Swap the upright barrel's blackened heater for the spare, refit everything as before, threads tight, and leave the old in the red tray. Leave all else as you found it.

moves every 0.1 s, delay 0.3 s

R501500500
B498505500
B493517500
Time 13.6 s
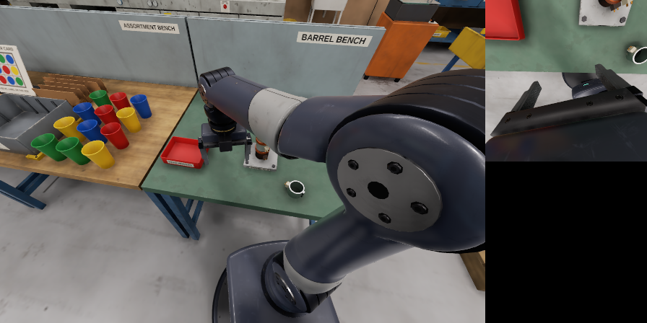C552 R489608336499600500599501514110e532523269

B487530501
B483538501
B484536501
B489525500
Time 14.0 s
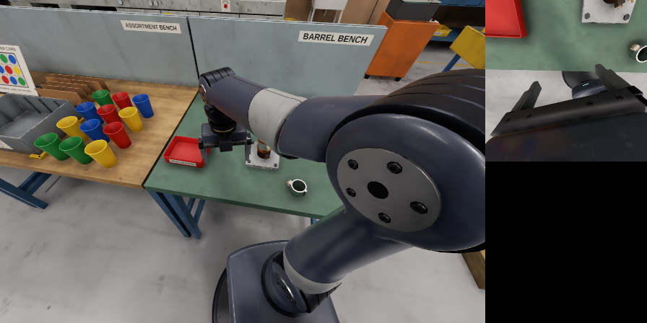C552 R487608335499600500599501514110e532524268

hold
hold
hold
hold
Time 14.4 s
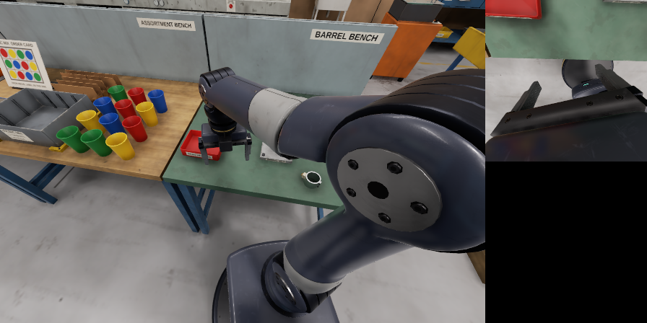C552 R486613337500600500599500514110e531528270

hold
hold
R505497504500502500460
R510494509500505499460
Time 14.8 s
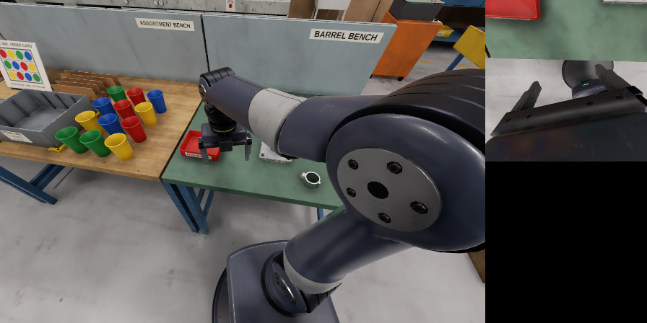C551 R489610343499600500599501513110e531525275

R517490515500510499460
R521486520500514500460
R523485522500517500465
R522486522500518500500
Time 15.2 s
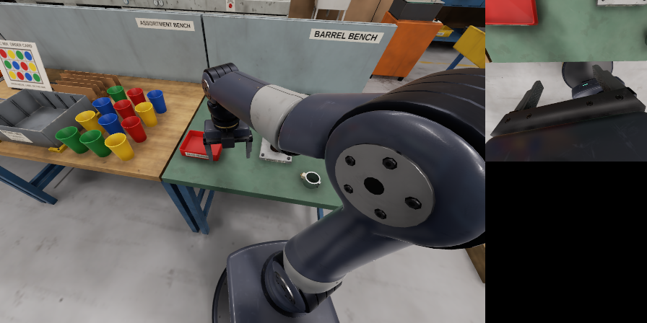C551 R491608346500600500600500508096e531525275

R522486521500518500500
R523486521500518500500
R523486522501518500500
R523485522501518499500
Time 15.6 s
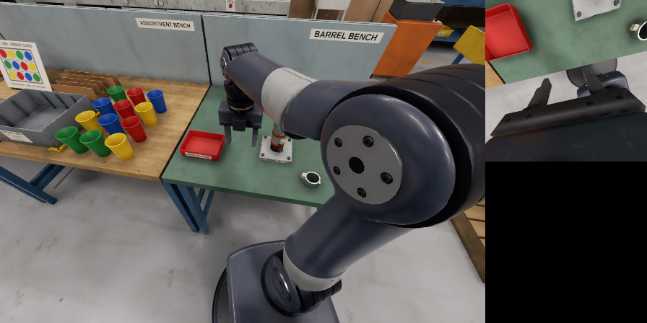C551 R501602355500600500598500482060e531525278

R523485522500517499500
R524485523500517500500
R525485523500518500500
R525484523500518500500
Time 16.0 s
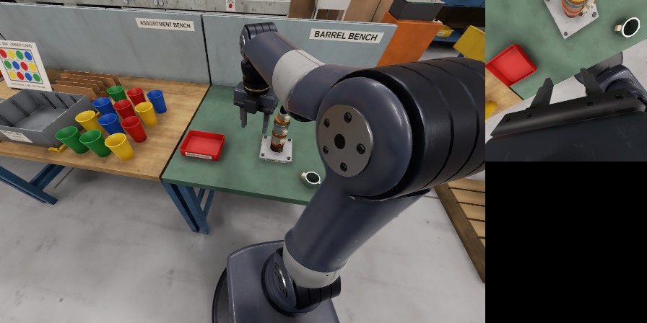C551 R511595365500600500590500457056e531526283

R522486522500514500500
R520488519500510499500
R514491513500506499500
R509494508501503500500
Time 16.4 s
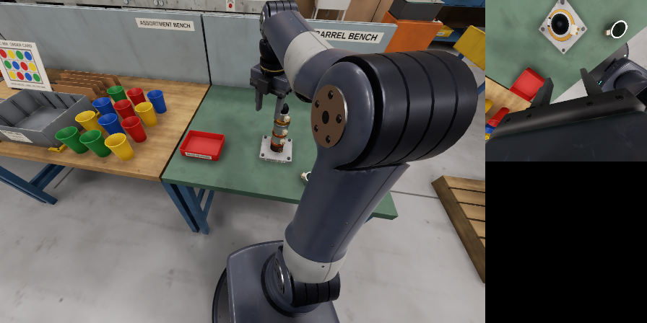C551 R520590373500600500578500437056e532527290

R504497504
hold
R500500499500500500500
hold
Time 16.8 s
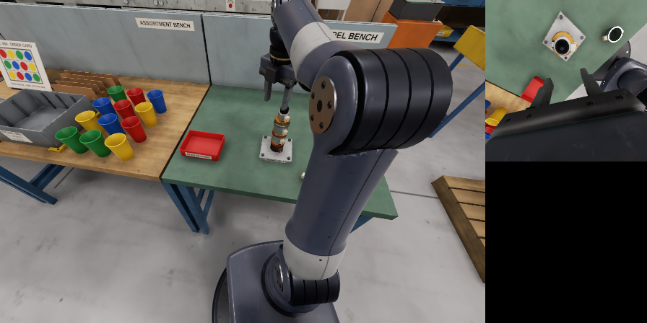C551 R526586380500600500570500429056e532528296

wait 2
R504498502500503500492
R508497505500506500500
R511497508500510500500
R512498509500515500500
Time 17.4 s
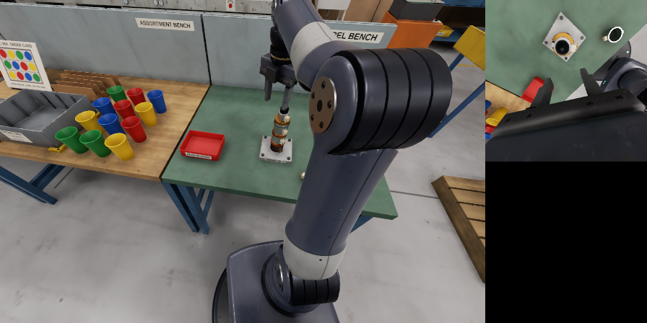C551 R526586380500600500570500429056e532529296

R512501508500517500500
R511504507500516500500
R510507507500516499500
R509510506500517499500
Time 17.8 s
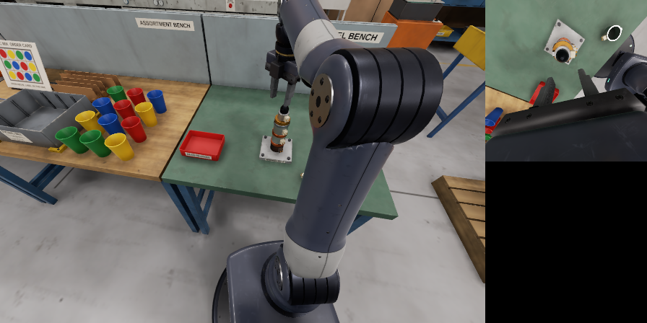C551 R530585383500600500559500419048e533530299

R507512504501517500500
R505514503501516500500
R503516501500511500500
R502517500500507500500
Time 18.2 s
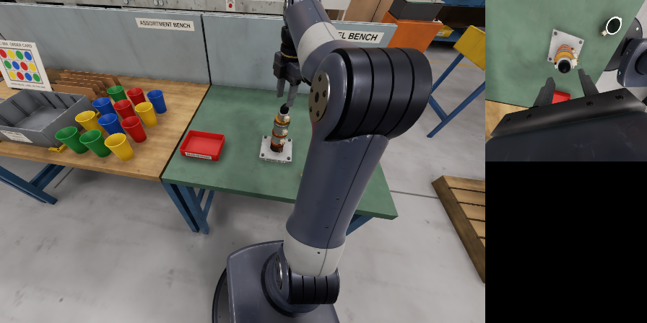C551 R534588386500600500537499407048e534531302

R501514500
R501510500
R500505499
hold
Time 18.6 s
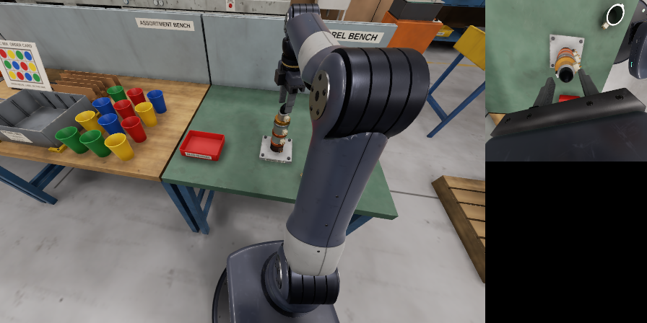C551 R536595387500600500520500402048e535531303

hold
R501499499500500500465
hold
hold
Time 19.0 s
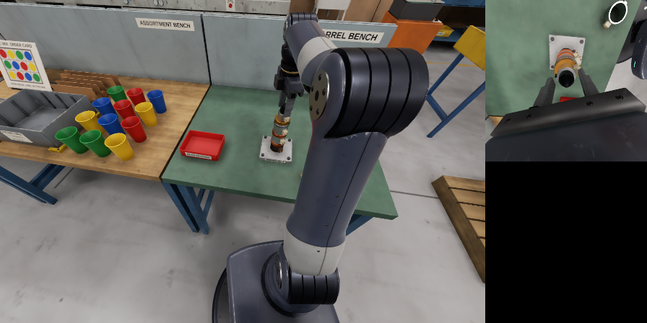C551 R536597387500600500519500402048e535531303

hold
R500500500
hold
hold
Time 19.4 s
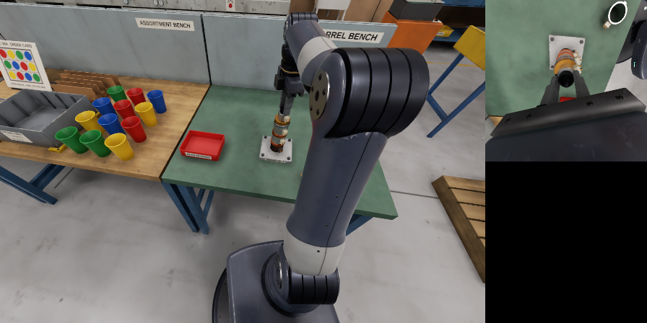C551 R536597387500600500519500402026e535531303

hold
R500500500500487500500
R500500500500471500500
R500499500500457500500
R500499500500449501500
R500499500499445501500
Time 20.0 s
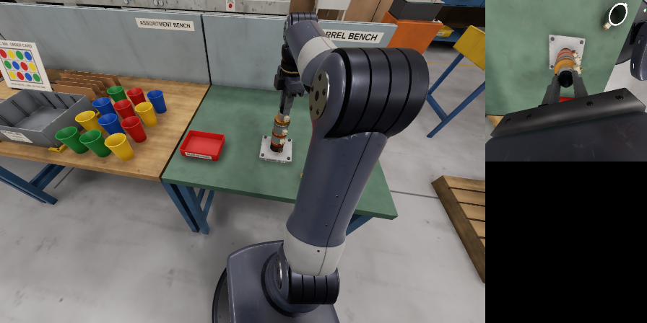C551 R536597387500600500526500403025e535531304

R500499500499444501500
R500499500499443500500
R500499500500443500500
R500499500500444500500
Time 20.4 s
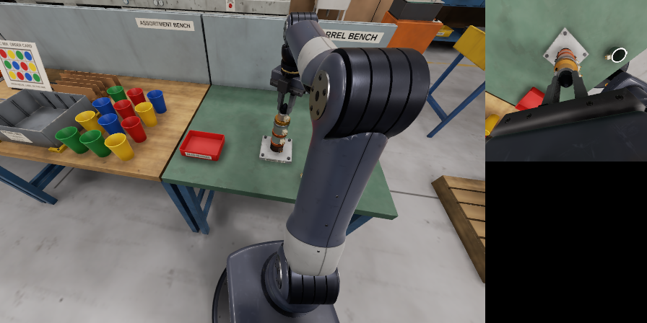C551 R536597387500600500582500443025e535531303

R500499500499443501500
R500499500499444501500
R500498500500444501500
R500498500500444501500
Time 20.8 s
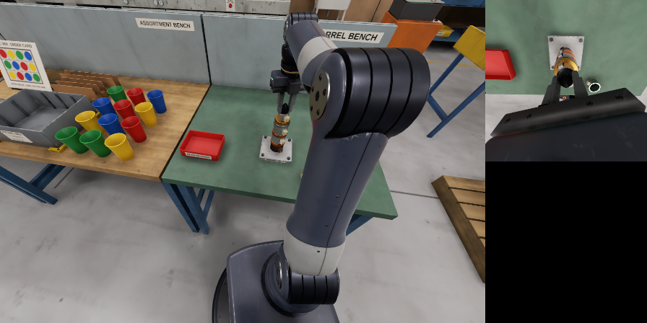C551 R536597387500600501597500524025e535531303

R500498500499444501500
R500498500499443501500
R500498500499444501500
R500498500499443501500
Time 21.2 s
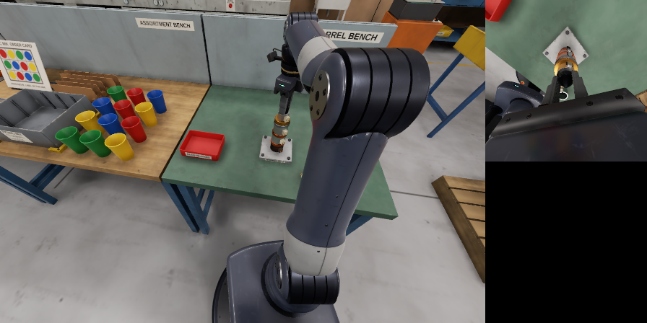C551 R536597387500600500548500587025e535531303

R501498500499444501500
R501498500499444501500
R501498500499445500500
R501498500499453500500
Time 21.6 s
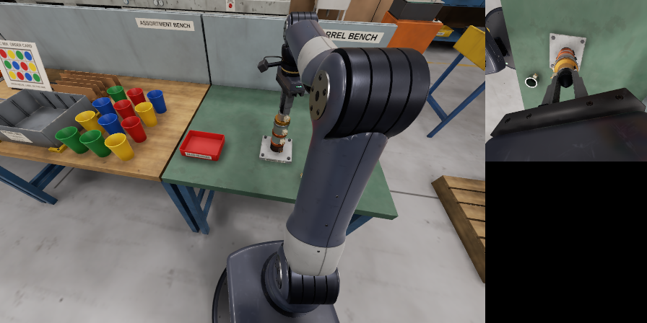C551 R536597387500600500467500595025e535531303

R501498500500464500500
R501498500500480500500
hold
R501498500500499500500
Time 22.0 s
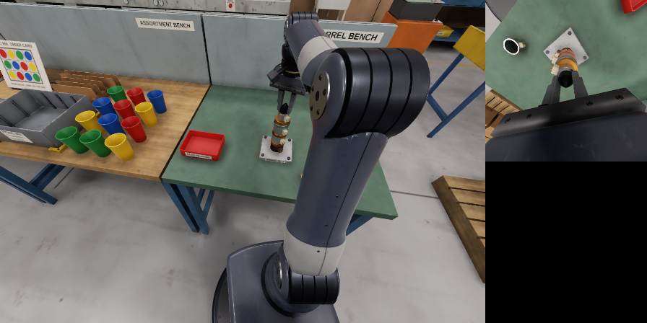C551 R536597387500600500410500544025e535531303

hold
R501500499
hold
hold
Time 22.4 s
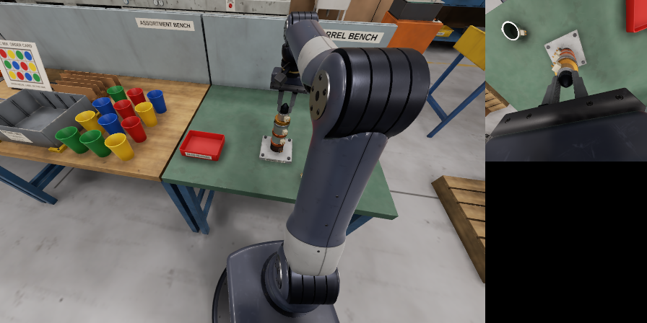C551 R536597387500600500404500528025e535531303

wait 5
R501499499500500500515
hold
hold
R500500500
hold
R500499500500508500500
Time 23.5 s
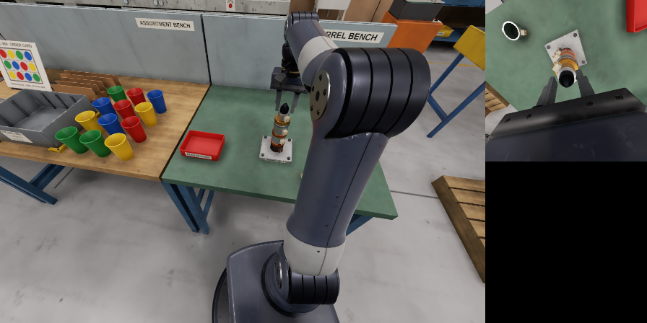C551 R536597387500600500404500528040e535531303

R500498499500522500500
R500498499500536500500
R501499500500548500500
R501500500500554500500
R500500499500555499500
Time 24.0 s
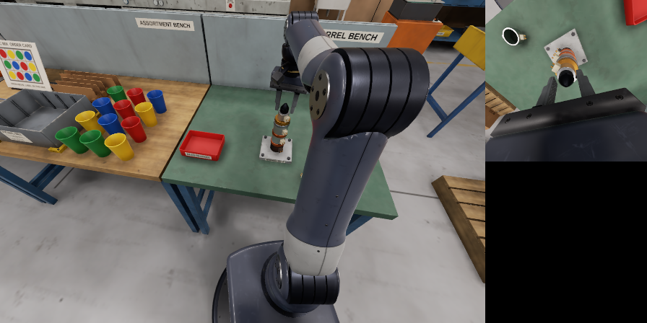C551 R536597387500600500407500536040e535531303

R500499499500555499500
R500499499501556499500
R501500500501556500500
R500500499500556500500
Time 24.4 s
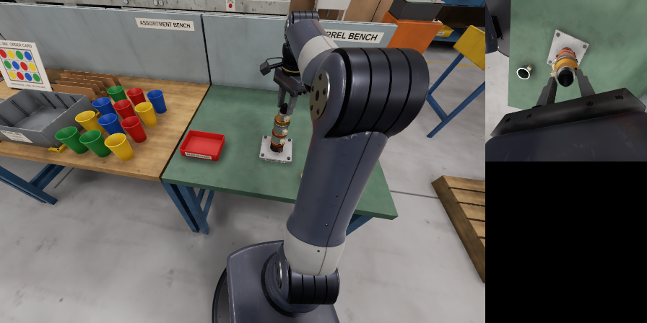C551 R536597387500600500463500593040e535531304

R501500499500556500500
R500499500500556499500
R500499500501556499500
R500500499501556500500
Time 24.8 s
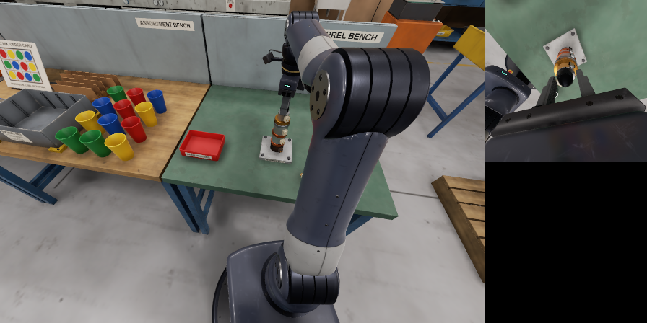C551 R536597387500600500544500590040e535531303

R501500499500556500500
R501499499500556500500
R501499500500556500500
R500499499501556500500
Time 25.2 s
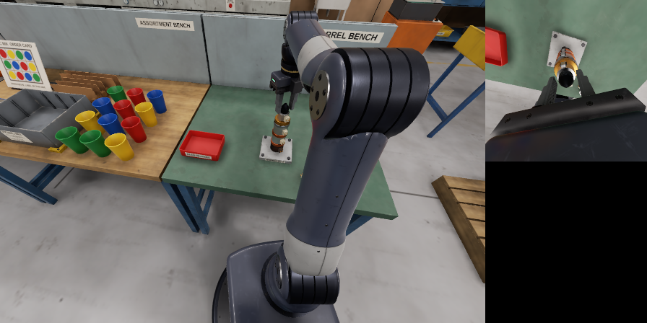C551 R536597387500600500593499538040e535531303

R500500499501557499500
R500500499500555499500
R501500500500556500500
R501500500501555500500
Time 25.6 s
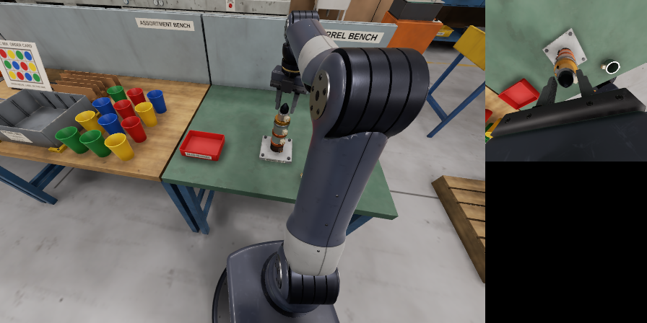C551 R536597387500600500585500447040e535531303

R500499499501556500500
R500499499500557500500
R501500499500555500500
R501500500500555499500
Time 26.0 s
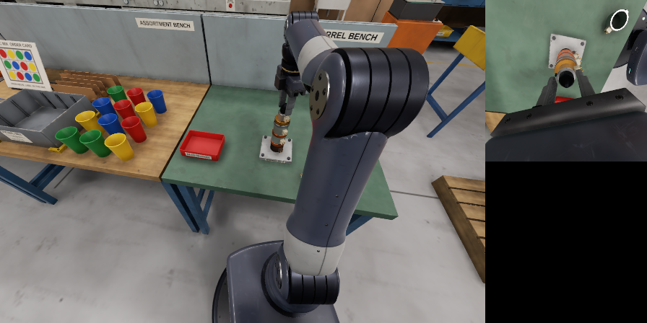C551 R536597387500600500519500402040e535531303

R500499499500550499500
R500500499501541500500
R500500499501526500500
R500499500500511500500
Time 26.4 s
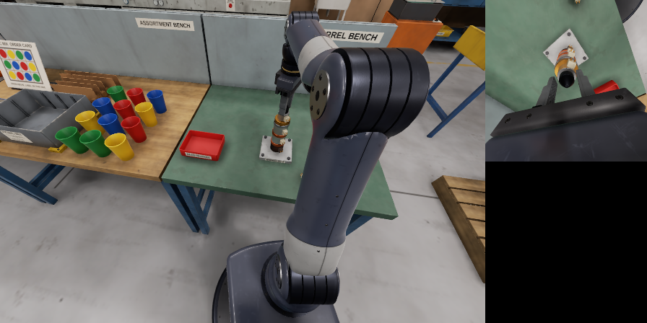C551 R536597387500600500439500421040e535531304

R500499500
R501500499500500500473
R501500499
hold
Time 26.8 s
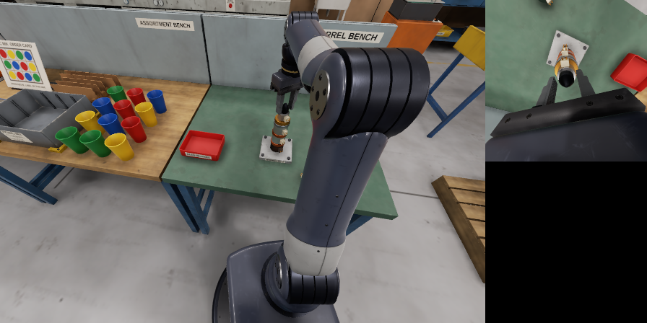C551 R536597387500600500413500451040e535531304

hold
hold
hold
hold
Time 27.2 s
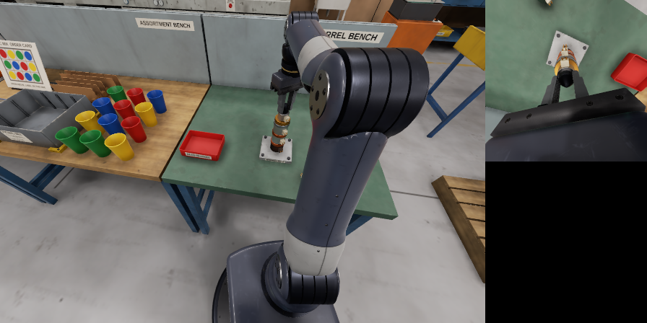C551 R536597387500600500412500452026e535531304

R501499500500491500500
R501499500500478500500
R501499500500464500500
R501499500500452500500
R501499500500445501500
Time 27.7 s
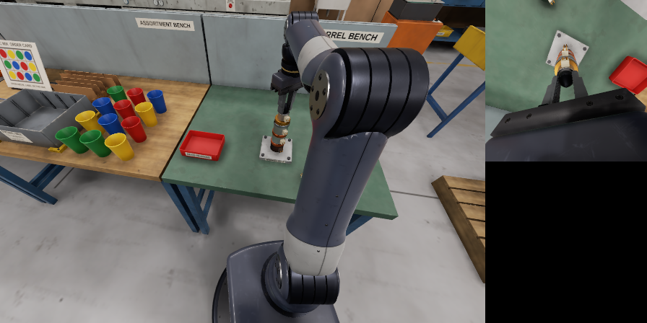C551 R536597387500600500415500448025e535531304

R501499500500444501500
R501499500499444501500
R501499500499444501500
R501499500499443501500
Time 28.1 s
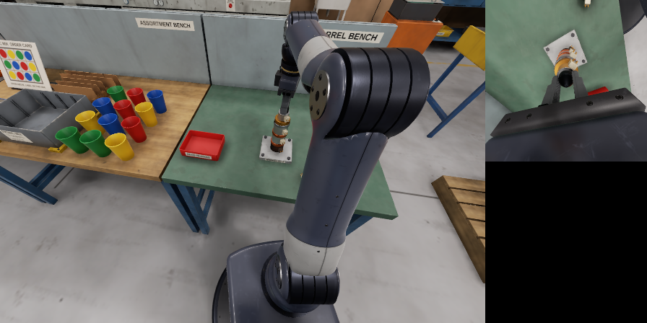C551 R536597387500600500474500403025e535531303

R501499500499443500500
R501498500499443500500
R501498500499443500500
R501498499499444500500
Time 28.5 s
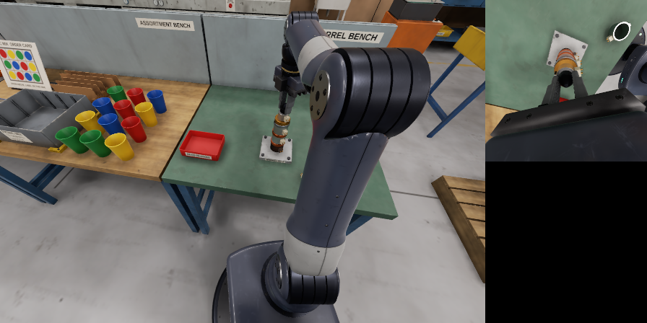C551 R536597387500600501554500416025e535531303

R501498499499444500500
R501498499499444500500
R501498499499444500500
R501498499499444500500
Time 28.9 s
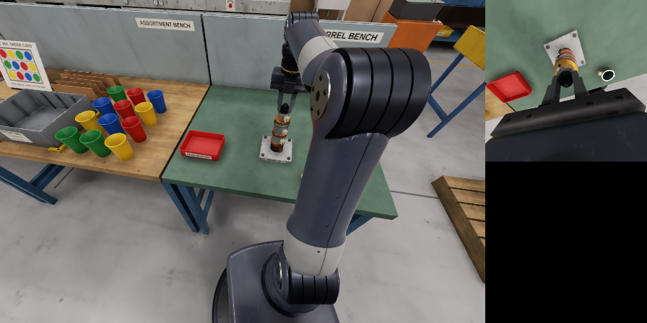C551 R536597387500600501599500484025e535531303

R501498499499444500500
R501498500499445500500
R501498500499444500500
R501498500499443500500
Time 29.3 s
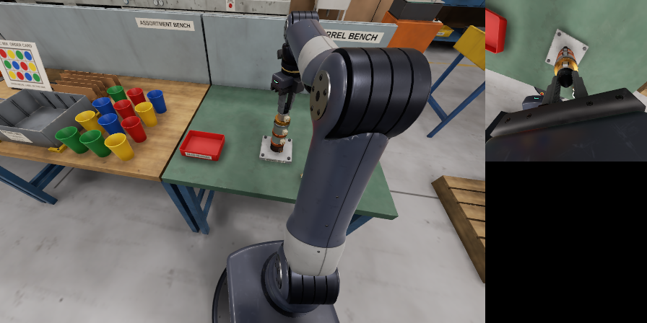C551 R536597387500600501578500562025e535531303

R501498500499443501500
R501498500499444501500
R501498500499444500500
R501497500499444500500
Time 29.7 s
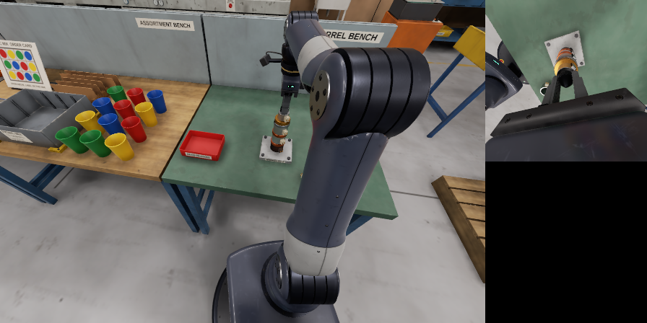C551 R536597387500600500506500600025e535531303

R501497500499445500500
R501497500499450500500
R501497500499459500500
R501497500500473500500
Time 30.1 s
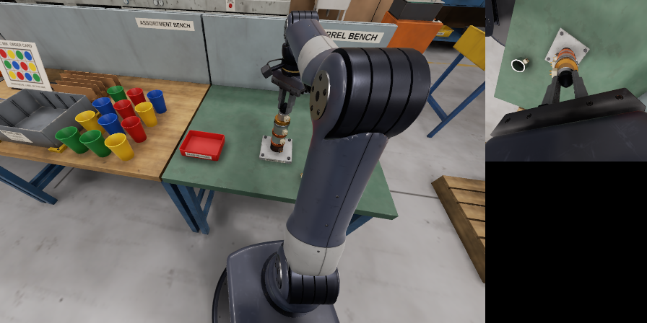C551 R536597387500600500430500572025e535531303

hold
hold
R501499499500500500500
hold
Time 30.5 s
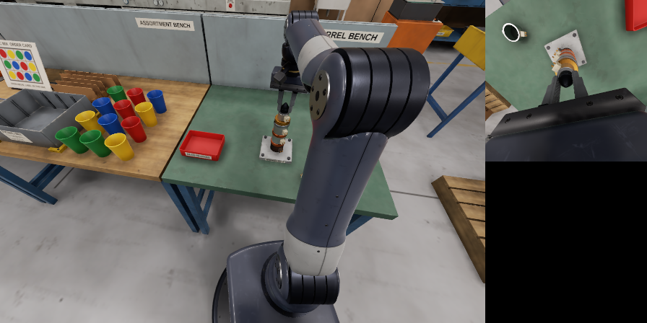C551 R536597387500600500404500528025e535531303

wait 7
R501499499500500500515
hold
hold
hold
R500500500500504500500
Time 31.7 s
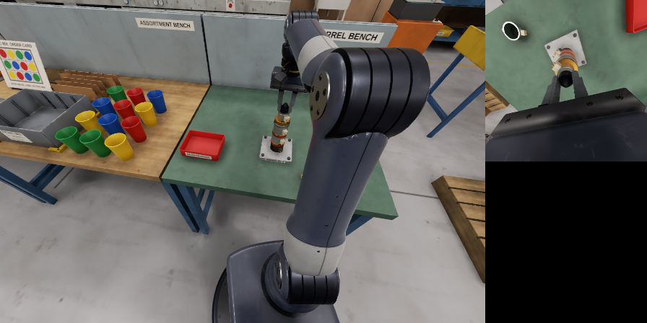C551 R536597387500600500404500528030e535531303

R500499500500516500500
R500498500500531500500
R501498500500544500500
R501499499500552500500
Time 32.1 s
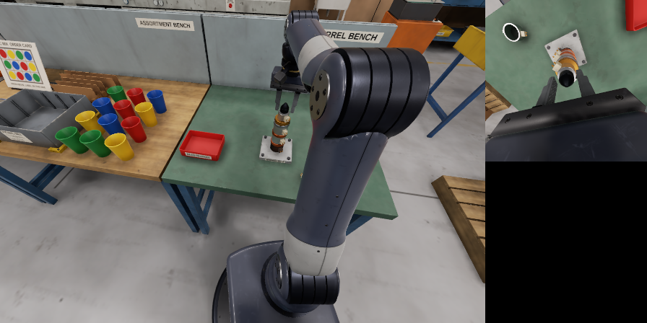C551 R536597387500600500405500533040e535531303

R500500499500555499500
R500500499501555499500
R500500499501555499500
R501499499500556500500
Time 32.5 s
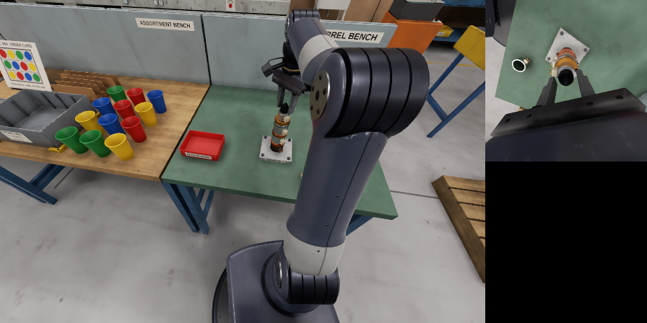C551 R536596387500600500447500585040e535531304

R500500500500557500500
R500500500500556500500
R500500499500555500500
R501499499501556499500
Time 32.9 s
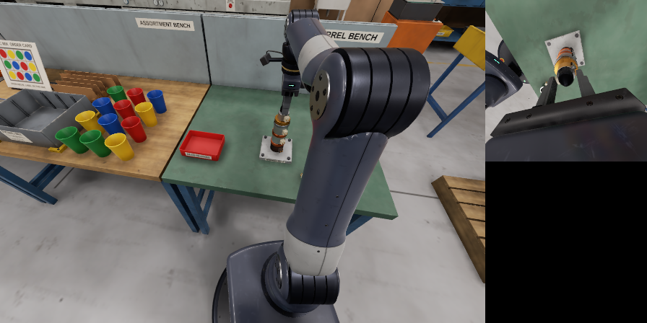C551 R536596387500600500527500596040e535531303

R501499499501556499500
R500500500500556500500
R500500500500555500500
R500500499500555500500
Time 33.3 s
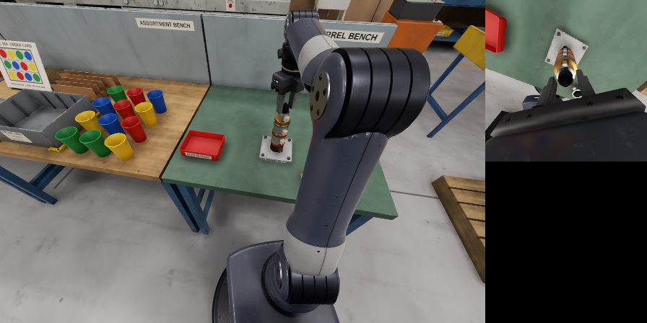C551 R536596387500600500589500545040e535531303

R500499499501556500500
R501500499501556499500
R501500499500555499500
R500500500500556500500
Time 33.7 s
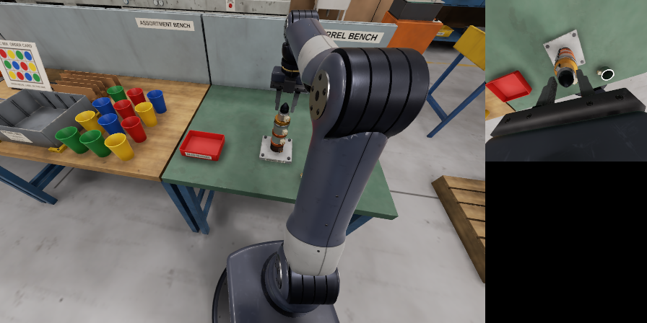C551 R536596387500600500593500464040e535531303

R500499500501556500500
R501499499501556500500
R501500499500556500500
R501500499500556500500
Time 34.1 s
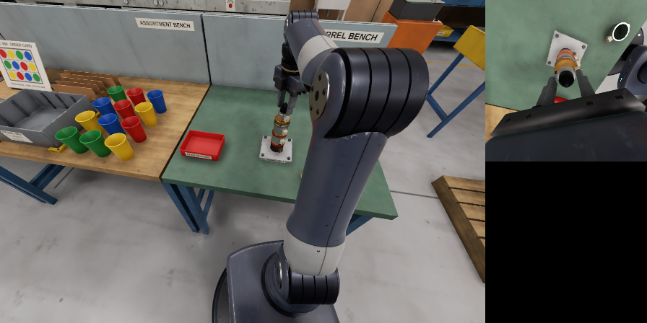C551 R536597387500600500536500407040e535531304

R500500500500556499500
R500499499501554499500
R500500499501545500500
R500499499500532500500
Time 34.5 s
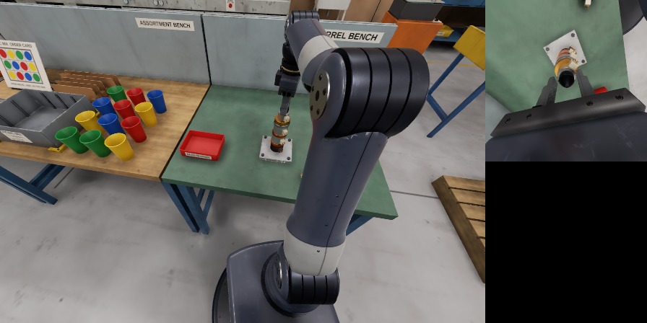C551 R536597387500600500456500410040e535531303

R500499500500517500500
hold
R501500499
R501500499500500500473
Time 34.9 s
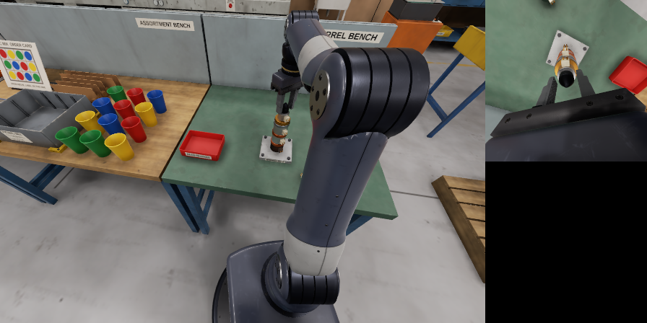C551 R536597387500600500413500450040e535531303

hold
hold
hold
hold
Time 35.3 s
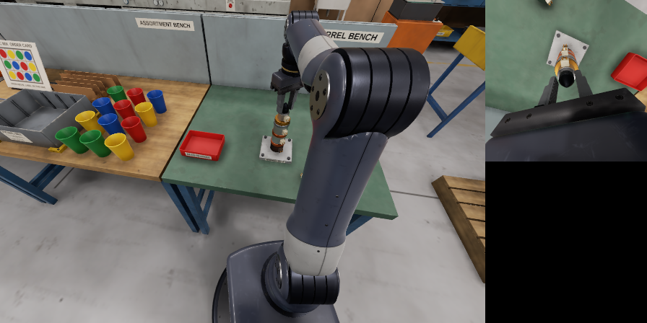C551 R536597387500600500412500452031e535531303

hold
R501499500500495500500
R501499500500483500500
R501499500500470500500
R501499500500457500500
R501499500500448500500
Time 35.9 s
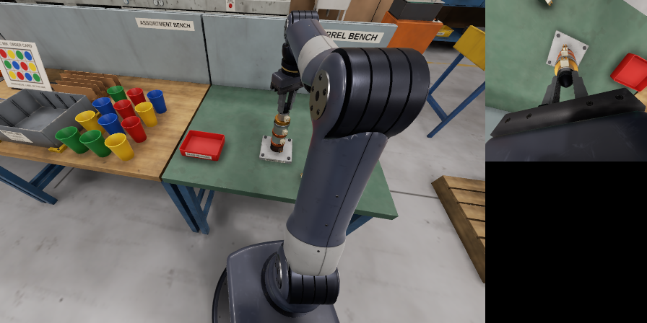C551 R536597387500600500414500450025e535531303

R501499500500444500500
R501499500499443501500
R501499500499444501500
R501499500499443500500
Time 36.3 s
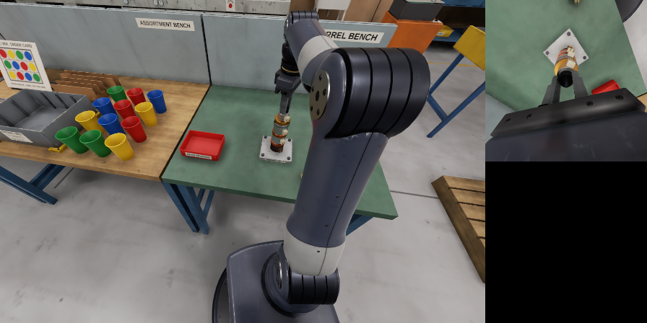C551 R536597387500600500456500410025e535531303

R501499500499443500500
R501498500499443500500
R501498499499444500500
R501498499499443500500
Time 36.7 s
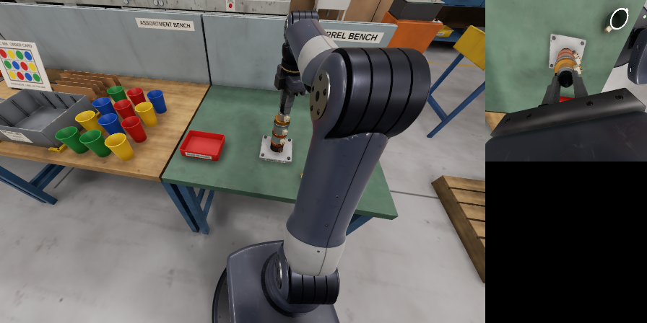C551 R536597387500600500537500407025e535531303

R501498499499444500500
R501498499499445500500
R501498499499444500500
R501498499499443500500
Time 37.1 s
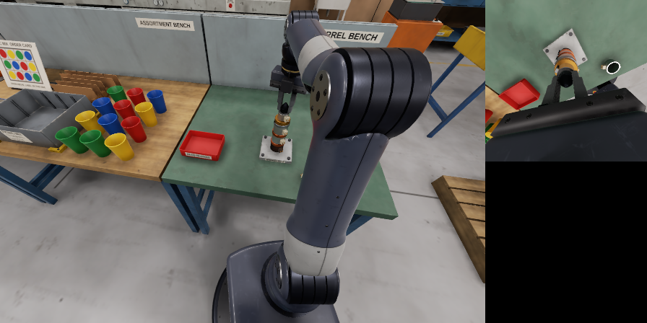C551 R536597387500600501594500466025e535531303

R501498499499444500500
R501498499499444500500
R501498499499444500500
R501498500499444500500
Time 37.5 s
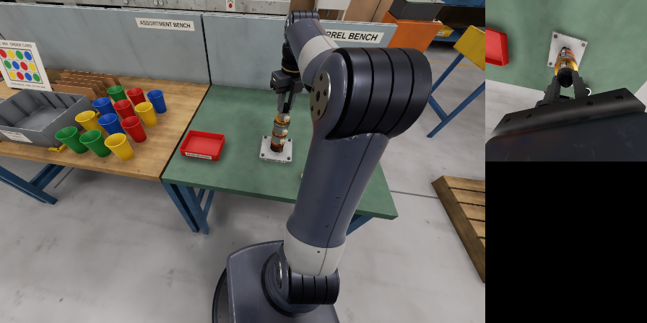C551 R536596387500600501588500547025e535531303

R501498500499444500500
R501498500499443500500
R501498500499444500500
R501498500499444500500
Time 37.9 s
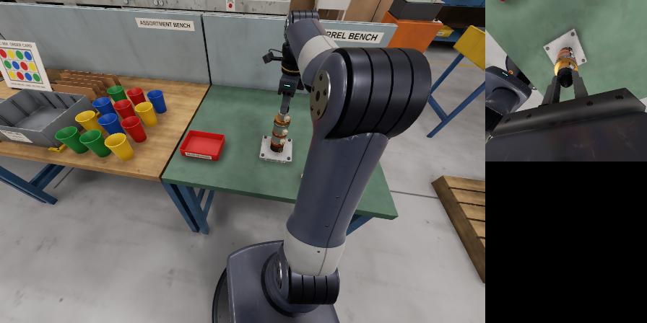C551 R536596387500600500525500597025e535531303

R501497500499445500500
R501497500499447500500
R501497500499455500500
R501497500499467500500
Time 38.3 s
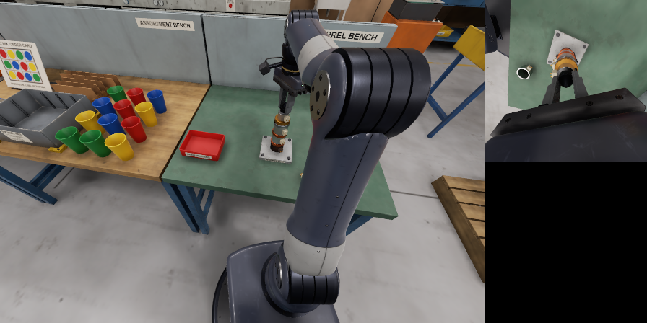C551 R536596387500600500445500583025e535531303

R501497500500483500500
hold
hold
R501499499500500500500
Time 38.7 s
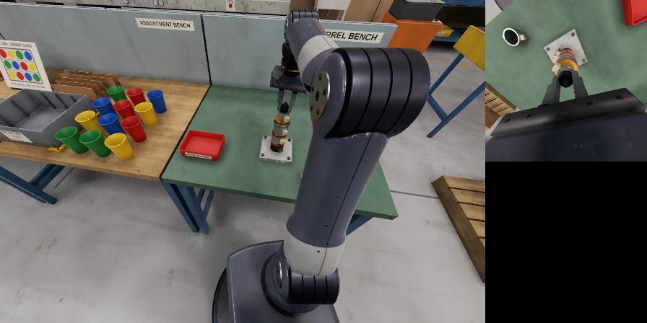C551 R536596387500600500405500532025e535531303

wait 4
R501499499500500500500
hold
hold
hold
R501499499500500500515
hold
hold
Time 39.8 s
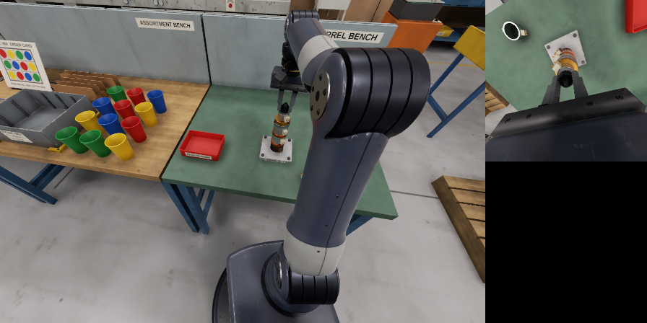C551 R536596387500600500404500527025e535531303

hold
R500500500500505500500
R500499500500518500500
R500498500500532500500
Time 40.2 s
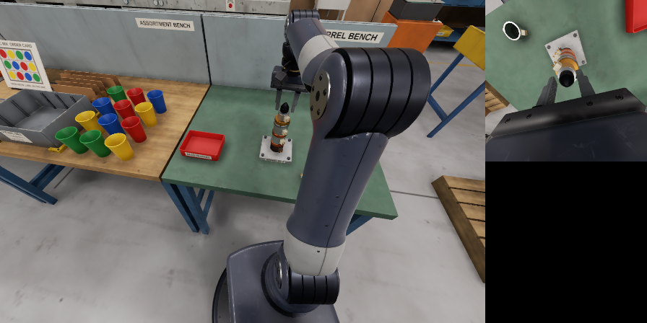C551 R536596387500600500404500527040e535531303

R500498500500545500500
R501500499500552499500
R501500499500555499500
R500499499501556500500
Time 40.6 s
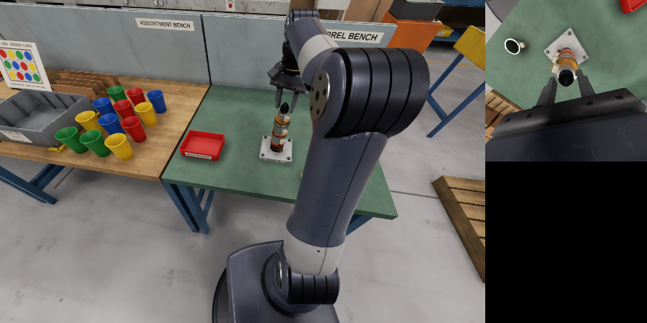C551 R536596387500600500419500558040e535531303

R500499499501557500500
R500500499500556500500
R500500500500556499500
R501500500500556499500
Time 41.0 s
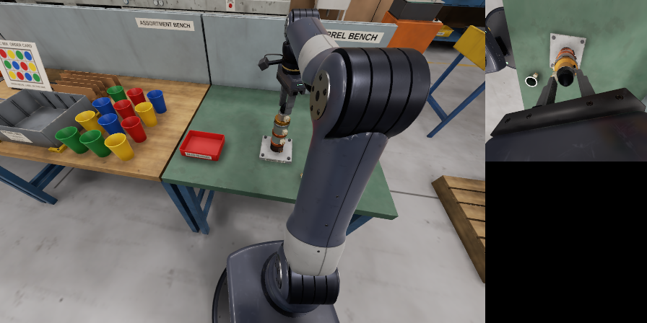C551 R536596387500600500476500597040e535531303

R501500499500556500500
R501500499501556500500
R500499499501556500500
R500499500500556500500
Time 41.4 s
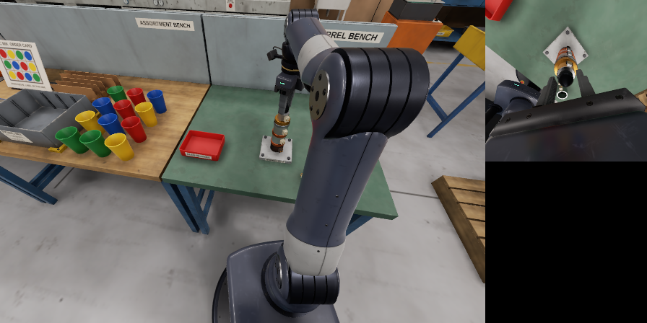C551 R536596387500600500565500576040e535531303

R500500500500556500500
R500500499500556500500
R500499499500556499500
R501499499500556499500
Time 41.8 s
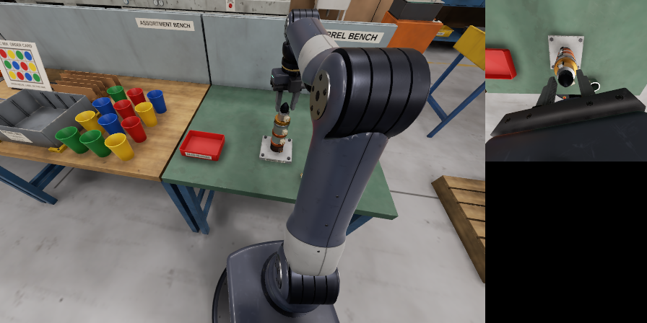C551 R536596387500600500600500503040e535531303

R501500500501556500500
R501500499501555500500
R500500499500556500500
R500500499500556500500
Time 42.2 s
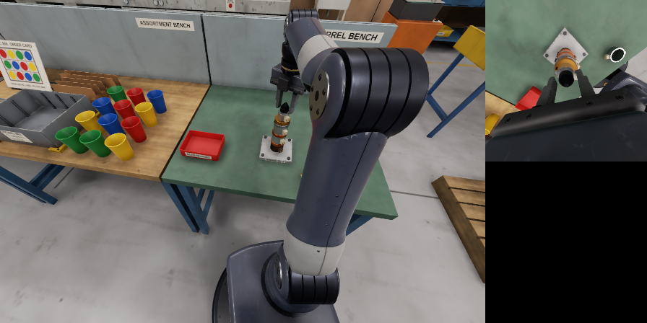C551 R536596387500600500569500428040e535531303

R500500500500556499500
R500499499501556499500
R500499499501556500500
R501499499501552500500
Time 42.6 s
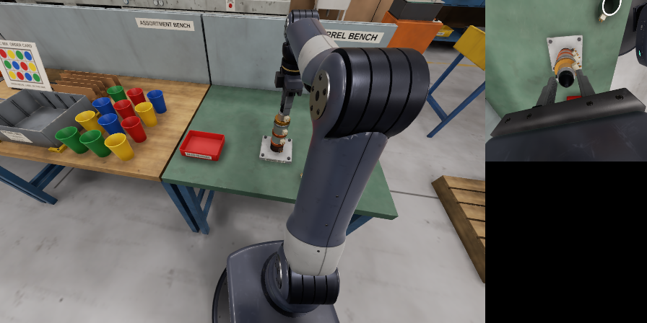C551 R536596387500600500493500400040e535531303

R501500500500544500500
R500500500500531500500
R500500500500515500500
R500500499500504500500
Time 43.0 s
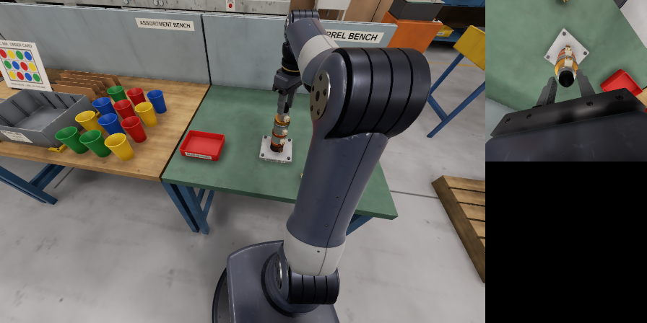C551 R536596387500600500424500435040e535531303

hold
R501499499500500500473
hold
hold
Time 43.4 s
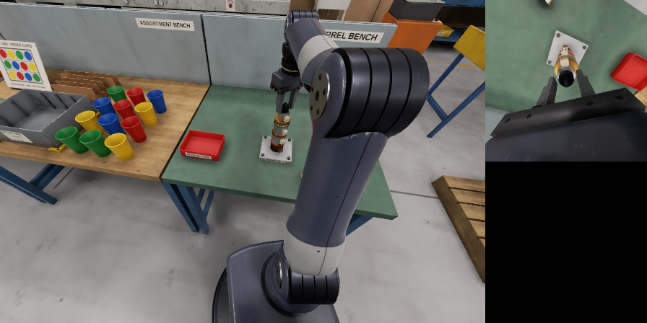C551 R536596387500600500412500452040e535531303

hold
hold
hold
R501500500500495500500
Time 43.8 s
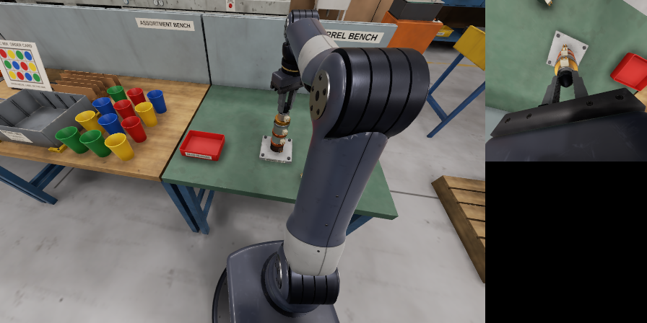C551 R536596387500600500412500452025e535531303

R501500500500482500500
R501500500500468500500
R501499500500455500500
R501499500500447500500
R501499500500444500500
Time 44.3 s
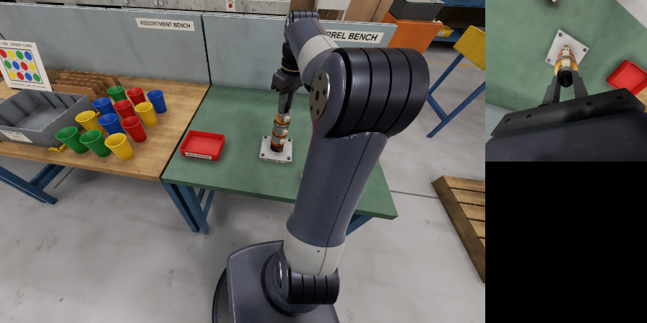C551 R536596387500600500422500437025e535531304

R501499500500443501500
R501499500499443501500
R501499500499444500500
R501499500499444500500
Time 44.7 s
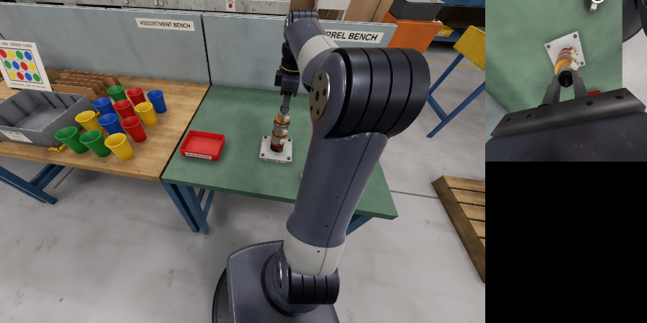C551 R536596387500600500489500401025e535531303

R501499500499444500500
R501499500499443500500
R501499500499443500500
R501499499499444500500
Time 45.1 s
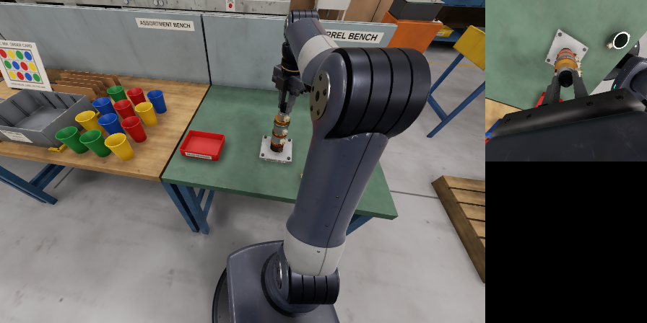C551 R536596387500600501565500424025e535531303

R501499499499444500500
R501498499499443500500
R501498499499443500500
R501498500499444500500
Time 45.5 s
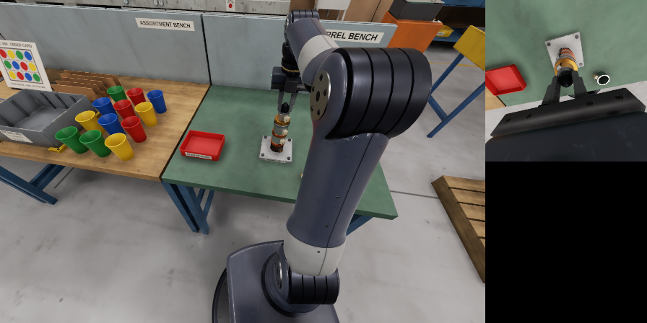C551 R536596387500600501600500498025e535531303

R501498500499445500500
R501498500499444500500
R501498500499443500500
R501498500499444501500
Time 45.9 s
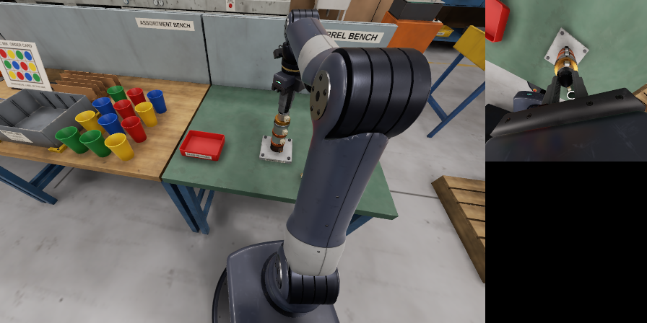C551 R536596387500600500569500573025e535531303

R501498500499444501500
R501498500499444500500
R501498500499443500500
R501498500499445500500
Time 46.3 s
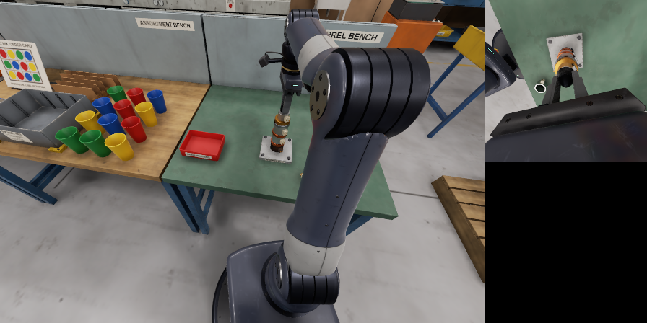C551 R536596387500600500492500600025e535531303

R501498500499448500500
R501498500499456500500
R501498500499469500500
R501498500500484500500
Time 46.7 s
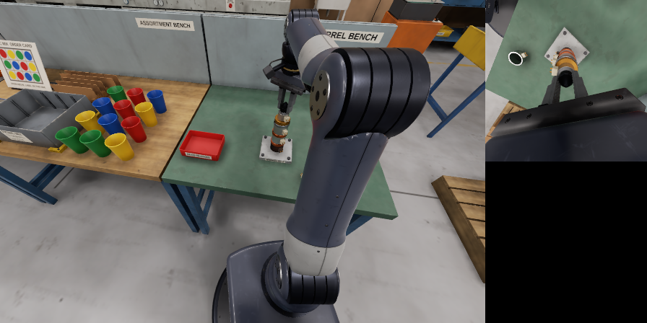C551 R536596387500600500421500561025e535531303

hold
hold
R501499499500500500500
hold
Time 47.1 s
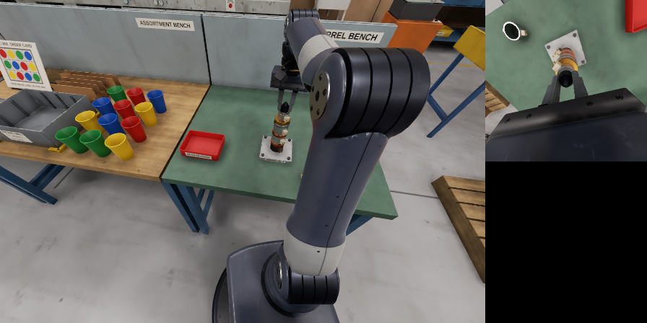C551 R536596387500600500404500527025e535531303

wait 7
R501499499500500500515
hold
hold
hold
R500500500500506500500
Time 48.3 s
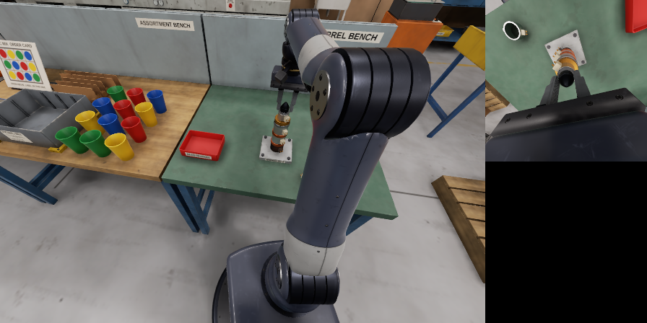C551 R536596387500600500404500527035e535531303

R500499500500519500500
R500498500500534500500
R500499499500546500500
R501500499500553500500
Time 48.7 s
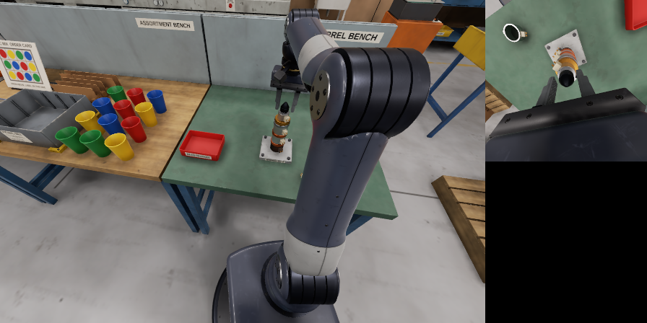C551 R536596387500600500406500534040e535531303

R501500499500556499500
R500499500500556499500
R500499500501555500500
R500500499501555500500
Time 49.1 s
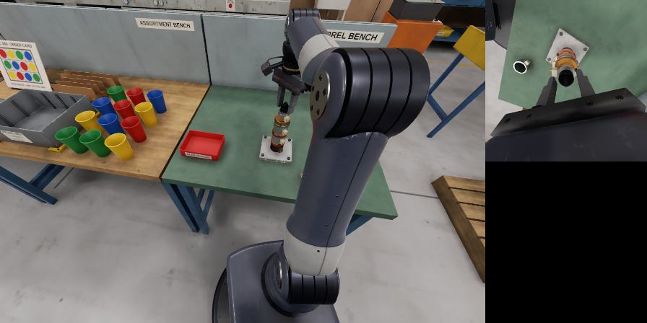C551 R536596387500600500450500587040e535531303

R500500499500555500500
R500500500500556499500
R501500500500556499500
R501499499500556500500
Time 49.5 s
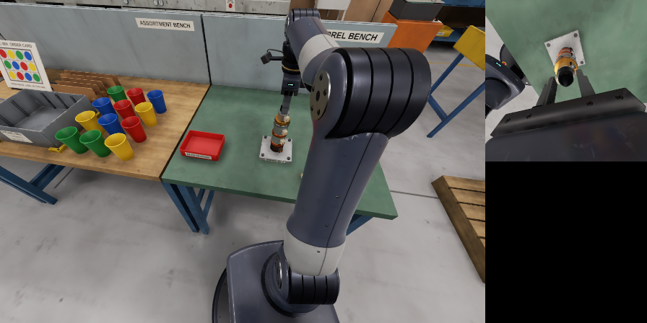C551 R536596387500600500531500595040e535531303

R501499499501556500500
R500500499501555500500
R500500499500556500500
R500500500500556500500
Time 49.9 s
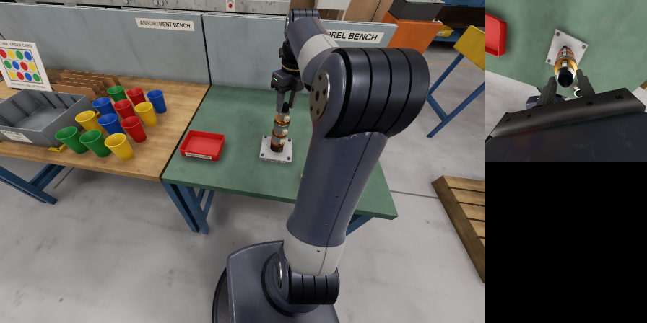C551 R536596387500600500591500541040e535531303

R500500500500556499500
R500500499500556499500
R501499499501556500500
R501499499501556500500
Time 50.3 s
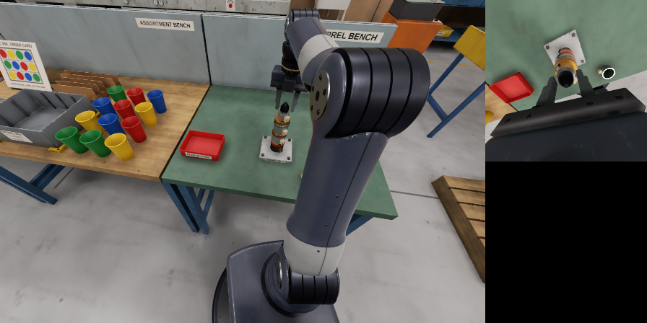C551 R536596387500600500592500460040e535531303

R501499499500555500500
R500500500500555500500
R500500499501557499500
R500500499501556499500
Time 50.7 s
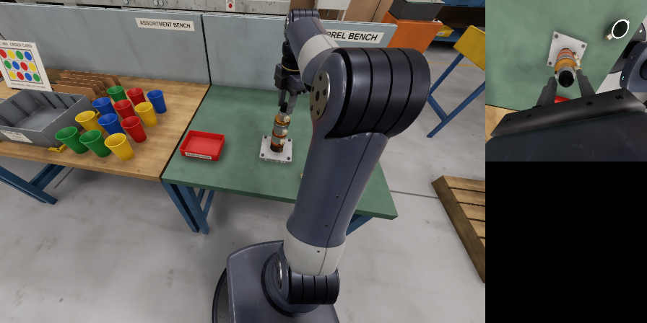C551 R536596387500600500532500405040e535531303

R500499499500556500500
R501500500500552500500
R501500500500543500500
R500500499501529500500
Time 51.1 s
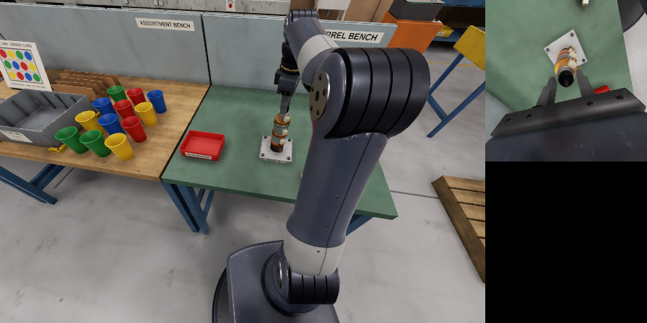C551 R536596387500600500452500412040e535531303

R500499499500514500500
R500499499500504500500
hold
R501499499500499500473
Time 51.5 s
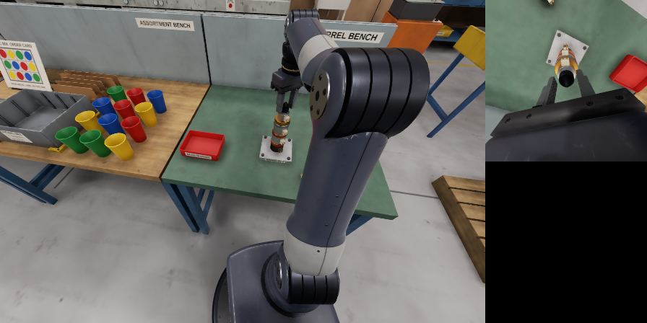C551 R536596387500600500413500451040e535531303

hold
R500500499500500500500
R500500499
hold
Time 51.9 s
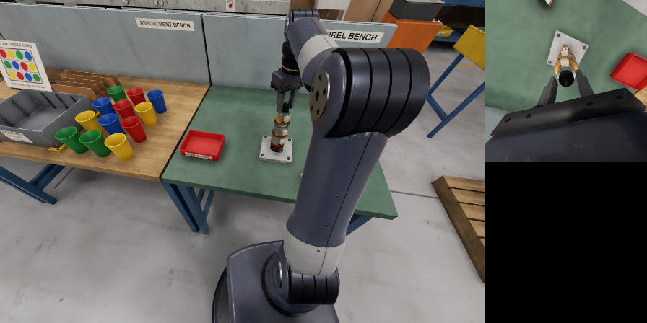C551 R536596387500600500413500451033e535531303

hold
R501500500500495500500
R501500500500485500500
R501500500500472500500
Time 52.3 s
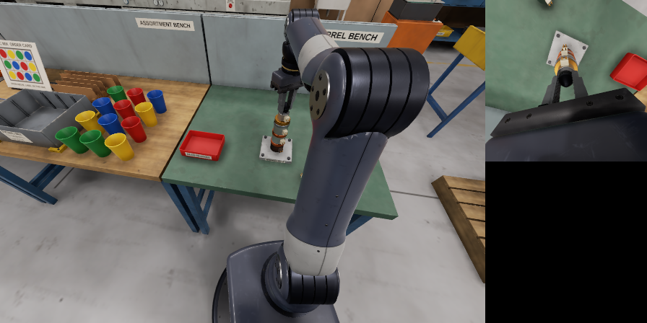C551 R536596387500600500412500452025e535531303

R501500500500458500500
R501499500500449500500
R501499500500446500500
R501499500500446501500
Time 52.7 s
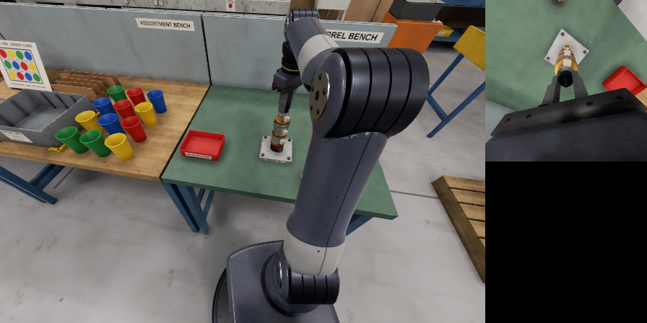C551 R536596387500600500431500428025e535531304

R501499500500446501500
R501499500499446501500
R501499500499446500500
R501499500499446500500
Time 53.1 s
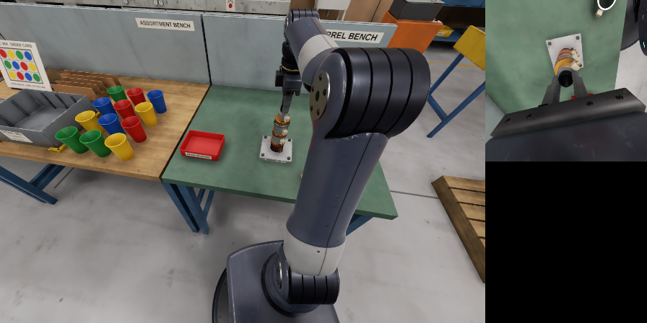C551 R536596387500600500503500400025e535531303

R501499500499447500500
R501498500499447500500
R501498500499447500500
R501498500499446500500
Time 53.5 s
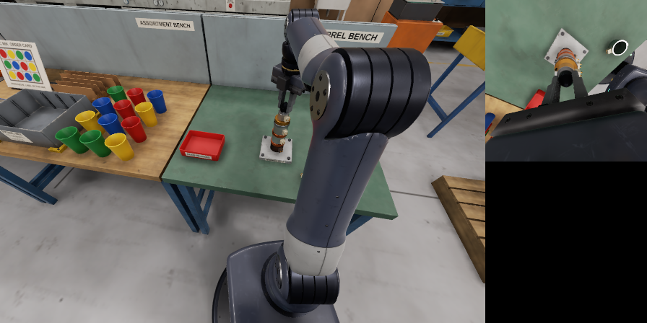C551 R536596387500600501574500433025e535531303

R501498500499446500500
R501498500499447500500
R501498500500447500500
R501498500500447501500
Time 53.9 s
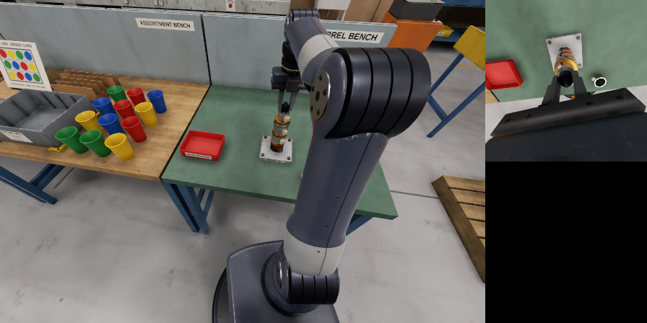C551 R536596387500600500600500506025e535531303

R501498500499446501500
R501497500499446501500
R501497500500447501500
R501497500500446501500
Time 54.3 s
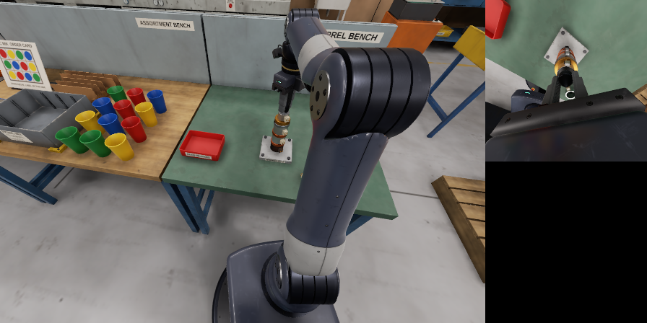C551 R536596387500600500565500576025e535531303

R501497500500446501500
R501497500500452500500
R501497500500461500500
R501499499499475500500
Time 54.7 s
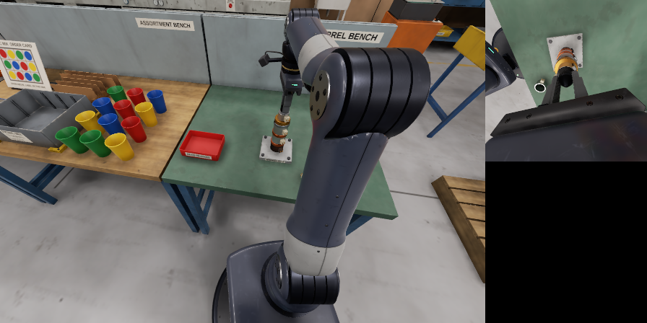C551 R536596387500600500492500600025e535531303

R500499499500489500500
R501499500500497500500
R500499499
hold
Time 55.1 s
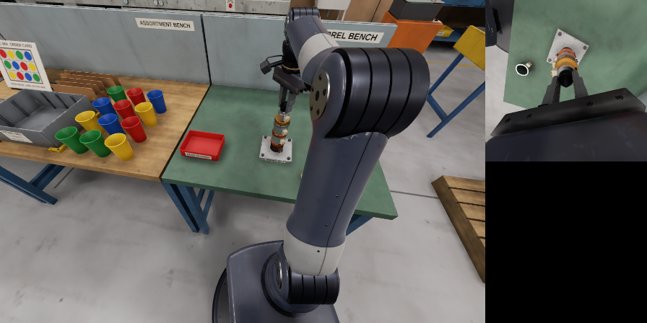C551 R536595387500600500445500584025e535531303

hold
hold
R501498499
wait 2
R500499499
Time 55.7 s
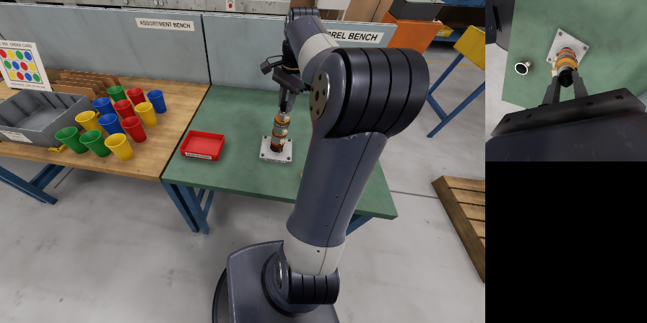C551 R536595387500600500445500583025e535531303

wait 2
R501494499
R501488500
R507488506500503500500
R514492512500506500500
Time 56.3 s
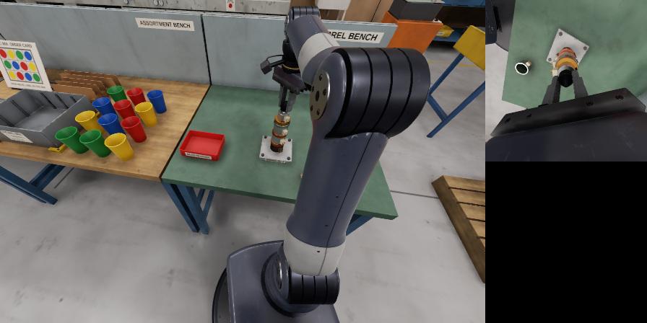C551 R536595387500600500445500583025e535531303

R520502518500511500500
R522512520500516500500
R521519519500518500500
R518521516501519500500
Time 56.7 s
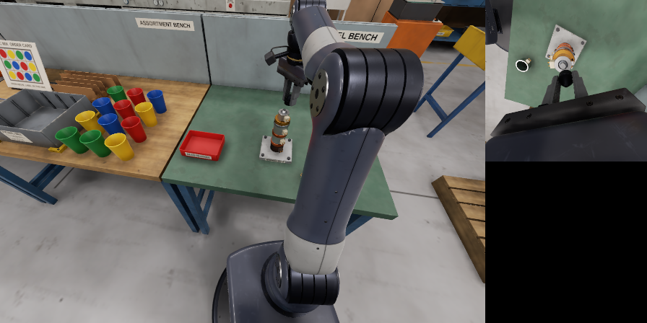C551 R540591391500600500450500587025e536532306

R515523514501519500500
R514525513501519499500
R514527512500519499500
R513528511500519500500
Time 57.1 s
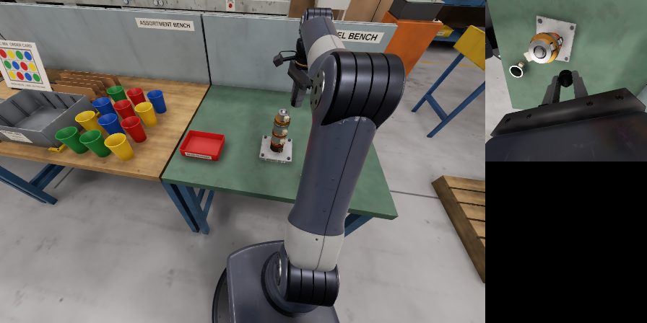C551 R549599399500600500476500597025e539536314

R512529511500519500500
R511529510501519500500
R510530509501519500500
R510531508500519500500
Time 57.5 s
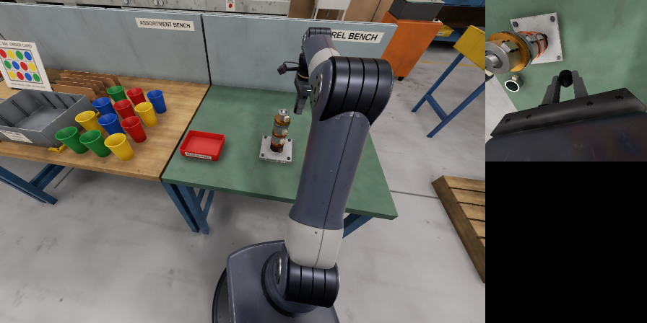C551 R554611404500600500504500600025e542541321

R509532507500518500500
R508533506500518499500
R507535506500516499500
R506535505501513500500
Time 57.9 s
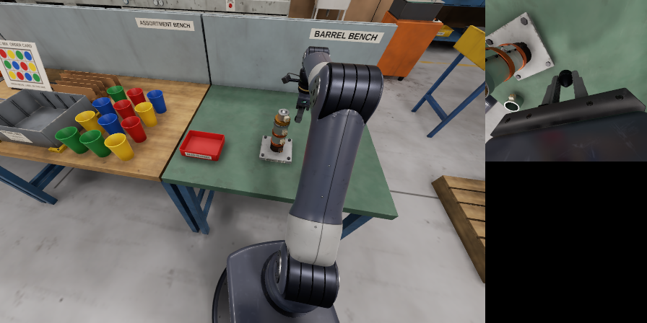C551 R559625409500600500532501595025e544546327

R504529502501508500500
R502522500
R500515500
R500510499500500500500
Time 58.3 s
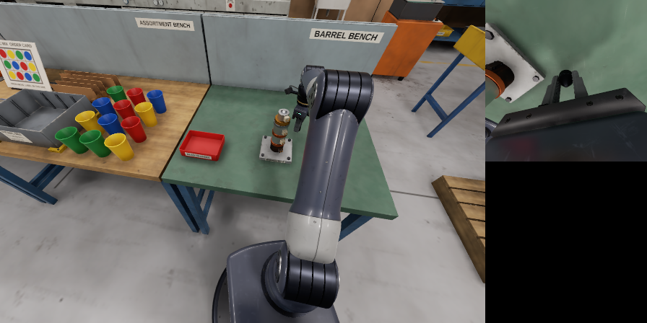C551 R562641411500600500552500585025e546551333

R500504499
hold
hold
R500499499
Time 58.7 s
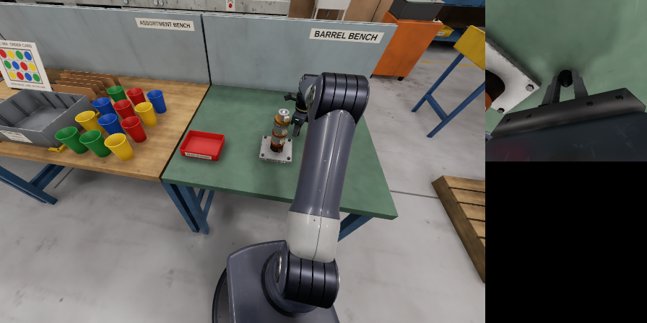C551 R562646412500600500553500585025e547554336

hold
hold
hold
R500499499500500500511
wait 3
R500498500500500500511
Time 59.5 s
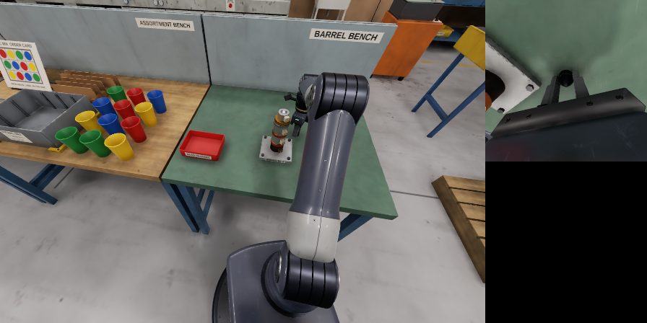C551 R562646411500600500553500585028e547554336

R500493499
R500484499500501500500
R500470498500504500500
R499461497500508500500
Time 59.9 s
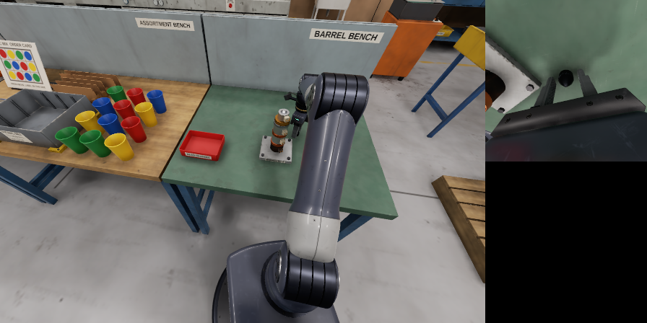C551 R562646412500600500553500585047e547554336

R497458497501513500500
R496461495500516500500
R495463494500518500500
R494465494500518500508
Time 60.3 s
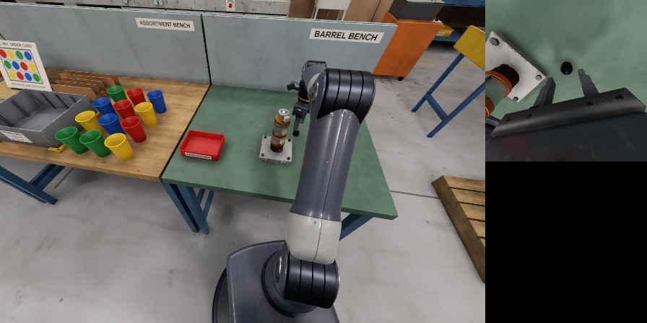C551 R561633411500600500561500580047e546551332

R492466492500518500500
R491467491500518500500
R490466489500518500500
R488466487500518500500
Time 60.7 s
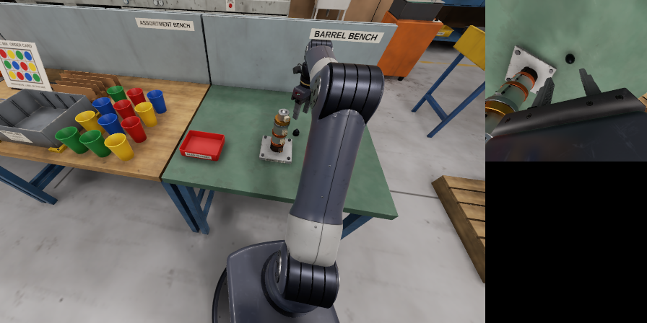C551 R559617409500600500579500561055e545546327

R486468485500518500500
R483469483500518500500
R481472480500518500500
R478475478500518500500
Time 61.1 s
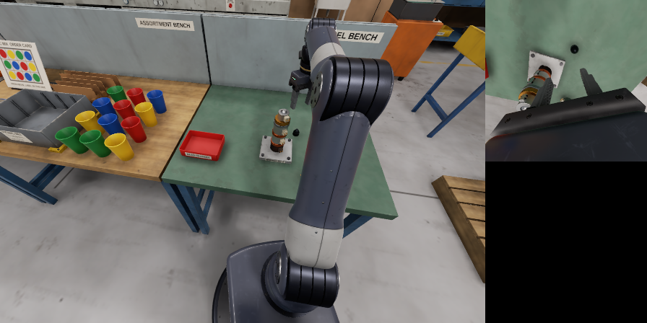C551 R554603404500600500593500537055e542541321

R476482476500516500500
R476493476500513500500
R479506479500510500500
R484517484500506501500
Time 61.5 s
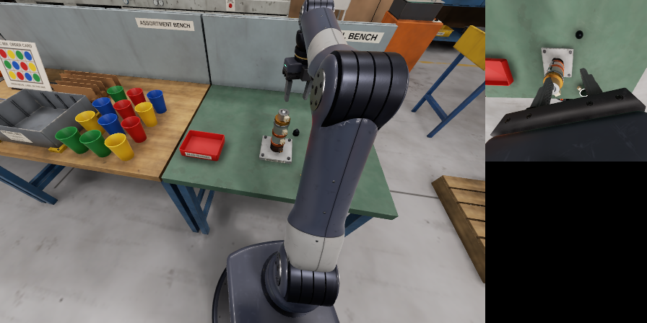C551 R545592396500600500599500511055e538535313

R491524490500503501500
R497523495500502500500
R499518498
R500511499
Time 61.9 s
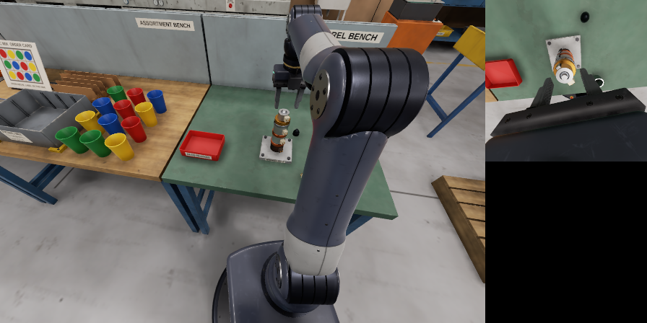C551 R537595388500600501600500498055e535531304

hold
R501501500
R501500500500500500468
hold
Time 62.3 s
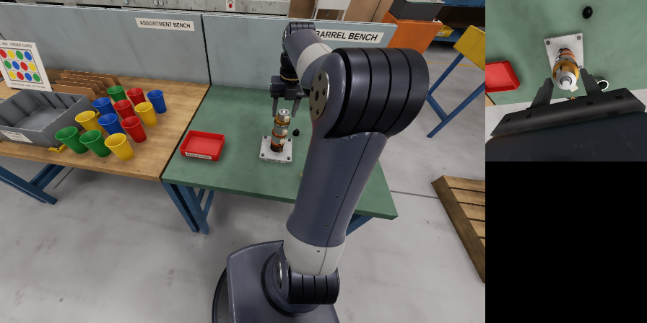C551 R536602387500600500600500497055e535531303

R500499499
hold
hold
hold
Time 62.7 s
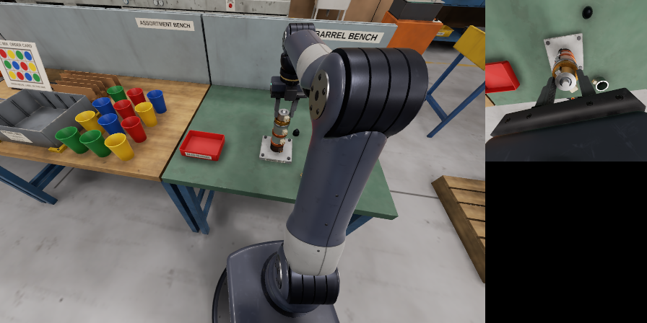C551 R536603387500600500600500497038e535531304

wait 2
R501492499
R501484499
R501473499
R501466499
R506467500500501500500
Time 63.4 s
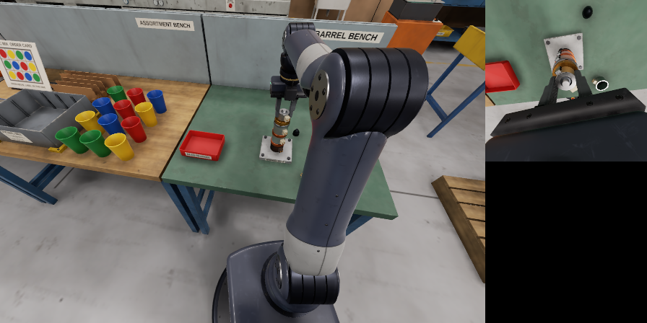C551 R536602387500600500600500497034e535531303

R512474501500503500500
R519492501500505500500
R525509501500506500500
R530527502500507500500
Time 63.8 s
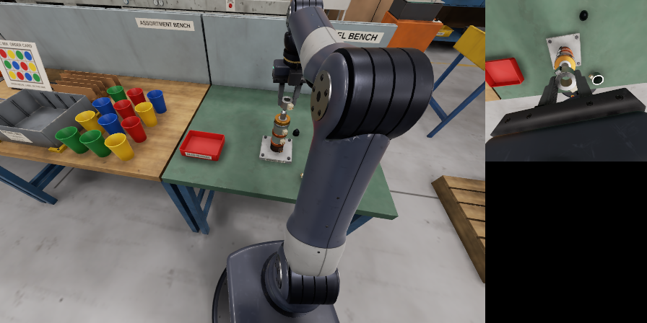C551 R537589387500600500600500496034e535531303

R531539502500507500500
R529545502500506500500
R526547501500505500500
R523548501500505500500
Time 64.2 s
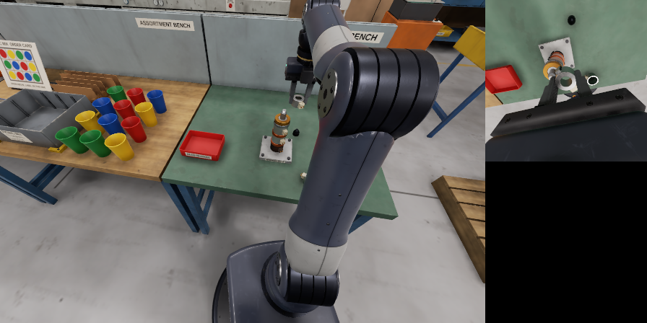C551 R547592388500600500599500488034e538531304

R522550501500505500500
R520550501500504500500
R518550500501503499500
R515545500501503499500
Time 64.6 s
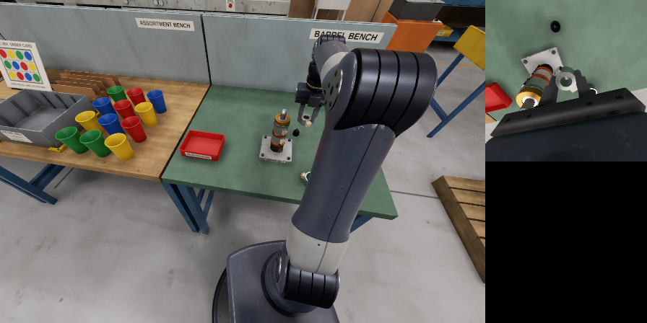C551 R559612389500600500598500479034e542534309

R512539500500503500500
R509530500
R505522500
R501514499
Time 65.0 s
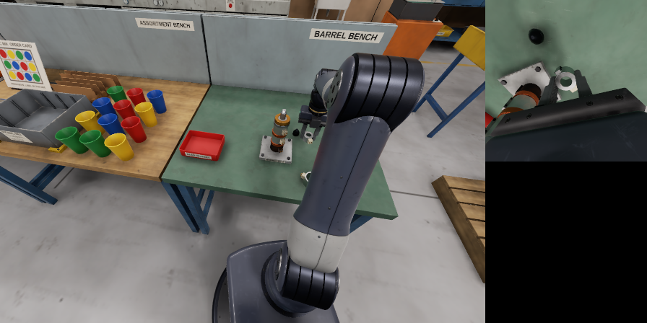C551 R567634389500600500596500474034e547538316

R500509499
R500504499
hold
hold
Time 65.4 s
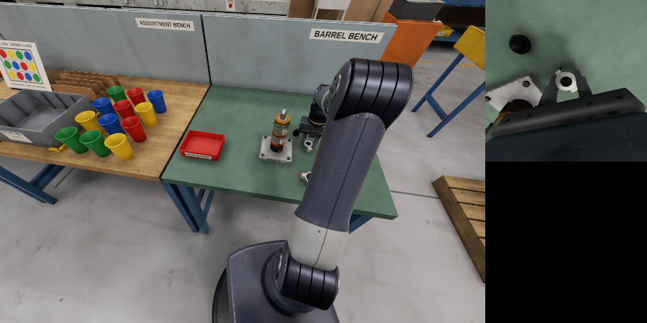C551 R569645390500600500596500472034e549542321

R500501499500500500512
hold
hold
hold
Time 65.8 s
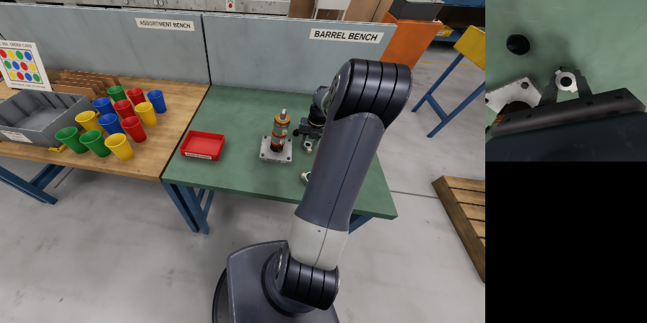C551 R569646390500600500596500472034e549542321

R500495500500500500509
R500489500
R498480499501503500500
R495471499501506500500
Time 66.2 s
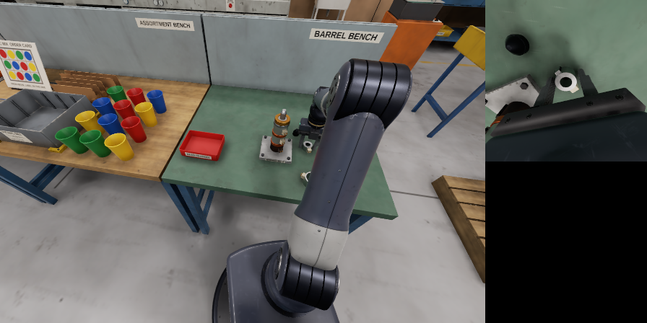C551 R569646389500600500596500472051e549542321

R492468499500511500500
R491471499499515500500
R491475499500517500500
R490477498500518500500
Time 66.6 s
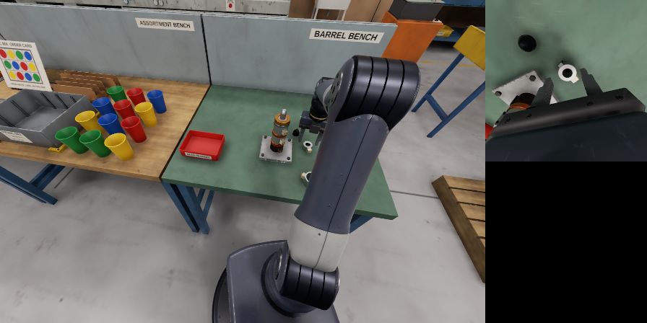C551 R568636390500600501594500466055e548540318

R489478498500518500512
R489477499500518500500
R489478499500518500500
R488478498500518500500
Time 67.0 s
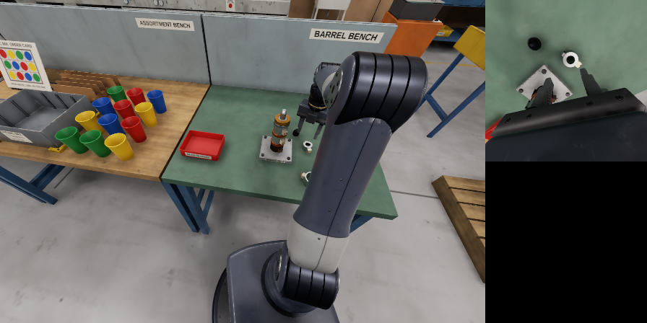C551 R563626389500600500582500443055e545537313

R486478498500518500500
R485478498500519500500
R484479498500518500500
R483480498500518500500
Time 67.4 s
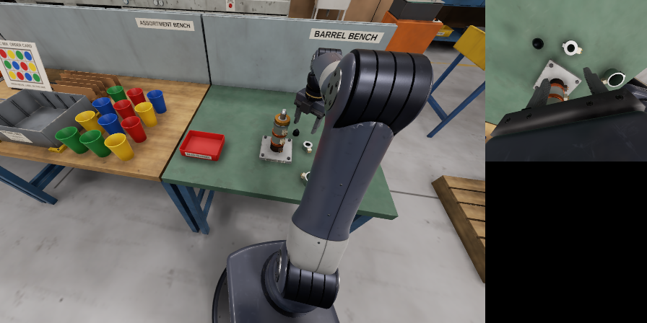C551 R558616389500600500564500423067e542534310

R481482498500518500500
R479483498500518500500
R477485498500516500500
R474490498500512500500
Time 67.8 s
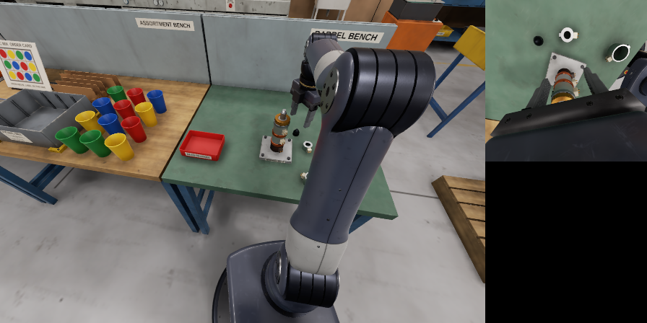C551 R551607388500600500540500408067e540533307

R476498497500507500500
R482507498
R490512499
R496512499
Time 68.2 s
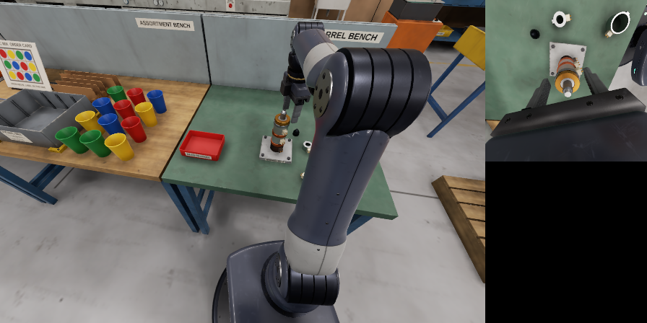C551 R540602387500600500520500402067e536532305

R499508499
hold
hold
R501499499500500500470
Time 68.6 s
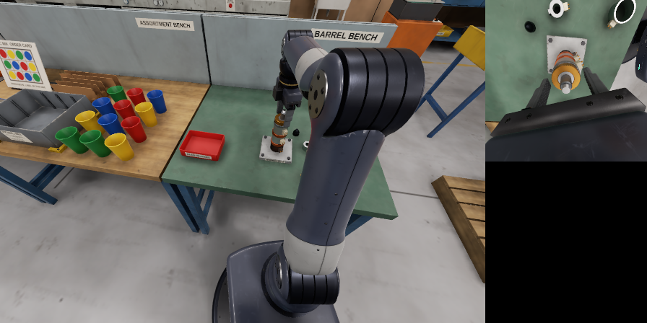C551 R536606387500600500519500402067e535532305

hold
hold
hold
hold
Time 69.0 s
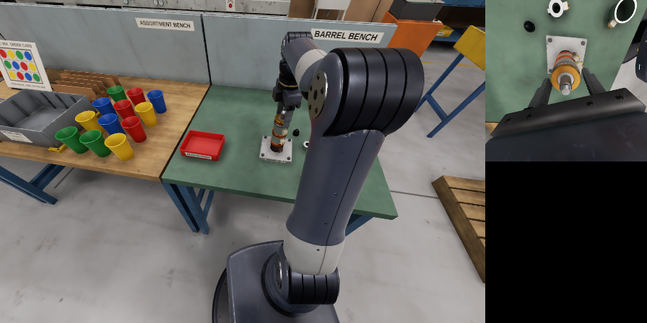C551 R536607387500600500519500402058e535532305

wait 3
R501500499500487500500
R501499499500472500500
R501499499500457500500
R501499499500448501500
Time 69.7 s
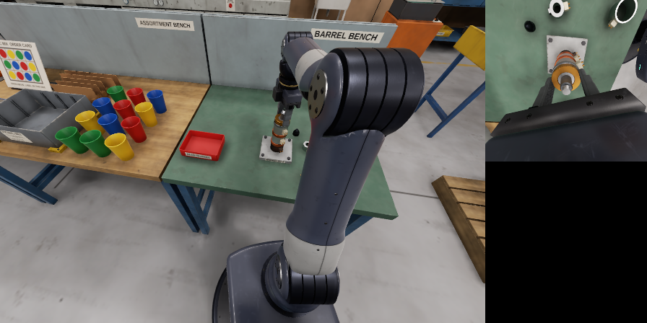C551 R536607387500600500519500402049e535532305

R501499498500445501500
R501499498499443501500
R501499498499443500500
R501499498499444500500
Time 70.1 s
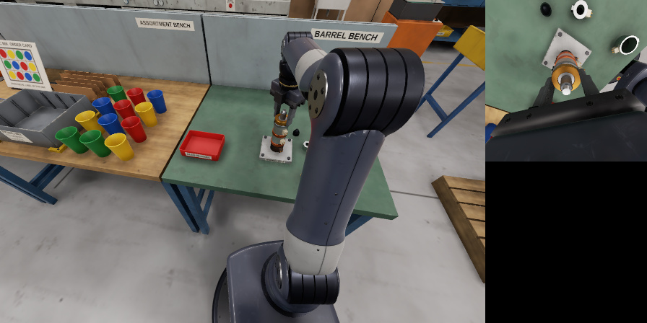C551 R536607387500600500569500427049e535532305

R501499498499445500500
R501499498499443500500
R501498498499443501500
R501498498499444501500
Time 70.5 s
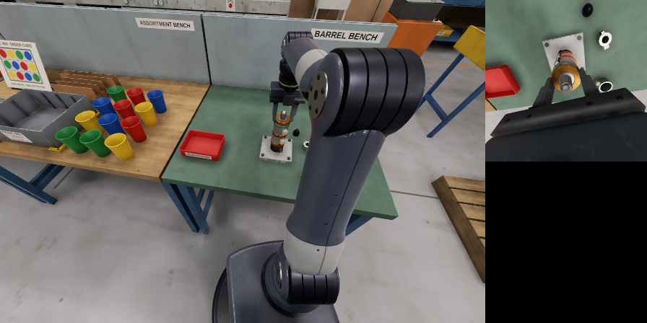C551 R536607387500600500600500502049e535532304

R501498498499444501500
R501498498499444501500
R501498498499445501500
R501498498499444500500
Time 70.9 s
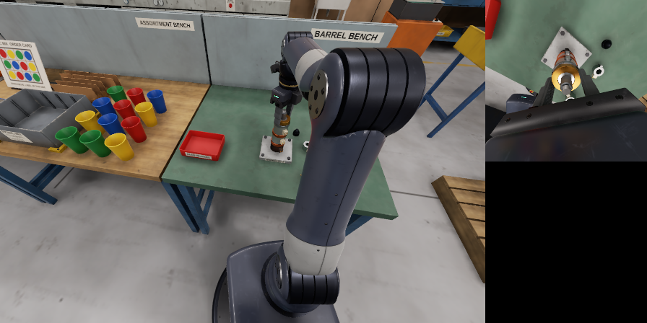C551 R536607387500600501565499576049e535531304

R501498498498443500500
R501498499498444500500
R501498499498444500500
R501498499498446500500
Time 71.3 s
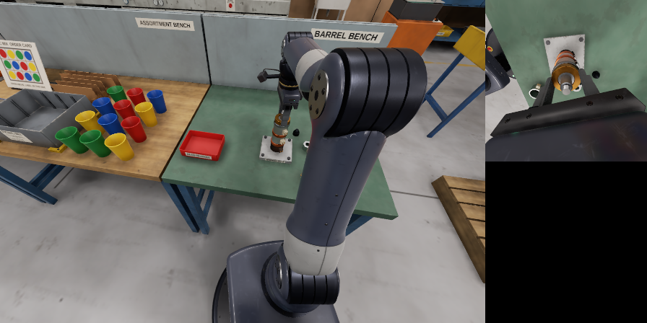C551 R536607387500600501487499599049e535531304

R501498499498454500500
R501498499499464500500
R501498499499480499500
R501498499499493499500
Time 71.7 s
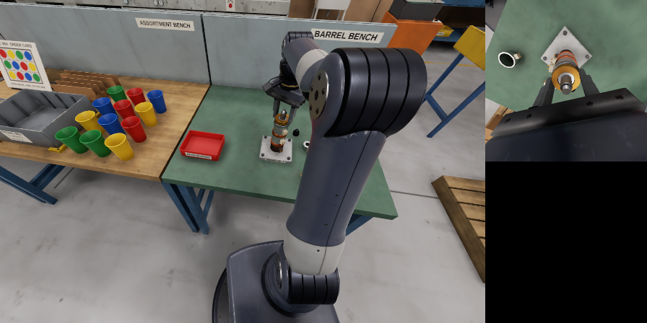C551 R536607387500600501419499558049e535531304

hold
hold
R500499499500500500500
hold
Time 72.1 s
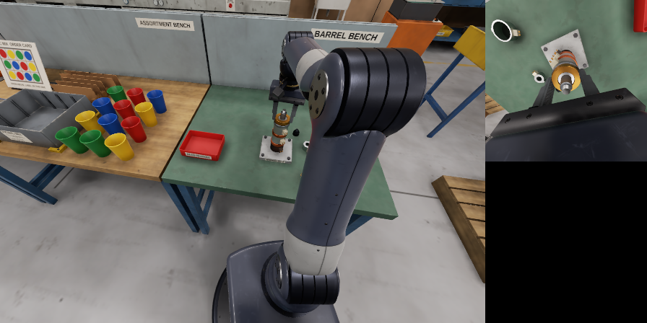C551 R536607387500600500404499528049e535531304

hold
hold
R501499499500500500517
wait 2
R500500500
R500500499500505500500
R500499499499517499500
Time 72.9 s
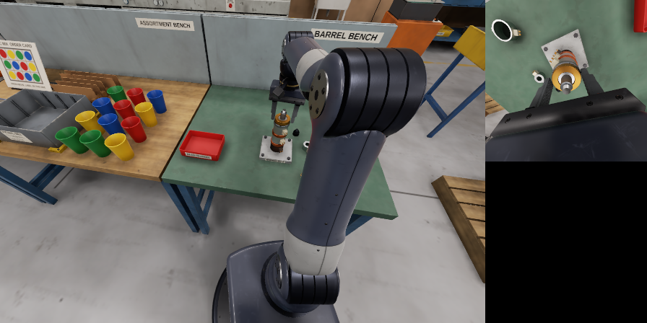C551 R536607387500600500404499528062e535531304

R501498499500532499500
R501499499500545500500
R501499499500553500500
R500500500500556500500
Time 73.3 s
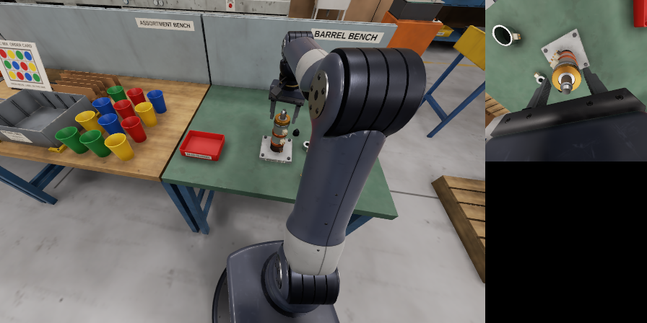C551 R536607387500600500408500538066e535532305

R500500499501555499500
R500500499500556499500
R500499499500556500500
R501500500501556500500
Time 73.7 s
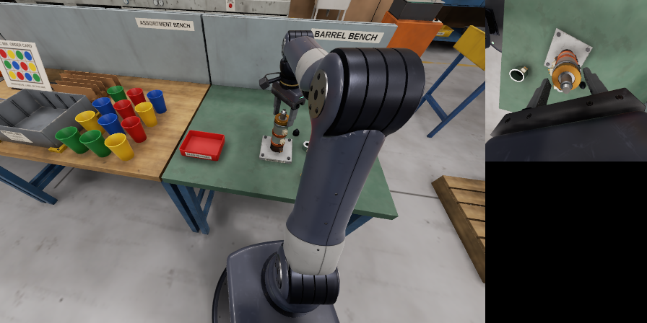C551 R536607387500600500457500590066e535532305

R501499499501556500500
R500499499500556500500
R500500500500555500500
R500500500500555499500
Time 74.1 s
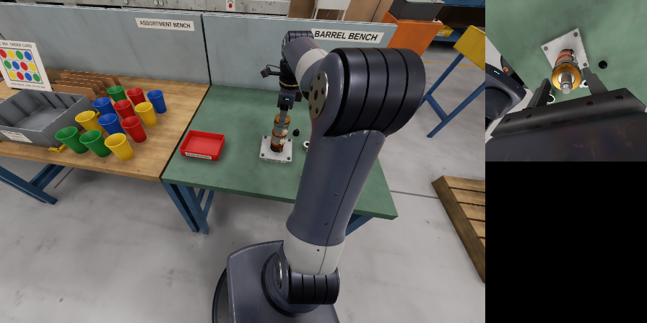C551 R536607387500600500528500596066e535531304

R500500499500556499500
R501499499500556500500
R501500499501557500500
R501500500501556500500
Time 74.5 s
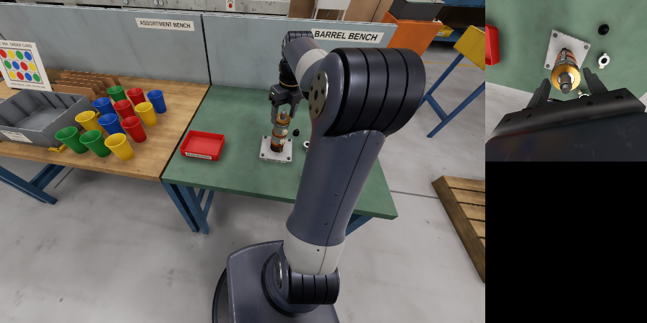C551 R536607387500600500594500533066e535532305

R500499500500556500500
R500499500500556500500
R500500499500555499500
R500500499500556499500
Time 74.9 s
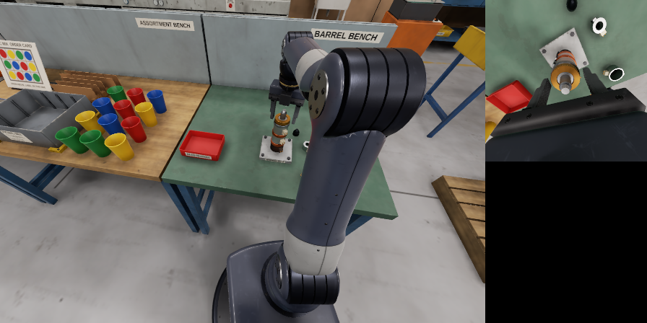C551 R536607387500600500588500453066e535531304

R500500499501557500500
R501500499501556500500
R501499499500556500500
R500499500500555499500
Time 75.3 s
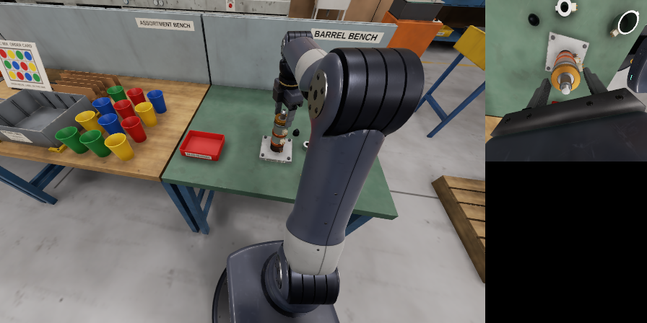C551 R536607387500600499524499403066e535532305

R500500500500553499500
R500500499501544500500
R501500499501531500500
R501499499500516500500
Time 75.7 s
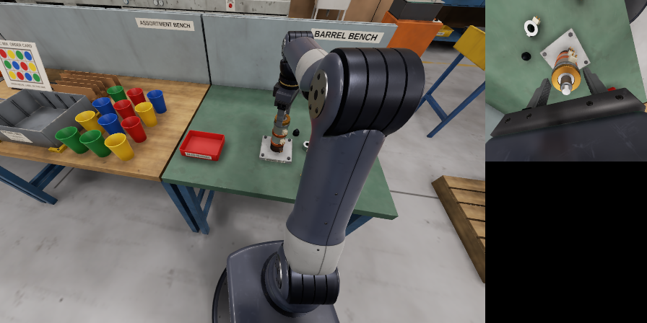C551 R536607387500600500445500417066e535532305

hold
hold
R500499499500499500471
hold
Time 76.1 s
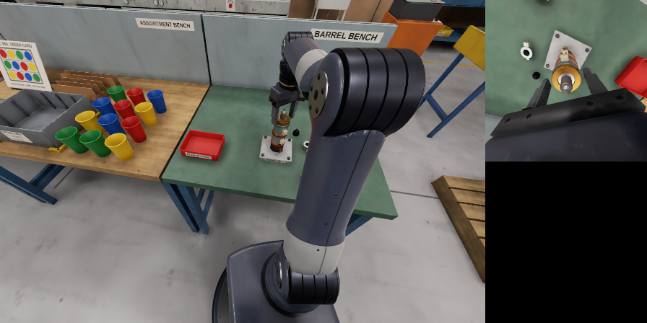C551 R536607387500600500412500452066e535532305

hold
hold
hold
hold
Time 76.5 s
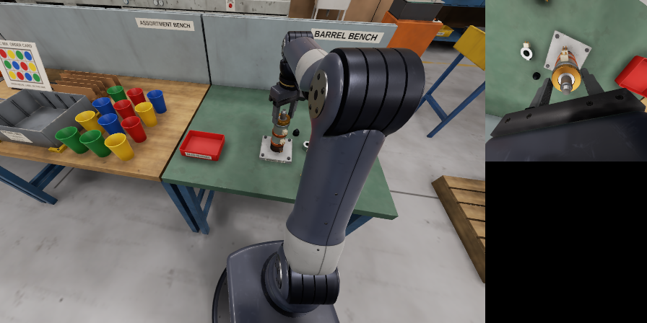C551 R536607387500600500413500451054e535532305

R500500500500495500500
R500500500500483500500
R500500500500468500500
R500500500500455500500
R500499499500448500500
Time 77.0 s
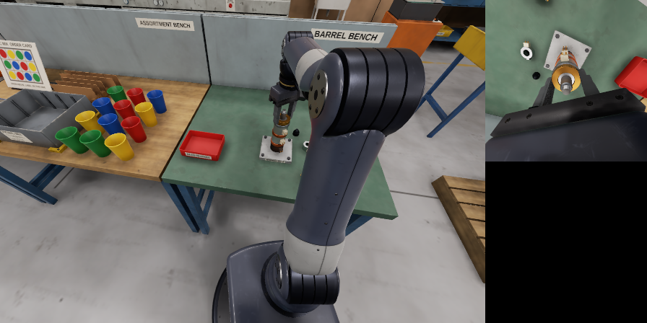C551 R536607387500600500414500449049e535532305

R500499499500444501500
R500499499500444501500
R500499499499445501500
R500499499499444501500
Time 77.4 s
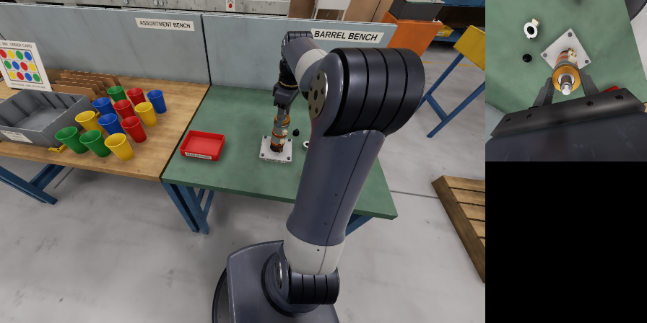C551 R536607387500600500459500409049e535532305

R500499498499444501500
R500499498499445501500
R500499498498445501500
R500499498498443500500
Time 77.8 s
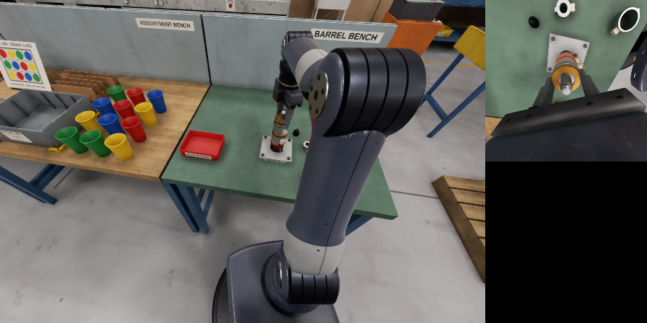C551 R536607387501600501540501409049e535531304

R500499498498444500500
R500499497499444500500
R501499497499444500500
R501499497499445500500
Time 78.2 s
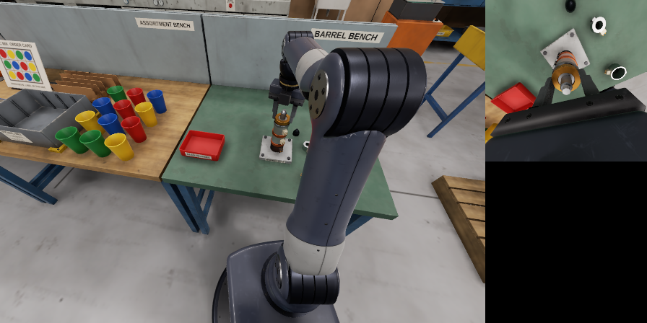C551 R536607387500600501595500468049e535531304

R501499497499444500500
R501498497499444500500
R502498498499444499500
R502498498499444499500
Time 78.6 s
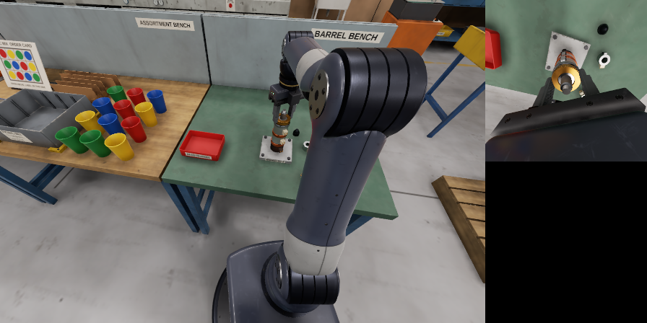C551 R536607387499600501588500548049e535531304

R502498498499443499500
R502498498499444499500
R502498498499444499500
R502498499499445499500
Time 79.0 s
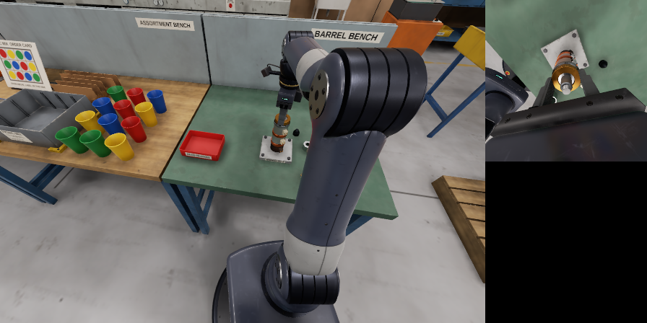C551 R536607387499600501523499597049e535531304

R502498499499443499500
R502498499499448499500
R502498499499456499500
R502498500499468499500
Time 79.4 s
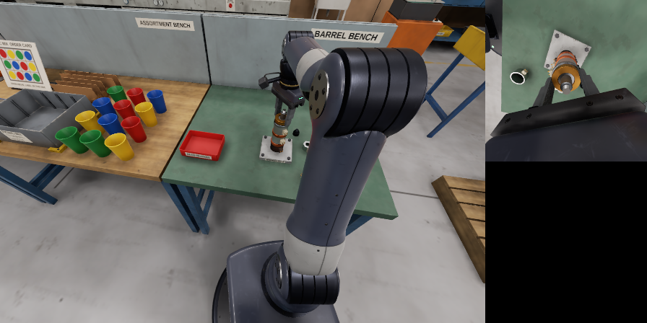C551 R536607387499600501443499582049e535531304

R501498500499485499500
hold
hold
R500500499500500500500
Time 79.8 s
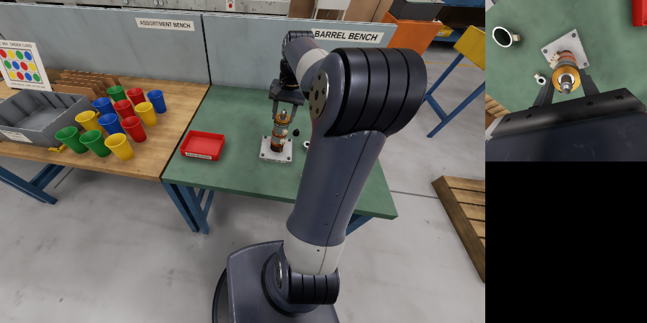C551 R536607387499600500405499531049e535531304

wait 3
R501500500500500500516
hold
hold
R500499499
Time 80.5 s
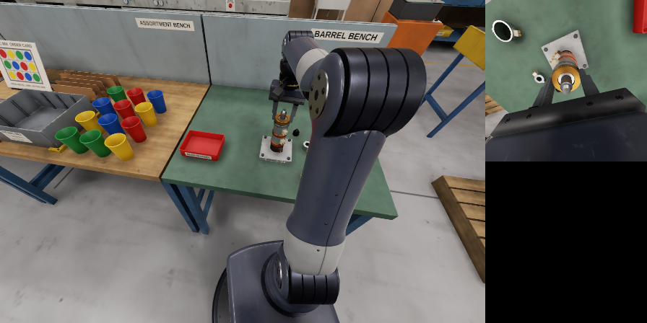C551 R536607387499600500404499528049e535531304

R500499499500503500500
R501498499500515499500
R501498500500529499500
R500498500500543499500
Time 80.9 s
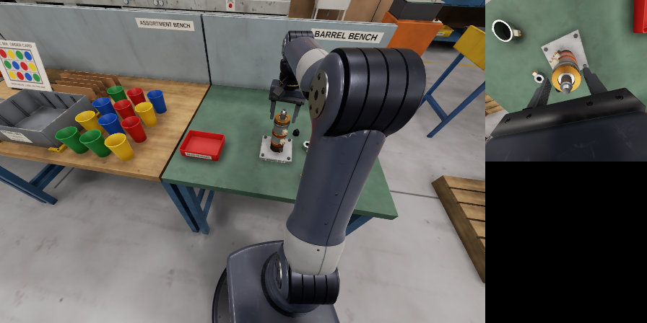C551 R536607387499600500404499528065e535532304

R500499499500551500500
R501500499500555500500
R501500499500555500500
R500500499501556499500
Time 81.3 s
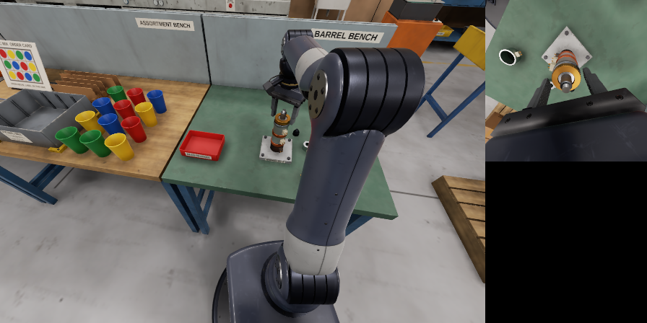C551 R536606387500600500422500563065e535532305

R500500499501556499500
R500499500500556500500
R501500500500556500500
R501500500500556500500
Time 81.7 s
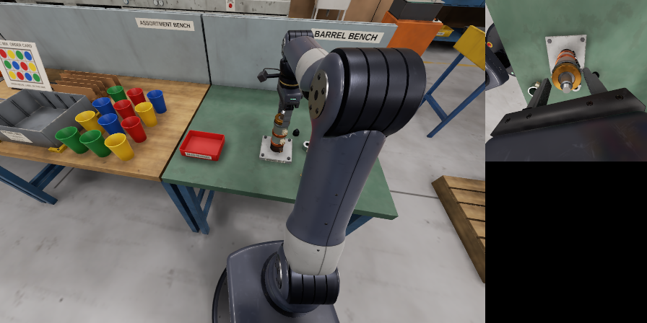C551 R536606387500600500504500600065e535531304

R500499499500555500500
R500499499500556499500
R500500499500556499500
R501500499501556500500
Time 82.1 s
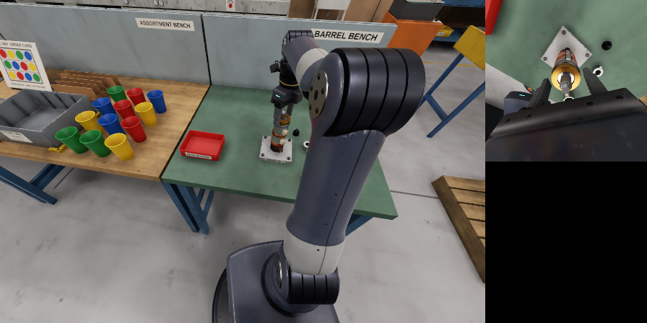C551 R536606387500600500577500564065e535532305

R501500499501556500500
R500499500500557500500
R500500500500556500500
R500500499500556499500
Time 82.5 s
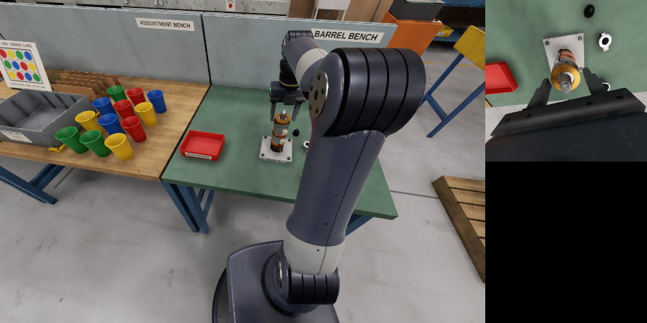C551 R536607387500600500600500497065e535531304

R501499499500556499500
R500499500501556500500
R501500499501555500500
R501500499500556499500
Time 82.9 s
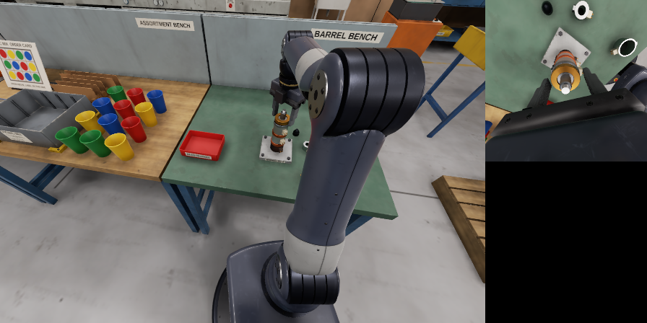C551 R536607387500600500556499417065e535532305

R500500500500556499500
R500500500501555500500
R500499499501553500500
R501499499500546500500
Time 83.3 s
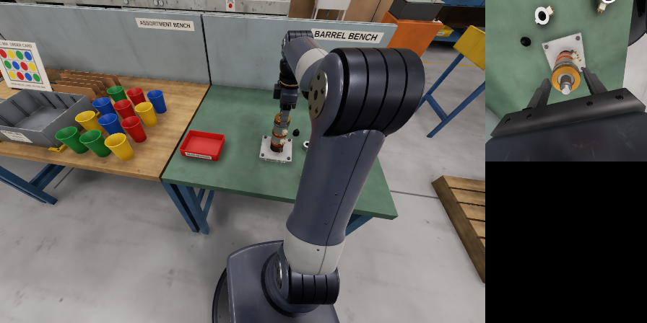C551 R536607387500600499476500403065e535532305

R500500499500534500500
R500500499500518500500
hold
R501499500500501500500
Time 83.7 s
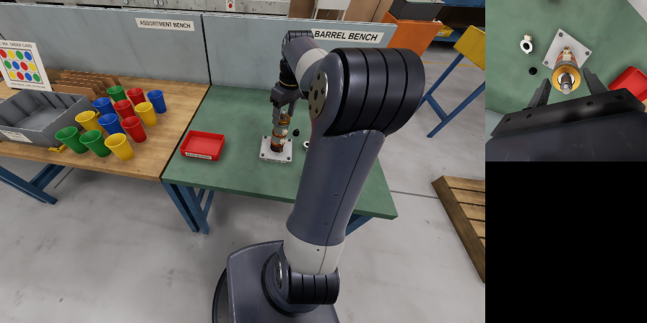C551 R536607387500600500418500443065e535532305

R501499500500500500472
hold
R500500499
hold
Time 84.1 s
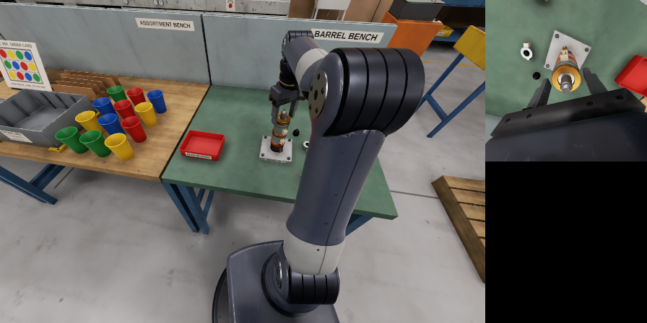C551 R536607387500600500412500452065e535532305

hold
hold
R501500499500497500500
R501500499500485500500
R501500499500471500500
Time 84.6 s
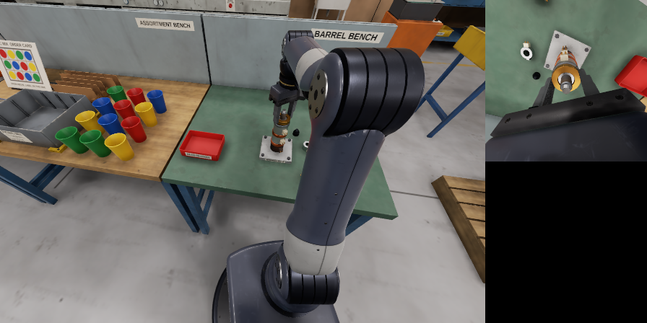C551 R536607387500600500412499452049e535532305

R500500499500458500500
R500500499500448500500
R500499499500445500500
R500499499500444501500
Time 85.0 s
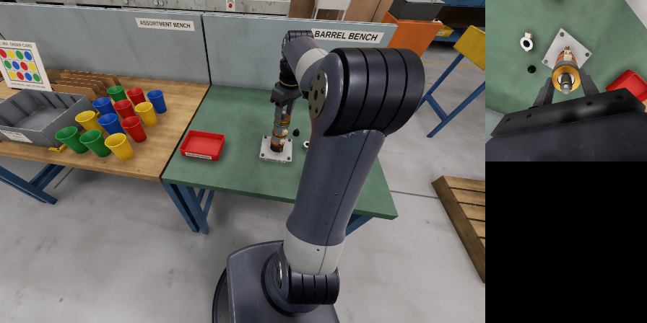C551 R536607387500600500431500428049e535532305

R500499499500444501500
R500499499499444501500
R500499499499444501500
R500499498499444501500
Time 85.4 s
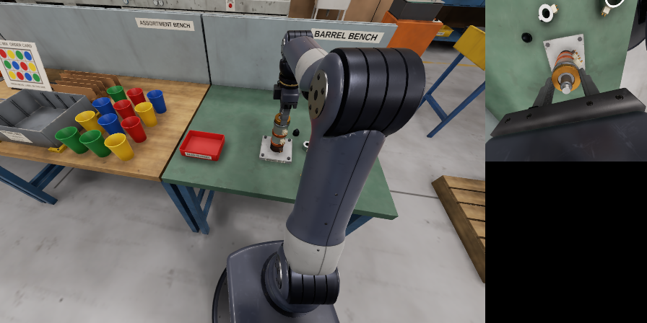C551 R536606387501600500506500400049e535532304

R500499498499445501500
R500499498498444501500
R500499498498444500500
R501499498499444500500
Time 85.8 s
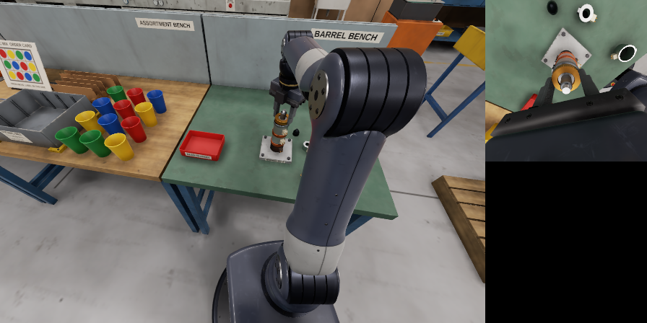C551 R536606387500600501578500437049e535531304

R501499498499444500500
R501499498499444500500
R501499498499444500500
R501499498498444500500
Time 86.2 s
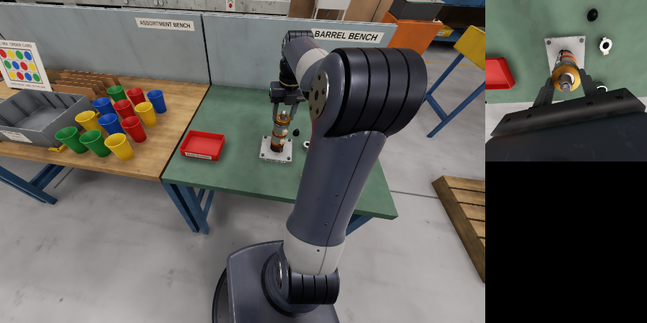C551 R536606387500600501599500515049e535531304

R501498498498444500500
R501498498499444500500
R501498498499444500500
R501498498499445500500
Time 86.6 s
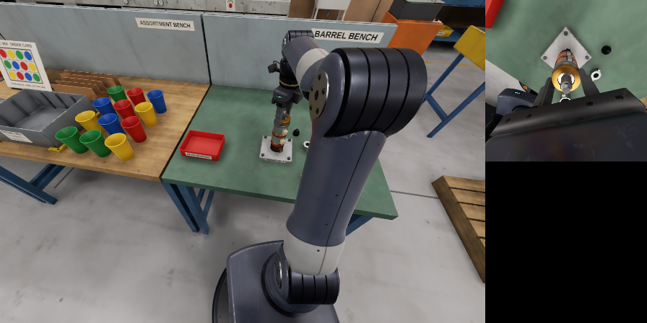C551 R536606387500600501555500584049e535531304

R501498499499445500500
R502498499499444500500
R502498499499444500500
R501498499499446499500
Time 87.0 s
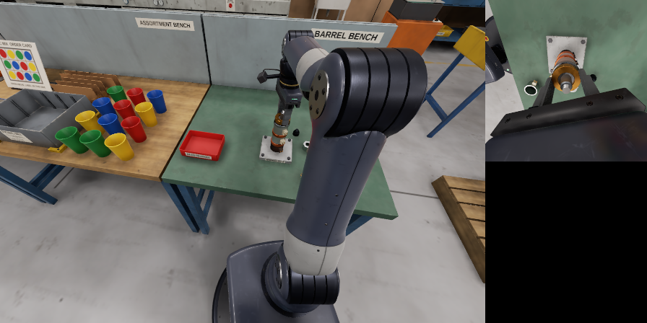C551 R536606387499600501475499597049e535531304

R501498499499454499500
R501498499499467499500
R501498499499481499500
hold
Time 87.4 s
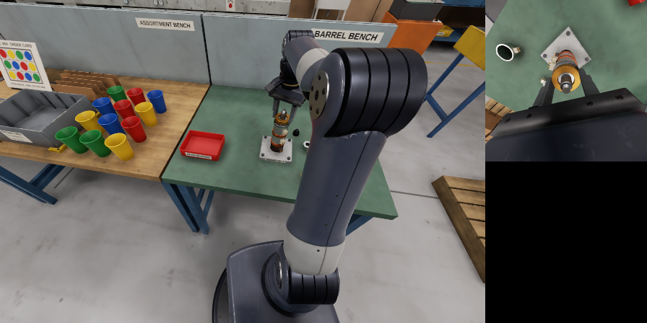C551 R536606387499600501413499549049e535531304

hold
R501498499499500499516
hold
hold
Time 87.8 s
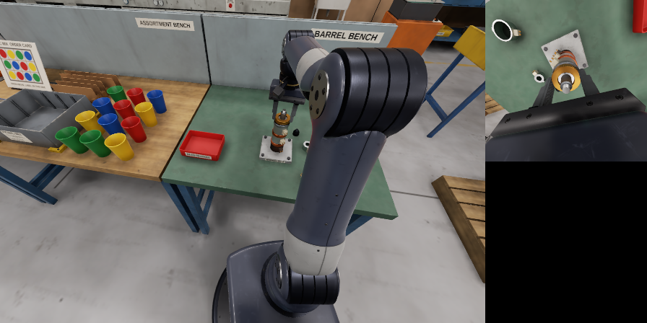C551 R536606387499600501404499527049e535531304

hold
hold
R501500499500509500500
R501500499500522500500
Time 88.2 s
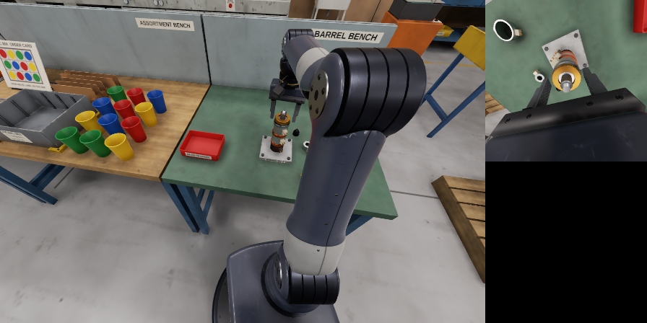C551 R536606387500600500404500527065e535531304

R500500499500536500500
R500499500500548500500
R500499500500554500500
R501500499501555499500
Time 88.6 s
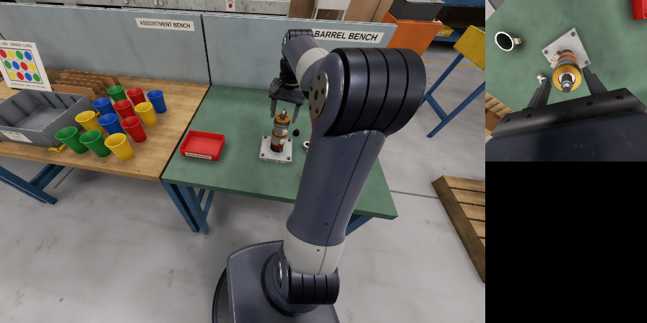C551 R536606387500600500412500548065e535532304

R500500499501556499500
R500499499500557500500
R500499500500556500500
R501500500500555500500
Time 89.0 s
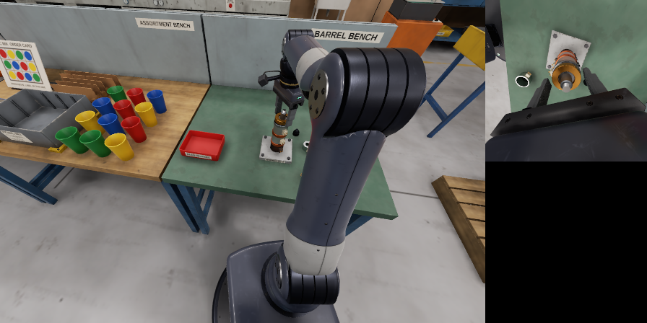C551 R536606387500600500462500593065e535531304

R500500499500555500500
R501500499500556499500
R500500499500555499500
R500500500501556500500
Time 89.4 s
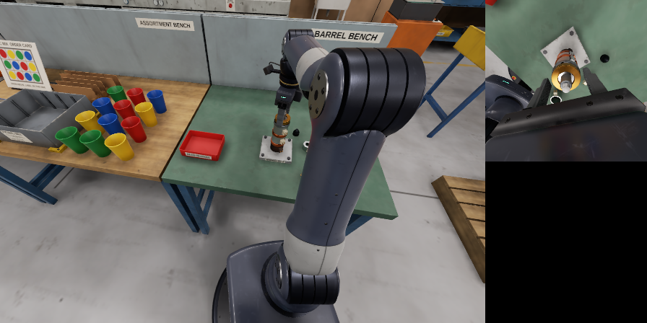C551 R536606387500600500553500585065e535532304

R500499499501556500500
R501499499500557500500
R501500499500555500500
R501500500500556499500
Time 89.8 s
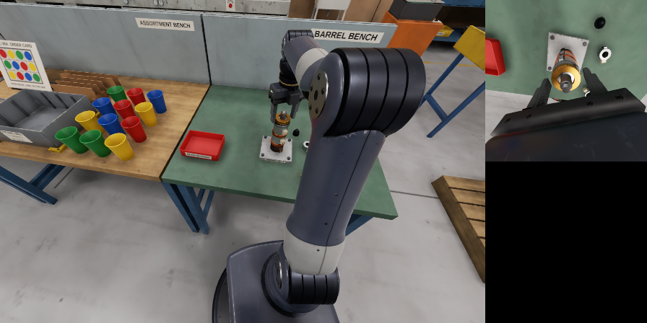C551 R536606387500600500598500517065e535531304

R500499500500556499500
R500500500501555500500
R500500499501556500500
R501499499500557500500
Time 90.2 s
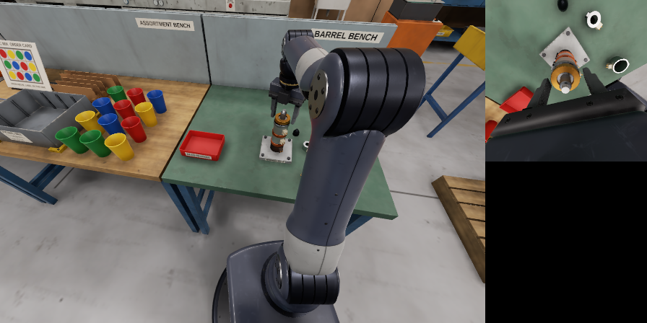C551 R536606387500600500579500439065e535532304

R500499499500557500500
R500500499501556499500
R500500499501556499500
R501500500500555500500
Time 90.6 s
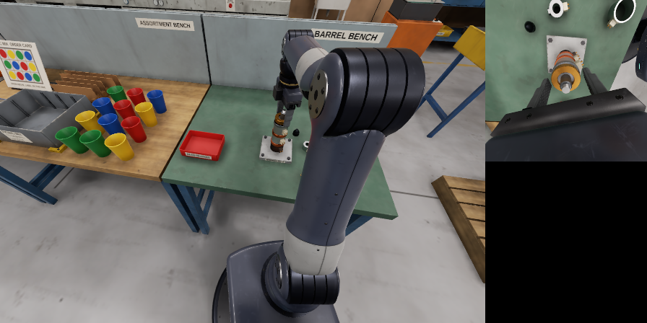C551 R536606387500600500508500400065e535532305

R501500500500550500500
R500499499500541500500
R500499499500526500500
hold
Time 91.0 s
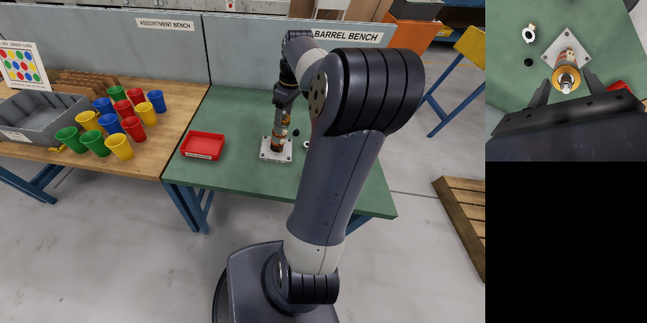C551 R536606387500600500432500426065e535532305

R500500499500502500500
R500500499501500500472
hold
R501499500500500500500
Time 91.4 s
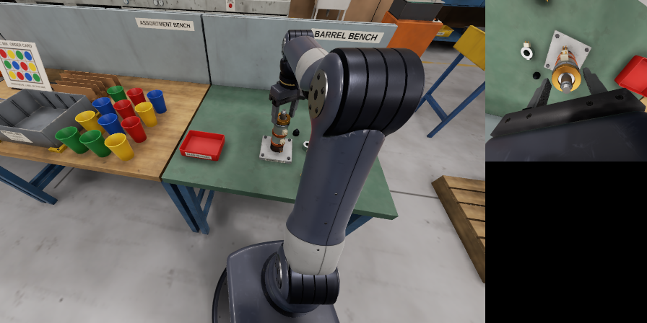C551 R536606387500600499413500451065e535532305

hold
hold
R500499500500491500500
R500499500500478500500
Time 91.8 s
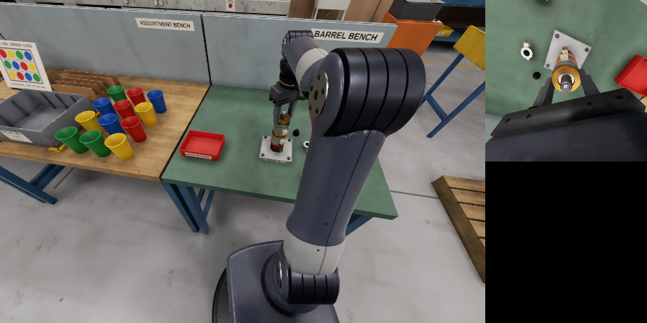C551 R536606387500600500412500452049e535532304

R500499500500464500500
R500499499500452500500
R500499499500446500500
R500499499499445500500
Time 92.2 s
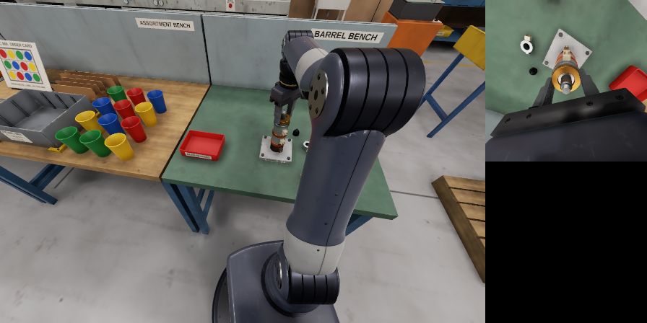C551 R536606387500600500425500434049e535532304

R500498499499444500500
R500498499499444500500
R500498499499443500500
R500498498499444500500
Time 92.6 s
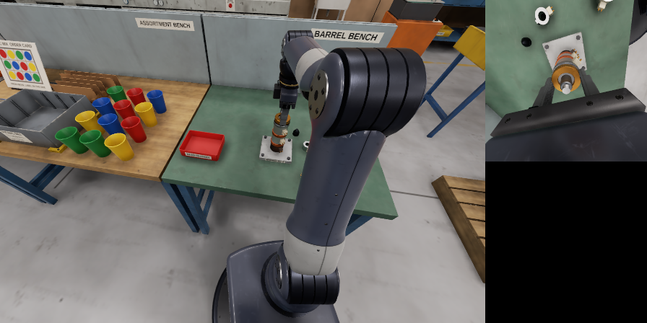C551 R536606387500600501495501400049e535531304

R500498498499445500500
R500498498498444500500
R500498498498443500500
R500498498498443500500
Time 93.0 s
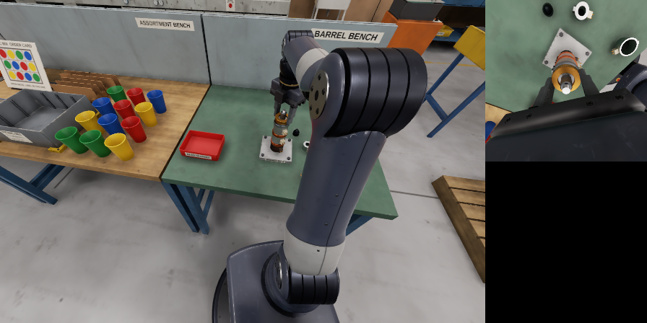C551 R536606387500600501570501429049e535531304

R501498498499444500500
R501498498499444500500
R501498498499444500500
R501498498499443500500
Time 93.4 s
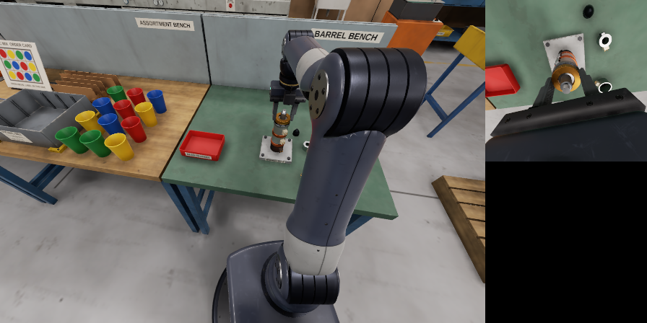C551 R536606387500600501600500505049e535531304

R501498498499444500500
R501498498499445499500
R502497498499444499500
R502497498499444500500
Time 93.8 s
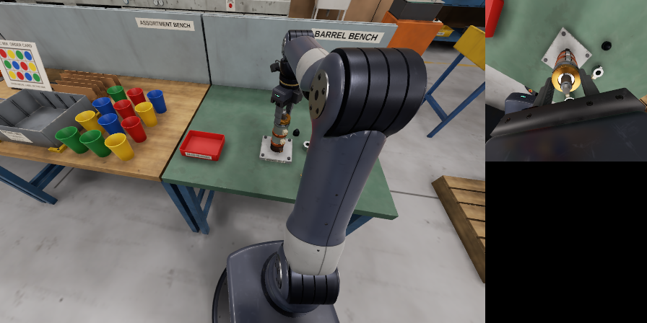C551 R536606387499600501563500578049e535531304

R502497498499445500500
R502497499499445500500
R502497499499443500500
R502497499499443500500
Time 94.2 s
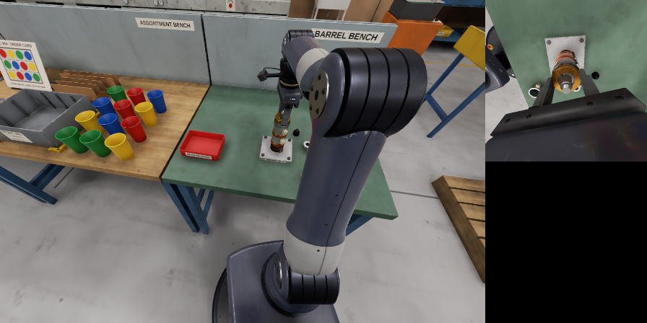C551 R536606387499600501495499600049e535531304

R502497499499451500500
R502497499499460499500
R501497499499474499500
R501497500499488499500
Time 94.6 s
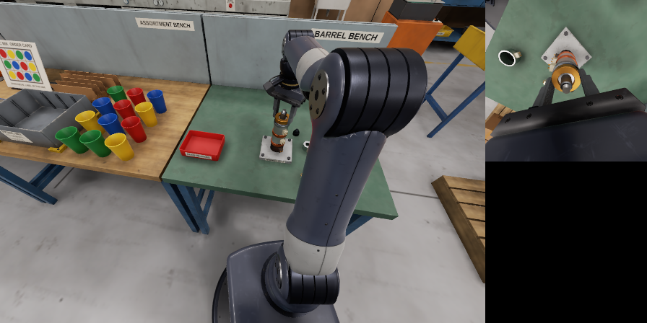C551 R536606387499600501417499556049e535531304

hold
hold
R500499499500500500500
hold
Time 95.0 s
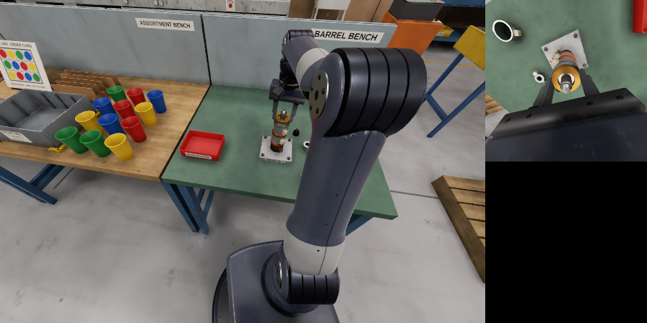C551 R536606387499600500404499527049e535531304

hold
hold
R500499499500500500516
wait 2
R501500500
R501500500500502500500
R501499499500513499500
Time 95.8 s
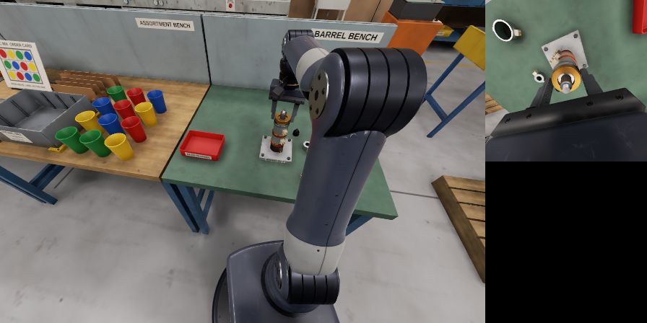C551 R536606387499600500404499527061e535531304

R501498499500526499500
R501498499500540500500
R501499500500551500500
R500499500500555500500
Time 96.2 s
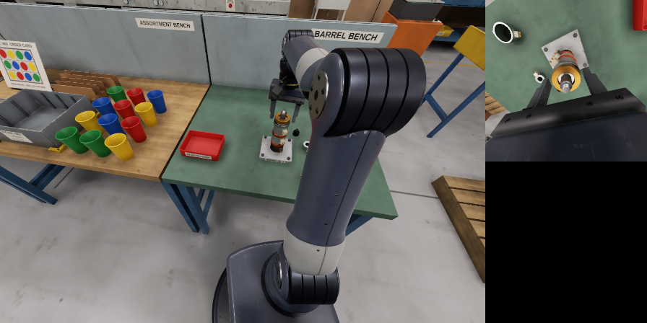C551 R536606387500600500406500534065e535531304

R500500499500556500500
R500500499500556499500
R501500499500556499500
R500499500501556500500
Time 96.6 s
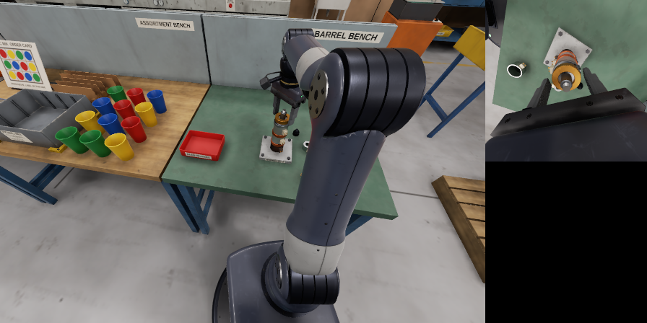C551 R536606387500600500450500586065e535532304

R501499499501557500500
R500500499500555500500
R500500499500555500500
R500500500500556499500
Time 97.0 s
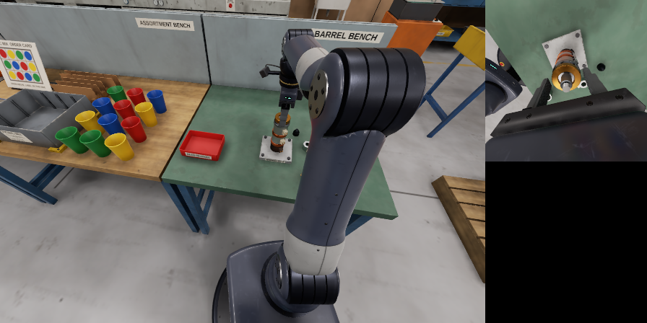C551 R536606387500600500531500595065e535531304

R501499500500556499500
R501500500500555500500
R501500499501556500500
R500500499501556500500
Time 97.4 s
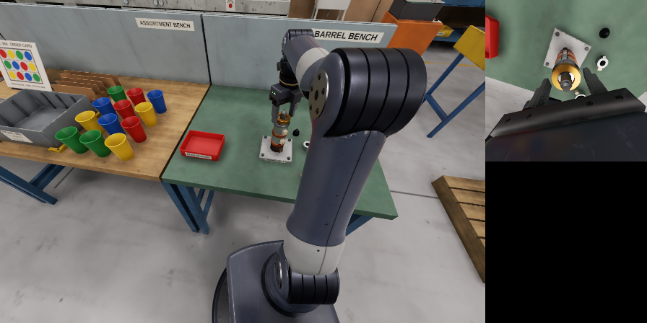C551 R536606387500600500591500541065e535531304

R500499499500556500500
R500499499500556500500
R500500499500556499500
R500500499500555499500
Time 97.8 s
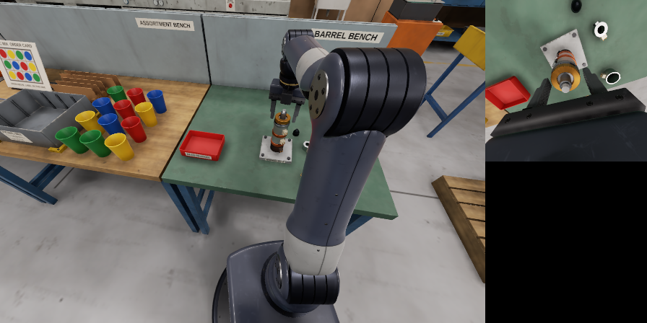C551 R536606387500600500592500460065e535531304

R501500500501556500500
R501499500501556500500
R500499499500555500500
R500500499500556499500
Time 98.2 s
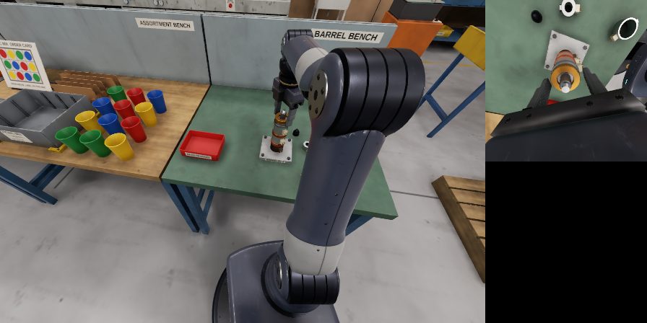C551 R536606387500600500533499405065e535532305

R500500499500556499500
R500500500501548500500
R501499500501536500500
R501499499500522500500
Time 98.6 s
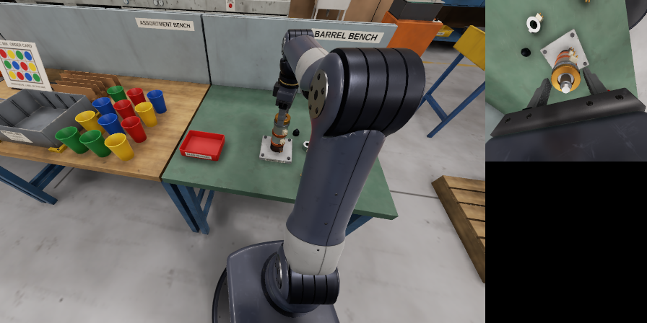C551 R536606387500600500452500412065e535532305

hold
hold
R500500499500500500472
hold
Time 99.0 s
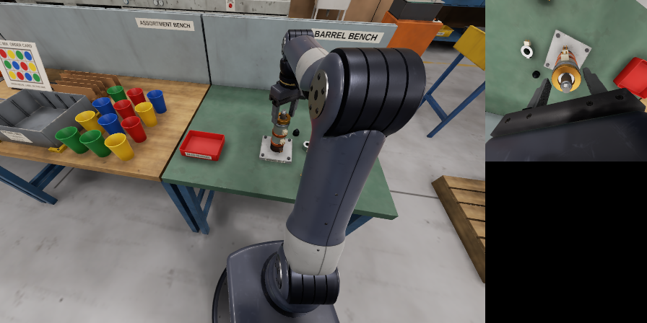C551 R536606387500600500413500451065e535532304

hold
R501499500
hold
hold
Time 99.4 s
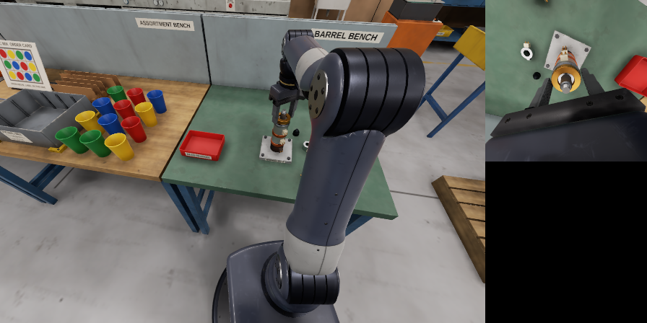C551 R536606387500600500412500452055e535532305

R500499500500498500500
R500499500500490500500
R500499500500478500500
R500499500500464500500
R500498499500453500500
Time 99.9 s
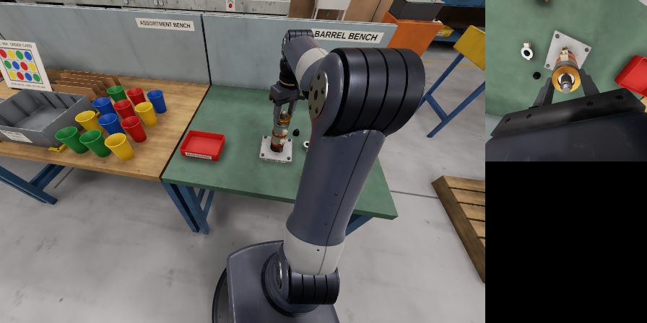C551 R536606387500600500413500451049e535532305

R500498499500448501500
R500498499500446501500
R500498499499446501500
R500498499499446501500
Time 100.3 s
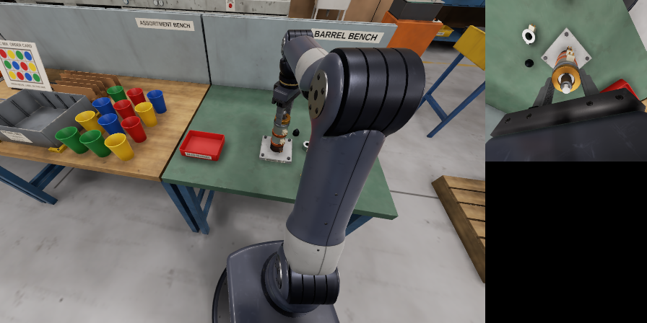C551 R536606387500600500438500422049e535531304

R500498499499446501500
R500498498499446501500
R500498498499446501500
R500497498498446500500
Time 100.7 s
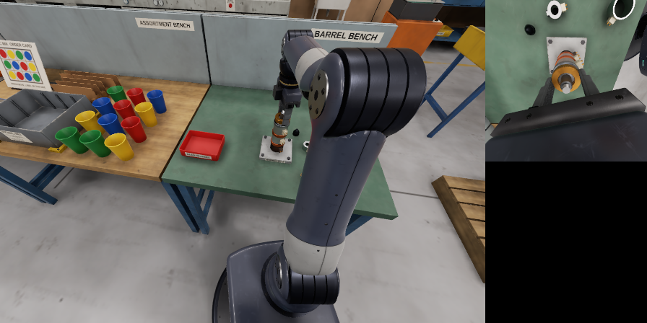C551 R536606387501600501523501403049e535531304

R500497498498446500500
R500497498498446500500
R500497498499446500500
R501497498499446500500
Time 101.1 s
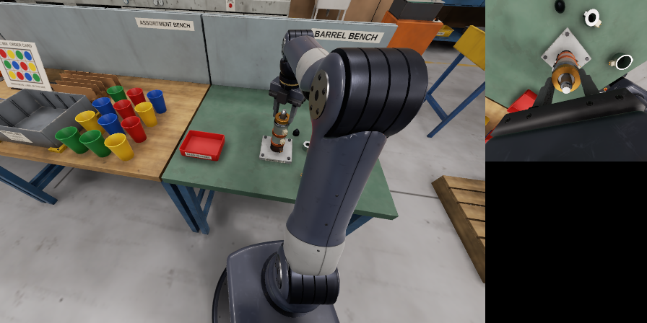C551 R536606387500600501586501449049e535531304

R501497498499447500500
R501497498499447500500
R501497498499447500500
R501496498499447500500
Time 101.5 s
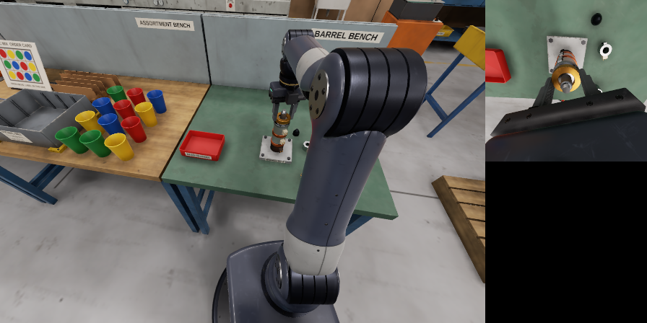C551 R536606387499600501596500526049e535531304

R502496498499447499500
R502496498499446499500
R502496498499446500500
R502496498499447500500
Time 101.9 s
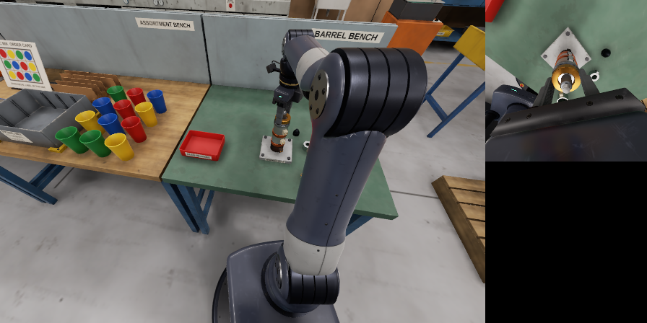C551 R536606387499600501549500587049e535531304

R502496499499456500500
R501497499499468500500
R501499499500482499500
hold
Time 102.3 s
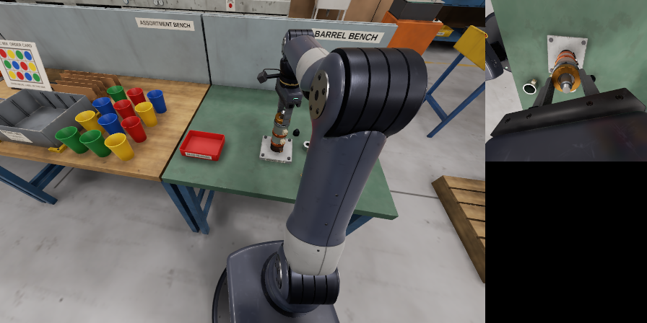C551 R536606387500600501472499596049e535531304

R501499499500499500500
hold
R501498499
R501493499
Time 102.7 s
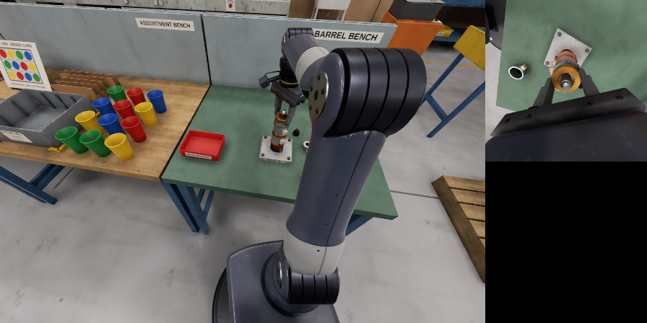C551 R536605387500600500444500583049e535531304

R501485499
R501473499
R500465499
R497463498
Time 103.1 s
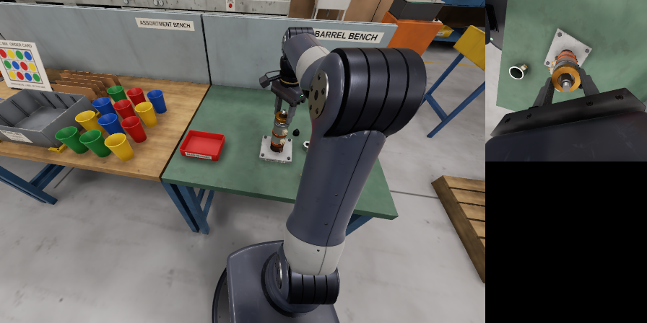C551 R536604387500600500444500583049e535531304

R492467495500501500500
R484481490500502500500
R477498486500503500500
R471515483500506500500
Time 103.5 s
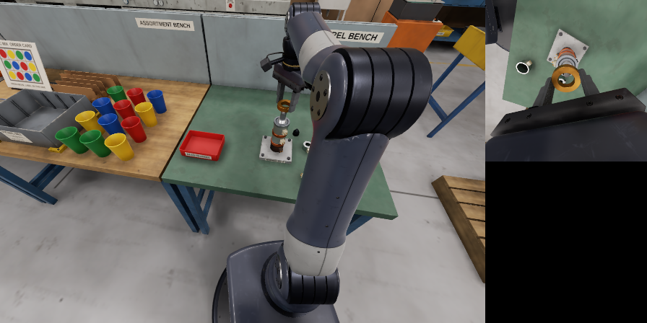C551 R536591387500600500444500583049e535531302

R468527481500509500500
R467535480500512500500
R468540480500513500500
R470542481500513501500
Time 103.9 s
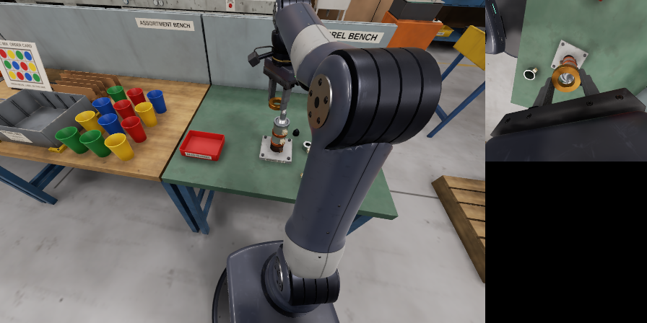C551 R526589381500600500449500586049e532529297

R471542482500513501500
R472543483500513500500
R472545483500514500500
R474545484500513500500
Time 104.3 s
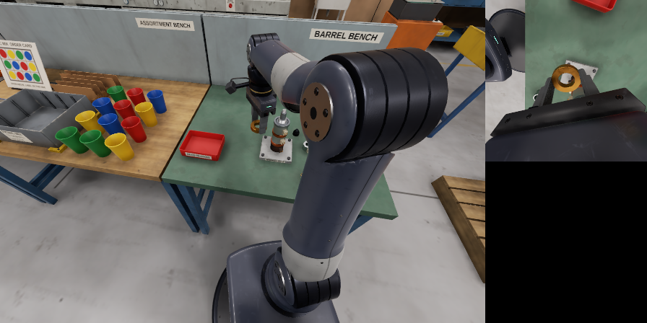C551 R512607373500600500466500594049e529528294

R476544485501512500500
R479539488501508501500
R482535489500504501500
R488528492
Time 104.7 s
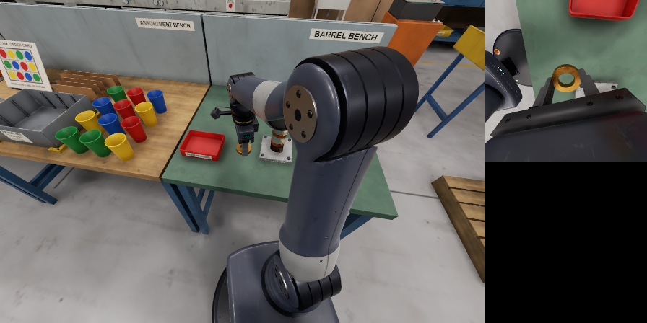C551 R500626366500600500486501599049e525529296

R493521495
R498514498500499500500
R500510499
hold
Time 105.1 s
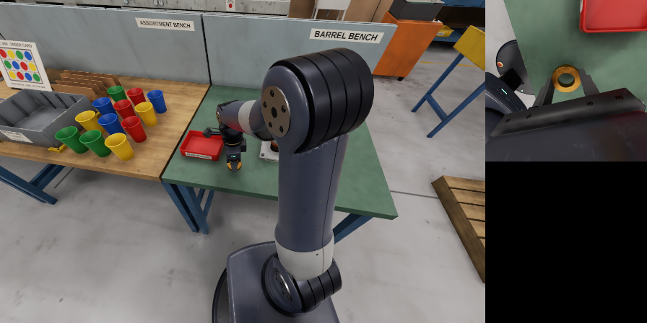C551 R492642362500600500494500600049e520532302

hold
R501500500
hold
R500501500500500500511
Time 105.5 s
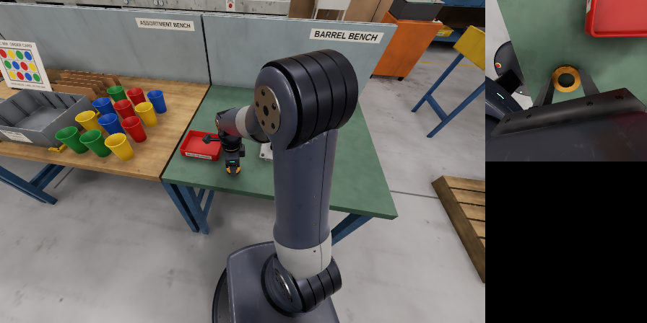C551 R491647361500600500493500600049e518533304

hold
R501500499
hold
R501498499500500500507
R501493500
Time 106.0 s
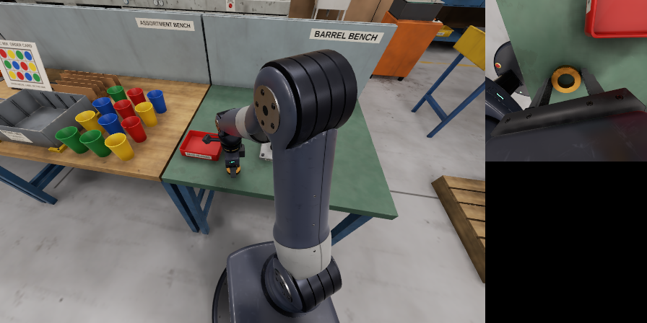C551 R491647362500600500493500600060e518533304

R501486500500501500500
R505475503500504500500
R511464506500508500500
R515461508500512500500
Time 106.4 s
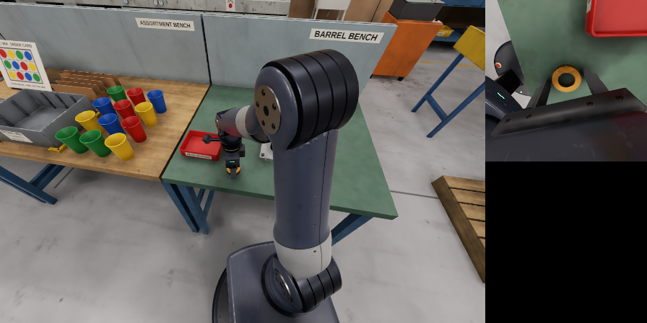C551 R491646361500600500493500600067e519533304

R516463509500516500500
R516469508500518500500
R516471508500518500500
R516473509500518500500
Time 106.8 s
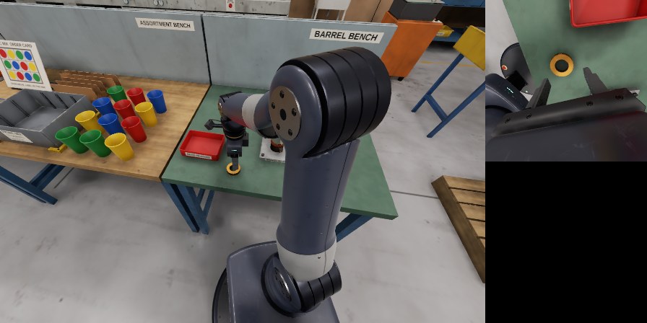C551 R495633364500600500504500600067e523530298

R516474509500518500508
R517474509500519500500
R517474509500518499500
R517475509500518499500
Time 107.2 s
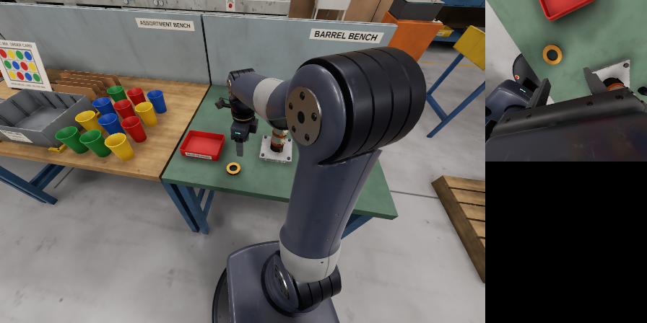C551 R501621367500600500527500596067e526528294

R517476509500518500500
R518476510500518500500
R518477510500518500500
R519478510500518500500
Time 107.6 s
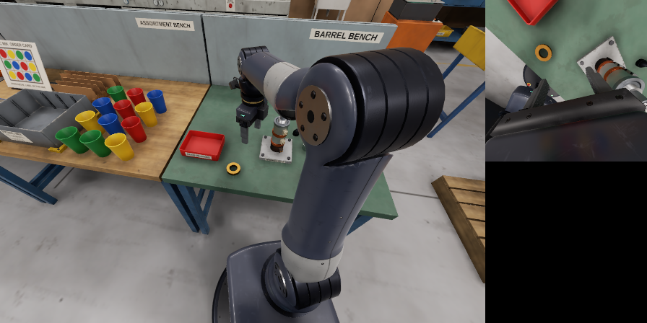C551 R509609372500600500556500583075e529528293

R519479510500518500500
R520481511500518499500
R521483512500518499500
R522486512501518500500
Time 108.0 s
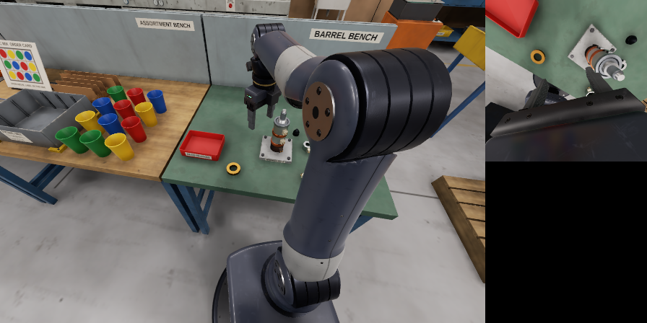C551 R517599376499600500576501565075e530528294

R524490512501518500500
R523499512500518500500
R522510512500517500500
R518524510500515500500
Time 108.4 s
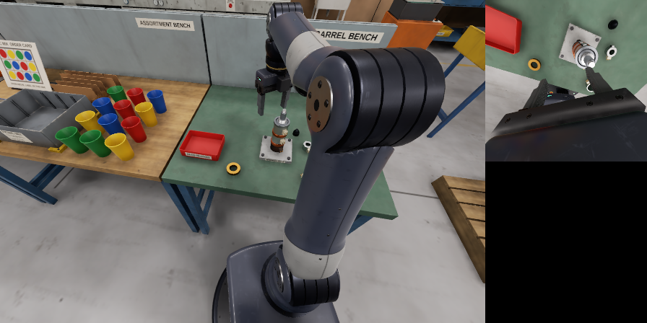C551 R526591381500600500591500542075e532529297

R512534506500512499500
R506534503500508499500
R503528500
R502520499
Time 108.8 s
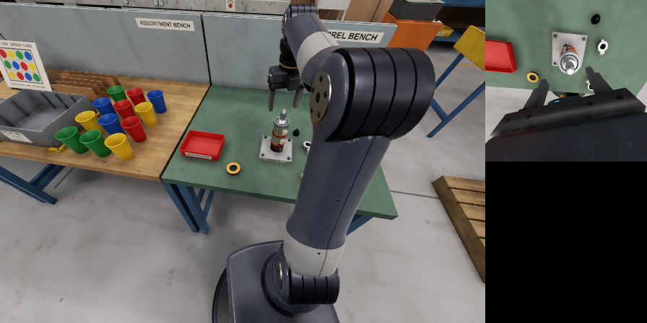C551 R535595386499600500598501518075e534531302

R501513499
R500506500
hold
hold
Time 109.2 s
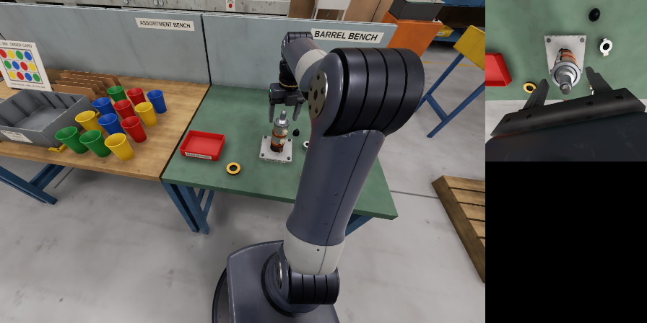C551 R536608387500600500599500510075e535532305

R500499499500500500469
hold
hold
hold
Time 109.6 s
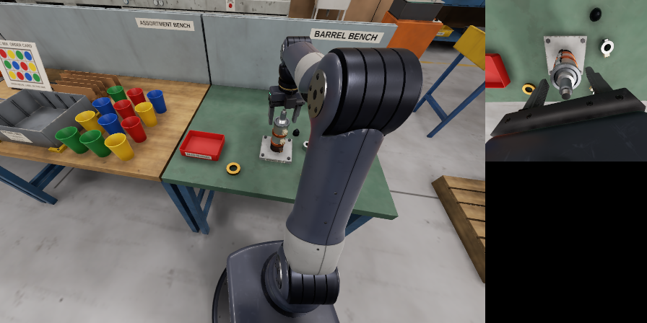C551 R536610387500600500599500511075e535532305

hold
hold
hold
hold
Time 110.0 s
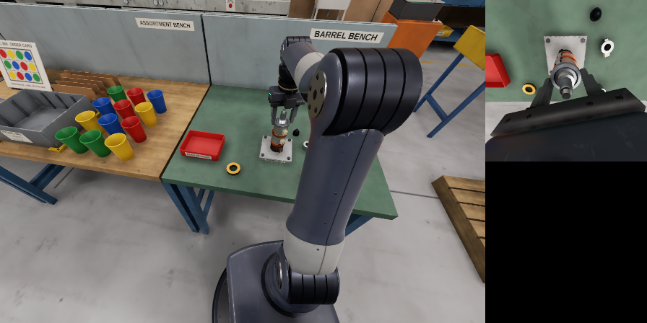C551 R536610387500600500599500511056e535532305

R501493499
R501485499
R500474499
R500465499
R499459498
R498459496
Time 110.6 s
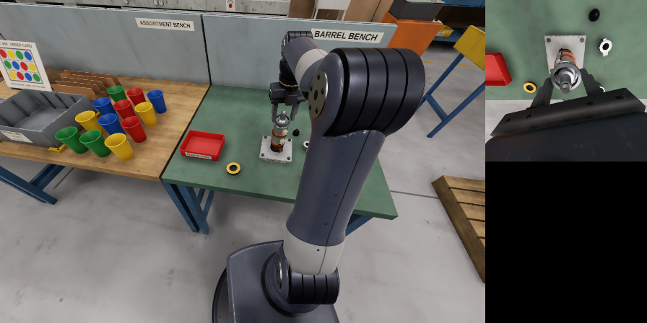C551 R536606387500600500599500511055e535532304

R495466492
R492478487500499500500
R489496481
R486514477500498500500
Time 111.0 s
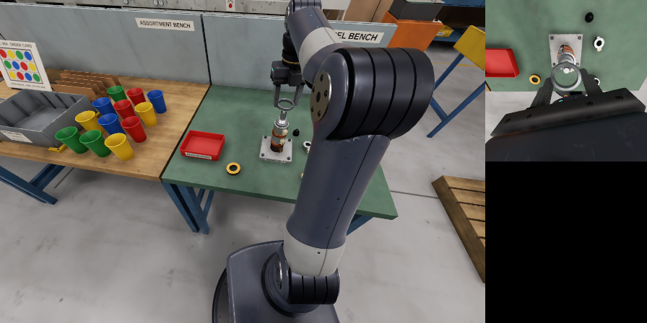C551 R535589386500600500599500511055e535531302

R485530476500498501500
R485541476500498501500
R487547478500498500500
R488549480
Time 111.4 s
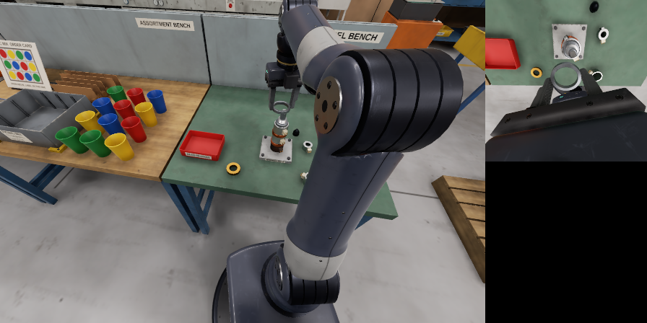C551 R530590378500600500599500513055e533528295

R489550482500499500500
R489550484
R490551484
R492549486500499501500
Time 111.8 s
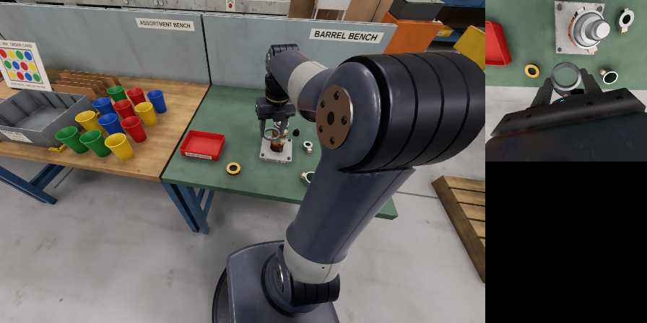C551 R524611369500600500599500515055e532527289

R493545488
R495539490500499500500
R496529493
R498521496
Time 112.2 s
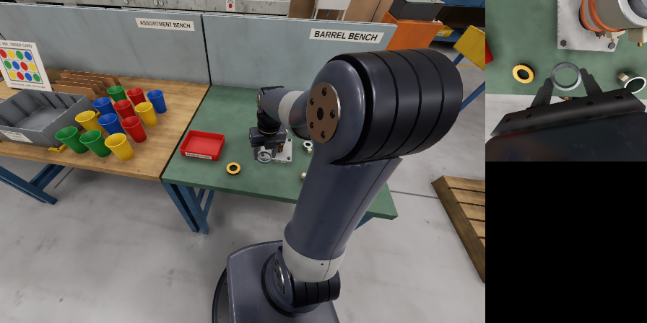C551 R520633363500600500599500516055e531528292

R500514498
R501509500
R501504500
hold
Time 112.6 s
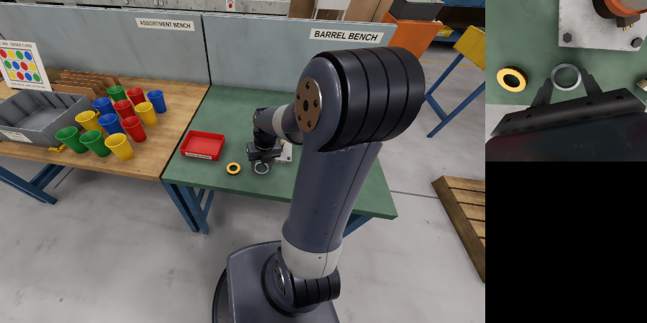C551 R518645360500600500599500517055e529529299

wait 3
R500500500
hold
hold
R501501500500499500512
hold
hold
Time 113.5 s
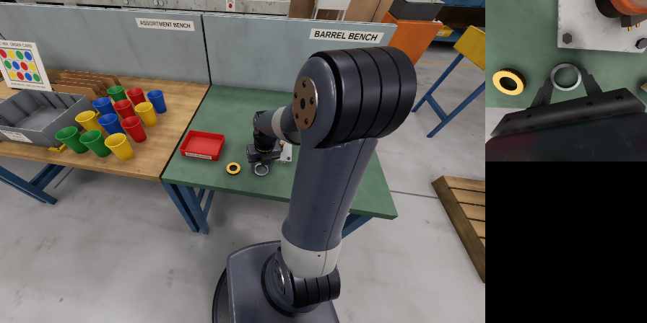C551 R519647360500600500599500517055e529530300

hold
R500496500500501500508
R500489500
R501478499
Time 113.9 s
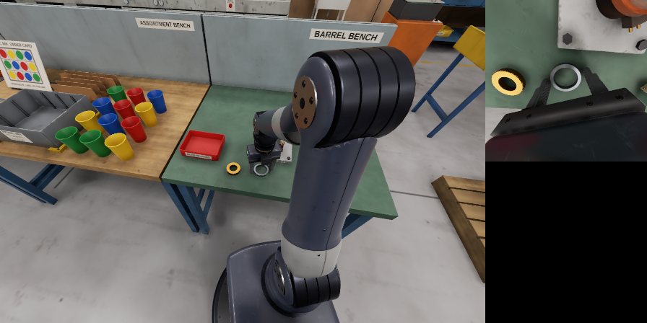C551 R519647360500600500598500518067e529530301

R502465498
R504455497
R507450496
R510448498
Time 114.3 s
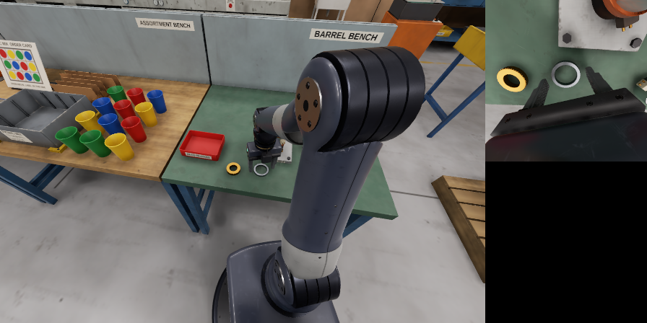C551 R519642360500600500599500517075e530529297

R513448501500501500500
R516451506500502500496
R518454514500503500500
R519461524500503500500
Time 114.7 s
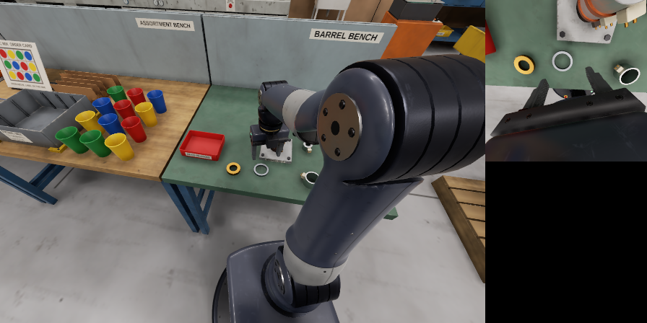C551 R521622359500600500599500517075e532526284

R519472533499503500500
R518486539499503500500
R515501541500502500500
R512516537
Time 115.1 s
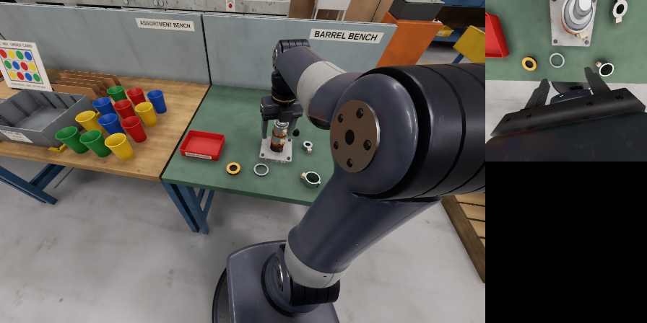C551 R528603363500600501599500514071e534526283

R508528530
R505532520
R502530510
R501523502
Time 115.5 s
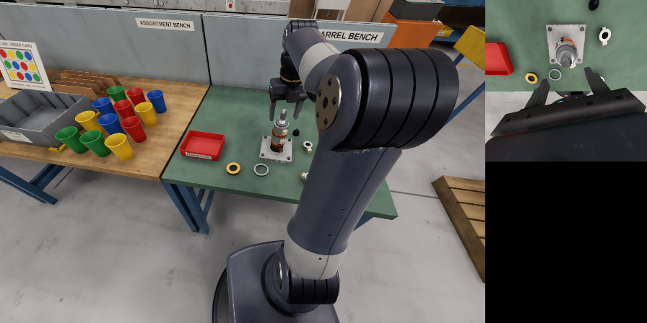C551 R535601381500600500599500510071e535529298

R500515500
R500509499
hold
R501500499
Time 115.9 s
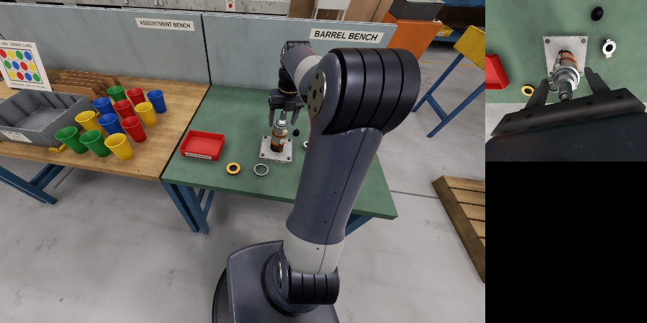C551 R536613387500600500599500510071e535532306

R501499500500500500468
hold
R500500499
hold
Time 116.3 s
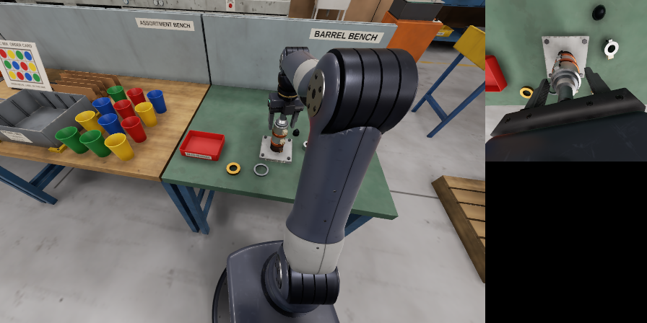C551 R536616387500600500599500510071e535532307

hold
hold
hold
hold
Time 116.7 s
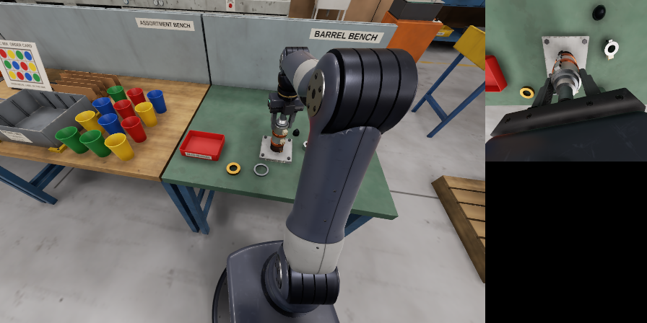C551 R536616387500600500599500510052e535532307

R501493499
R501485499
R501474499
R501467499
R501462499
R501461499
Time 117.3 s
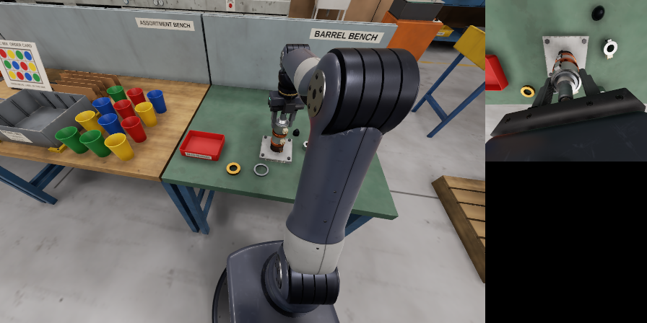C551 R536613387500600500599500510052e535532306

R502460499500501500500
R503458499
R508460496500502500500
R513466493500504500500
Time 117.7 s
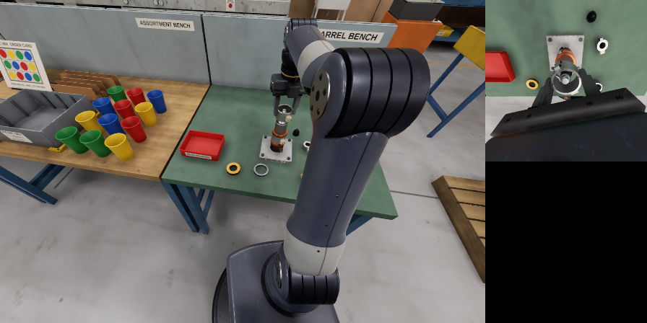C551 R536598387500600500599500510052e535531303

R521480489500507500500
R528496487500509500500
R534512484500511500500
R537524481500512500500
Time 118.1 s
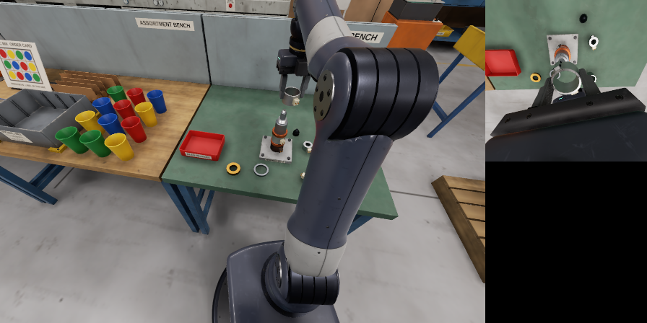C551 R540582385500600500600500507052e536530302

R537532481500512500500
R535535483500512499500
R533538484500512499500
R531539484500511500500
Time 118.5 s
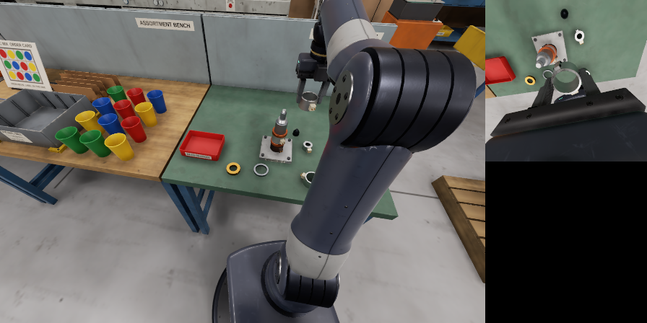C551 R551584380500600500600500493052e539529296

R530539485500510500500
R530541485500511499500
R528542486500511499500
R527541487500510500500
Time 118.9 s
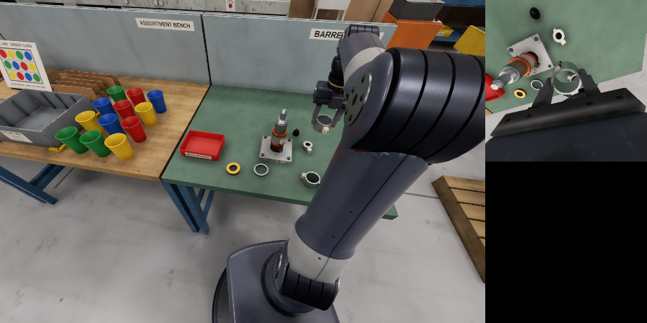C551 R568602372500600500597500474052e542528293

R526541487500509500500
R524541487500509500500
R521538489500508500500
R517531492500506499500
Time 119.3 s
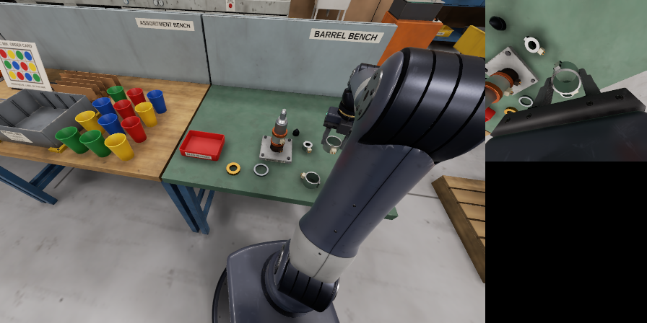C551 R580621366500600500591500459052e547530296

R511525494500504499500
R506518496
R502512498
R500509499500500500500
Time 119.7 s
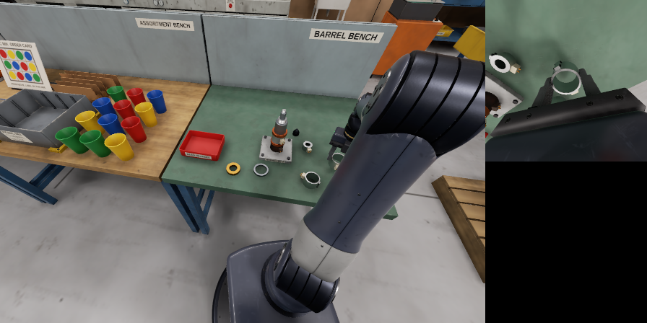C551 R589637362500600500586500448052e553532301

R500504500
hold
hold
R500499500
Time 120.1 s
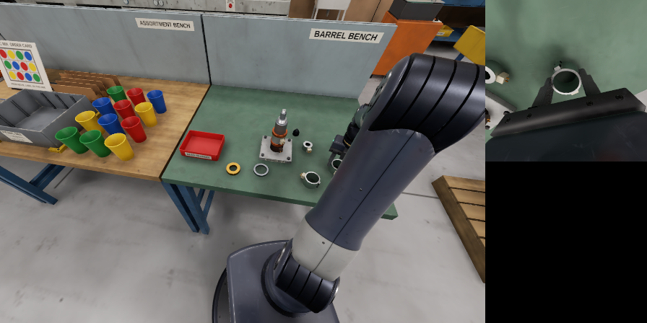C551 R591643361500600500585500447052e555534304

hold
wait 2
R500500499500500500511
hold
hold
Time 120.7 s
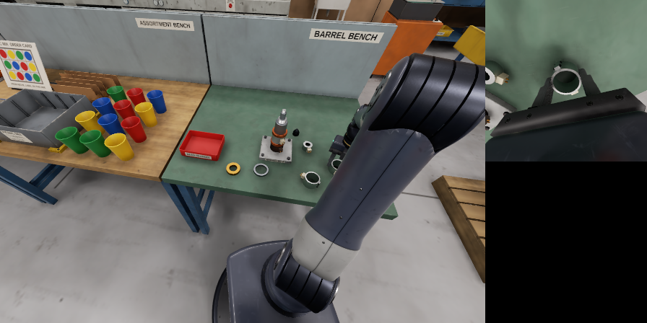C551 R591644361500600500585500447052e555534304

hold
R499497500500500500509
R499492500
R497484498
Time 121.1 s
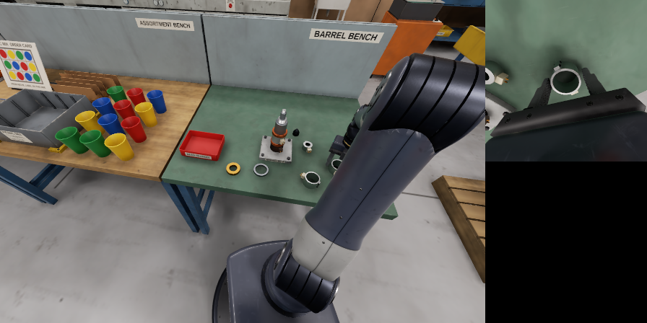C551 R591644361500600500585500447063e555534304

R491476492502499499500
R482469487504497498500
R473466483508496496500
R468466482512495494500
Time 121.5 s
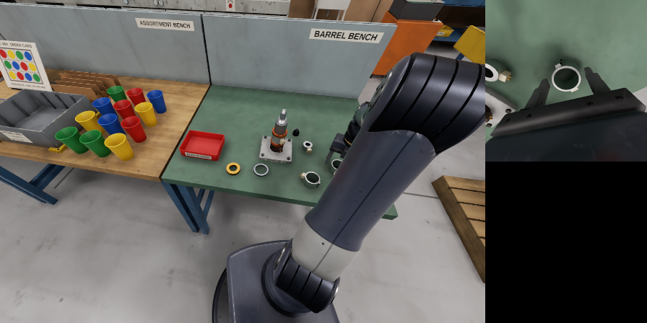C551 R591641360500600500585500447072e554533302

R466467485514493492500
R465470489514491493504
R465472493514490494500
R465475498514490495500
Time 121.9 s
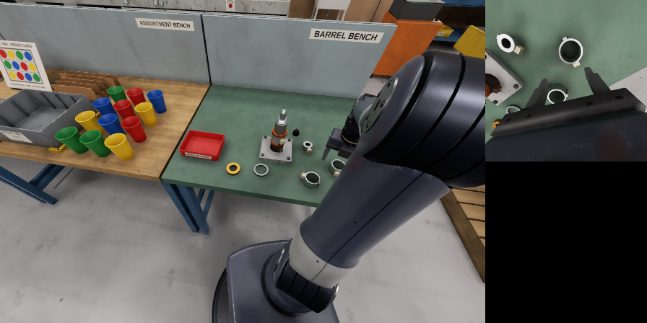C551 R580627354506599512588500452072e541526283

R465477503514489496500
R465479508513488496500
R465482514513487497500
R465487521514487498500
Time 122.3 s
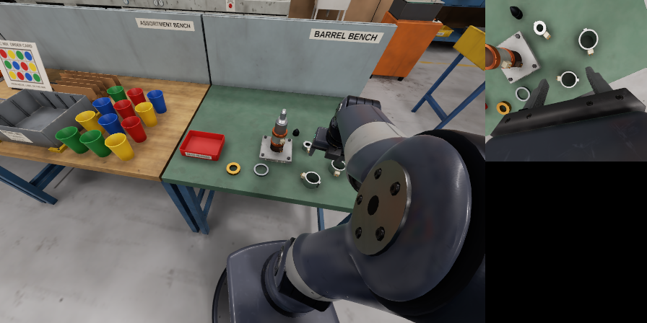C551 R565614351513593534594500465076e530526259

R467492529514488498500
R470498536515489498500
R475506543516491499500
R480514546516493500500
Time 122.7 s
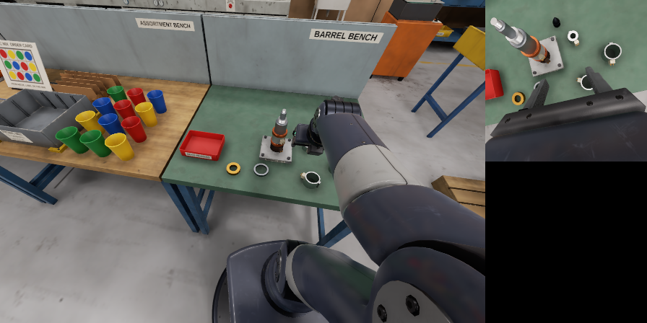C551 R550606357510583555598500483076e530528248

R487522545513495500500
R493524539510497500500
R497523531506499500500
R499519522
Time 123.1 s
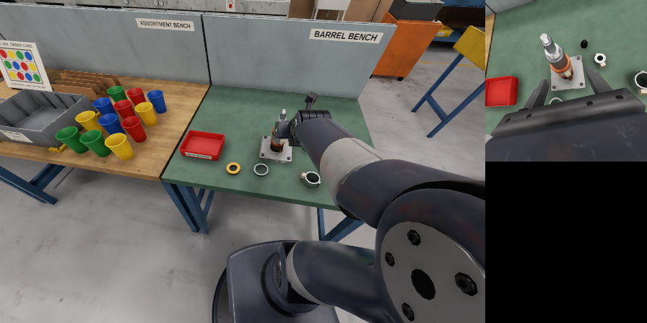C551 R538608374503569573600500496076e534526259

R500513514
R501508508
R501503504
R501501501
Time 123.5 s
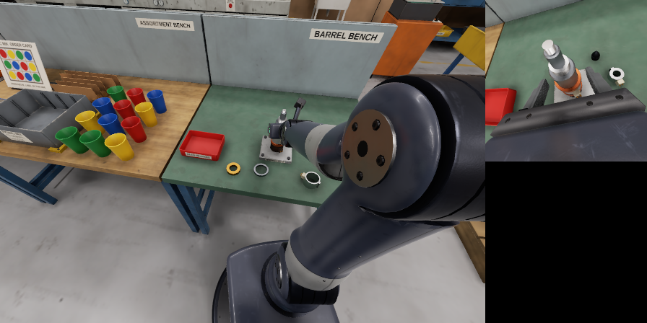C551 R536618387501562579600500498076e534525278

hold
R501500499500500500468
hold
R500500500
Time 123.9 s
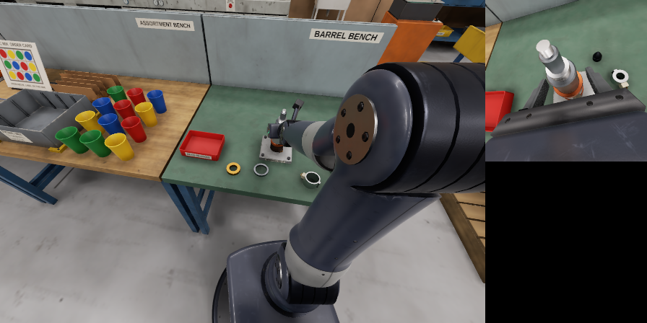C551 R536620390502562579600500498076e534526282

hold
hold
hold
hold
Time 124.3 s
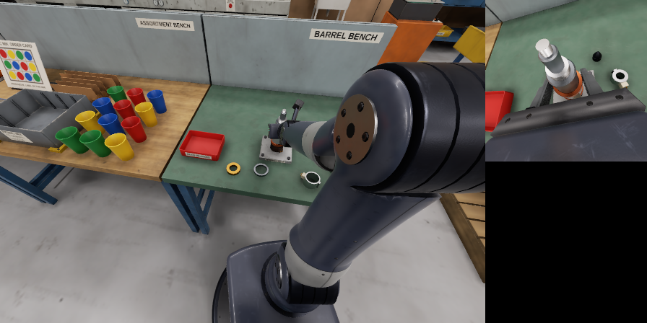C551 R536620390502562579600500498057e534526282

hold
R501493500
R501485500
R501475499
R501467499
R501463500
R501463500
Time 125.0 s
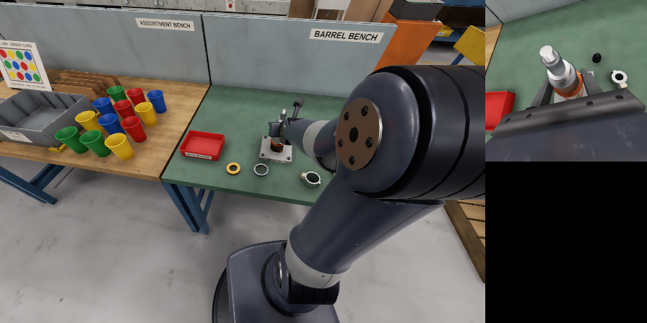C551 R536617390501562579600500498056e534525280

R501463500
R499462499
R493465497501499500500
R486472496500497500500
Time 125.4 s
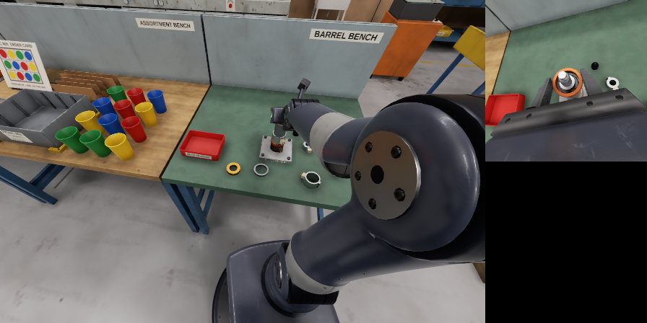C551 R537602389501562579600500498056e534525270

R478485499500494500500
R471499504500493500500
R466516513500492500500
R465526520500492501500
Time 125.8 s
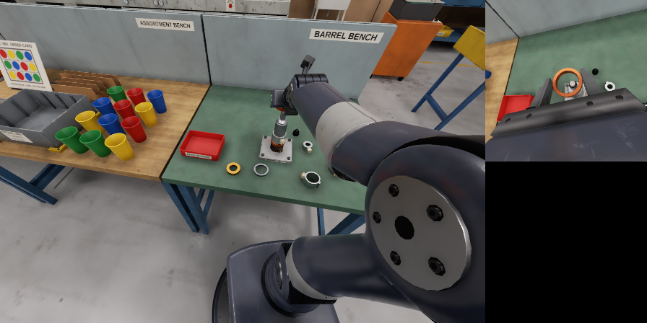C551 R534588388500562579600500500056e534525262

R468534525500493501500
R472536526501494500500
R475539526501495500500
R479541525500496500500
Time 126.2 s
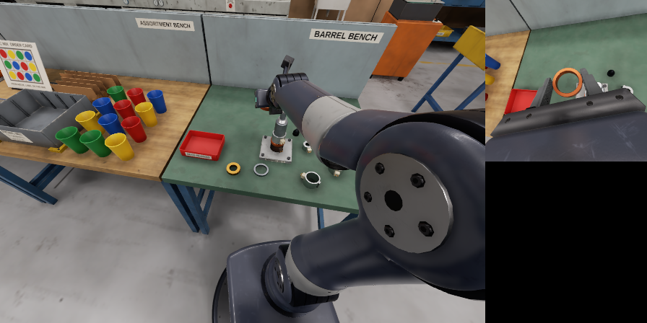C551 R520593393491562578599500511056e534525270

R483543524500497500500
R485544522
R488544518501498501500
R491543514
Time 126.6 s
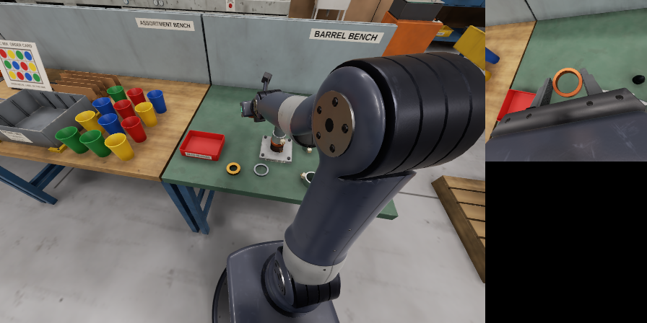C551 R510607403486562578598500518056e531527290

R495541510
R497537506
R498529502
R500521500
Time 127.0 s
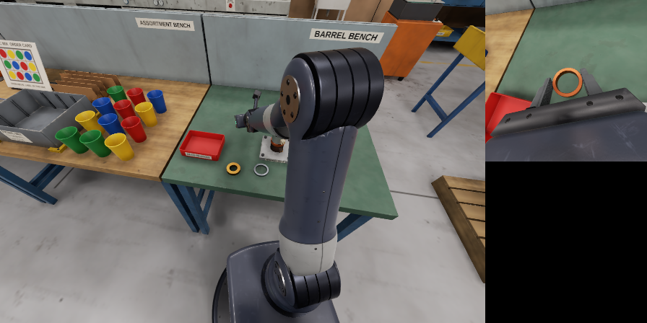C551 R503629413483561577598500521056e526534309

R501515499
R501510499
R500505499
R500502499499499500500
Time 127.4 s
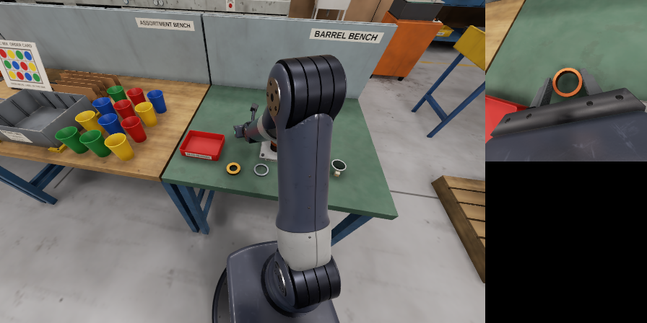C551 R502642415483561577598500521056e523540319

hold
hold
R500499500500500500500
hold
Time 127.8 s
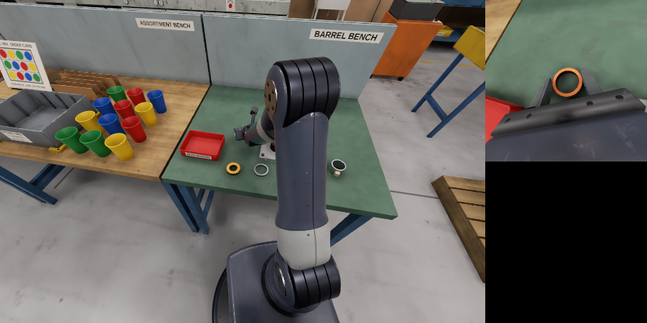C551 R502645415483561578598500522056e523541321

hold
R501499499
R501499499500500500511
hold
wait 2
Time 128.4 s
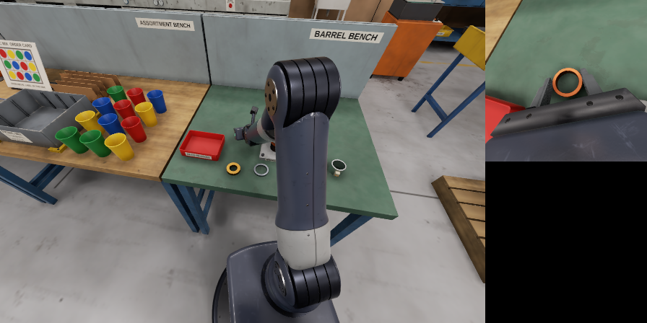C551 R502645415482561577598500522056e523541321

R501500499500500500509
R501498496
R502494492
R504486484
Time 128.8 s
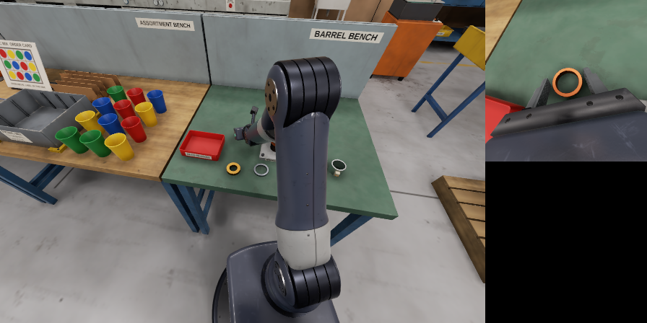C551 R502645415483561577598500522071e523541321

R506477476
R509470468499501500500
R511467464
R513467462500501500500
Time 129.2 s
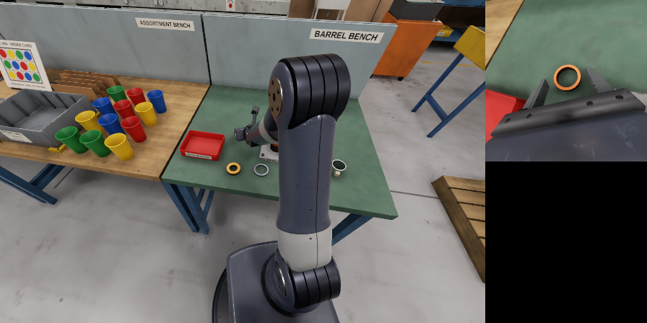C551 R503641410483561577598500522076e524539317

R514468460500501500496
R516471460500502500500
R519473461500502500500
R523475461500504500500
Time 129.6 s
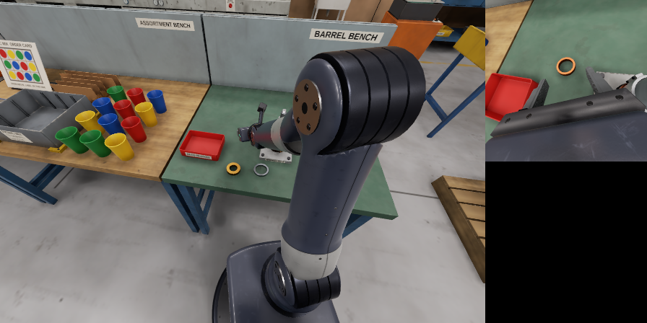C551 R508627395484561577598500521076e529529297

R526479463500505500500
R529485471500506500500
R530493483500507500500
R531502498499508500500
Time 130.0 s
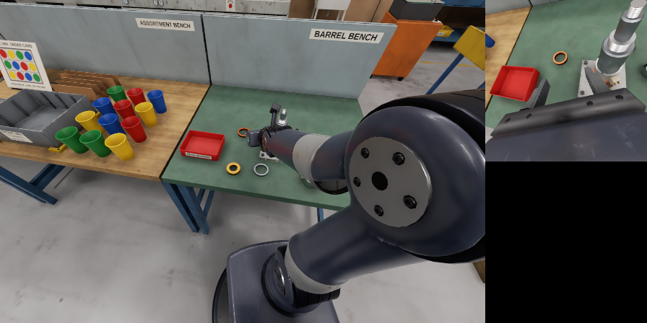C551 R516616378487561578599500516072e534525272

R530510514499508500500
R526515526500507500500
R521518533500506500500
R515518532500504500500
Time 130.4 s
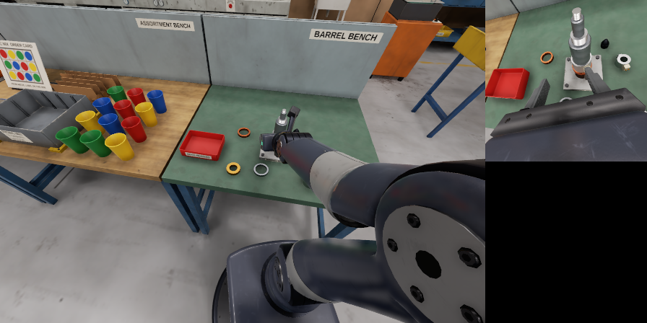C551 R528614373495562579600500506072e535525260

R509515526
R505511517
R503509511
R501505506
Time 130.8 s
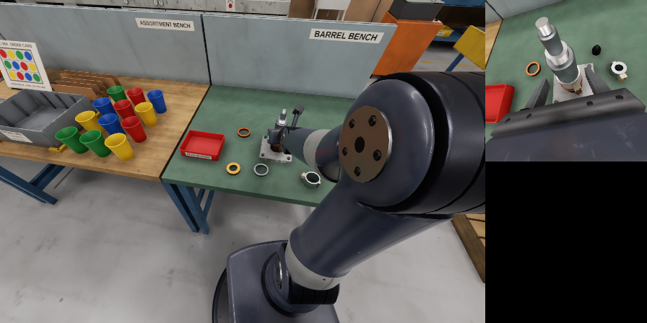C551 R536622385501562579600500498072e534525278

hold
hold
R500500499500500500468
hold
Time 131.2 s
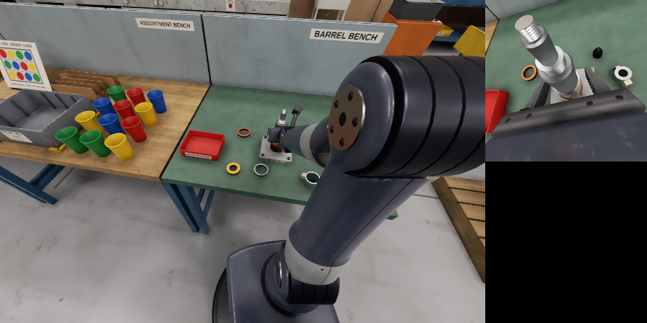C551 R537625390501562579600500498072e535526287

hold
hold
hold
hold
hold
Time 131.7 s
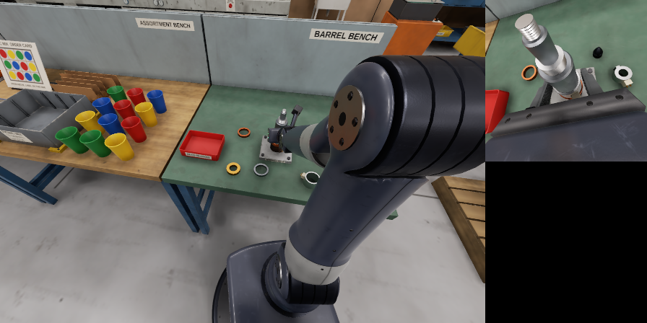C551 R537625390501562579600500498053e535526287

hold
R501493500
R502484499
R502473499
R501465499
R501461499
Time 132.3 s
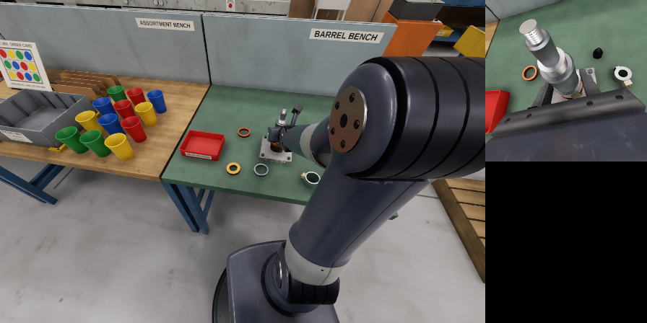C551 R537623390501562579600500498052e535526286

R502460499
R502460499
R502461499
R501460500
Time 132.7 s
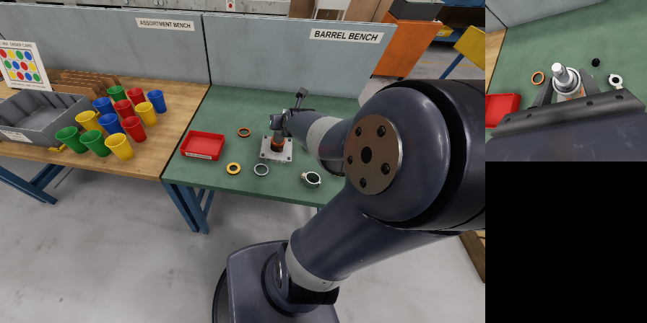C551 R537609389501562579600500498052e534525275

R498460500
R491465500500498500500
R484472500500496500500
R475488499501494500500
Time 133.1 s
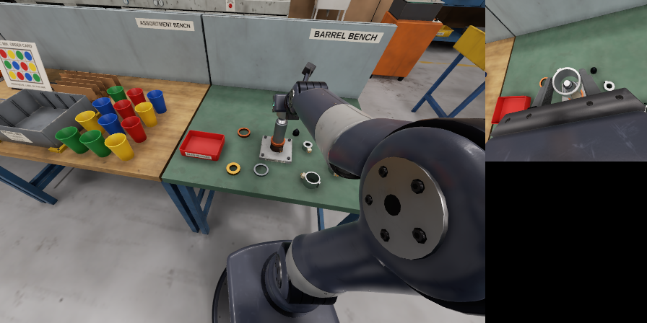C551 R537592389501562579600500498052e534525266

R468505498501492500500
R464523498500491500500
R465536499500491500500
R468544498500492500500
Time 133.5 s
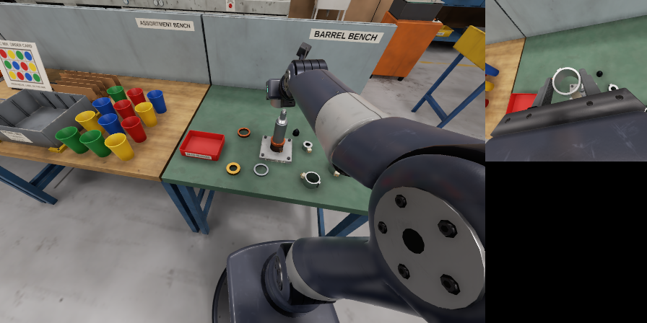C551 R528583389496561579600500505052e534525262

R471548498500493501500
R476548498500494501500
R479550498500494500500
R482551498500495500500
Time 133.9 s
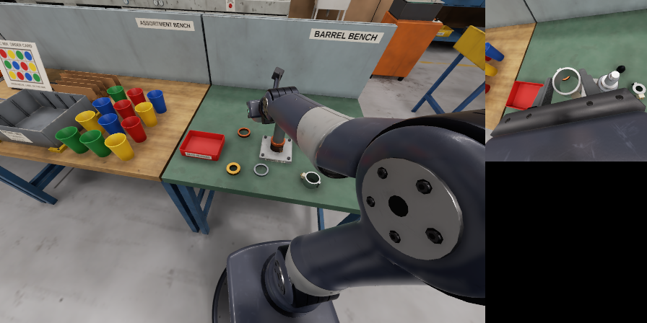C551 R514599388487562578599500517052e535525268

R484551498500496500500
R487546498
R491540498500498501500
R495530498
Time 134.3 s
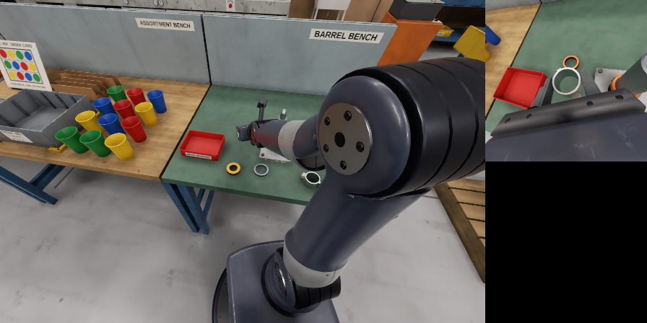C551 R505622388481561577597500524052e531526283

R498522498500499500500
R500513499
R501509500
R501505500
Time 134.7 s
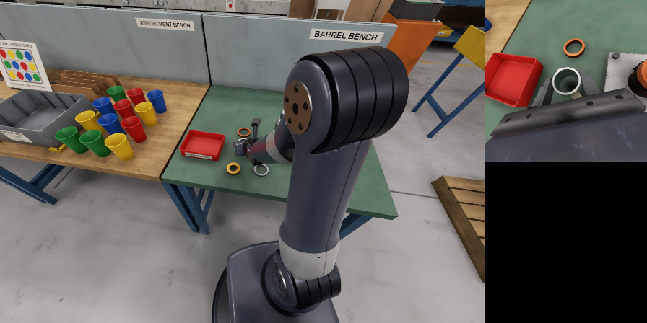C551 R501637388479561576596500527052e526530299

hold
R501501499499500500500
hold
hold
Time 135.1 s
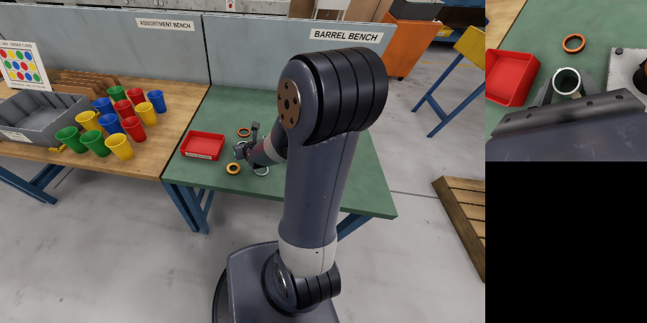C551 R501641388479561576596500527052e525532303

R501499500500500500500
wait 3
R500500500500500500511
hold
hold
R501499499
R501499499500500500509
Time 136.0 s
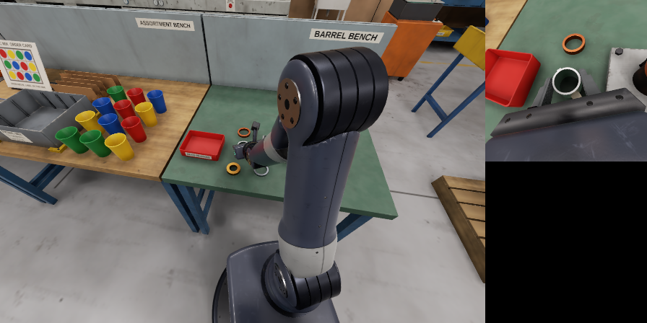C551 R501641388479561576596500527056e525532303

R502496495
R503493490
R510486481499501500500
R517480472499502500500
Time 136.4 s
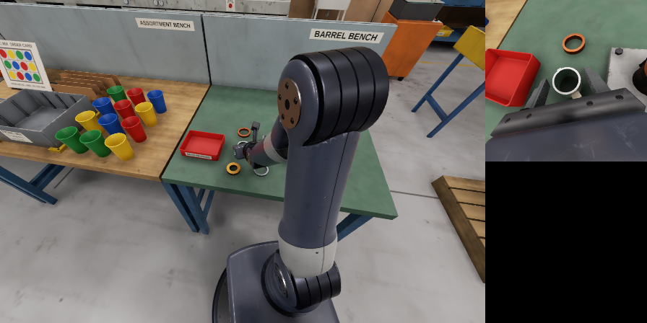C551 R501641388479561576596500527072e525531303

R527476467500505500500
R534476468500507500504
R540479477500509500500
R544481487500511500500
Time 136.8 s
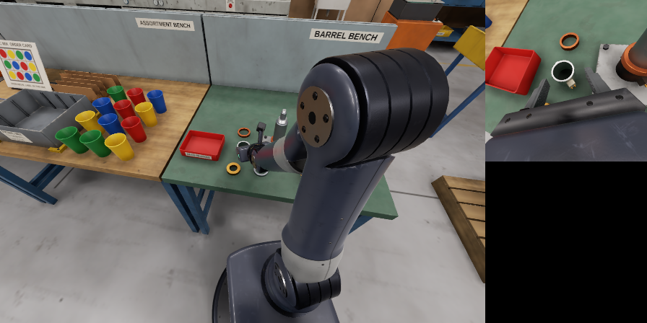C551 R507634378480562576597500525072e529528292

R543486503500512500500
R539492517500511500500
R533501530500509500500
R525509537500507500500
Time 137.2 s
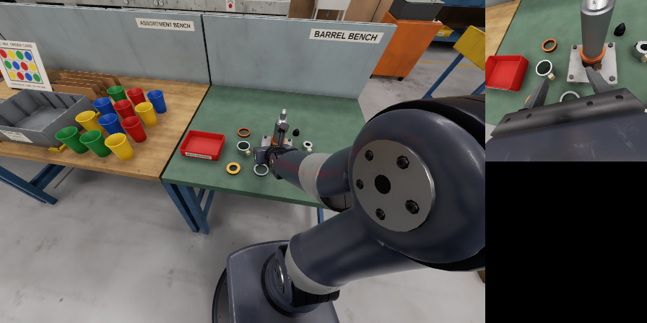C551 R523625370491561579599500511076e534525271

R517514535
R509515527500502500500
R504513517
R501509510
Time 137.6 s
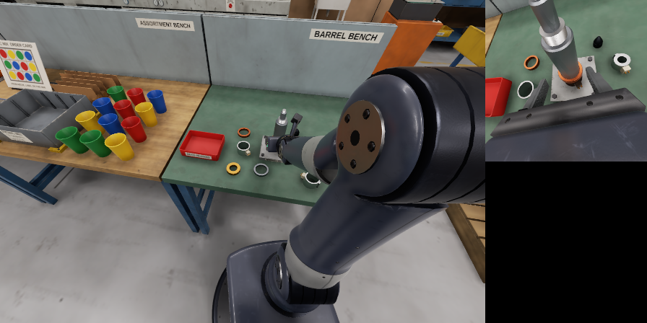C551 R535627383500561579600500499076e534525280

R501504505
R500501501
hold
R500500499500500500467
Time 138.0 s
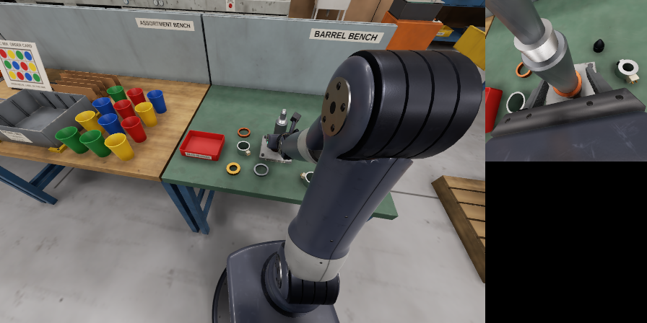C551 R537632390501562579600500498076e535528293

hold
hold
hold
hold
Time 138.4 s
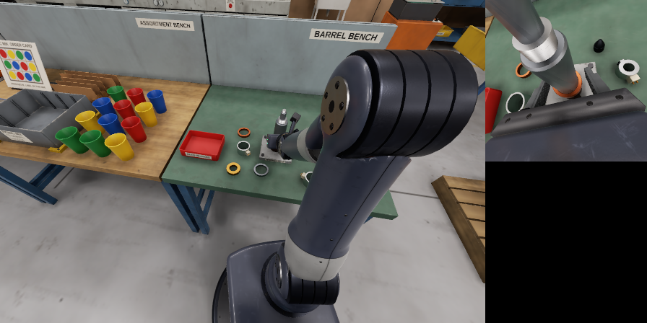C551 R537632390501562579600500498067e535528293

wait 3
R501492500
R501484499
R501472499
R502465499500501499500
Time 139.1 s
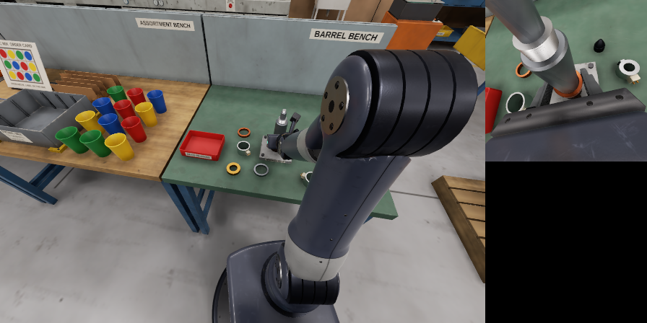C551 R537632390501562579600500498056e535528293

R502460500
R502459500
R502459500
R502460499
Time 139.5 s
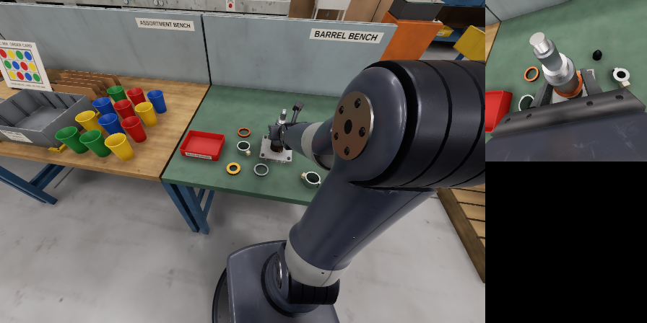C551 R537621389502562579600500498056e535526284

R502460499
R502461500
R504462499
R508466496500502500500
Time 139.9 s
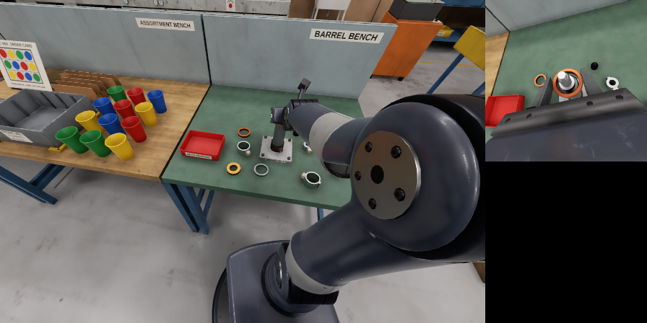C551 R537602389502562579600500497055e534525271

R516479494501504500500
R525495494501506500500
R534515497500508500500
R539529501500510500500
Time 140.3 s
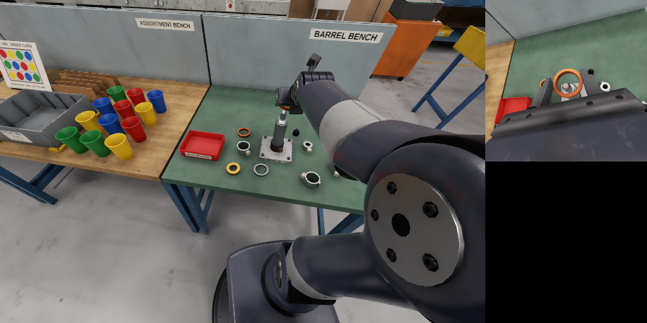C551 R539587388504562579600500496055e534525263

R540539506500510500500
R538540510500508500500
R536542513500507500500
R534543515500507500500
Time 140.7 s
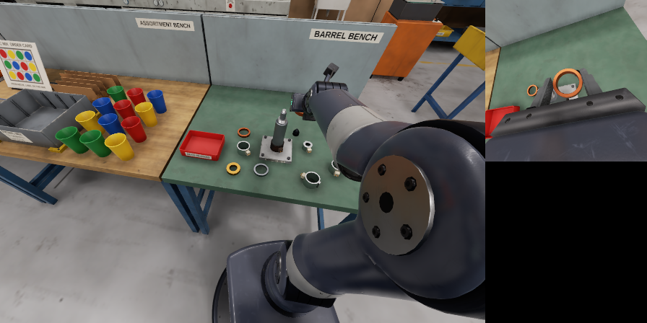C551 R554595388513561578599500483055e533525265

R533543518500506500500
R531542520500506500500
R529541520500505500500
R526538519500503499500
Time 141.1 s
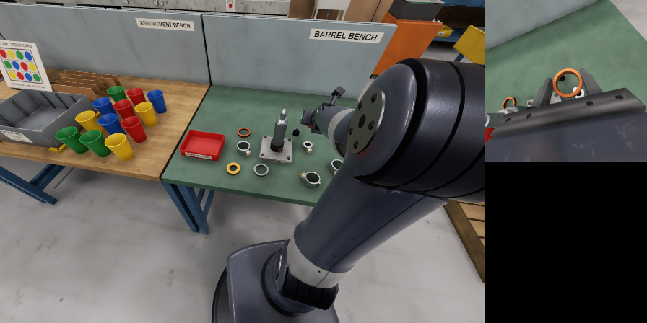C551 R569613394521562576596500473055e537526282

R522536518501503500500
R519535518
R513529513500501500500
R508523507
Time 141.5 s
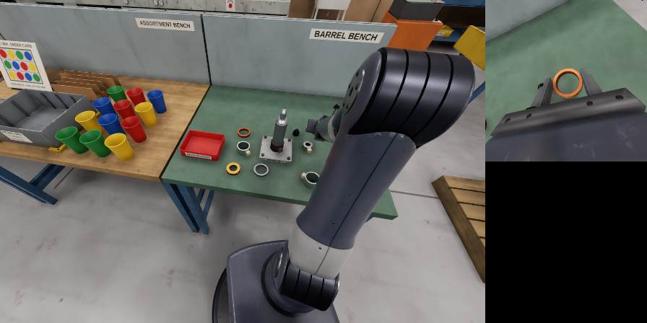C551 R581631402526562574594500467055e545532303

R503516503500501500500
R501511501
R500505499
hold
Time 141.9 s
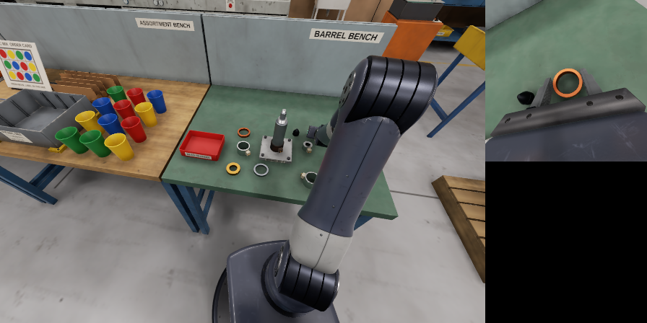C551 R586643407528562574594500465055e552539316

hold
R500499500500500500500
hold
hold
R500499499
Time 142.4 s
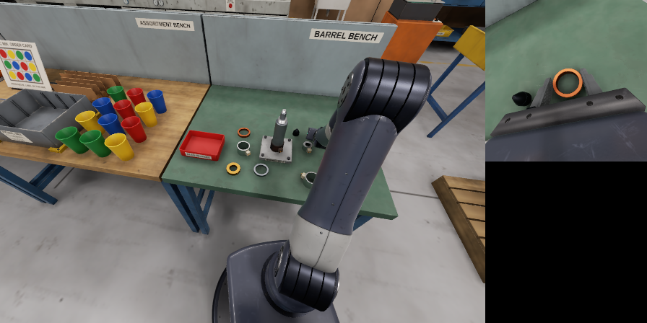C551 R586644408528561574594500465055e552541318

hold
R500499499500500500511
hold
hold
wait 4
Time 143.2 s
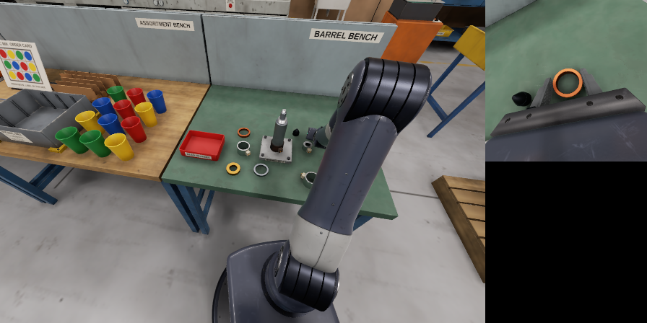C551 R586644408528561574594500465055e552540318

hold
R499499497500500500509
R497496493
R494489484
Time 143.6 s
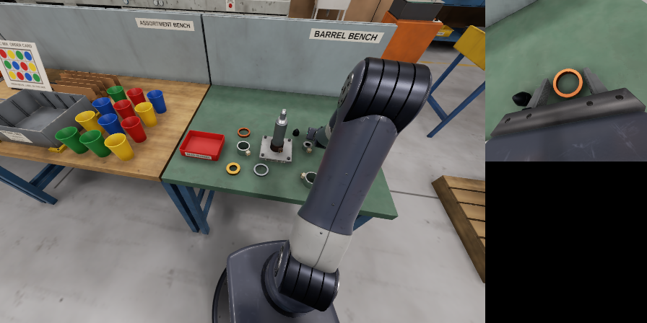C551 R586644408528561574594500465066e552540318

R489481473
R484476464500499500500
R480477458
R477480456500498500500
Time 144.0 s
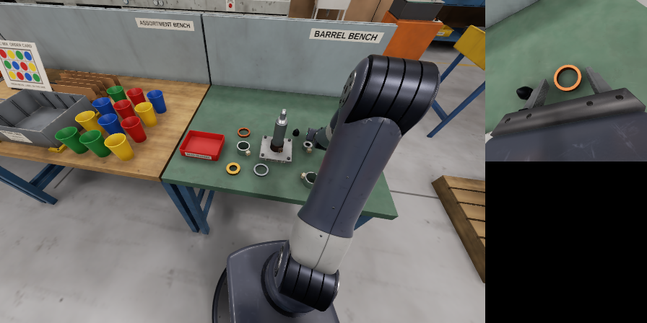C551 R585642404528561574594500465075e551538315

R474483456500498500500
R471485456500497500497
R468487457500495500500
R464490460499494501500
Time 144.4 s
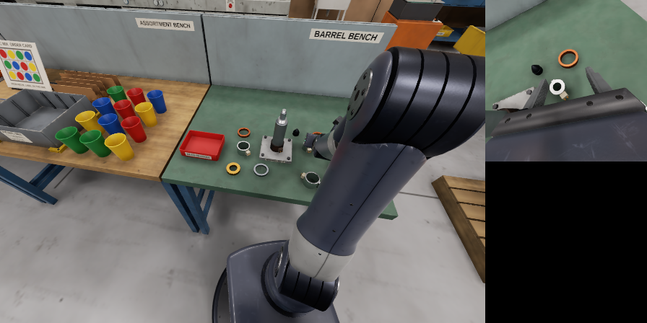C551 R575632385527561575594500467075e544529297

R459493466499492501500
R458496477500490500500
R460500492500488500500
R463504509500488500500
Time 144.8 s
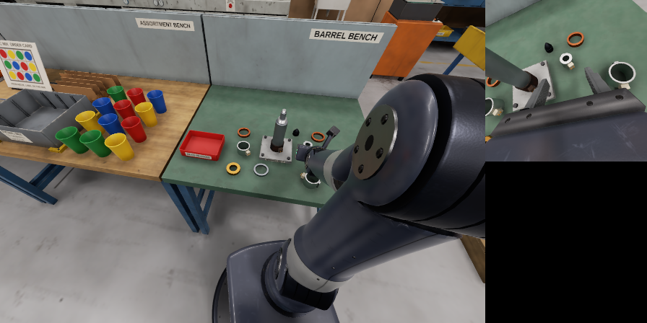C551 R561627367521562576596500473072e536525275

R466507528500489500500
R471511541500491500500
R480513544500494501500
R488513541500496501500
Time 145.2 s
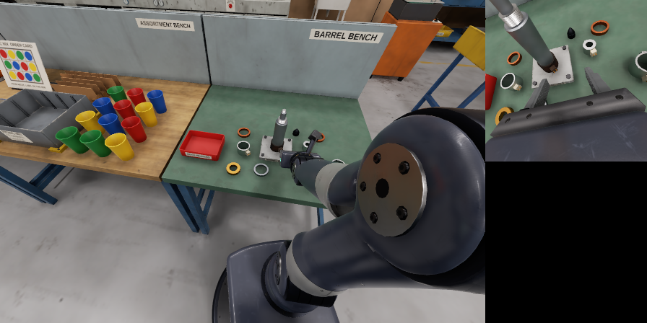C551 R545627367508561579599500490072e534525267

R494514533
R497512523
R499510514
R500506508
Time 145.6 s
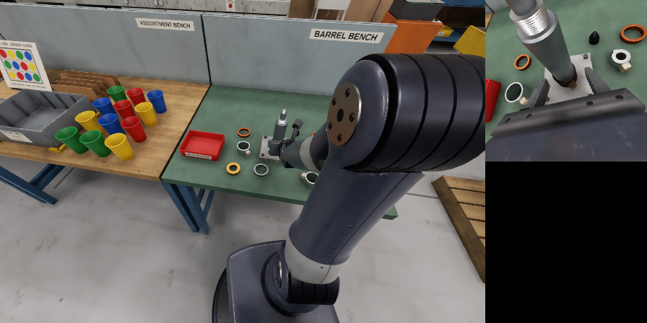C551 R537633384502561579600500498072e535527288

hold
hold
R501499499500500500468
hold
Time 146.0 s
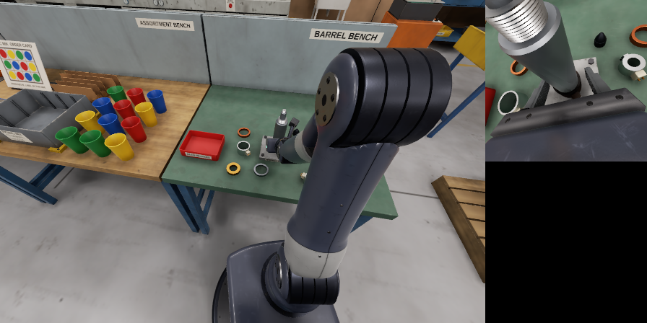C551 R537637390502561579600500498072e535529298

hold
hold
hold
hold
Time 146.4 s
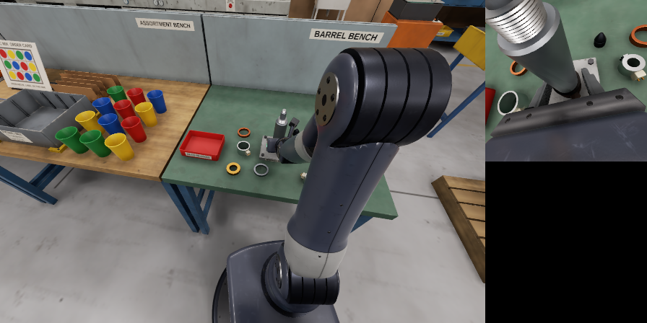C551 R537637390502561579600500498056e535529299

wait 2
R501493499
R501485499
R501474498
R501466498
R501462498
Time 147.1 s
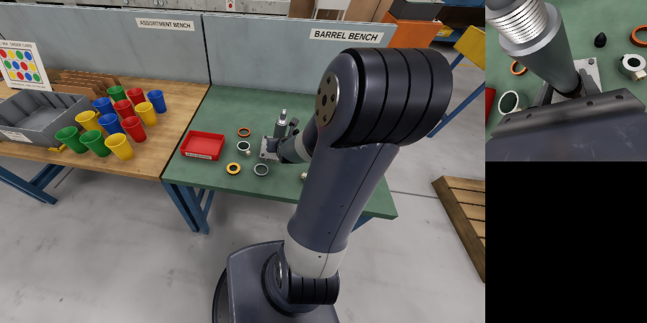C551 R537636390502562579600500498052e535529297

R502460499
R502460499
R502461499
R502461499
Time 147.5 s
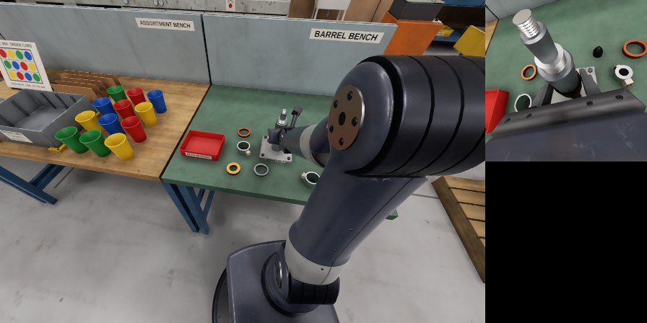C551 R537623389502562579600500498053e535526285

R502461499
R502461499
R501461500
R498460501
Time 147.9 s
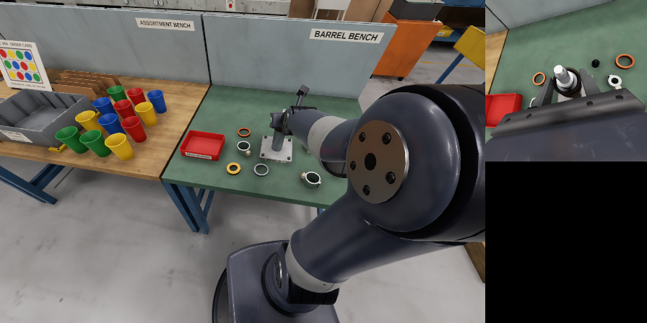C551 R537606389501562579600500498052e534525272

R493462501500498500500
R483471501500496500500
R472483502500493500500
R460497502500490500500
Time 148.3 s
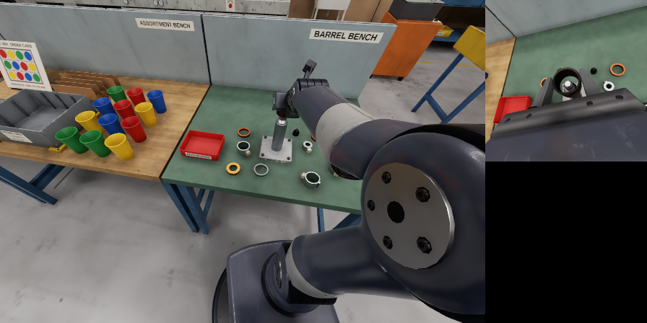C551 R536590389501562579600500498052e534525264

R451509503501488500500
R449519503501488500500
R450525502500488500500
R452528501500489500500
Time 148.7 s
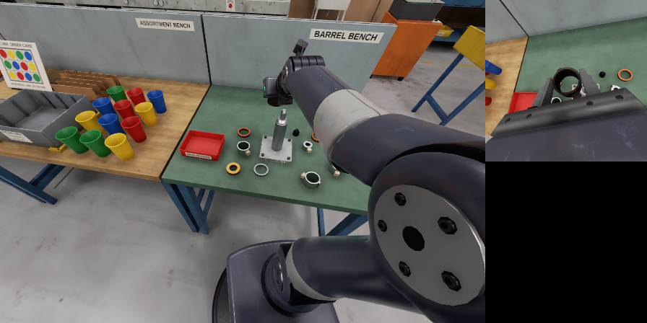C551 R525582390494562578600500508052e535525263

R452531501500489501500
R454533501500490501500
R455534501500490500500
R455535501500490500500
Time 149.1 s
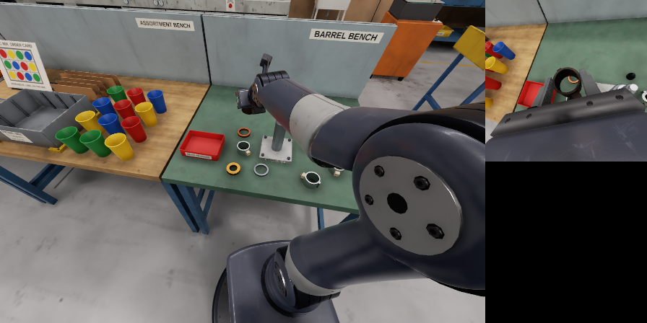C551 R503592391481562577597499524052e534525270

R456535501500491501500
R458535501500492501500
R461533500500492500500
R467529500500494500500
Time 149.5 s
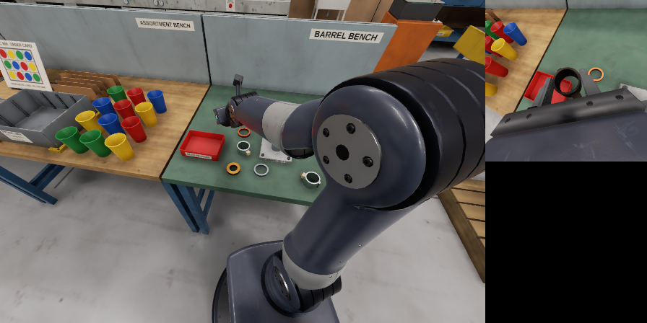C551 R484606392470562573592500538052e529526283

R474523500500495500500
R482515499
R489509499500498500500
hold
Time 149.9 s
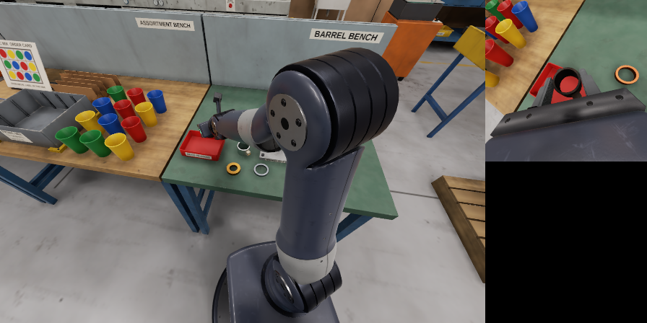C551 R467620393462562569588500548052e521530296

hold
hold
R501499499
R501500499
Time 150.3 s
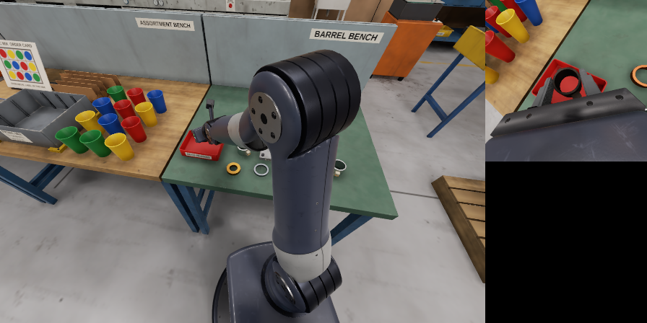C551 R462625393460562568586500551052e517532300

R500505499
R500511500
R501520500
R501525499
R501524499501500501500
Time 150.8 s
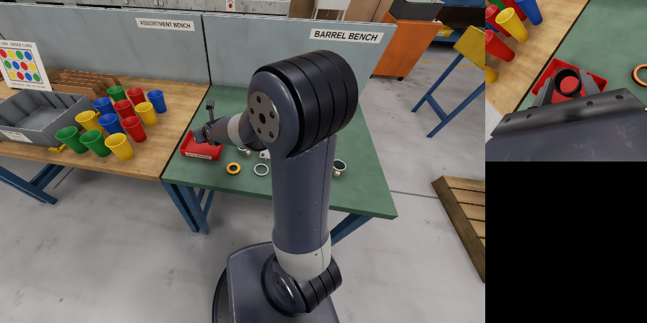C551 R461627393460562568586500551052e516532300

R501518499
R501512499500500500500
R501507499
R501503500
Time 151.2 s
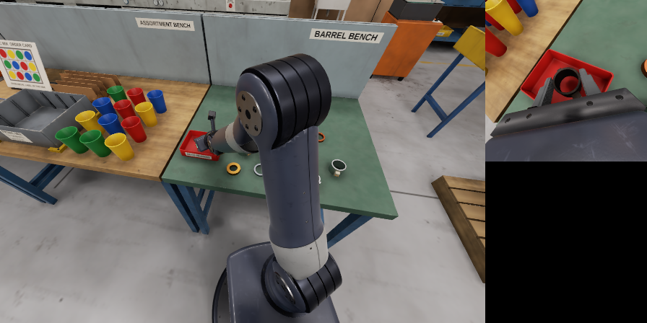C551 R461637393460561568586500551052e513535306

hold
hold
R501499500
hold
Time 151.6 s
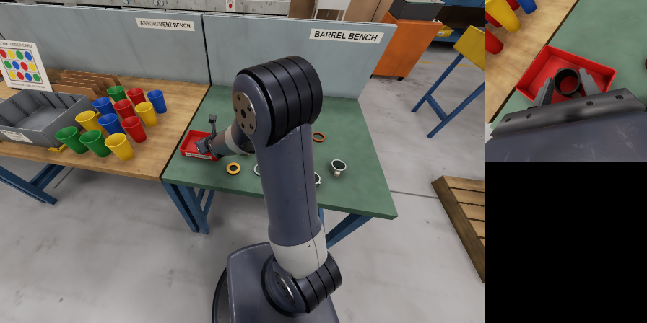C551 R461639393460561568586500551052e511537309

hold
hold
R501500499500500500511
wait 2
R500499500
R501497498500500500509
R504494494
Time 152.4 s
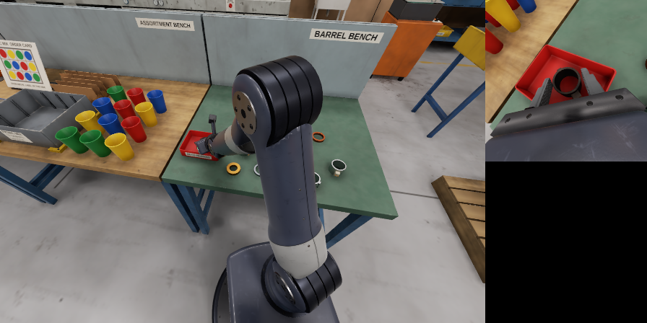C551 R461639393460561568586500551063e511537309

R509487490
R515475487500501500500
R521464485500502500500
R525458484500503500500
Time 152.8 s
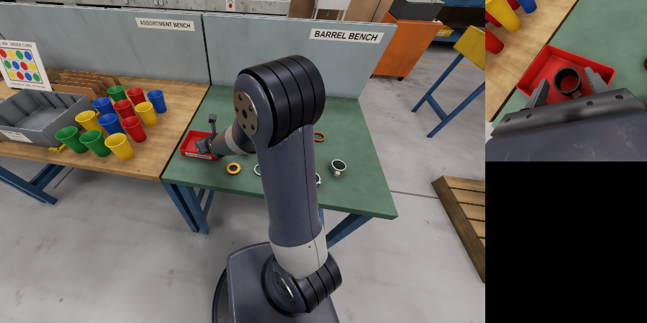C551 R462638392460561568586500551072e512536307

R530456485500504500500
R533455484500505500500
R535458484500505500500
R539461483500506500500
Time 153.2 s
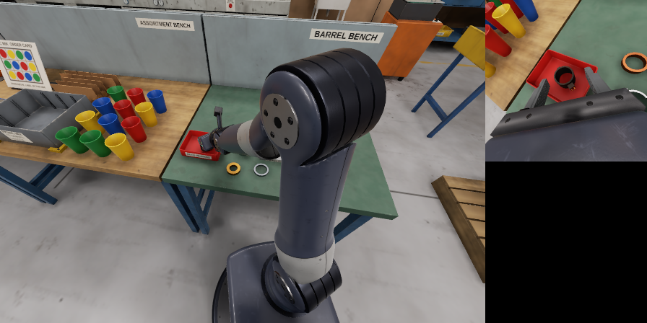C551 R468627386461561569587500549072e521529293

R543466482500508500500
R546471481500509500500
R547477481500510500500
R545486483500512500500
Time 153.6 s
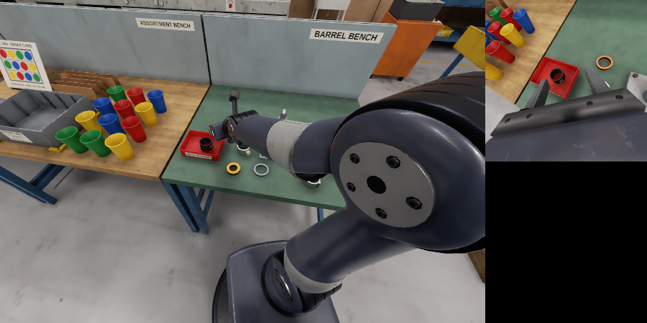C551 R485606378467561572591500542072e534525272

R540493486499513499500
R533498489499513499500
R526501492500514500500
R521503494500515500500
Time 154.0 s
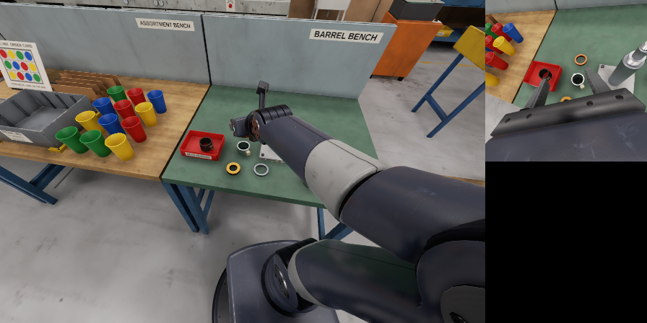C551 R504597370477561576596500528072e540527252

R520504494500515500500
R520505493500516500500
R521506493500518500500
R521507493500519500500
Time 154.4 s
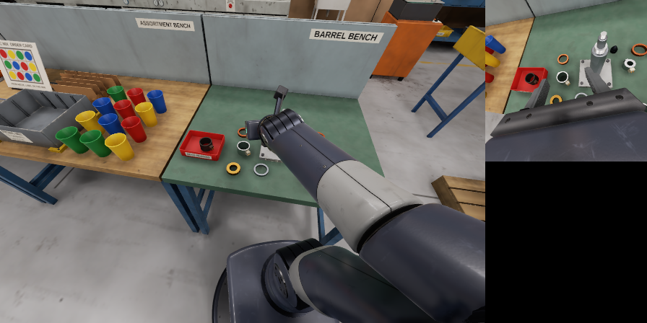C551 R515597366493562579600500508072e542529245

R521508493501520500500
R521508493501519500500
R521510492500519500500
R520512492500519500500
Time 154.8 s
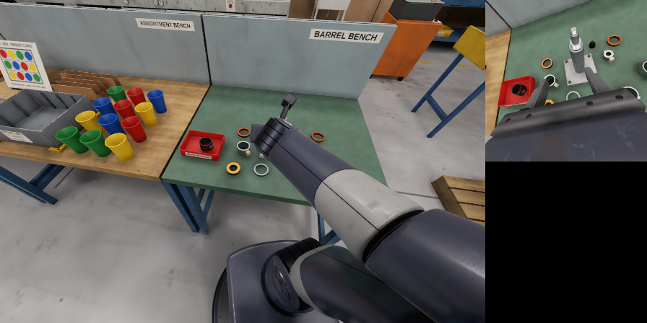C551 R524599362513562577599500483072e544529245

R519513492500520500500
R518513492500519500500
R518513492500519499500
R517514492500519500500
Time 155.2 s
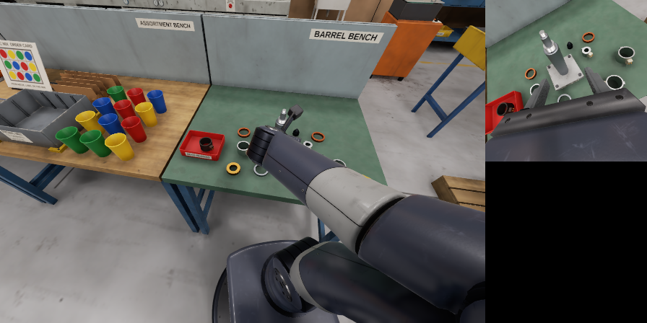C551 R532603359532561572591501459072e544528250

R517515492500519500500
R516516491500519500500
R516517491500520500500
R515517492500520500500
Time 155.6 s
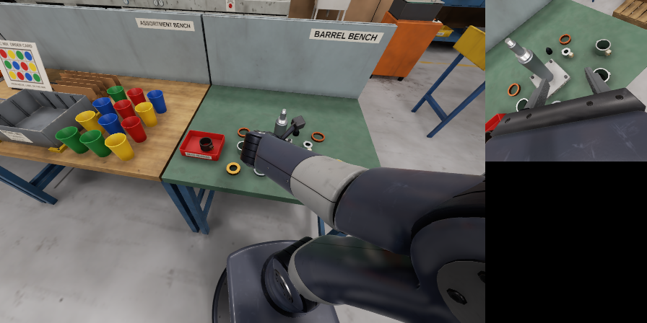C551 R540609356552561560576500435072e540526259

R515517492500519500500
R514518491500518500500
R515520491500518500500
R514523491500517500500
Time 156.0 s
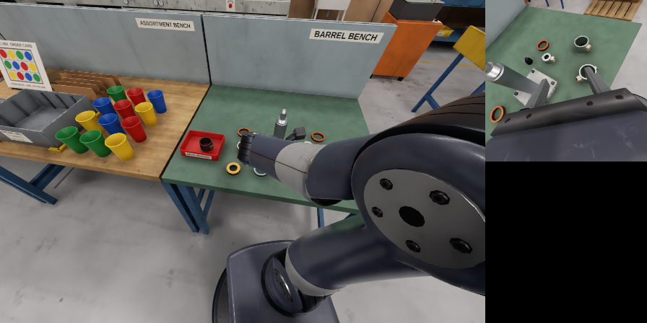C551 R547617352568561540551500414072e534525271

R513522492500513500500
R509517494500507500500
R506510497500503500500
R503504499
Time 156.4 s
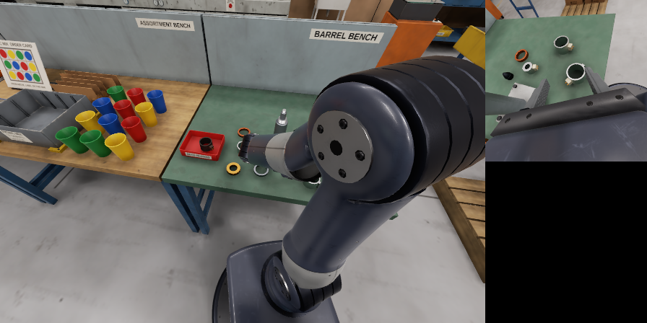C551 R553626348576561521526500403072e529526284

R501501499
hold
hold
hold
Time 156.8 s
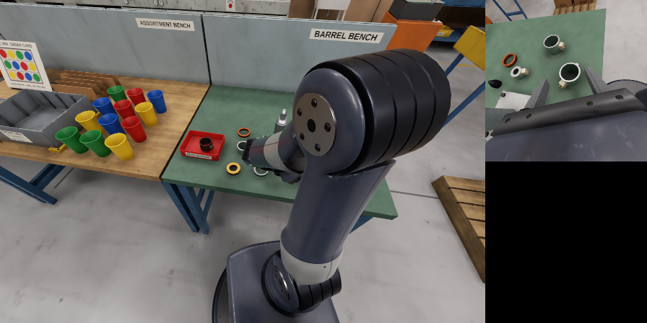C551 R556631346578561515519500402072e527527290

R503503501499502501500
R507508501499503501500
R513514501500505500500
R517518500500506500500
R517517500500506500500
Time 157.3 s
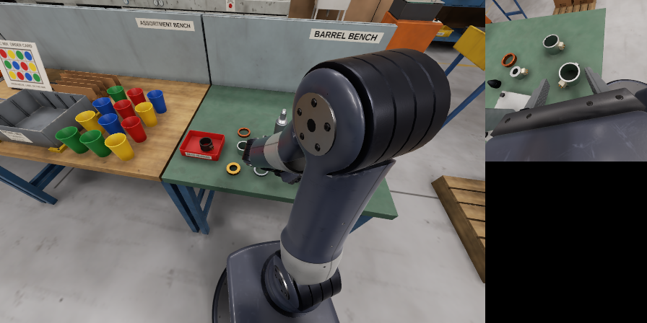C551 R556631346578561514518500402072e527527291

R514514499500504500500
R510510499500503500500
R507506500
R503503500501501500500
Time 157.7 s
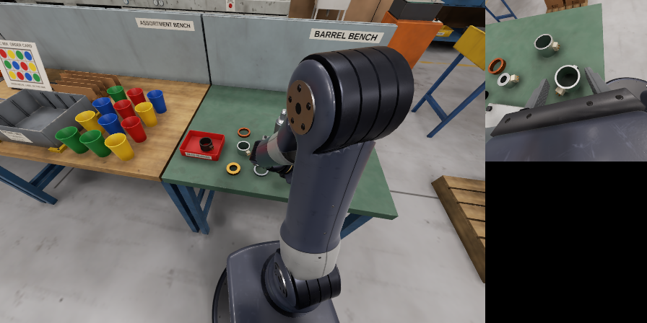C551 R563638346578562508510500401072e527530300

hold
R500499500500500500500
R500499500500500500468
hold
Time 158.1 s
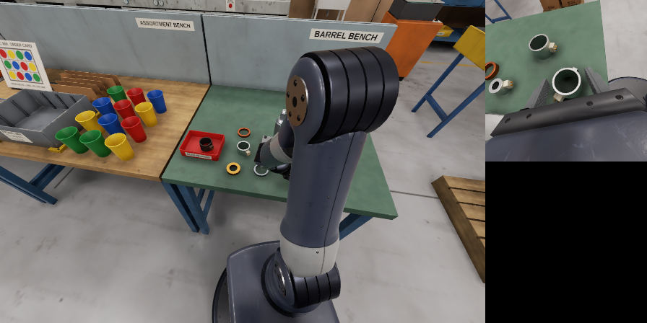C551 R566641346579561506507500400072e527531304

hold
hold
hold
hold
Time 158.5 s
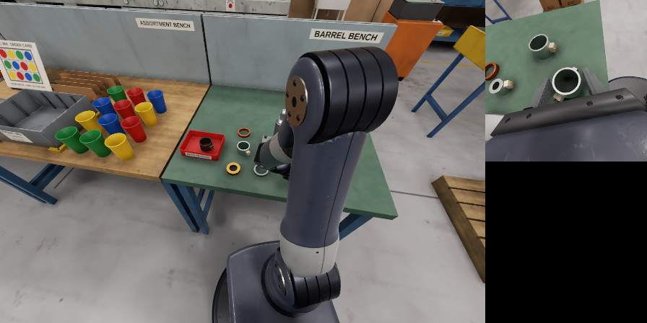C551 R565641346579561506507500400058e527531304

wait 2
R501493500
R500485501500499500500
R498473505500496500500
R495463509500492500500
R494459512500487500500
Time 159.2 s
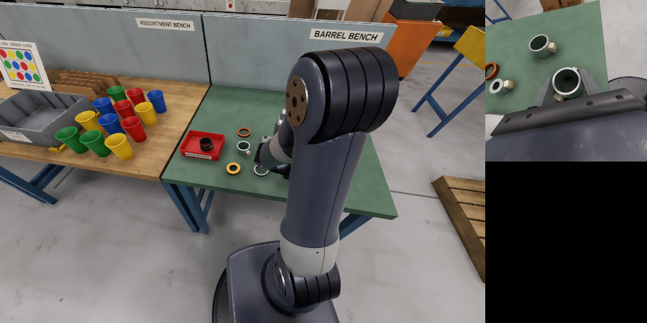C551 R565641346579561506507500400052e528531303

R493461513500483500500
R493464514500482500500
R493467514500482500500
R493468514500481499500
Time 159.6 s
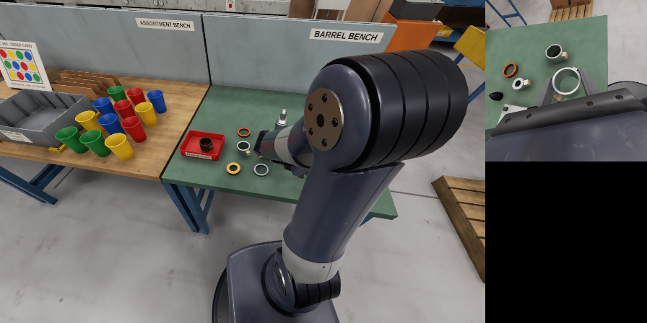C551 R564626350577562515519500402052e530527288

R492469514500481500500
R491470515500482500500
R491470515500482500500
R490470516500481500500
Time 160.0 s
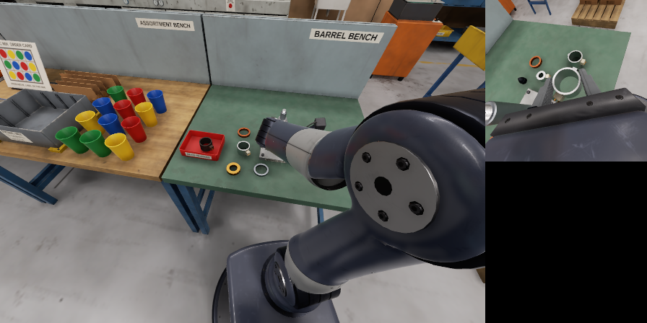C551 R560612356570562535545500411052e534525270

R490471516500481500500
R489472517500482500500
R488473518500481500500
R487474518500481500500
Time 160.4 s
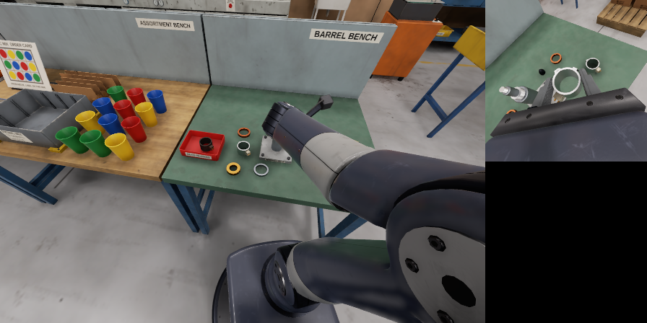C551 R556599363558562553568500427052e537526257

R487476519500481500500
R485478521500481500500
R484482522500482500500
R483488524500482500500
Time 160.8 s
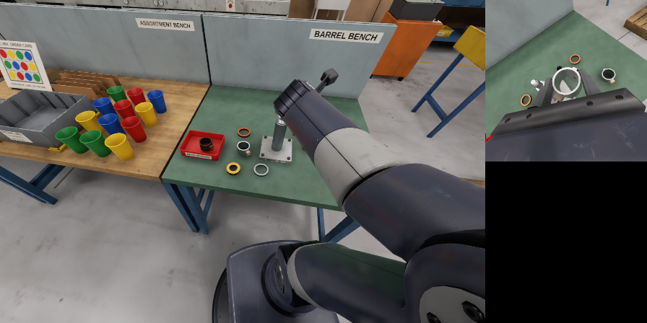C551 R551587370541562567585500448052e537527251

R482495525500481500500
R483508525500482500500
R484521522500485500500
R488531515500489500500
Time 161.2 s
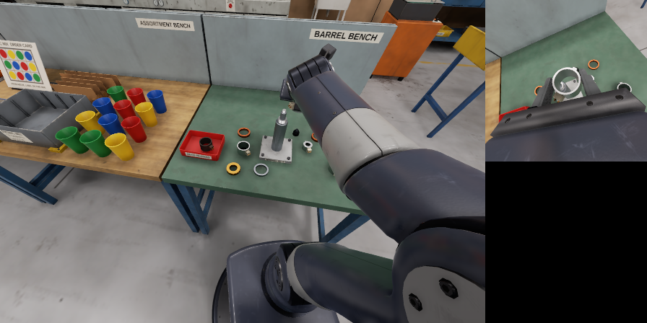C551 R544579380521562576596500473052e535526253

R493534508500493500500
R498532502
R500528500
R500521499
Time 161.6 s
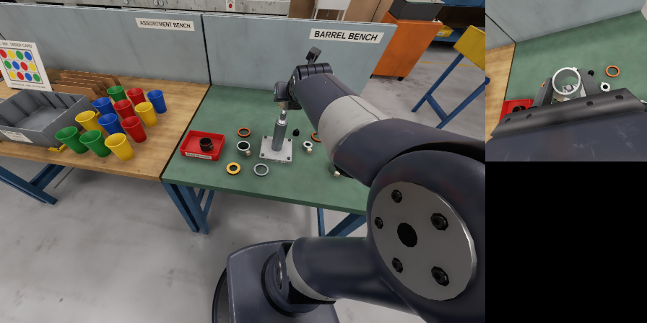C551 R537587389504562579600500495052e534525263

R500513499
R500506499
hold
hold
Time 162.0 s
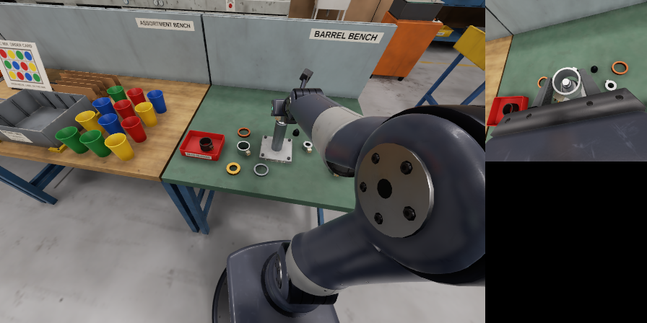C551 R537599390502562579600500498052e534525269

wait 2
R500504499
R500509499
R500516500
R501522500
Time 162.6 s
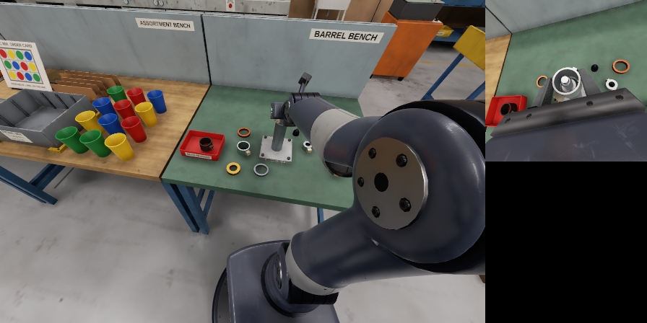C551 R536601390502562579600500498052e534525270

R501530500
R501535500
R500539500
R500538500
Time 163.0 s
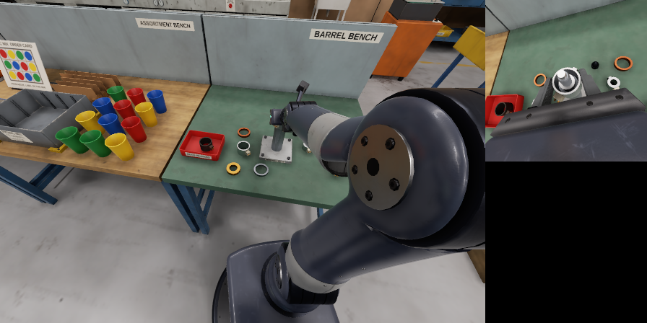C551 R536607390502562579600500498052e534525274

R500536500500500500500
R500531500
R500521500500499500500
R500512500500498500500
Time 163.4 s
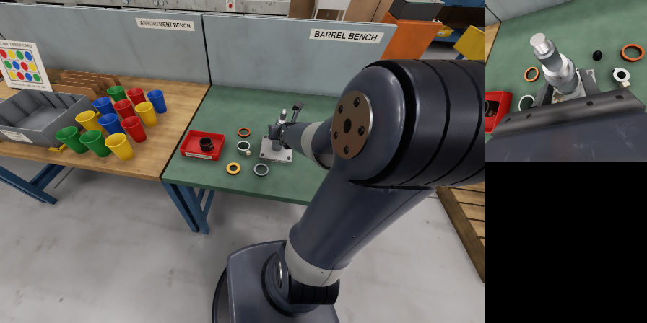C551 R537624390502562579600500498052e535526286

R500504500500496500500
R500501500500495500500
R500499500500494500500
R500500500500494500500
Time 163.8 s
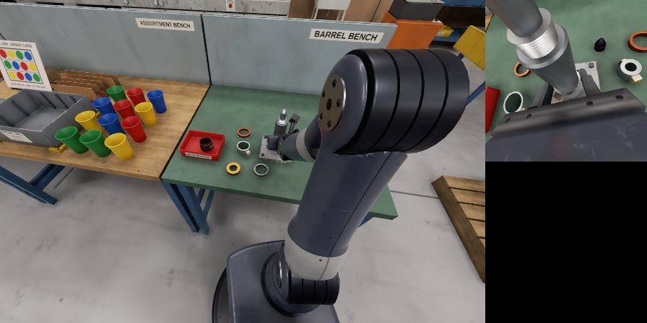C551 R537634390501562579600500499052e535528295

R500500500500494500500
R500500500500493500500
R500500499500492500500
R500500499500491501500
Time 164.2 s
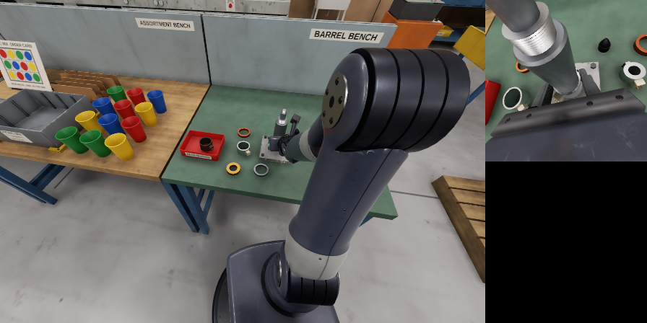C551 R536634390494562579600500508052e536529296

R499500500500489501500
R499500500500487500500
R499500499501485500500
R499501499501483500500
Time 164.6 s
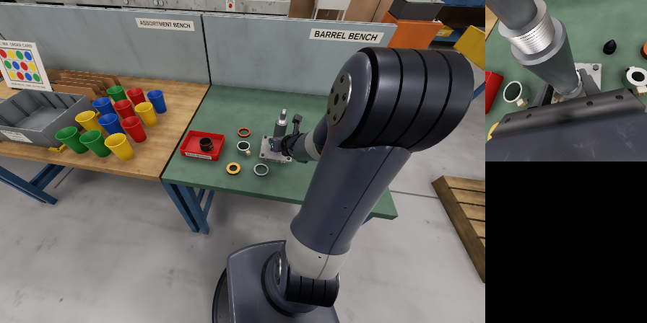C551 R536634390485562577598500519052e538529297

R499501499500481500500
R499501499500481500500
R499501499500481500500
R499501498500481500500
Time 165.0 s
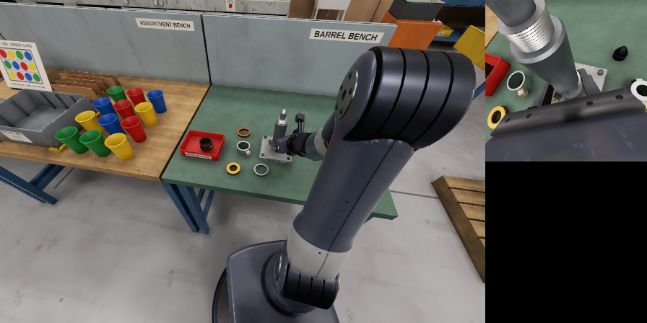C551 R535635390468561573592500540052e542530300

R500501498500481500500
R500500498500481500500
R499500498500481500500
R499501498500481500500
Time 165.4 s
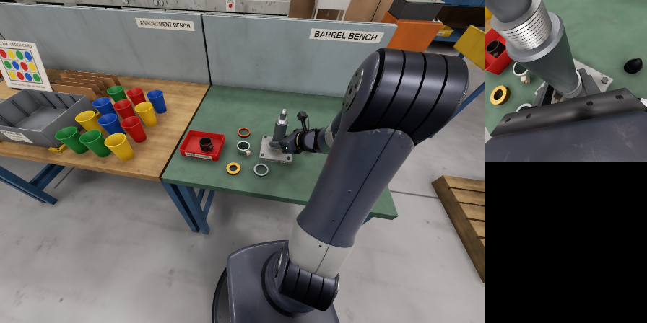C551 R535635389449561560576500565052e547533305

R500501499500483500500
R500500499500485500500
R500501499501491500500
R500503499501496500500
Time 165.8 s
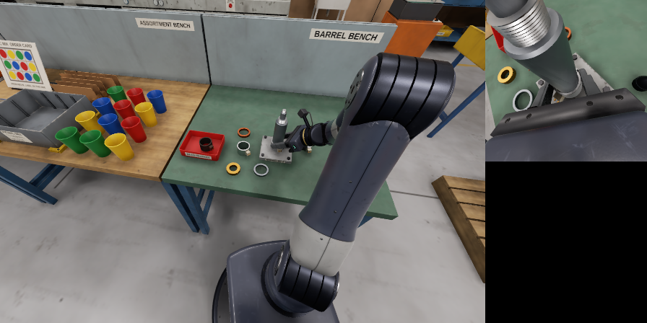C551 R534636389434562543555500584052e552537312

hold
hold
R500499500
hold
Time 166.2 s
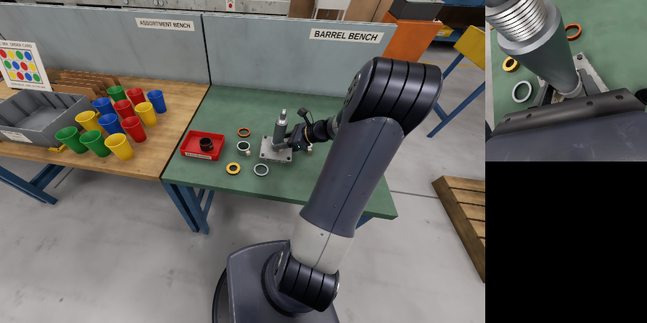C551 R534637388428561533542500591052e554540316

hold
hold
R500500499500500500511
hold
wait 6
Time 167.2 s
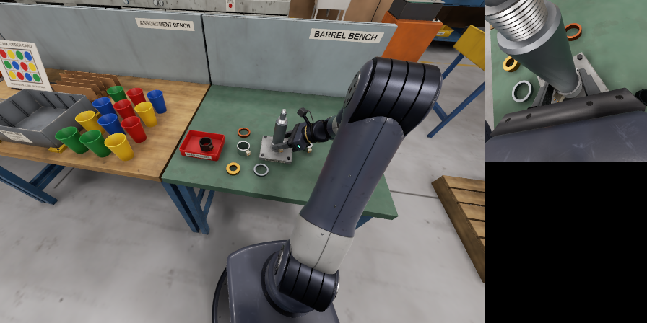C551 R534637388428561533541500591053e554540316

R500499500500500500509
R504496498500501500500
R509492496500502500500
R514489493500506500500
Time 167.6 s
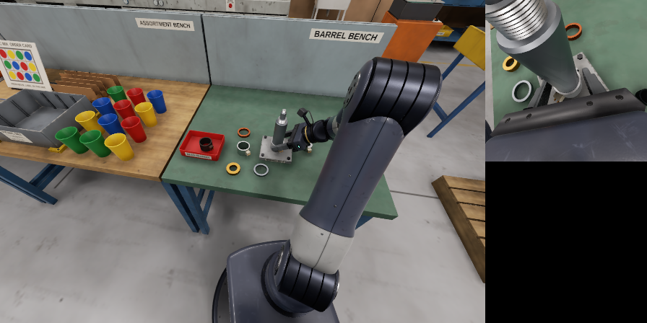C551 R534637388428562532541500591067e554540316

R518488490500512500500
R520490489500516500500
R518494491500517500500
R517497493500518500500
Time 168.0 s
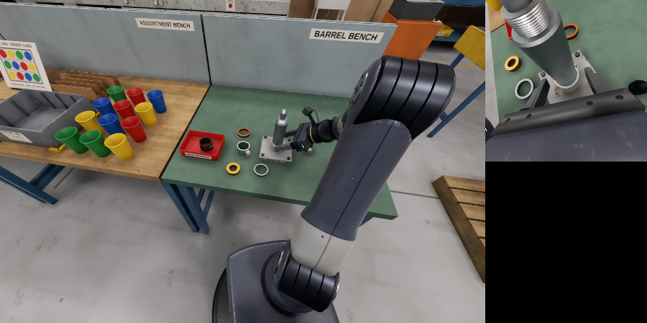C551 R539634386430562537547500588072e554538313

R516498495500518500500
R518499497500518500500
R518499498500518500500
R518500499500518500500
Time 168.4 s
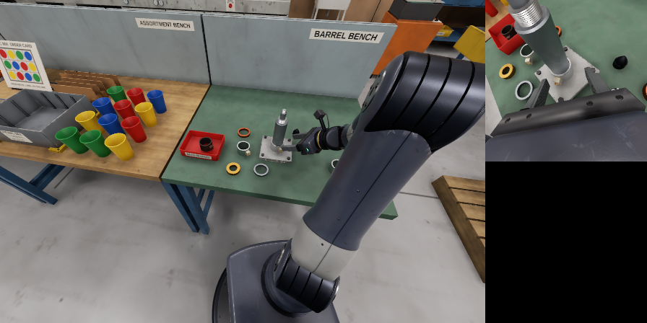C551 R547631383442561554569500573072e553533303

R518500501500519499504
R519501503500519499500
R519501504500518500500
R519502506500518500500
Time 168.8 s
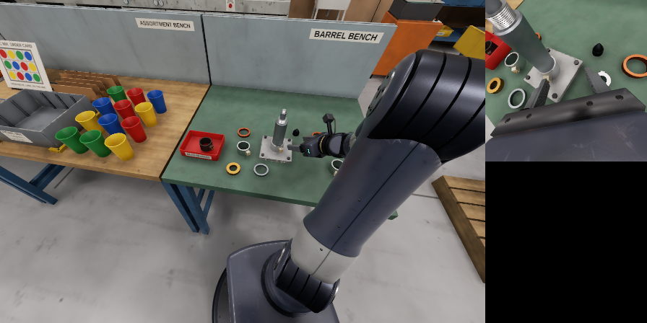C551 R555631382459561568586500552072e551531297

R519501507500518500500
R518502507500518500500
R518502508500518499500
R518502509500518499500
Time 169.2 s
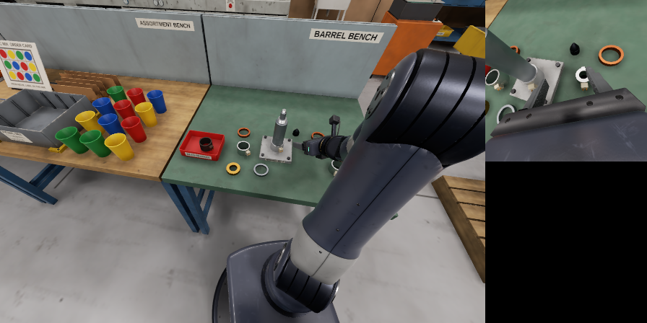C551 R563632385479561576597500526076e549530295

R517501510500517500500
R515501509500516500500
R512501508500513500500
R510501506500511500500
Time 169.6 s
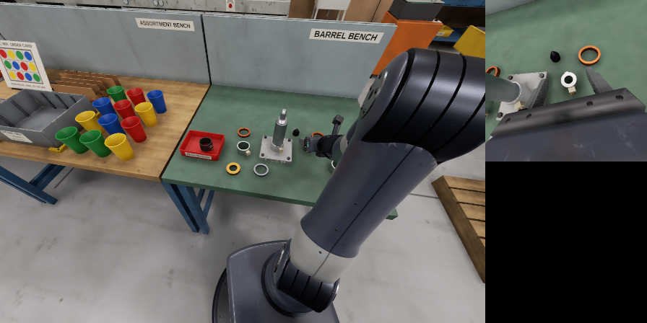C551 R571633388500561579600500500076e548530296

R508501505500509499500
R508500505500508499500
R507500505500507500500
R507500505501506500500
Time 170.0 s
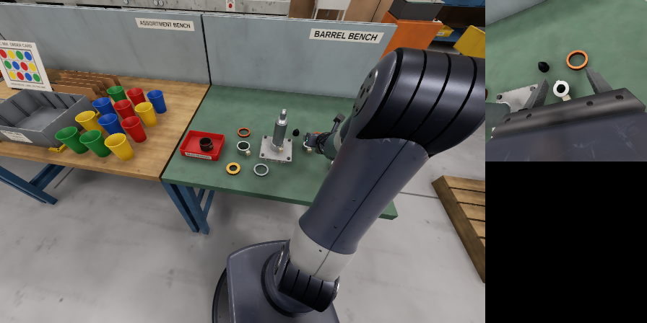C551 R576634391515562577598500481076e547530299

R507501506501506500500
R508501507500506500500
R508501508500505500500
R508501508500504500500
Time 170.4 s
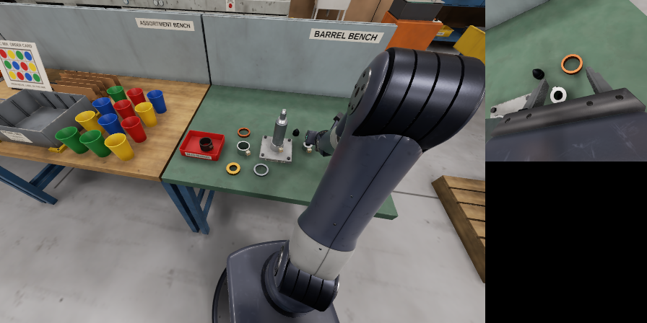C551 R579634394523561576596500471076e546531301

R507501508
R505500505500501500500
hold
hold
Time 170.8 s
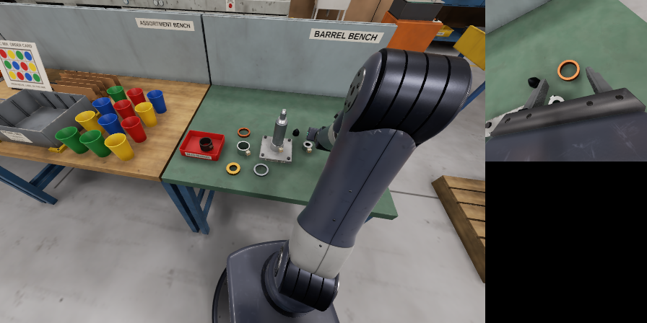C551 R582635397528562574594500465076e547533304

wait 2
R501502502
R502506506
R505513512
R507517516
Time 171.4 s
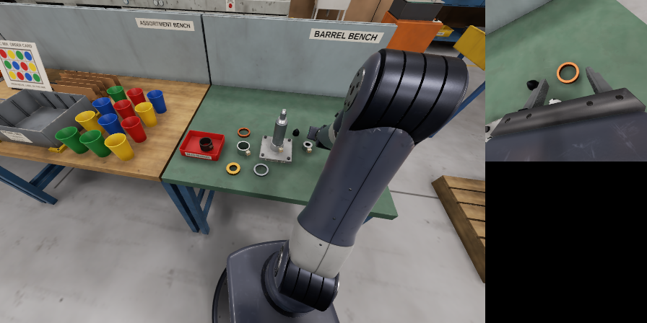C551 R583635398528561574594500465076e548533306

R507517517
R506513513
R504510509
R502506505
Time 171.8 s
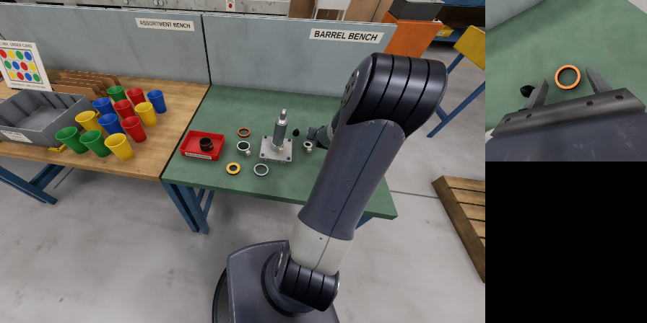C551 R585641404528562574593500464076e550537312

R501502503
hold
hold
R500499499500500500467
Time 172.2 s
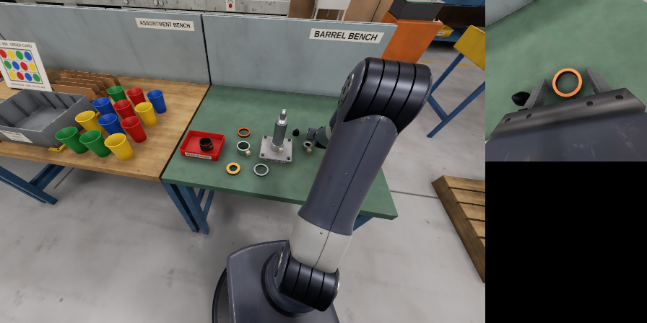C551 R587645408528562574593500465076e552540318

hold
hold
R500500499
hold
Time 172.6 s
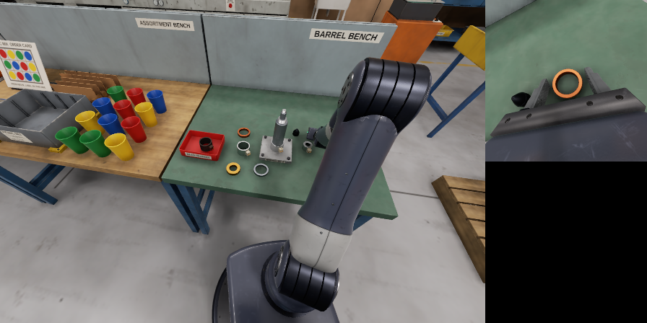C551 R587644408528562574593500464068e552541318

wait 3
R499494499
R498486498
R493474492
R486465486500499500500
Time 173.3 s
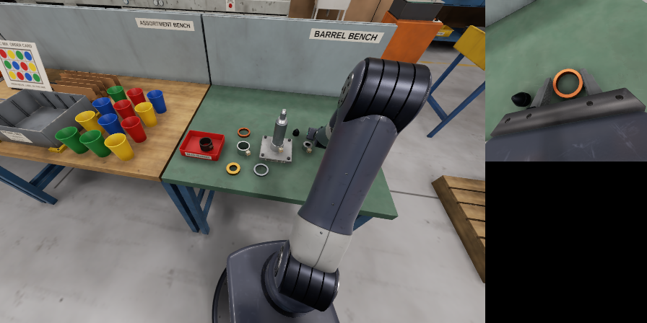C551 R587644408528562574593500465055e552541318

R480460481500497500500
R476457478501496500500
R473458478500496500500
R471459480500496500500
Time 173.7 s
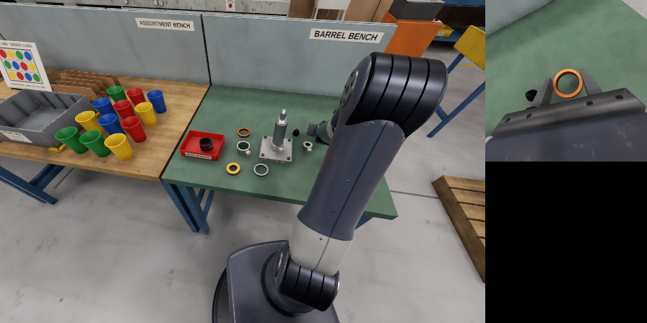C551 R583635405528562574594500465055e548535309

R469458481500495500500
R469458483500494500500
R467459485500493500500
R465459487500493500500
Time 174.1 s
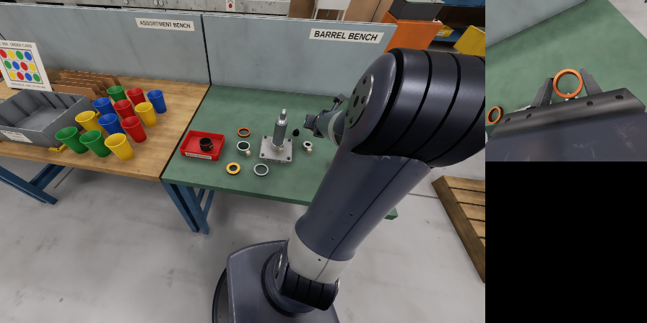C551 R572617396523561575596500471055e540527290

R464460490500492500500
R463462494500491501500
R463469499500491501500
R466479503500492500500
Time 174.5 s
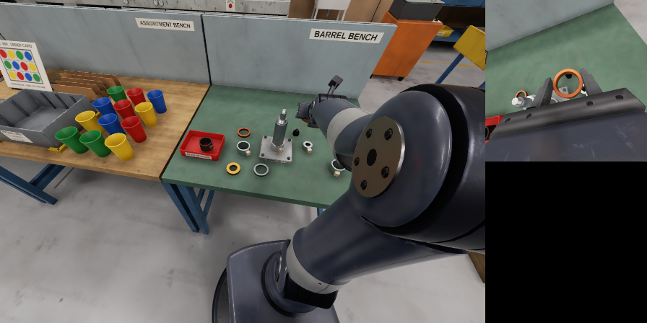C551 R558599389516561577598499480055e534525270

R473495507500493500500
R479509508500494500500
R488523506
R494530503
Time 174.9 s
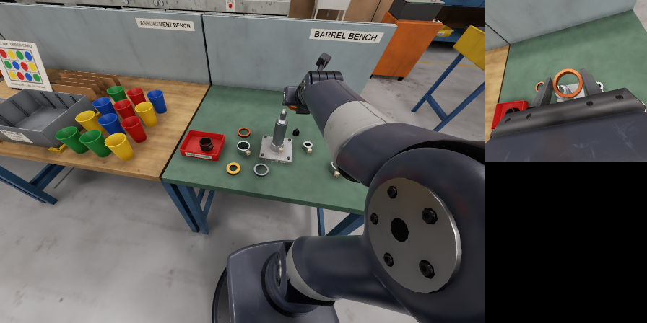C551 R543587388506562578600500492055e534525262

R498531501
R500527500
R501519499
R500512499
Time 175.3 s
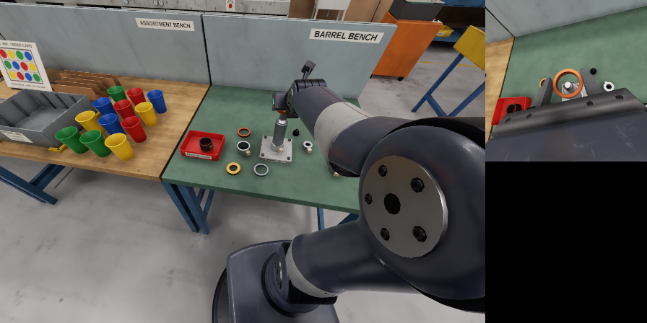C551 R537595390502562579600500497055e534525267

R500506500
R500502500500499500500
hold
R501499499
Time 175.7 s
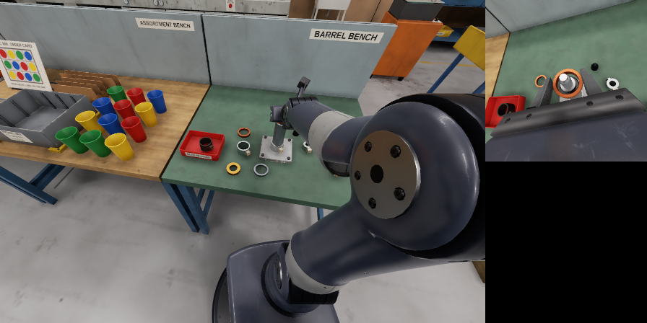C551 R536604390502562579600500497055e534525271

hold
hold
hold
R500504500
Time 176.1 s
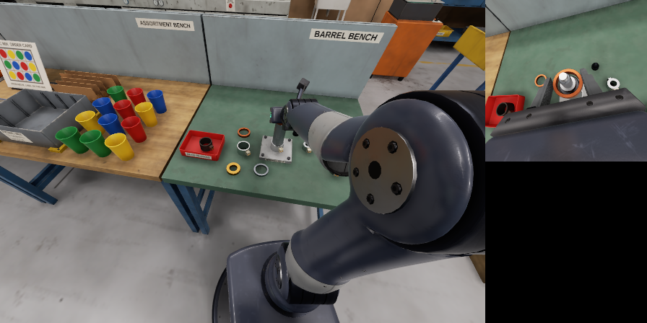C551 R536604390502562579600500498055e534525272

R500509499501500501500
R501515499
R500520500500500500500
R500527500
R500533500
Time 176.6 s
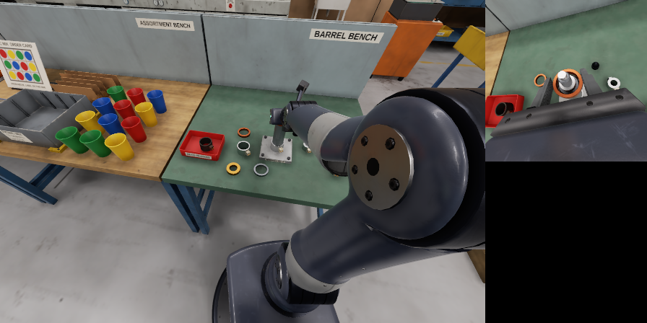C551 R536606390502561579600500498055e534525273

R500536500
R500532500
R501525500
R500519499
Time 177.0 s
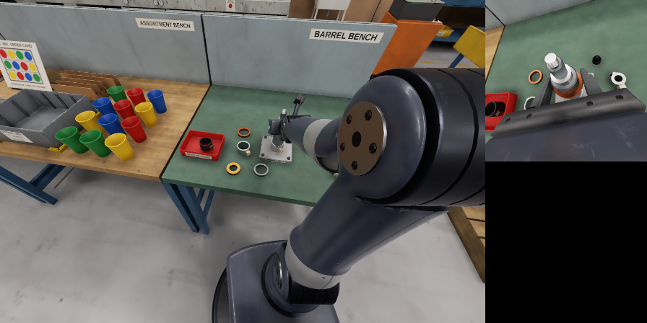C551 R536618390502561579600500498055e534525281

R500513499
R500509500
hold
R500502499
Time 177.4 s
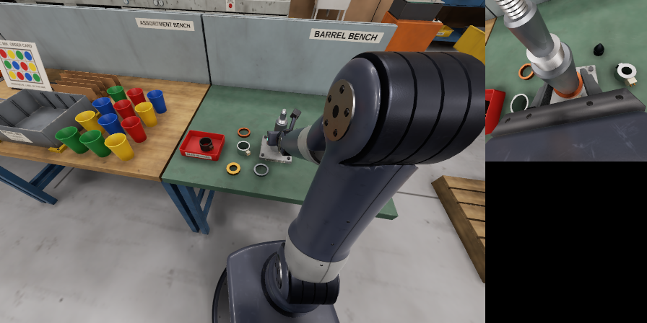C551 R536629390502561579600500498055e535527291

hold
hold
R500500500500500500500
hold
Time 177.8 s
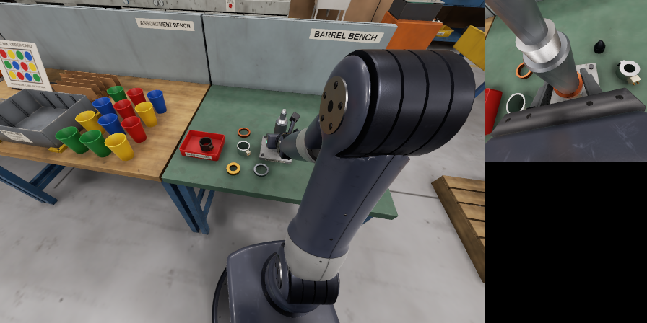C551 R536631390502561579600500498055e535528294

hold
hold
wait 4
R500500500500500500511
hold
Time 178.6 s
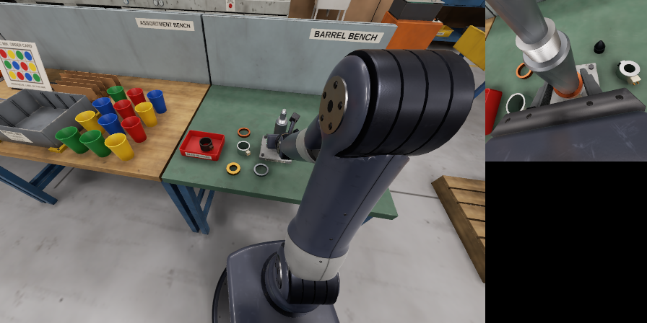C551 R536631390502560580600500498055e535528294

hold
hold
R501499499500500500509
R501496495499500500500
R500491489
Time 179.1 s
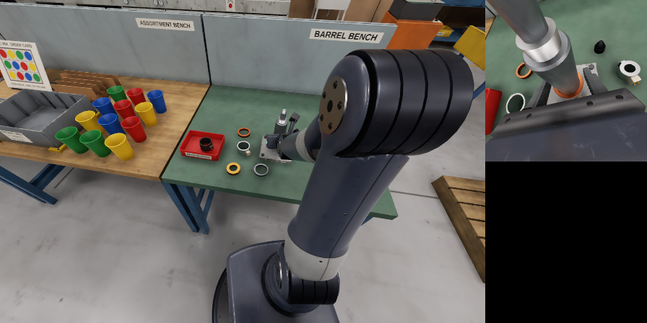C551 R536632390502560580600500498066e535528294

R499483481
R497476475500499501500
R492472470500497500500
R486474470500496500497
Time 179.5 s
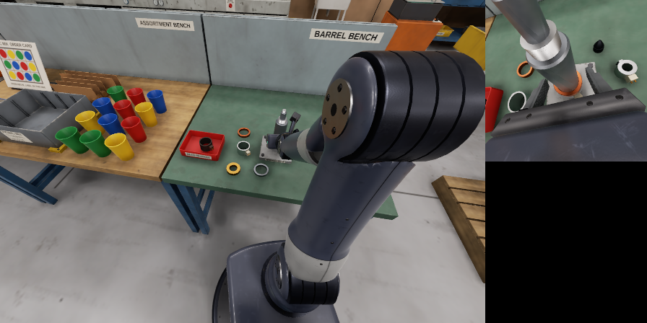C551 R536630388502561579600500498075e535527290

R479482476500494500500
R472493484499492500500
R464505494499490500500
R459515502500489500500
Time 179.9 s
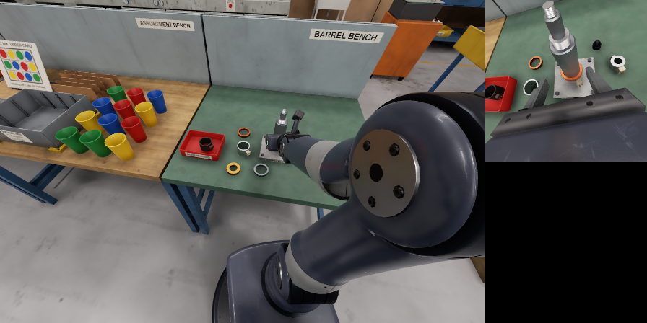C551 R533619376499561579600500501073e534525269

R459522509500490500500
R463524512500491500500
R470521512500493501500
R478516509500495501500
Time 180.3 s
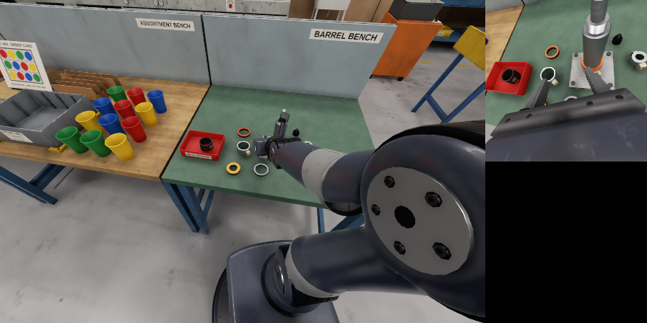C551 R519620373488561578599500515072e535525268

R486511507500497500500
R492507504500498500500
R497503502
hold
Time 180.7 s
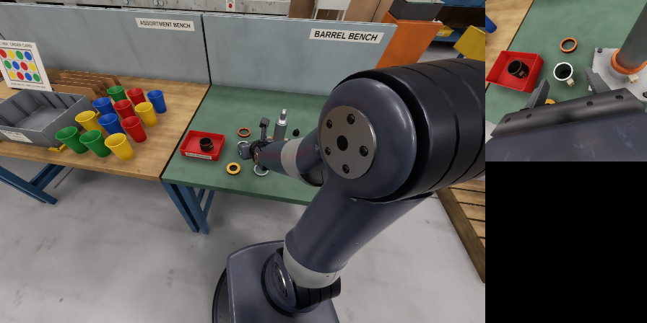C551 R506629377480561576597500525072e531526283

hold
hold
hold
R499503502
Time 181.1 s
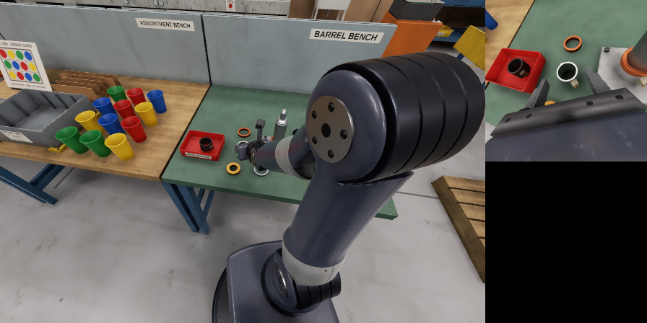C551 R504631379479561576596500527072e530526287

R498507506
R497512512
R496516517
R496516516
R497513514
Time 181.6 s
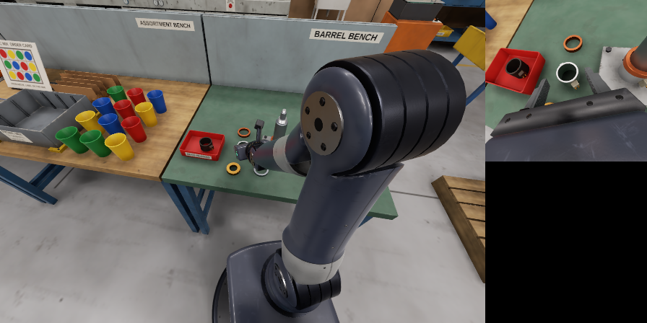C551 R503633381479561576596500527072e529527289

R498510509
R499506506
R500502502
hold
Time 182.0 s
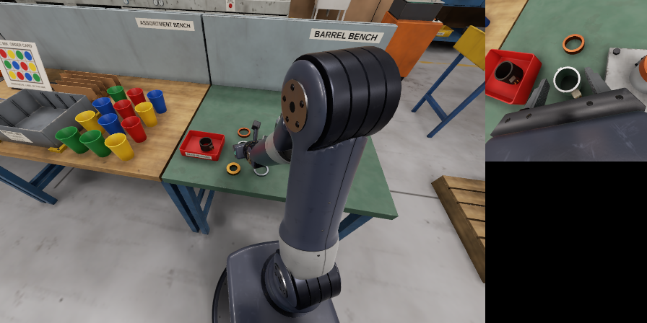C551 R501639387479562576596500527072e526530300

hold
R500500500500500500468
hold
hold
R501499499
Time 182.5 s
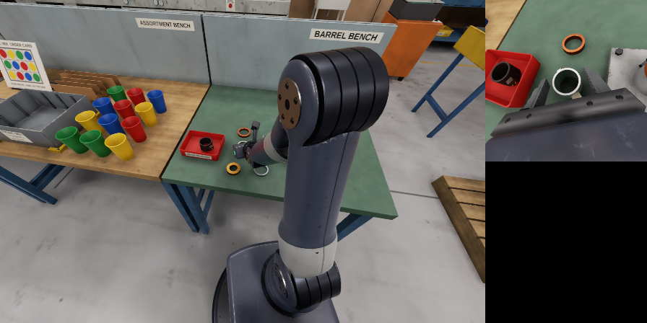C551 R501641388479562576596500527072e525532303

hold
hold
hold
hold
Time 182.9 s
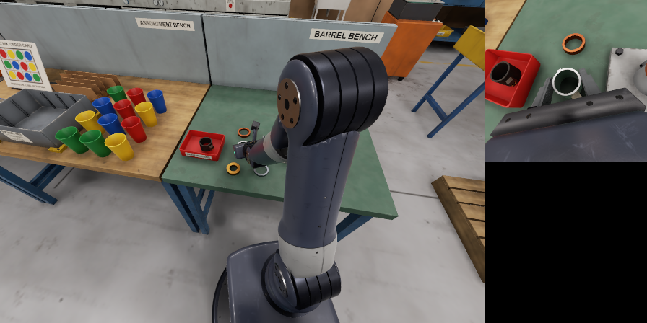C551 R501641388479562576596500527052e525532303

R500493500
R501484500
R504471500
R507459500500501500500
R511452500500503500500
R514449500501504500500
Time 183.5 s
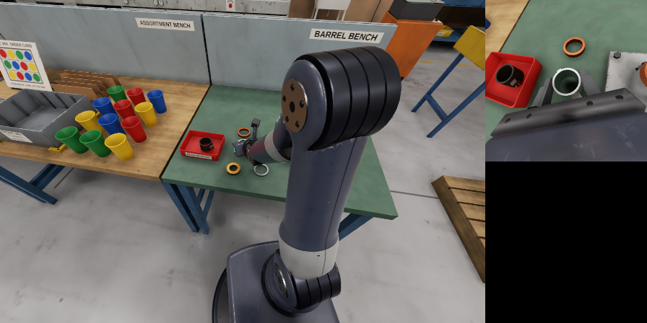C551 R501637388479562576596500527052e526530300

R517449501501504500500
R520450502500505500500
R523450502500505500500
R526451502500506500500
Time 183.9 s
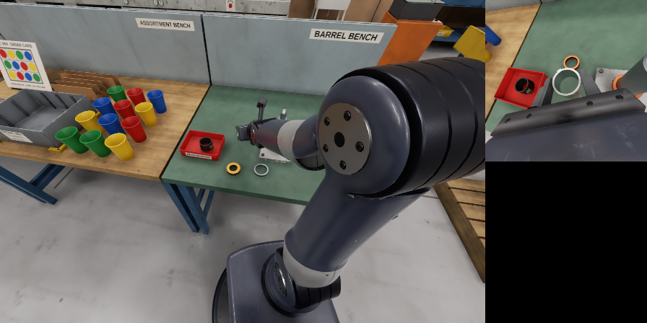C551 R506616388482561577597500523052e531526283

R529455502500507500500
R532458502500508500500
R534466502501508500500
R534478502501508500500
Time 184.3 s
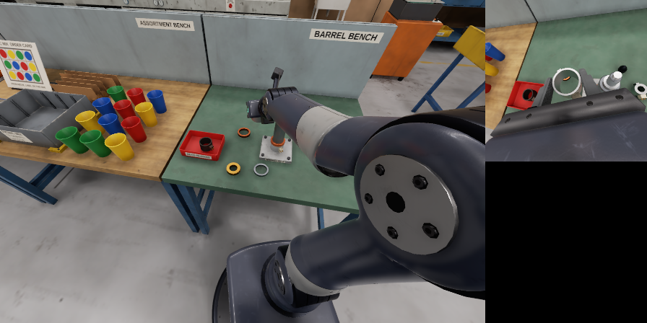C551 R516595389488562578599500515052e535525268

R531495502500508500500
R526510502500507499500
R517523501
R509530500500502500500
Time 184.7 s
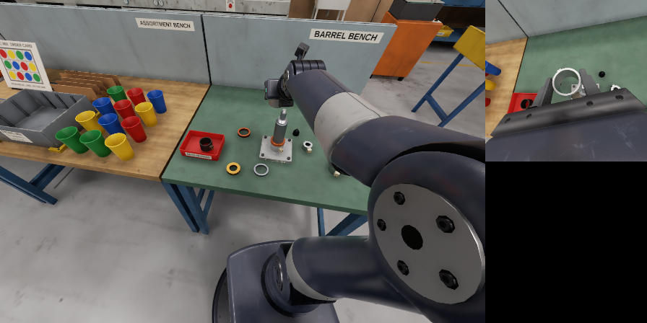C551 R530582390497561579600501503052e535525262

R504530499
R501526499
R500519499
R500512500
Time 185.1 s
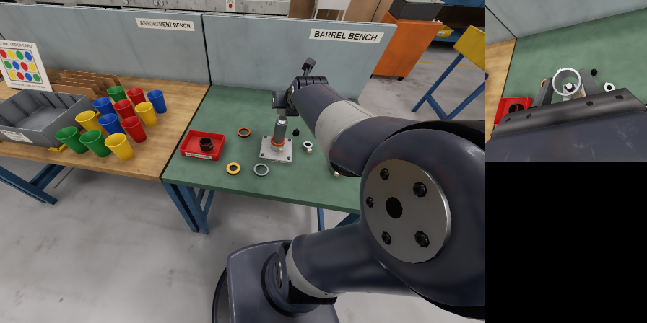C551 R537593390502561579600500498052e534525265

R500505500
hold
hold
hold
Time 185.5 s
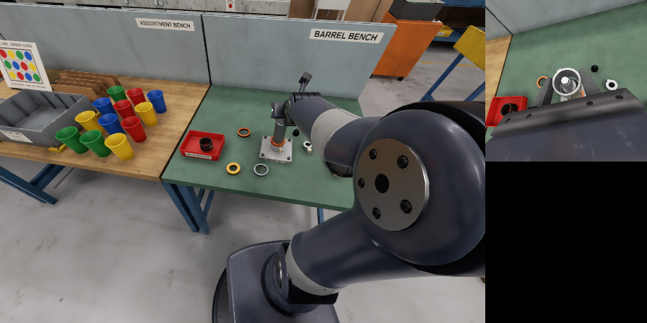C551 R537600390502562579600500498052e534525269

hold
R500504499
R500509499
R500513500
R500517500
R500524499
R501530499
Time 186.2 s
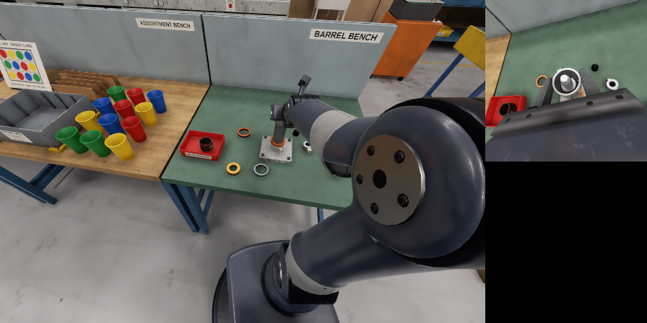C551 R536602390502561579600500498052e534525271

R501531500
R500528500
R500522499
R500517499500500500500
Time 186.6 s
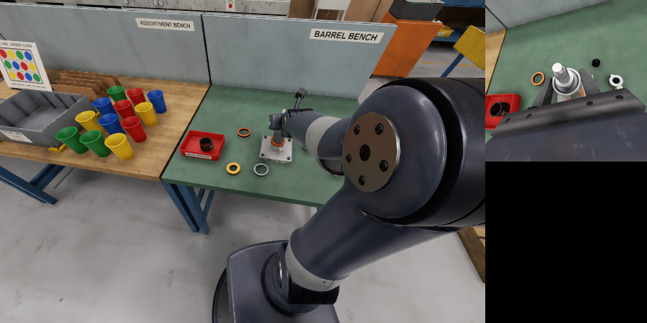C551 R536613390502561579600500498052e534525277

R500511500
R500508500
R500504499
hold
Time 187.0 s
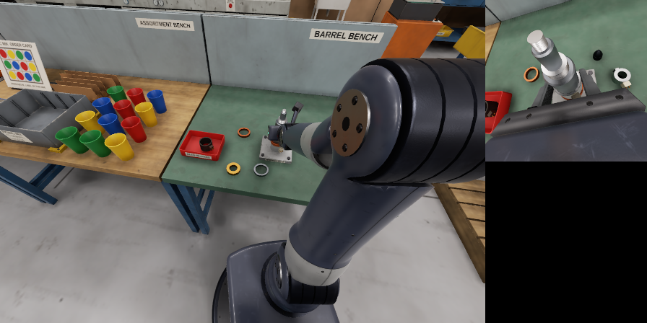C551 R536623390502561579600500498052e535526285

hold
R500499500500500500500
hold
hold
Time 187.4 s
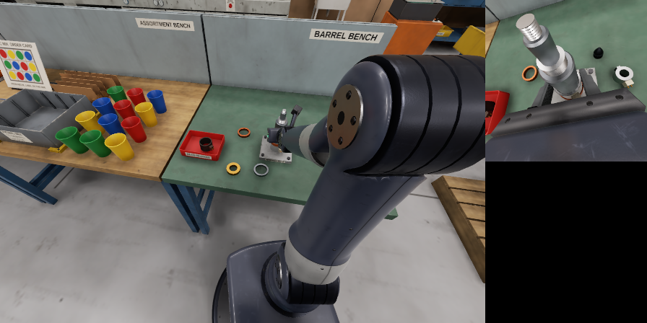C551 R536625390502561579600500498052e535526287

hold
R500500500500500500511
hold
hold
hold
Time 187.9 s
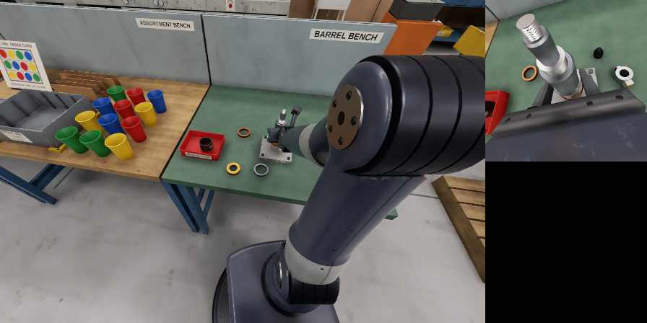C551 R536625390502561579600500498052e534526287

R501499499500500500509
R501497496
R500493491
R499487480500499500500
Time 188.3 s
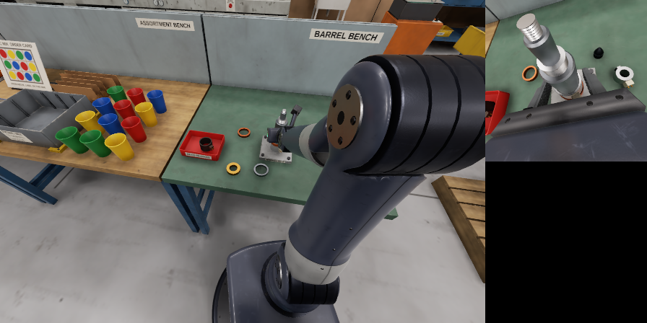C551 R536625390502561579600500498063e535526287

R497482469
R492483461500498500500
R487487458500496500500
R482494466500495500500
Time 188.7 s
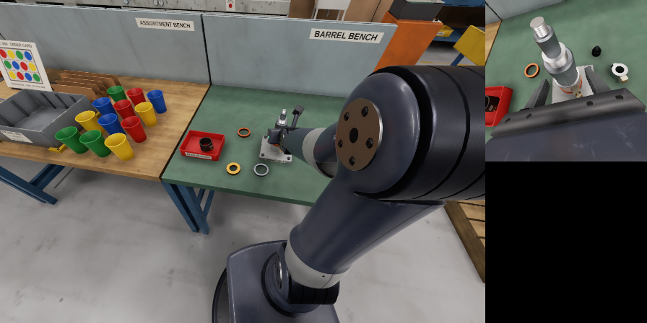C551 R536621384501561579600500498072e534525281

R478500478499493500504
R473506497499492500500
R469510513500492500500
R470514528500493500500
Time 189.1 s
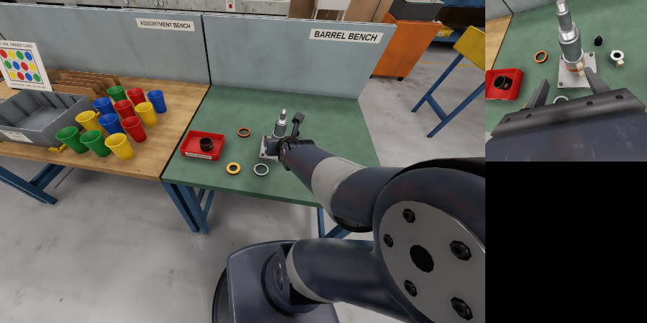C551 R531616370497561579600500503072e535525260

R471515537500494500500
R474515542500495500500
R476515544500496500500
R480515544
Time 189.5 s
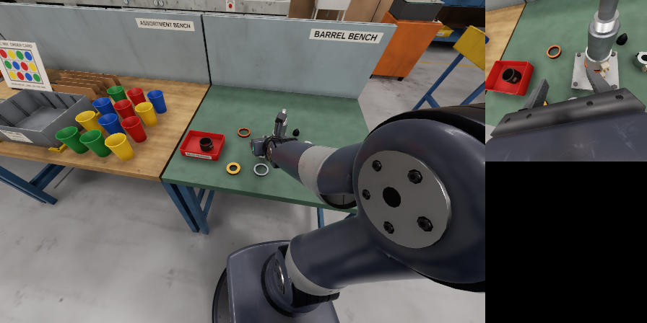C551 R518621376488561578599500516076e534525269

R483516543500498501500
R487515536
R491514528
R495511517
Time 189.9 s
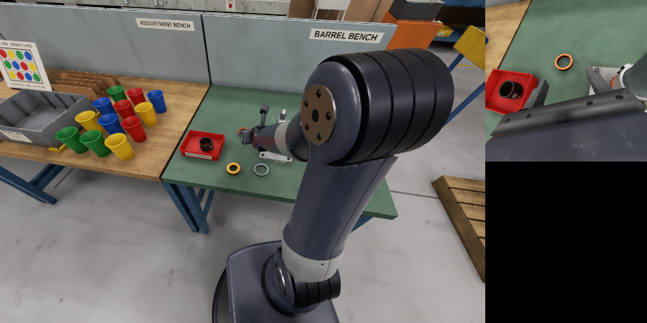C551 R508628395484562577598500520076e530528292

R497509509
R499505503
hold
hold
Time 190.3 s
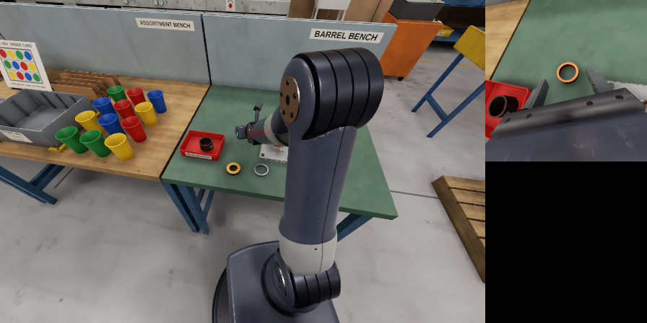C551 R505634405483562577598500521076e526533307

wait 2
R500502503
R499506507
R498512512500499500500
R497516516
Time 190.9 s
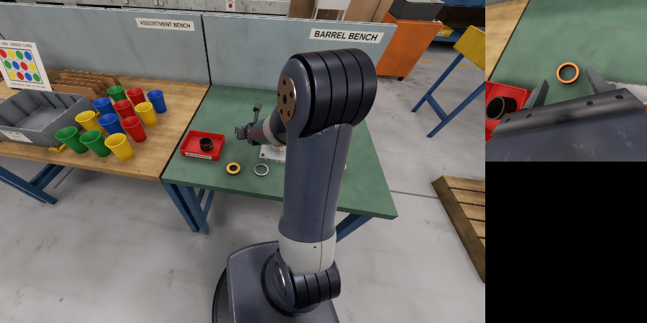C551 R504635406483562577598500521076e526534308

R497515516
R497513513
R498509509
R499505505
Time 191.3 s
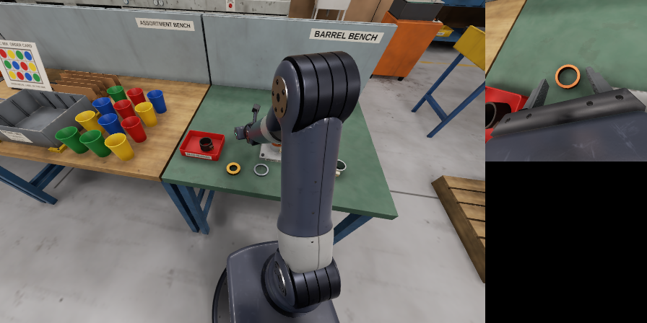C551 R503640411483562577598500522076e525537315

R500502502
hold
hold
R501499499501500500467
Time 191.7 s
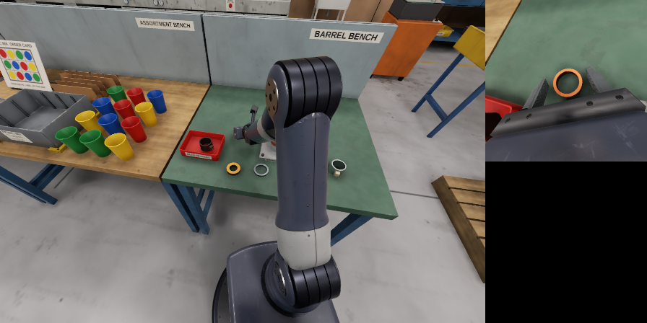C551 R502644415483562577598500522076e523541321

hold
hold
hold
hold
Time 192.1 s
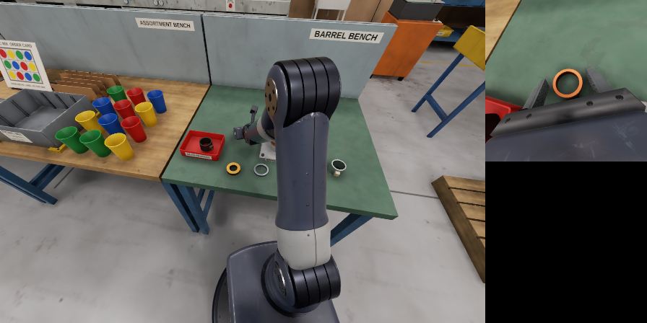C551 R502644416483561577598500522072e523541321

hold
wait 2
R500492500
R501483499
R502468496
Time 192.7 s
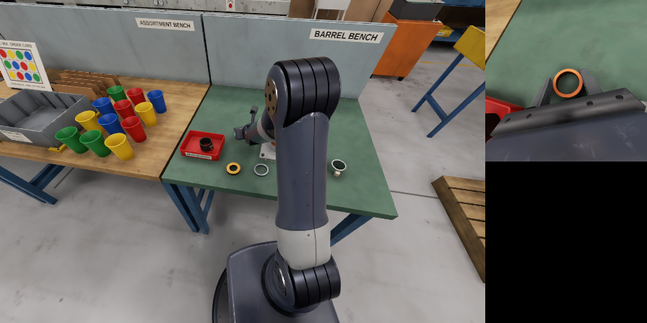C551 R502644416483561577598500522056e523541321

R504457493500501500500
R508449488
R511448484500501500500
R514449479500502500500
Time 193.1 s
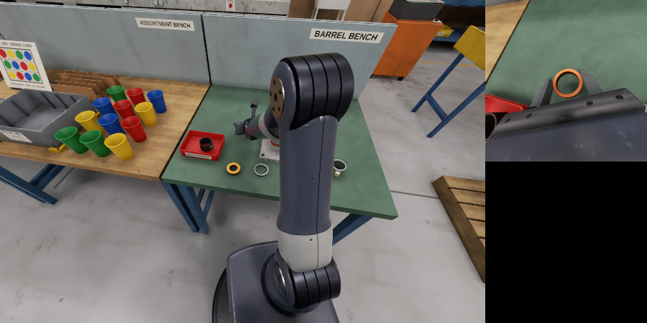C551 R503635415483561577598500522056e524538316

R517451476500502500500
R521454474500503500500
R523456473500504500500
R528459472500505500500
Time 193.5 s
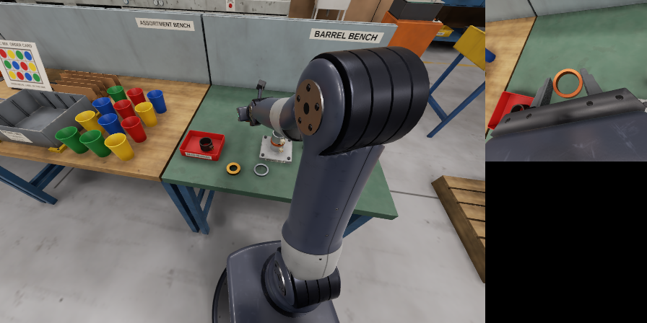C551 R507613407485561578598500519056e529529297

R531462473500506500500
R535467476500508500500
R537475481500508500500
R534490491500508500500
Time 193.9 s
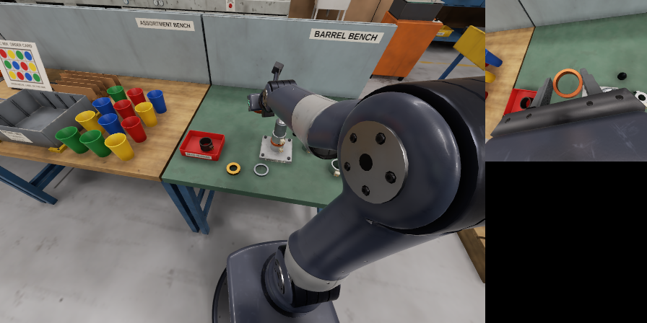C551 R516597397489561578599500515056e534525276

R529505499500507500500
R520520503500505499500
R512529504500503499500
R506532502
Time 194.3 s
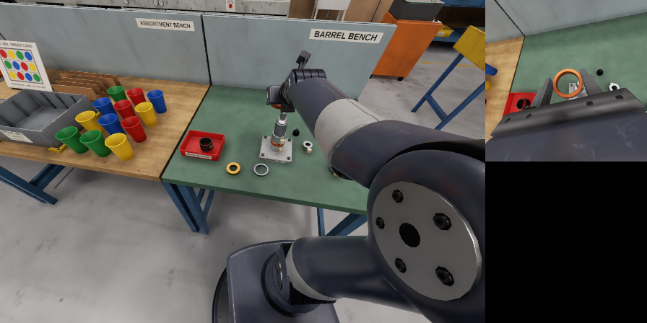C551 R532587389498561579600500502056e534525262

R502529500
R500521499
R500514500
R500507500
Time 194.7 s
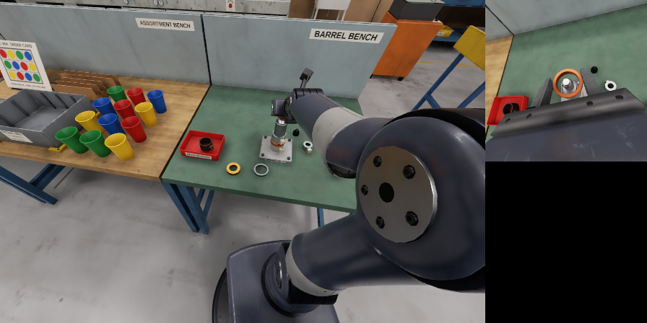C551 R537599390502561579600500498056e534525268

hold
hold
hold
hold
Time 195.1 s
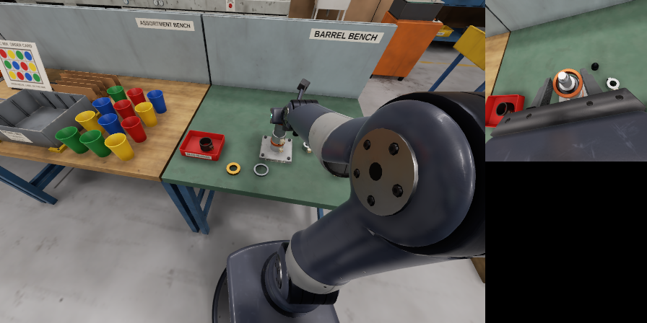C551 R537605390502561579600500498056e534525272

R500503500
R500507500
R500512500
R500515499
R500520499500500501500
R501522499
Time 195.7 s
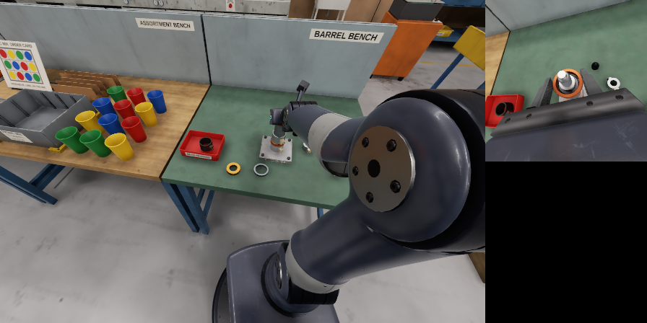C551 R536606390502561579600500498056e534525273

R501520500
R500514500
R500510499
R500508499500500500500
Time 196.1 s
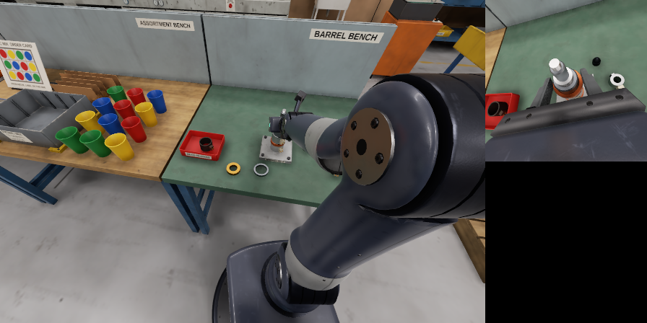C551 R536614390501561579600500498056e534525278

hold
hold
hold
R501501500500500500511
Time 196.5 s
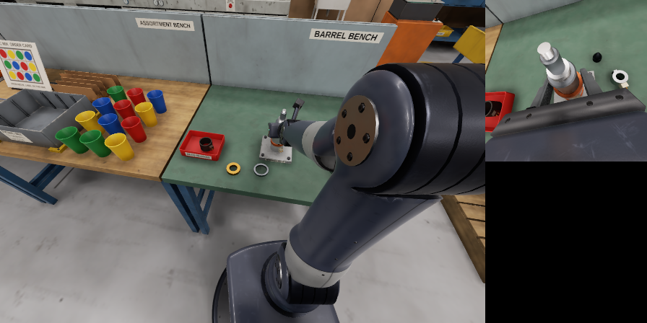C551 R536619390502561579600500498056e534526282

hold
hold
hold
R500498499500500500509
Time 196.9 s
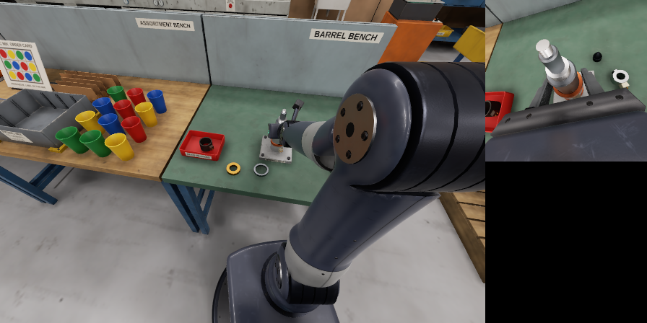C551 R536620390502561579600500498063e534526283

R500495495
R500490490
R501483480498500500500
R503476471496501500500
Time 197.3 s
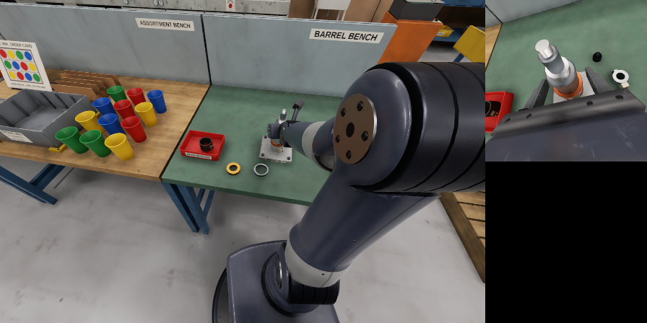C551 R536619390502561579600500498076e534526283

R507475463491502500500
R511478458487503500500
R516484457485505501500
R521491460484507501496
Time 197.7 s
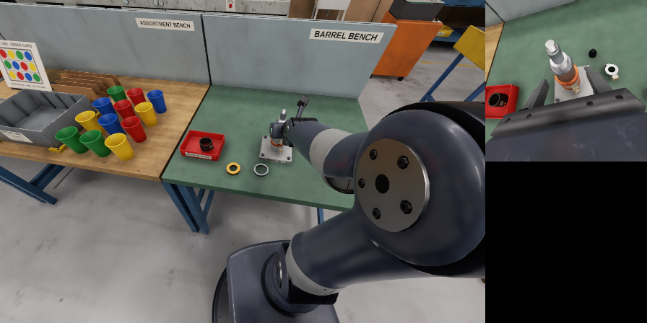C551 R537612380502565576600500497076e534525269

R525498465484509502500
R528502470485510502500
R531507476485511502500
R533511482486512503500
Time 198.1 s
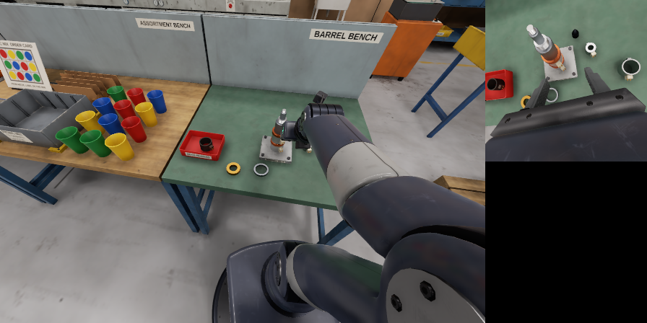C551 R544606362506579560599500489072e532527250

R534515488487512504500
R534517492486512504500
R534519497486511504500
R534520501486510505500
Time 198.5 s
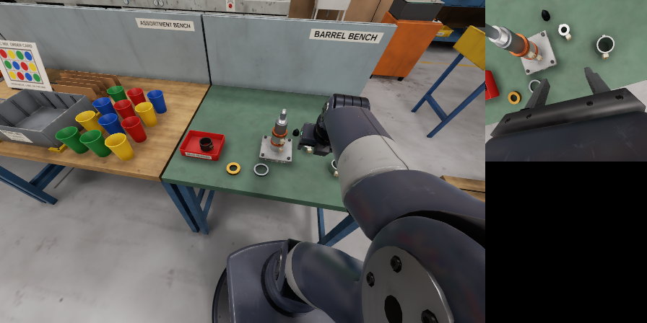C551 R557609352511590541596501473072e529527251

R534520505486509505500
R534521508486508506500
R533521512488507506500
R531520515490506505500
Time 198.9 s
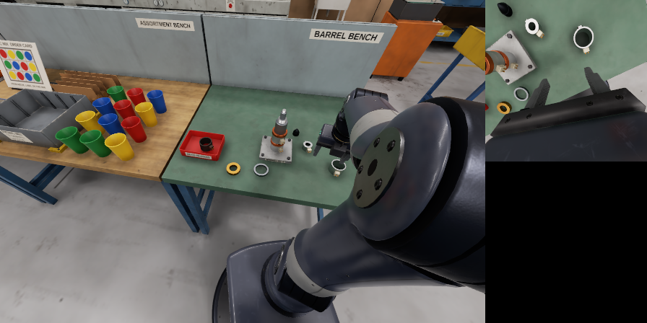C551 R572617351508598520591501458072e533525268

R527517515493505503500
R521514514496504502500
R514509510
R509505506
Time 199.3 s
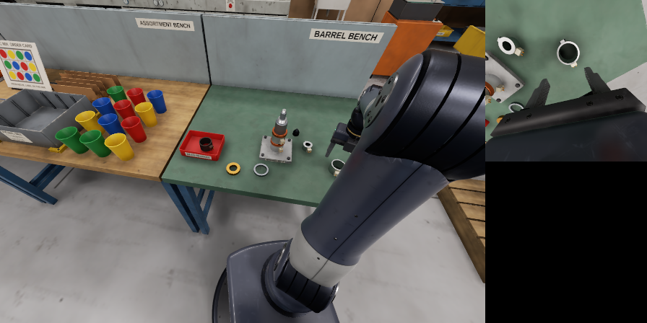C551 R586626357501600502586500449072e545528289

R504501503
hold
hold
hold
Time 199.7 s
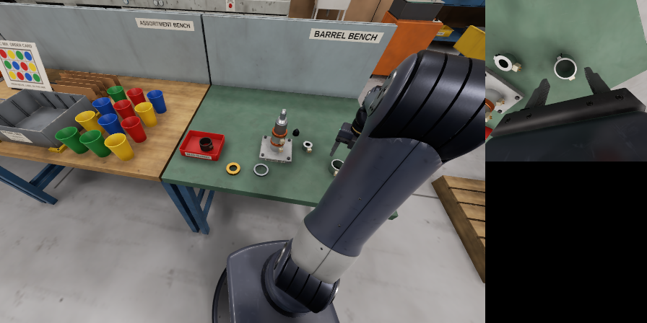C551 R591630361500600500585500447072e552531298

hold
hold
hold
R499500500
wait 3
R500504499
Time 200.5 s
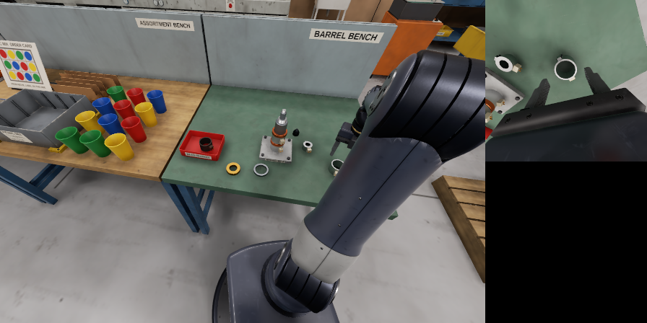C551 R591630361500600500585500447072e552531298

R499510499
R499518500
R499523500
R500523500
R500520500
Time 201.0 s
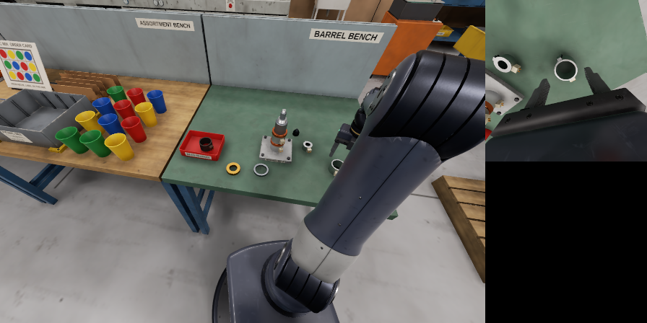C551 R591632361500600500585500447072e552531299

R500514500
R499509500
hold
hold
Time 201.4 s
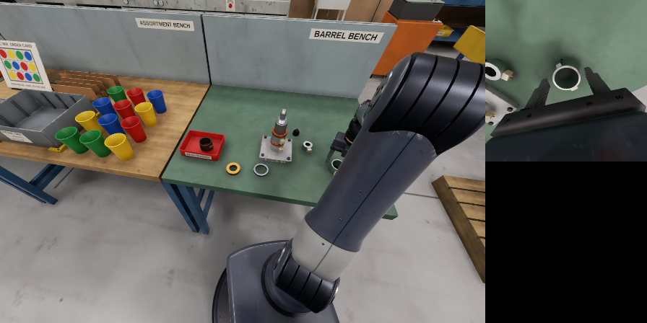C551 R591641361500600500585500447072e555534303

hold
R500500499500500500468
hold
hold
hold
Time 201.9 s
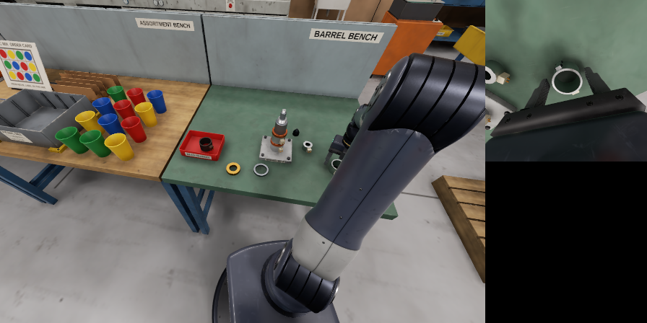C551 R591644361500600500585500447072e555534304

hold
hold
hold
hold
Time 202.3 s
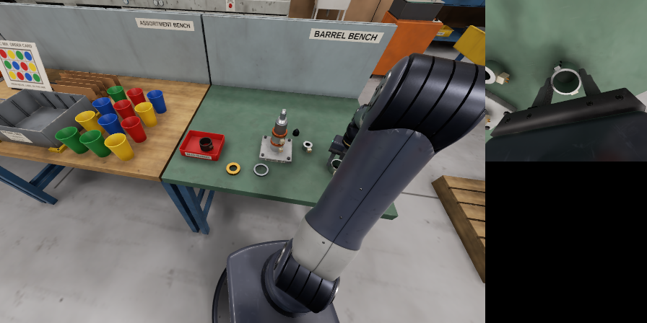C551 R591644361500600500585500447052e555534304

R500494500
R499487501
R493476503500498500500
R486467506500495500500
R480459509500493500500
R476456511500491500500
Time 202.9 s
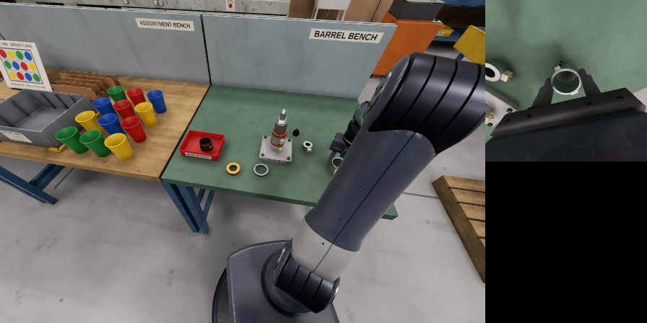C551 R590640361500600500585500447051e555534303

R473455512500490500500
R472455513500489500500
R472455513500488501500
R471456514500488501500
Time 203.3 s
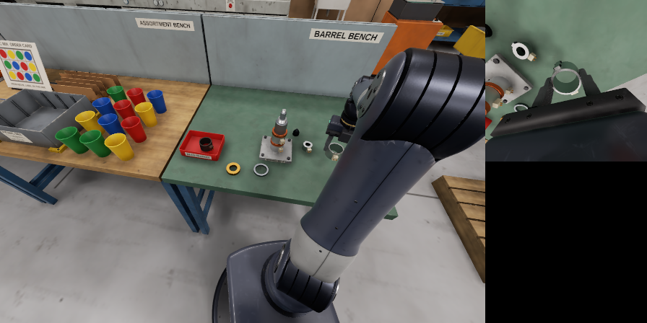C551 R581623366500600500591500458051e548530297

R470458514500488500500
R468458515500488500500
R468460515500488500500
R467462516500487501500
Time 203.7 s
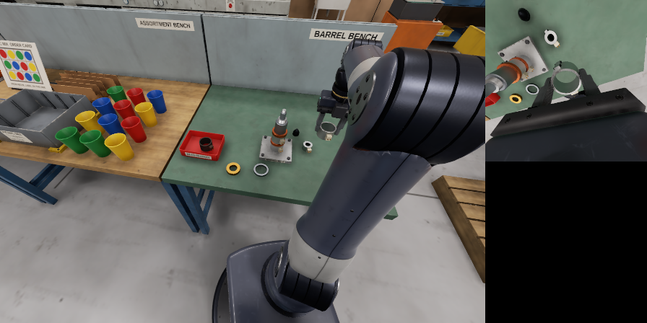C551 R569604372500600500597500474051e543528294

R465465517500487501500
R463470517500487500500
R465481516500488500500
R469494514500490500500
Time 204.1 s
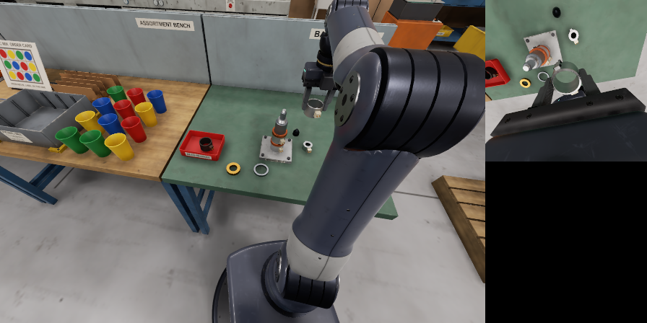C551 R556588377500600500600500491051e539528295

R476512511500492501500
R483527508500494501500
R490534504
R495534501501499500500
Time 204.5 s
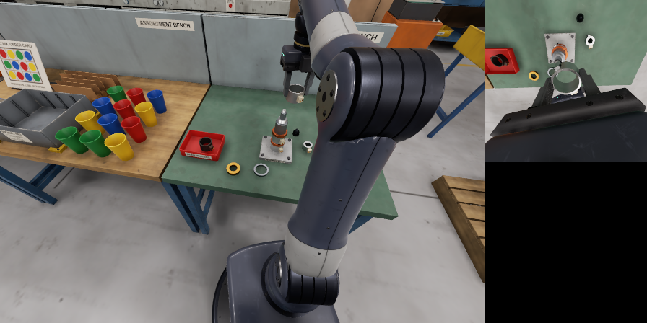C551 R540581385500600500599500510051e536530301

R499531499
R501527499
R501520499
R501512499
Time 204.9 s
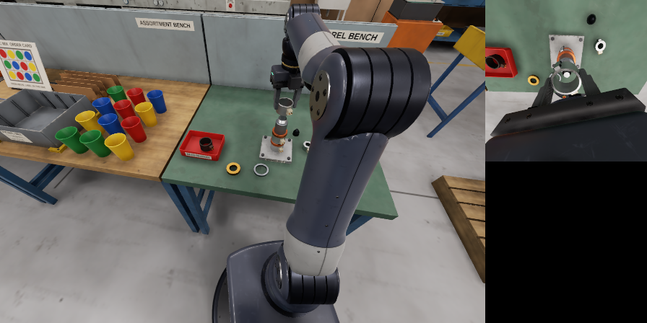C551 R536595387500600500599500514051e535531303

R500505499
hold
hold
hold
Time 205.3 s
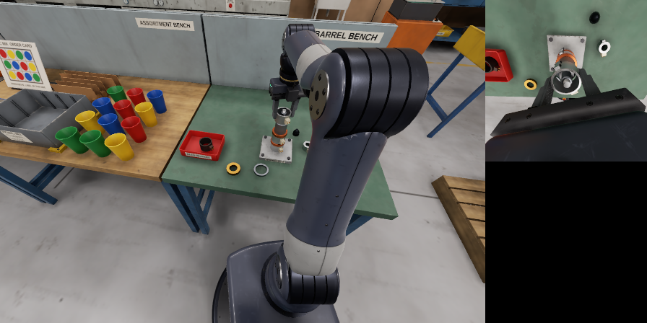C551 R536603387500600500599500514051e535531304

hold
hold
R501498499
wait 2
R501499500
hold
R501500499
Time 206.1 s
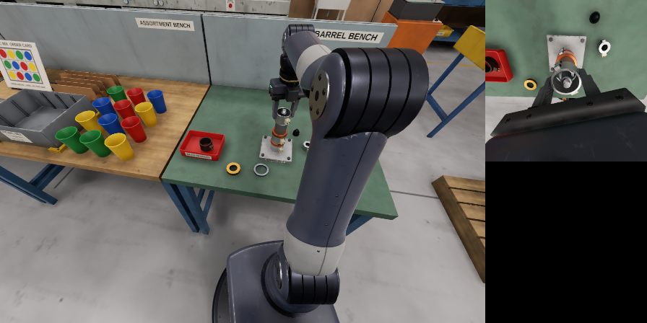C551 R536603387500600500599500514051e535531303

R501504499
R501508499500499500500
R501514500
R500518499
R500519499
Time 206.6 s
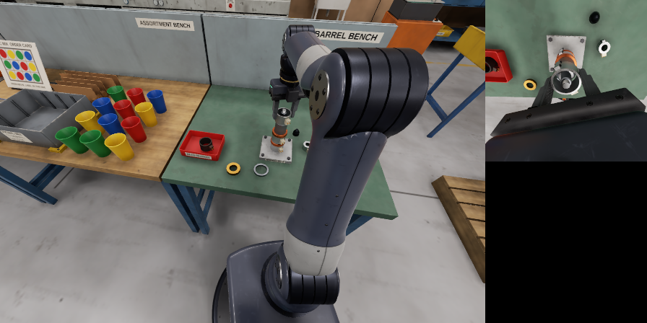C551 R536604387500600500599500514051e535531304

R500517499
R501513499
R501509499
R500504499
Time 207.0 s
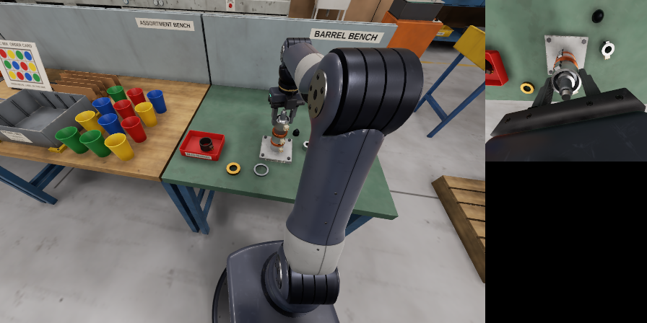C551 R536611387500600500599500515052e535532305

hold
hold
R501500499500500500511
hold
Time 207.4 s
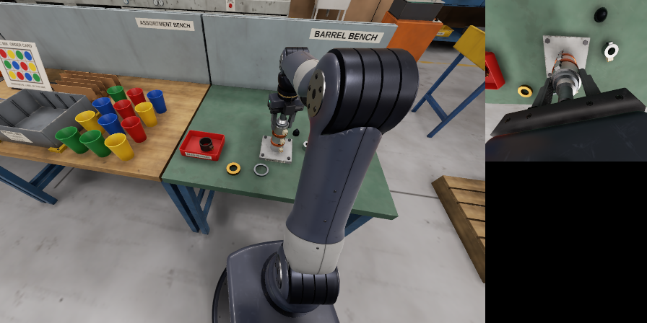C551 R536616387500600500599500515052e535532306

hold
R500500500
R500496500500500500509
R500490500
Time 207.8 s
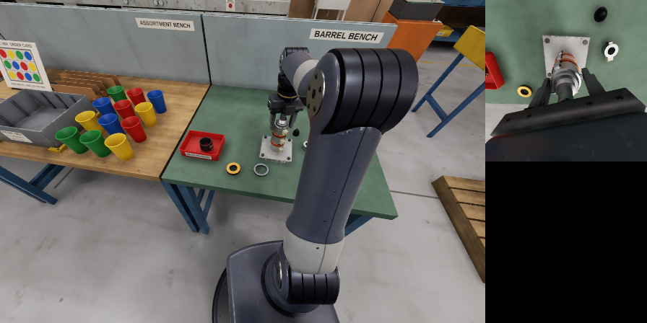C551 R536616387500600500599500515063e535532306

R500478498
R499465495500501500500
R498459488500502500500
R496462480
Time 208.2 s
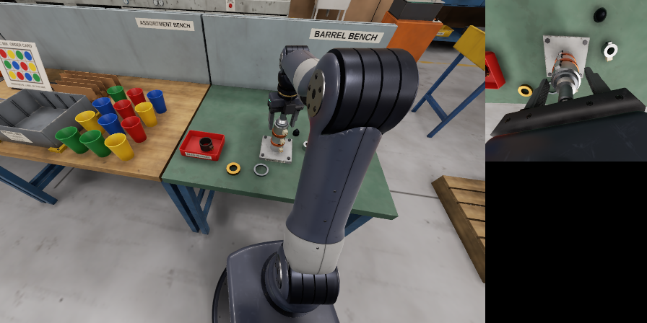C551 R536614387500600500599500515072e535532306

R494474473500501500504
R491489466
R488506463
R485522463
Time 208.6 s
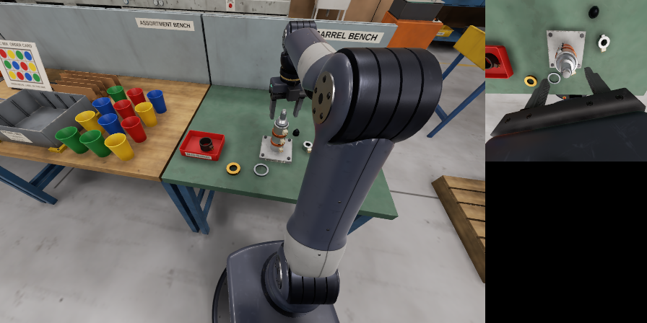C551 R535599382500600500599500513072e534529299

R484535468500499500500
R484542475500498500500
R484546482
R485547490499499501500
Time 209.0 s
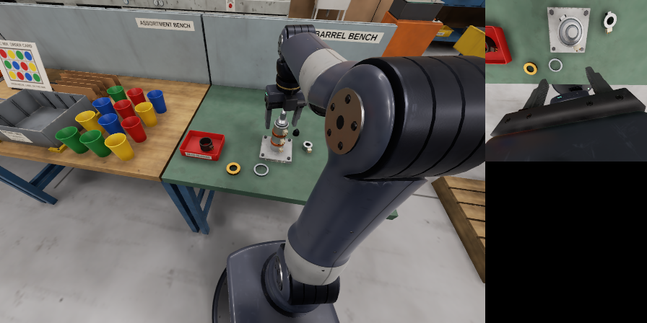C551 R530601367500600500599500513076e534526285

R486543496499498501500
R489536501500498500500
R492526502
R495516503
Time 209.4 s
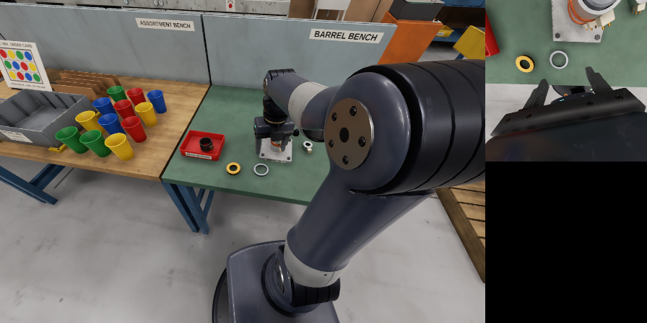C551 R523620359500600500599500515076e533526284

R498508502500499501500
hold
hold
hold
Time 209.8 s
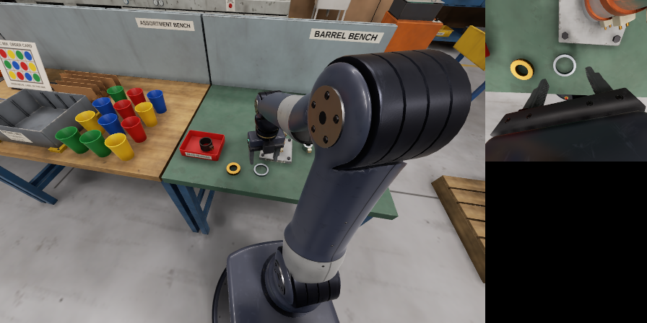C551 R519632360500600500599500516076e531527291

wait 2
R500504500
R499510500
R499518500
R500524500
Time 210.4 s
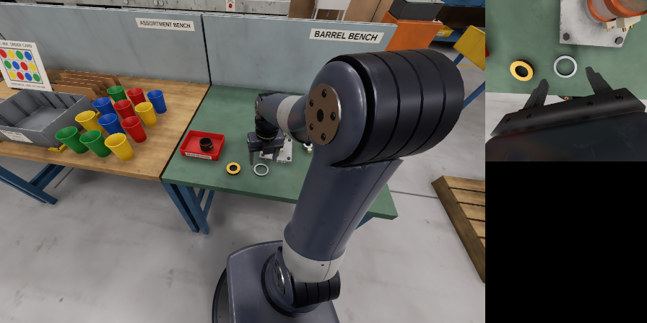C551 R519633360500600500599500517076e531527292

R500523500501500500500
R500519500
R500513499
R501508500
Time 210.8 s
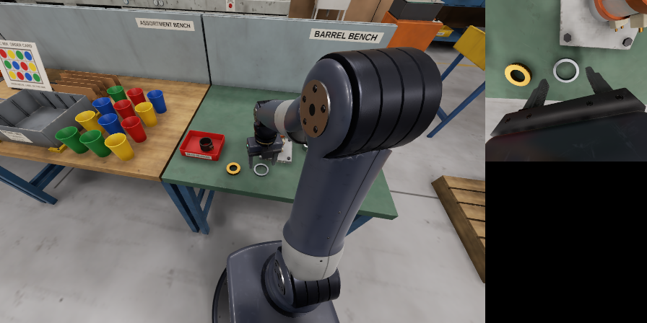C551 R518640361500600499599500517076e530529296

R501504500
hold
hold
R500499499500500500469
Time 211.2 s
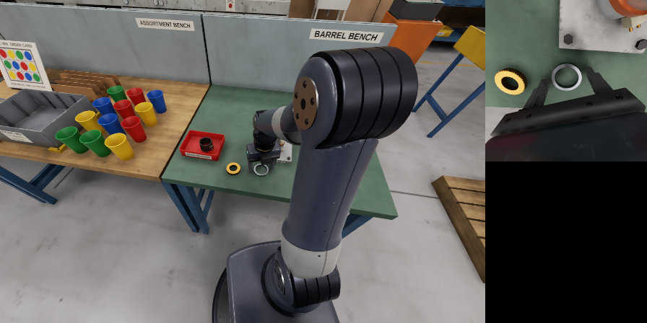C551 R518647361500600500599500517076e529530300

hold
hold
hold
hold
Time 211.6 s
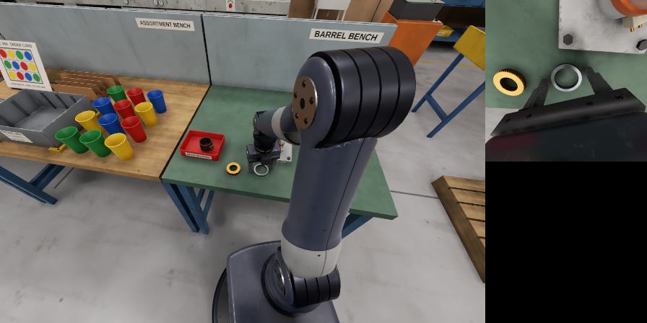C551 R518647361500600500599500517071e529530301

hold
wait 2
R501493500
R501484501
R503470505
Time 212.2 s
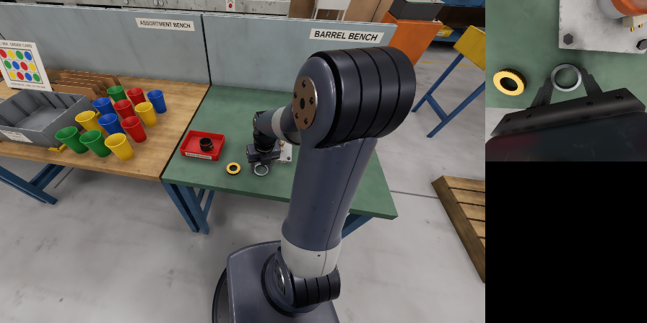C551 R518647361500600500599500517055e529530300

R506458509500501500500
R509450511
R509448513500501500500
R510447515
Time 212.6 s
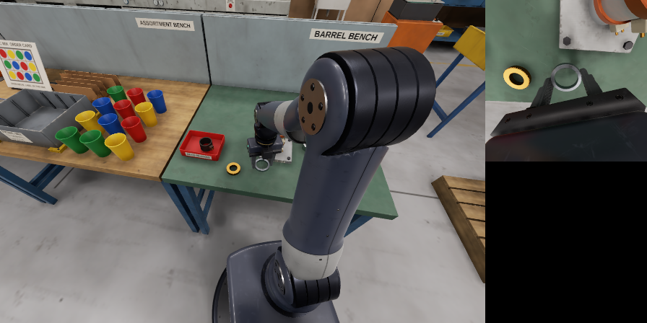C551 R519638362500600500599500517055e530529297

R511448516500501499500
R512449517
R513448519500501500500
R514451521500502500500
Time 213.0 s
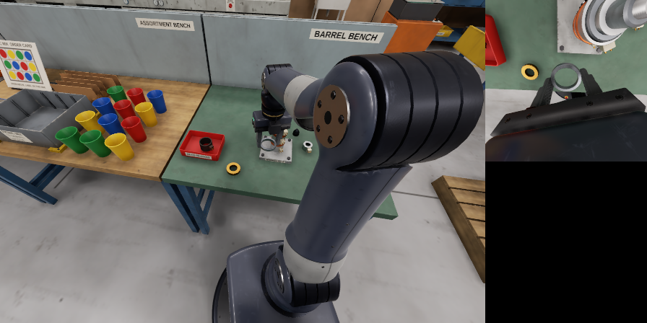C551 R523618367500600501599500516055e532527290

R515455522
R515465523500502500500
R515478522500502500500
R514497519500502500500
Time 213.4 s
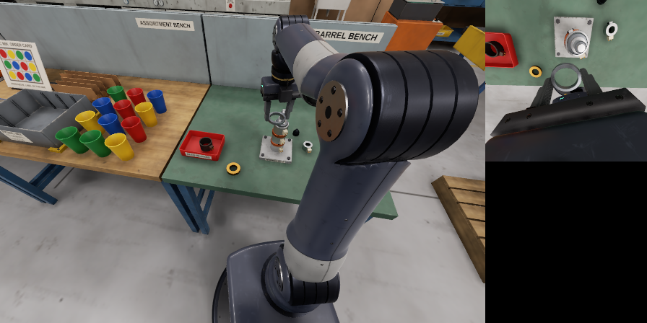C551 R529593376500600500599500513055e533527292

R511515515
R506528509500501500500
R504535505
R502533501
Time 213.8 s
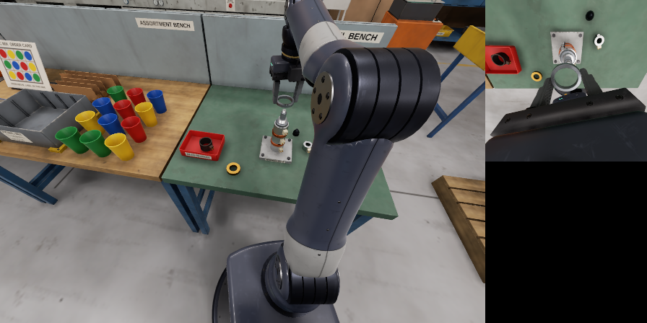C551 R535587385500600500599500511055e534530300

R501529499
R500520499
R500513499
R500506499
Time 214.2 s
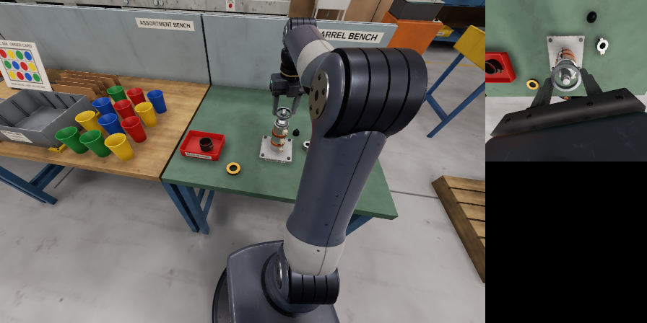C551 R536602387500600500599500510055e535531304

hold
hold
R501502500
R501506500
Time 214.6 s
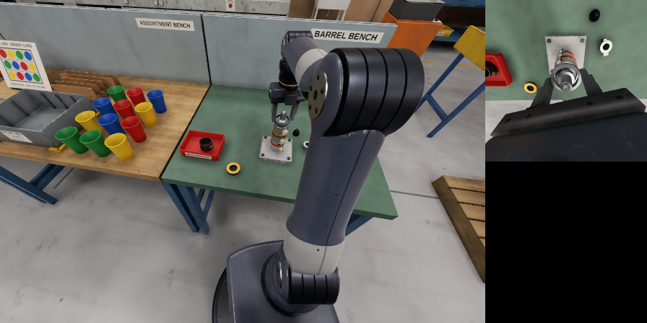C551 R536607387500600500599500510055e535532305

R500507499
R500506499
hold
hold
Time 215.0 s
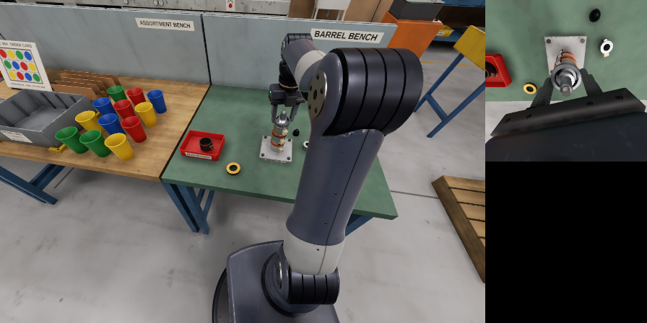C551 R536609387500600500599500510055e535532305

hold
R501500499500500500512
hold
hold
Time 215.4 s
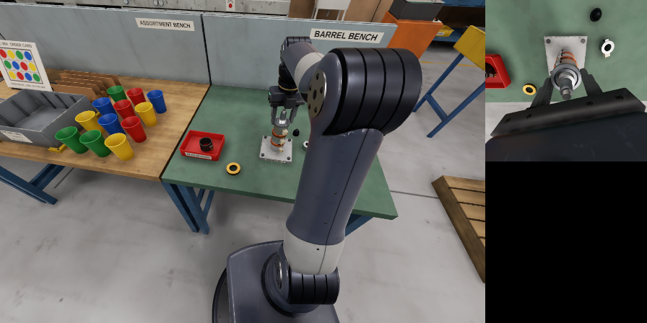C551 R536610387500600500599500510055e535532305

R500499500
R500495500500500500508
R500489499
R499479498500498500500
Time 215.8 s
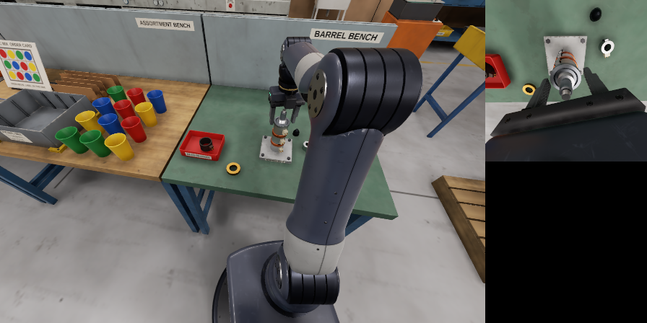C551 R536610387500600500599500510067e535532305

R498466498500495500500
R494461496500490500500
R488464493500486500500
R483476489500483500500
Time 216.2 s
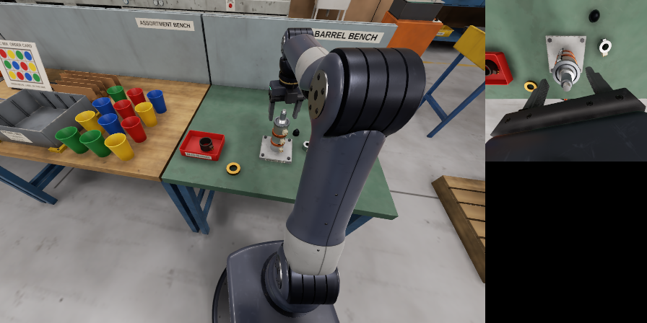C551 R536603387500600500599500512075e535531304

R480489487500482500500
R479500487500482501500
R479507487500481501500
R480512487500481500492
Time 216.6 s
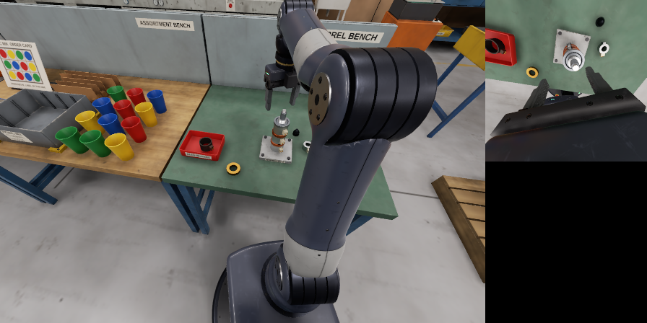C551 R530591384500600500594499533075e533530300

R481514488500482500500
R481516489500482500500
R482518489499482500500
R483519489500482500500
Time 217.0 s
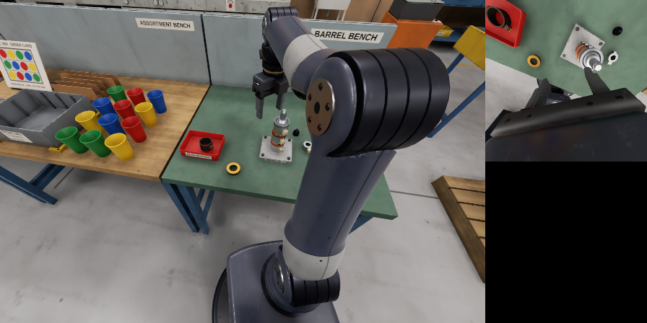C551 R521594378500600501581500558067e531528295

R483519489500482501500
R483519489500481501500
R484520490500482500500
R484521490500482500500
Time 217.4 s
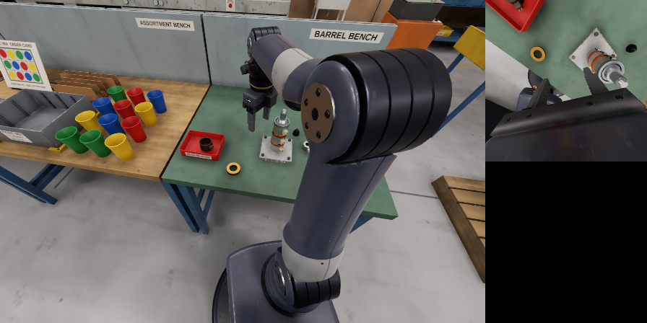C551 R513602374500600500562499578067e530528293

R485521490500482500500
R485522491500481501500
R485522491500481501500
R485523490500482500500
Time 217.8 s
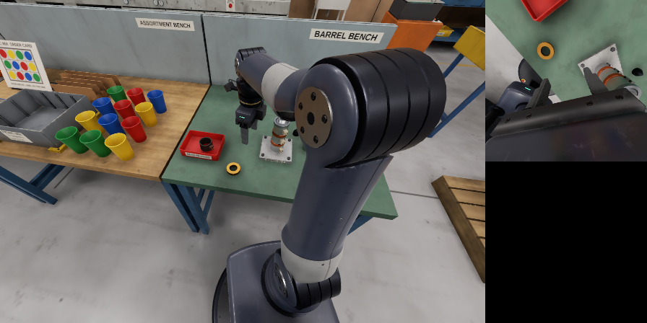C551 R506611370500600500539500592067e528528292

R484524489500482500500
R483525490500484500500
R484526490500487500500
R487521491500491501500
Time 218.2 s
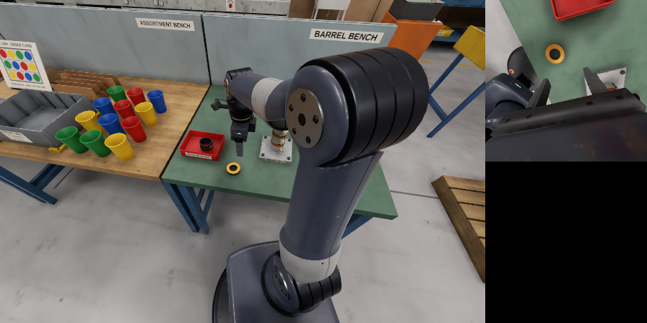C551 R499621366500600500512500599067e526528293

R492514494500495501500
R496507497
hold
R500500499
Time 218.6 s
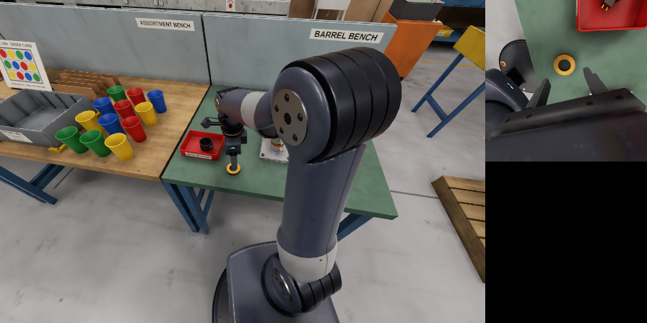C551 R492631362500600500494500600067e523529296

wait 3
R501504500
R501510500
R501518499499499500500
R500523499
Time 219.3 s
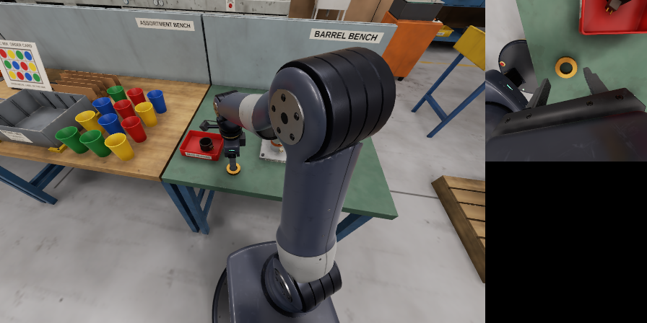C551 R491633361500600500493500600067e522530297

R500524499
R500519499
R501513499
R501508500
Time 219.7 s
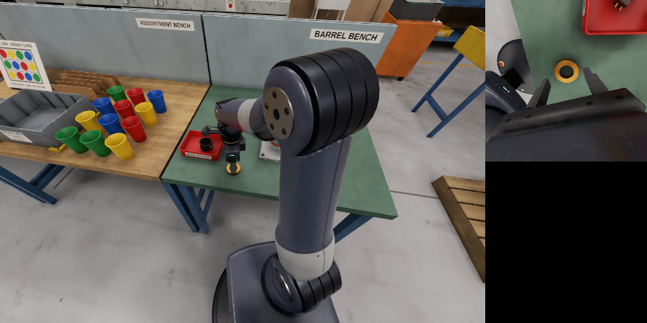C551 R491640361500600500493500600067e520531301

R501504500
hold
hold
R500499499500500500470
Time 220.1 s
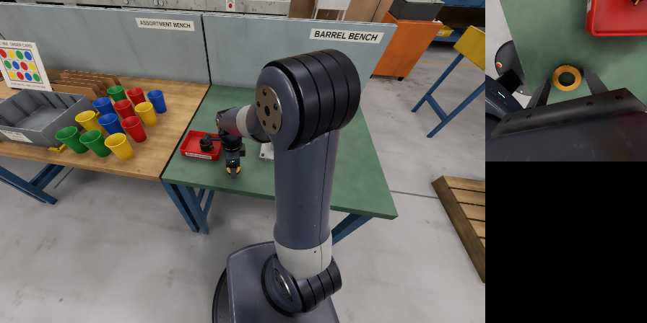C551 R491647361500600499493501600067e519533304

hold
hold
hold
hold
hold
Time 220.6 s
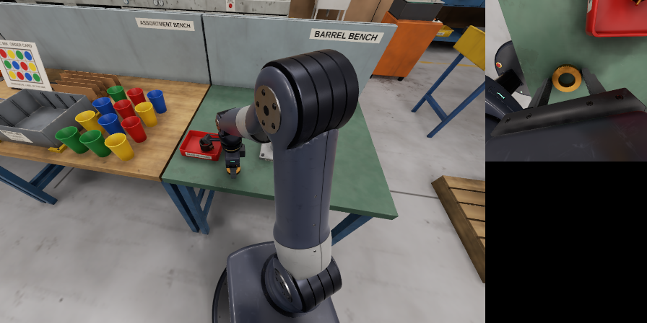C551 R491647361500600499493501600058e518533304

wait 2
R501493500
R503484501
R509471505501499500500
R515461508500496500500
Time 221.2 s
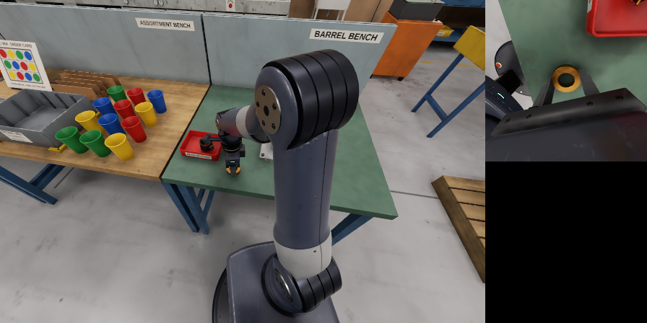C551 R491647361500600499493501600049e518533304

R521454512500491500500
R525454515500487500500
R529455516500484500500
R530456517500483500500
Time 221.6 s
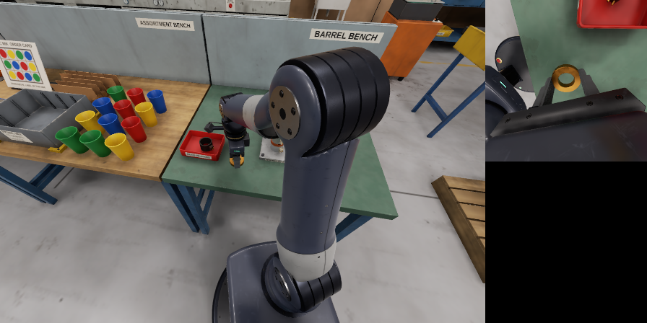C551 R496633364500600500488500599049e522530299

R531457518500483500500
R532458518500483499500
R533459519500483499500
R534461519500484500500
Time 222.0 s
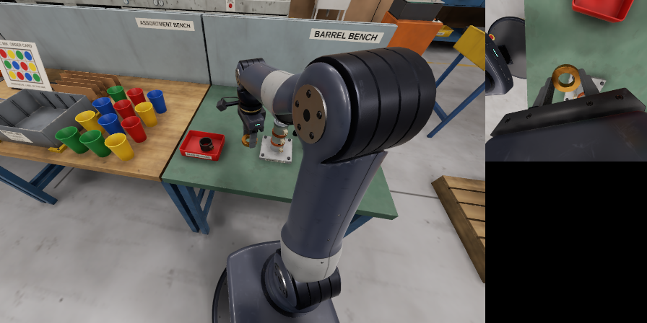C551 R508614371499600500465500594049e528528294

R534466519500485500500
R532472518500487500500
R529480516500492500500
R526489514500496500500
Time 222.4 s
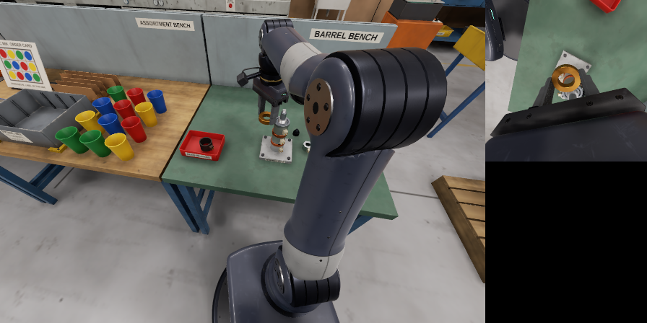C551 R522597379500600500443500582049e531528295

R519504510
R512517507
R505524503
R502526500
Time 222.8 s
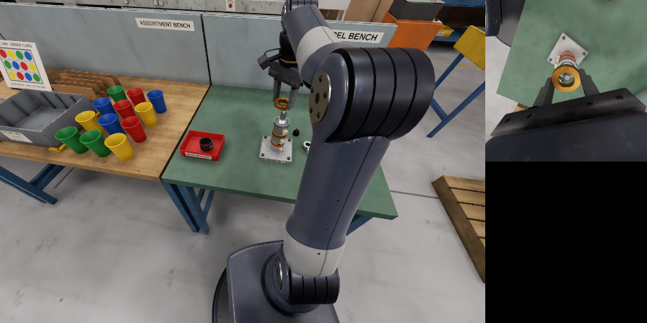C551 R534590386500600500434500575049e534530301

R501520499
R501512499
R500506499
hold
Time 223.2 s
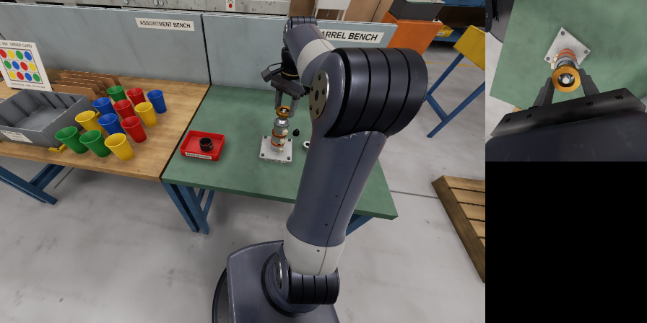C551 R536599387500600500434500575049e535531304

hold
hold
R500501499
R500505498
R500506499
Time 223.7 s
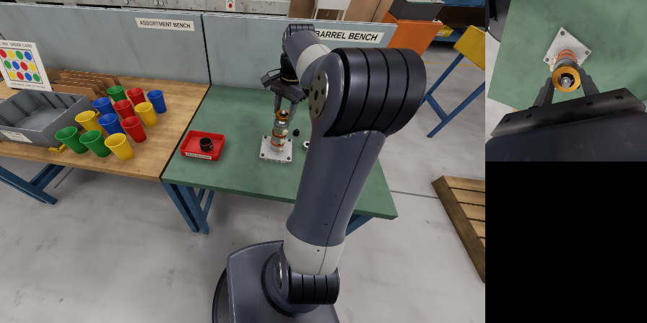C551 R536603387500600500434500575049e535531304

R501505499
R501503499
R501500499500502500500
R501499500500513500500
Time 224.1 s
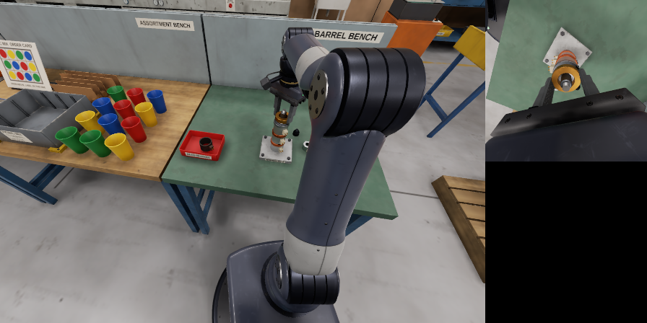C551 R536605387500600500434500575049e535531304

R501499500500526500500
R501500500501541499500
R501500500501551499500
R501500500500555499500
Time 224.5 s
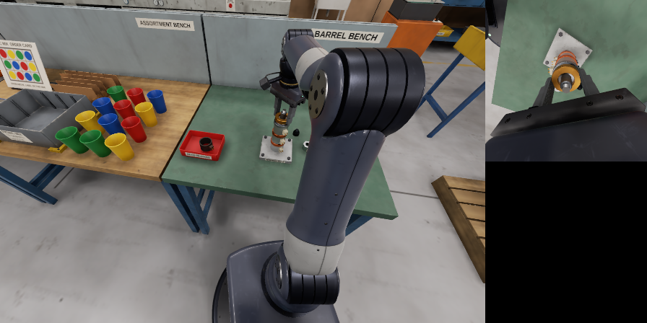C551 R536606387500600500445500583049e535532305

R501500500500556499500
R501500500500557499500
R501500500500556499500
R501500499500555499500
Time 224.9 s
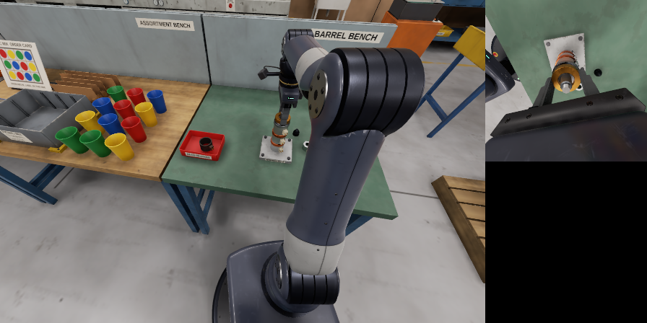C551 R536606387499600500516500599049e535532305

R501500499500555498500
R501500499500555498500
R501500499500557498500
R501500499500557499500
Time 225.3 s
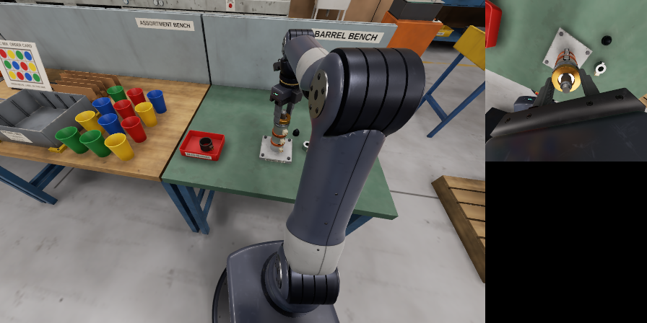C551 R536606387499600500584501554049e535532305

R501500499500556498500
R501500499500556498500
R501500499499556499500
R501500499499557499500
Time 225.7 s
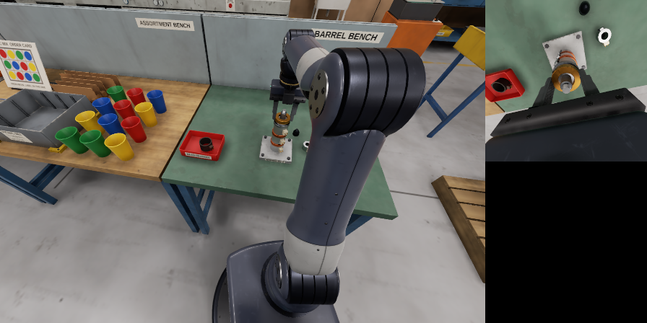C551 R536606387499600500597501474049e535532305

R501500499499556498500
R501500499499556499500
R501500499499556499500
R501500499499555499500
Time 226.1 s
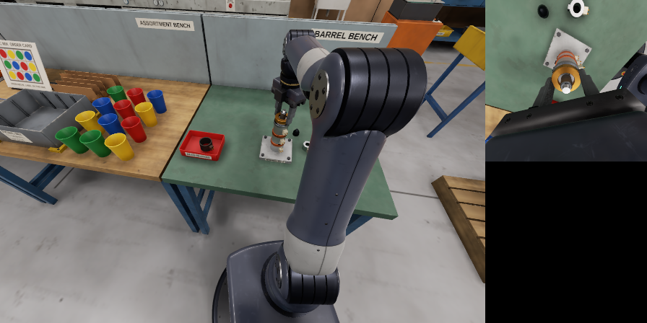C551 R536606387499600501545501411049e535531304

R501500499499556499500
R501500499499556499500
R501500499499554499500
R501500499499546500500
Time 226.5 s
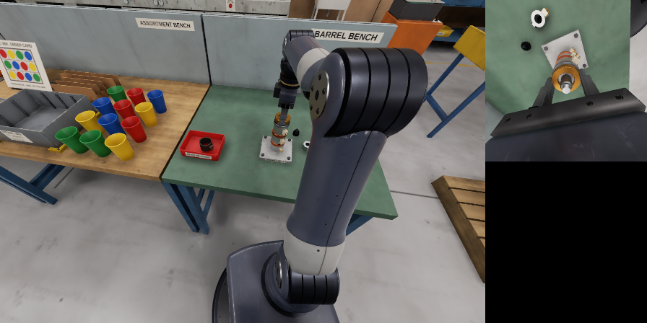C551 R536606387499600501465501406049e535531304

R501500500499535500500
R501499500499519500500
hold
hold
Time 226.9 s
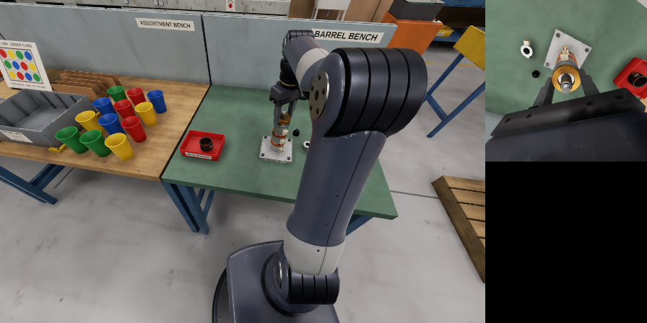C551 R536606387500600501411500454049e535531304

R501499500500500500500
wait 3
R501500500500500500516
hold
hold
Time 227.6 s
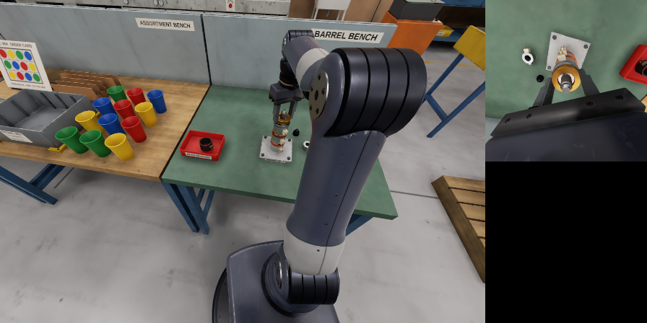C551 R536606387500600500407500464049e535531304

R500499499
R500499499500498500500
R500499499500488500500
R501500500500475500500
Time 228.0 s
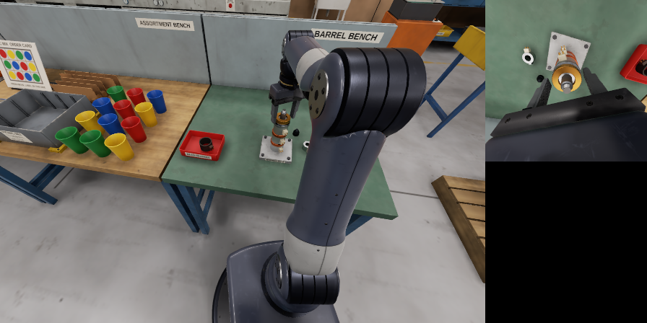C551 R536606387500600500407500464065e535531304

R501500500500461500500
R501499499499451500500
R500499499499446500500
R500500499500444501500
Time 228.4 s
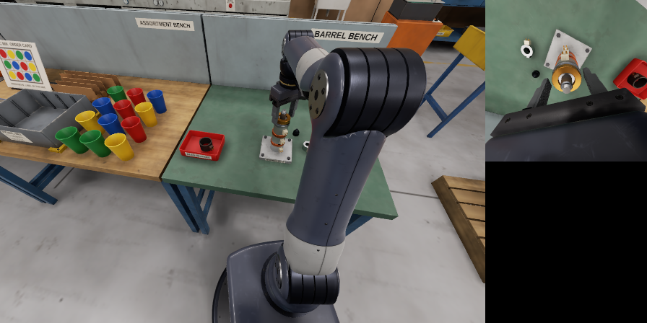C551 R536606387500600500419500441065e535531304

R500500499500443501500
R501499500500445501500
R500499500500445500500
R500499499500444500500
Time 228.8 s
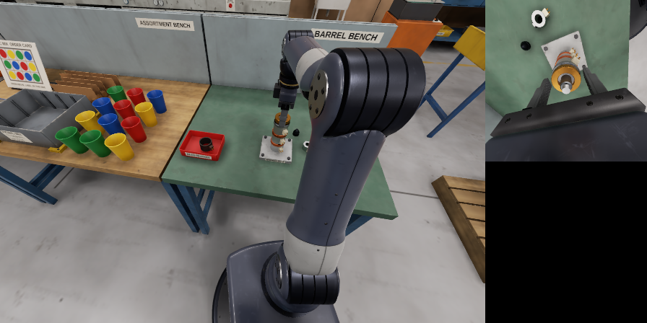C551 R536606387500600500487500401065e535532304

R500499499499444500500
R501500500499444500500
R500500500500445501500
R500499499500444501500
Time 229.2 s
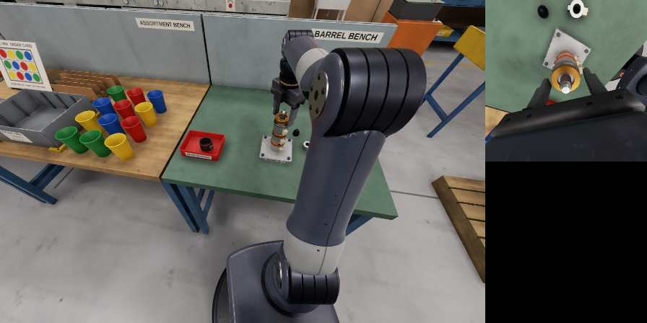C551 R536606387500600500565500424065e535531304

R501499499500444500500
R501500499500444500500
R500500499499444500500
R500499500499444500500
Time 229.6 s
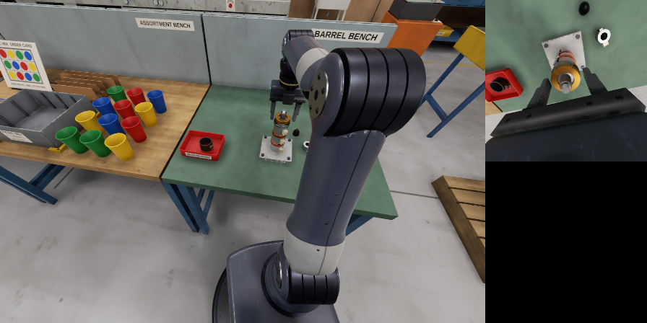C551 R536606387500600500600500496065e535532304

R500499500500445501500
R501500499500445501500
R501500499500444500500
R500499500500444500500
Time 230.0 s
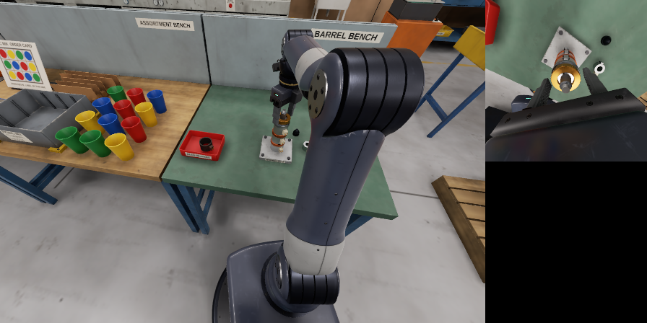C551 R536606387500600500570500571065e535532305

R500499499500443500500
R500499499500443500500
R500499499499445500500
R500500500499445501500
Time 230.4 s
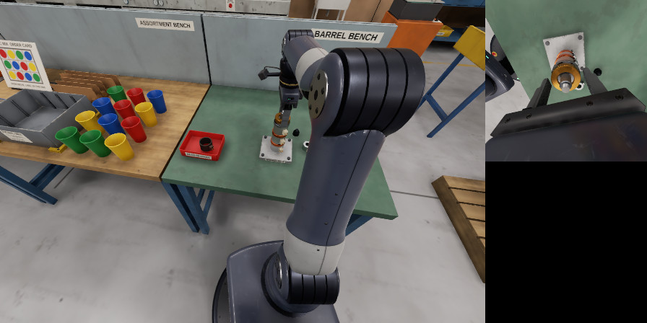C551 R536606387500600500494500600065e535532305

R501500500500452501500
R501499499500461500500
R500499499500477500500
R500500500500492500500
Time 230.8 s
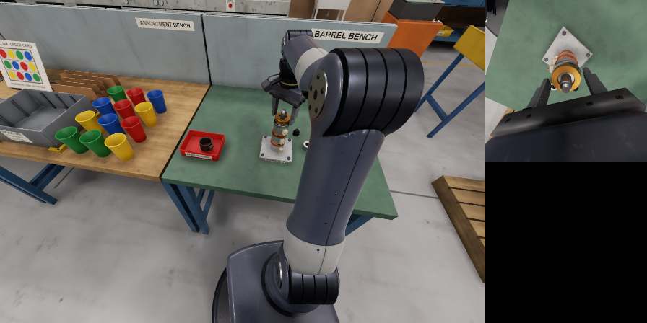C551 R536606387500600500423500564065e535532305

hold
R501499499500500500472
hold
hold
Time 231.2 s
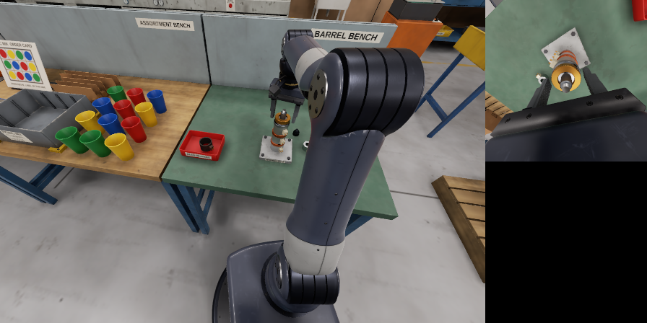C551 R536606387500600500408500540065e535532305

hold
R501500499500501500500
R501500499500511500500
R501500499500525500500
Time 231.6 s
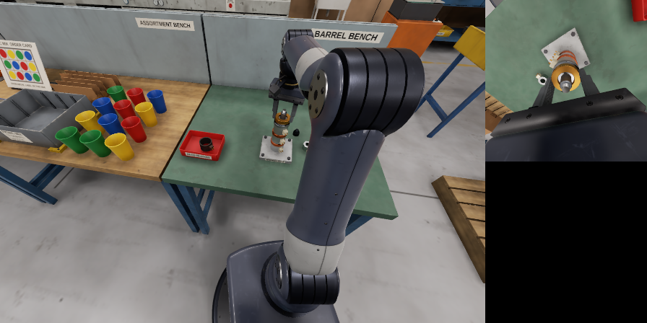C551 R536606387500600500408500540049e535532305

R501500499501539500500
R501500499501550499500
R501500499500555499500
R501500499500556499500
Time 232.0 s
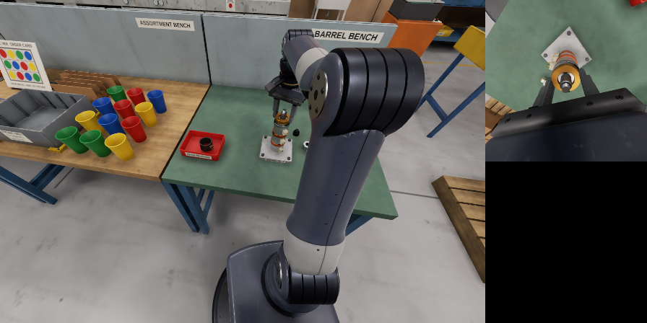C551 R536606387500600500421500561049e535532305

R501500499500557499500
R501500499500556499500
R501500500500556499500
R501500500500556499500
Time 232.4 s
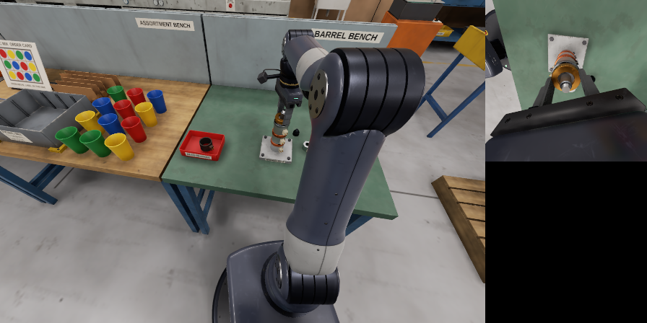C551 R536606387499600500490500599049e535532305

R501500500500557498500
R501500500500557498500
R501500500500555499500
R501500500500555499500
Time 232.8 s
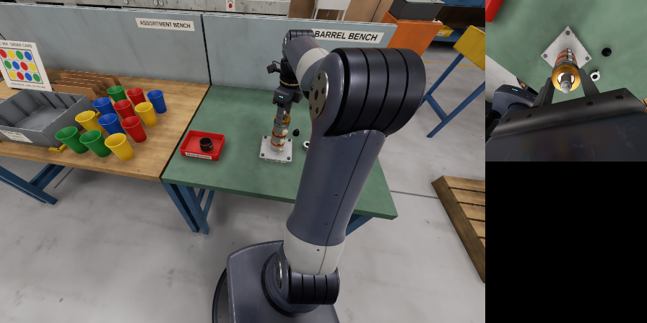C551 R536606387499600500567501574049e535532305

R501500500500555499500
R501500500500556499500
R501500500500556498500
R501500500500556498500
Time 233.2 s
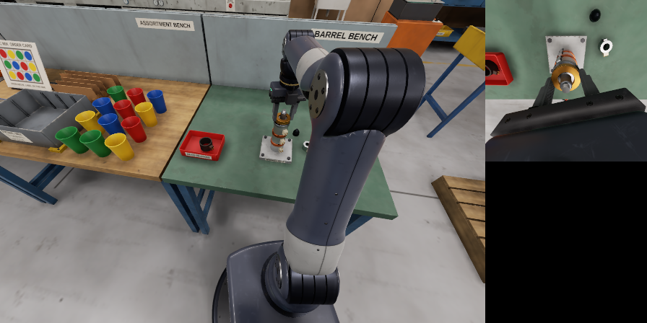C551 R536606387499600500600501500049e535532305

R501500500500556498500
R501500500499557498500
R501500500499556498500
R501500500499556499500
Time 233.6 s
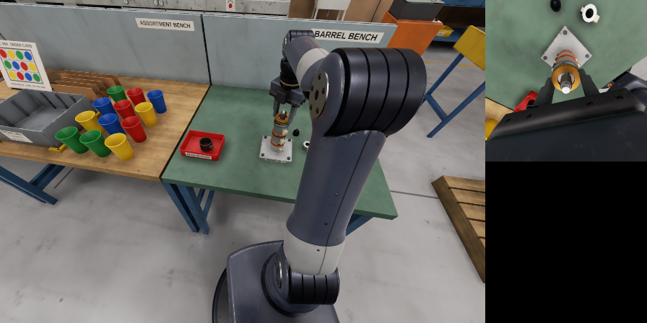C551 R536606387499600501568501427049e535531304

R501500499499557499500
R501500499499556499500
R501500499499555499500
R501500499499556499500
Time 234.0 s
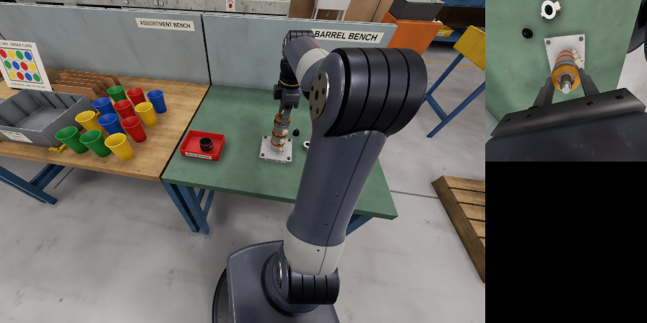C551 R536606387499600501490501400049e535531304

R501500499499548499500
R501500499499539499500
R501500499499523500500
R501500499499509500500
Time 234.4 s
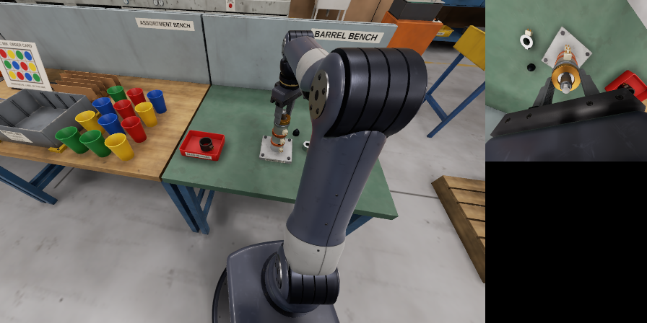C551 R536606387500600501421500439049e535531304

hold
hold
R501500499499500500517
hold
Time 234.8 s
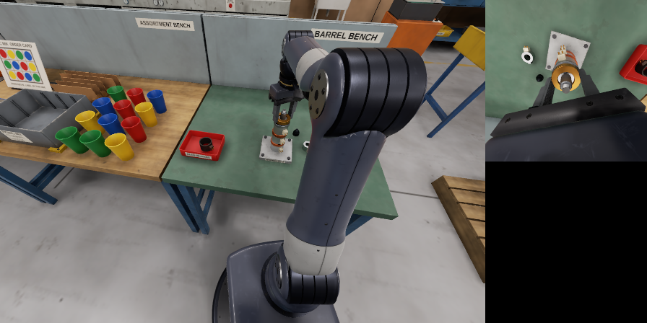C551 R536606387500600501407500463049e535531304

hold
hold
R500499500500495500500
R500499500500482500500
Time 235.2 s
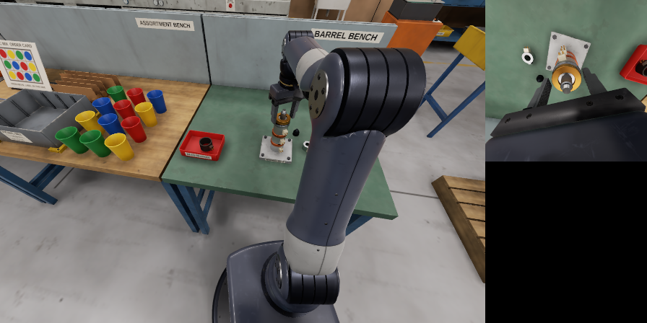C551 R536607387500600500407500464066e535531304

R500499499500468500500
R501500499500455500500
R501500499500448500500
R500499499499444500500
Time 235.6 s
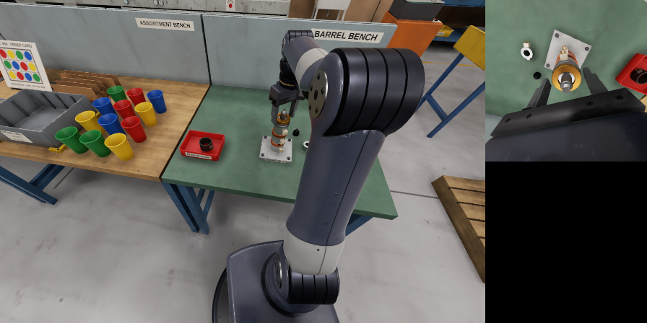C551 R536606387500600500415500447066e535532305

R500499499499444501500
R501500500500444501500
R501500500500445501500
R500499499500444500500
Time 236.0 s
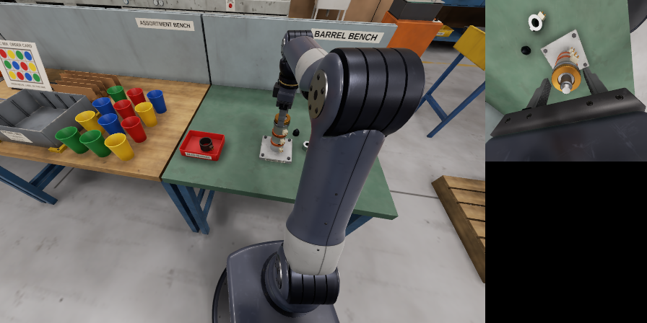C551 R536606387500600500477500403066e535532305

R500499499500444500500
R500499499500445500500
R501500499499445501500
R501500499499444501500
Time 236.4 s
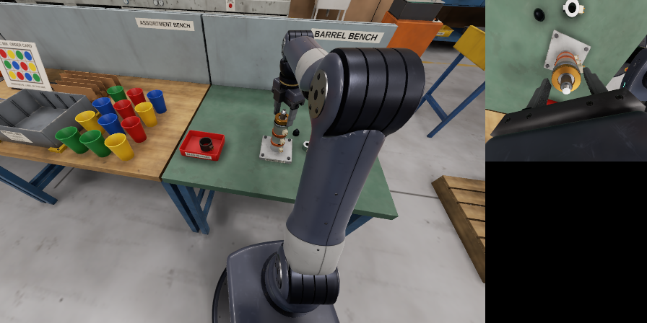C551 R536606387500600500556500417066e535532305

R500500500500444500500
R500499500500445500500
R500499499500445500500
R501499499500444501500
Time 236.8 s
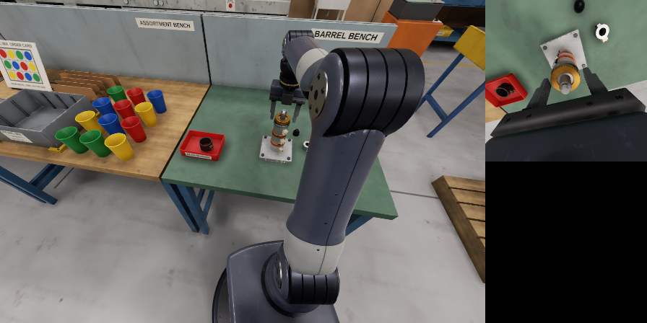C551 R536607387500600500599500486066e535532305

R500499499500444501500
R500500500500444500500
R500500500500444500500
R501500499499443500500
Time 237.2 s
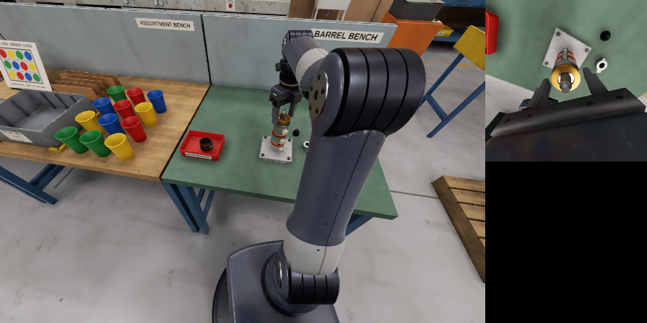C551 R536606387500600500577500564066e535532305

R501499499500444500500
R500499499500444500500
R500499499500445500500
R501500500500445501500
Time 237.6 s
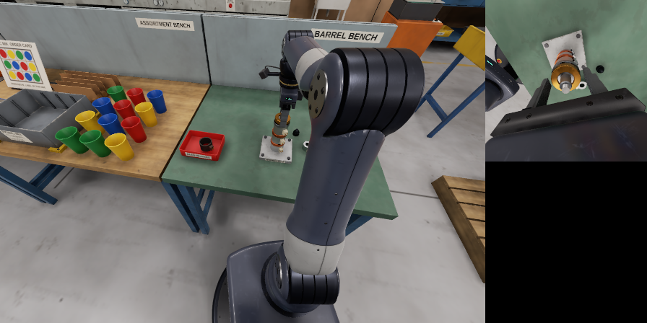C551 R536607387500600500504500600066e535532305

R501500500500448501500
R500500500500456500500
R500499499500469500500
R500499499500484500500
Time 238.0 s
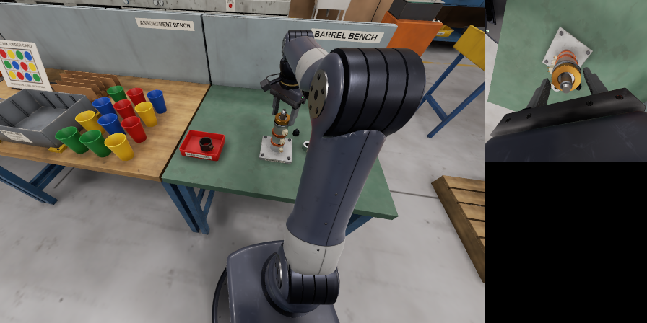C551 R536606387500600500430500571066e535532305

hold
hold
R501500499500500500471
hold
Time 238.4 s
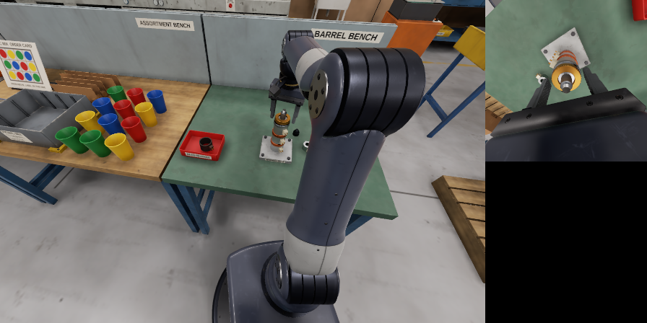C551 R536606387500600500408500540066e535532305

hold
R500499500
hold
hold
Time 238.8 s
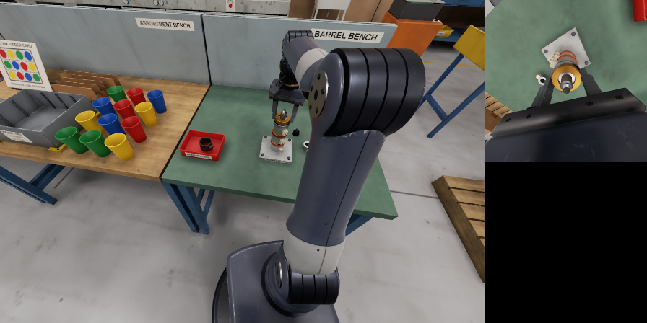C551 R536607387500600500408500539050e535532304

R501499499500506500500
R501499499500518500500
R501499499500532500500
R501499499500544499500
R501499499500552499500
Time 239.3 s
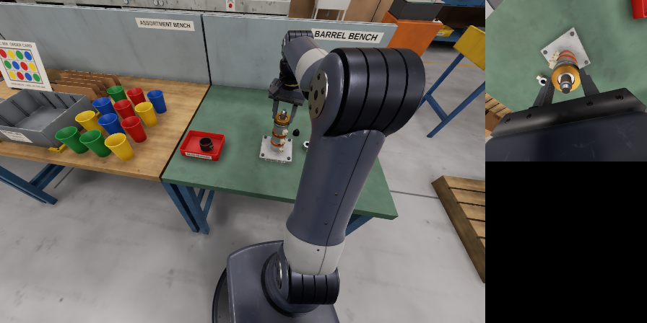C551 R536607387500600500411500546049e535532305

R501499499500556499500
R501499499500556499500
R501499499500556499500
R501499499500556499500
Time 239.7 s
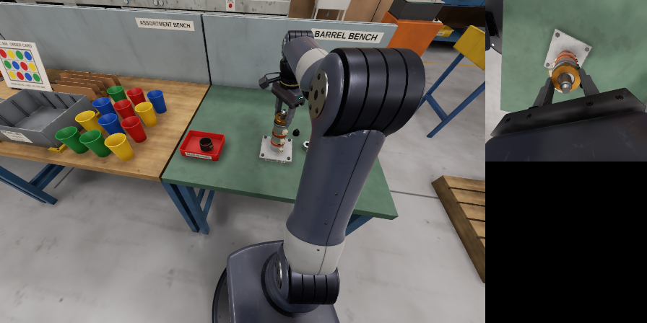C551 R536607387500600500460500592049e535532305

R501499499500555499500
R501499500500556499500
R501499500500556499500
R501499500499555499500
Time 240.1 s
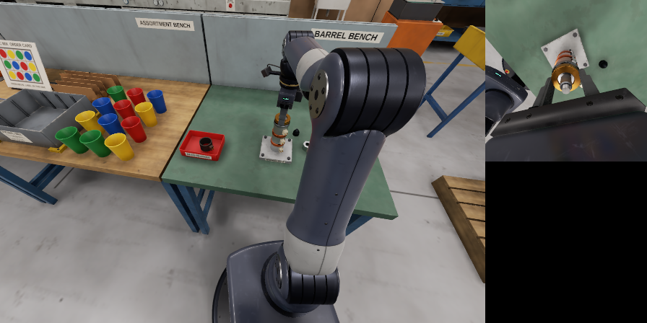C551 R536607387499600500541500591049e535532304

R501499500499556499500
R501499500500556499500
R501499500500557499500
R501499500500555499500
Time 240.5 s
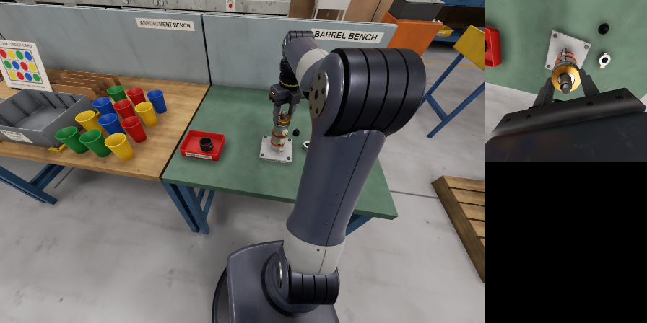C551 R536607387499600500595501532049e535532305

R501499500500556499500
R501499500499556499500
R501499500499556499500
R501499499499556499500
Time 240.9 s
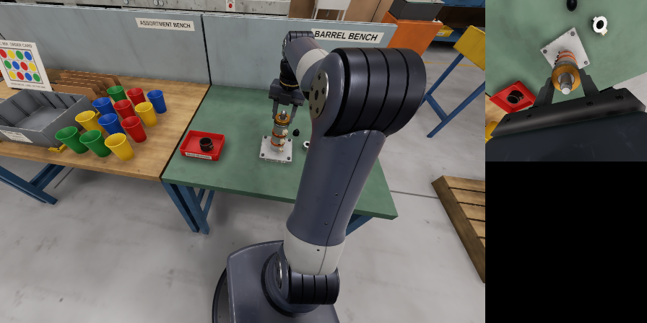C551 R536607387499600501587501450049e535532305

R501499499499556499500
R501499499499555499500
R501499499499556499500
R501499499499556499500
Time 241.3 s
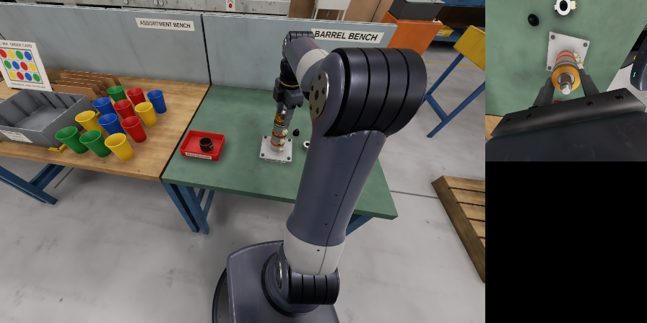C551 R536607387499600501521501402049e535531304

R501499499499556499500
R501499499499552499500
R501499499499543499500
R501499499499531499500
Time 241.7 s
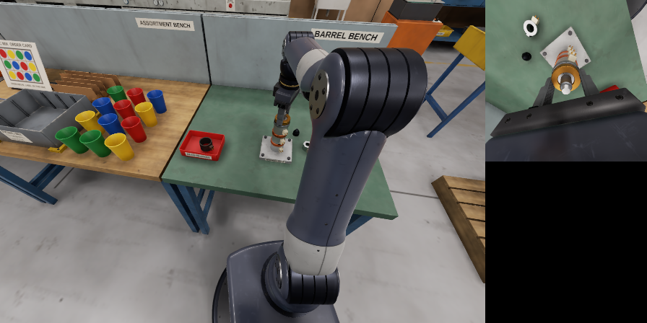C551 R536607387499600501442500419049e535531304

R501499499499516499500
hold
hold
R501499499499500500517
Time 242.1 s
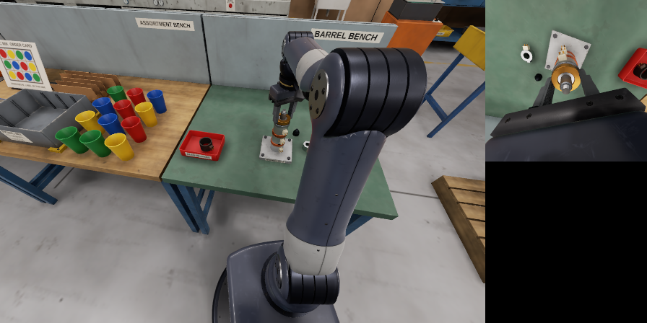C551 R536607387500600501408500462049e535531304

hold
hold
hold
R500500500500499500500
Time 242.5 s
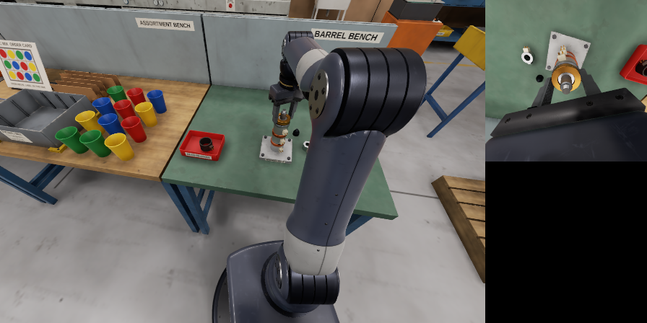C551 R536607387500600501407500464057e535531304

R500500500500489500500
R500499499500475500500
R501499499500461500500
R501499499500451500500
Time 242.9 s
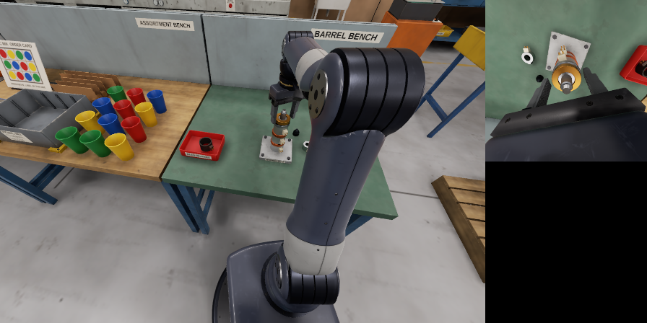C551 R536607387500600500408500461066e535532305

R501500499500445500500
R500500499500445501500
R500499500499445501500
R500499500499445500500
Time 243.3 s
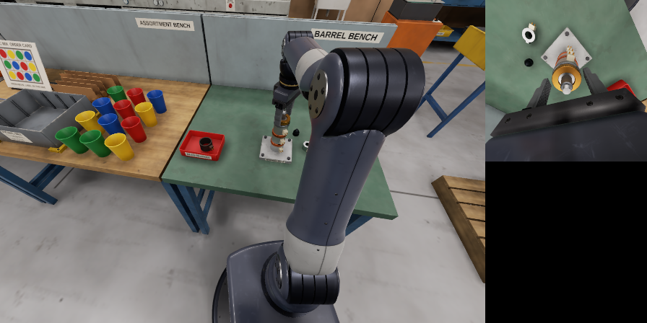C551 R536607387500600500448500415066e535532305

R500500499500444500500
R501500499500443501500
R501499499500445501500
R500499500500445500500
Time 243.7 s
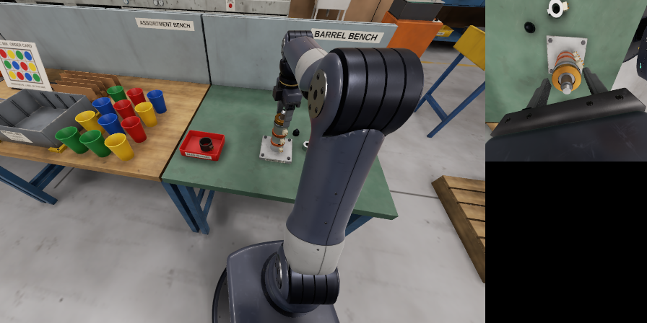C551 R536607387500600500528500404066e535532305

R500499499500444500500
R500500499499443500500
R501500499499444500500
R500499500500444501500
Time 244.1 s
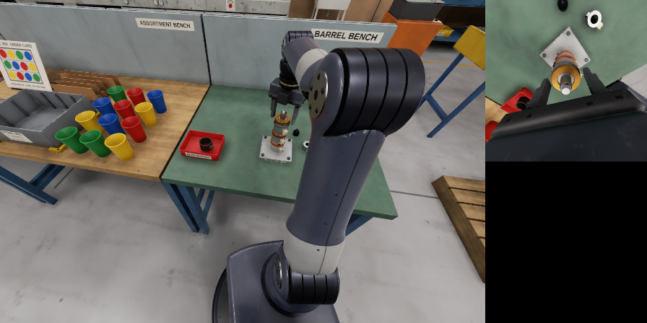C551 R536607387500600500590500456066e535532305

R501499500500444501500
R501499499500444500500
R500500499500445500500
R500500499500445500500
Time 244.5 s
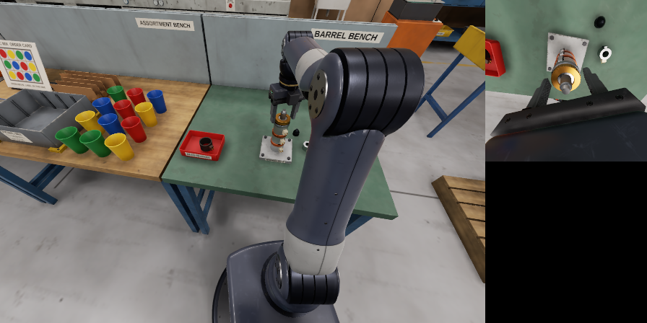C551 R536607387500600500593500537066e535532305

R500500500499444500500
R500499500499444500500
R501499499500444501500
R501499499500444501500
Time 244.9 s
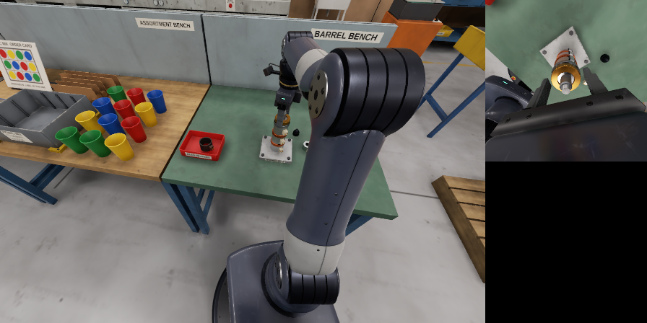C551 R536607387500600500545500589066e535532305

R501500499500444500500
R500500500500445500500
R500499499500452501500
R500499499500461501500
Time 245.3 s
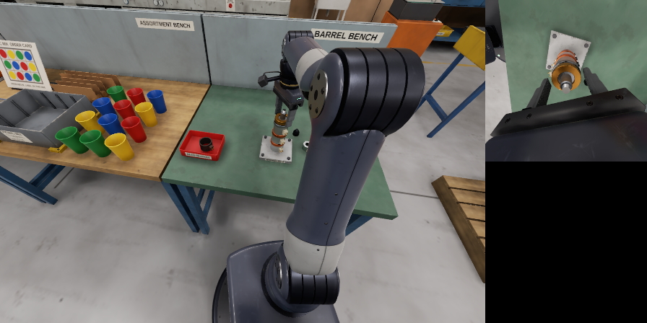C551 R536607387500600500454500589066e535532305

R500500499500477500500
R500500500500491500500
hold
R501499499500500500471
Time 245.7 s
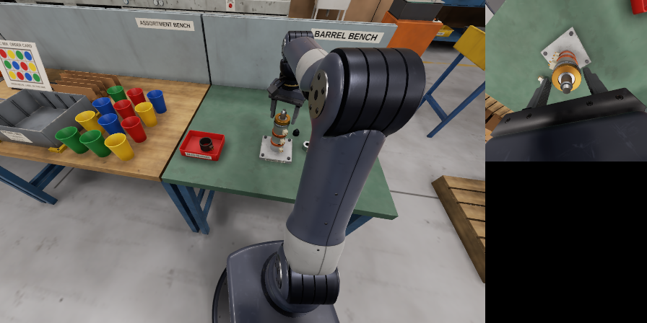C551 R536607387500600500410500543066e535532305

hold
hold
hold
R501499500500501500500
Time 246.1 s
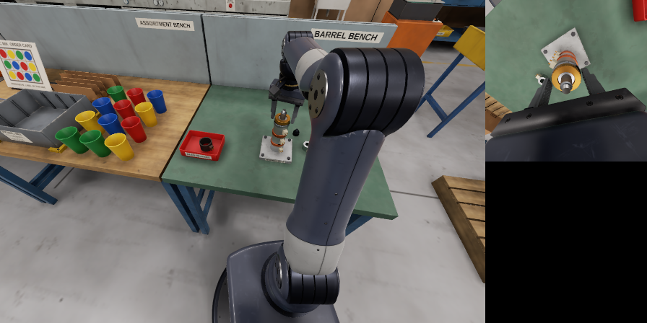C551 R536607387500600500408500540057e535532305

R501499500500511500500
R501500500500525500500
R501500500500540499500
R501500500500550499500
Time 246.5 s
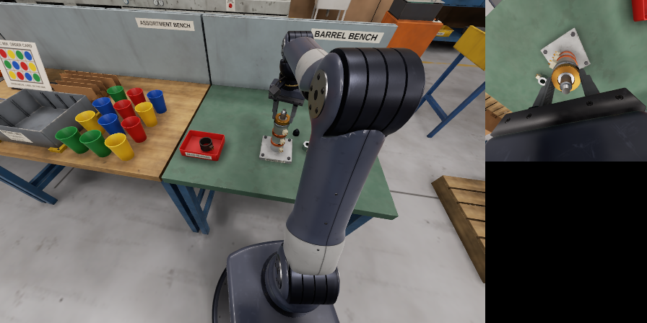C551 R536607387500600500409500542049e535532305

R501500499500555499500
R501500499500555499500
R501500499500555499500
R501500499500556499500
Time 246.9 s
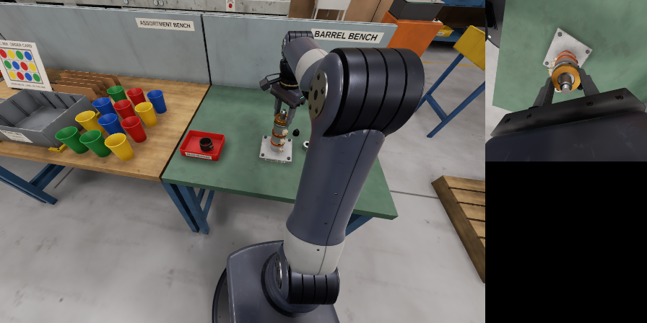C551 R536607387499600500451500587049e535532305

R501500499500556498500
R501500499500555498500
R501500499500556499500
R501500499500556499500
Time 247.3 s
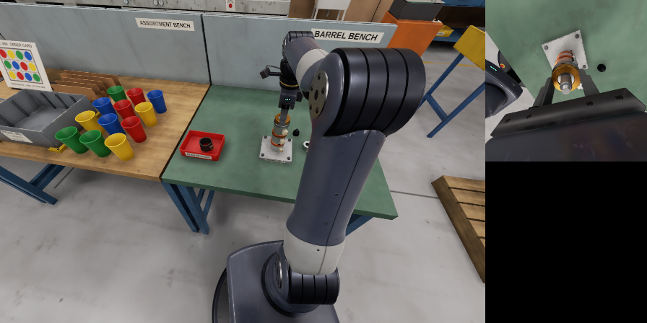C551 R536607387499600500531500595049e535532305

R501500499500556499500
R501500499500556499500
R501500499500556499500
R501500499500556499500
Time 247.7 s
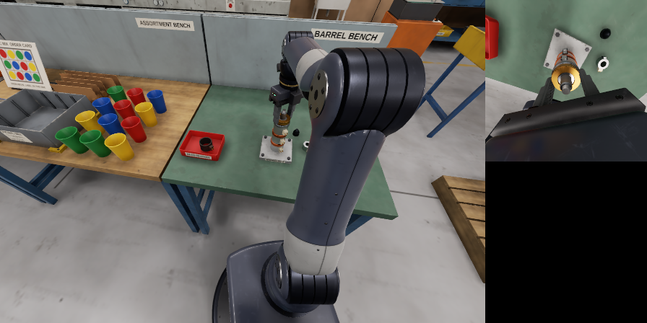C551 R536607387499600500591501541049e535532305

R501500499500555499500
R501500499499556499500
R501500499499556499500
R501500499499556499500
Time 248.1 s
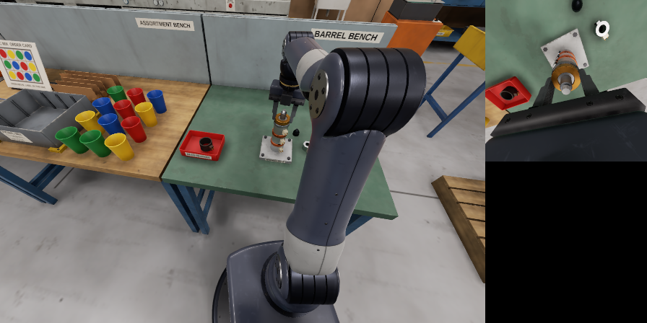C551 R536607387499600500592501460049e535532304

R501500499499556499500
R501500499499556499500
R501500499499557499500
R501500499499557499500
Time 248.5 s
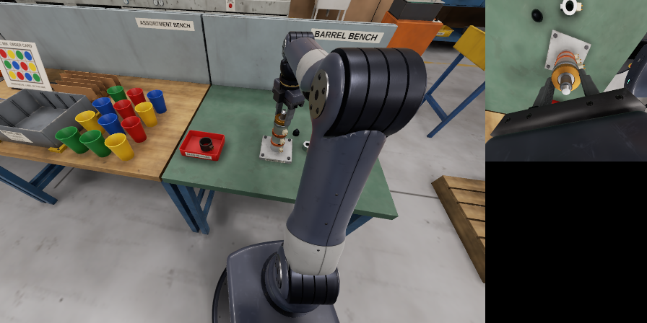C551 R536607387499600501532501405049e535531304

R501500499499556499500
R501500499499555499500
R501500499499548499500
R501500499499538499500
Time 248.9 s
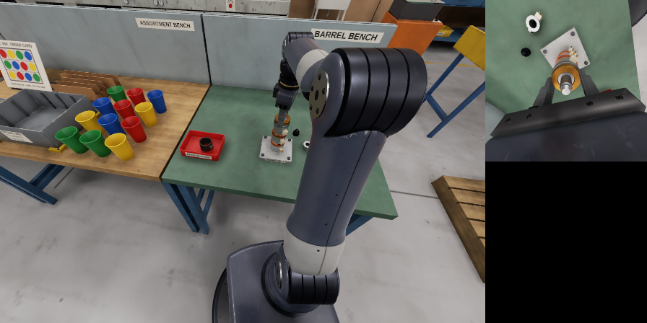C551 R536607387499600501451501413049e535531304

R501499499499523500500
R501499499499509500500
hold
hold
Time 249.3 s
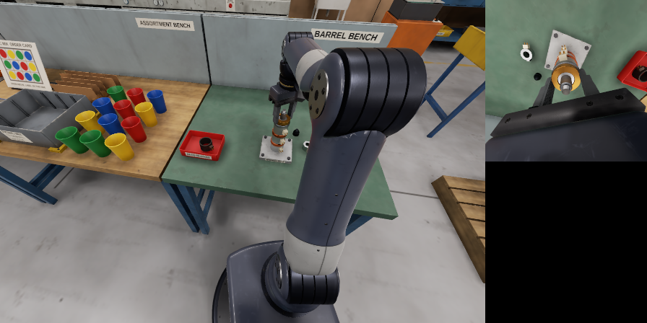C551 R536607387500600501408500460049e535531304

R501499499499500500517
hold
hold
R500500500
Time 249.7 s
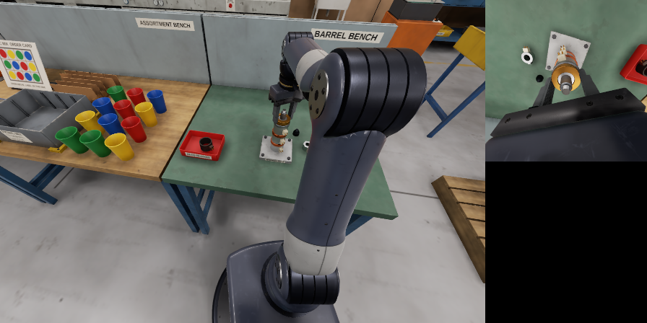C551 R536607387500600501407500464049e535531304

hold
hold
R501499499500496500500
R501499499500486500500
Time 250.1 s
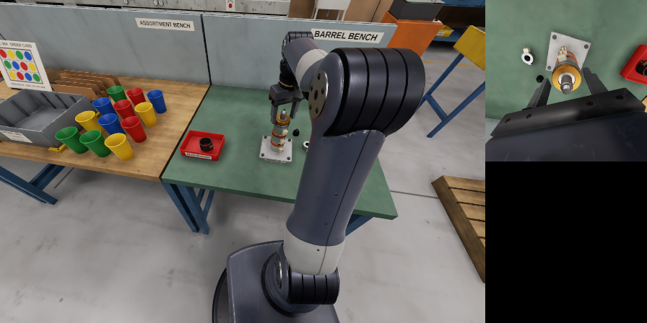C551 R536607387500600500407500464066e535532305

R500500499500473500500
R500500500500460500500
R500499500500451500500
R501499499500448501500
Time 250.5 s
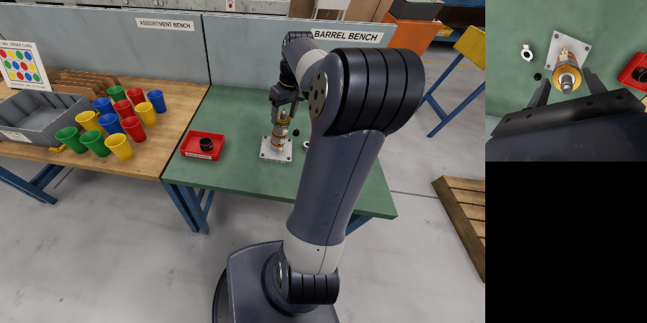C551 R536607387500600500413500451066e535532305

R500499499500448501500
R500500499500447500500
R500500500500448500500
R501499500499448500500
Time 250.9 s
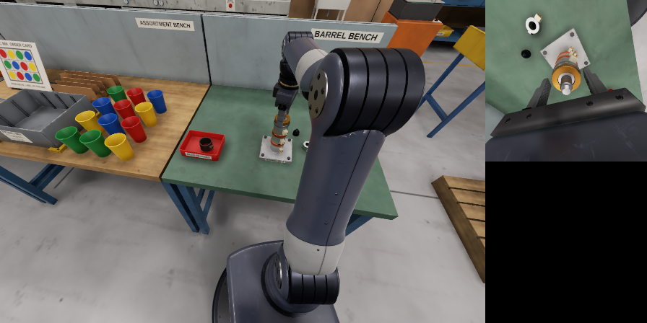C551 R536607387500600500467500405066e535532305

R501499499499447500500
R500500499500448501500
R500500499500447501500
R501499499500447500500
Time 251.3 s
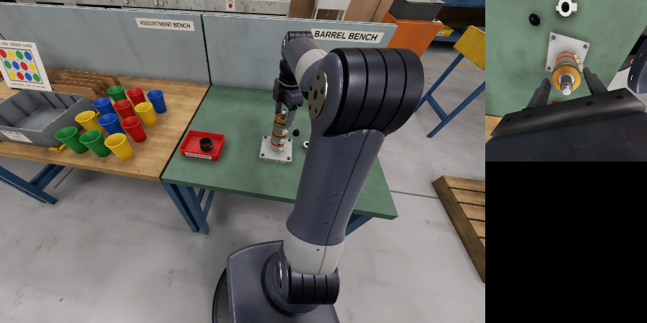C551 R536607387500600500543500410066e535532305

R501499499500448500500
R500500500499447500500
R500500500499447500500
R500500499500448501500
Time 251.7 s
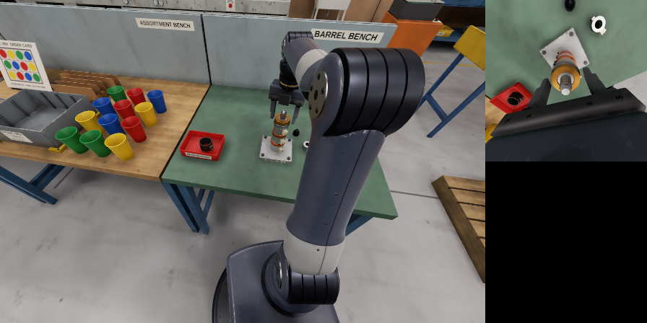C551 R536607387500600500594500467066e535532305

R501499499500448501500
R501499500500448500500
R500499500500447500500
R500500499500447500500
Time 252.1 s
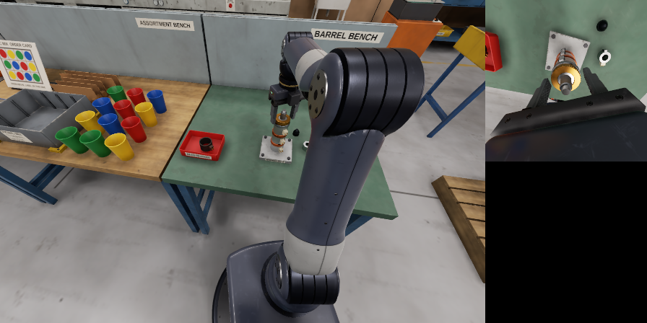C551 R536607387500600500590500544066e535532305

R500500499500448500500
R500499499499447500500
R501499499499452500500
R501500500500462501500
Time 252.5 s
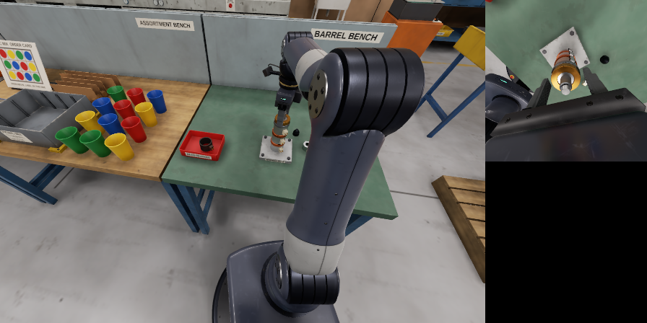C551 R536607387500600500542500591066e535532305

R501500500500474501500
R500499499500487500500
R500499499
hold
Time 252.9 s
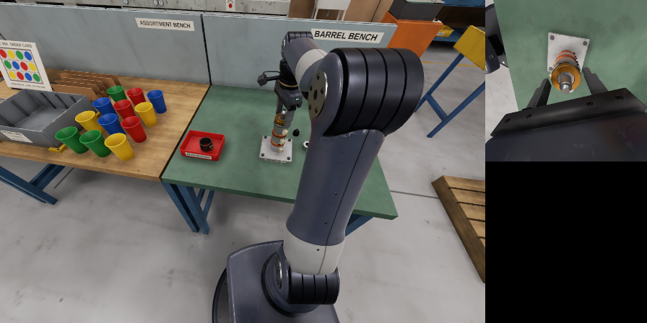C551 R536607387500600500470500595066e535532305

R501500500500500500471
hold
hold
R500499499
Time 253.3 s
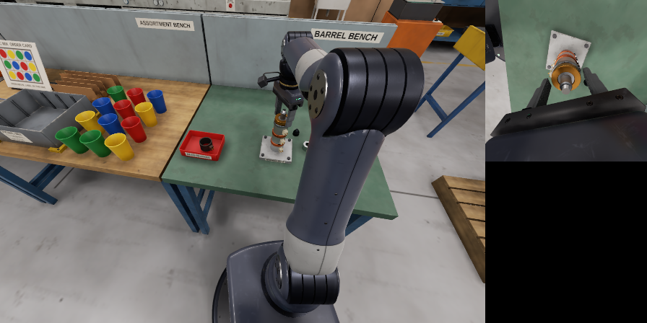C551 R536607387500600500463500593066e535532305

hold
hold
R500499499500505500500
R500499499500517500500
R500499499501531500500
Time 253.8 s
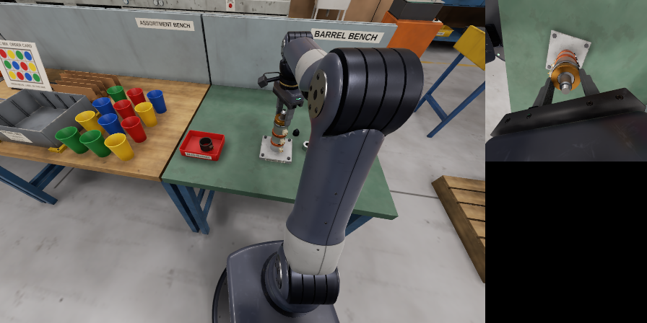C551 R536607387500600500463500593049e535532305

R500499499501543500500
R500499499501552500500
R500499500501556499500
R500499500501556499500
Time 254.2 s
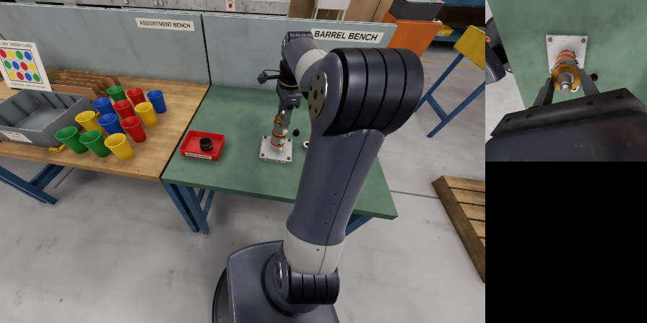C551 R536607387500600500495500600049e535532305

R500499500501556499500
R500499500501556499500
R500499500501556499500
R501499501501555499500
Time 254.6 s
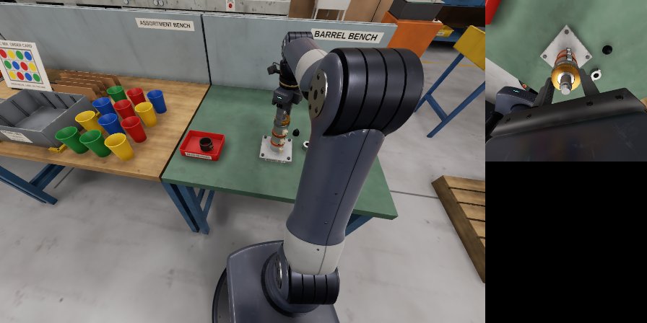C551 R536607387500600499570501572049e535532305

R501499501501555498500
R501499501501557498500
R501499501500556498500
R502499501500553498500
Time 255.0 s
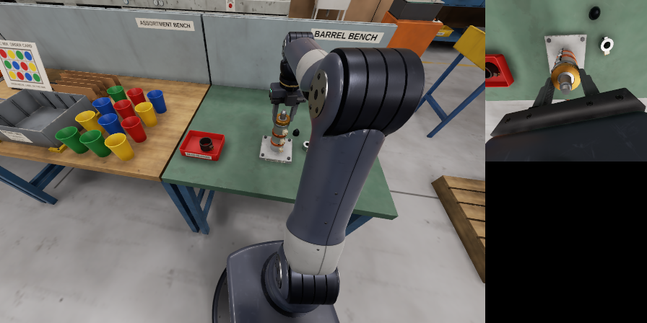C551 R536607387499600499600501497049e535532305

R502499500500542498500
R502499500500535498500
R502499500500536497500
R502499500499537497500
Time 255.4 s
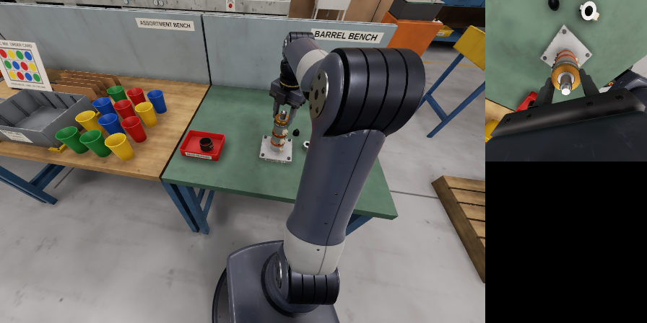C551 R536607387498600500568501427049e535532305

R502499500499533498500
R502499500499527499500
R502499500499522499500
R502499500499518499500
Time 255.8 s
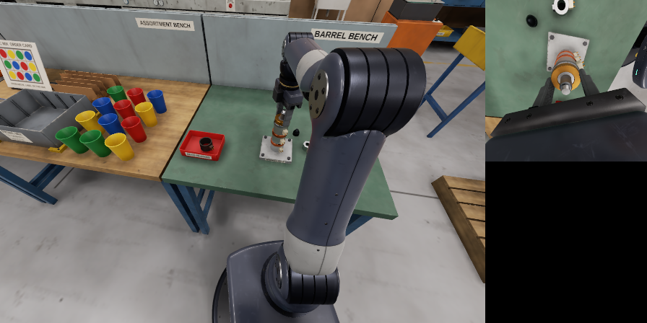C551 R536607387499600501528501404049e535532305

R502499499499515499500
R502499499499512499500
R502499499499509499500
R502499499499507499500
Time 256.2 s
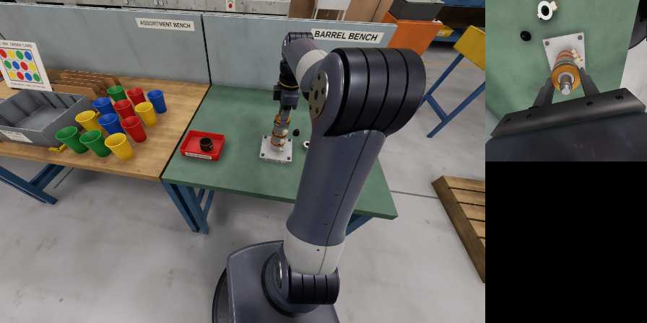C551 R536607387499600501495501400049e535532305

hold
hold
hold
R502499499500502500511
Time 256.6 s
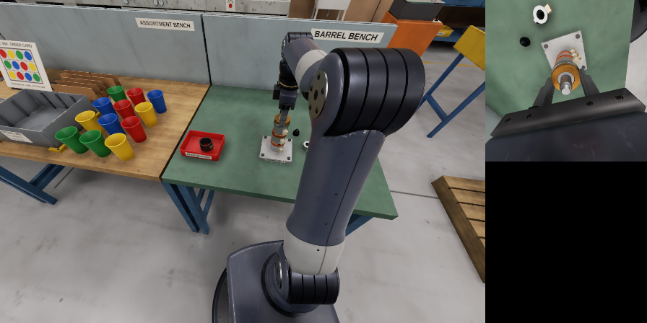C551 R536607387500600500483500401049e535532305

hold
hold
hold
R501498500499501500507
R500492500
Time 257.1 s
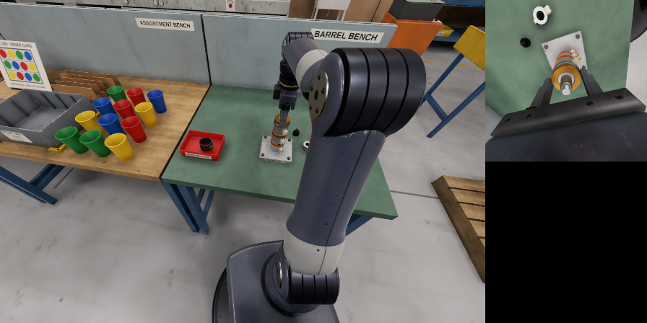C551 R536607387499600501482501402060e535531304

R502486500500499500500
R507485499500498500500
R514489500500495500500
R519497501500489500500
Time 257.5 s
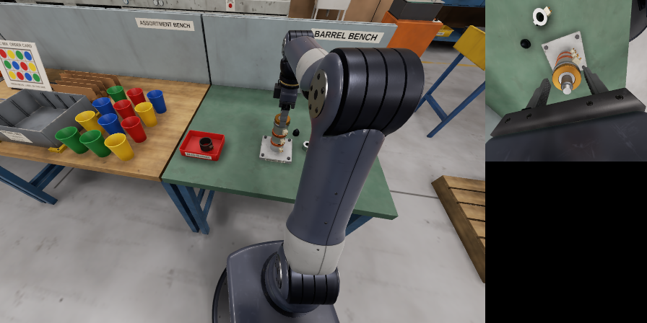C551 R536606387499600500481500402067e535532305

R520504501500485500500
R518507501500483500500
R516508500500482500500
R515509500500482500500
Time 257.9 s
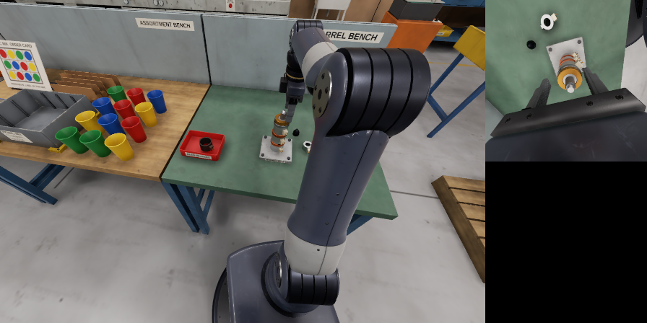C551 R541602388500600500489500401067e536532305

R514510500500482500488
R514510501500482500500
R514510501500482500500
R513510500500482500500
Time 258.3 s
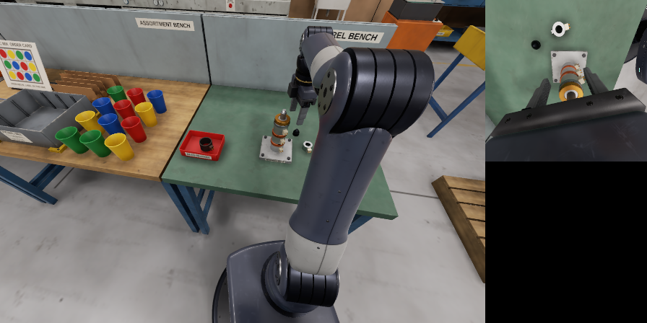C551 R549605388500600500516500401067e539532306

R512510500500482500500
R513510500500481500500
R513511500500481500500
R512512500500482500500
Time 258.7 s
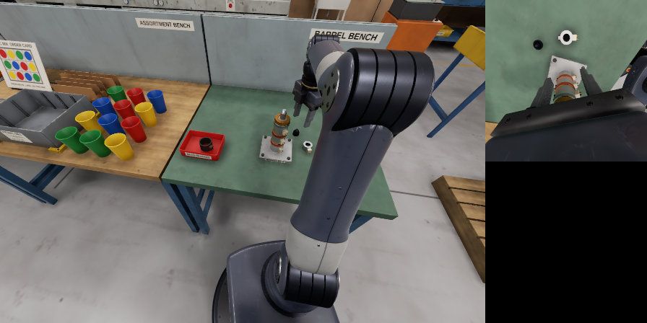C551 R554610389500600500542500409055e541533308

R511511500500482500500
R511511500500482500500
R510512501500482500500
R510513500500482500500
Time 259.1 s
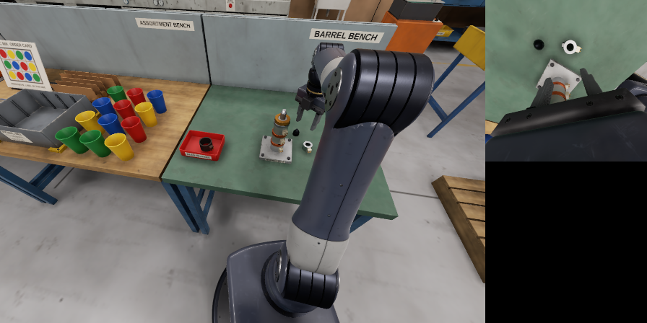C551 R560615389500600500565500424055e543534310

R510512500500482500500
R510513500500482500500
R510515500500483500500
R509518500501486500500
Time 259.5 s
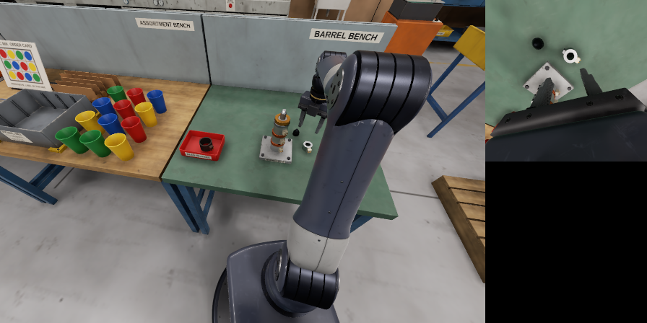C551 R564620389500600500583500445055e545536312

R507517500500490500500
R504514500500494500500
R502509499
R501504499
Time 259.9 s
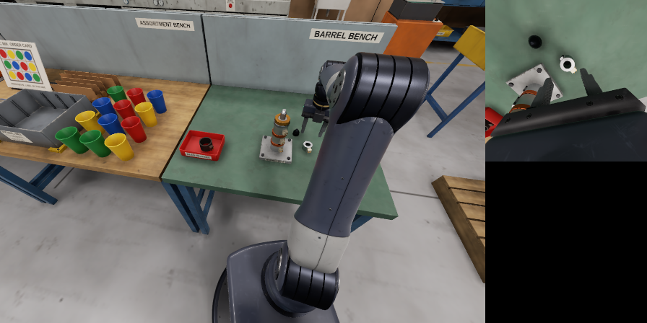C551 R568627390500600500594500467055e547537314

hold
hold
R500499499
hold
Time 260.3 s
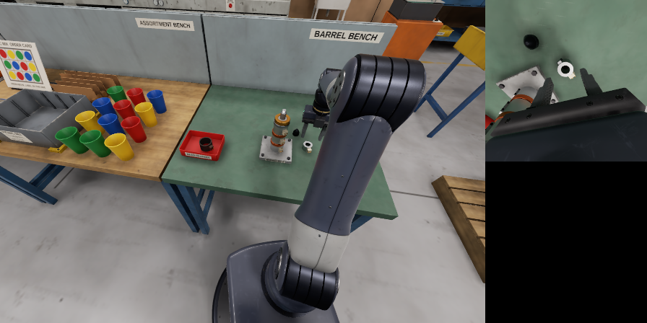C551 R569632390500600500596500472055e548538316

hold
R499504499
R499510499
R499518499
R500523499
R500523500
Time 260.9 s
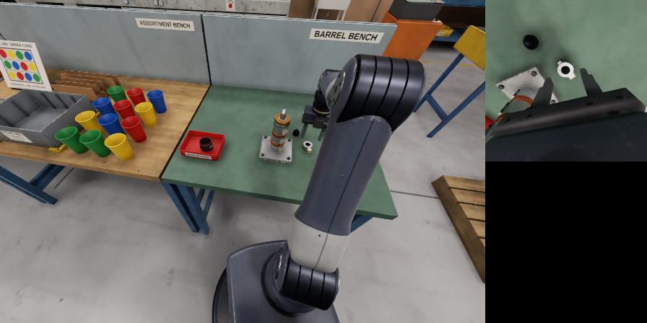C551 R569633390500600500596500472055e548539316

R500519500
R500514499
R500508499
hold
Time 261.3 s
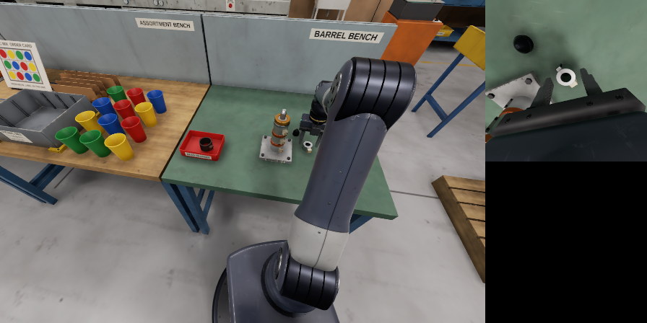C551 R569642390500600500596500472055e549541320

hold
R500500499500500500468
hold
hold
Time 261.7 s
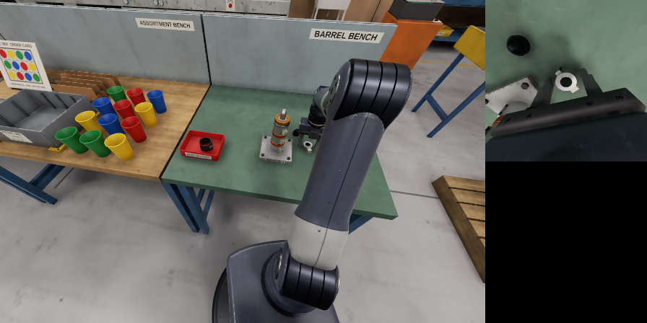C551 R569646390500600500596500472055e549542321

R500499500
hold
hold
hold
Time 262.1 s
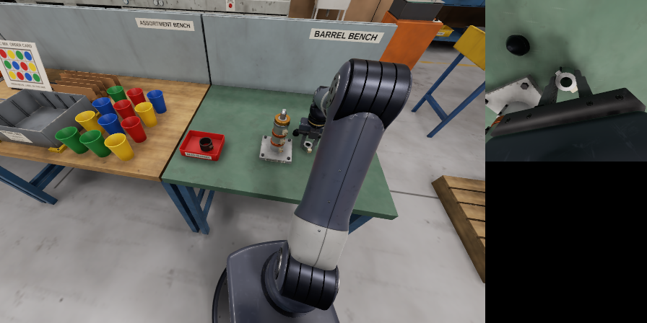C551 R569646390500600500596500472035e549542321

hold
R500492499
R500483499
R498470499500499500500
R496458499
R492449499500498500500
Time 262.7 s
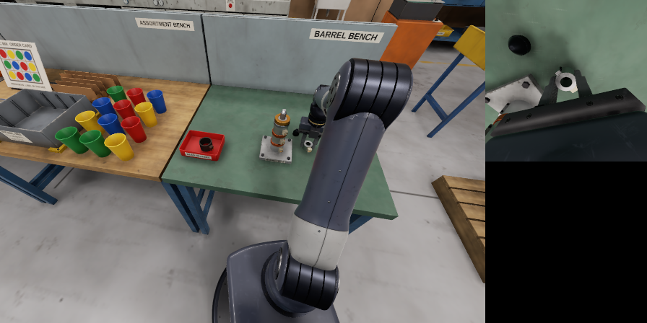C551 R569644390500600500596500472034e549542321

R489447499500498500500
R485448498500497500500
R482448498500496501500
R479451498500496501500
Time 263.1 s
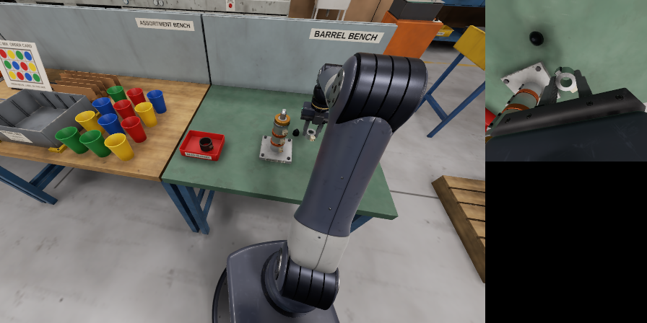C551 R567625390500600500597500474034e546537315

R475453498500495500500
R469455497500493500500
R465462496500492500500
R462474496500491500500
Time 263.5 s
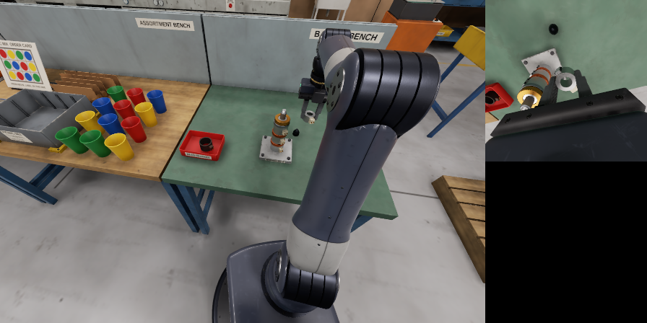C551 R558603389500600500598500480034e542533308

R464488497500491500500
R472503498500493501500
R482513498500496501500
R492515498500498500500
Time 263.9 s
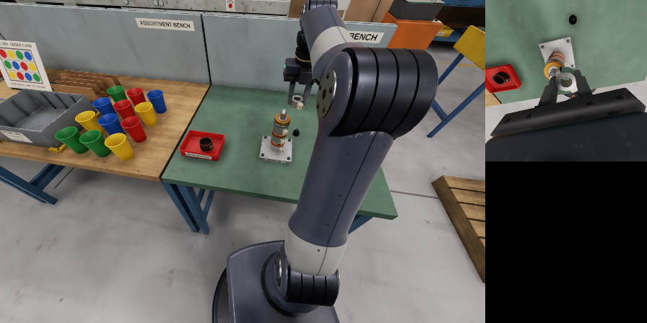C551 R545590388500600500600500491034e537531304

R498511499500499500500
R500505499
R501501499
hold
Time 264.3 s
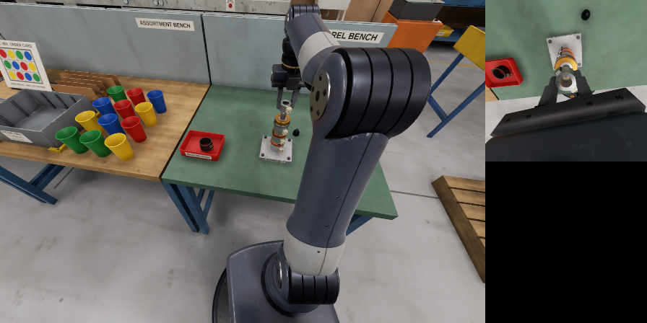C551 R536594387500600500600500498034e535531303

hold
R501503500
R501506500
R501509499
R500509499
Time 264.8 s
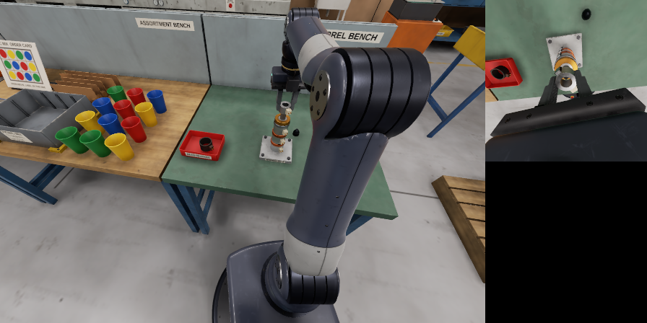C551 R536595387500600500600500498034e535531303

R500510499
R500510500
R501508500
R501506499
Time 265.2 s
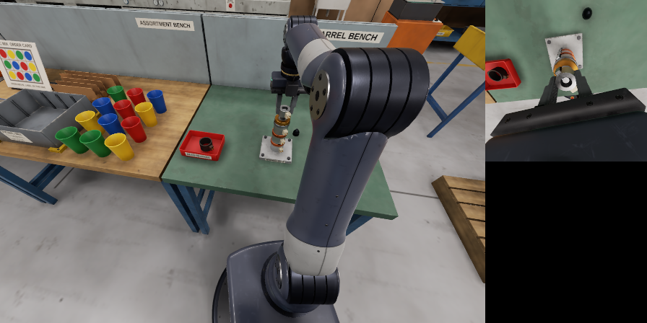C551 R536600387500600500600500498034e535531303

hold
R500501499
hold
hold
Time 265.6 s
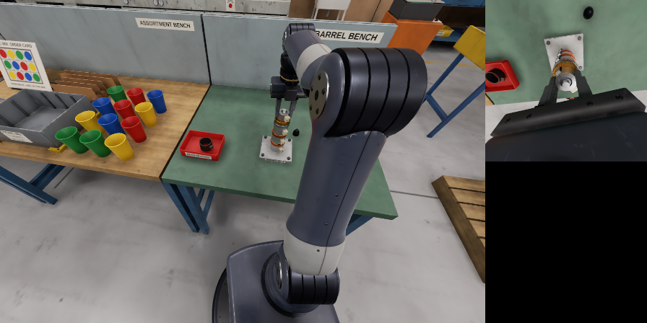C551 R536603387500600500600500498034e535531304

R500499499
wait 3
R501500500500500500512
hold
hold
R500499499
R500497499500500500509
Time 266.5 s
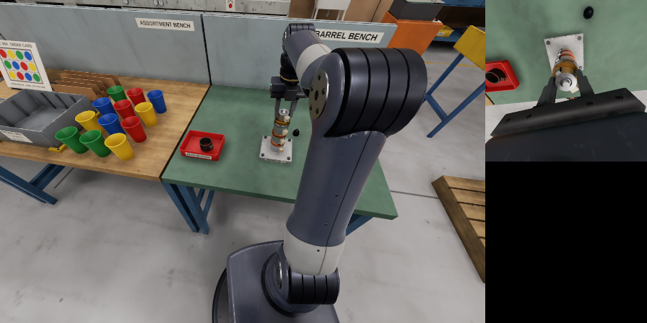C551 R536603387500600500600500498043e535531304

R500491499
R502483501500499500500
R506474505500497500500
R512471510500494500500
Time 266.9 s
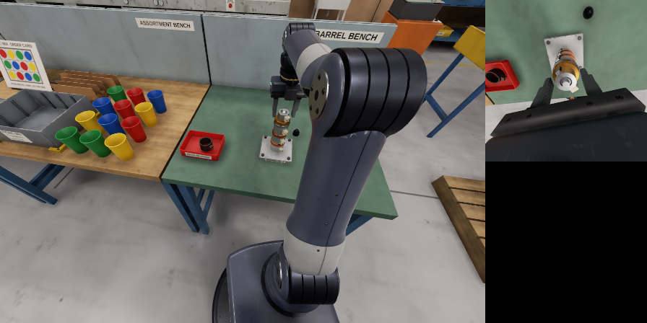C551 R536602387500600500600500498055e535531304

R517477516500490500500
R521490519500486500500
R523504521500483500500
R522515520500482500492
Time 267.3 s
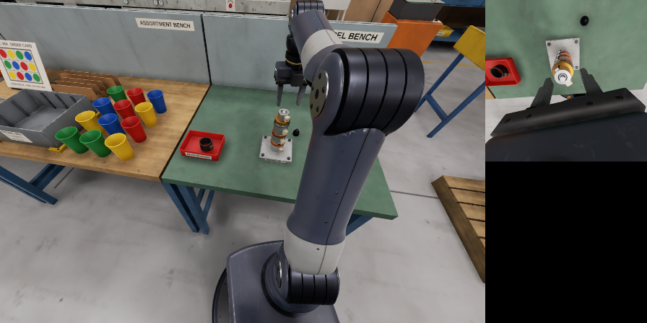C551 R540591390500600500600500505055e536532306

R518522517500482500500
R516525515500482500500
R514527512500482500500
R512528510500482500500
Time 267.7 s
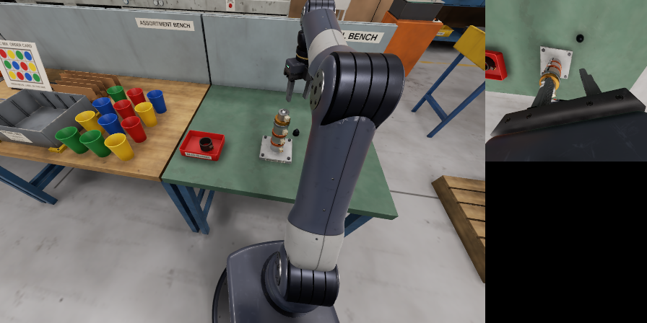C551 R549594399500600500595500530049e539537315

R511528509500481500500
R510528509501482500500
R509528509501482500500
R509529508500482500500
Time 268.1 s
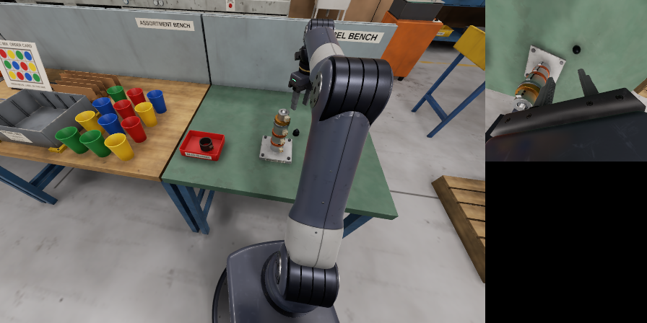C551 R554606405500600499584500555047e542541321

R509531507500482500500
R508530506500484500500
R507529506500488500500
R506525505500493500500
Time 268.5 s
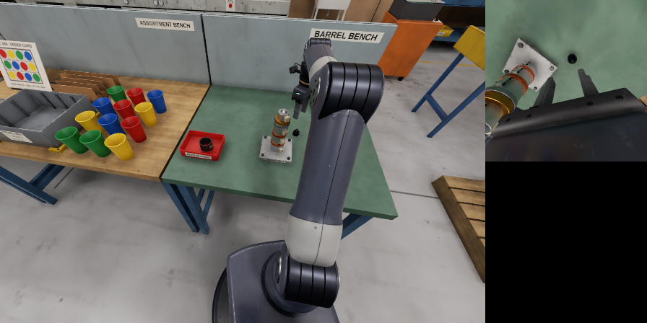C551 R558619409500600500566500575047e544545327

R504517503
R502509501
R501503500501500500500
hold
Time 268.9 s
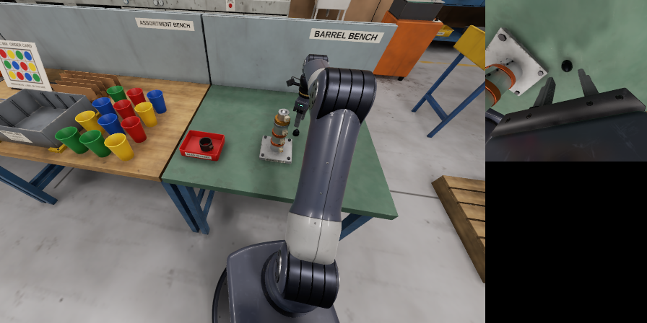C551 R561631411500600499553501585047e546550332

hold
hold
hold
R500504498
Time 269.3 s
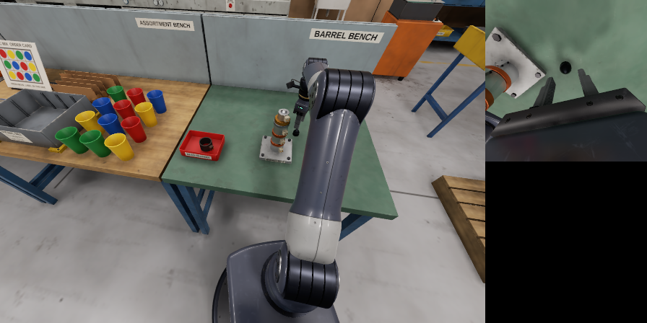C551 R562633412500600500553500585047e546551332

R499509498
R499517499
R499522500
R500523499
R500519499
R500513499
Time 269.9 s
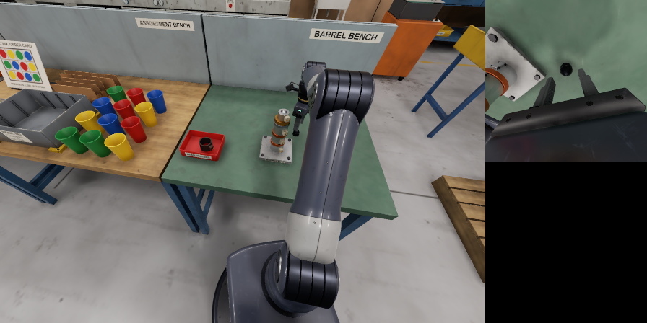C551 R561637412500600500553500585047e546551333

R500509499
hold
hold
R500498499500500500466
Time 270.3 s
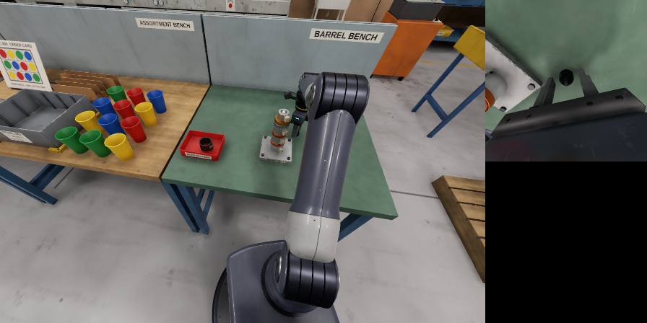C551 R561646412500600500553500585047e547554336

R500499499
hold
hold
hold
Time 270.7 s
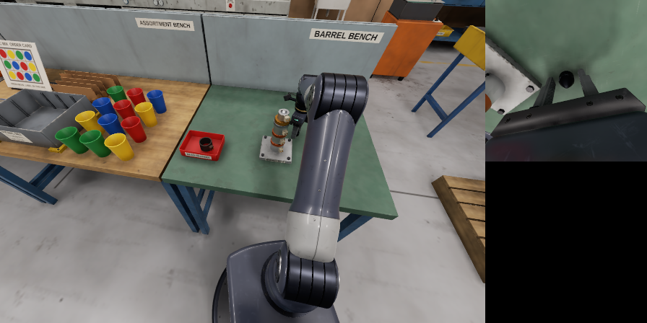C551 R561647412500600500553500585046e547554336

hold
hold
hold
R500492499
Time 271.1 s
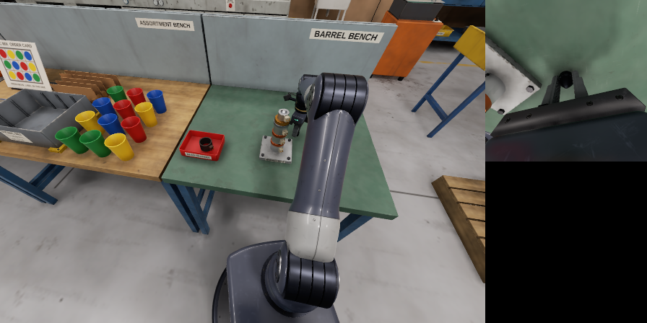C551 R561647412500600500553500585025e547554336

R500483499500499500500
R498470497500495500500
R496462495500490500500
R494461494500485500500
R493465493500482500500
R493468492500482500500
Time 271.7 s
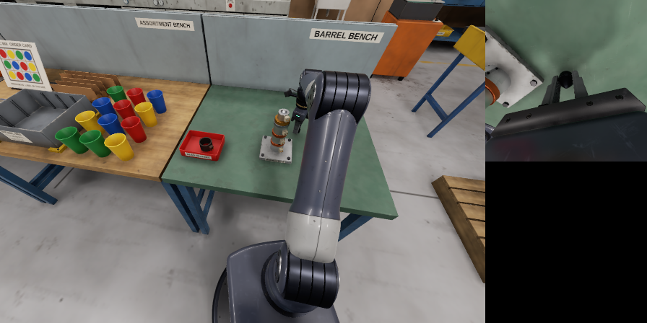C551 R561640411500600500551500586025e546552334

R493469491500482501500
R492471491500481501500
R491471491500481500500
R490471490500481500500
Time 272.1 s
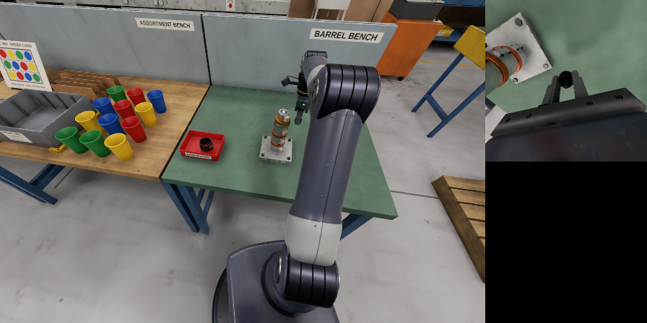C551 R558625408500600500528500596025e544546328

R490473489500482500500
R489473488500481500500
R489473488500481500500
R488475488500482500500
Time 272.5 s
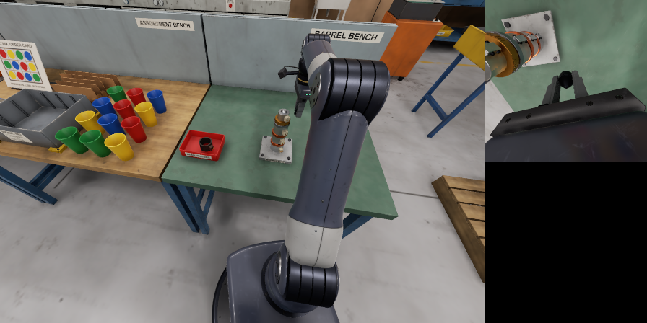C551 R554613405500600500500500600025e542542322

R488477487499482500500
R487478486499481500500
R485479485500481501500
R482481481500482501500
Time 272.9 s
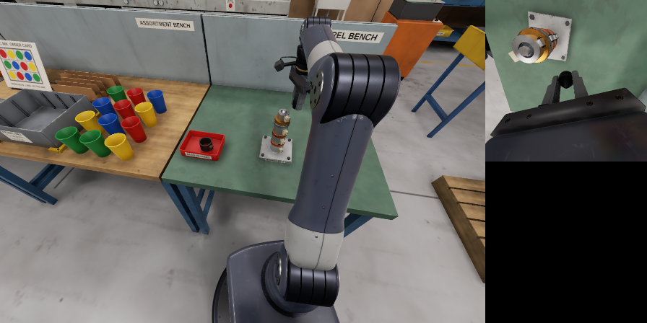C551 R549601400500600500472500596025e539538316

R481485479500483500500
R482494481500487500500
R484502484500491500500
R491508490
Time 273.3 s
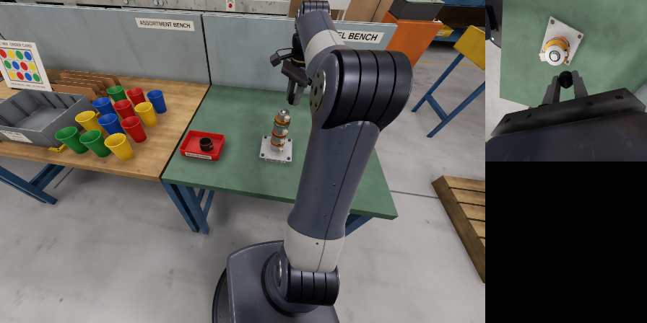C551 R542593393500600500446500584025e537534309

R497509496
R501506499
hold
hold
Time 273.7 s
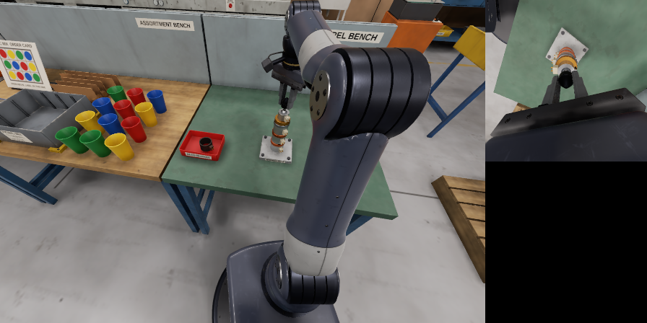C551 R536593387501600500435500576025e535531303

hold
R500501500
R500503501
R501504500
R501503499
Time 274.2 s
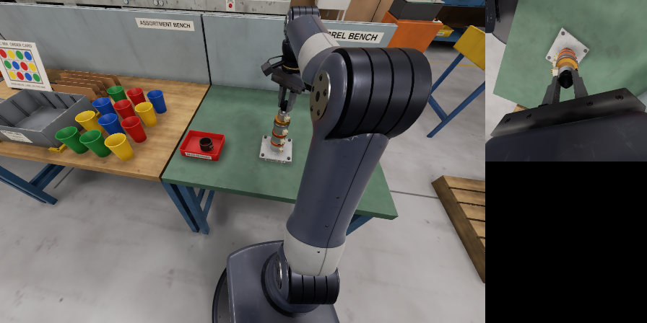C551 R536595387500600500435500576025e535531303

R500502500
R501501500500502500500
R501501500500512500500
R501501500500526500500
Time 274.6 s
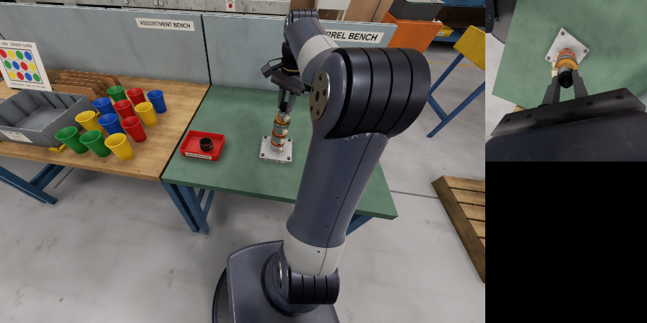C551 R536596387500600500435500576025e535531303

R500501500500541500500
R500501501500551500500
R501501501500556500500
R501501501501556499500
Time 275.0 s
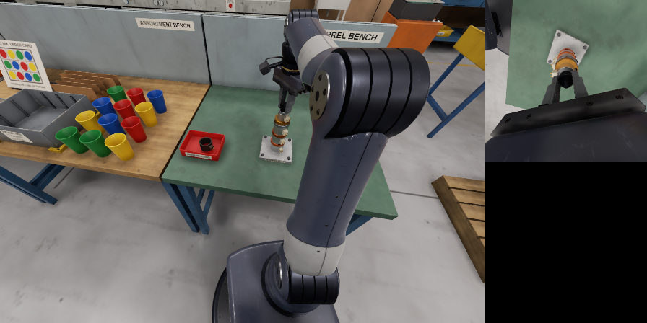C551 R536596387500600500457500590025e535531303

R501501501501557499500
R501501501500557499500
R501501501500557499500
R501501501501556499500
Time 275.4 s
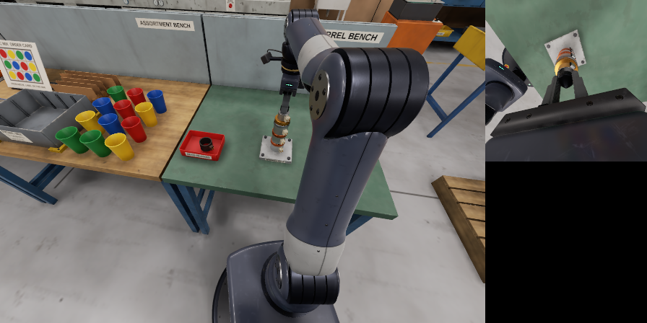C551 R536596387500600500536500593025e535531304

R501501501501557499500
R501501500501557499500
R501501500501556499500
R501501500500556499500
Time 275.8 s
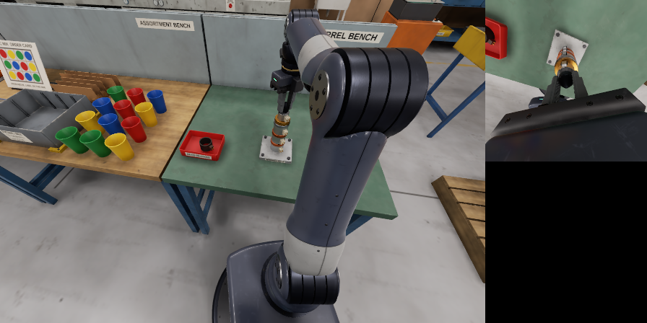C551 R536596388499600500593501536025e535531304

R501501500500557499500
R501501500500556499500
R501501500500556498500
R501501500500557498500
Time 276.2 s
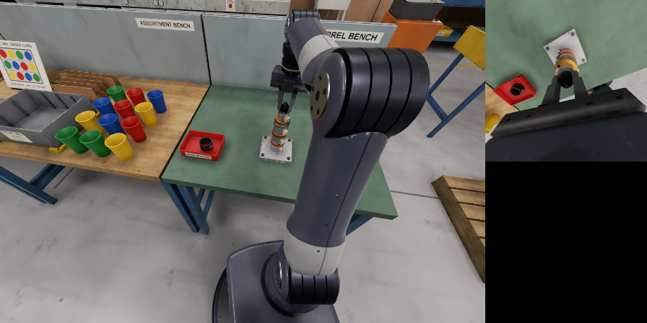C551 R536596387499600500589501455025e535531304

R501501500500557499500
R501501500500556499500
R501501500500556499500
R501501500500557499500
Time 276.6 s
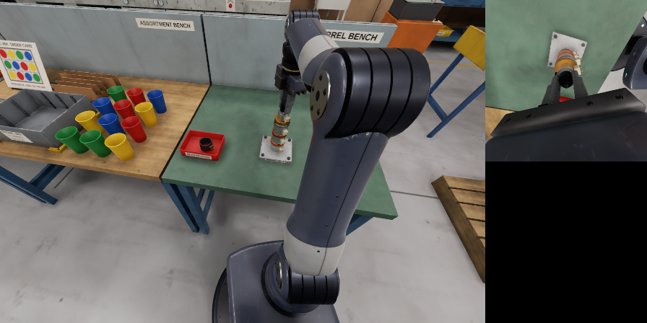C551 R536596387500600500526500404025e535531303

R501501500500556499500
R501501500500555499500
R501501500500546499500
R501501500500534499500
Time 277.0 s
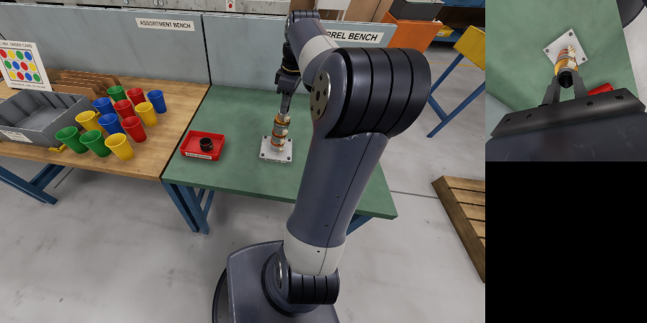C551 R536596387499600500446500416025e535531303

R501501500500519499500
hold
hold
hold
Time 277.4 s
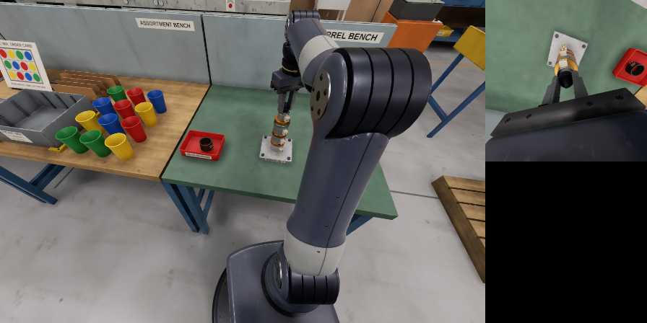C551 R536596387499600500408500461025e535531303

R501499500500500500500
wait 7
R501500499500500500515
hold
hold
R500499500
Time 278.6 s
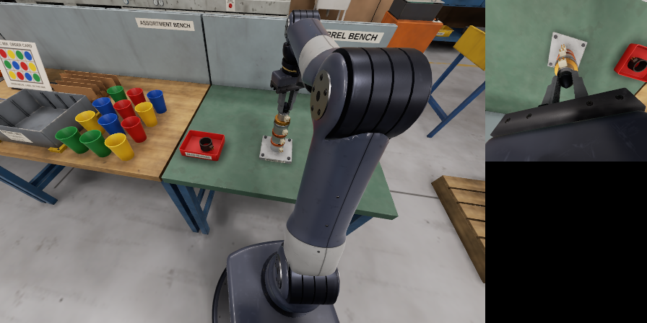C551 R536596387499600500407499463025e535531303

R500499500500497500500
R500500500500485499500
R500501500500471499500
R500501500500457500500
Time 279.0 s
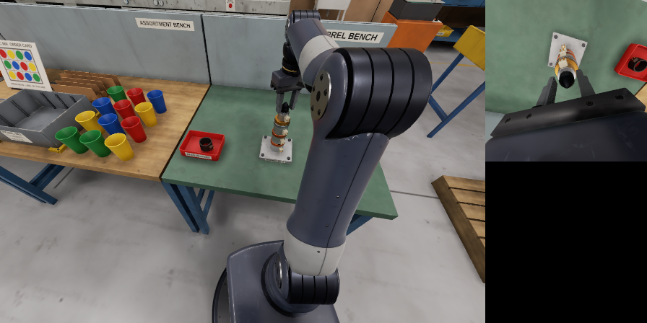C551 R536596387499600500407499463040e535531303

R501500499499448501500
R501499499499445500500
R500499500500444500500
R500499500500444501500
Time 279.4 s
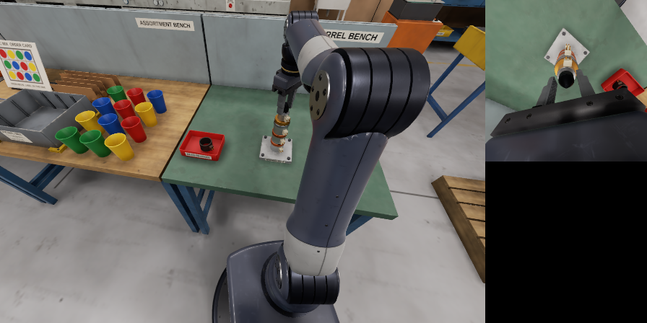C551 R536597387500600500436500423040e535531303

R501499499500444501500
R501500499500444500500
R500500499500444500500
R500499500499445500500
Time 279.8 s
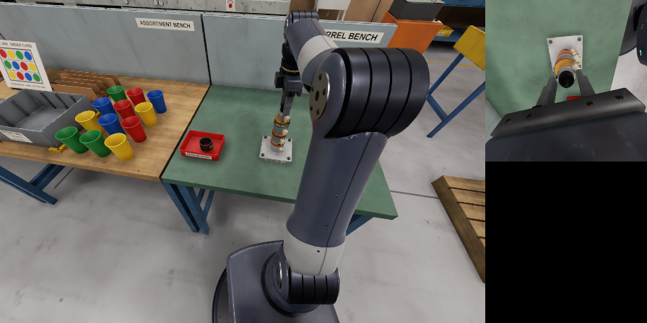C551 R536596387500600500513500401040e535531303

R500499500499444501500
R500499499499444501500
R501499499500443500500
R501499499500443500500
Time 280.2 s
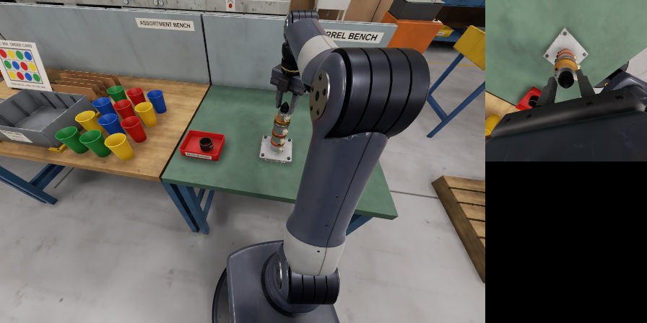C551 R536596387500600500582500443040e535531303

R500500499500444501500
R500500500500444501500
R500499500500444500500
R500499499500444500500
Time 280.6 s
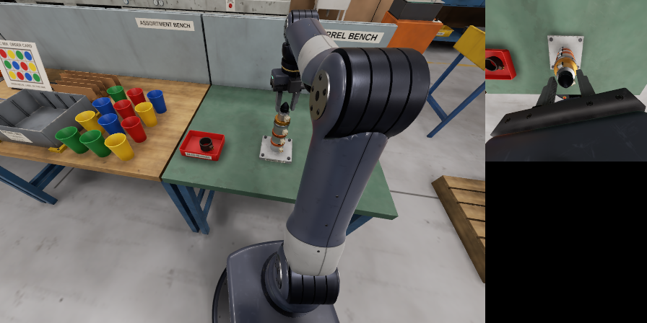C551 R536596387500600500597500523040e535531303

R501499499500445500500
R501499500500444500500
R500499500499444500500
R500499499499444500500
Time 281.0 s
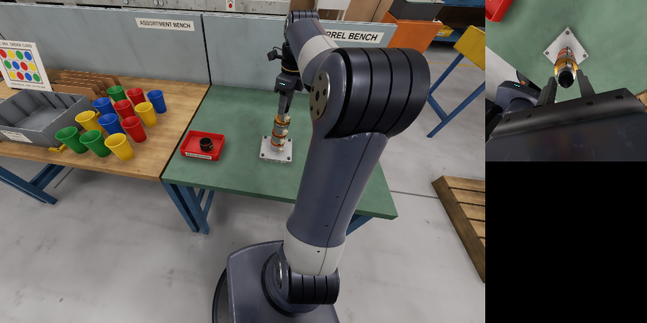C551 R536596387500600500548500588040e535531303

R501500499500444501500
R501499499500445501500
R500499499500447500500
R500499500500454500500
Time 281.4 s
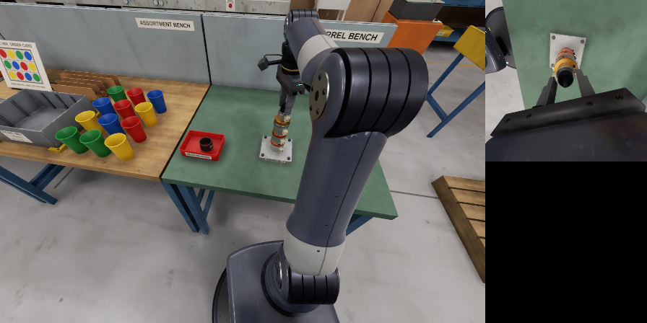C551 R536596387500600500467500594040e535531304

R500500500500466500500
R501500499500482500500
R500499499500494500500
hold
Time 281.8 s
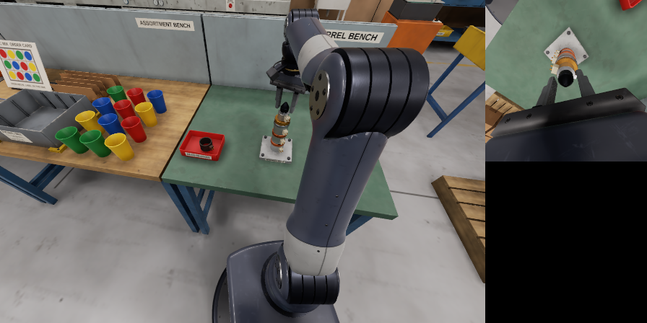C551 R536596387500600500416500554040e535531303

R500500499500500500473
R501500499
hold
hold
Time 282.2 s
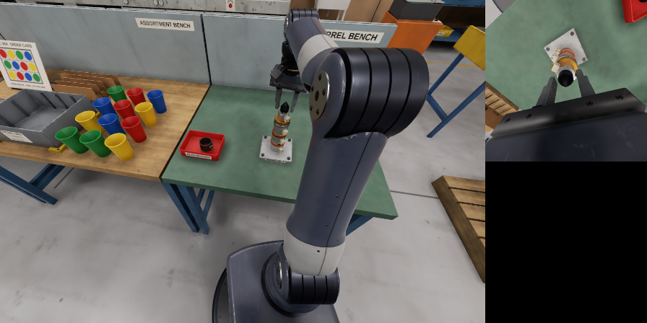C551 R536596387500600500408500540040e535531303

hold
hold
R500500500500503500500
R500500500500515500500
R500500500500529500500
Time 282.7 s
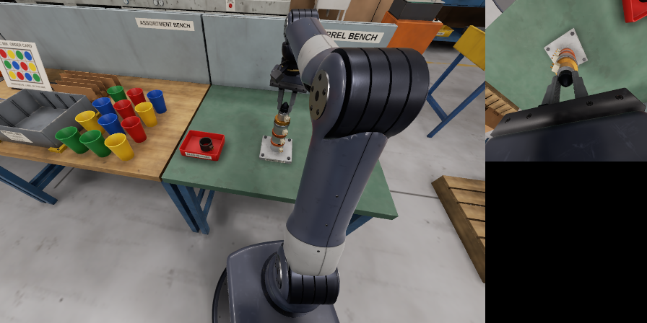C551 R536596387500600500408500540025e535531303

R500500500500543500500
R500500500501552500500
R500500500501556500500
R500500500500556499500
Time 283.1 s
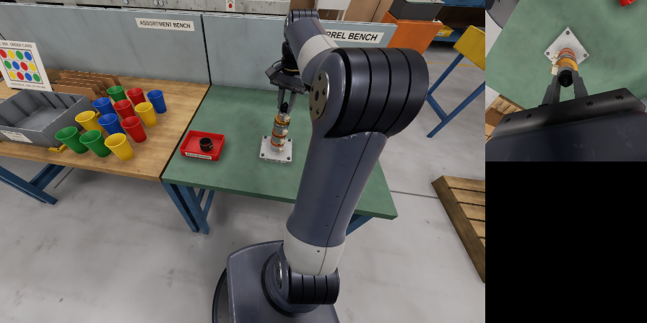C551 R536596387500600500424500565025e535531304

R500500500500556499500
R500500500501556499500
R500500500501556499500
R500500500501557499500
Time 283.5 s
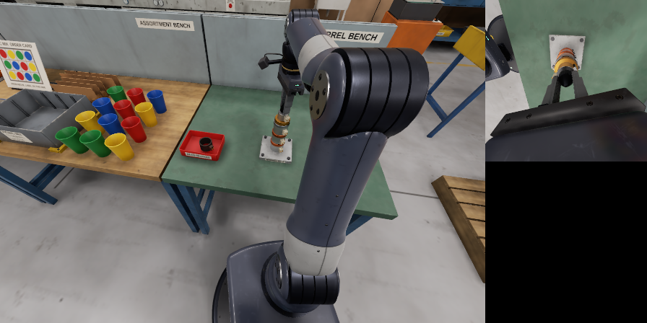C551 R536596387500600500496500600025e535531304

R500500500501556499500
R500500501501555499500
R500500501501557499500
R501500501501557499500
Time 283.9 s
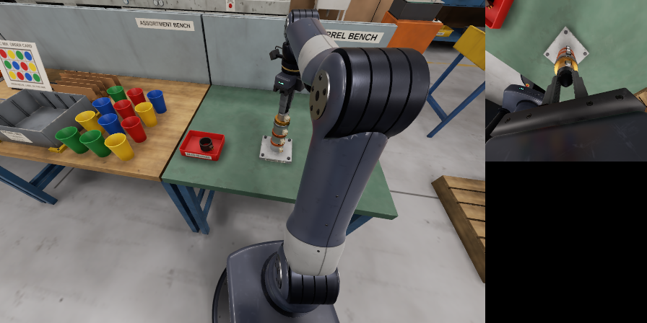C551 R536596387500600500571500570025e535531303

R501500501501556499500
R501500501501555499500
R501500501500556498500
R501500501500556498500
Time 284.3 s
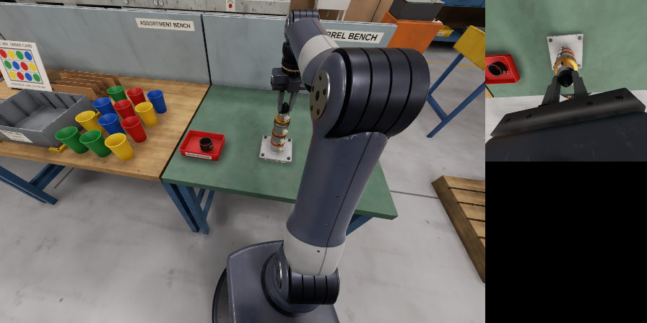C551 R536596387499600500600501504025e535531304

R501500501500556498500
R501500501500556499500
R501500500500556499500
R501500500500556498500
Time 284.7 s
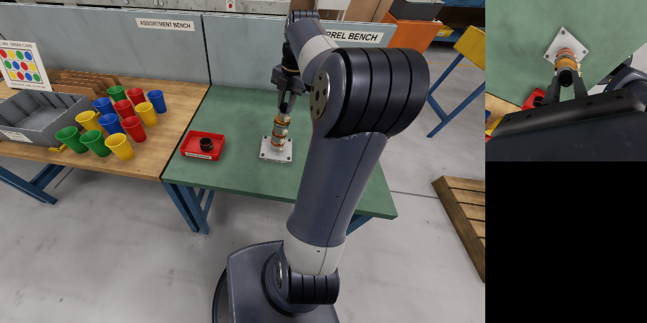C551 R536596387499600500563500422025e535531304

R501500500500556498500
R501500500500555499500
R501500500500555499500
R501500500500555499500
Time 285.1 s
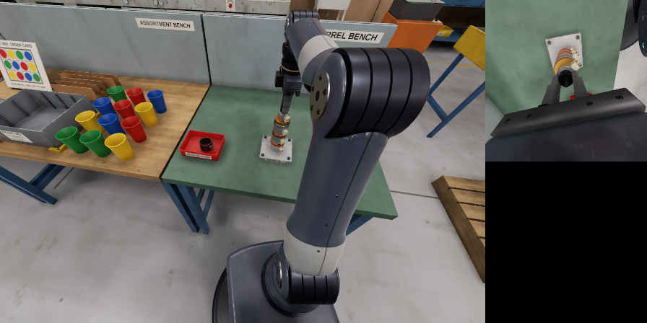C551 R536596387500600500484500401025e535531303

R501500500500546499500
R501500500500534499500
R501500500500519499500
hold
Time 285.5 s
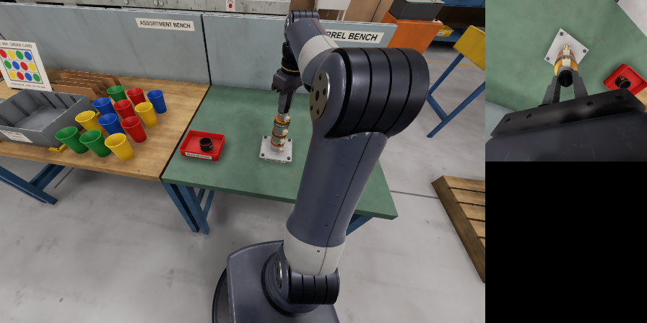C551 R536596387499600500418499442025e535531304

hold
R501499500500500499515
hold
hold
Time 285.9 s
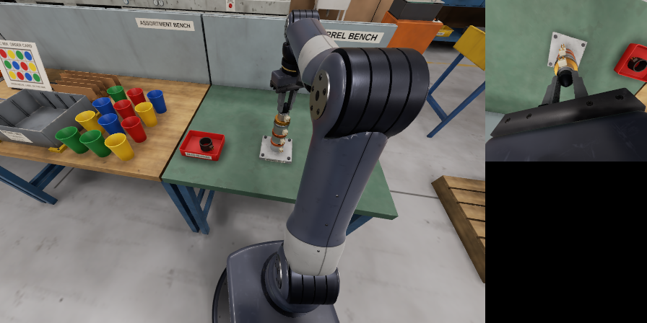C551 R536596387499600500407499463025e535531304

R500500499
hold
R501500499500491500500
R501499499500478500500
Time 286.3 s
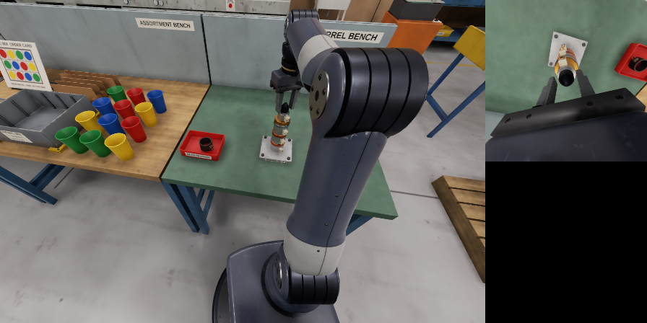C551 R536596388500600500407500464040e535531304

R501499499500464500500
R500499499500452501500
R500500499500446501500
R500500499500444500500
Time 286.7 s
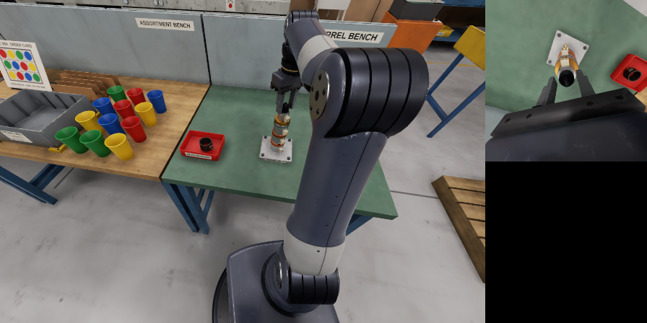C551 R536596387500600500417500444040e535531304

R500500500500444500500
R500499500499444500500
R501499500499444501500
R501500499500443501500
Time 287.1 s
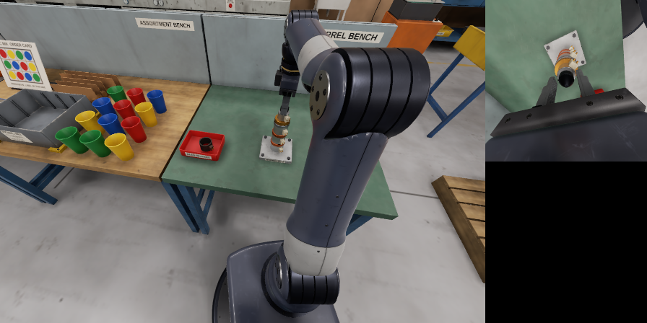C551 R536596387500600500482500402040e535531303

R501500499500443501500
R500499499500444500500
R500499500500444500500
R500499499500444500500
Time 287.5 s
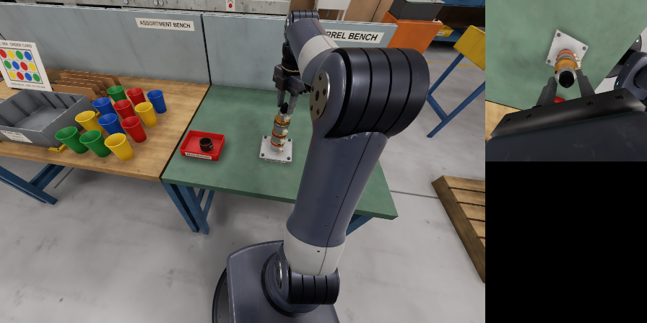C551 R536596387500600500561500421040e535531303

R501500499499444500500
R501500499499444500500
R500500500500444501500
R500499499500445501500
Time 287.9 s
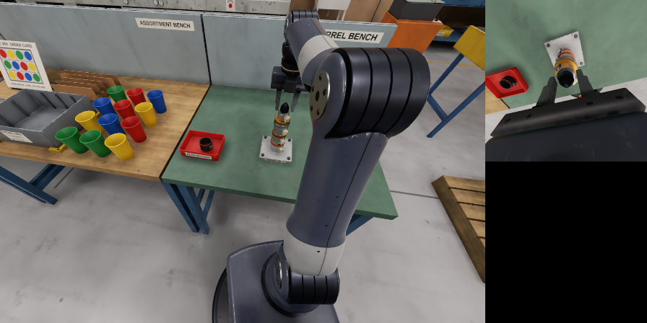C551 R536596387500600500600500492040e535531303

R500499499500444500500
R500499500500444500500
R501500500500444500500
R501500499499445500500
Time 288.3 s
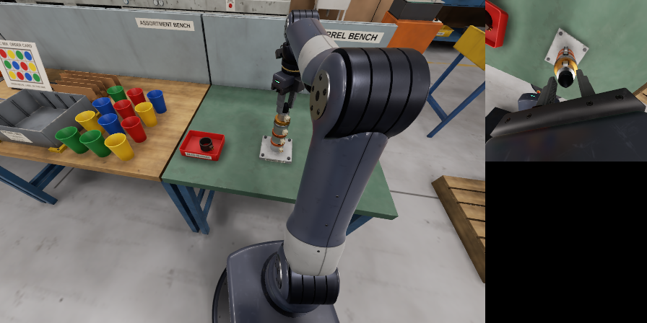C551 R536596387500600500573500568040e535531303

R500500499499444500500
R500499499500444501500
R501499499500444501500
R501499499500444500500
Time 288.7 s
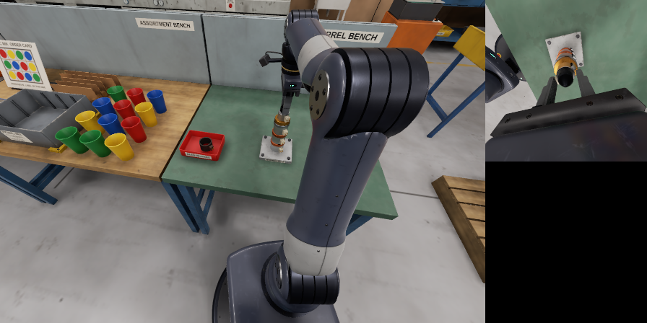C551 R536596387500600500499500600040e535531304

R500500500500449500500
R500500500500459501500
R500500499500474500500
hold
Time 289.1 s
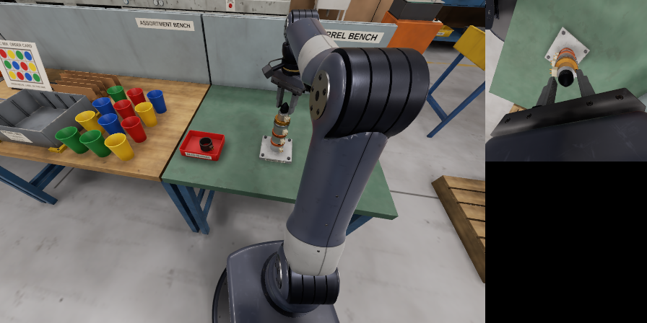C551 R536596387500600500425500566040e535531303

R500499499500498500500
R501499500500500500473
hold
hold
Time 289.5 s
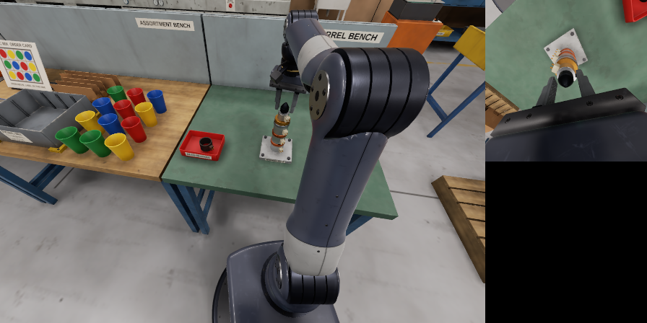C551 R536596387500600500408500540040e535531303

hold
hold
R500500499500509500500
R500500499500522500500
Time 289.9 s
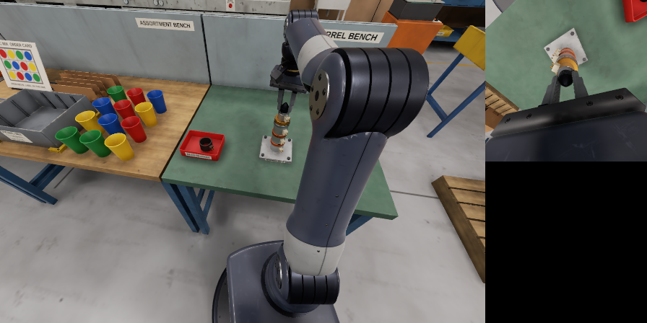C551 R536596387500600500408500540026e535531304

R500500499500536500500
R500500499500548500500
R500500499501554500500
R500500500501556500500
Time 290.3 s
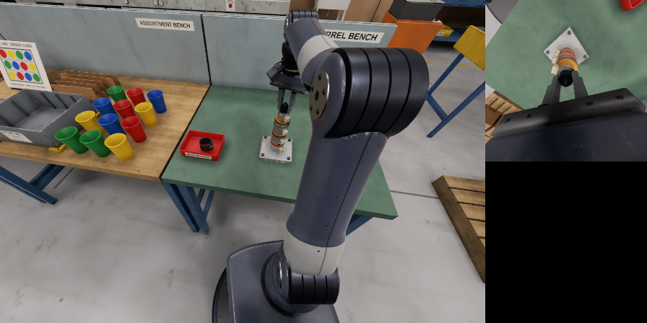C551 R536596387500600500419500559025e535531304

R500500500500555499500
R500500500500555499500
R500500500501555499500
R500500500501556499500
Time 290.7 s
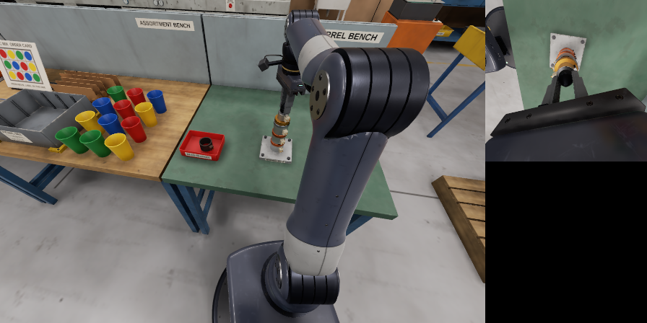C551 R536596387500600500486500599025e535531303

R500500500501556499500
R500500501501556499500
R500500501501556499500
R500500501501556499500
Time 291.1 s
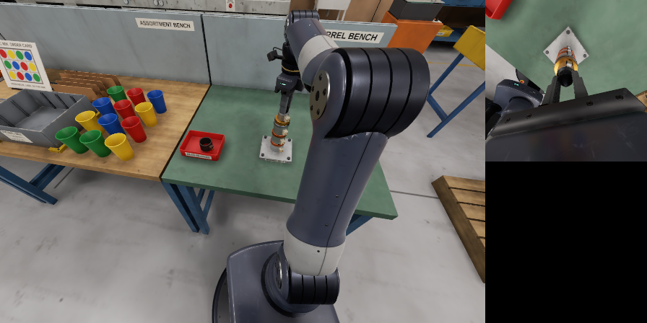C551 R536596387500600500564500577025e535531303

R500500501501556499500
R501500501501556499500
R501500501501556499500
R501500501500555498500
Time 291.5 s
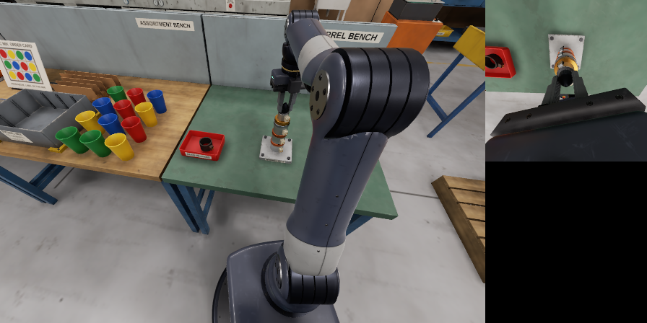C551 R536596387499600500600501504025e535531304

R501500501500556498500
R501500501500556498500
R502500501500557498500
R502500501500556498500
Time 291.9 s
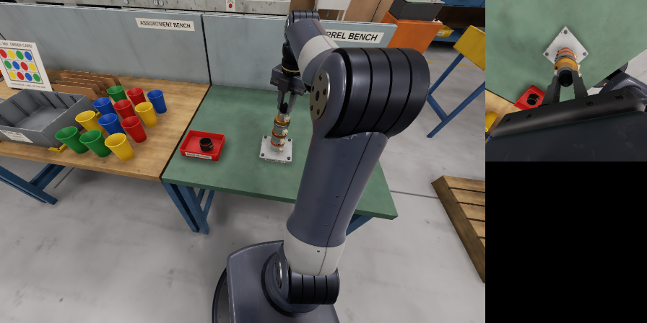C551 R536596387499600500571500430025e535531304

R502500500500556499500
R502500500500556499500
R502500500500556499500
R502500500500557498500
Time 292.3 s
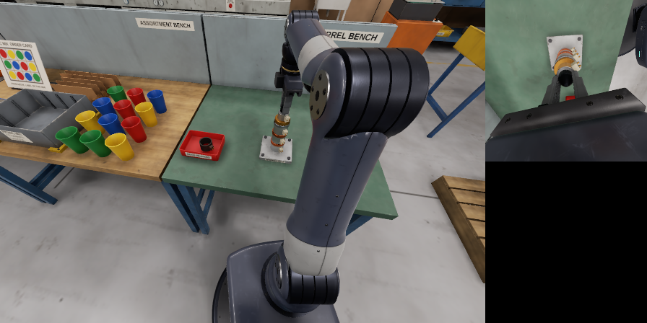C551 R536597387499600500495500400025e535531304

R502500500500550498500
R501500500500541499500
R501500499500526499500
R501500499500511499500
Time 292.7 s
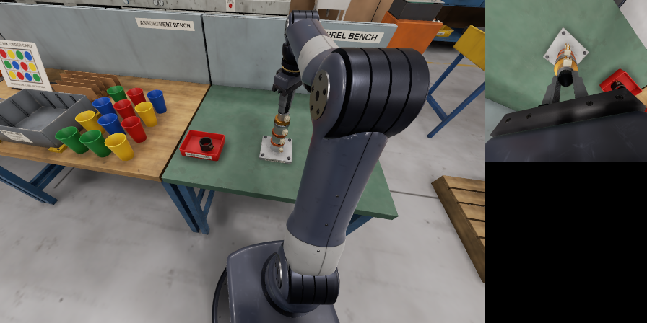C551 R536597387499600500423499436025e535531304

hold
hold
R501500499500500499515
hold
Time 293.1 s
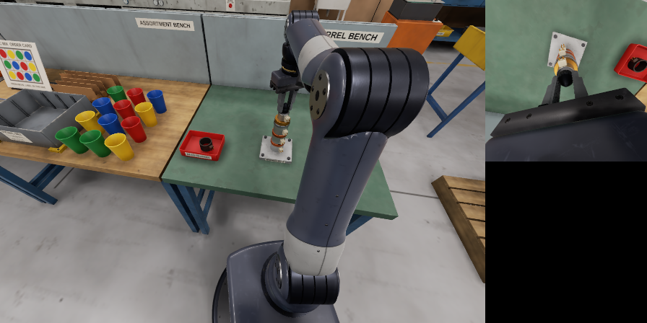C551 R536597387499600500407499463025e535531304

hold
hold
R501499500500497500500
R501499500500485500500
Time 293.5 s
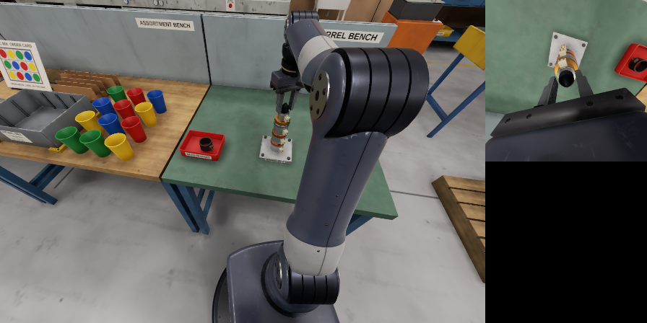C551 R536597387500600500407500463040e535531304

R500499499500471500500
R500499499500457500500
R500500499500448501500
R501500500500445501500
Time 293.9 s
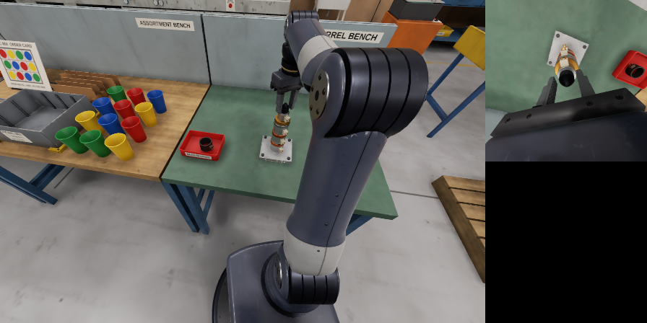C551 R536597387500600500413500450040e535531304

R501499500500445500500
R500499499500444500500
R500500499499444501500
R501500499499443501500
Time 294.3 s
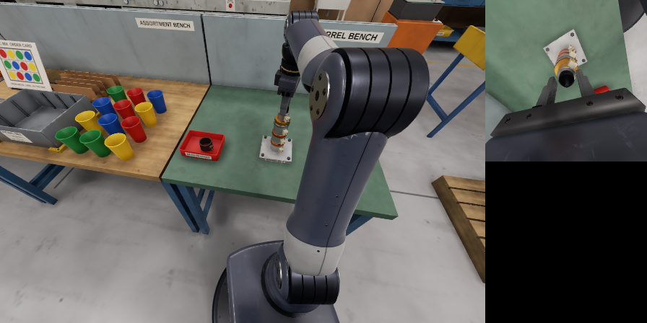C551 R536597387500600500462500407040e535531303

R501499500500444500500
R500499499500445500500
R500500499500444501500
R500500500500443501500
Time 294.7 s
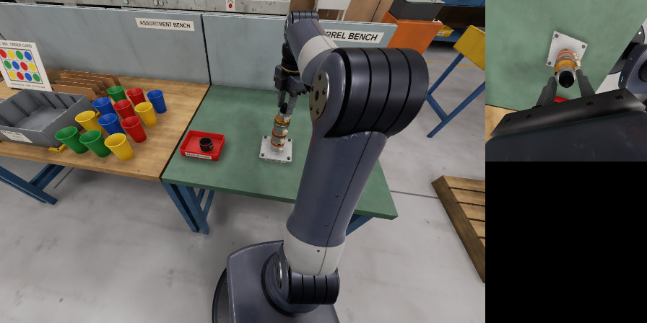C551 R536597387500600500552500415040e535531304

R501499500500444500500
R500499499499445500500
R500500499499445500500
R500500499500444500500
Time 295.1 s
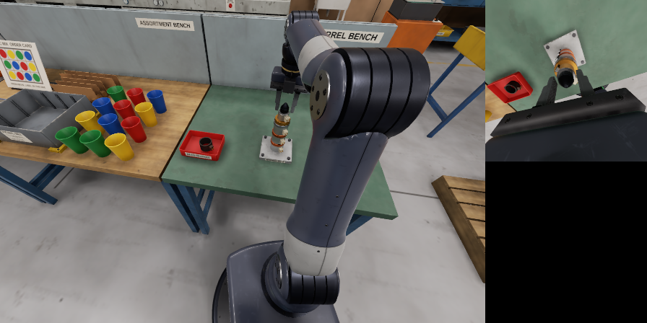C551 R536597387500600500598500482040e535531303

R501500499500444501500
R501499499500444501500
R501499500500444500500
R500499500500444500500
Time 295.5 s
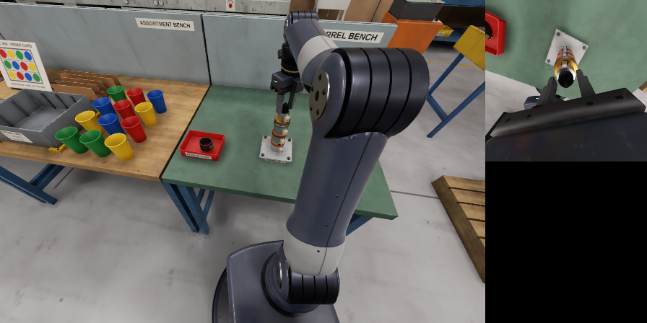C551 R536597387500600500580500560040e535531303

R500500500500444500500
R500500499500444500500
R500499499499444500500
R500499499499444500500
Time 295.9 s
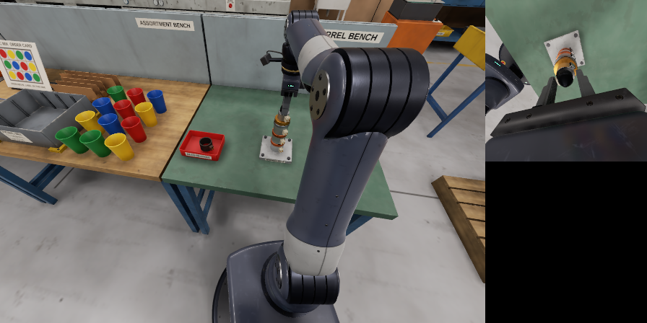C551 R536597387500600500509500600040e535531303

R501500499500447501500
R501500499500455501500
R501499500500466500500
R500499500500481500500
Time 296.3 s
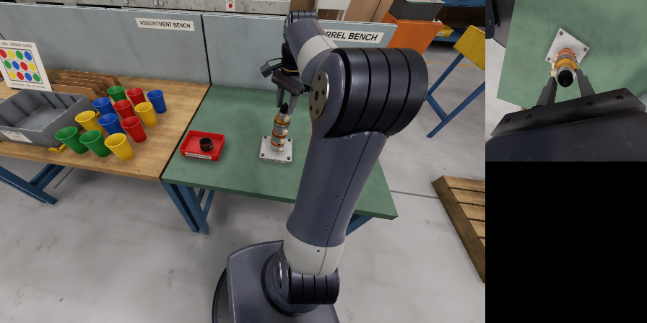C551 R536597387500600500432500574040e535531304

hold
hold
R500500499500500500473
hold
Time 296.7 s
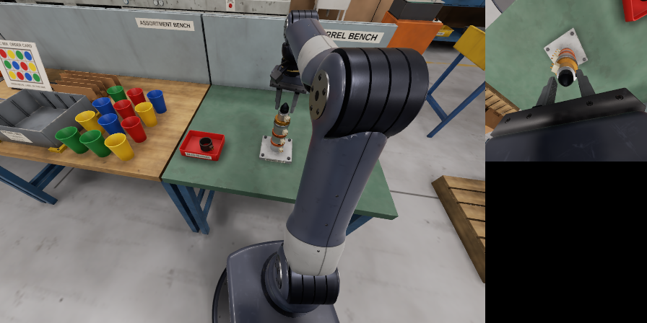C551 R536597387500600500408500540040e535531304

hold
hold
hold
hold
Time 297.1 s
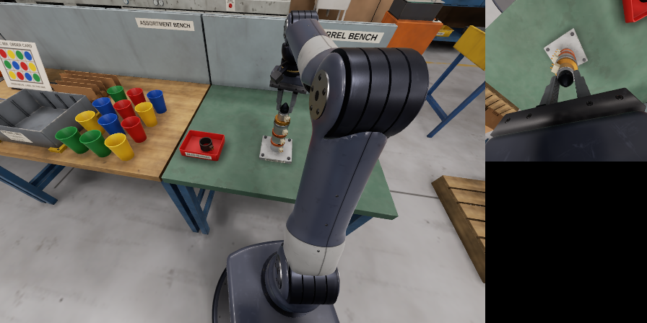C551 R536597387500600500408500540027e535531304

R501499500500503500500
R501499500500515500500
R501499500500529500500
R500500500501543500500
R500500500501552500500
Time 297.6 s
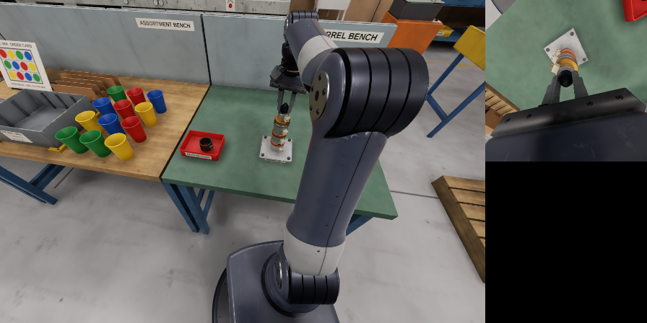C551 R536597387500600500410500544025e535531304

R500500500501555499500
R500500500500556499500
R500500500500556499500
R500500500500555499500
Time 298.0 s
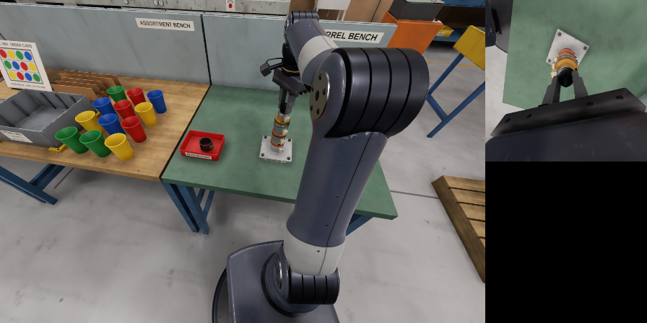C551 R536597387500600500456500590025e535531304

R500500500500556499500
R500500500500556499500
R500500500501556499500
R500500501501556499500
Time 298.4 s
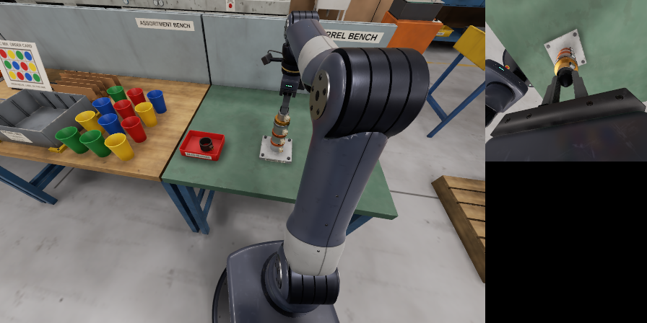C551 R536597387500600500537500593025e535531304

R500500501501556499500
R501500501501556499500
R501500501501556499500
R501500501500556499500
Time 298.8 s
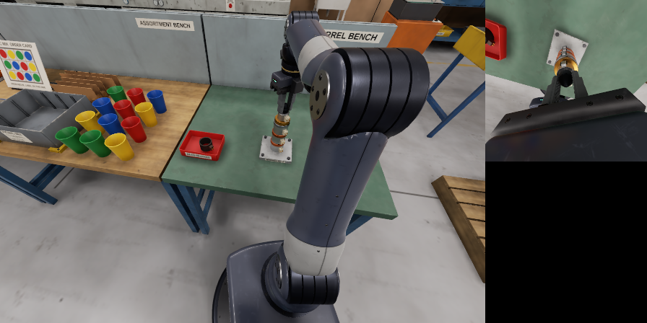C551 R536597387499600500594501535025e535531304

R501500501500556498500
R501500501500556498500
R501499501500556498500
R501499501500557498500
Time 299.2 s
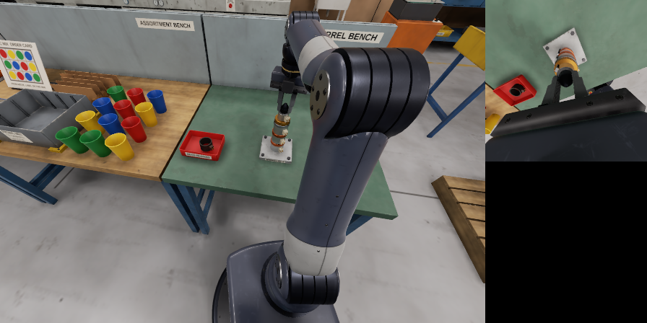C551 R536597387499600500589501455025e535531304

R501499500500556498500
R501499500500556499500
R501499500500556499500
R501499500500557499500
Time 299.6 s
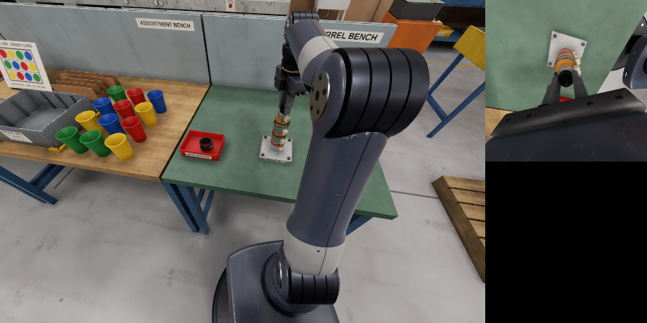C551 R536597387499600500526500403025e535531304

R501499500500556499500
R501499500500554499500
R501499500500545499500
R501499500500534499500
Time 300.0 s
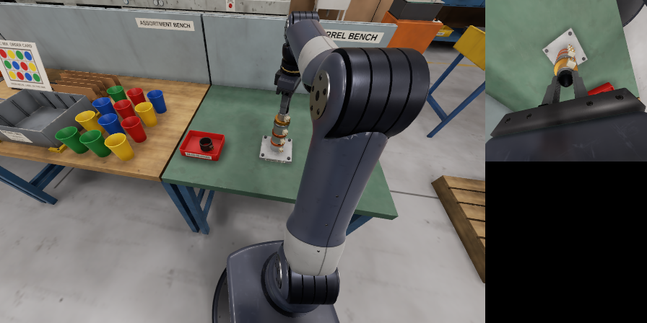C551 R536597387499600500446499416025e535531304

R501499500500519499500
hold
R501499500500501499500
hold
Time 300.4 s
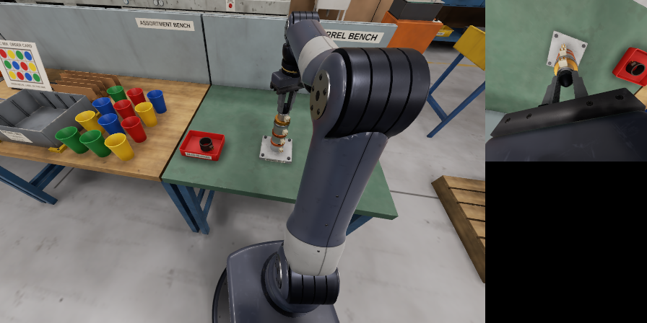C551 R536597387499600500408499461025e535531303

hold
R501499500500499499515
hold
hold
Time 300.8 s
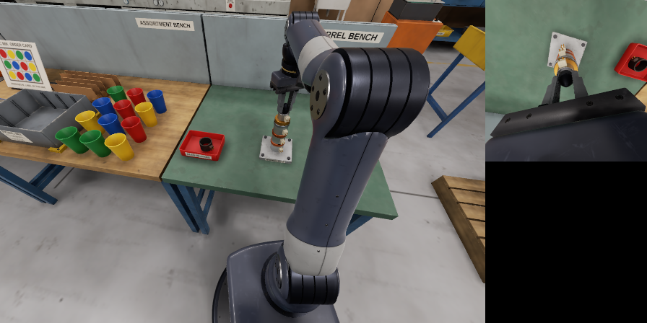C551 R536597387499600500407499464025e535531304

hold
R500500499500497500500
R500500499500488500500
R501500499500476500500
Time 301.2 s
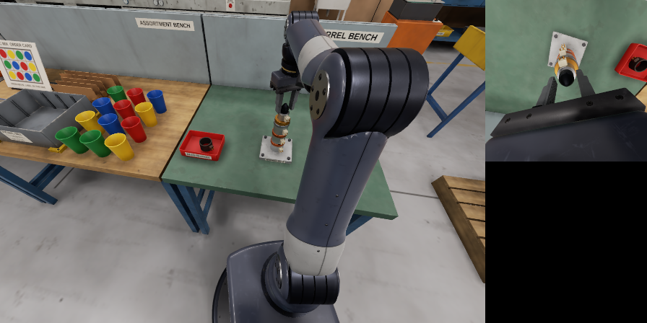C551 R536597388500600500407500463040e535531304

R501499499500462500500
R501499499500452500500
R500499499500449500500
R500500499499448500500
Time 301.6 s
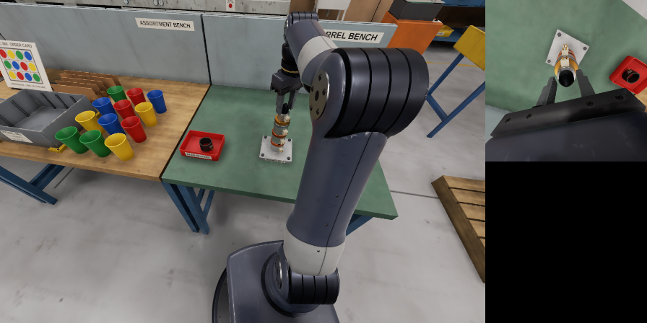C551 R536597387500600500419500441040e535531304

R500500499499447501500
R501500500500447501500
R501499500500447501500
R500499499500447500500
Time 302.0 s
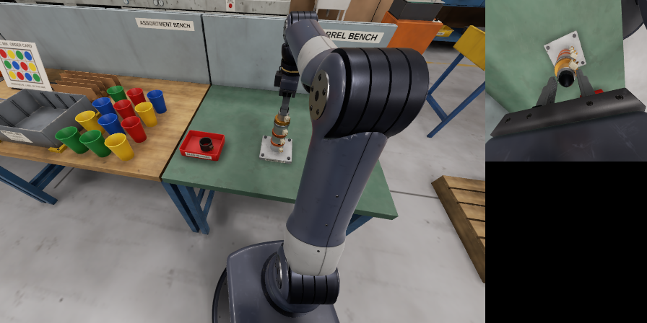C551 R536597387500600500482500402040e535531303

R500500499500448500500
R500499499500447500500
R501499500499448500500
R501499500499448500500
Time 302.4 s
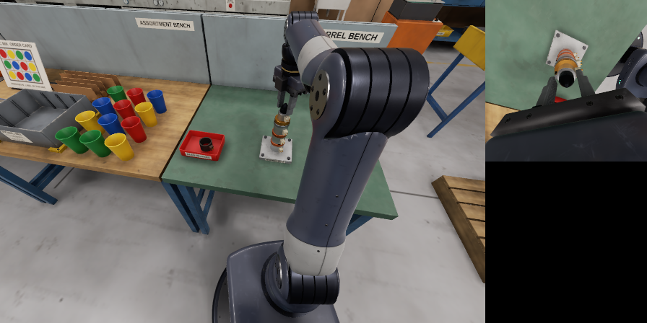C551 R536597387500600500558500418040e535531303

R500500499500447501500
R500500499500448501500
R501500499500447500500
R501500500500447500500
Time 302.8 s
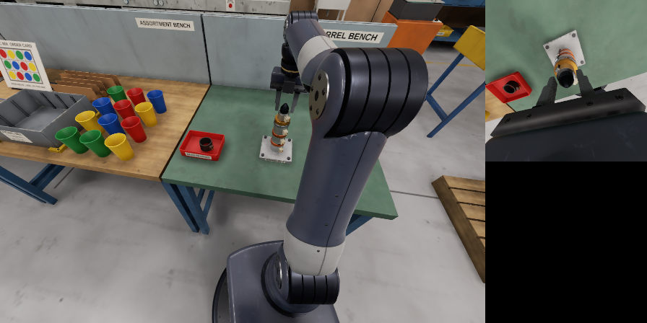C551 R536597387500600500598500482040e535531304

R500499499499447500500
R500499499499448500500
R500499500500448501500
R501500500500448501500
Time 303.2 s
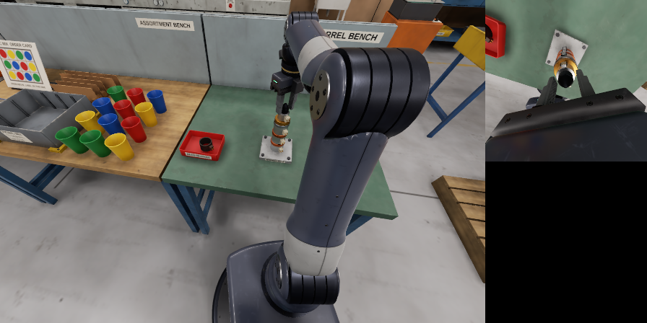C551 R536597387500600500582500557040e535531303

R501500499500447500500
R500500499500450500500
R500499499500459500500
R500499499500471500500
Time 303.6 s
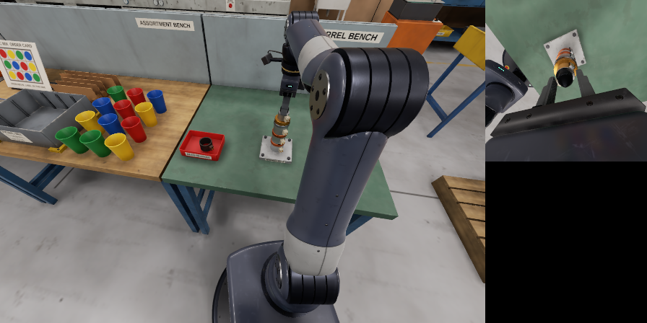C551 R536597387500600500518500598040e535531304

R500499499500485500500
hold
hold
R501500500500500500473
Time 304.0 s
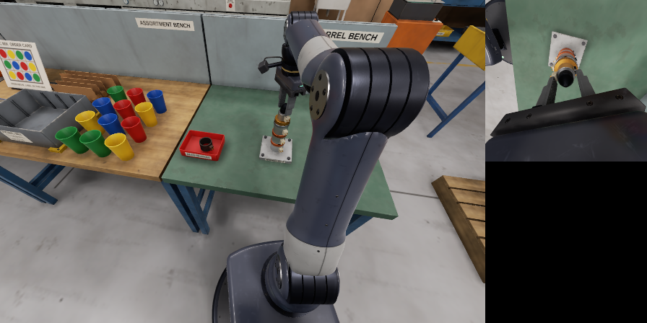C551 R536597387500600500467500595040e535531303

hold
hold
hold
hold
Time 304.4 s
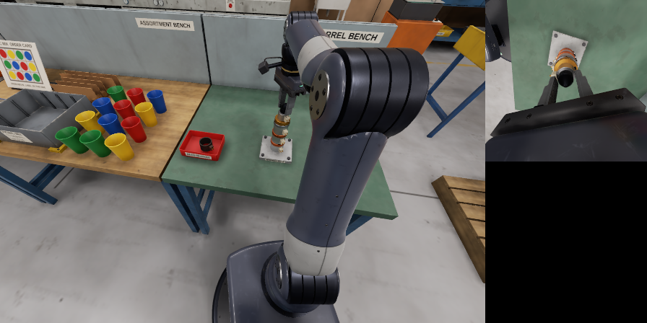C551 R536597387500600500463500593032e535531304

hold
R500499500500504500500
R500499500500515500500
R500499500500529500500
R500499500501543500500
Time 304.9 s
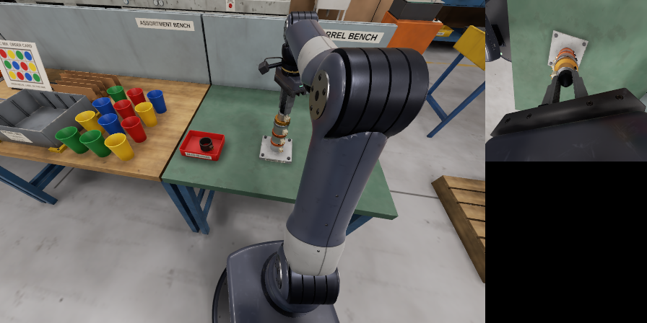C551 R536597387500600500464500593025e535531304

R500499500501552500500
R500499500501556500500
R500499500501556499500
R500499500501556499500
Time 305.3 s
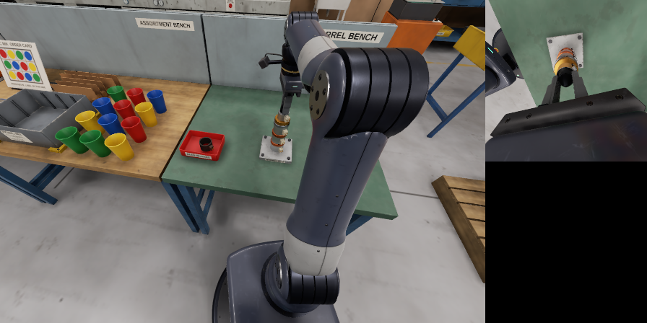C551 R536597387500600500501500600025e535531304

R500499501501556499500
R500499501501555499500
R500499501501556499500
R501499501501556499500
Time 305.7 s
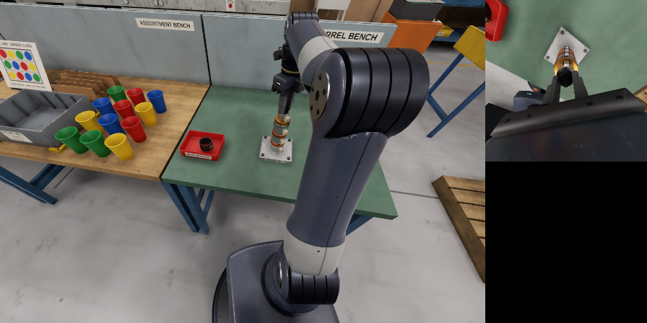C551 R536597387500600500581501558025e535531304

R501499501501557499500
R501499501501556498500
R501499501501554498500
R501499501500545498500
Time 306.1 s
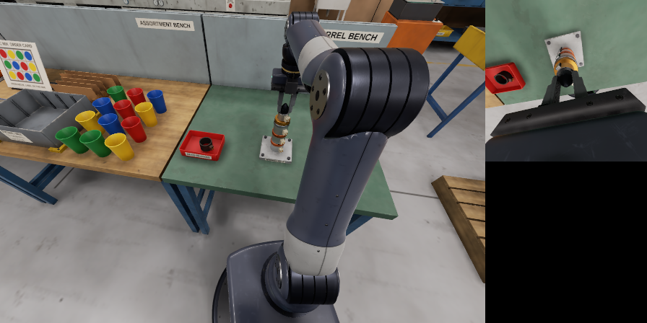C551 R536597387499600499598501479025e535531304

R501499501500538499500
R501499501500537499500
R501499501500538499500
R502499500500534499500
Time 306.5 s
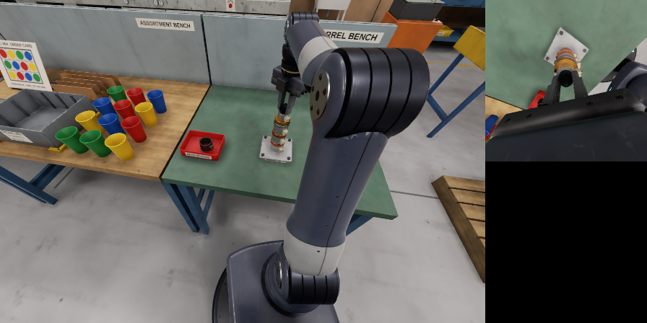C551 R536597387499600500559500419025e535531304

R502499500500529498500
R502499500500523498500
R501499500500518499500
R501499500500515499500
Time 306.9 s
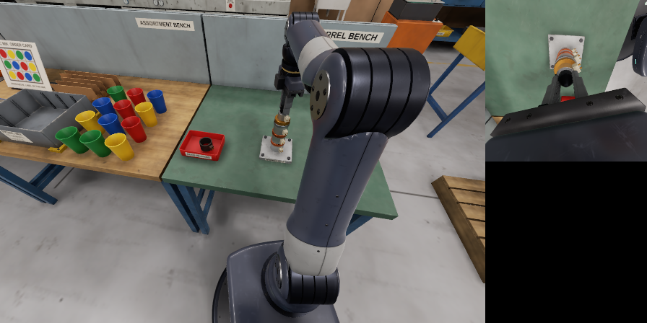C551 R536597387499600500511500401025e535531303

R501499500500512499500
R502499500500509500500
R502499500500506500500
hold
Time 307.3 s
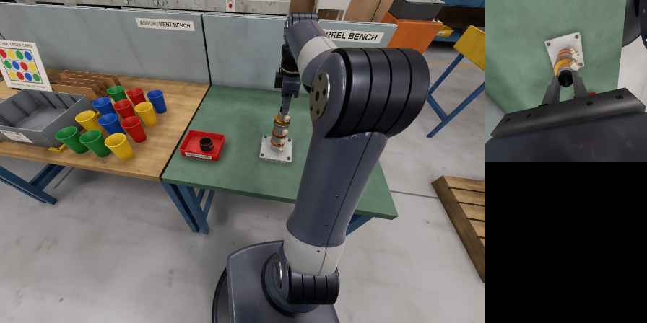C551 R536597387500600500485500401025e535531303

hold
hold
R501500500500500500500
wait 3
R501500500500500500511
hold
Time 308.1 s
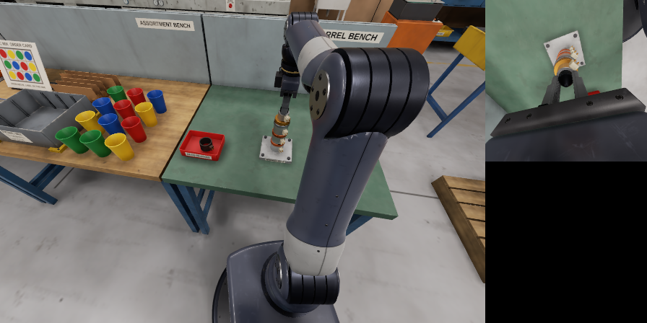C551 R536597387500600500479500402025e535531304

hold
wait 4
R500499499
R500498499500500500511
R501494499
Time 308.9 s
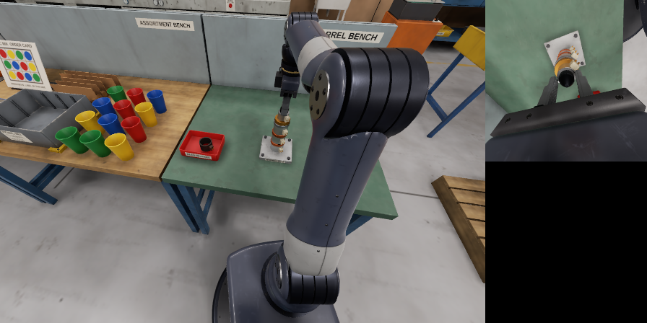C551 R536597387500600500479500402036e535531304

R501487499500501500500
R504476498500499500500
R507467496500497500500
R514463491500493500500
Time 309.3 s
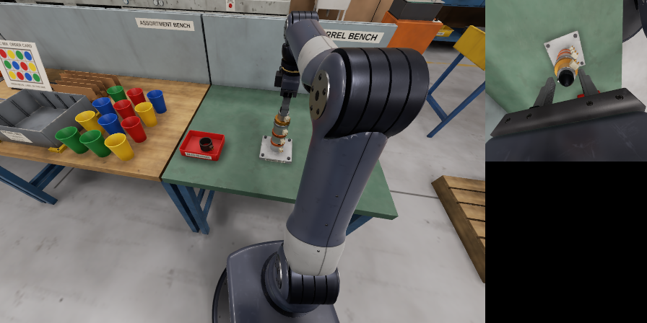C551 R536596387500600500479500402047e535531303

R522462486500489500532
R531468480500488500500
R537478476500489500500
R541491474500490500500
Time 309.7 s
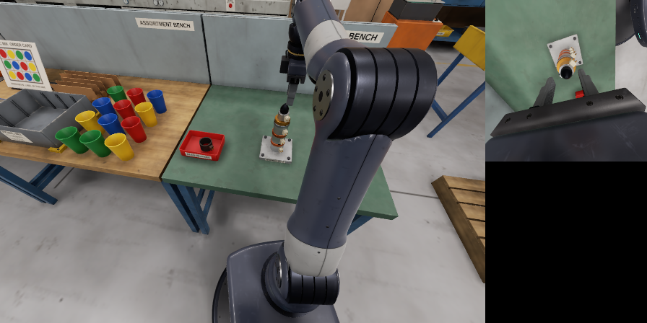C551 R539584386500600500484500401047e536530302

R541502475499492500500
R537511477499493500500
R531516480500494499500
R525518484
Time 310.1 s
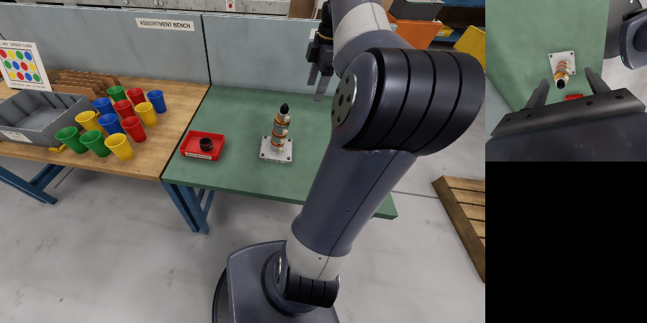C551 R554574376500600501500501400077e539528294

R520517487
R513513492
R507508495500501500500
R503504497
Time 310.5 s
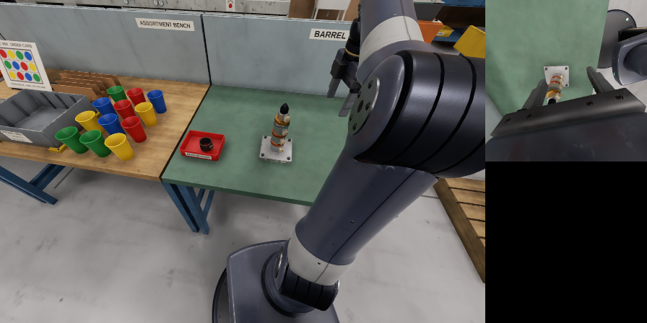C551 R568580368500600500509500400079e540527288

R501501499
hold
hold
hold
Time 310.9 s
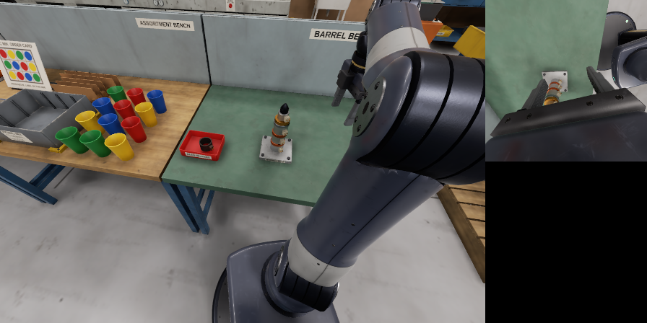C551 R572585365500600500508500400079e541527287

hold
R500500500
hold
hold
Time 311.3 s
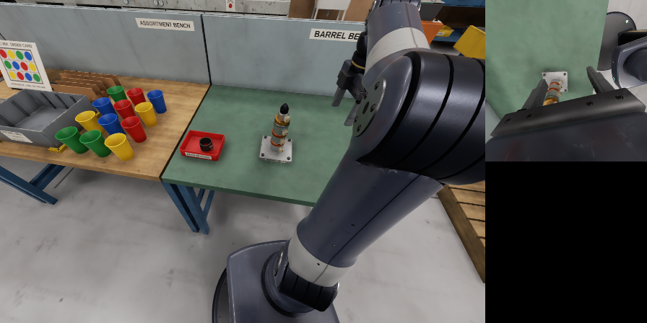C551 R572585365500600500508500400079e541527287

hold
hold
hold
hold
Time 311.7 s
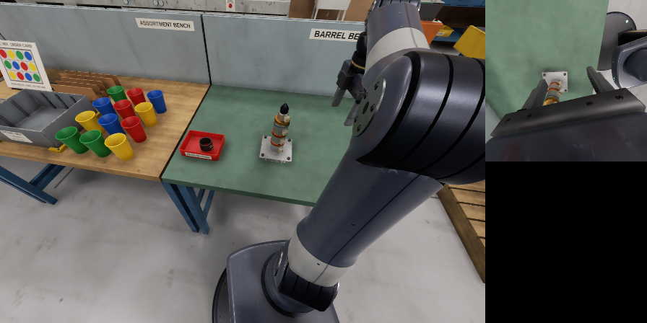C551 R572585365500600500508500400079e541527287

done
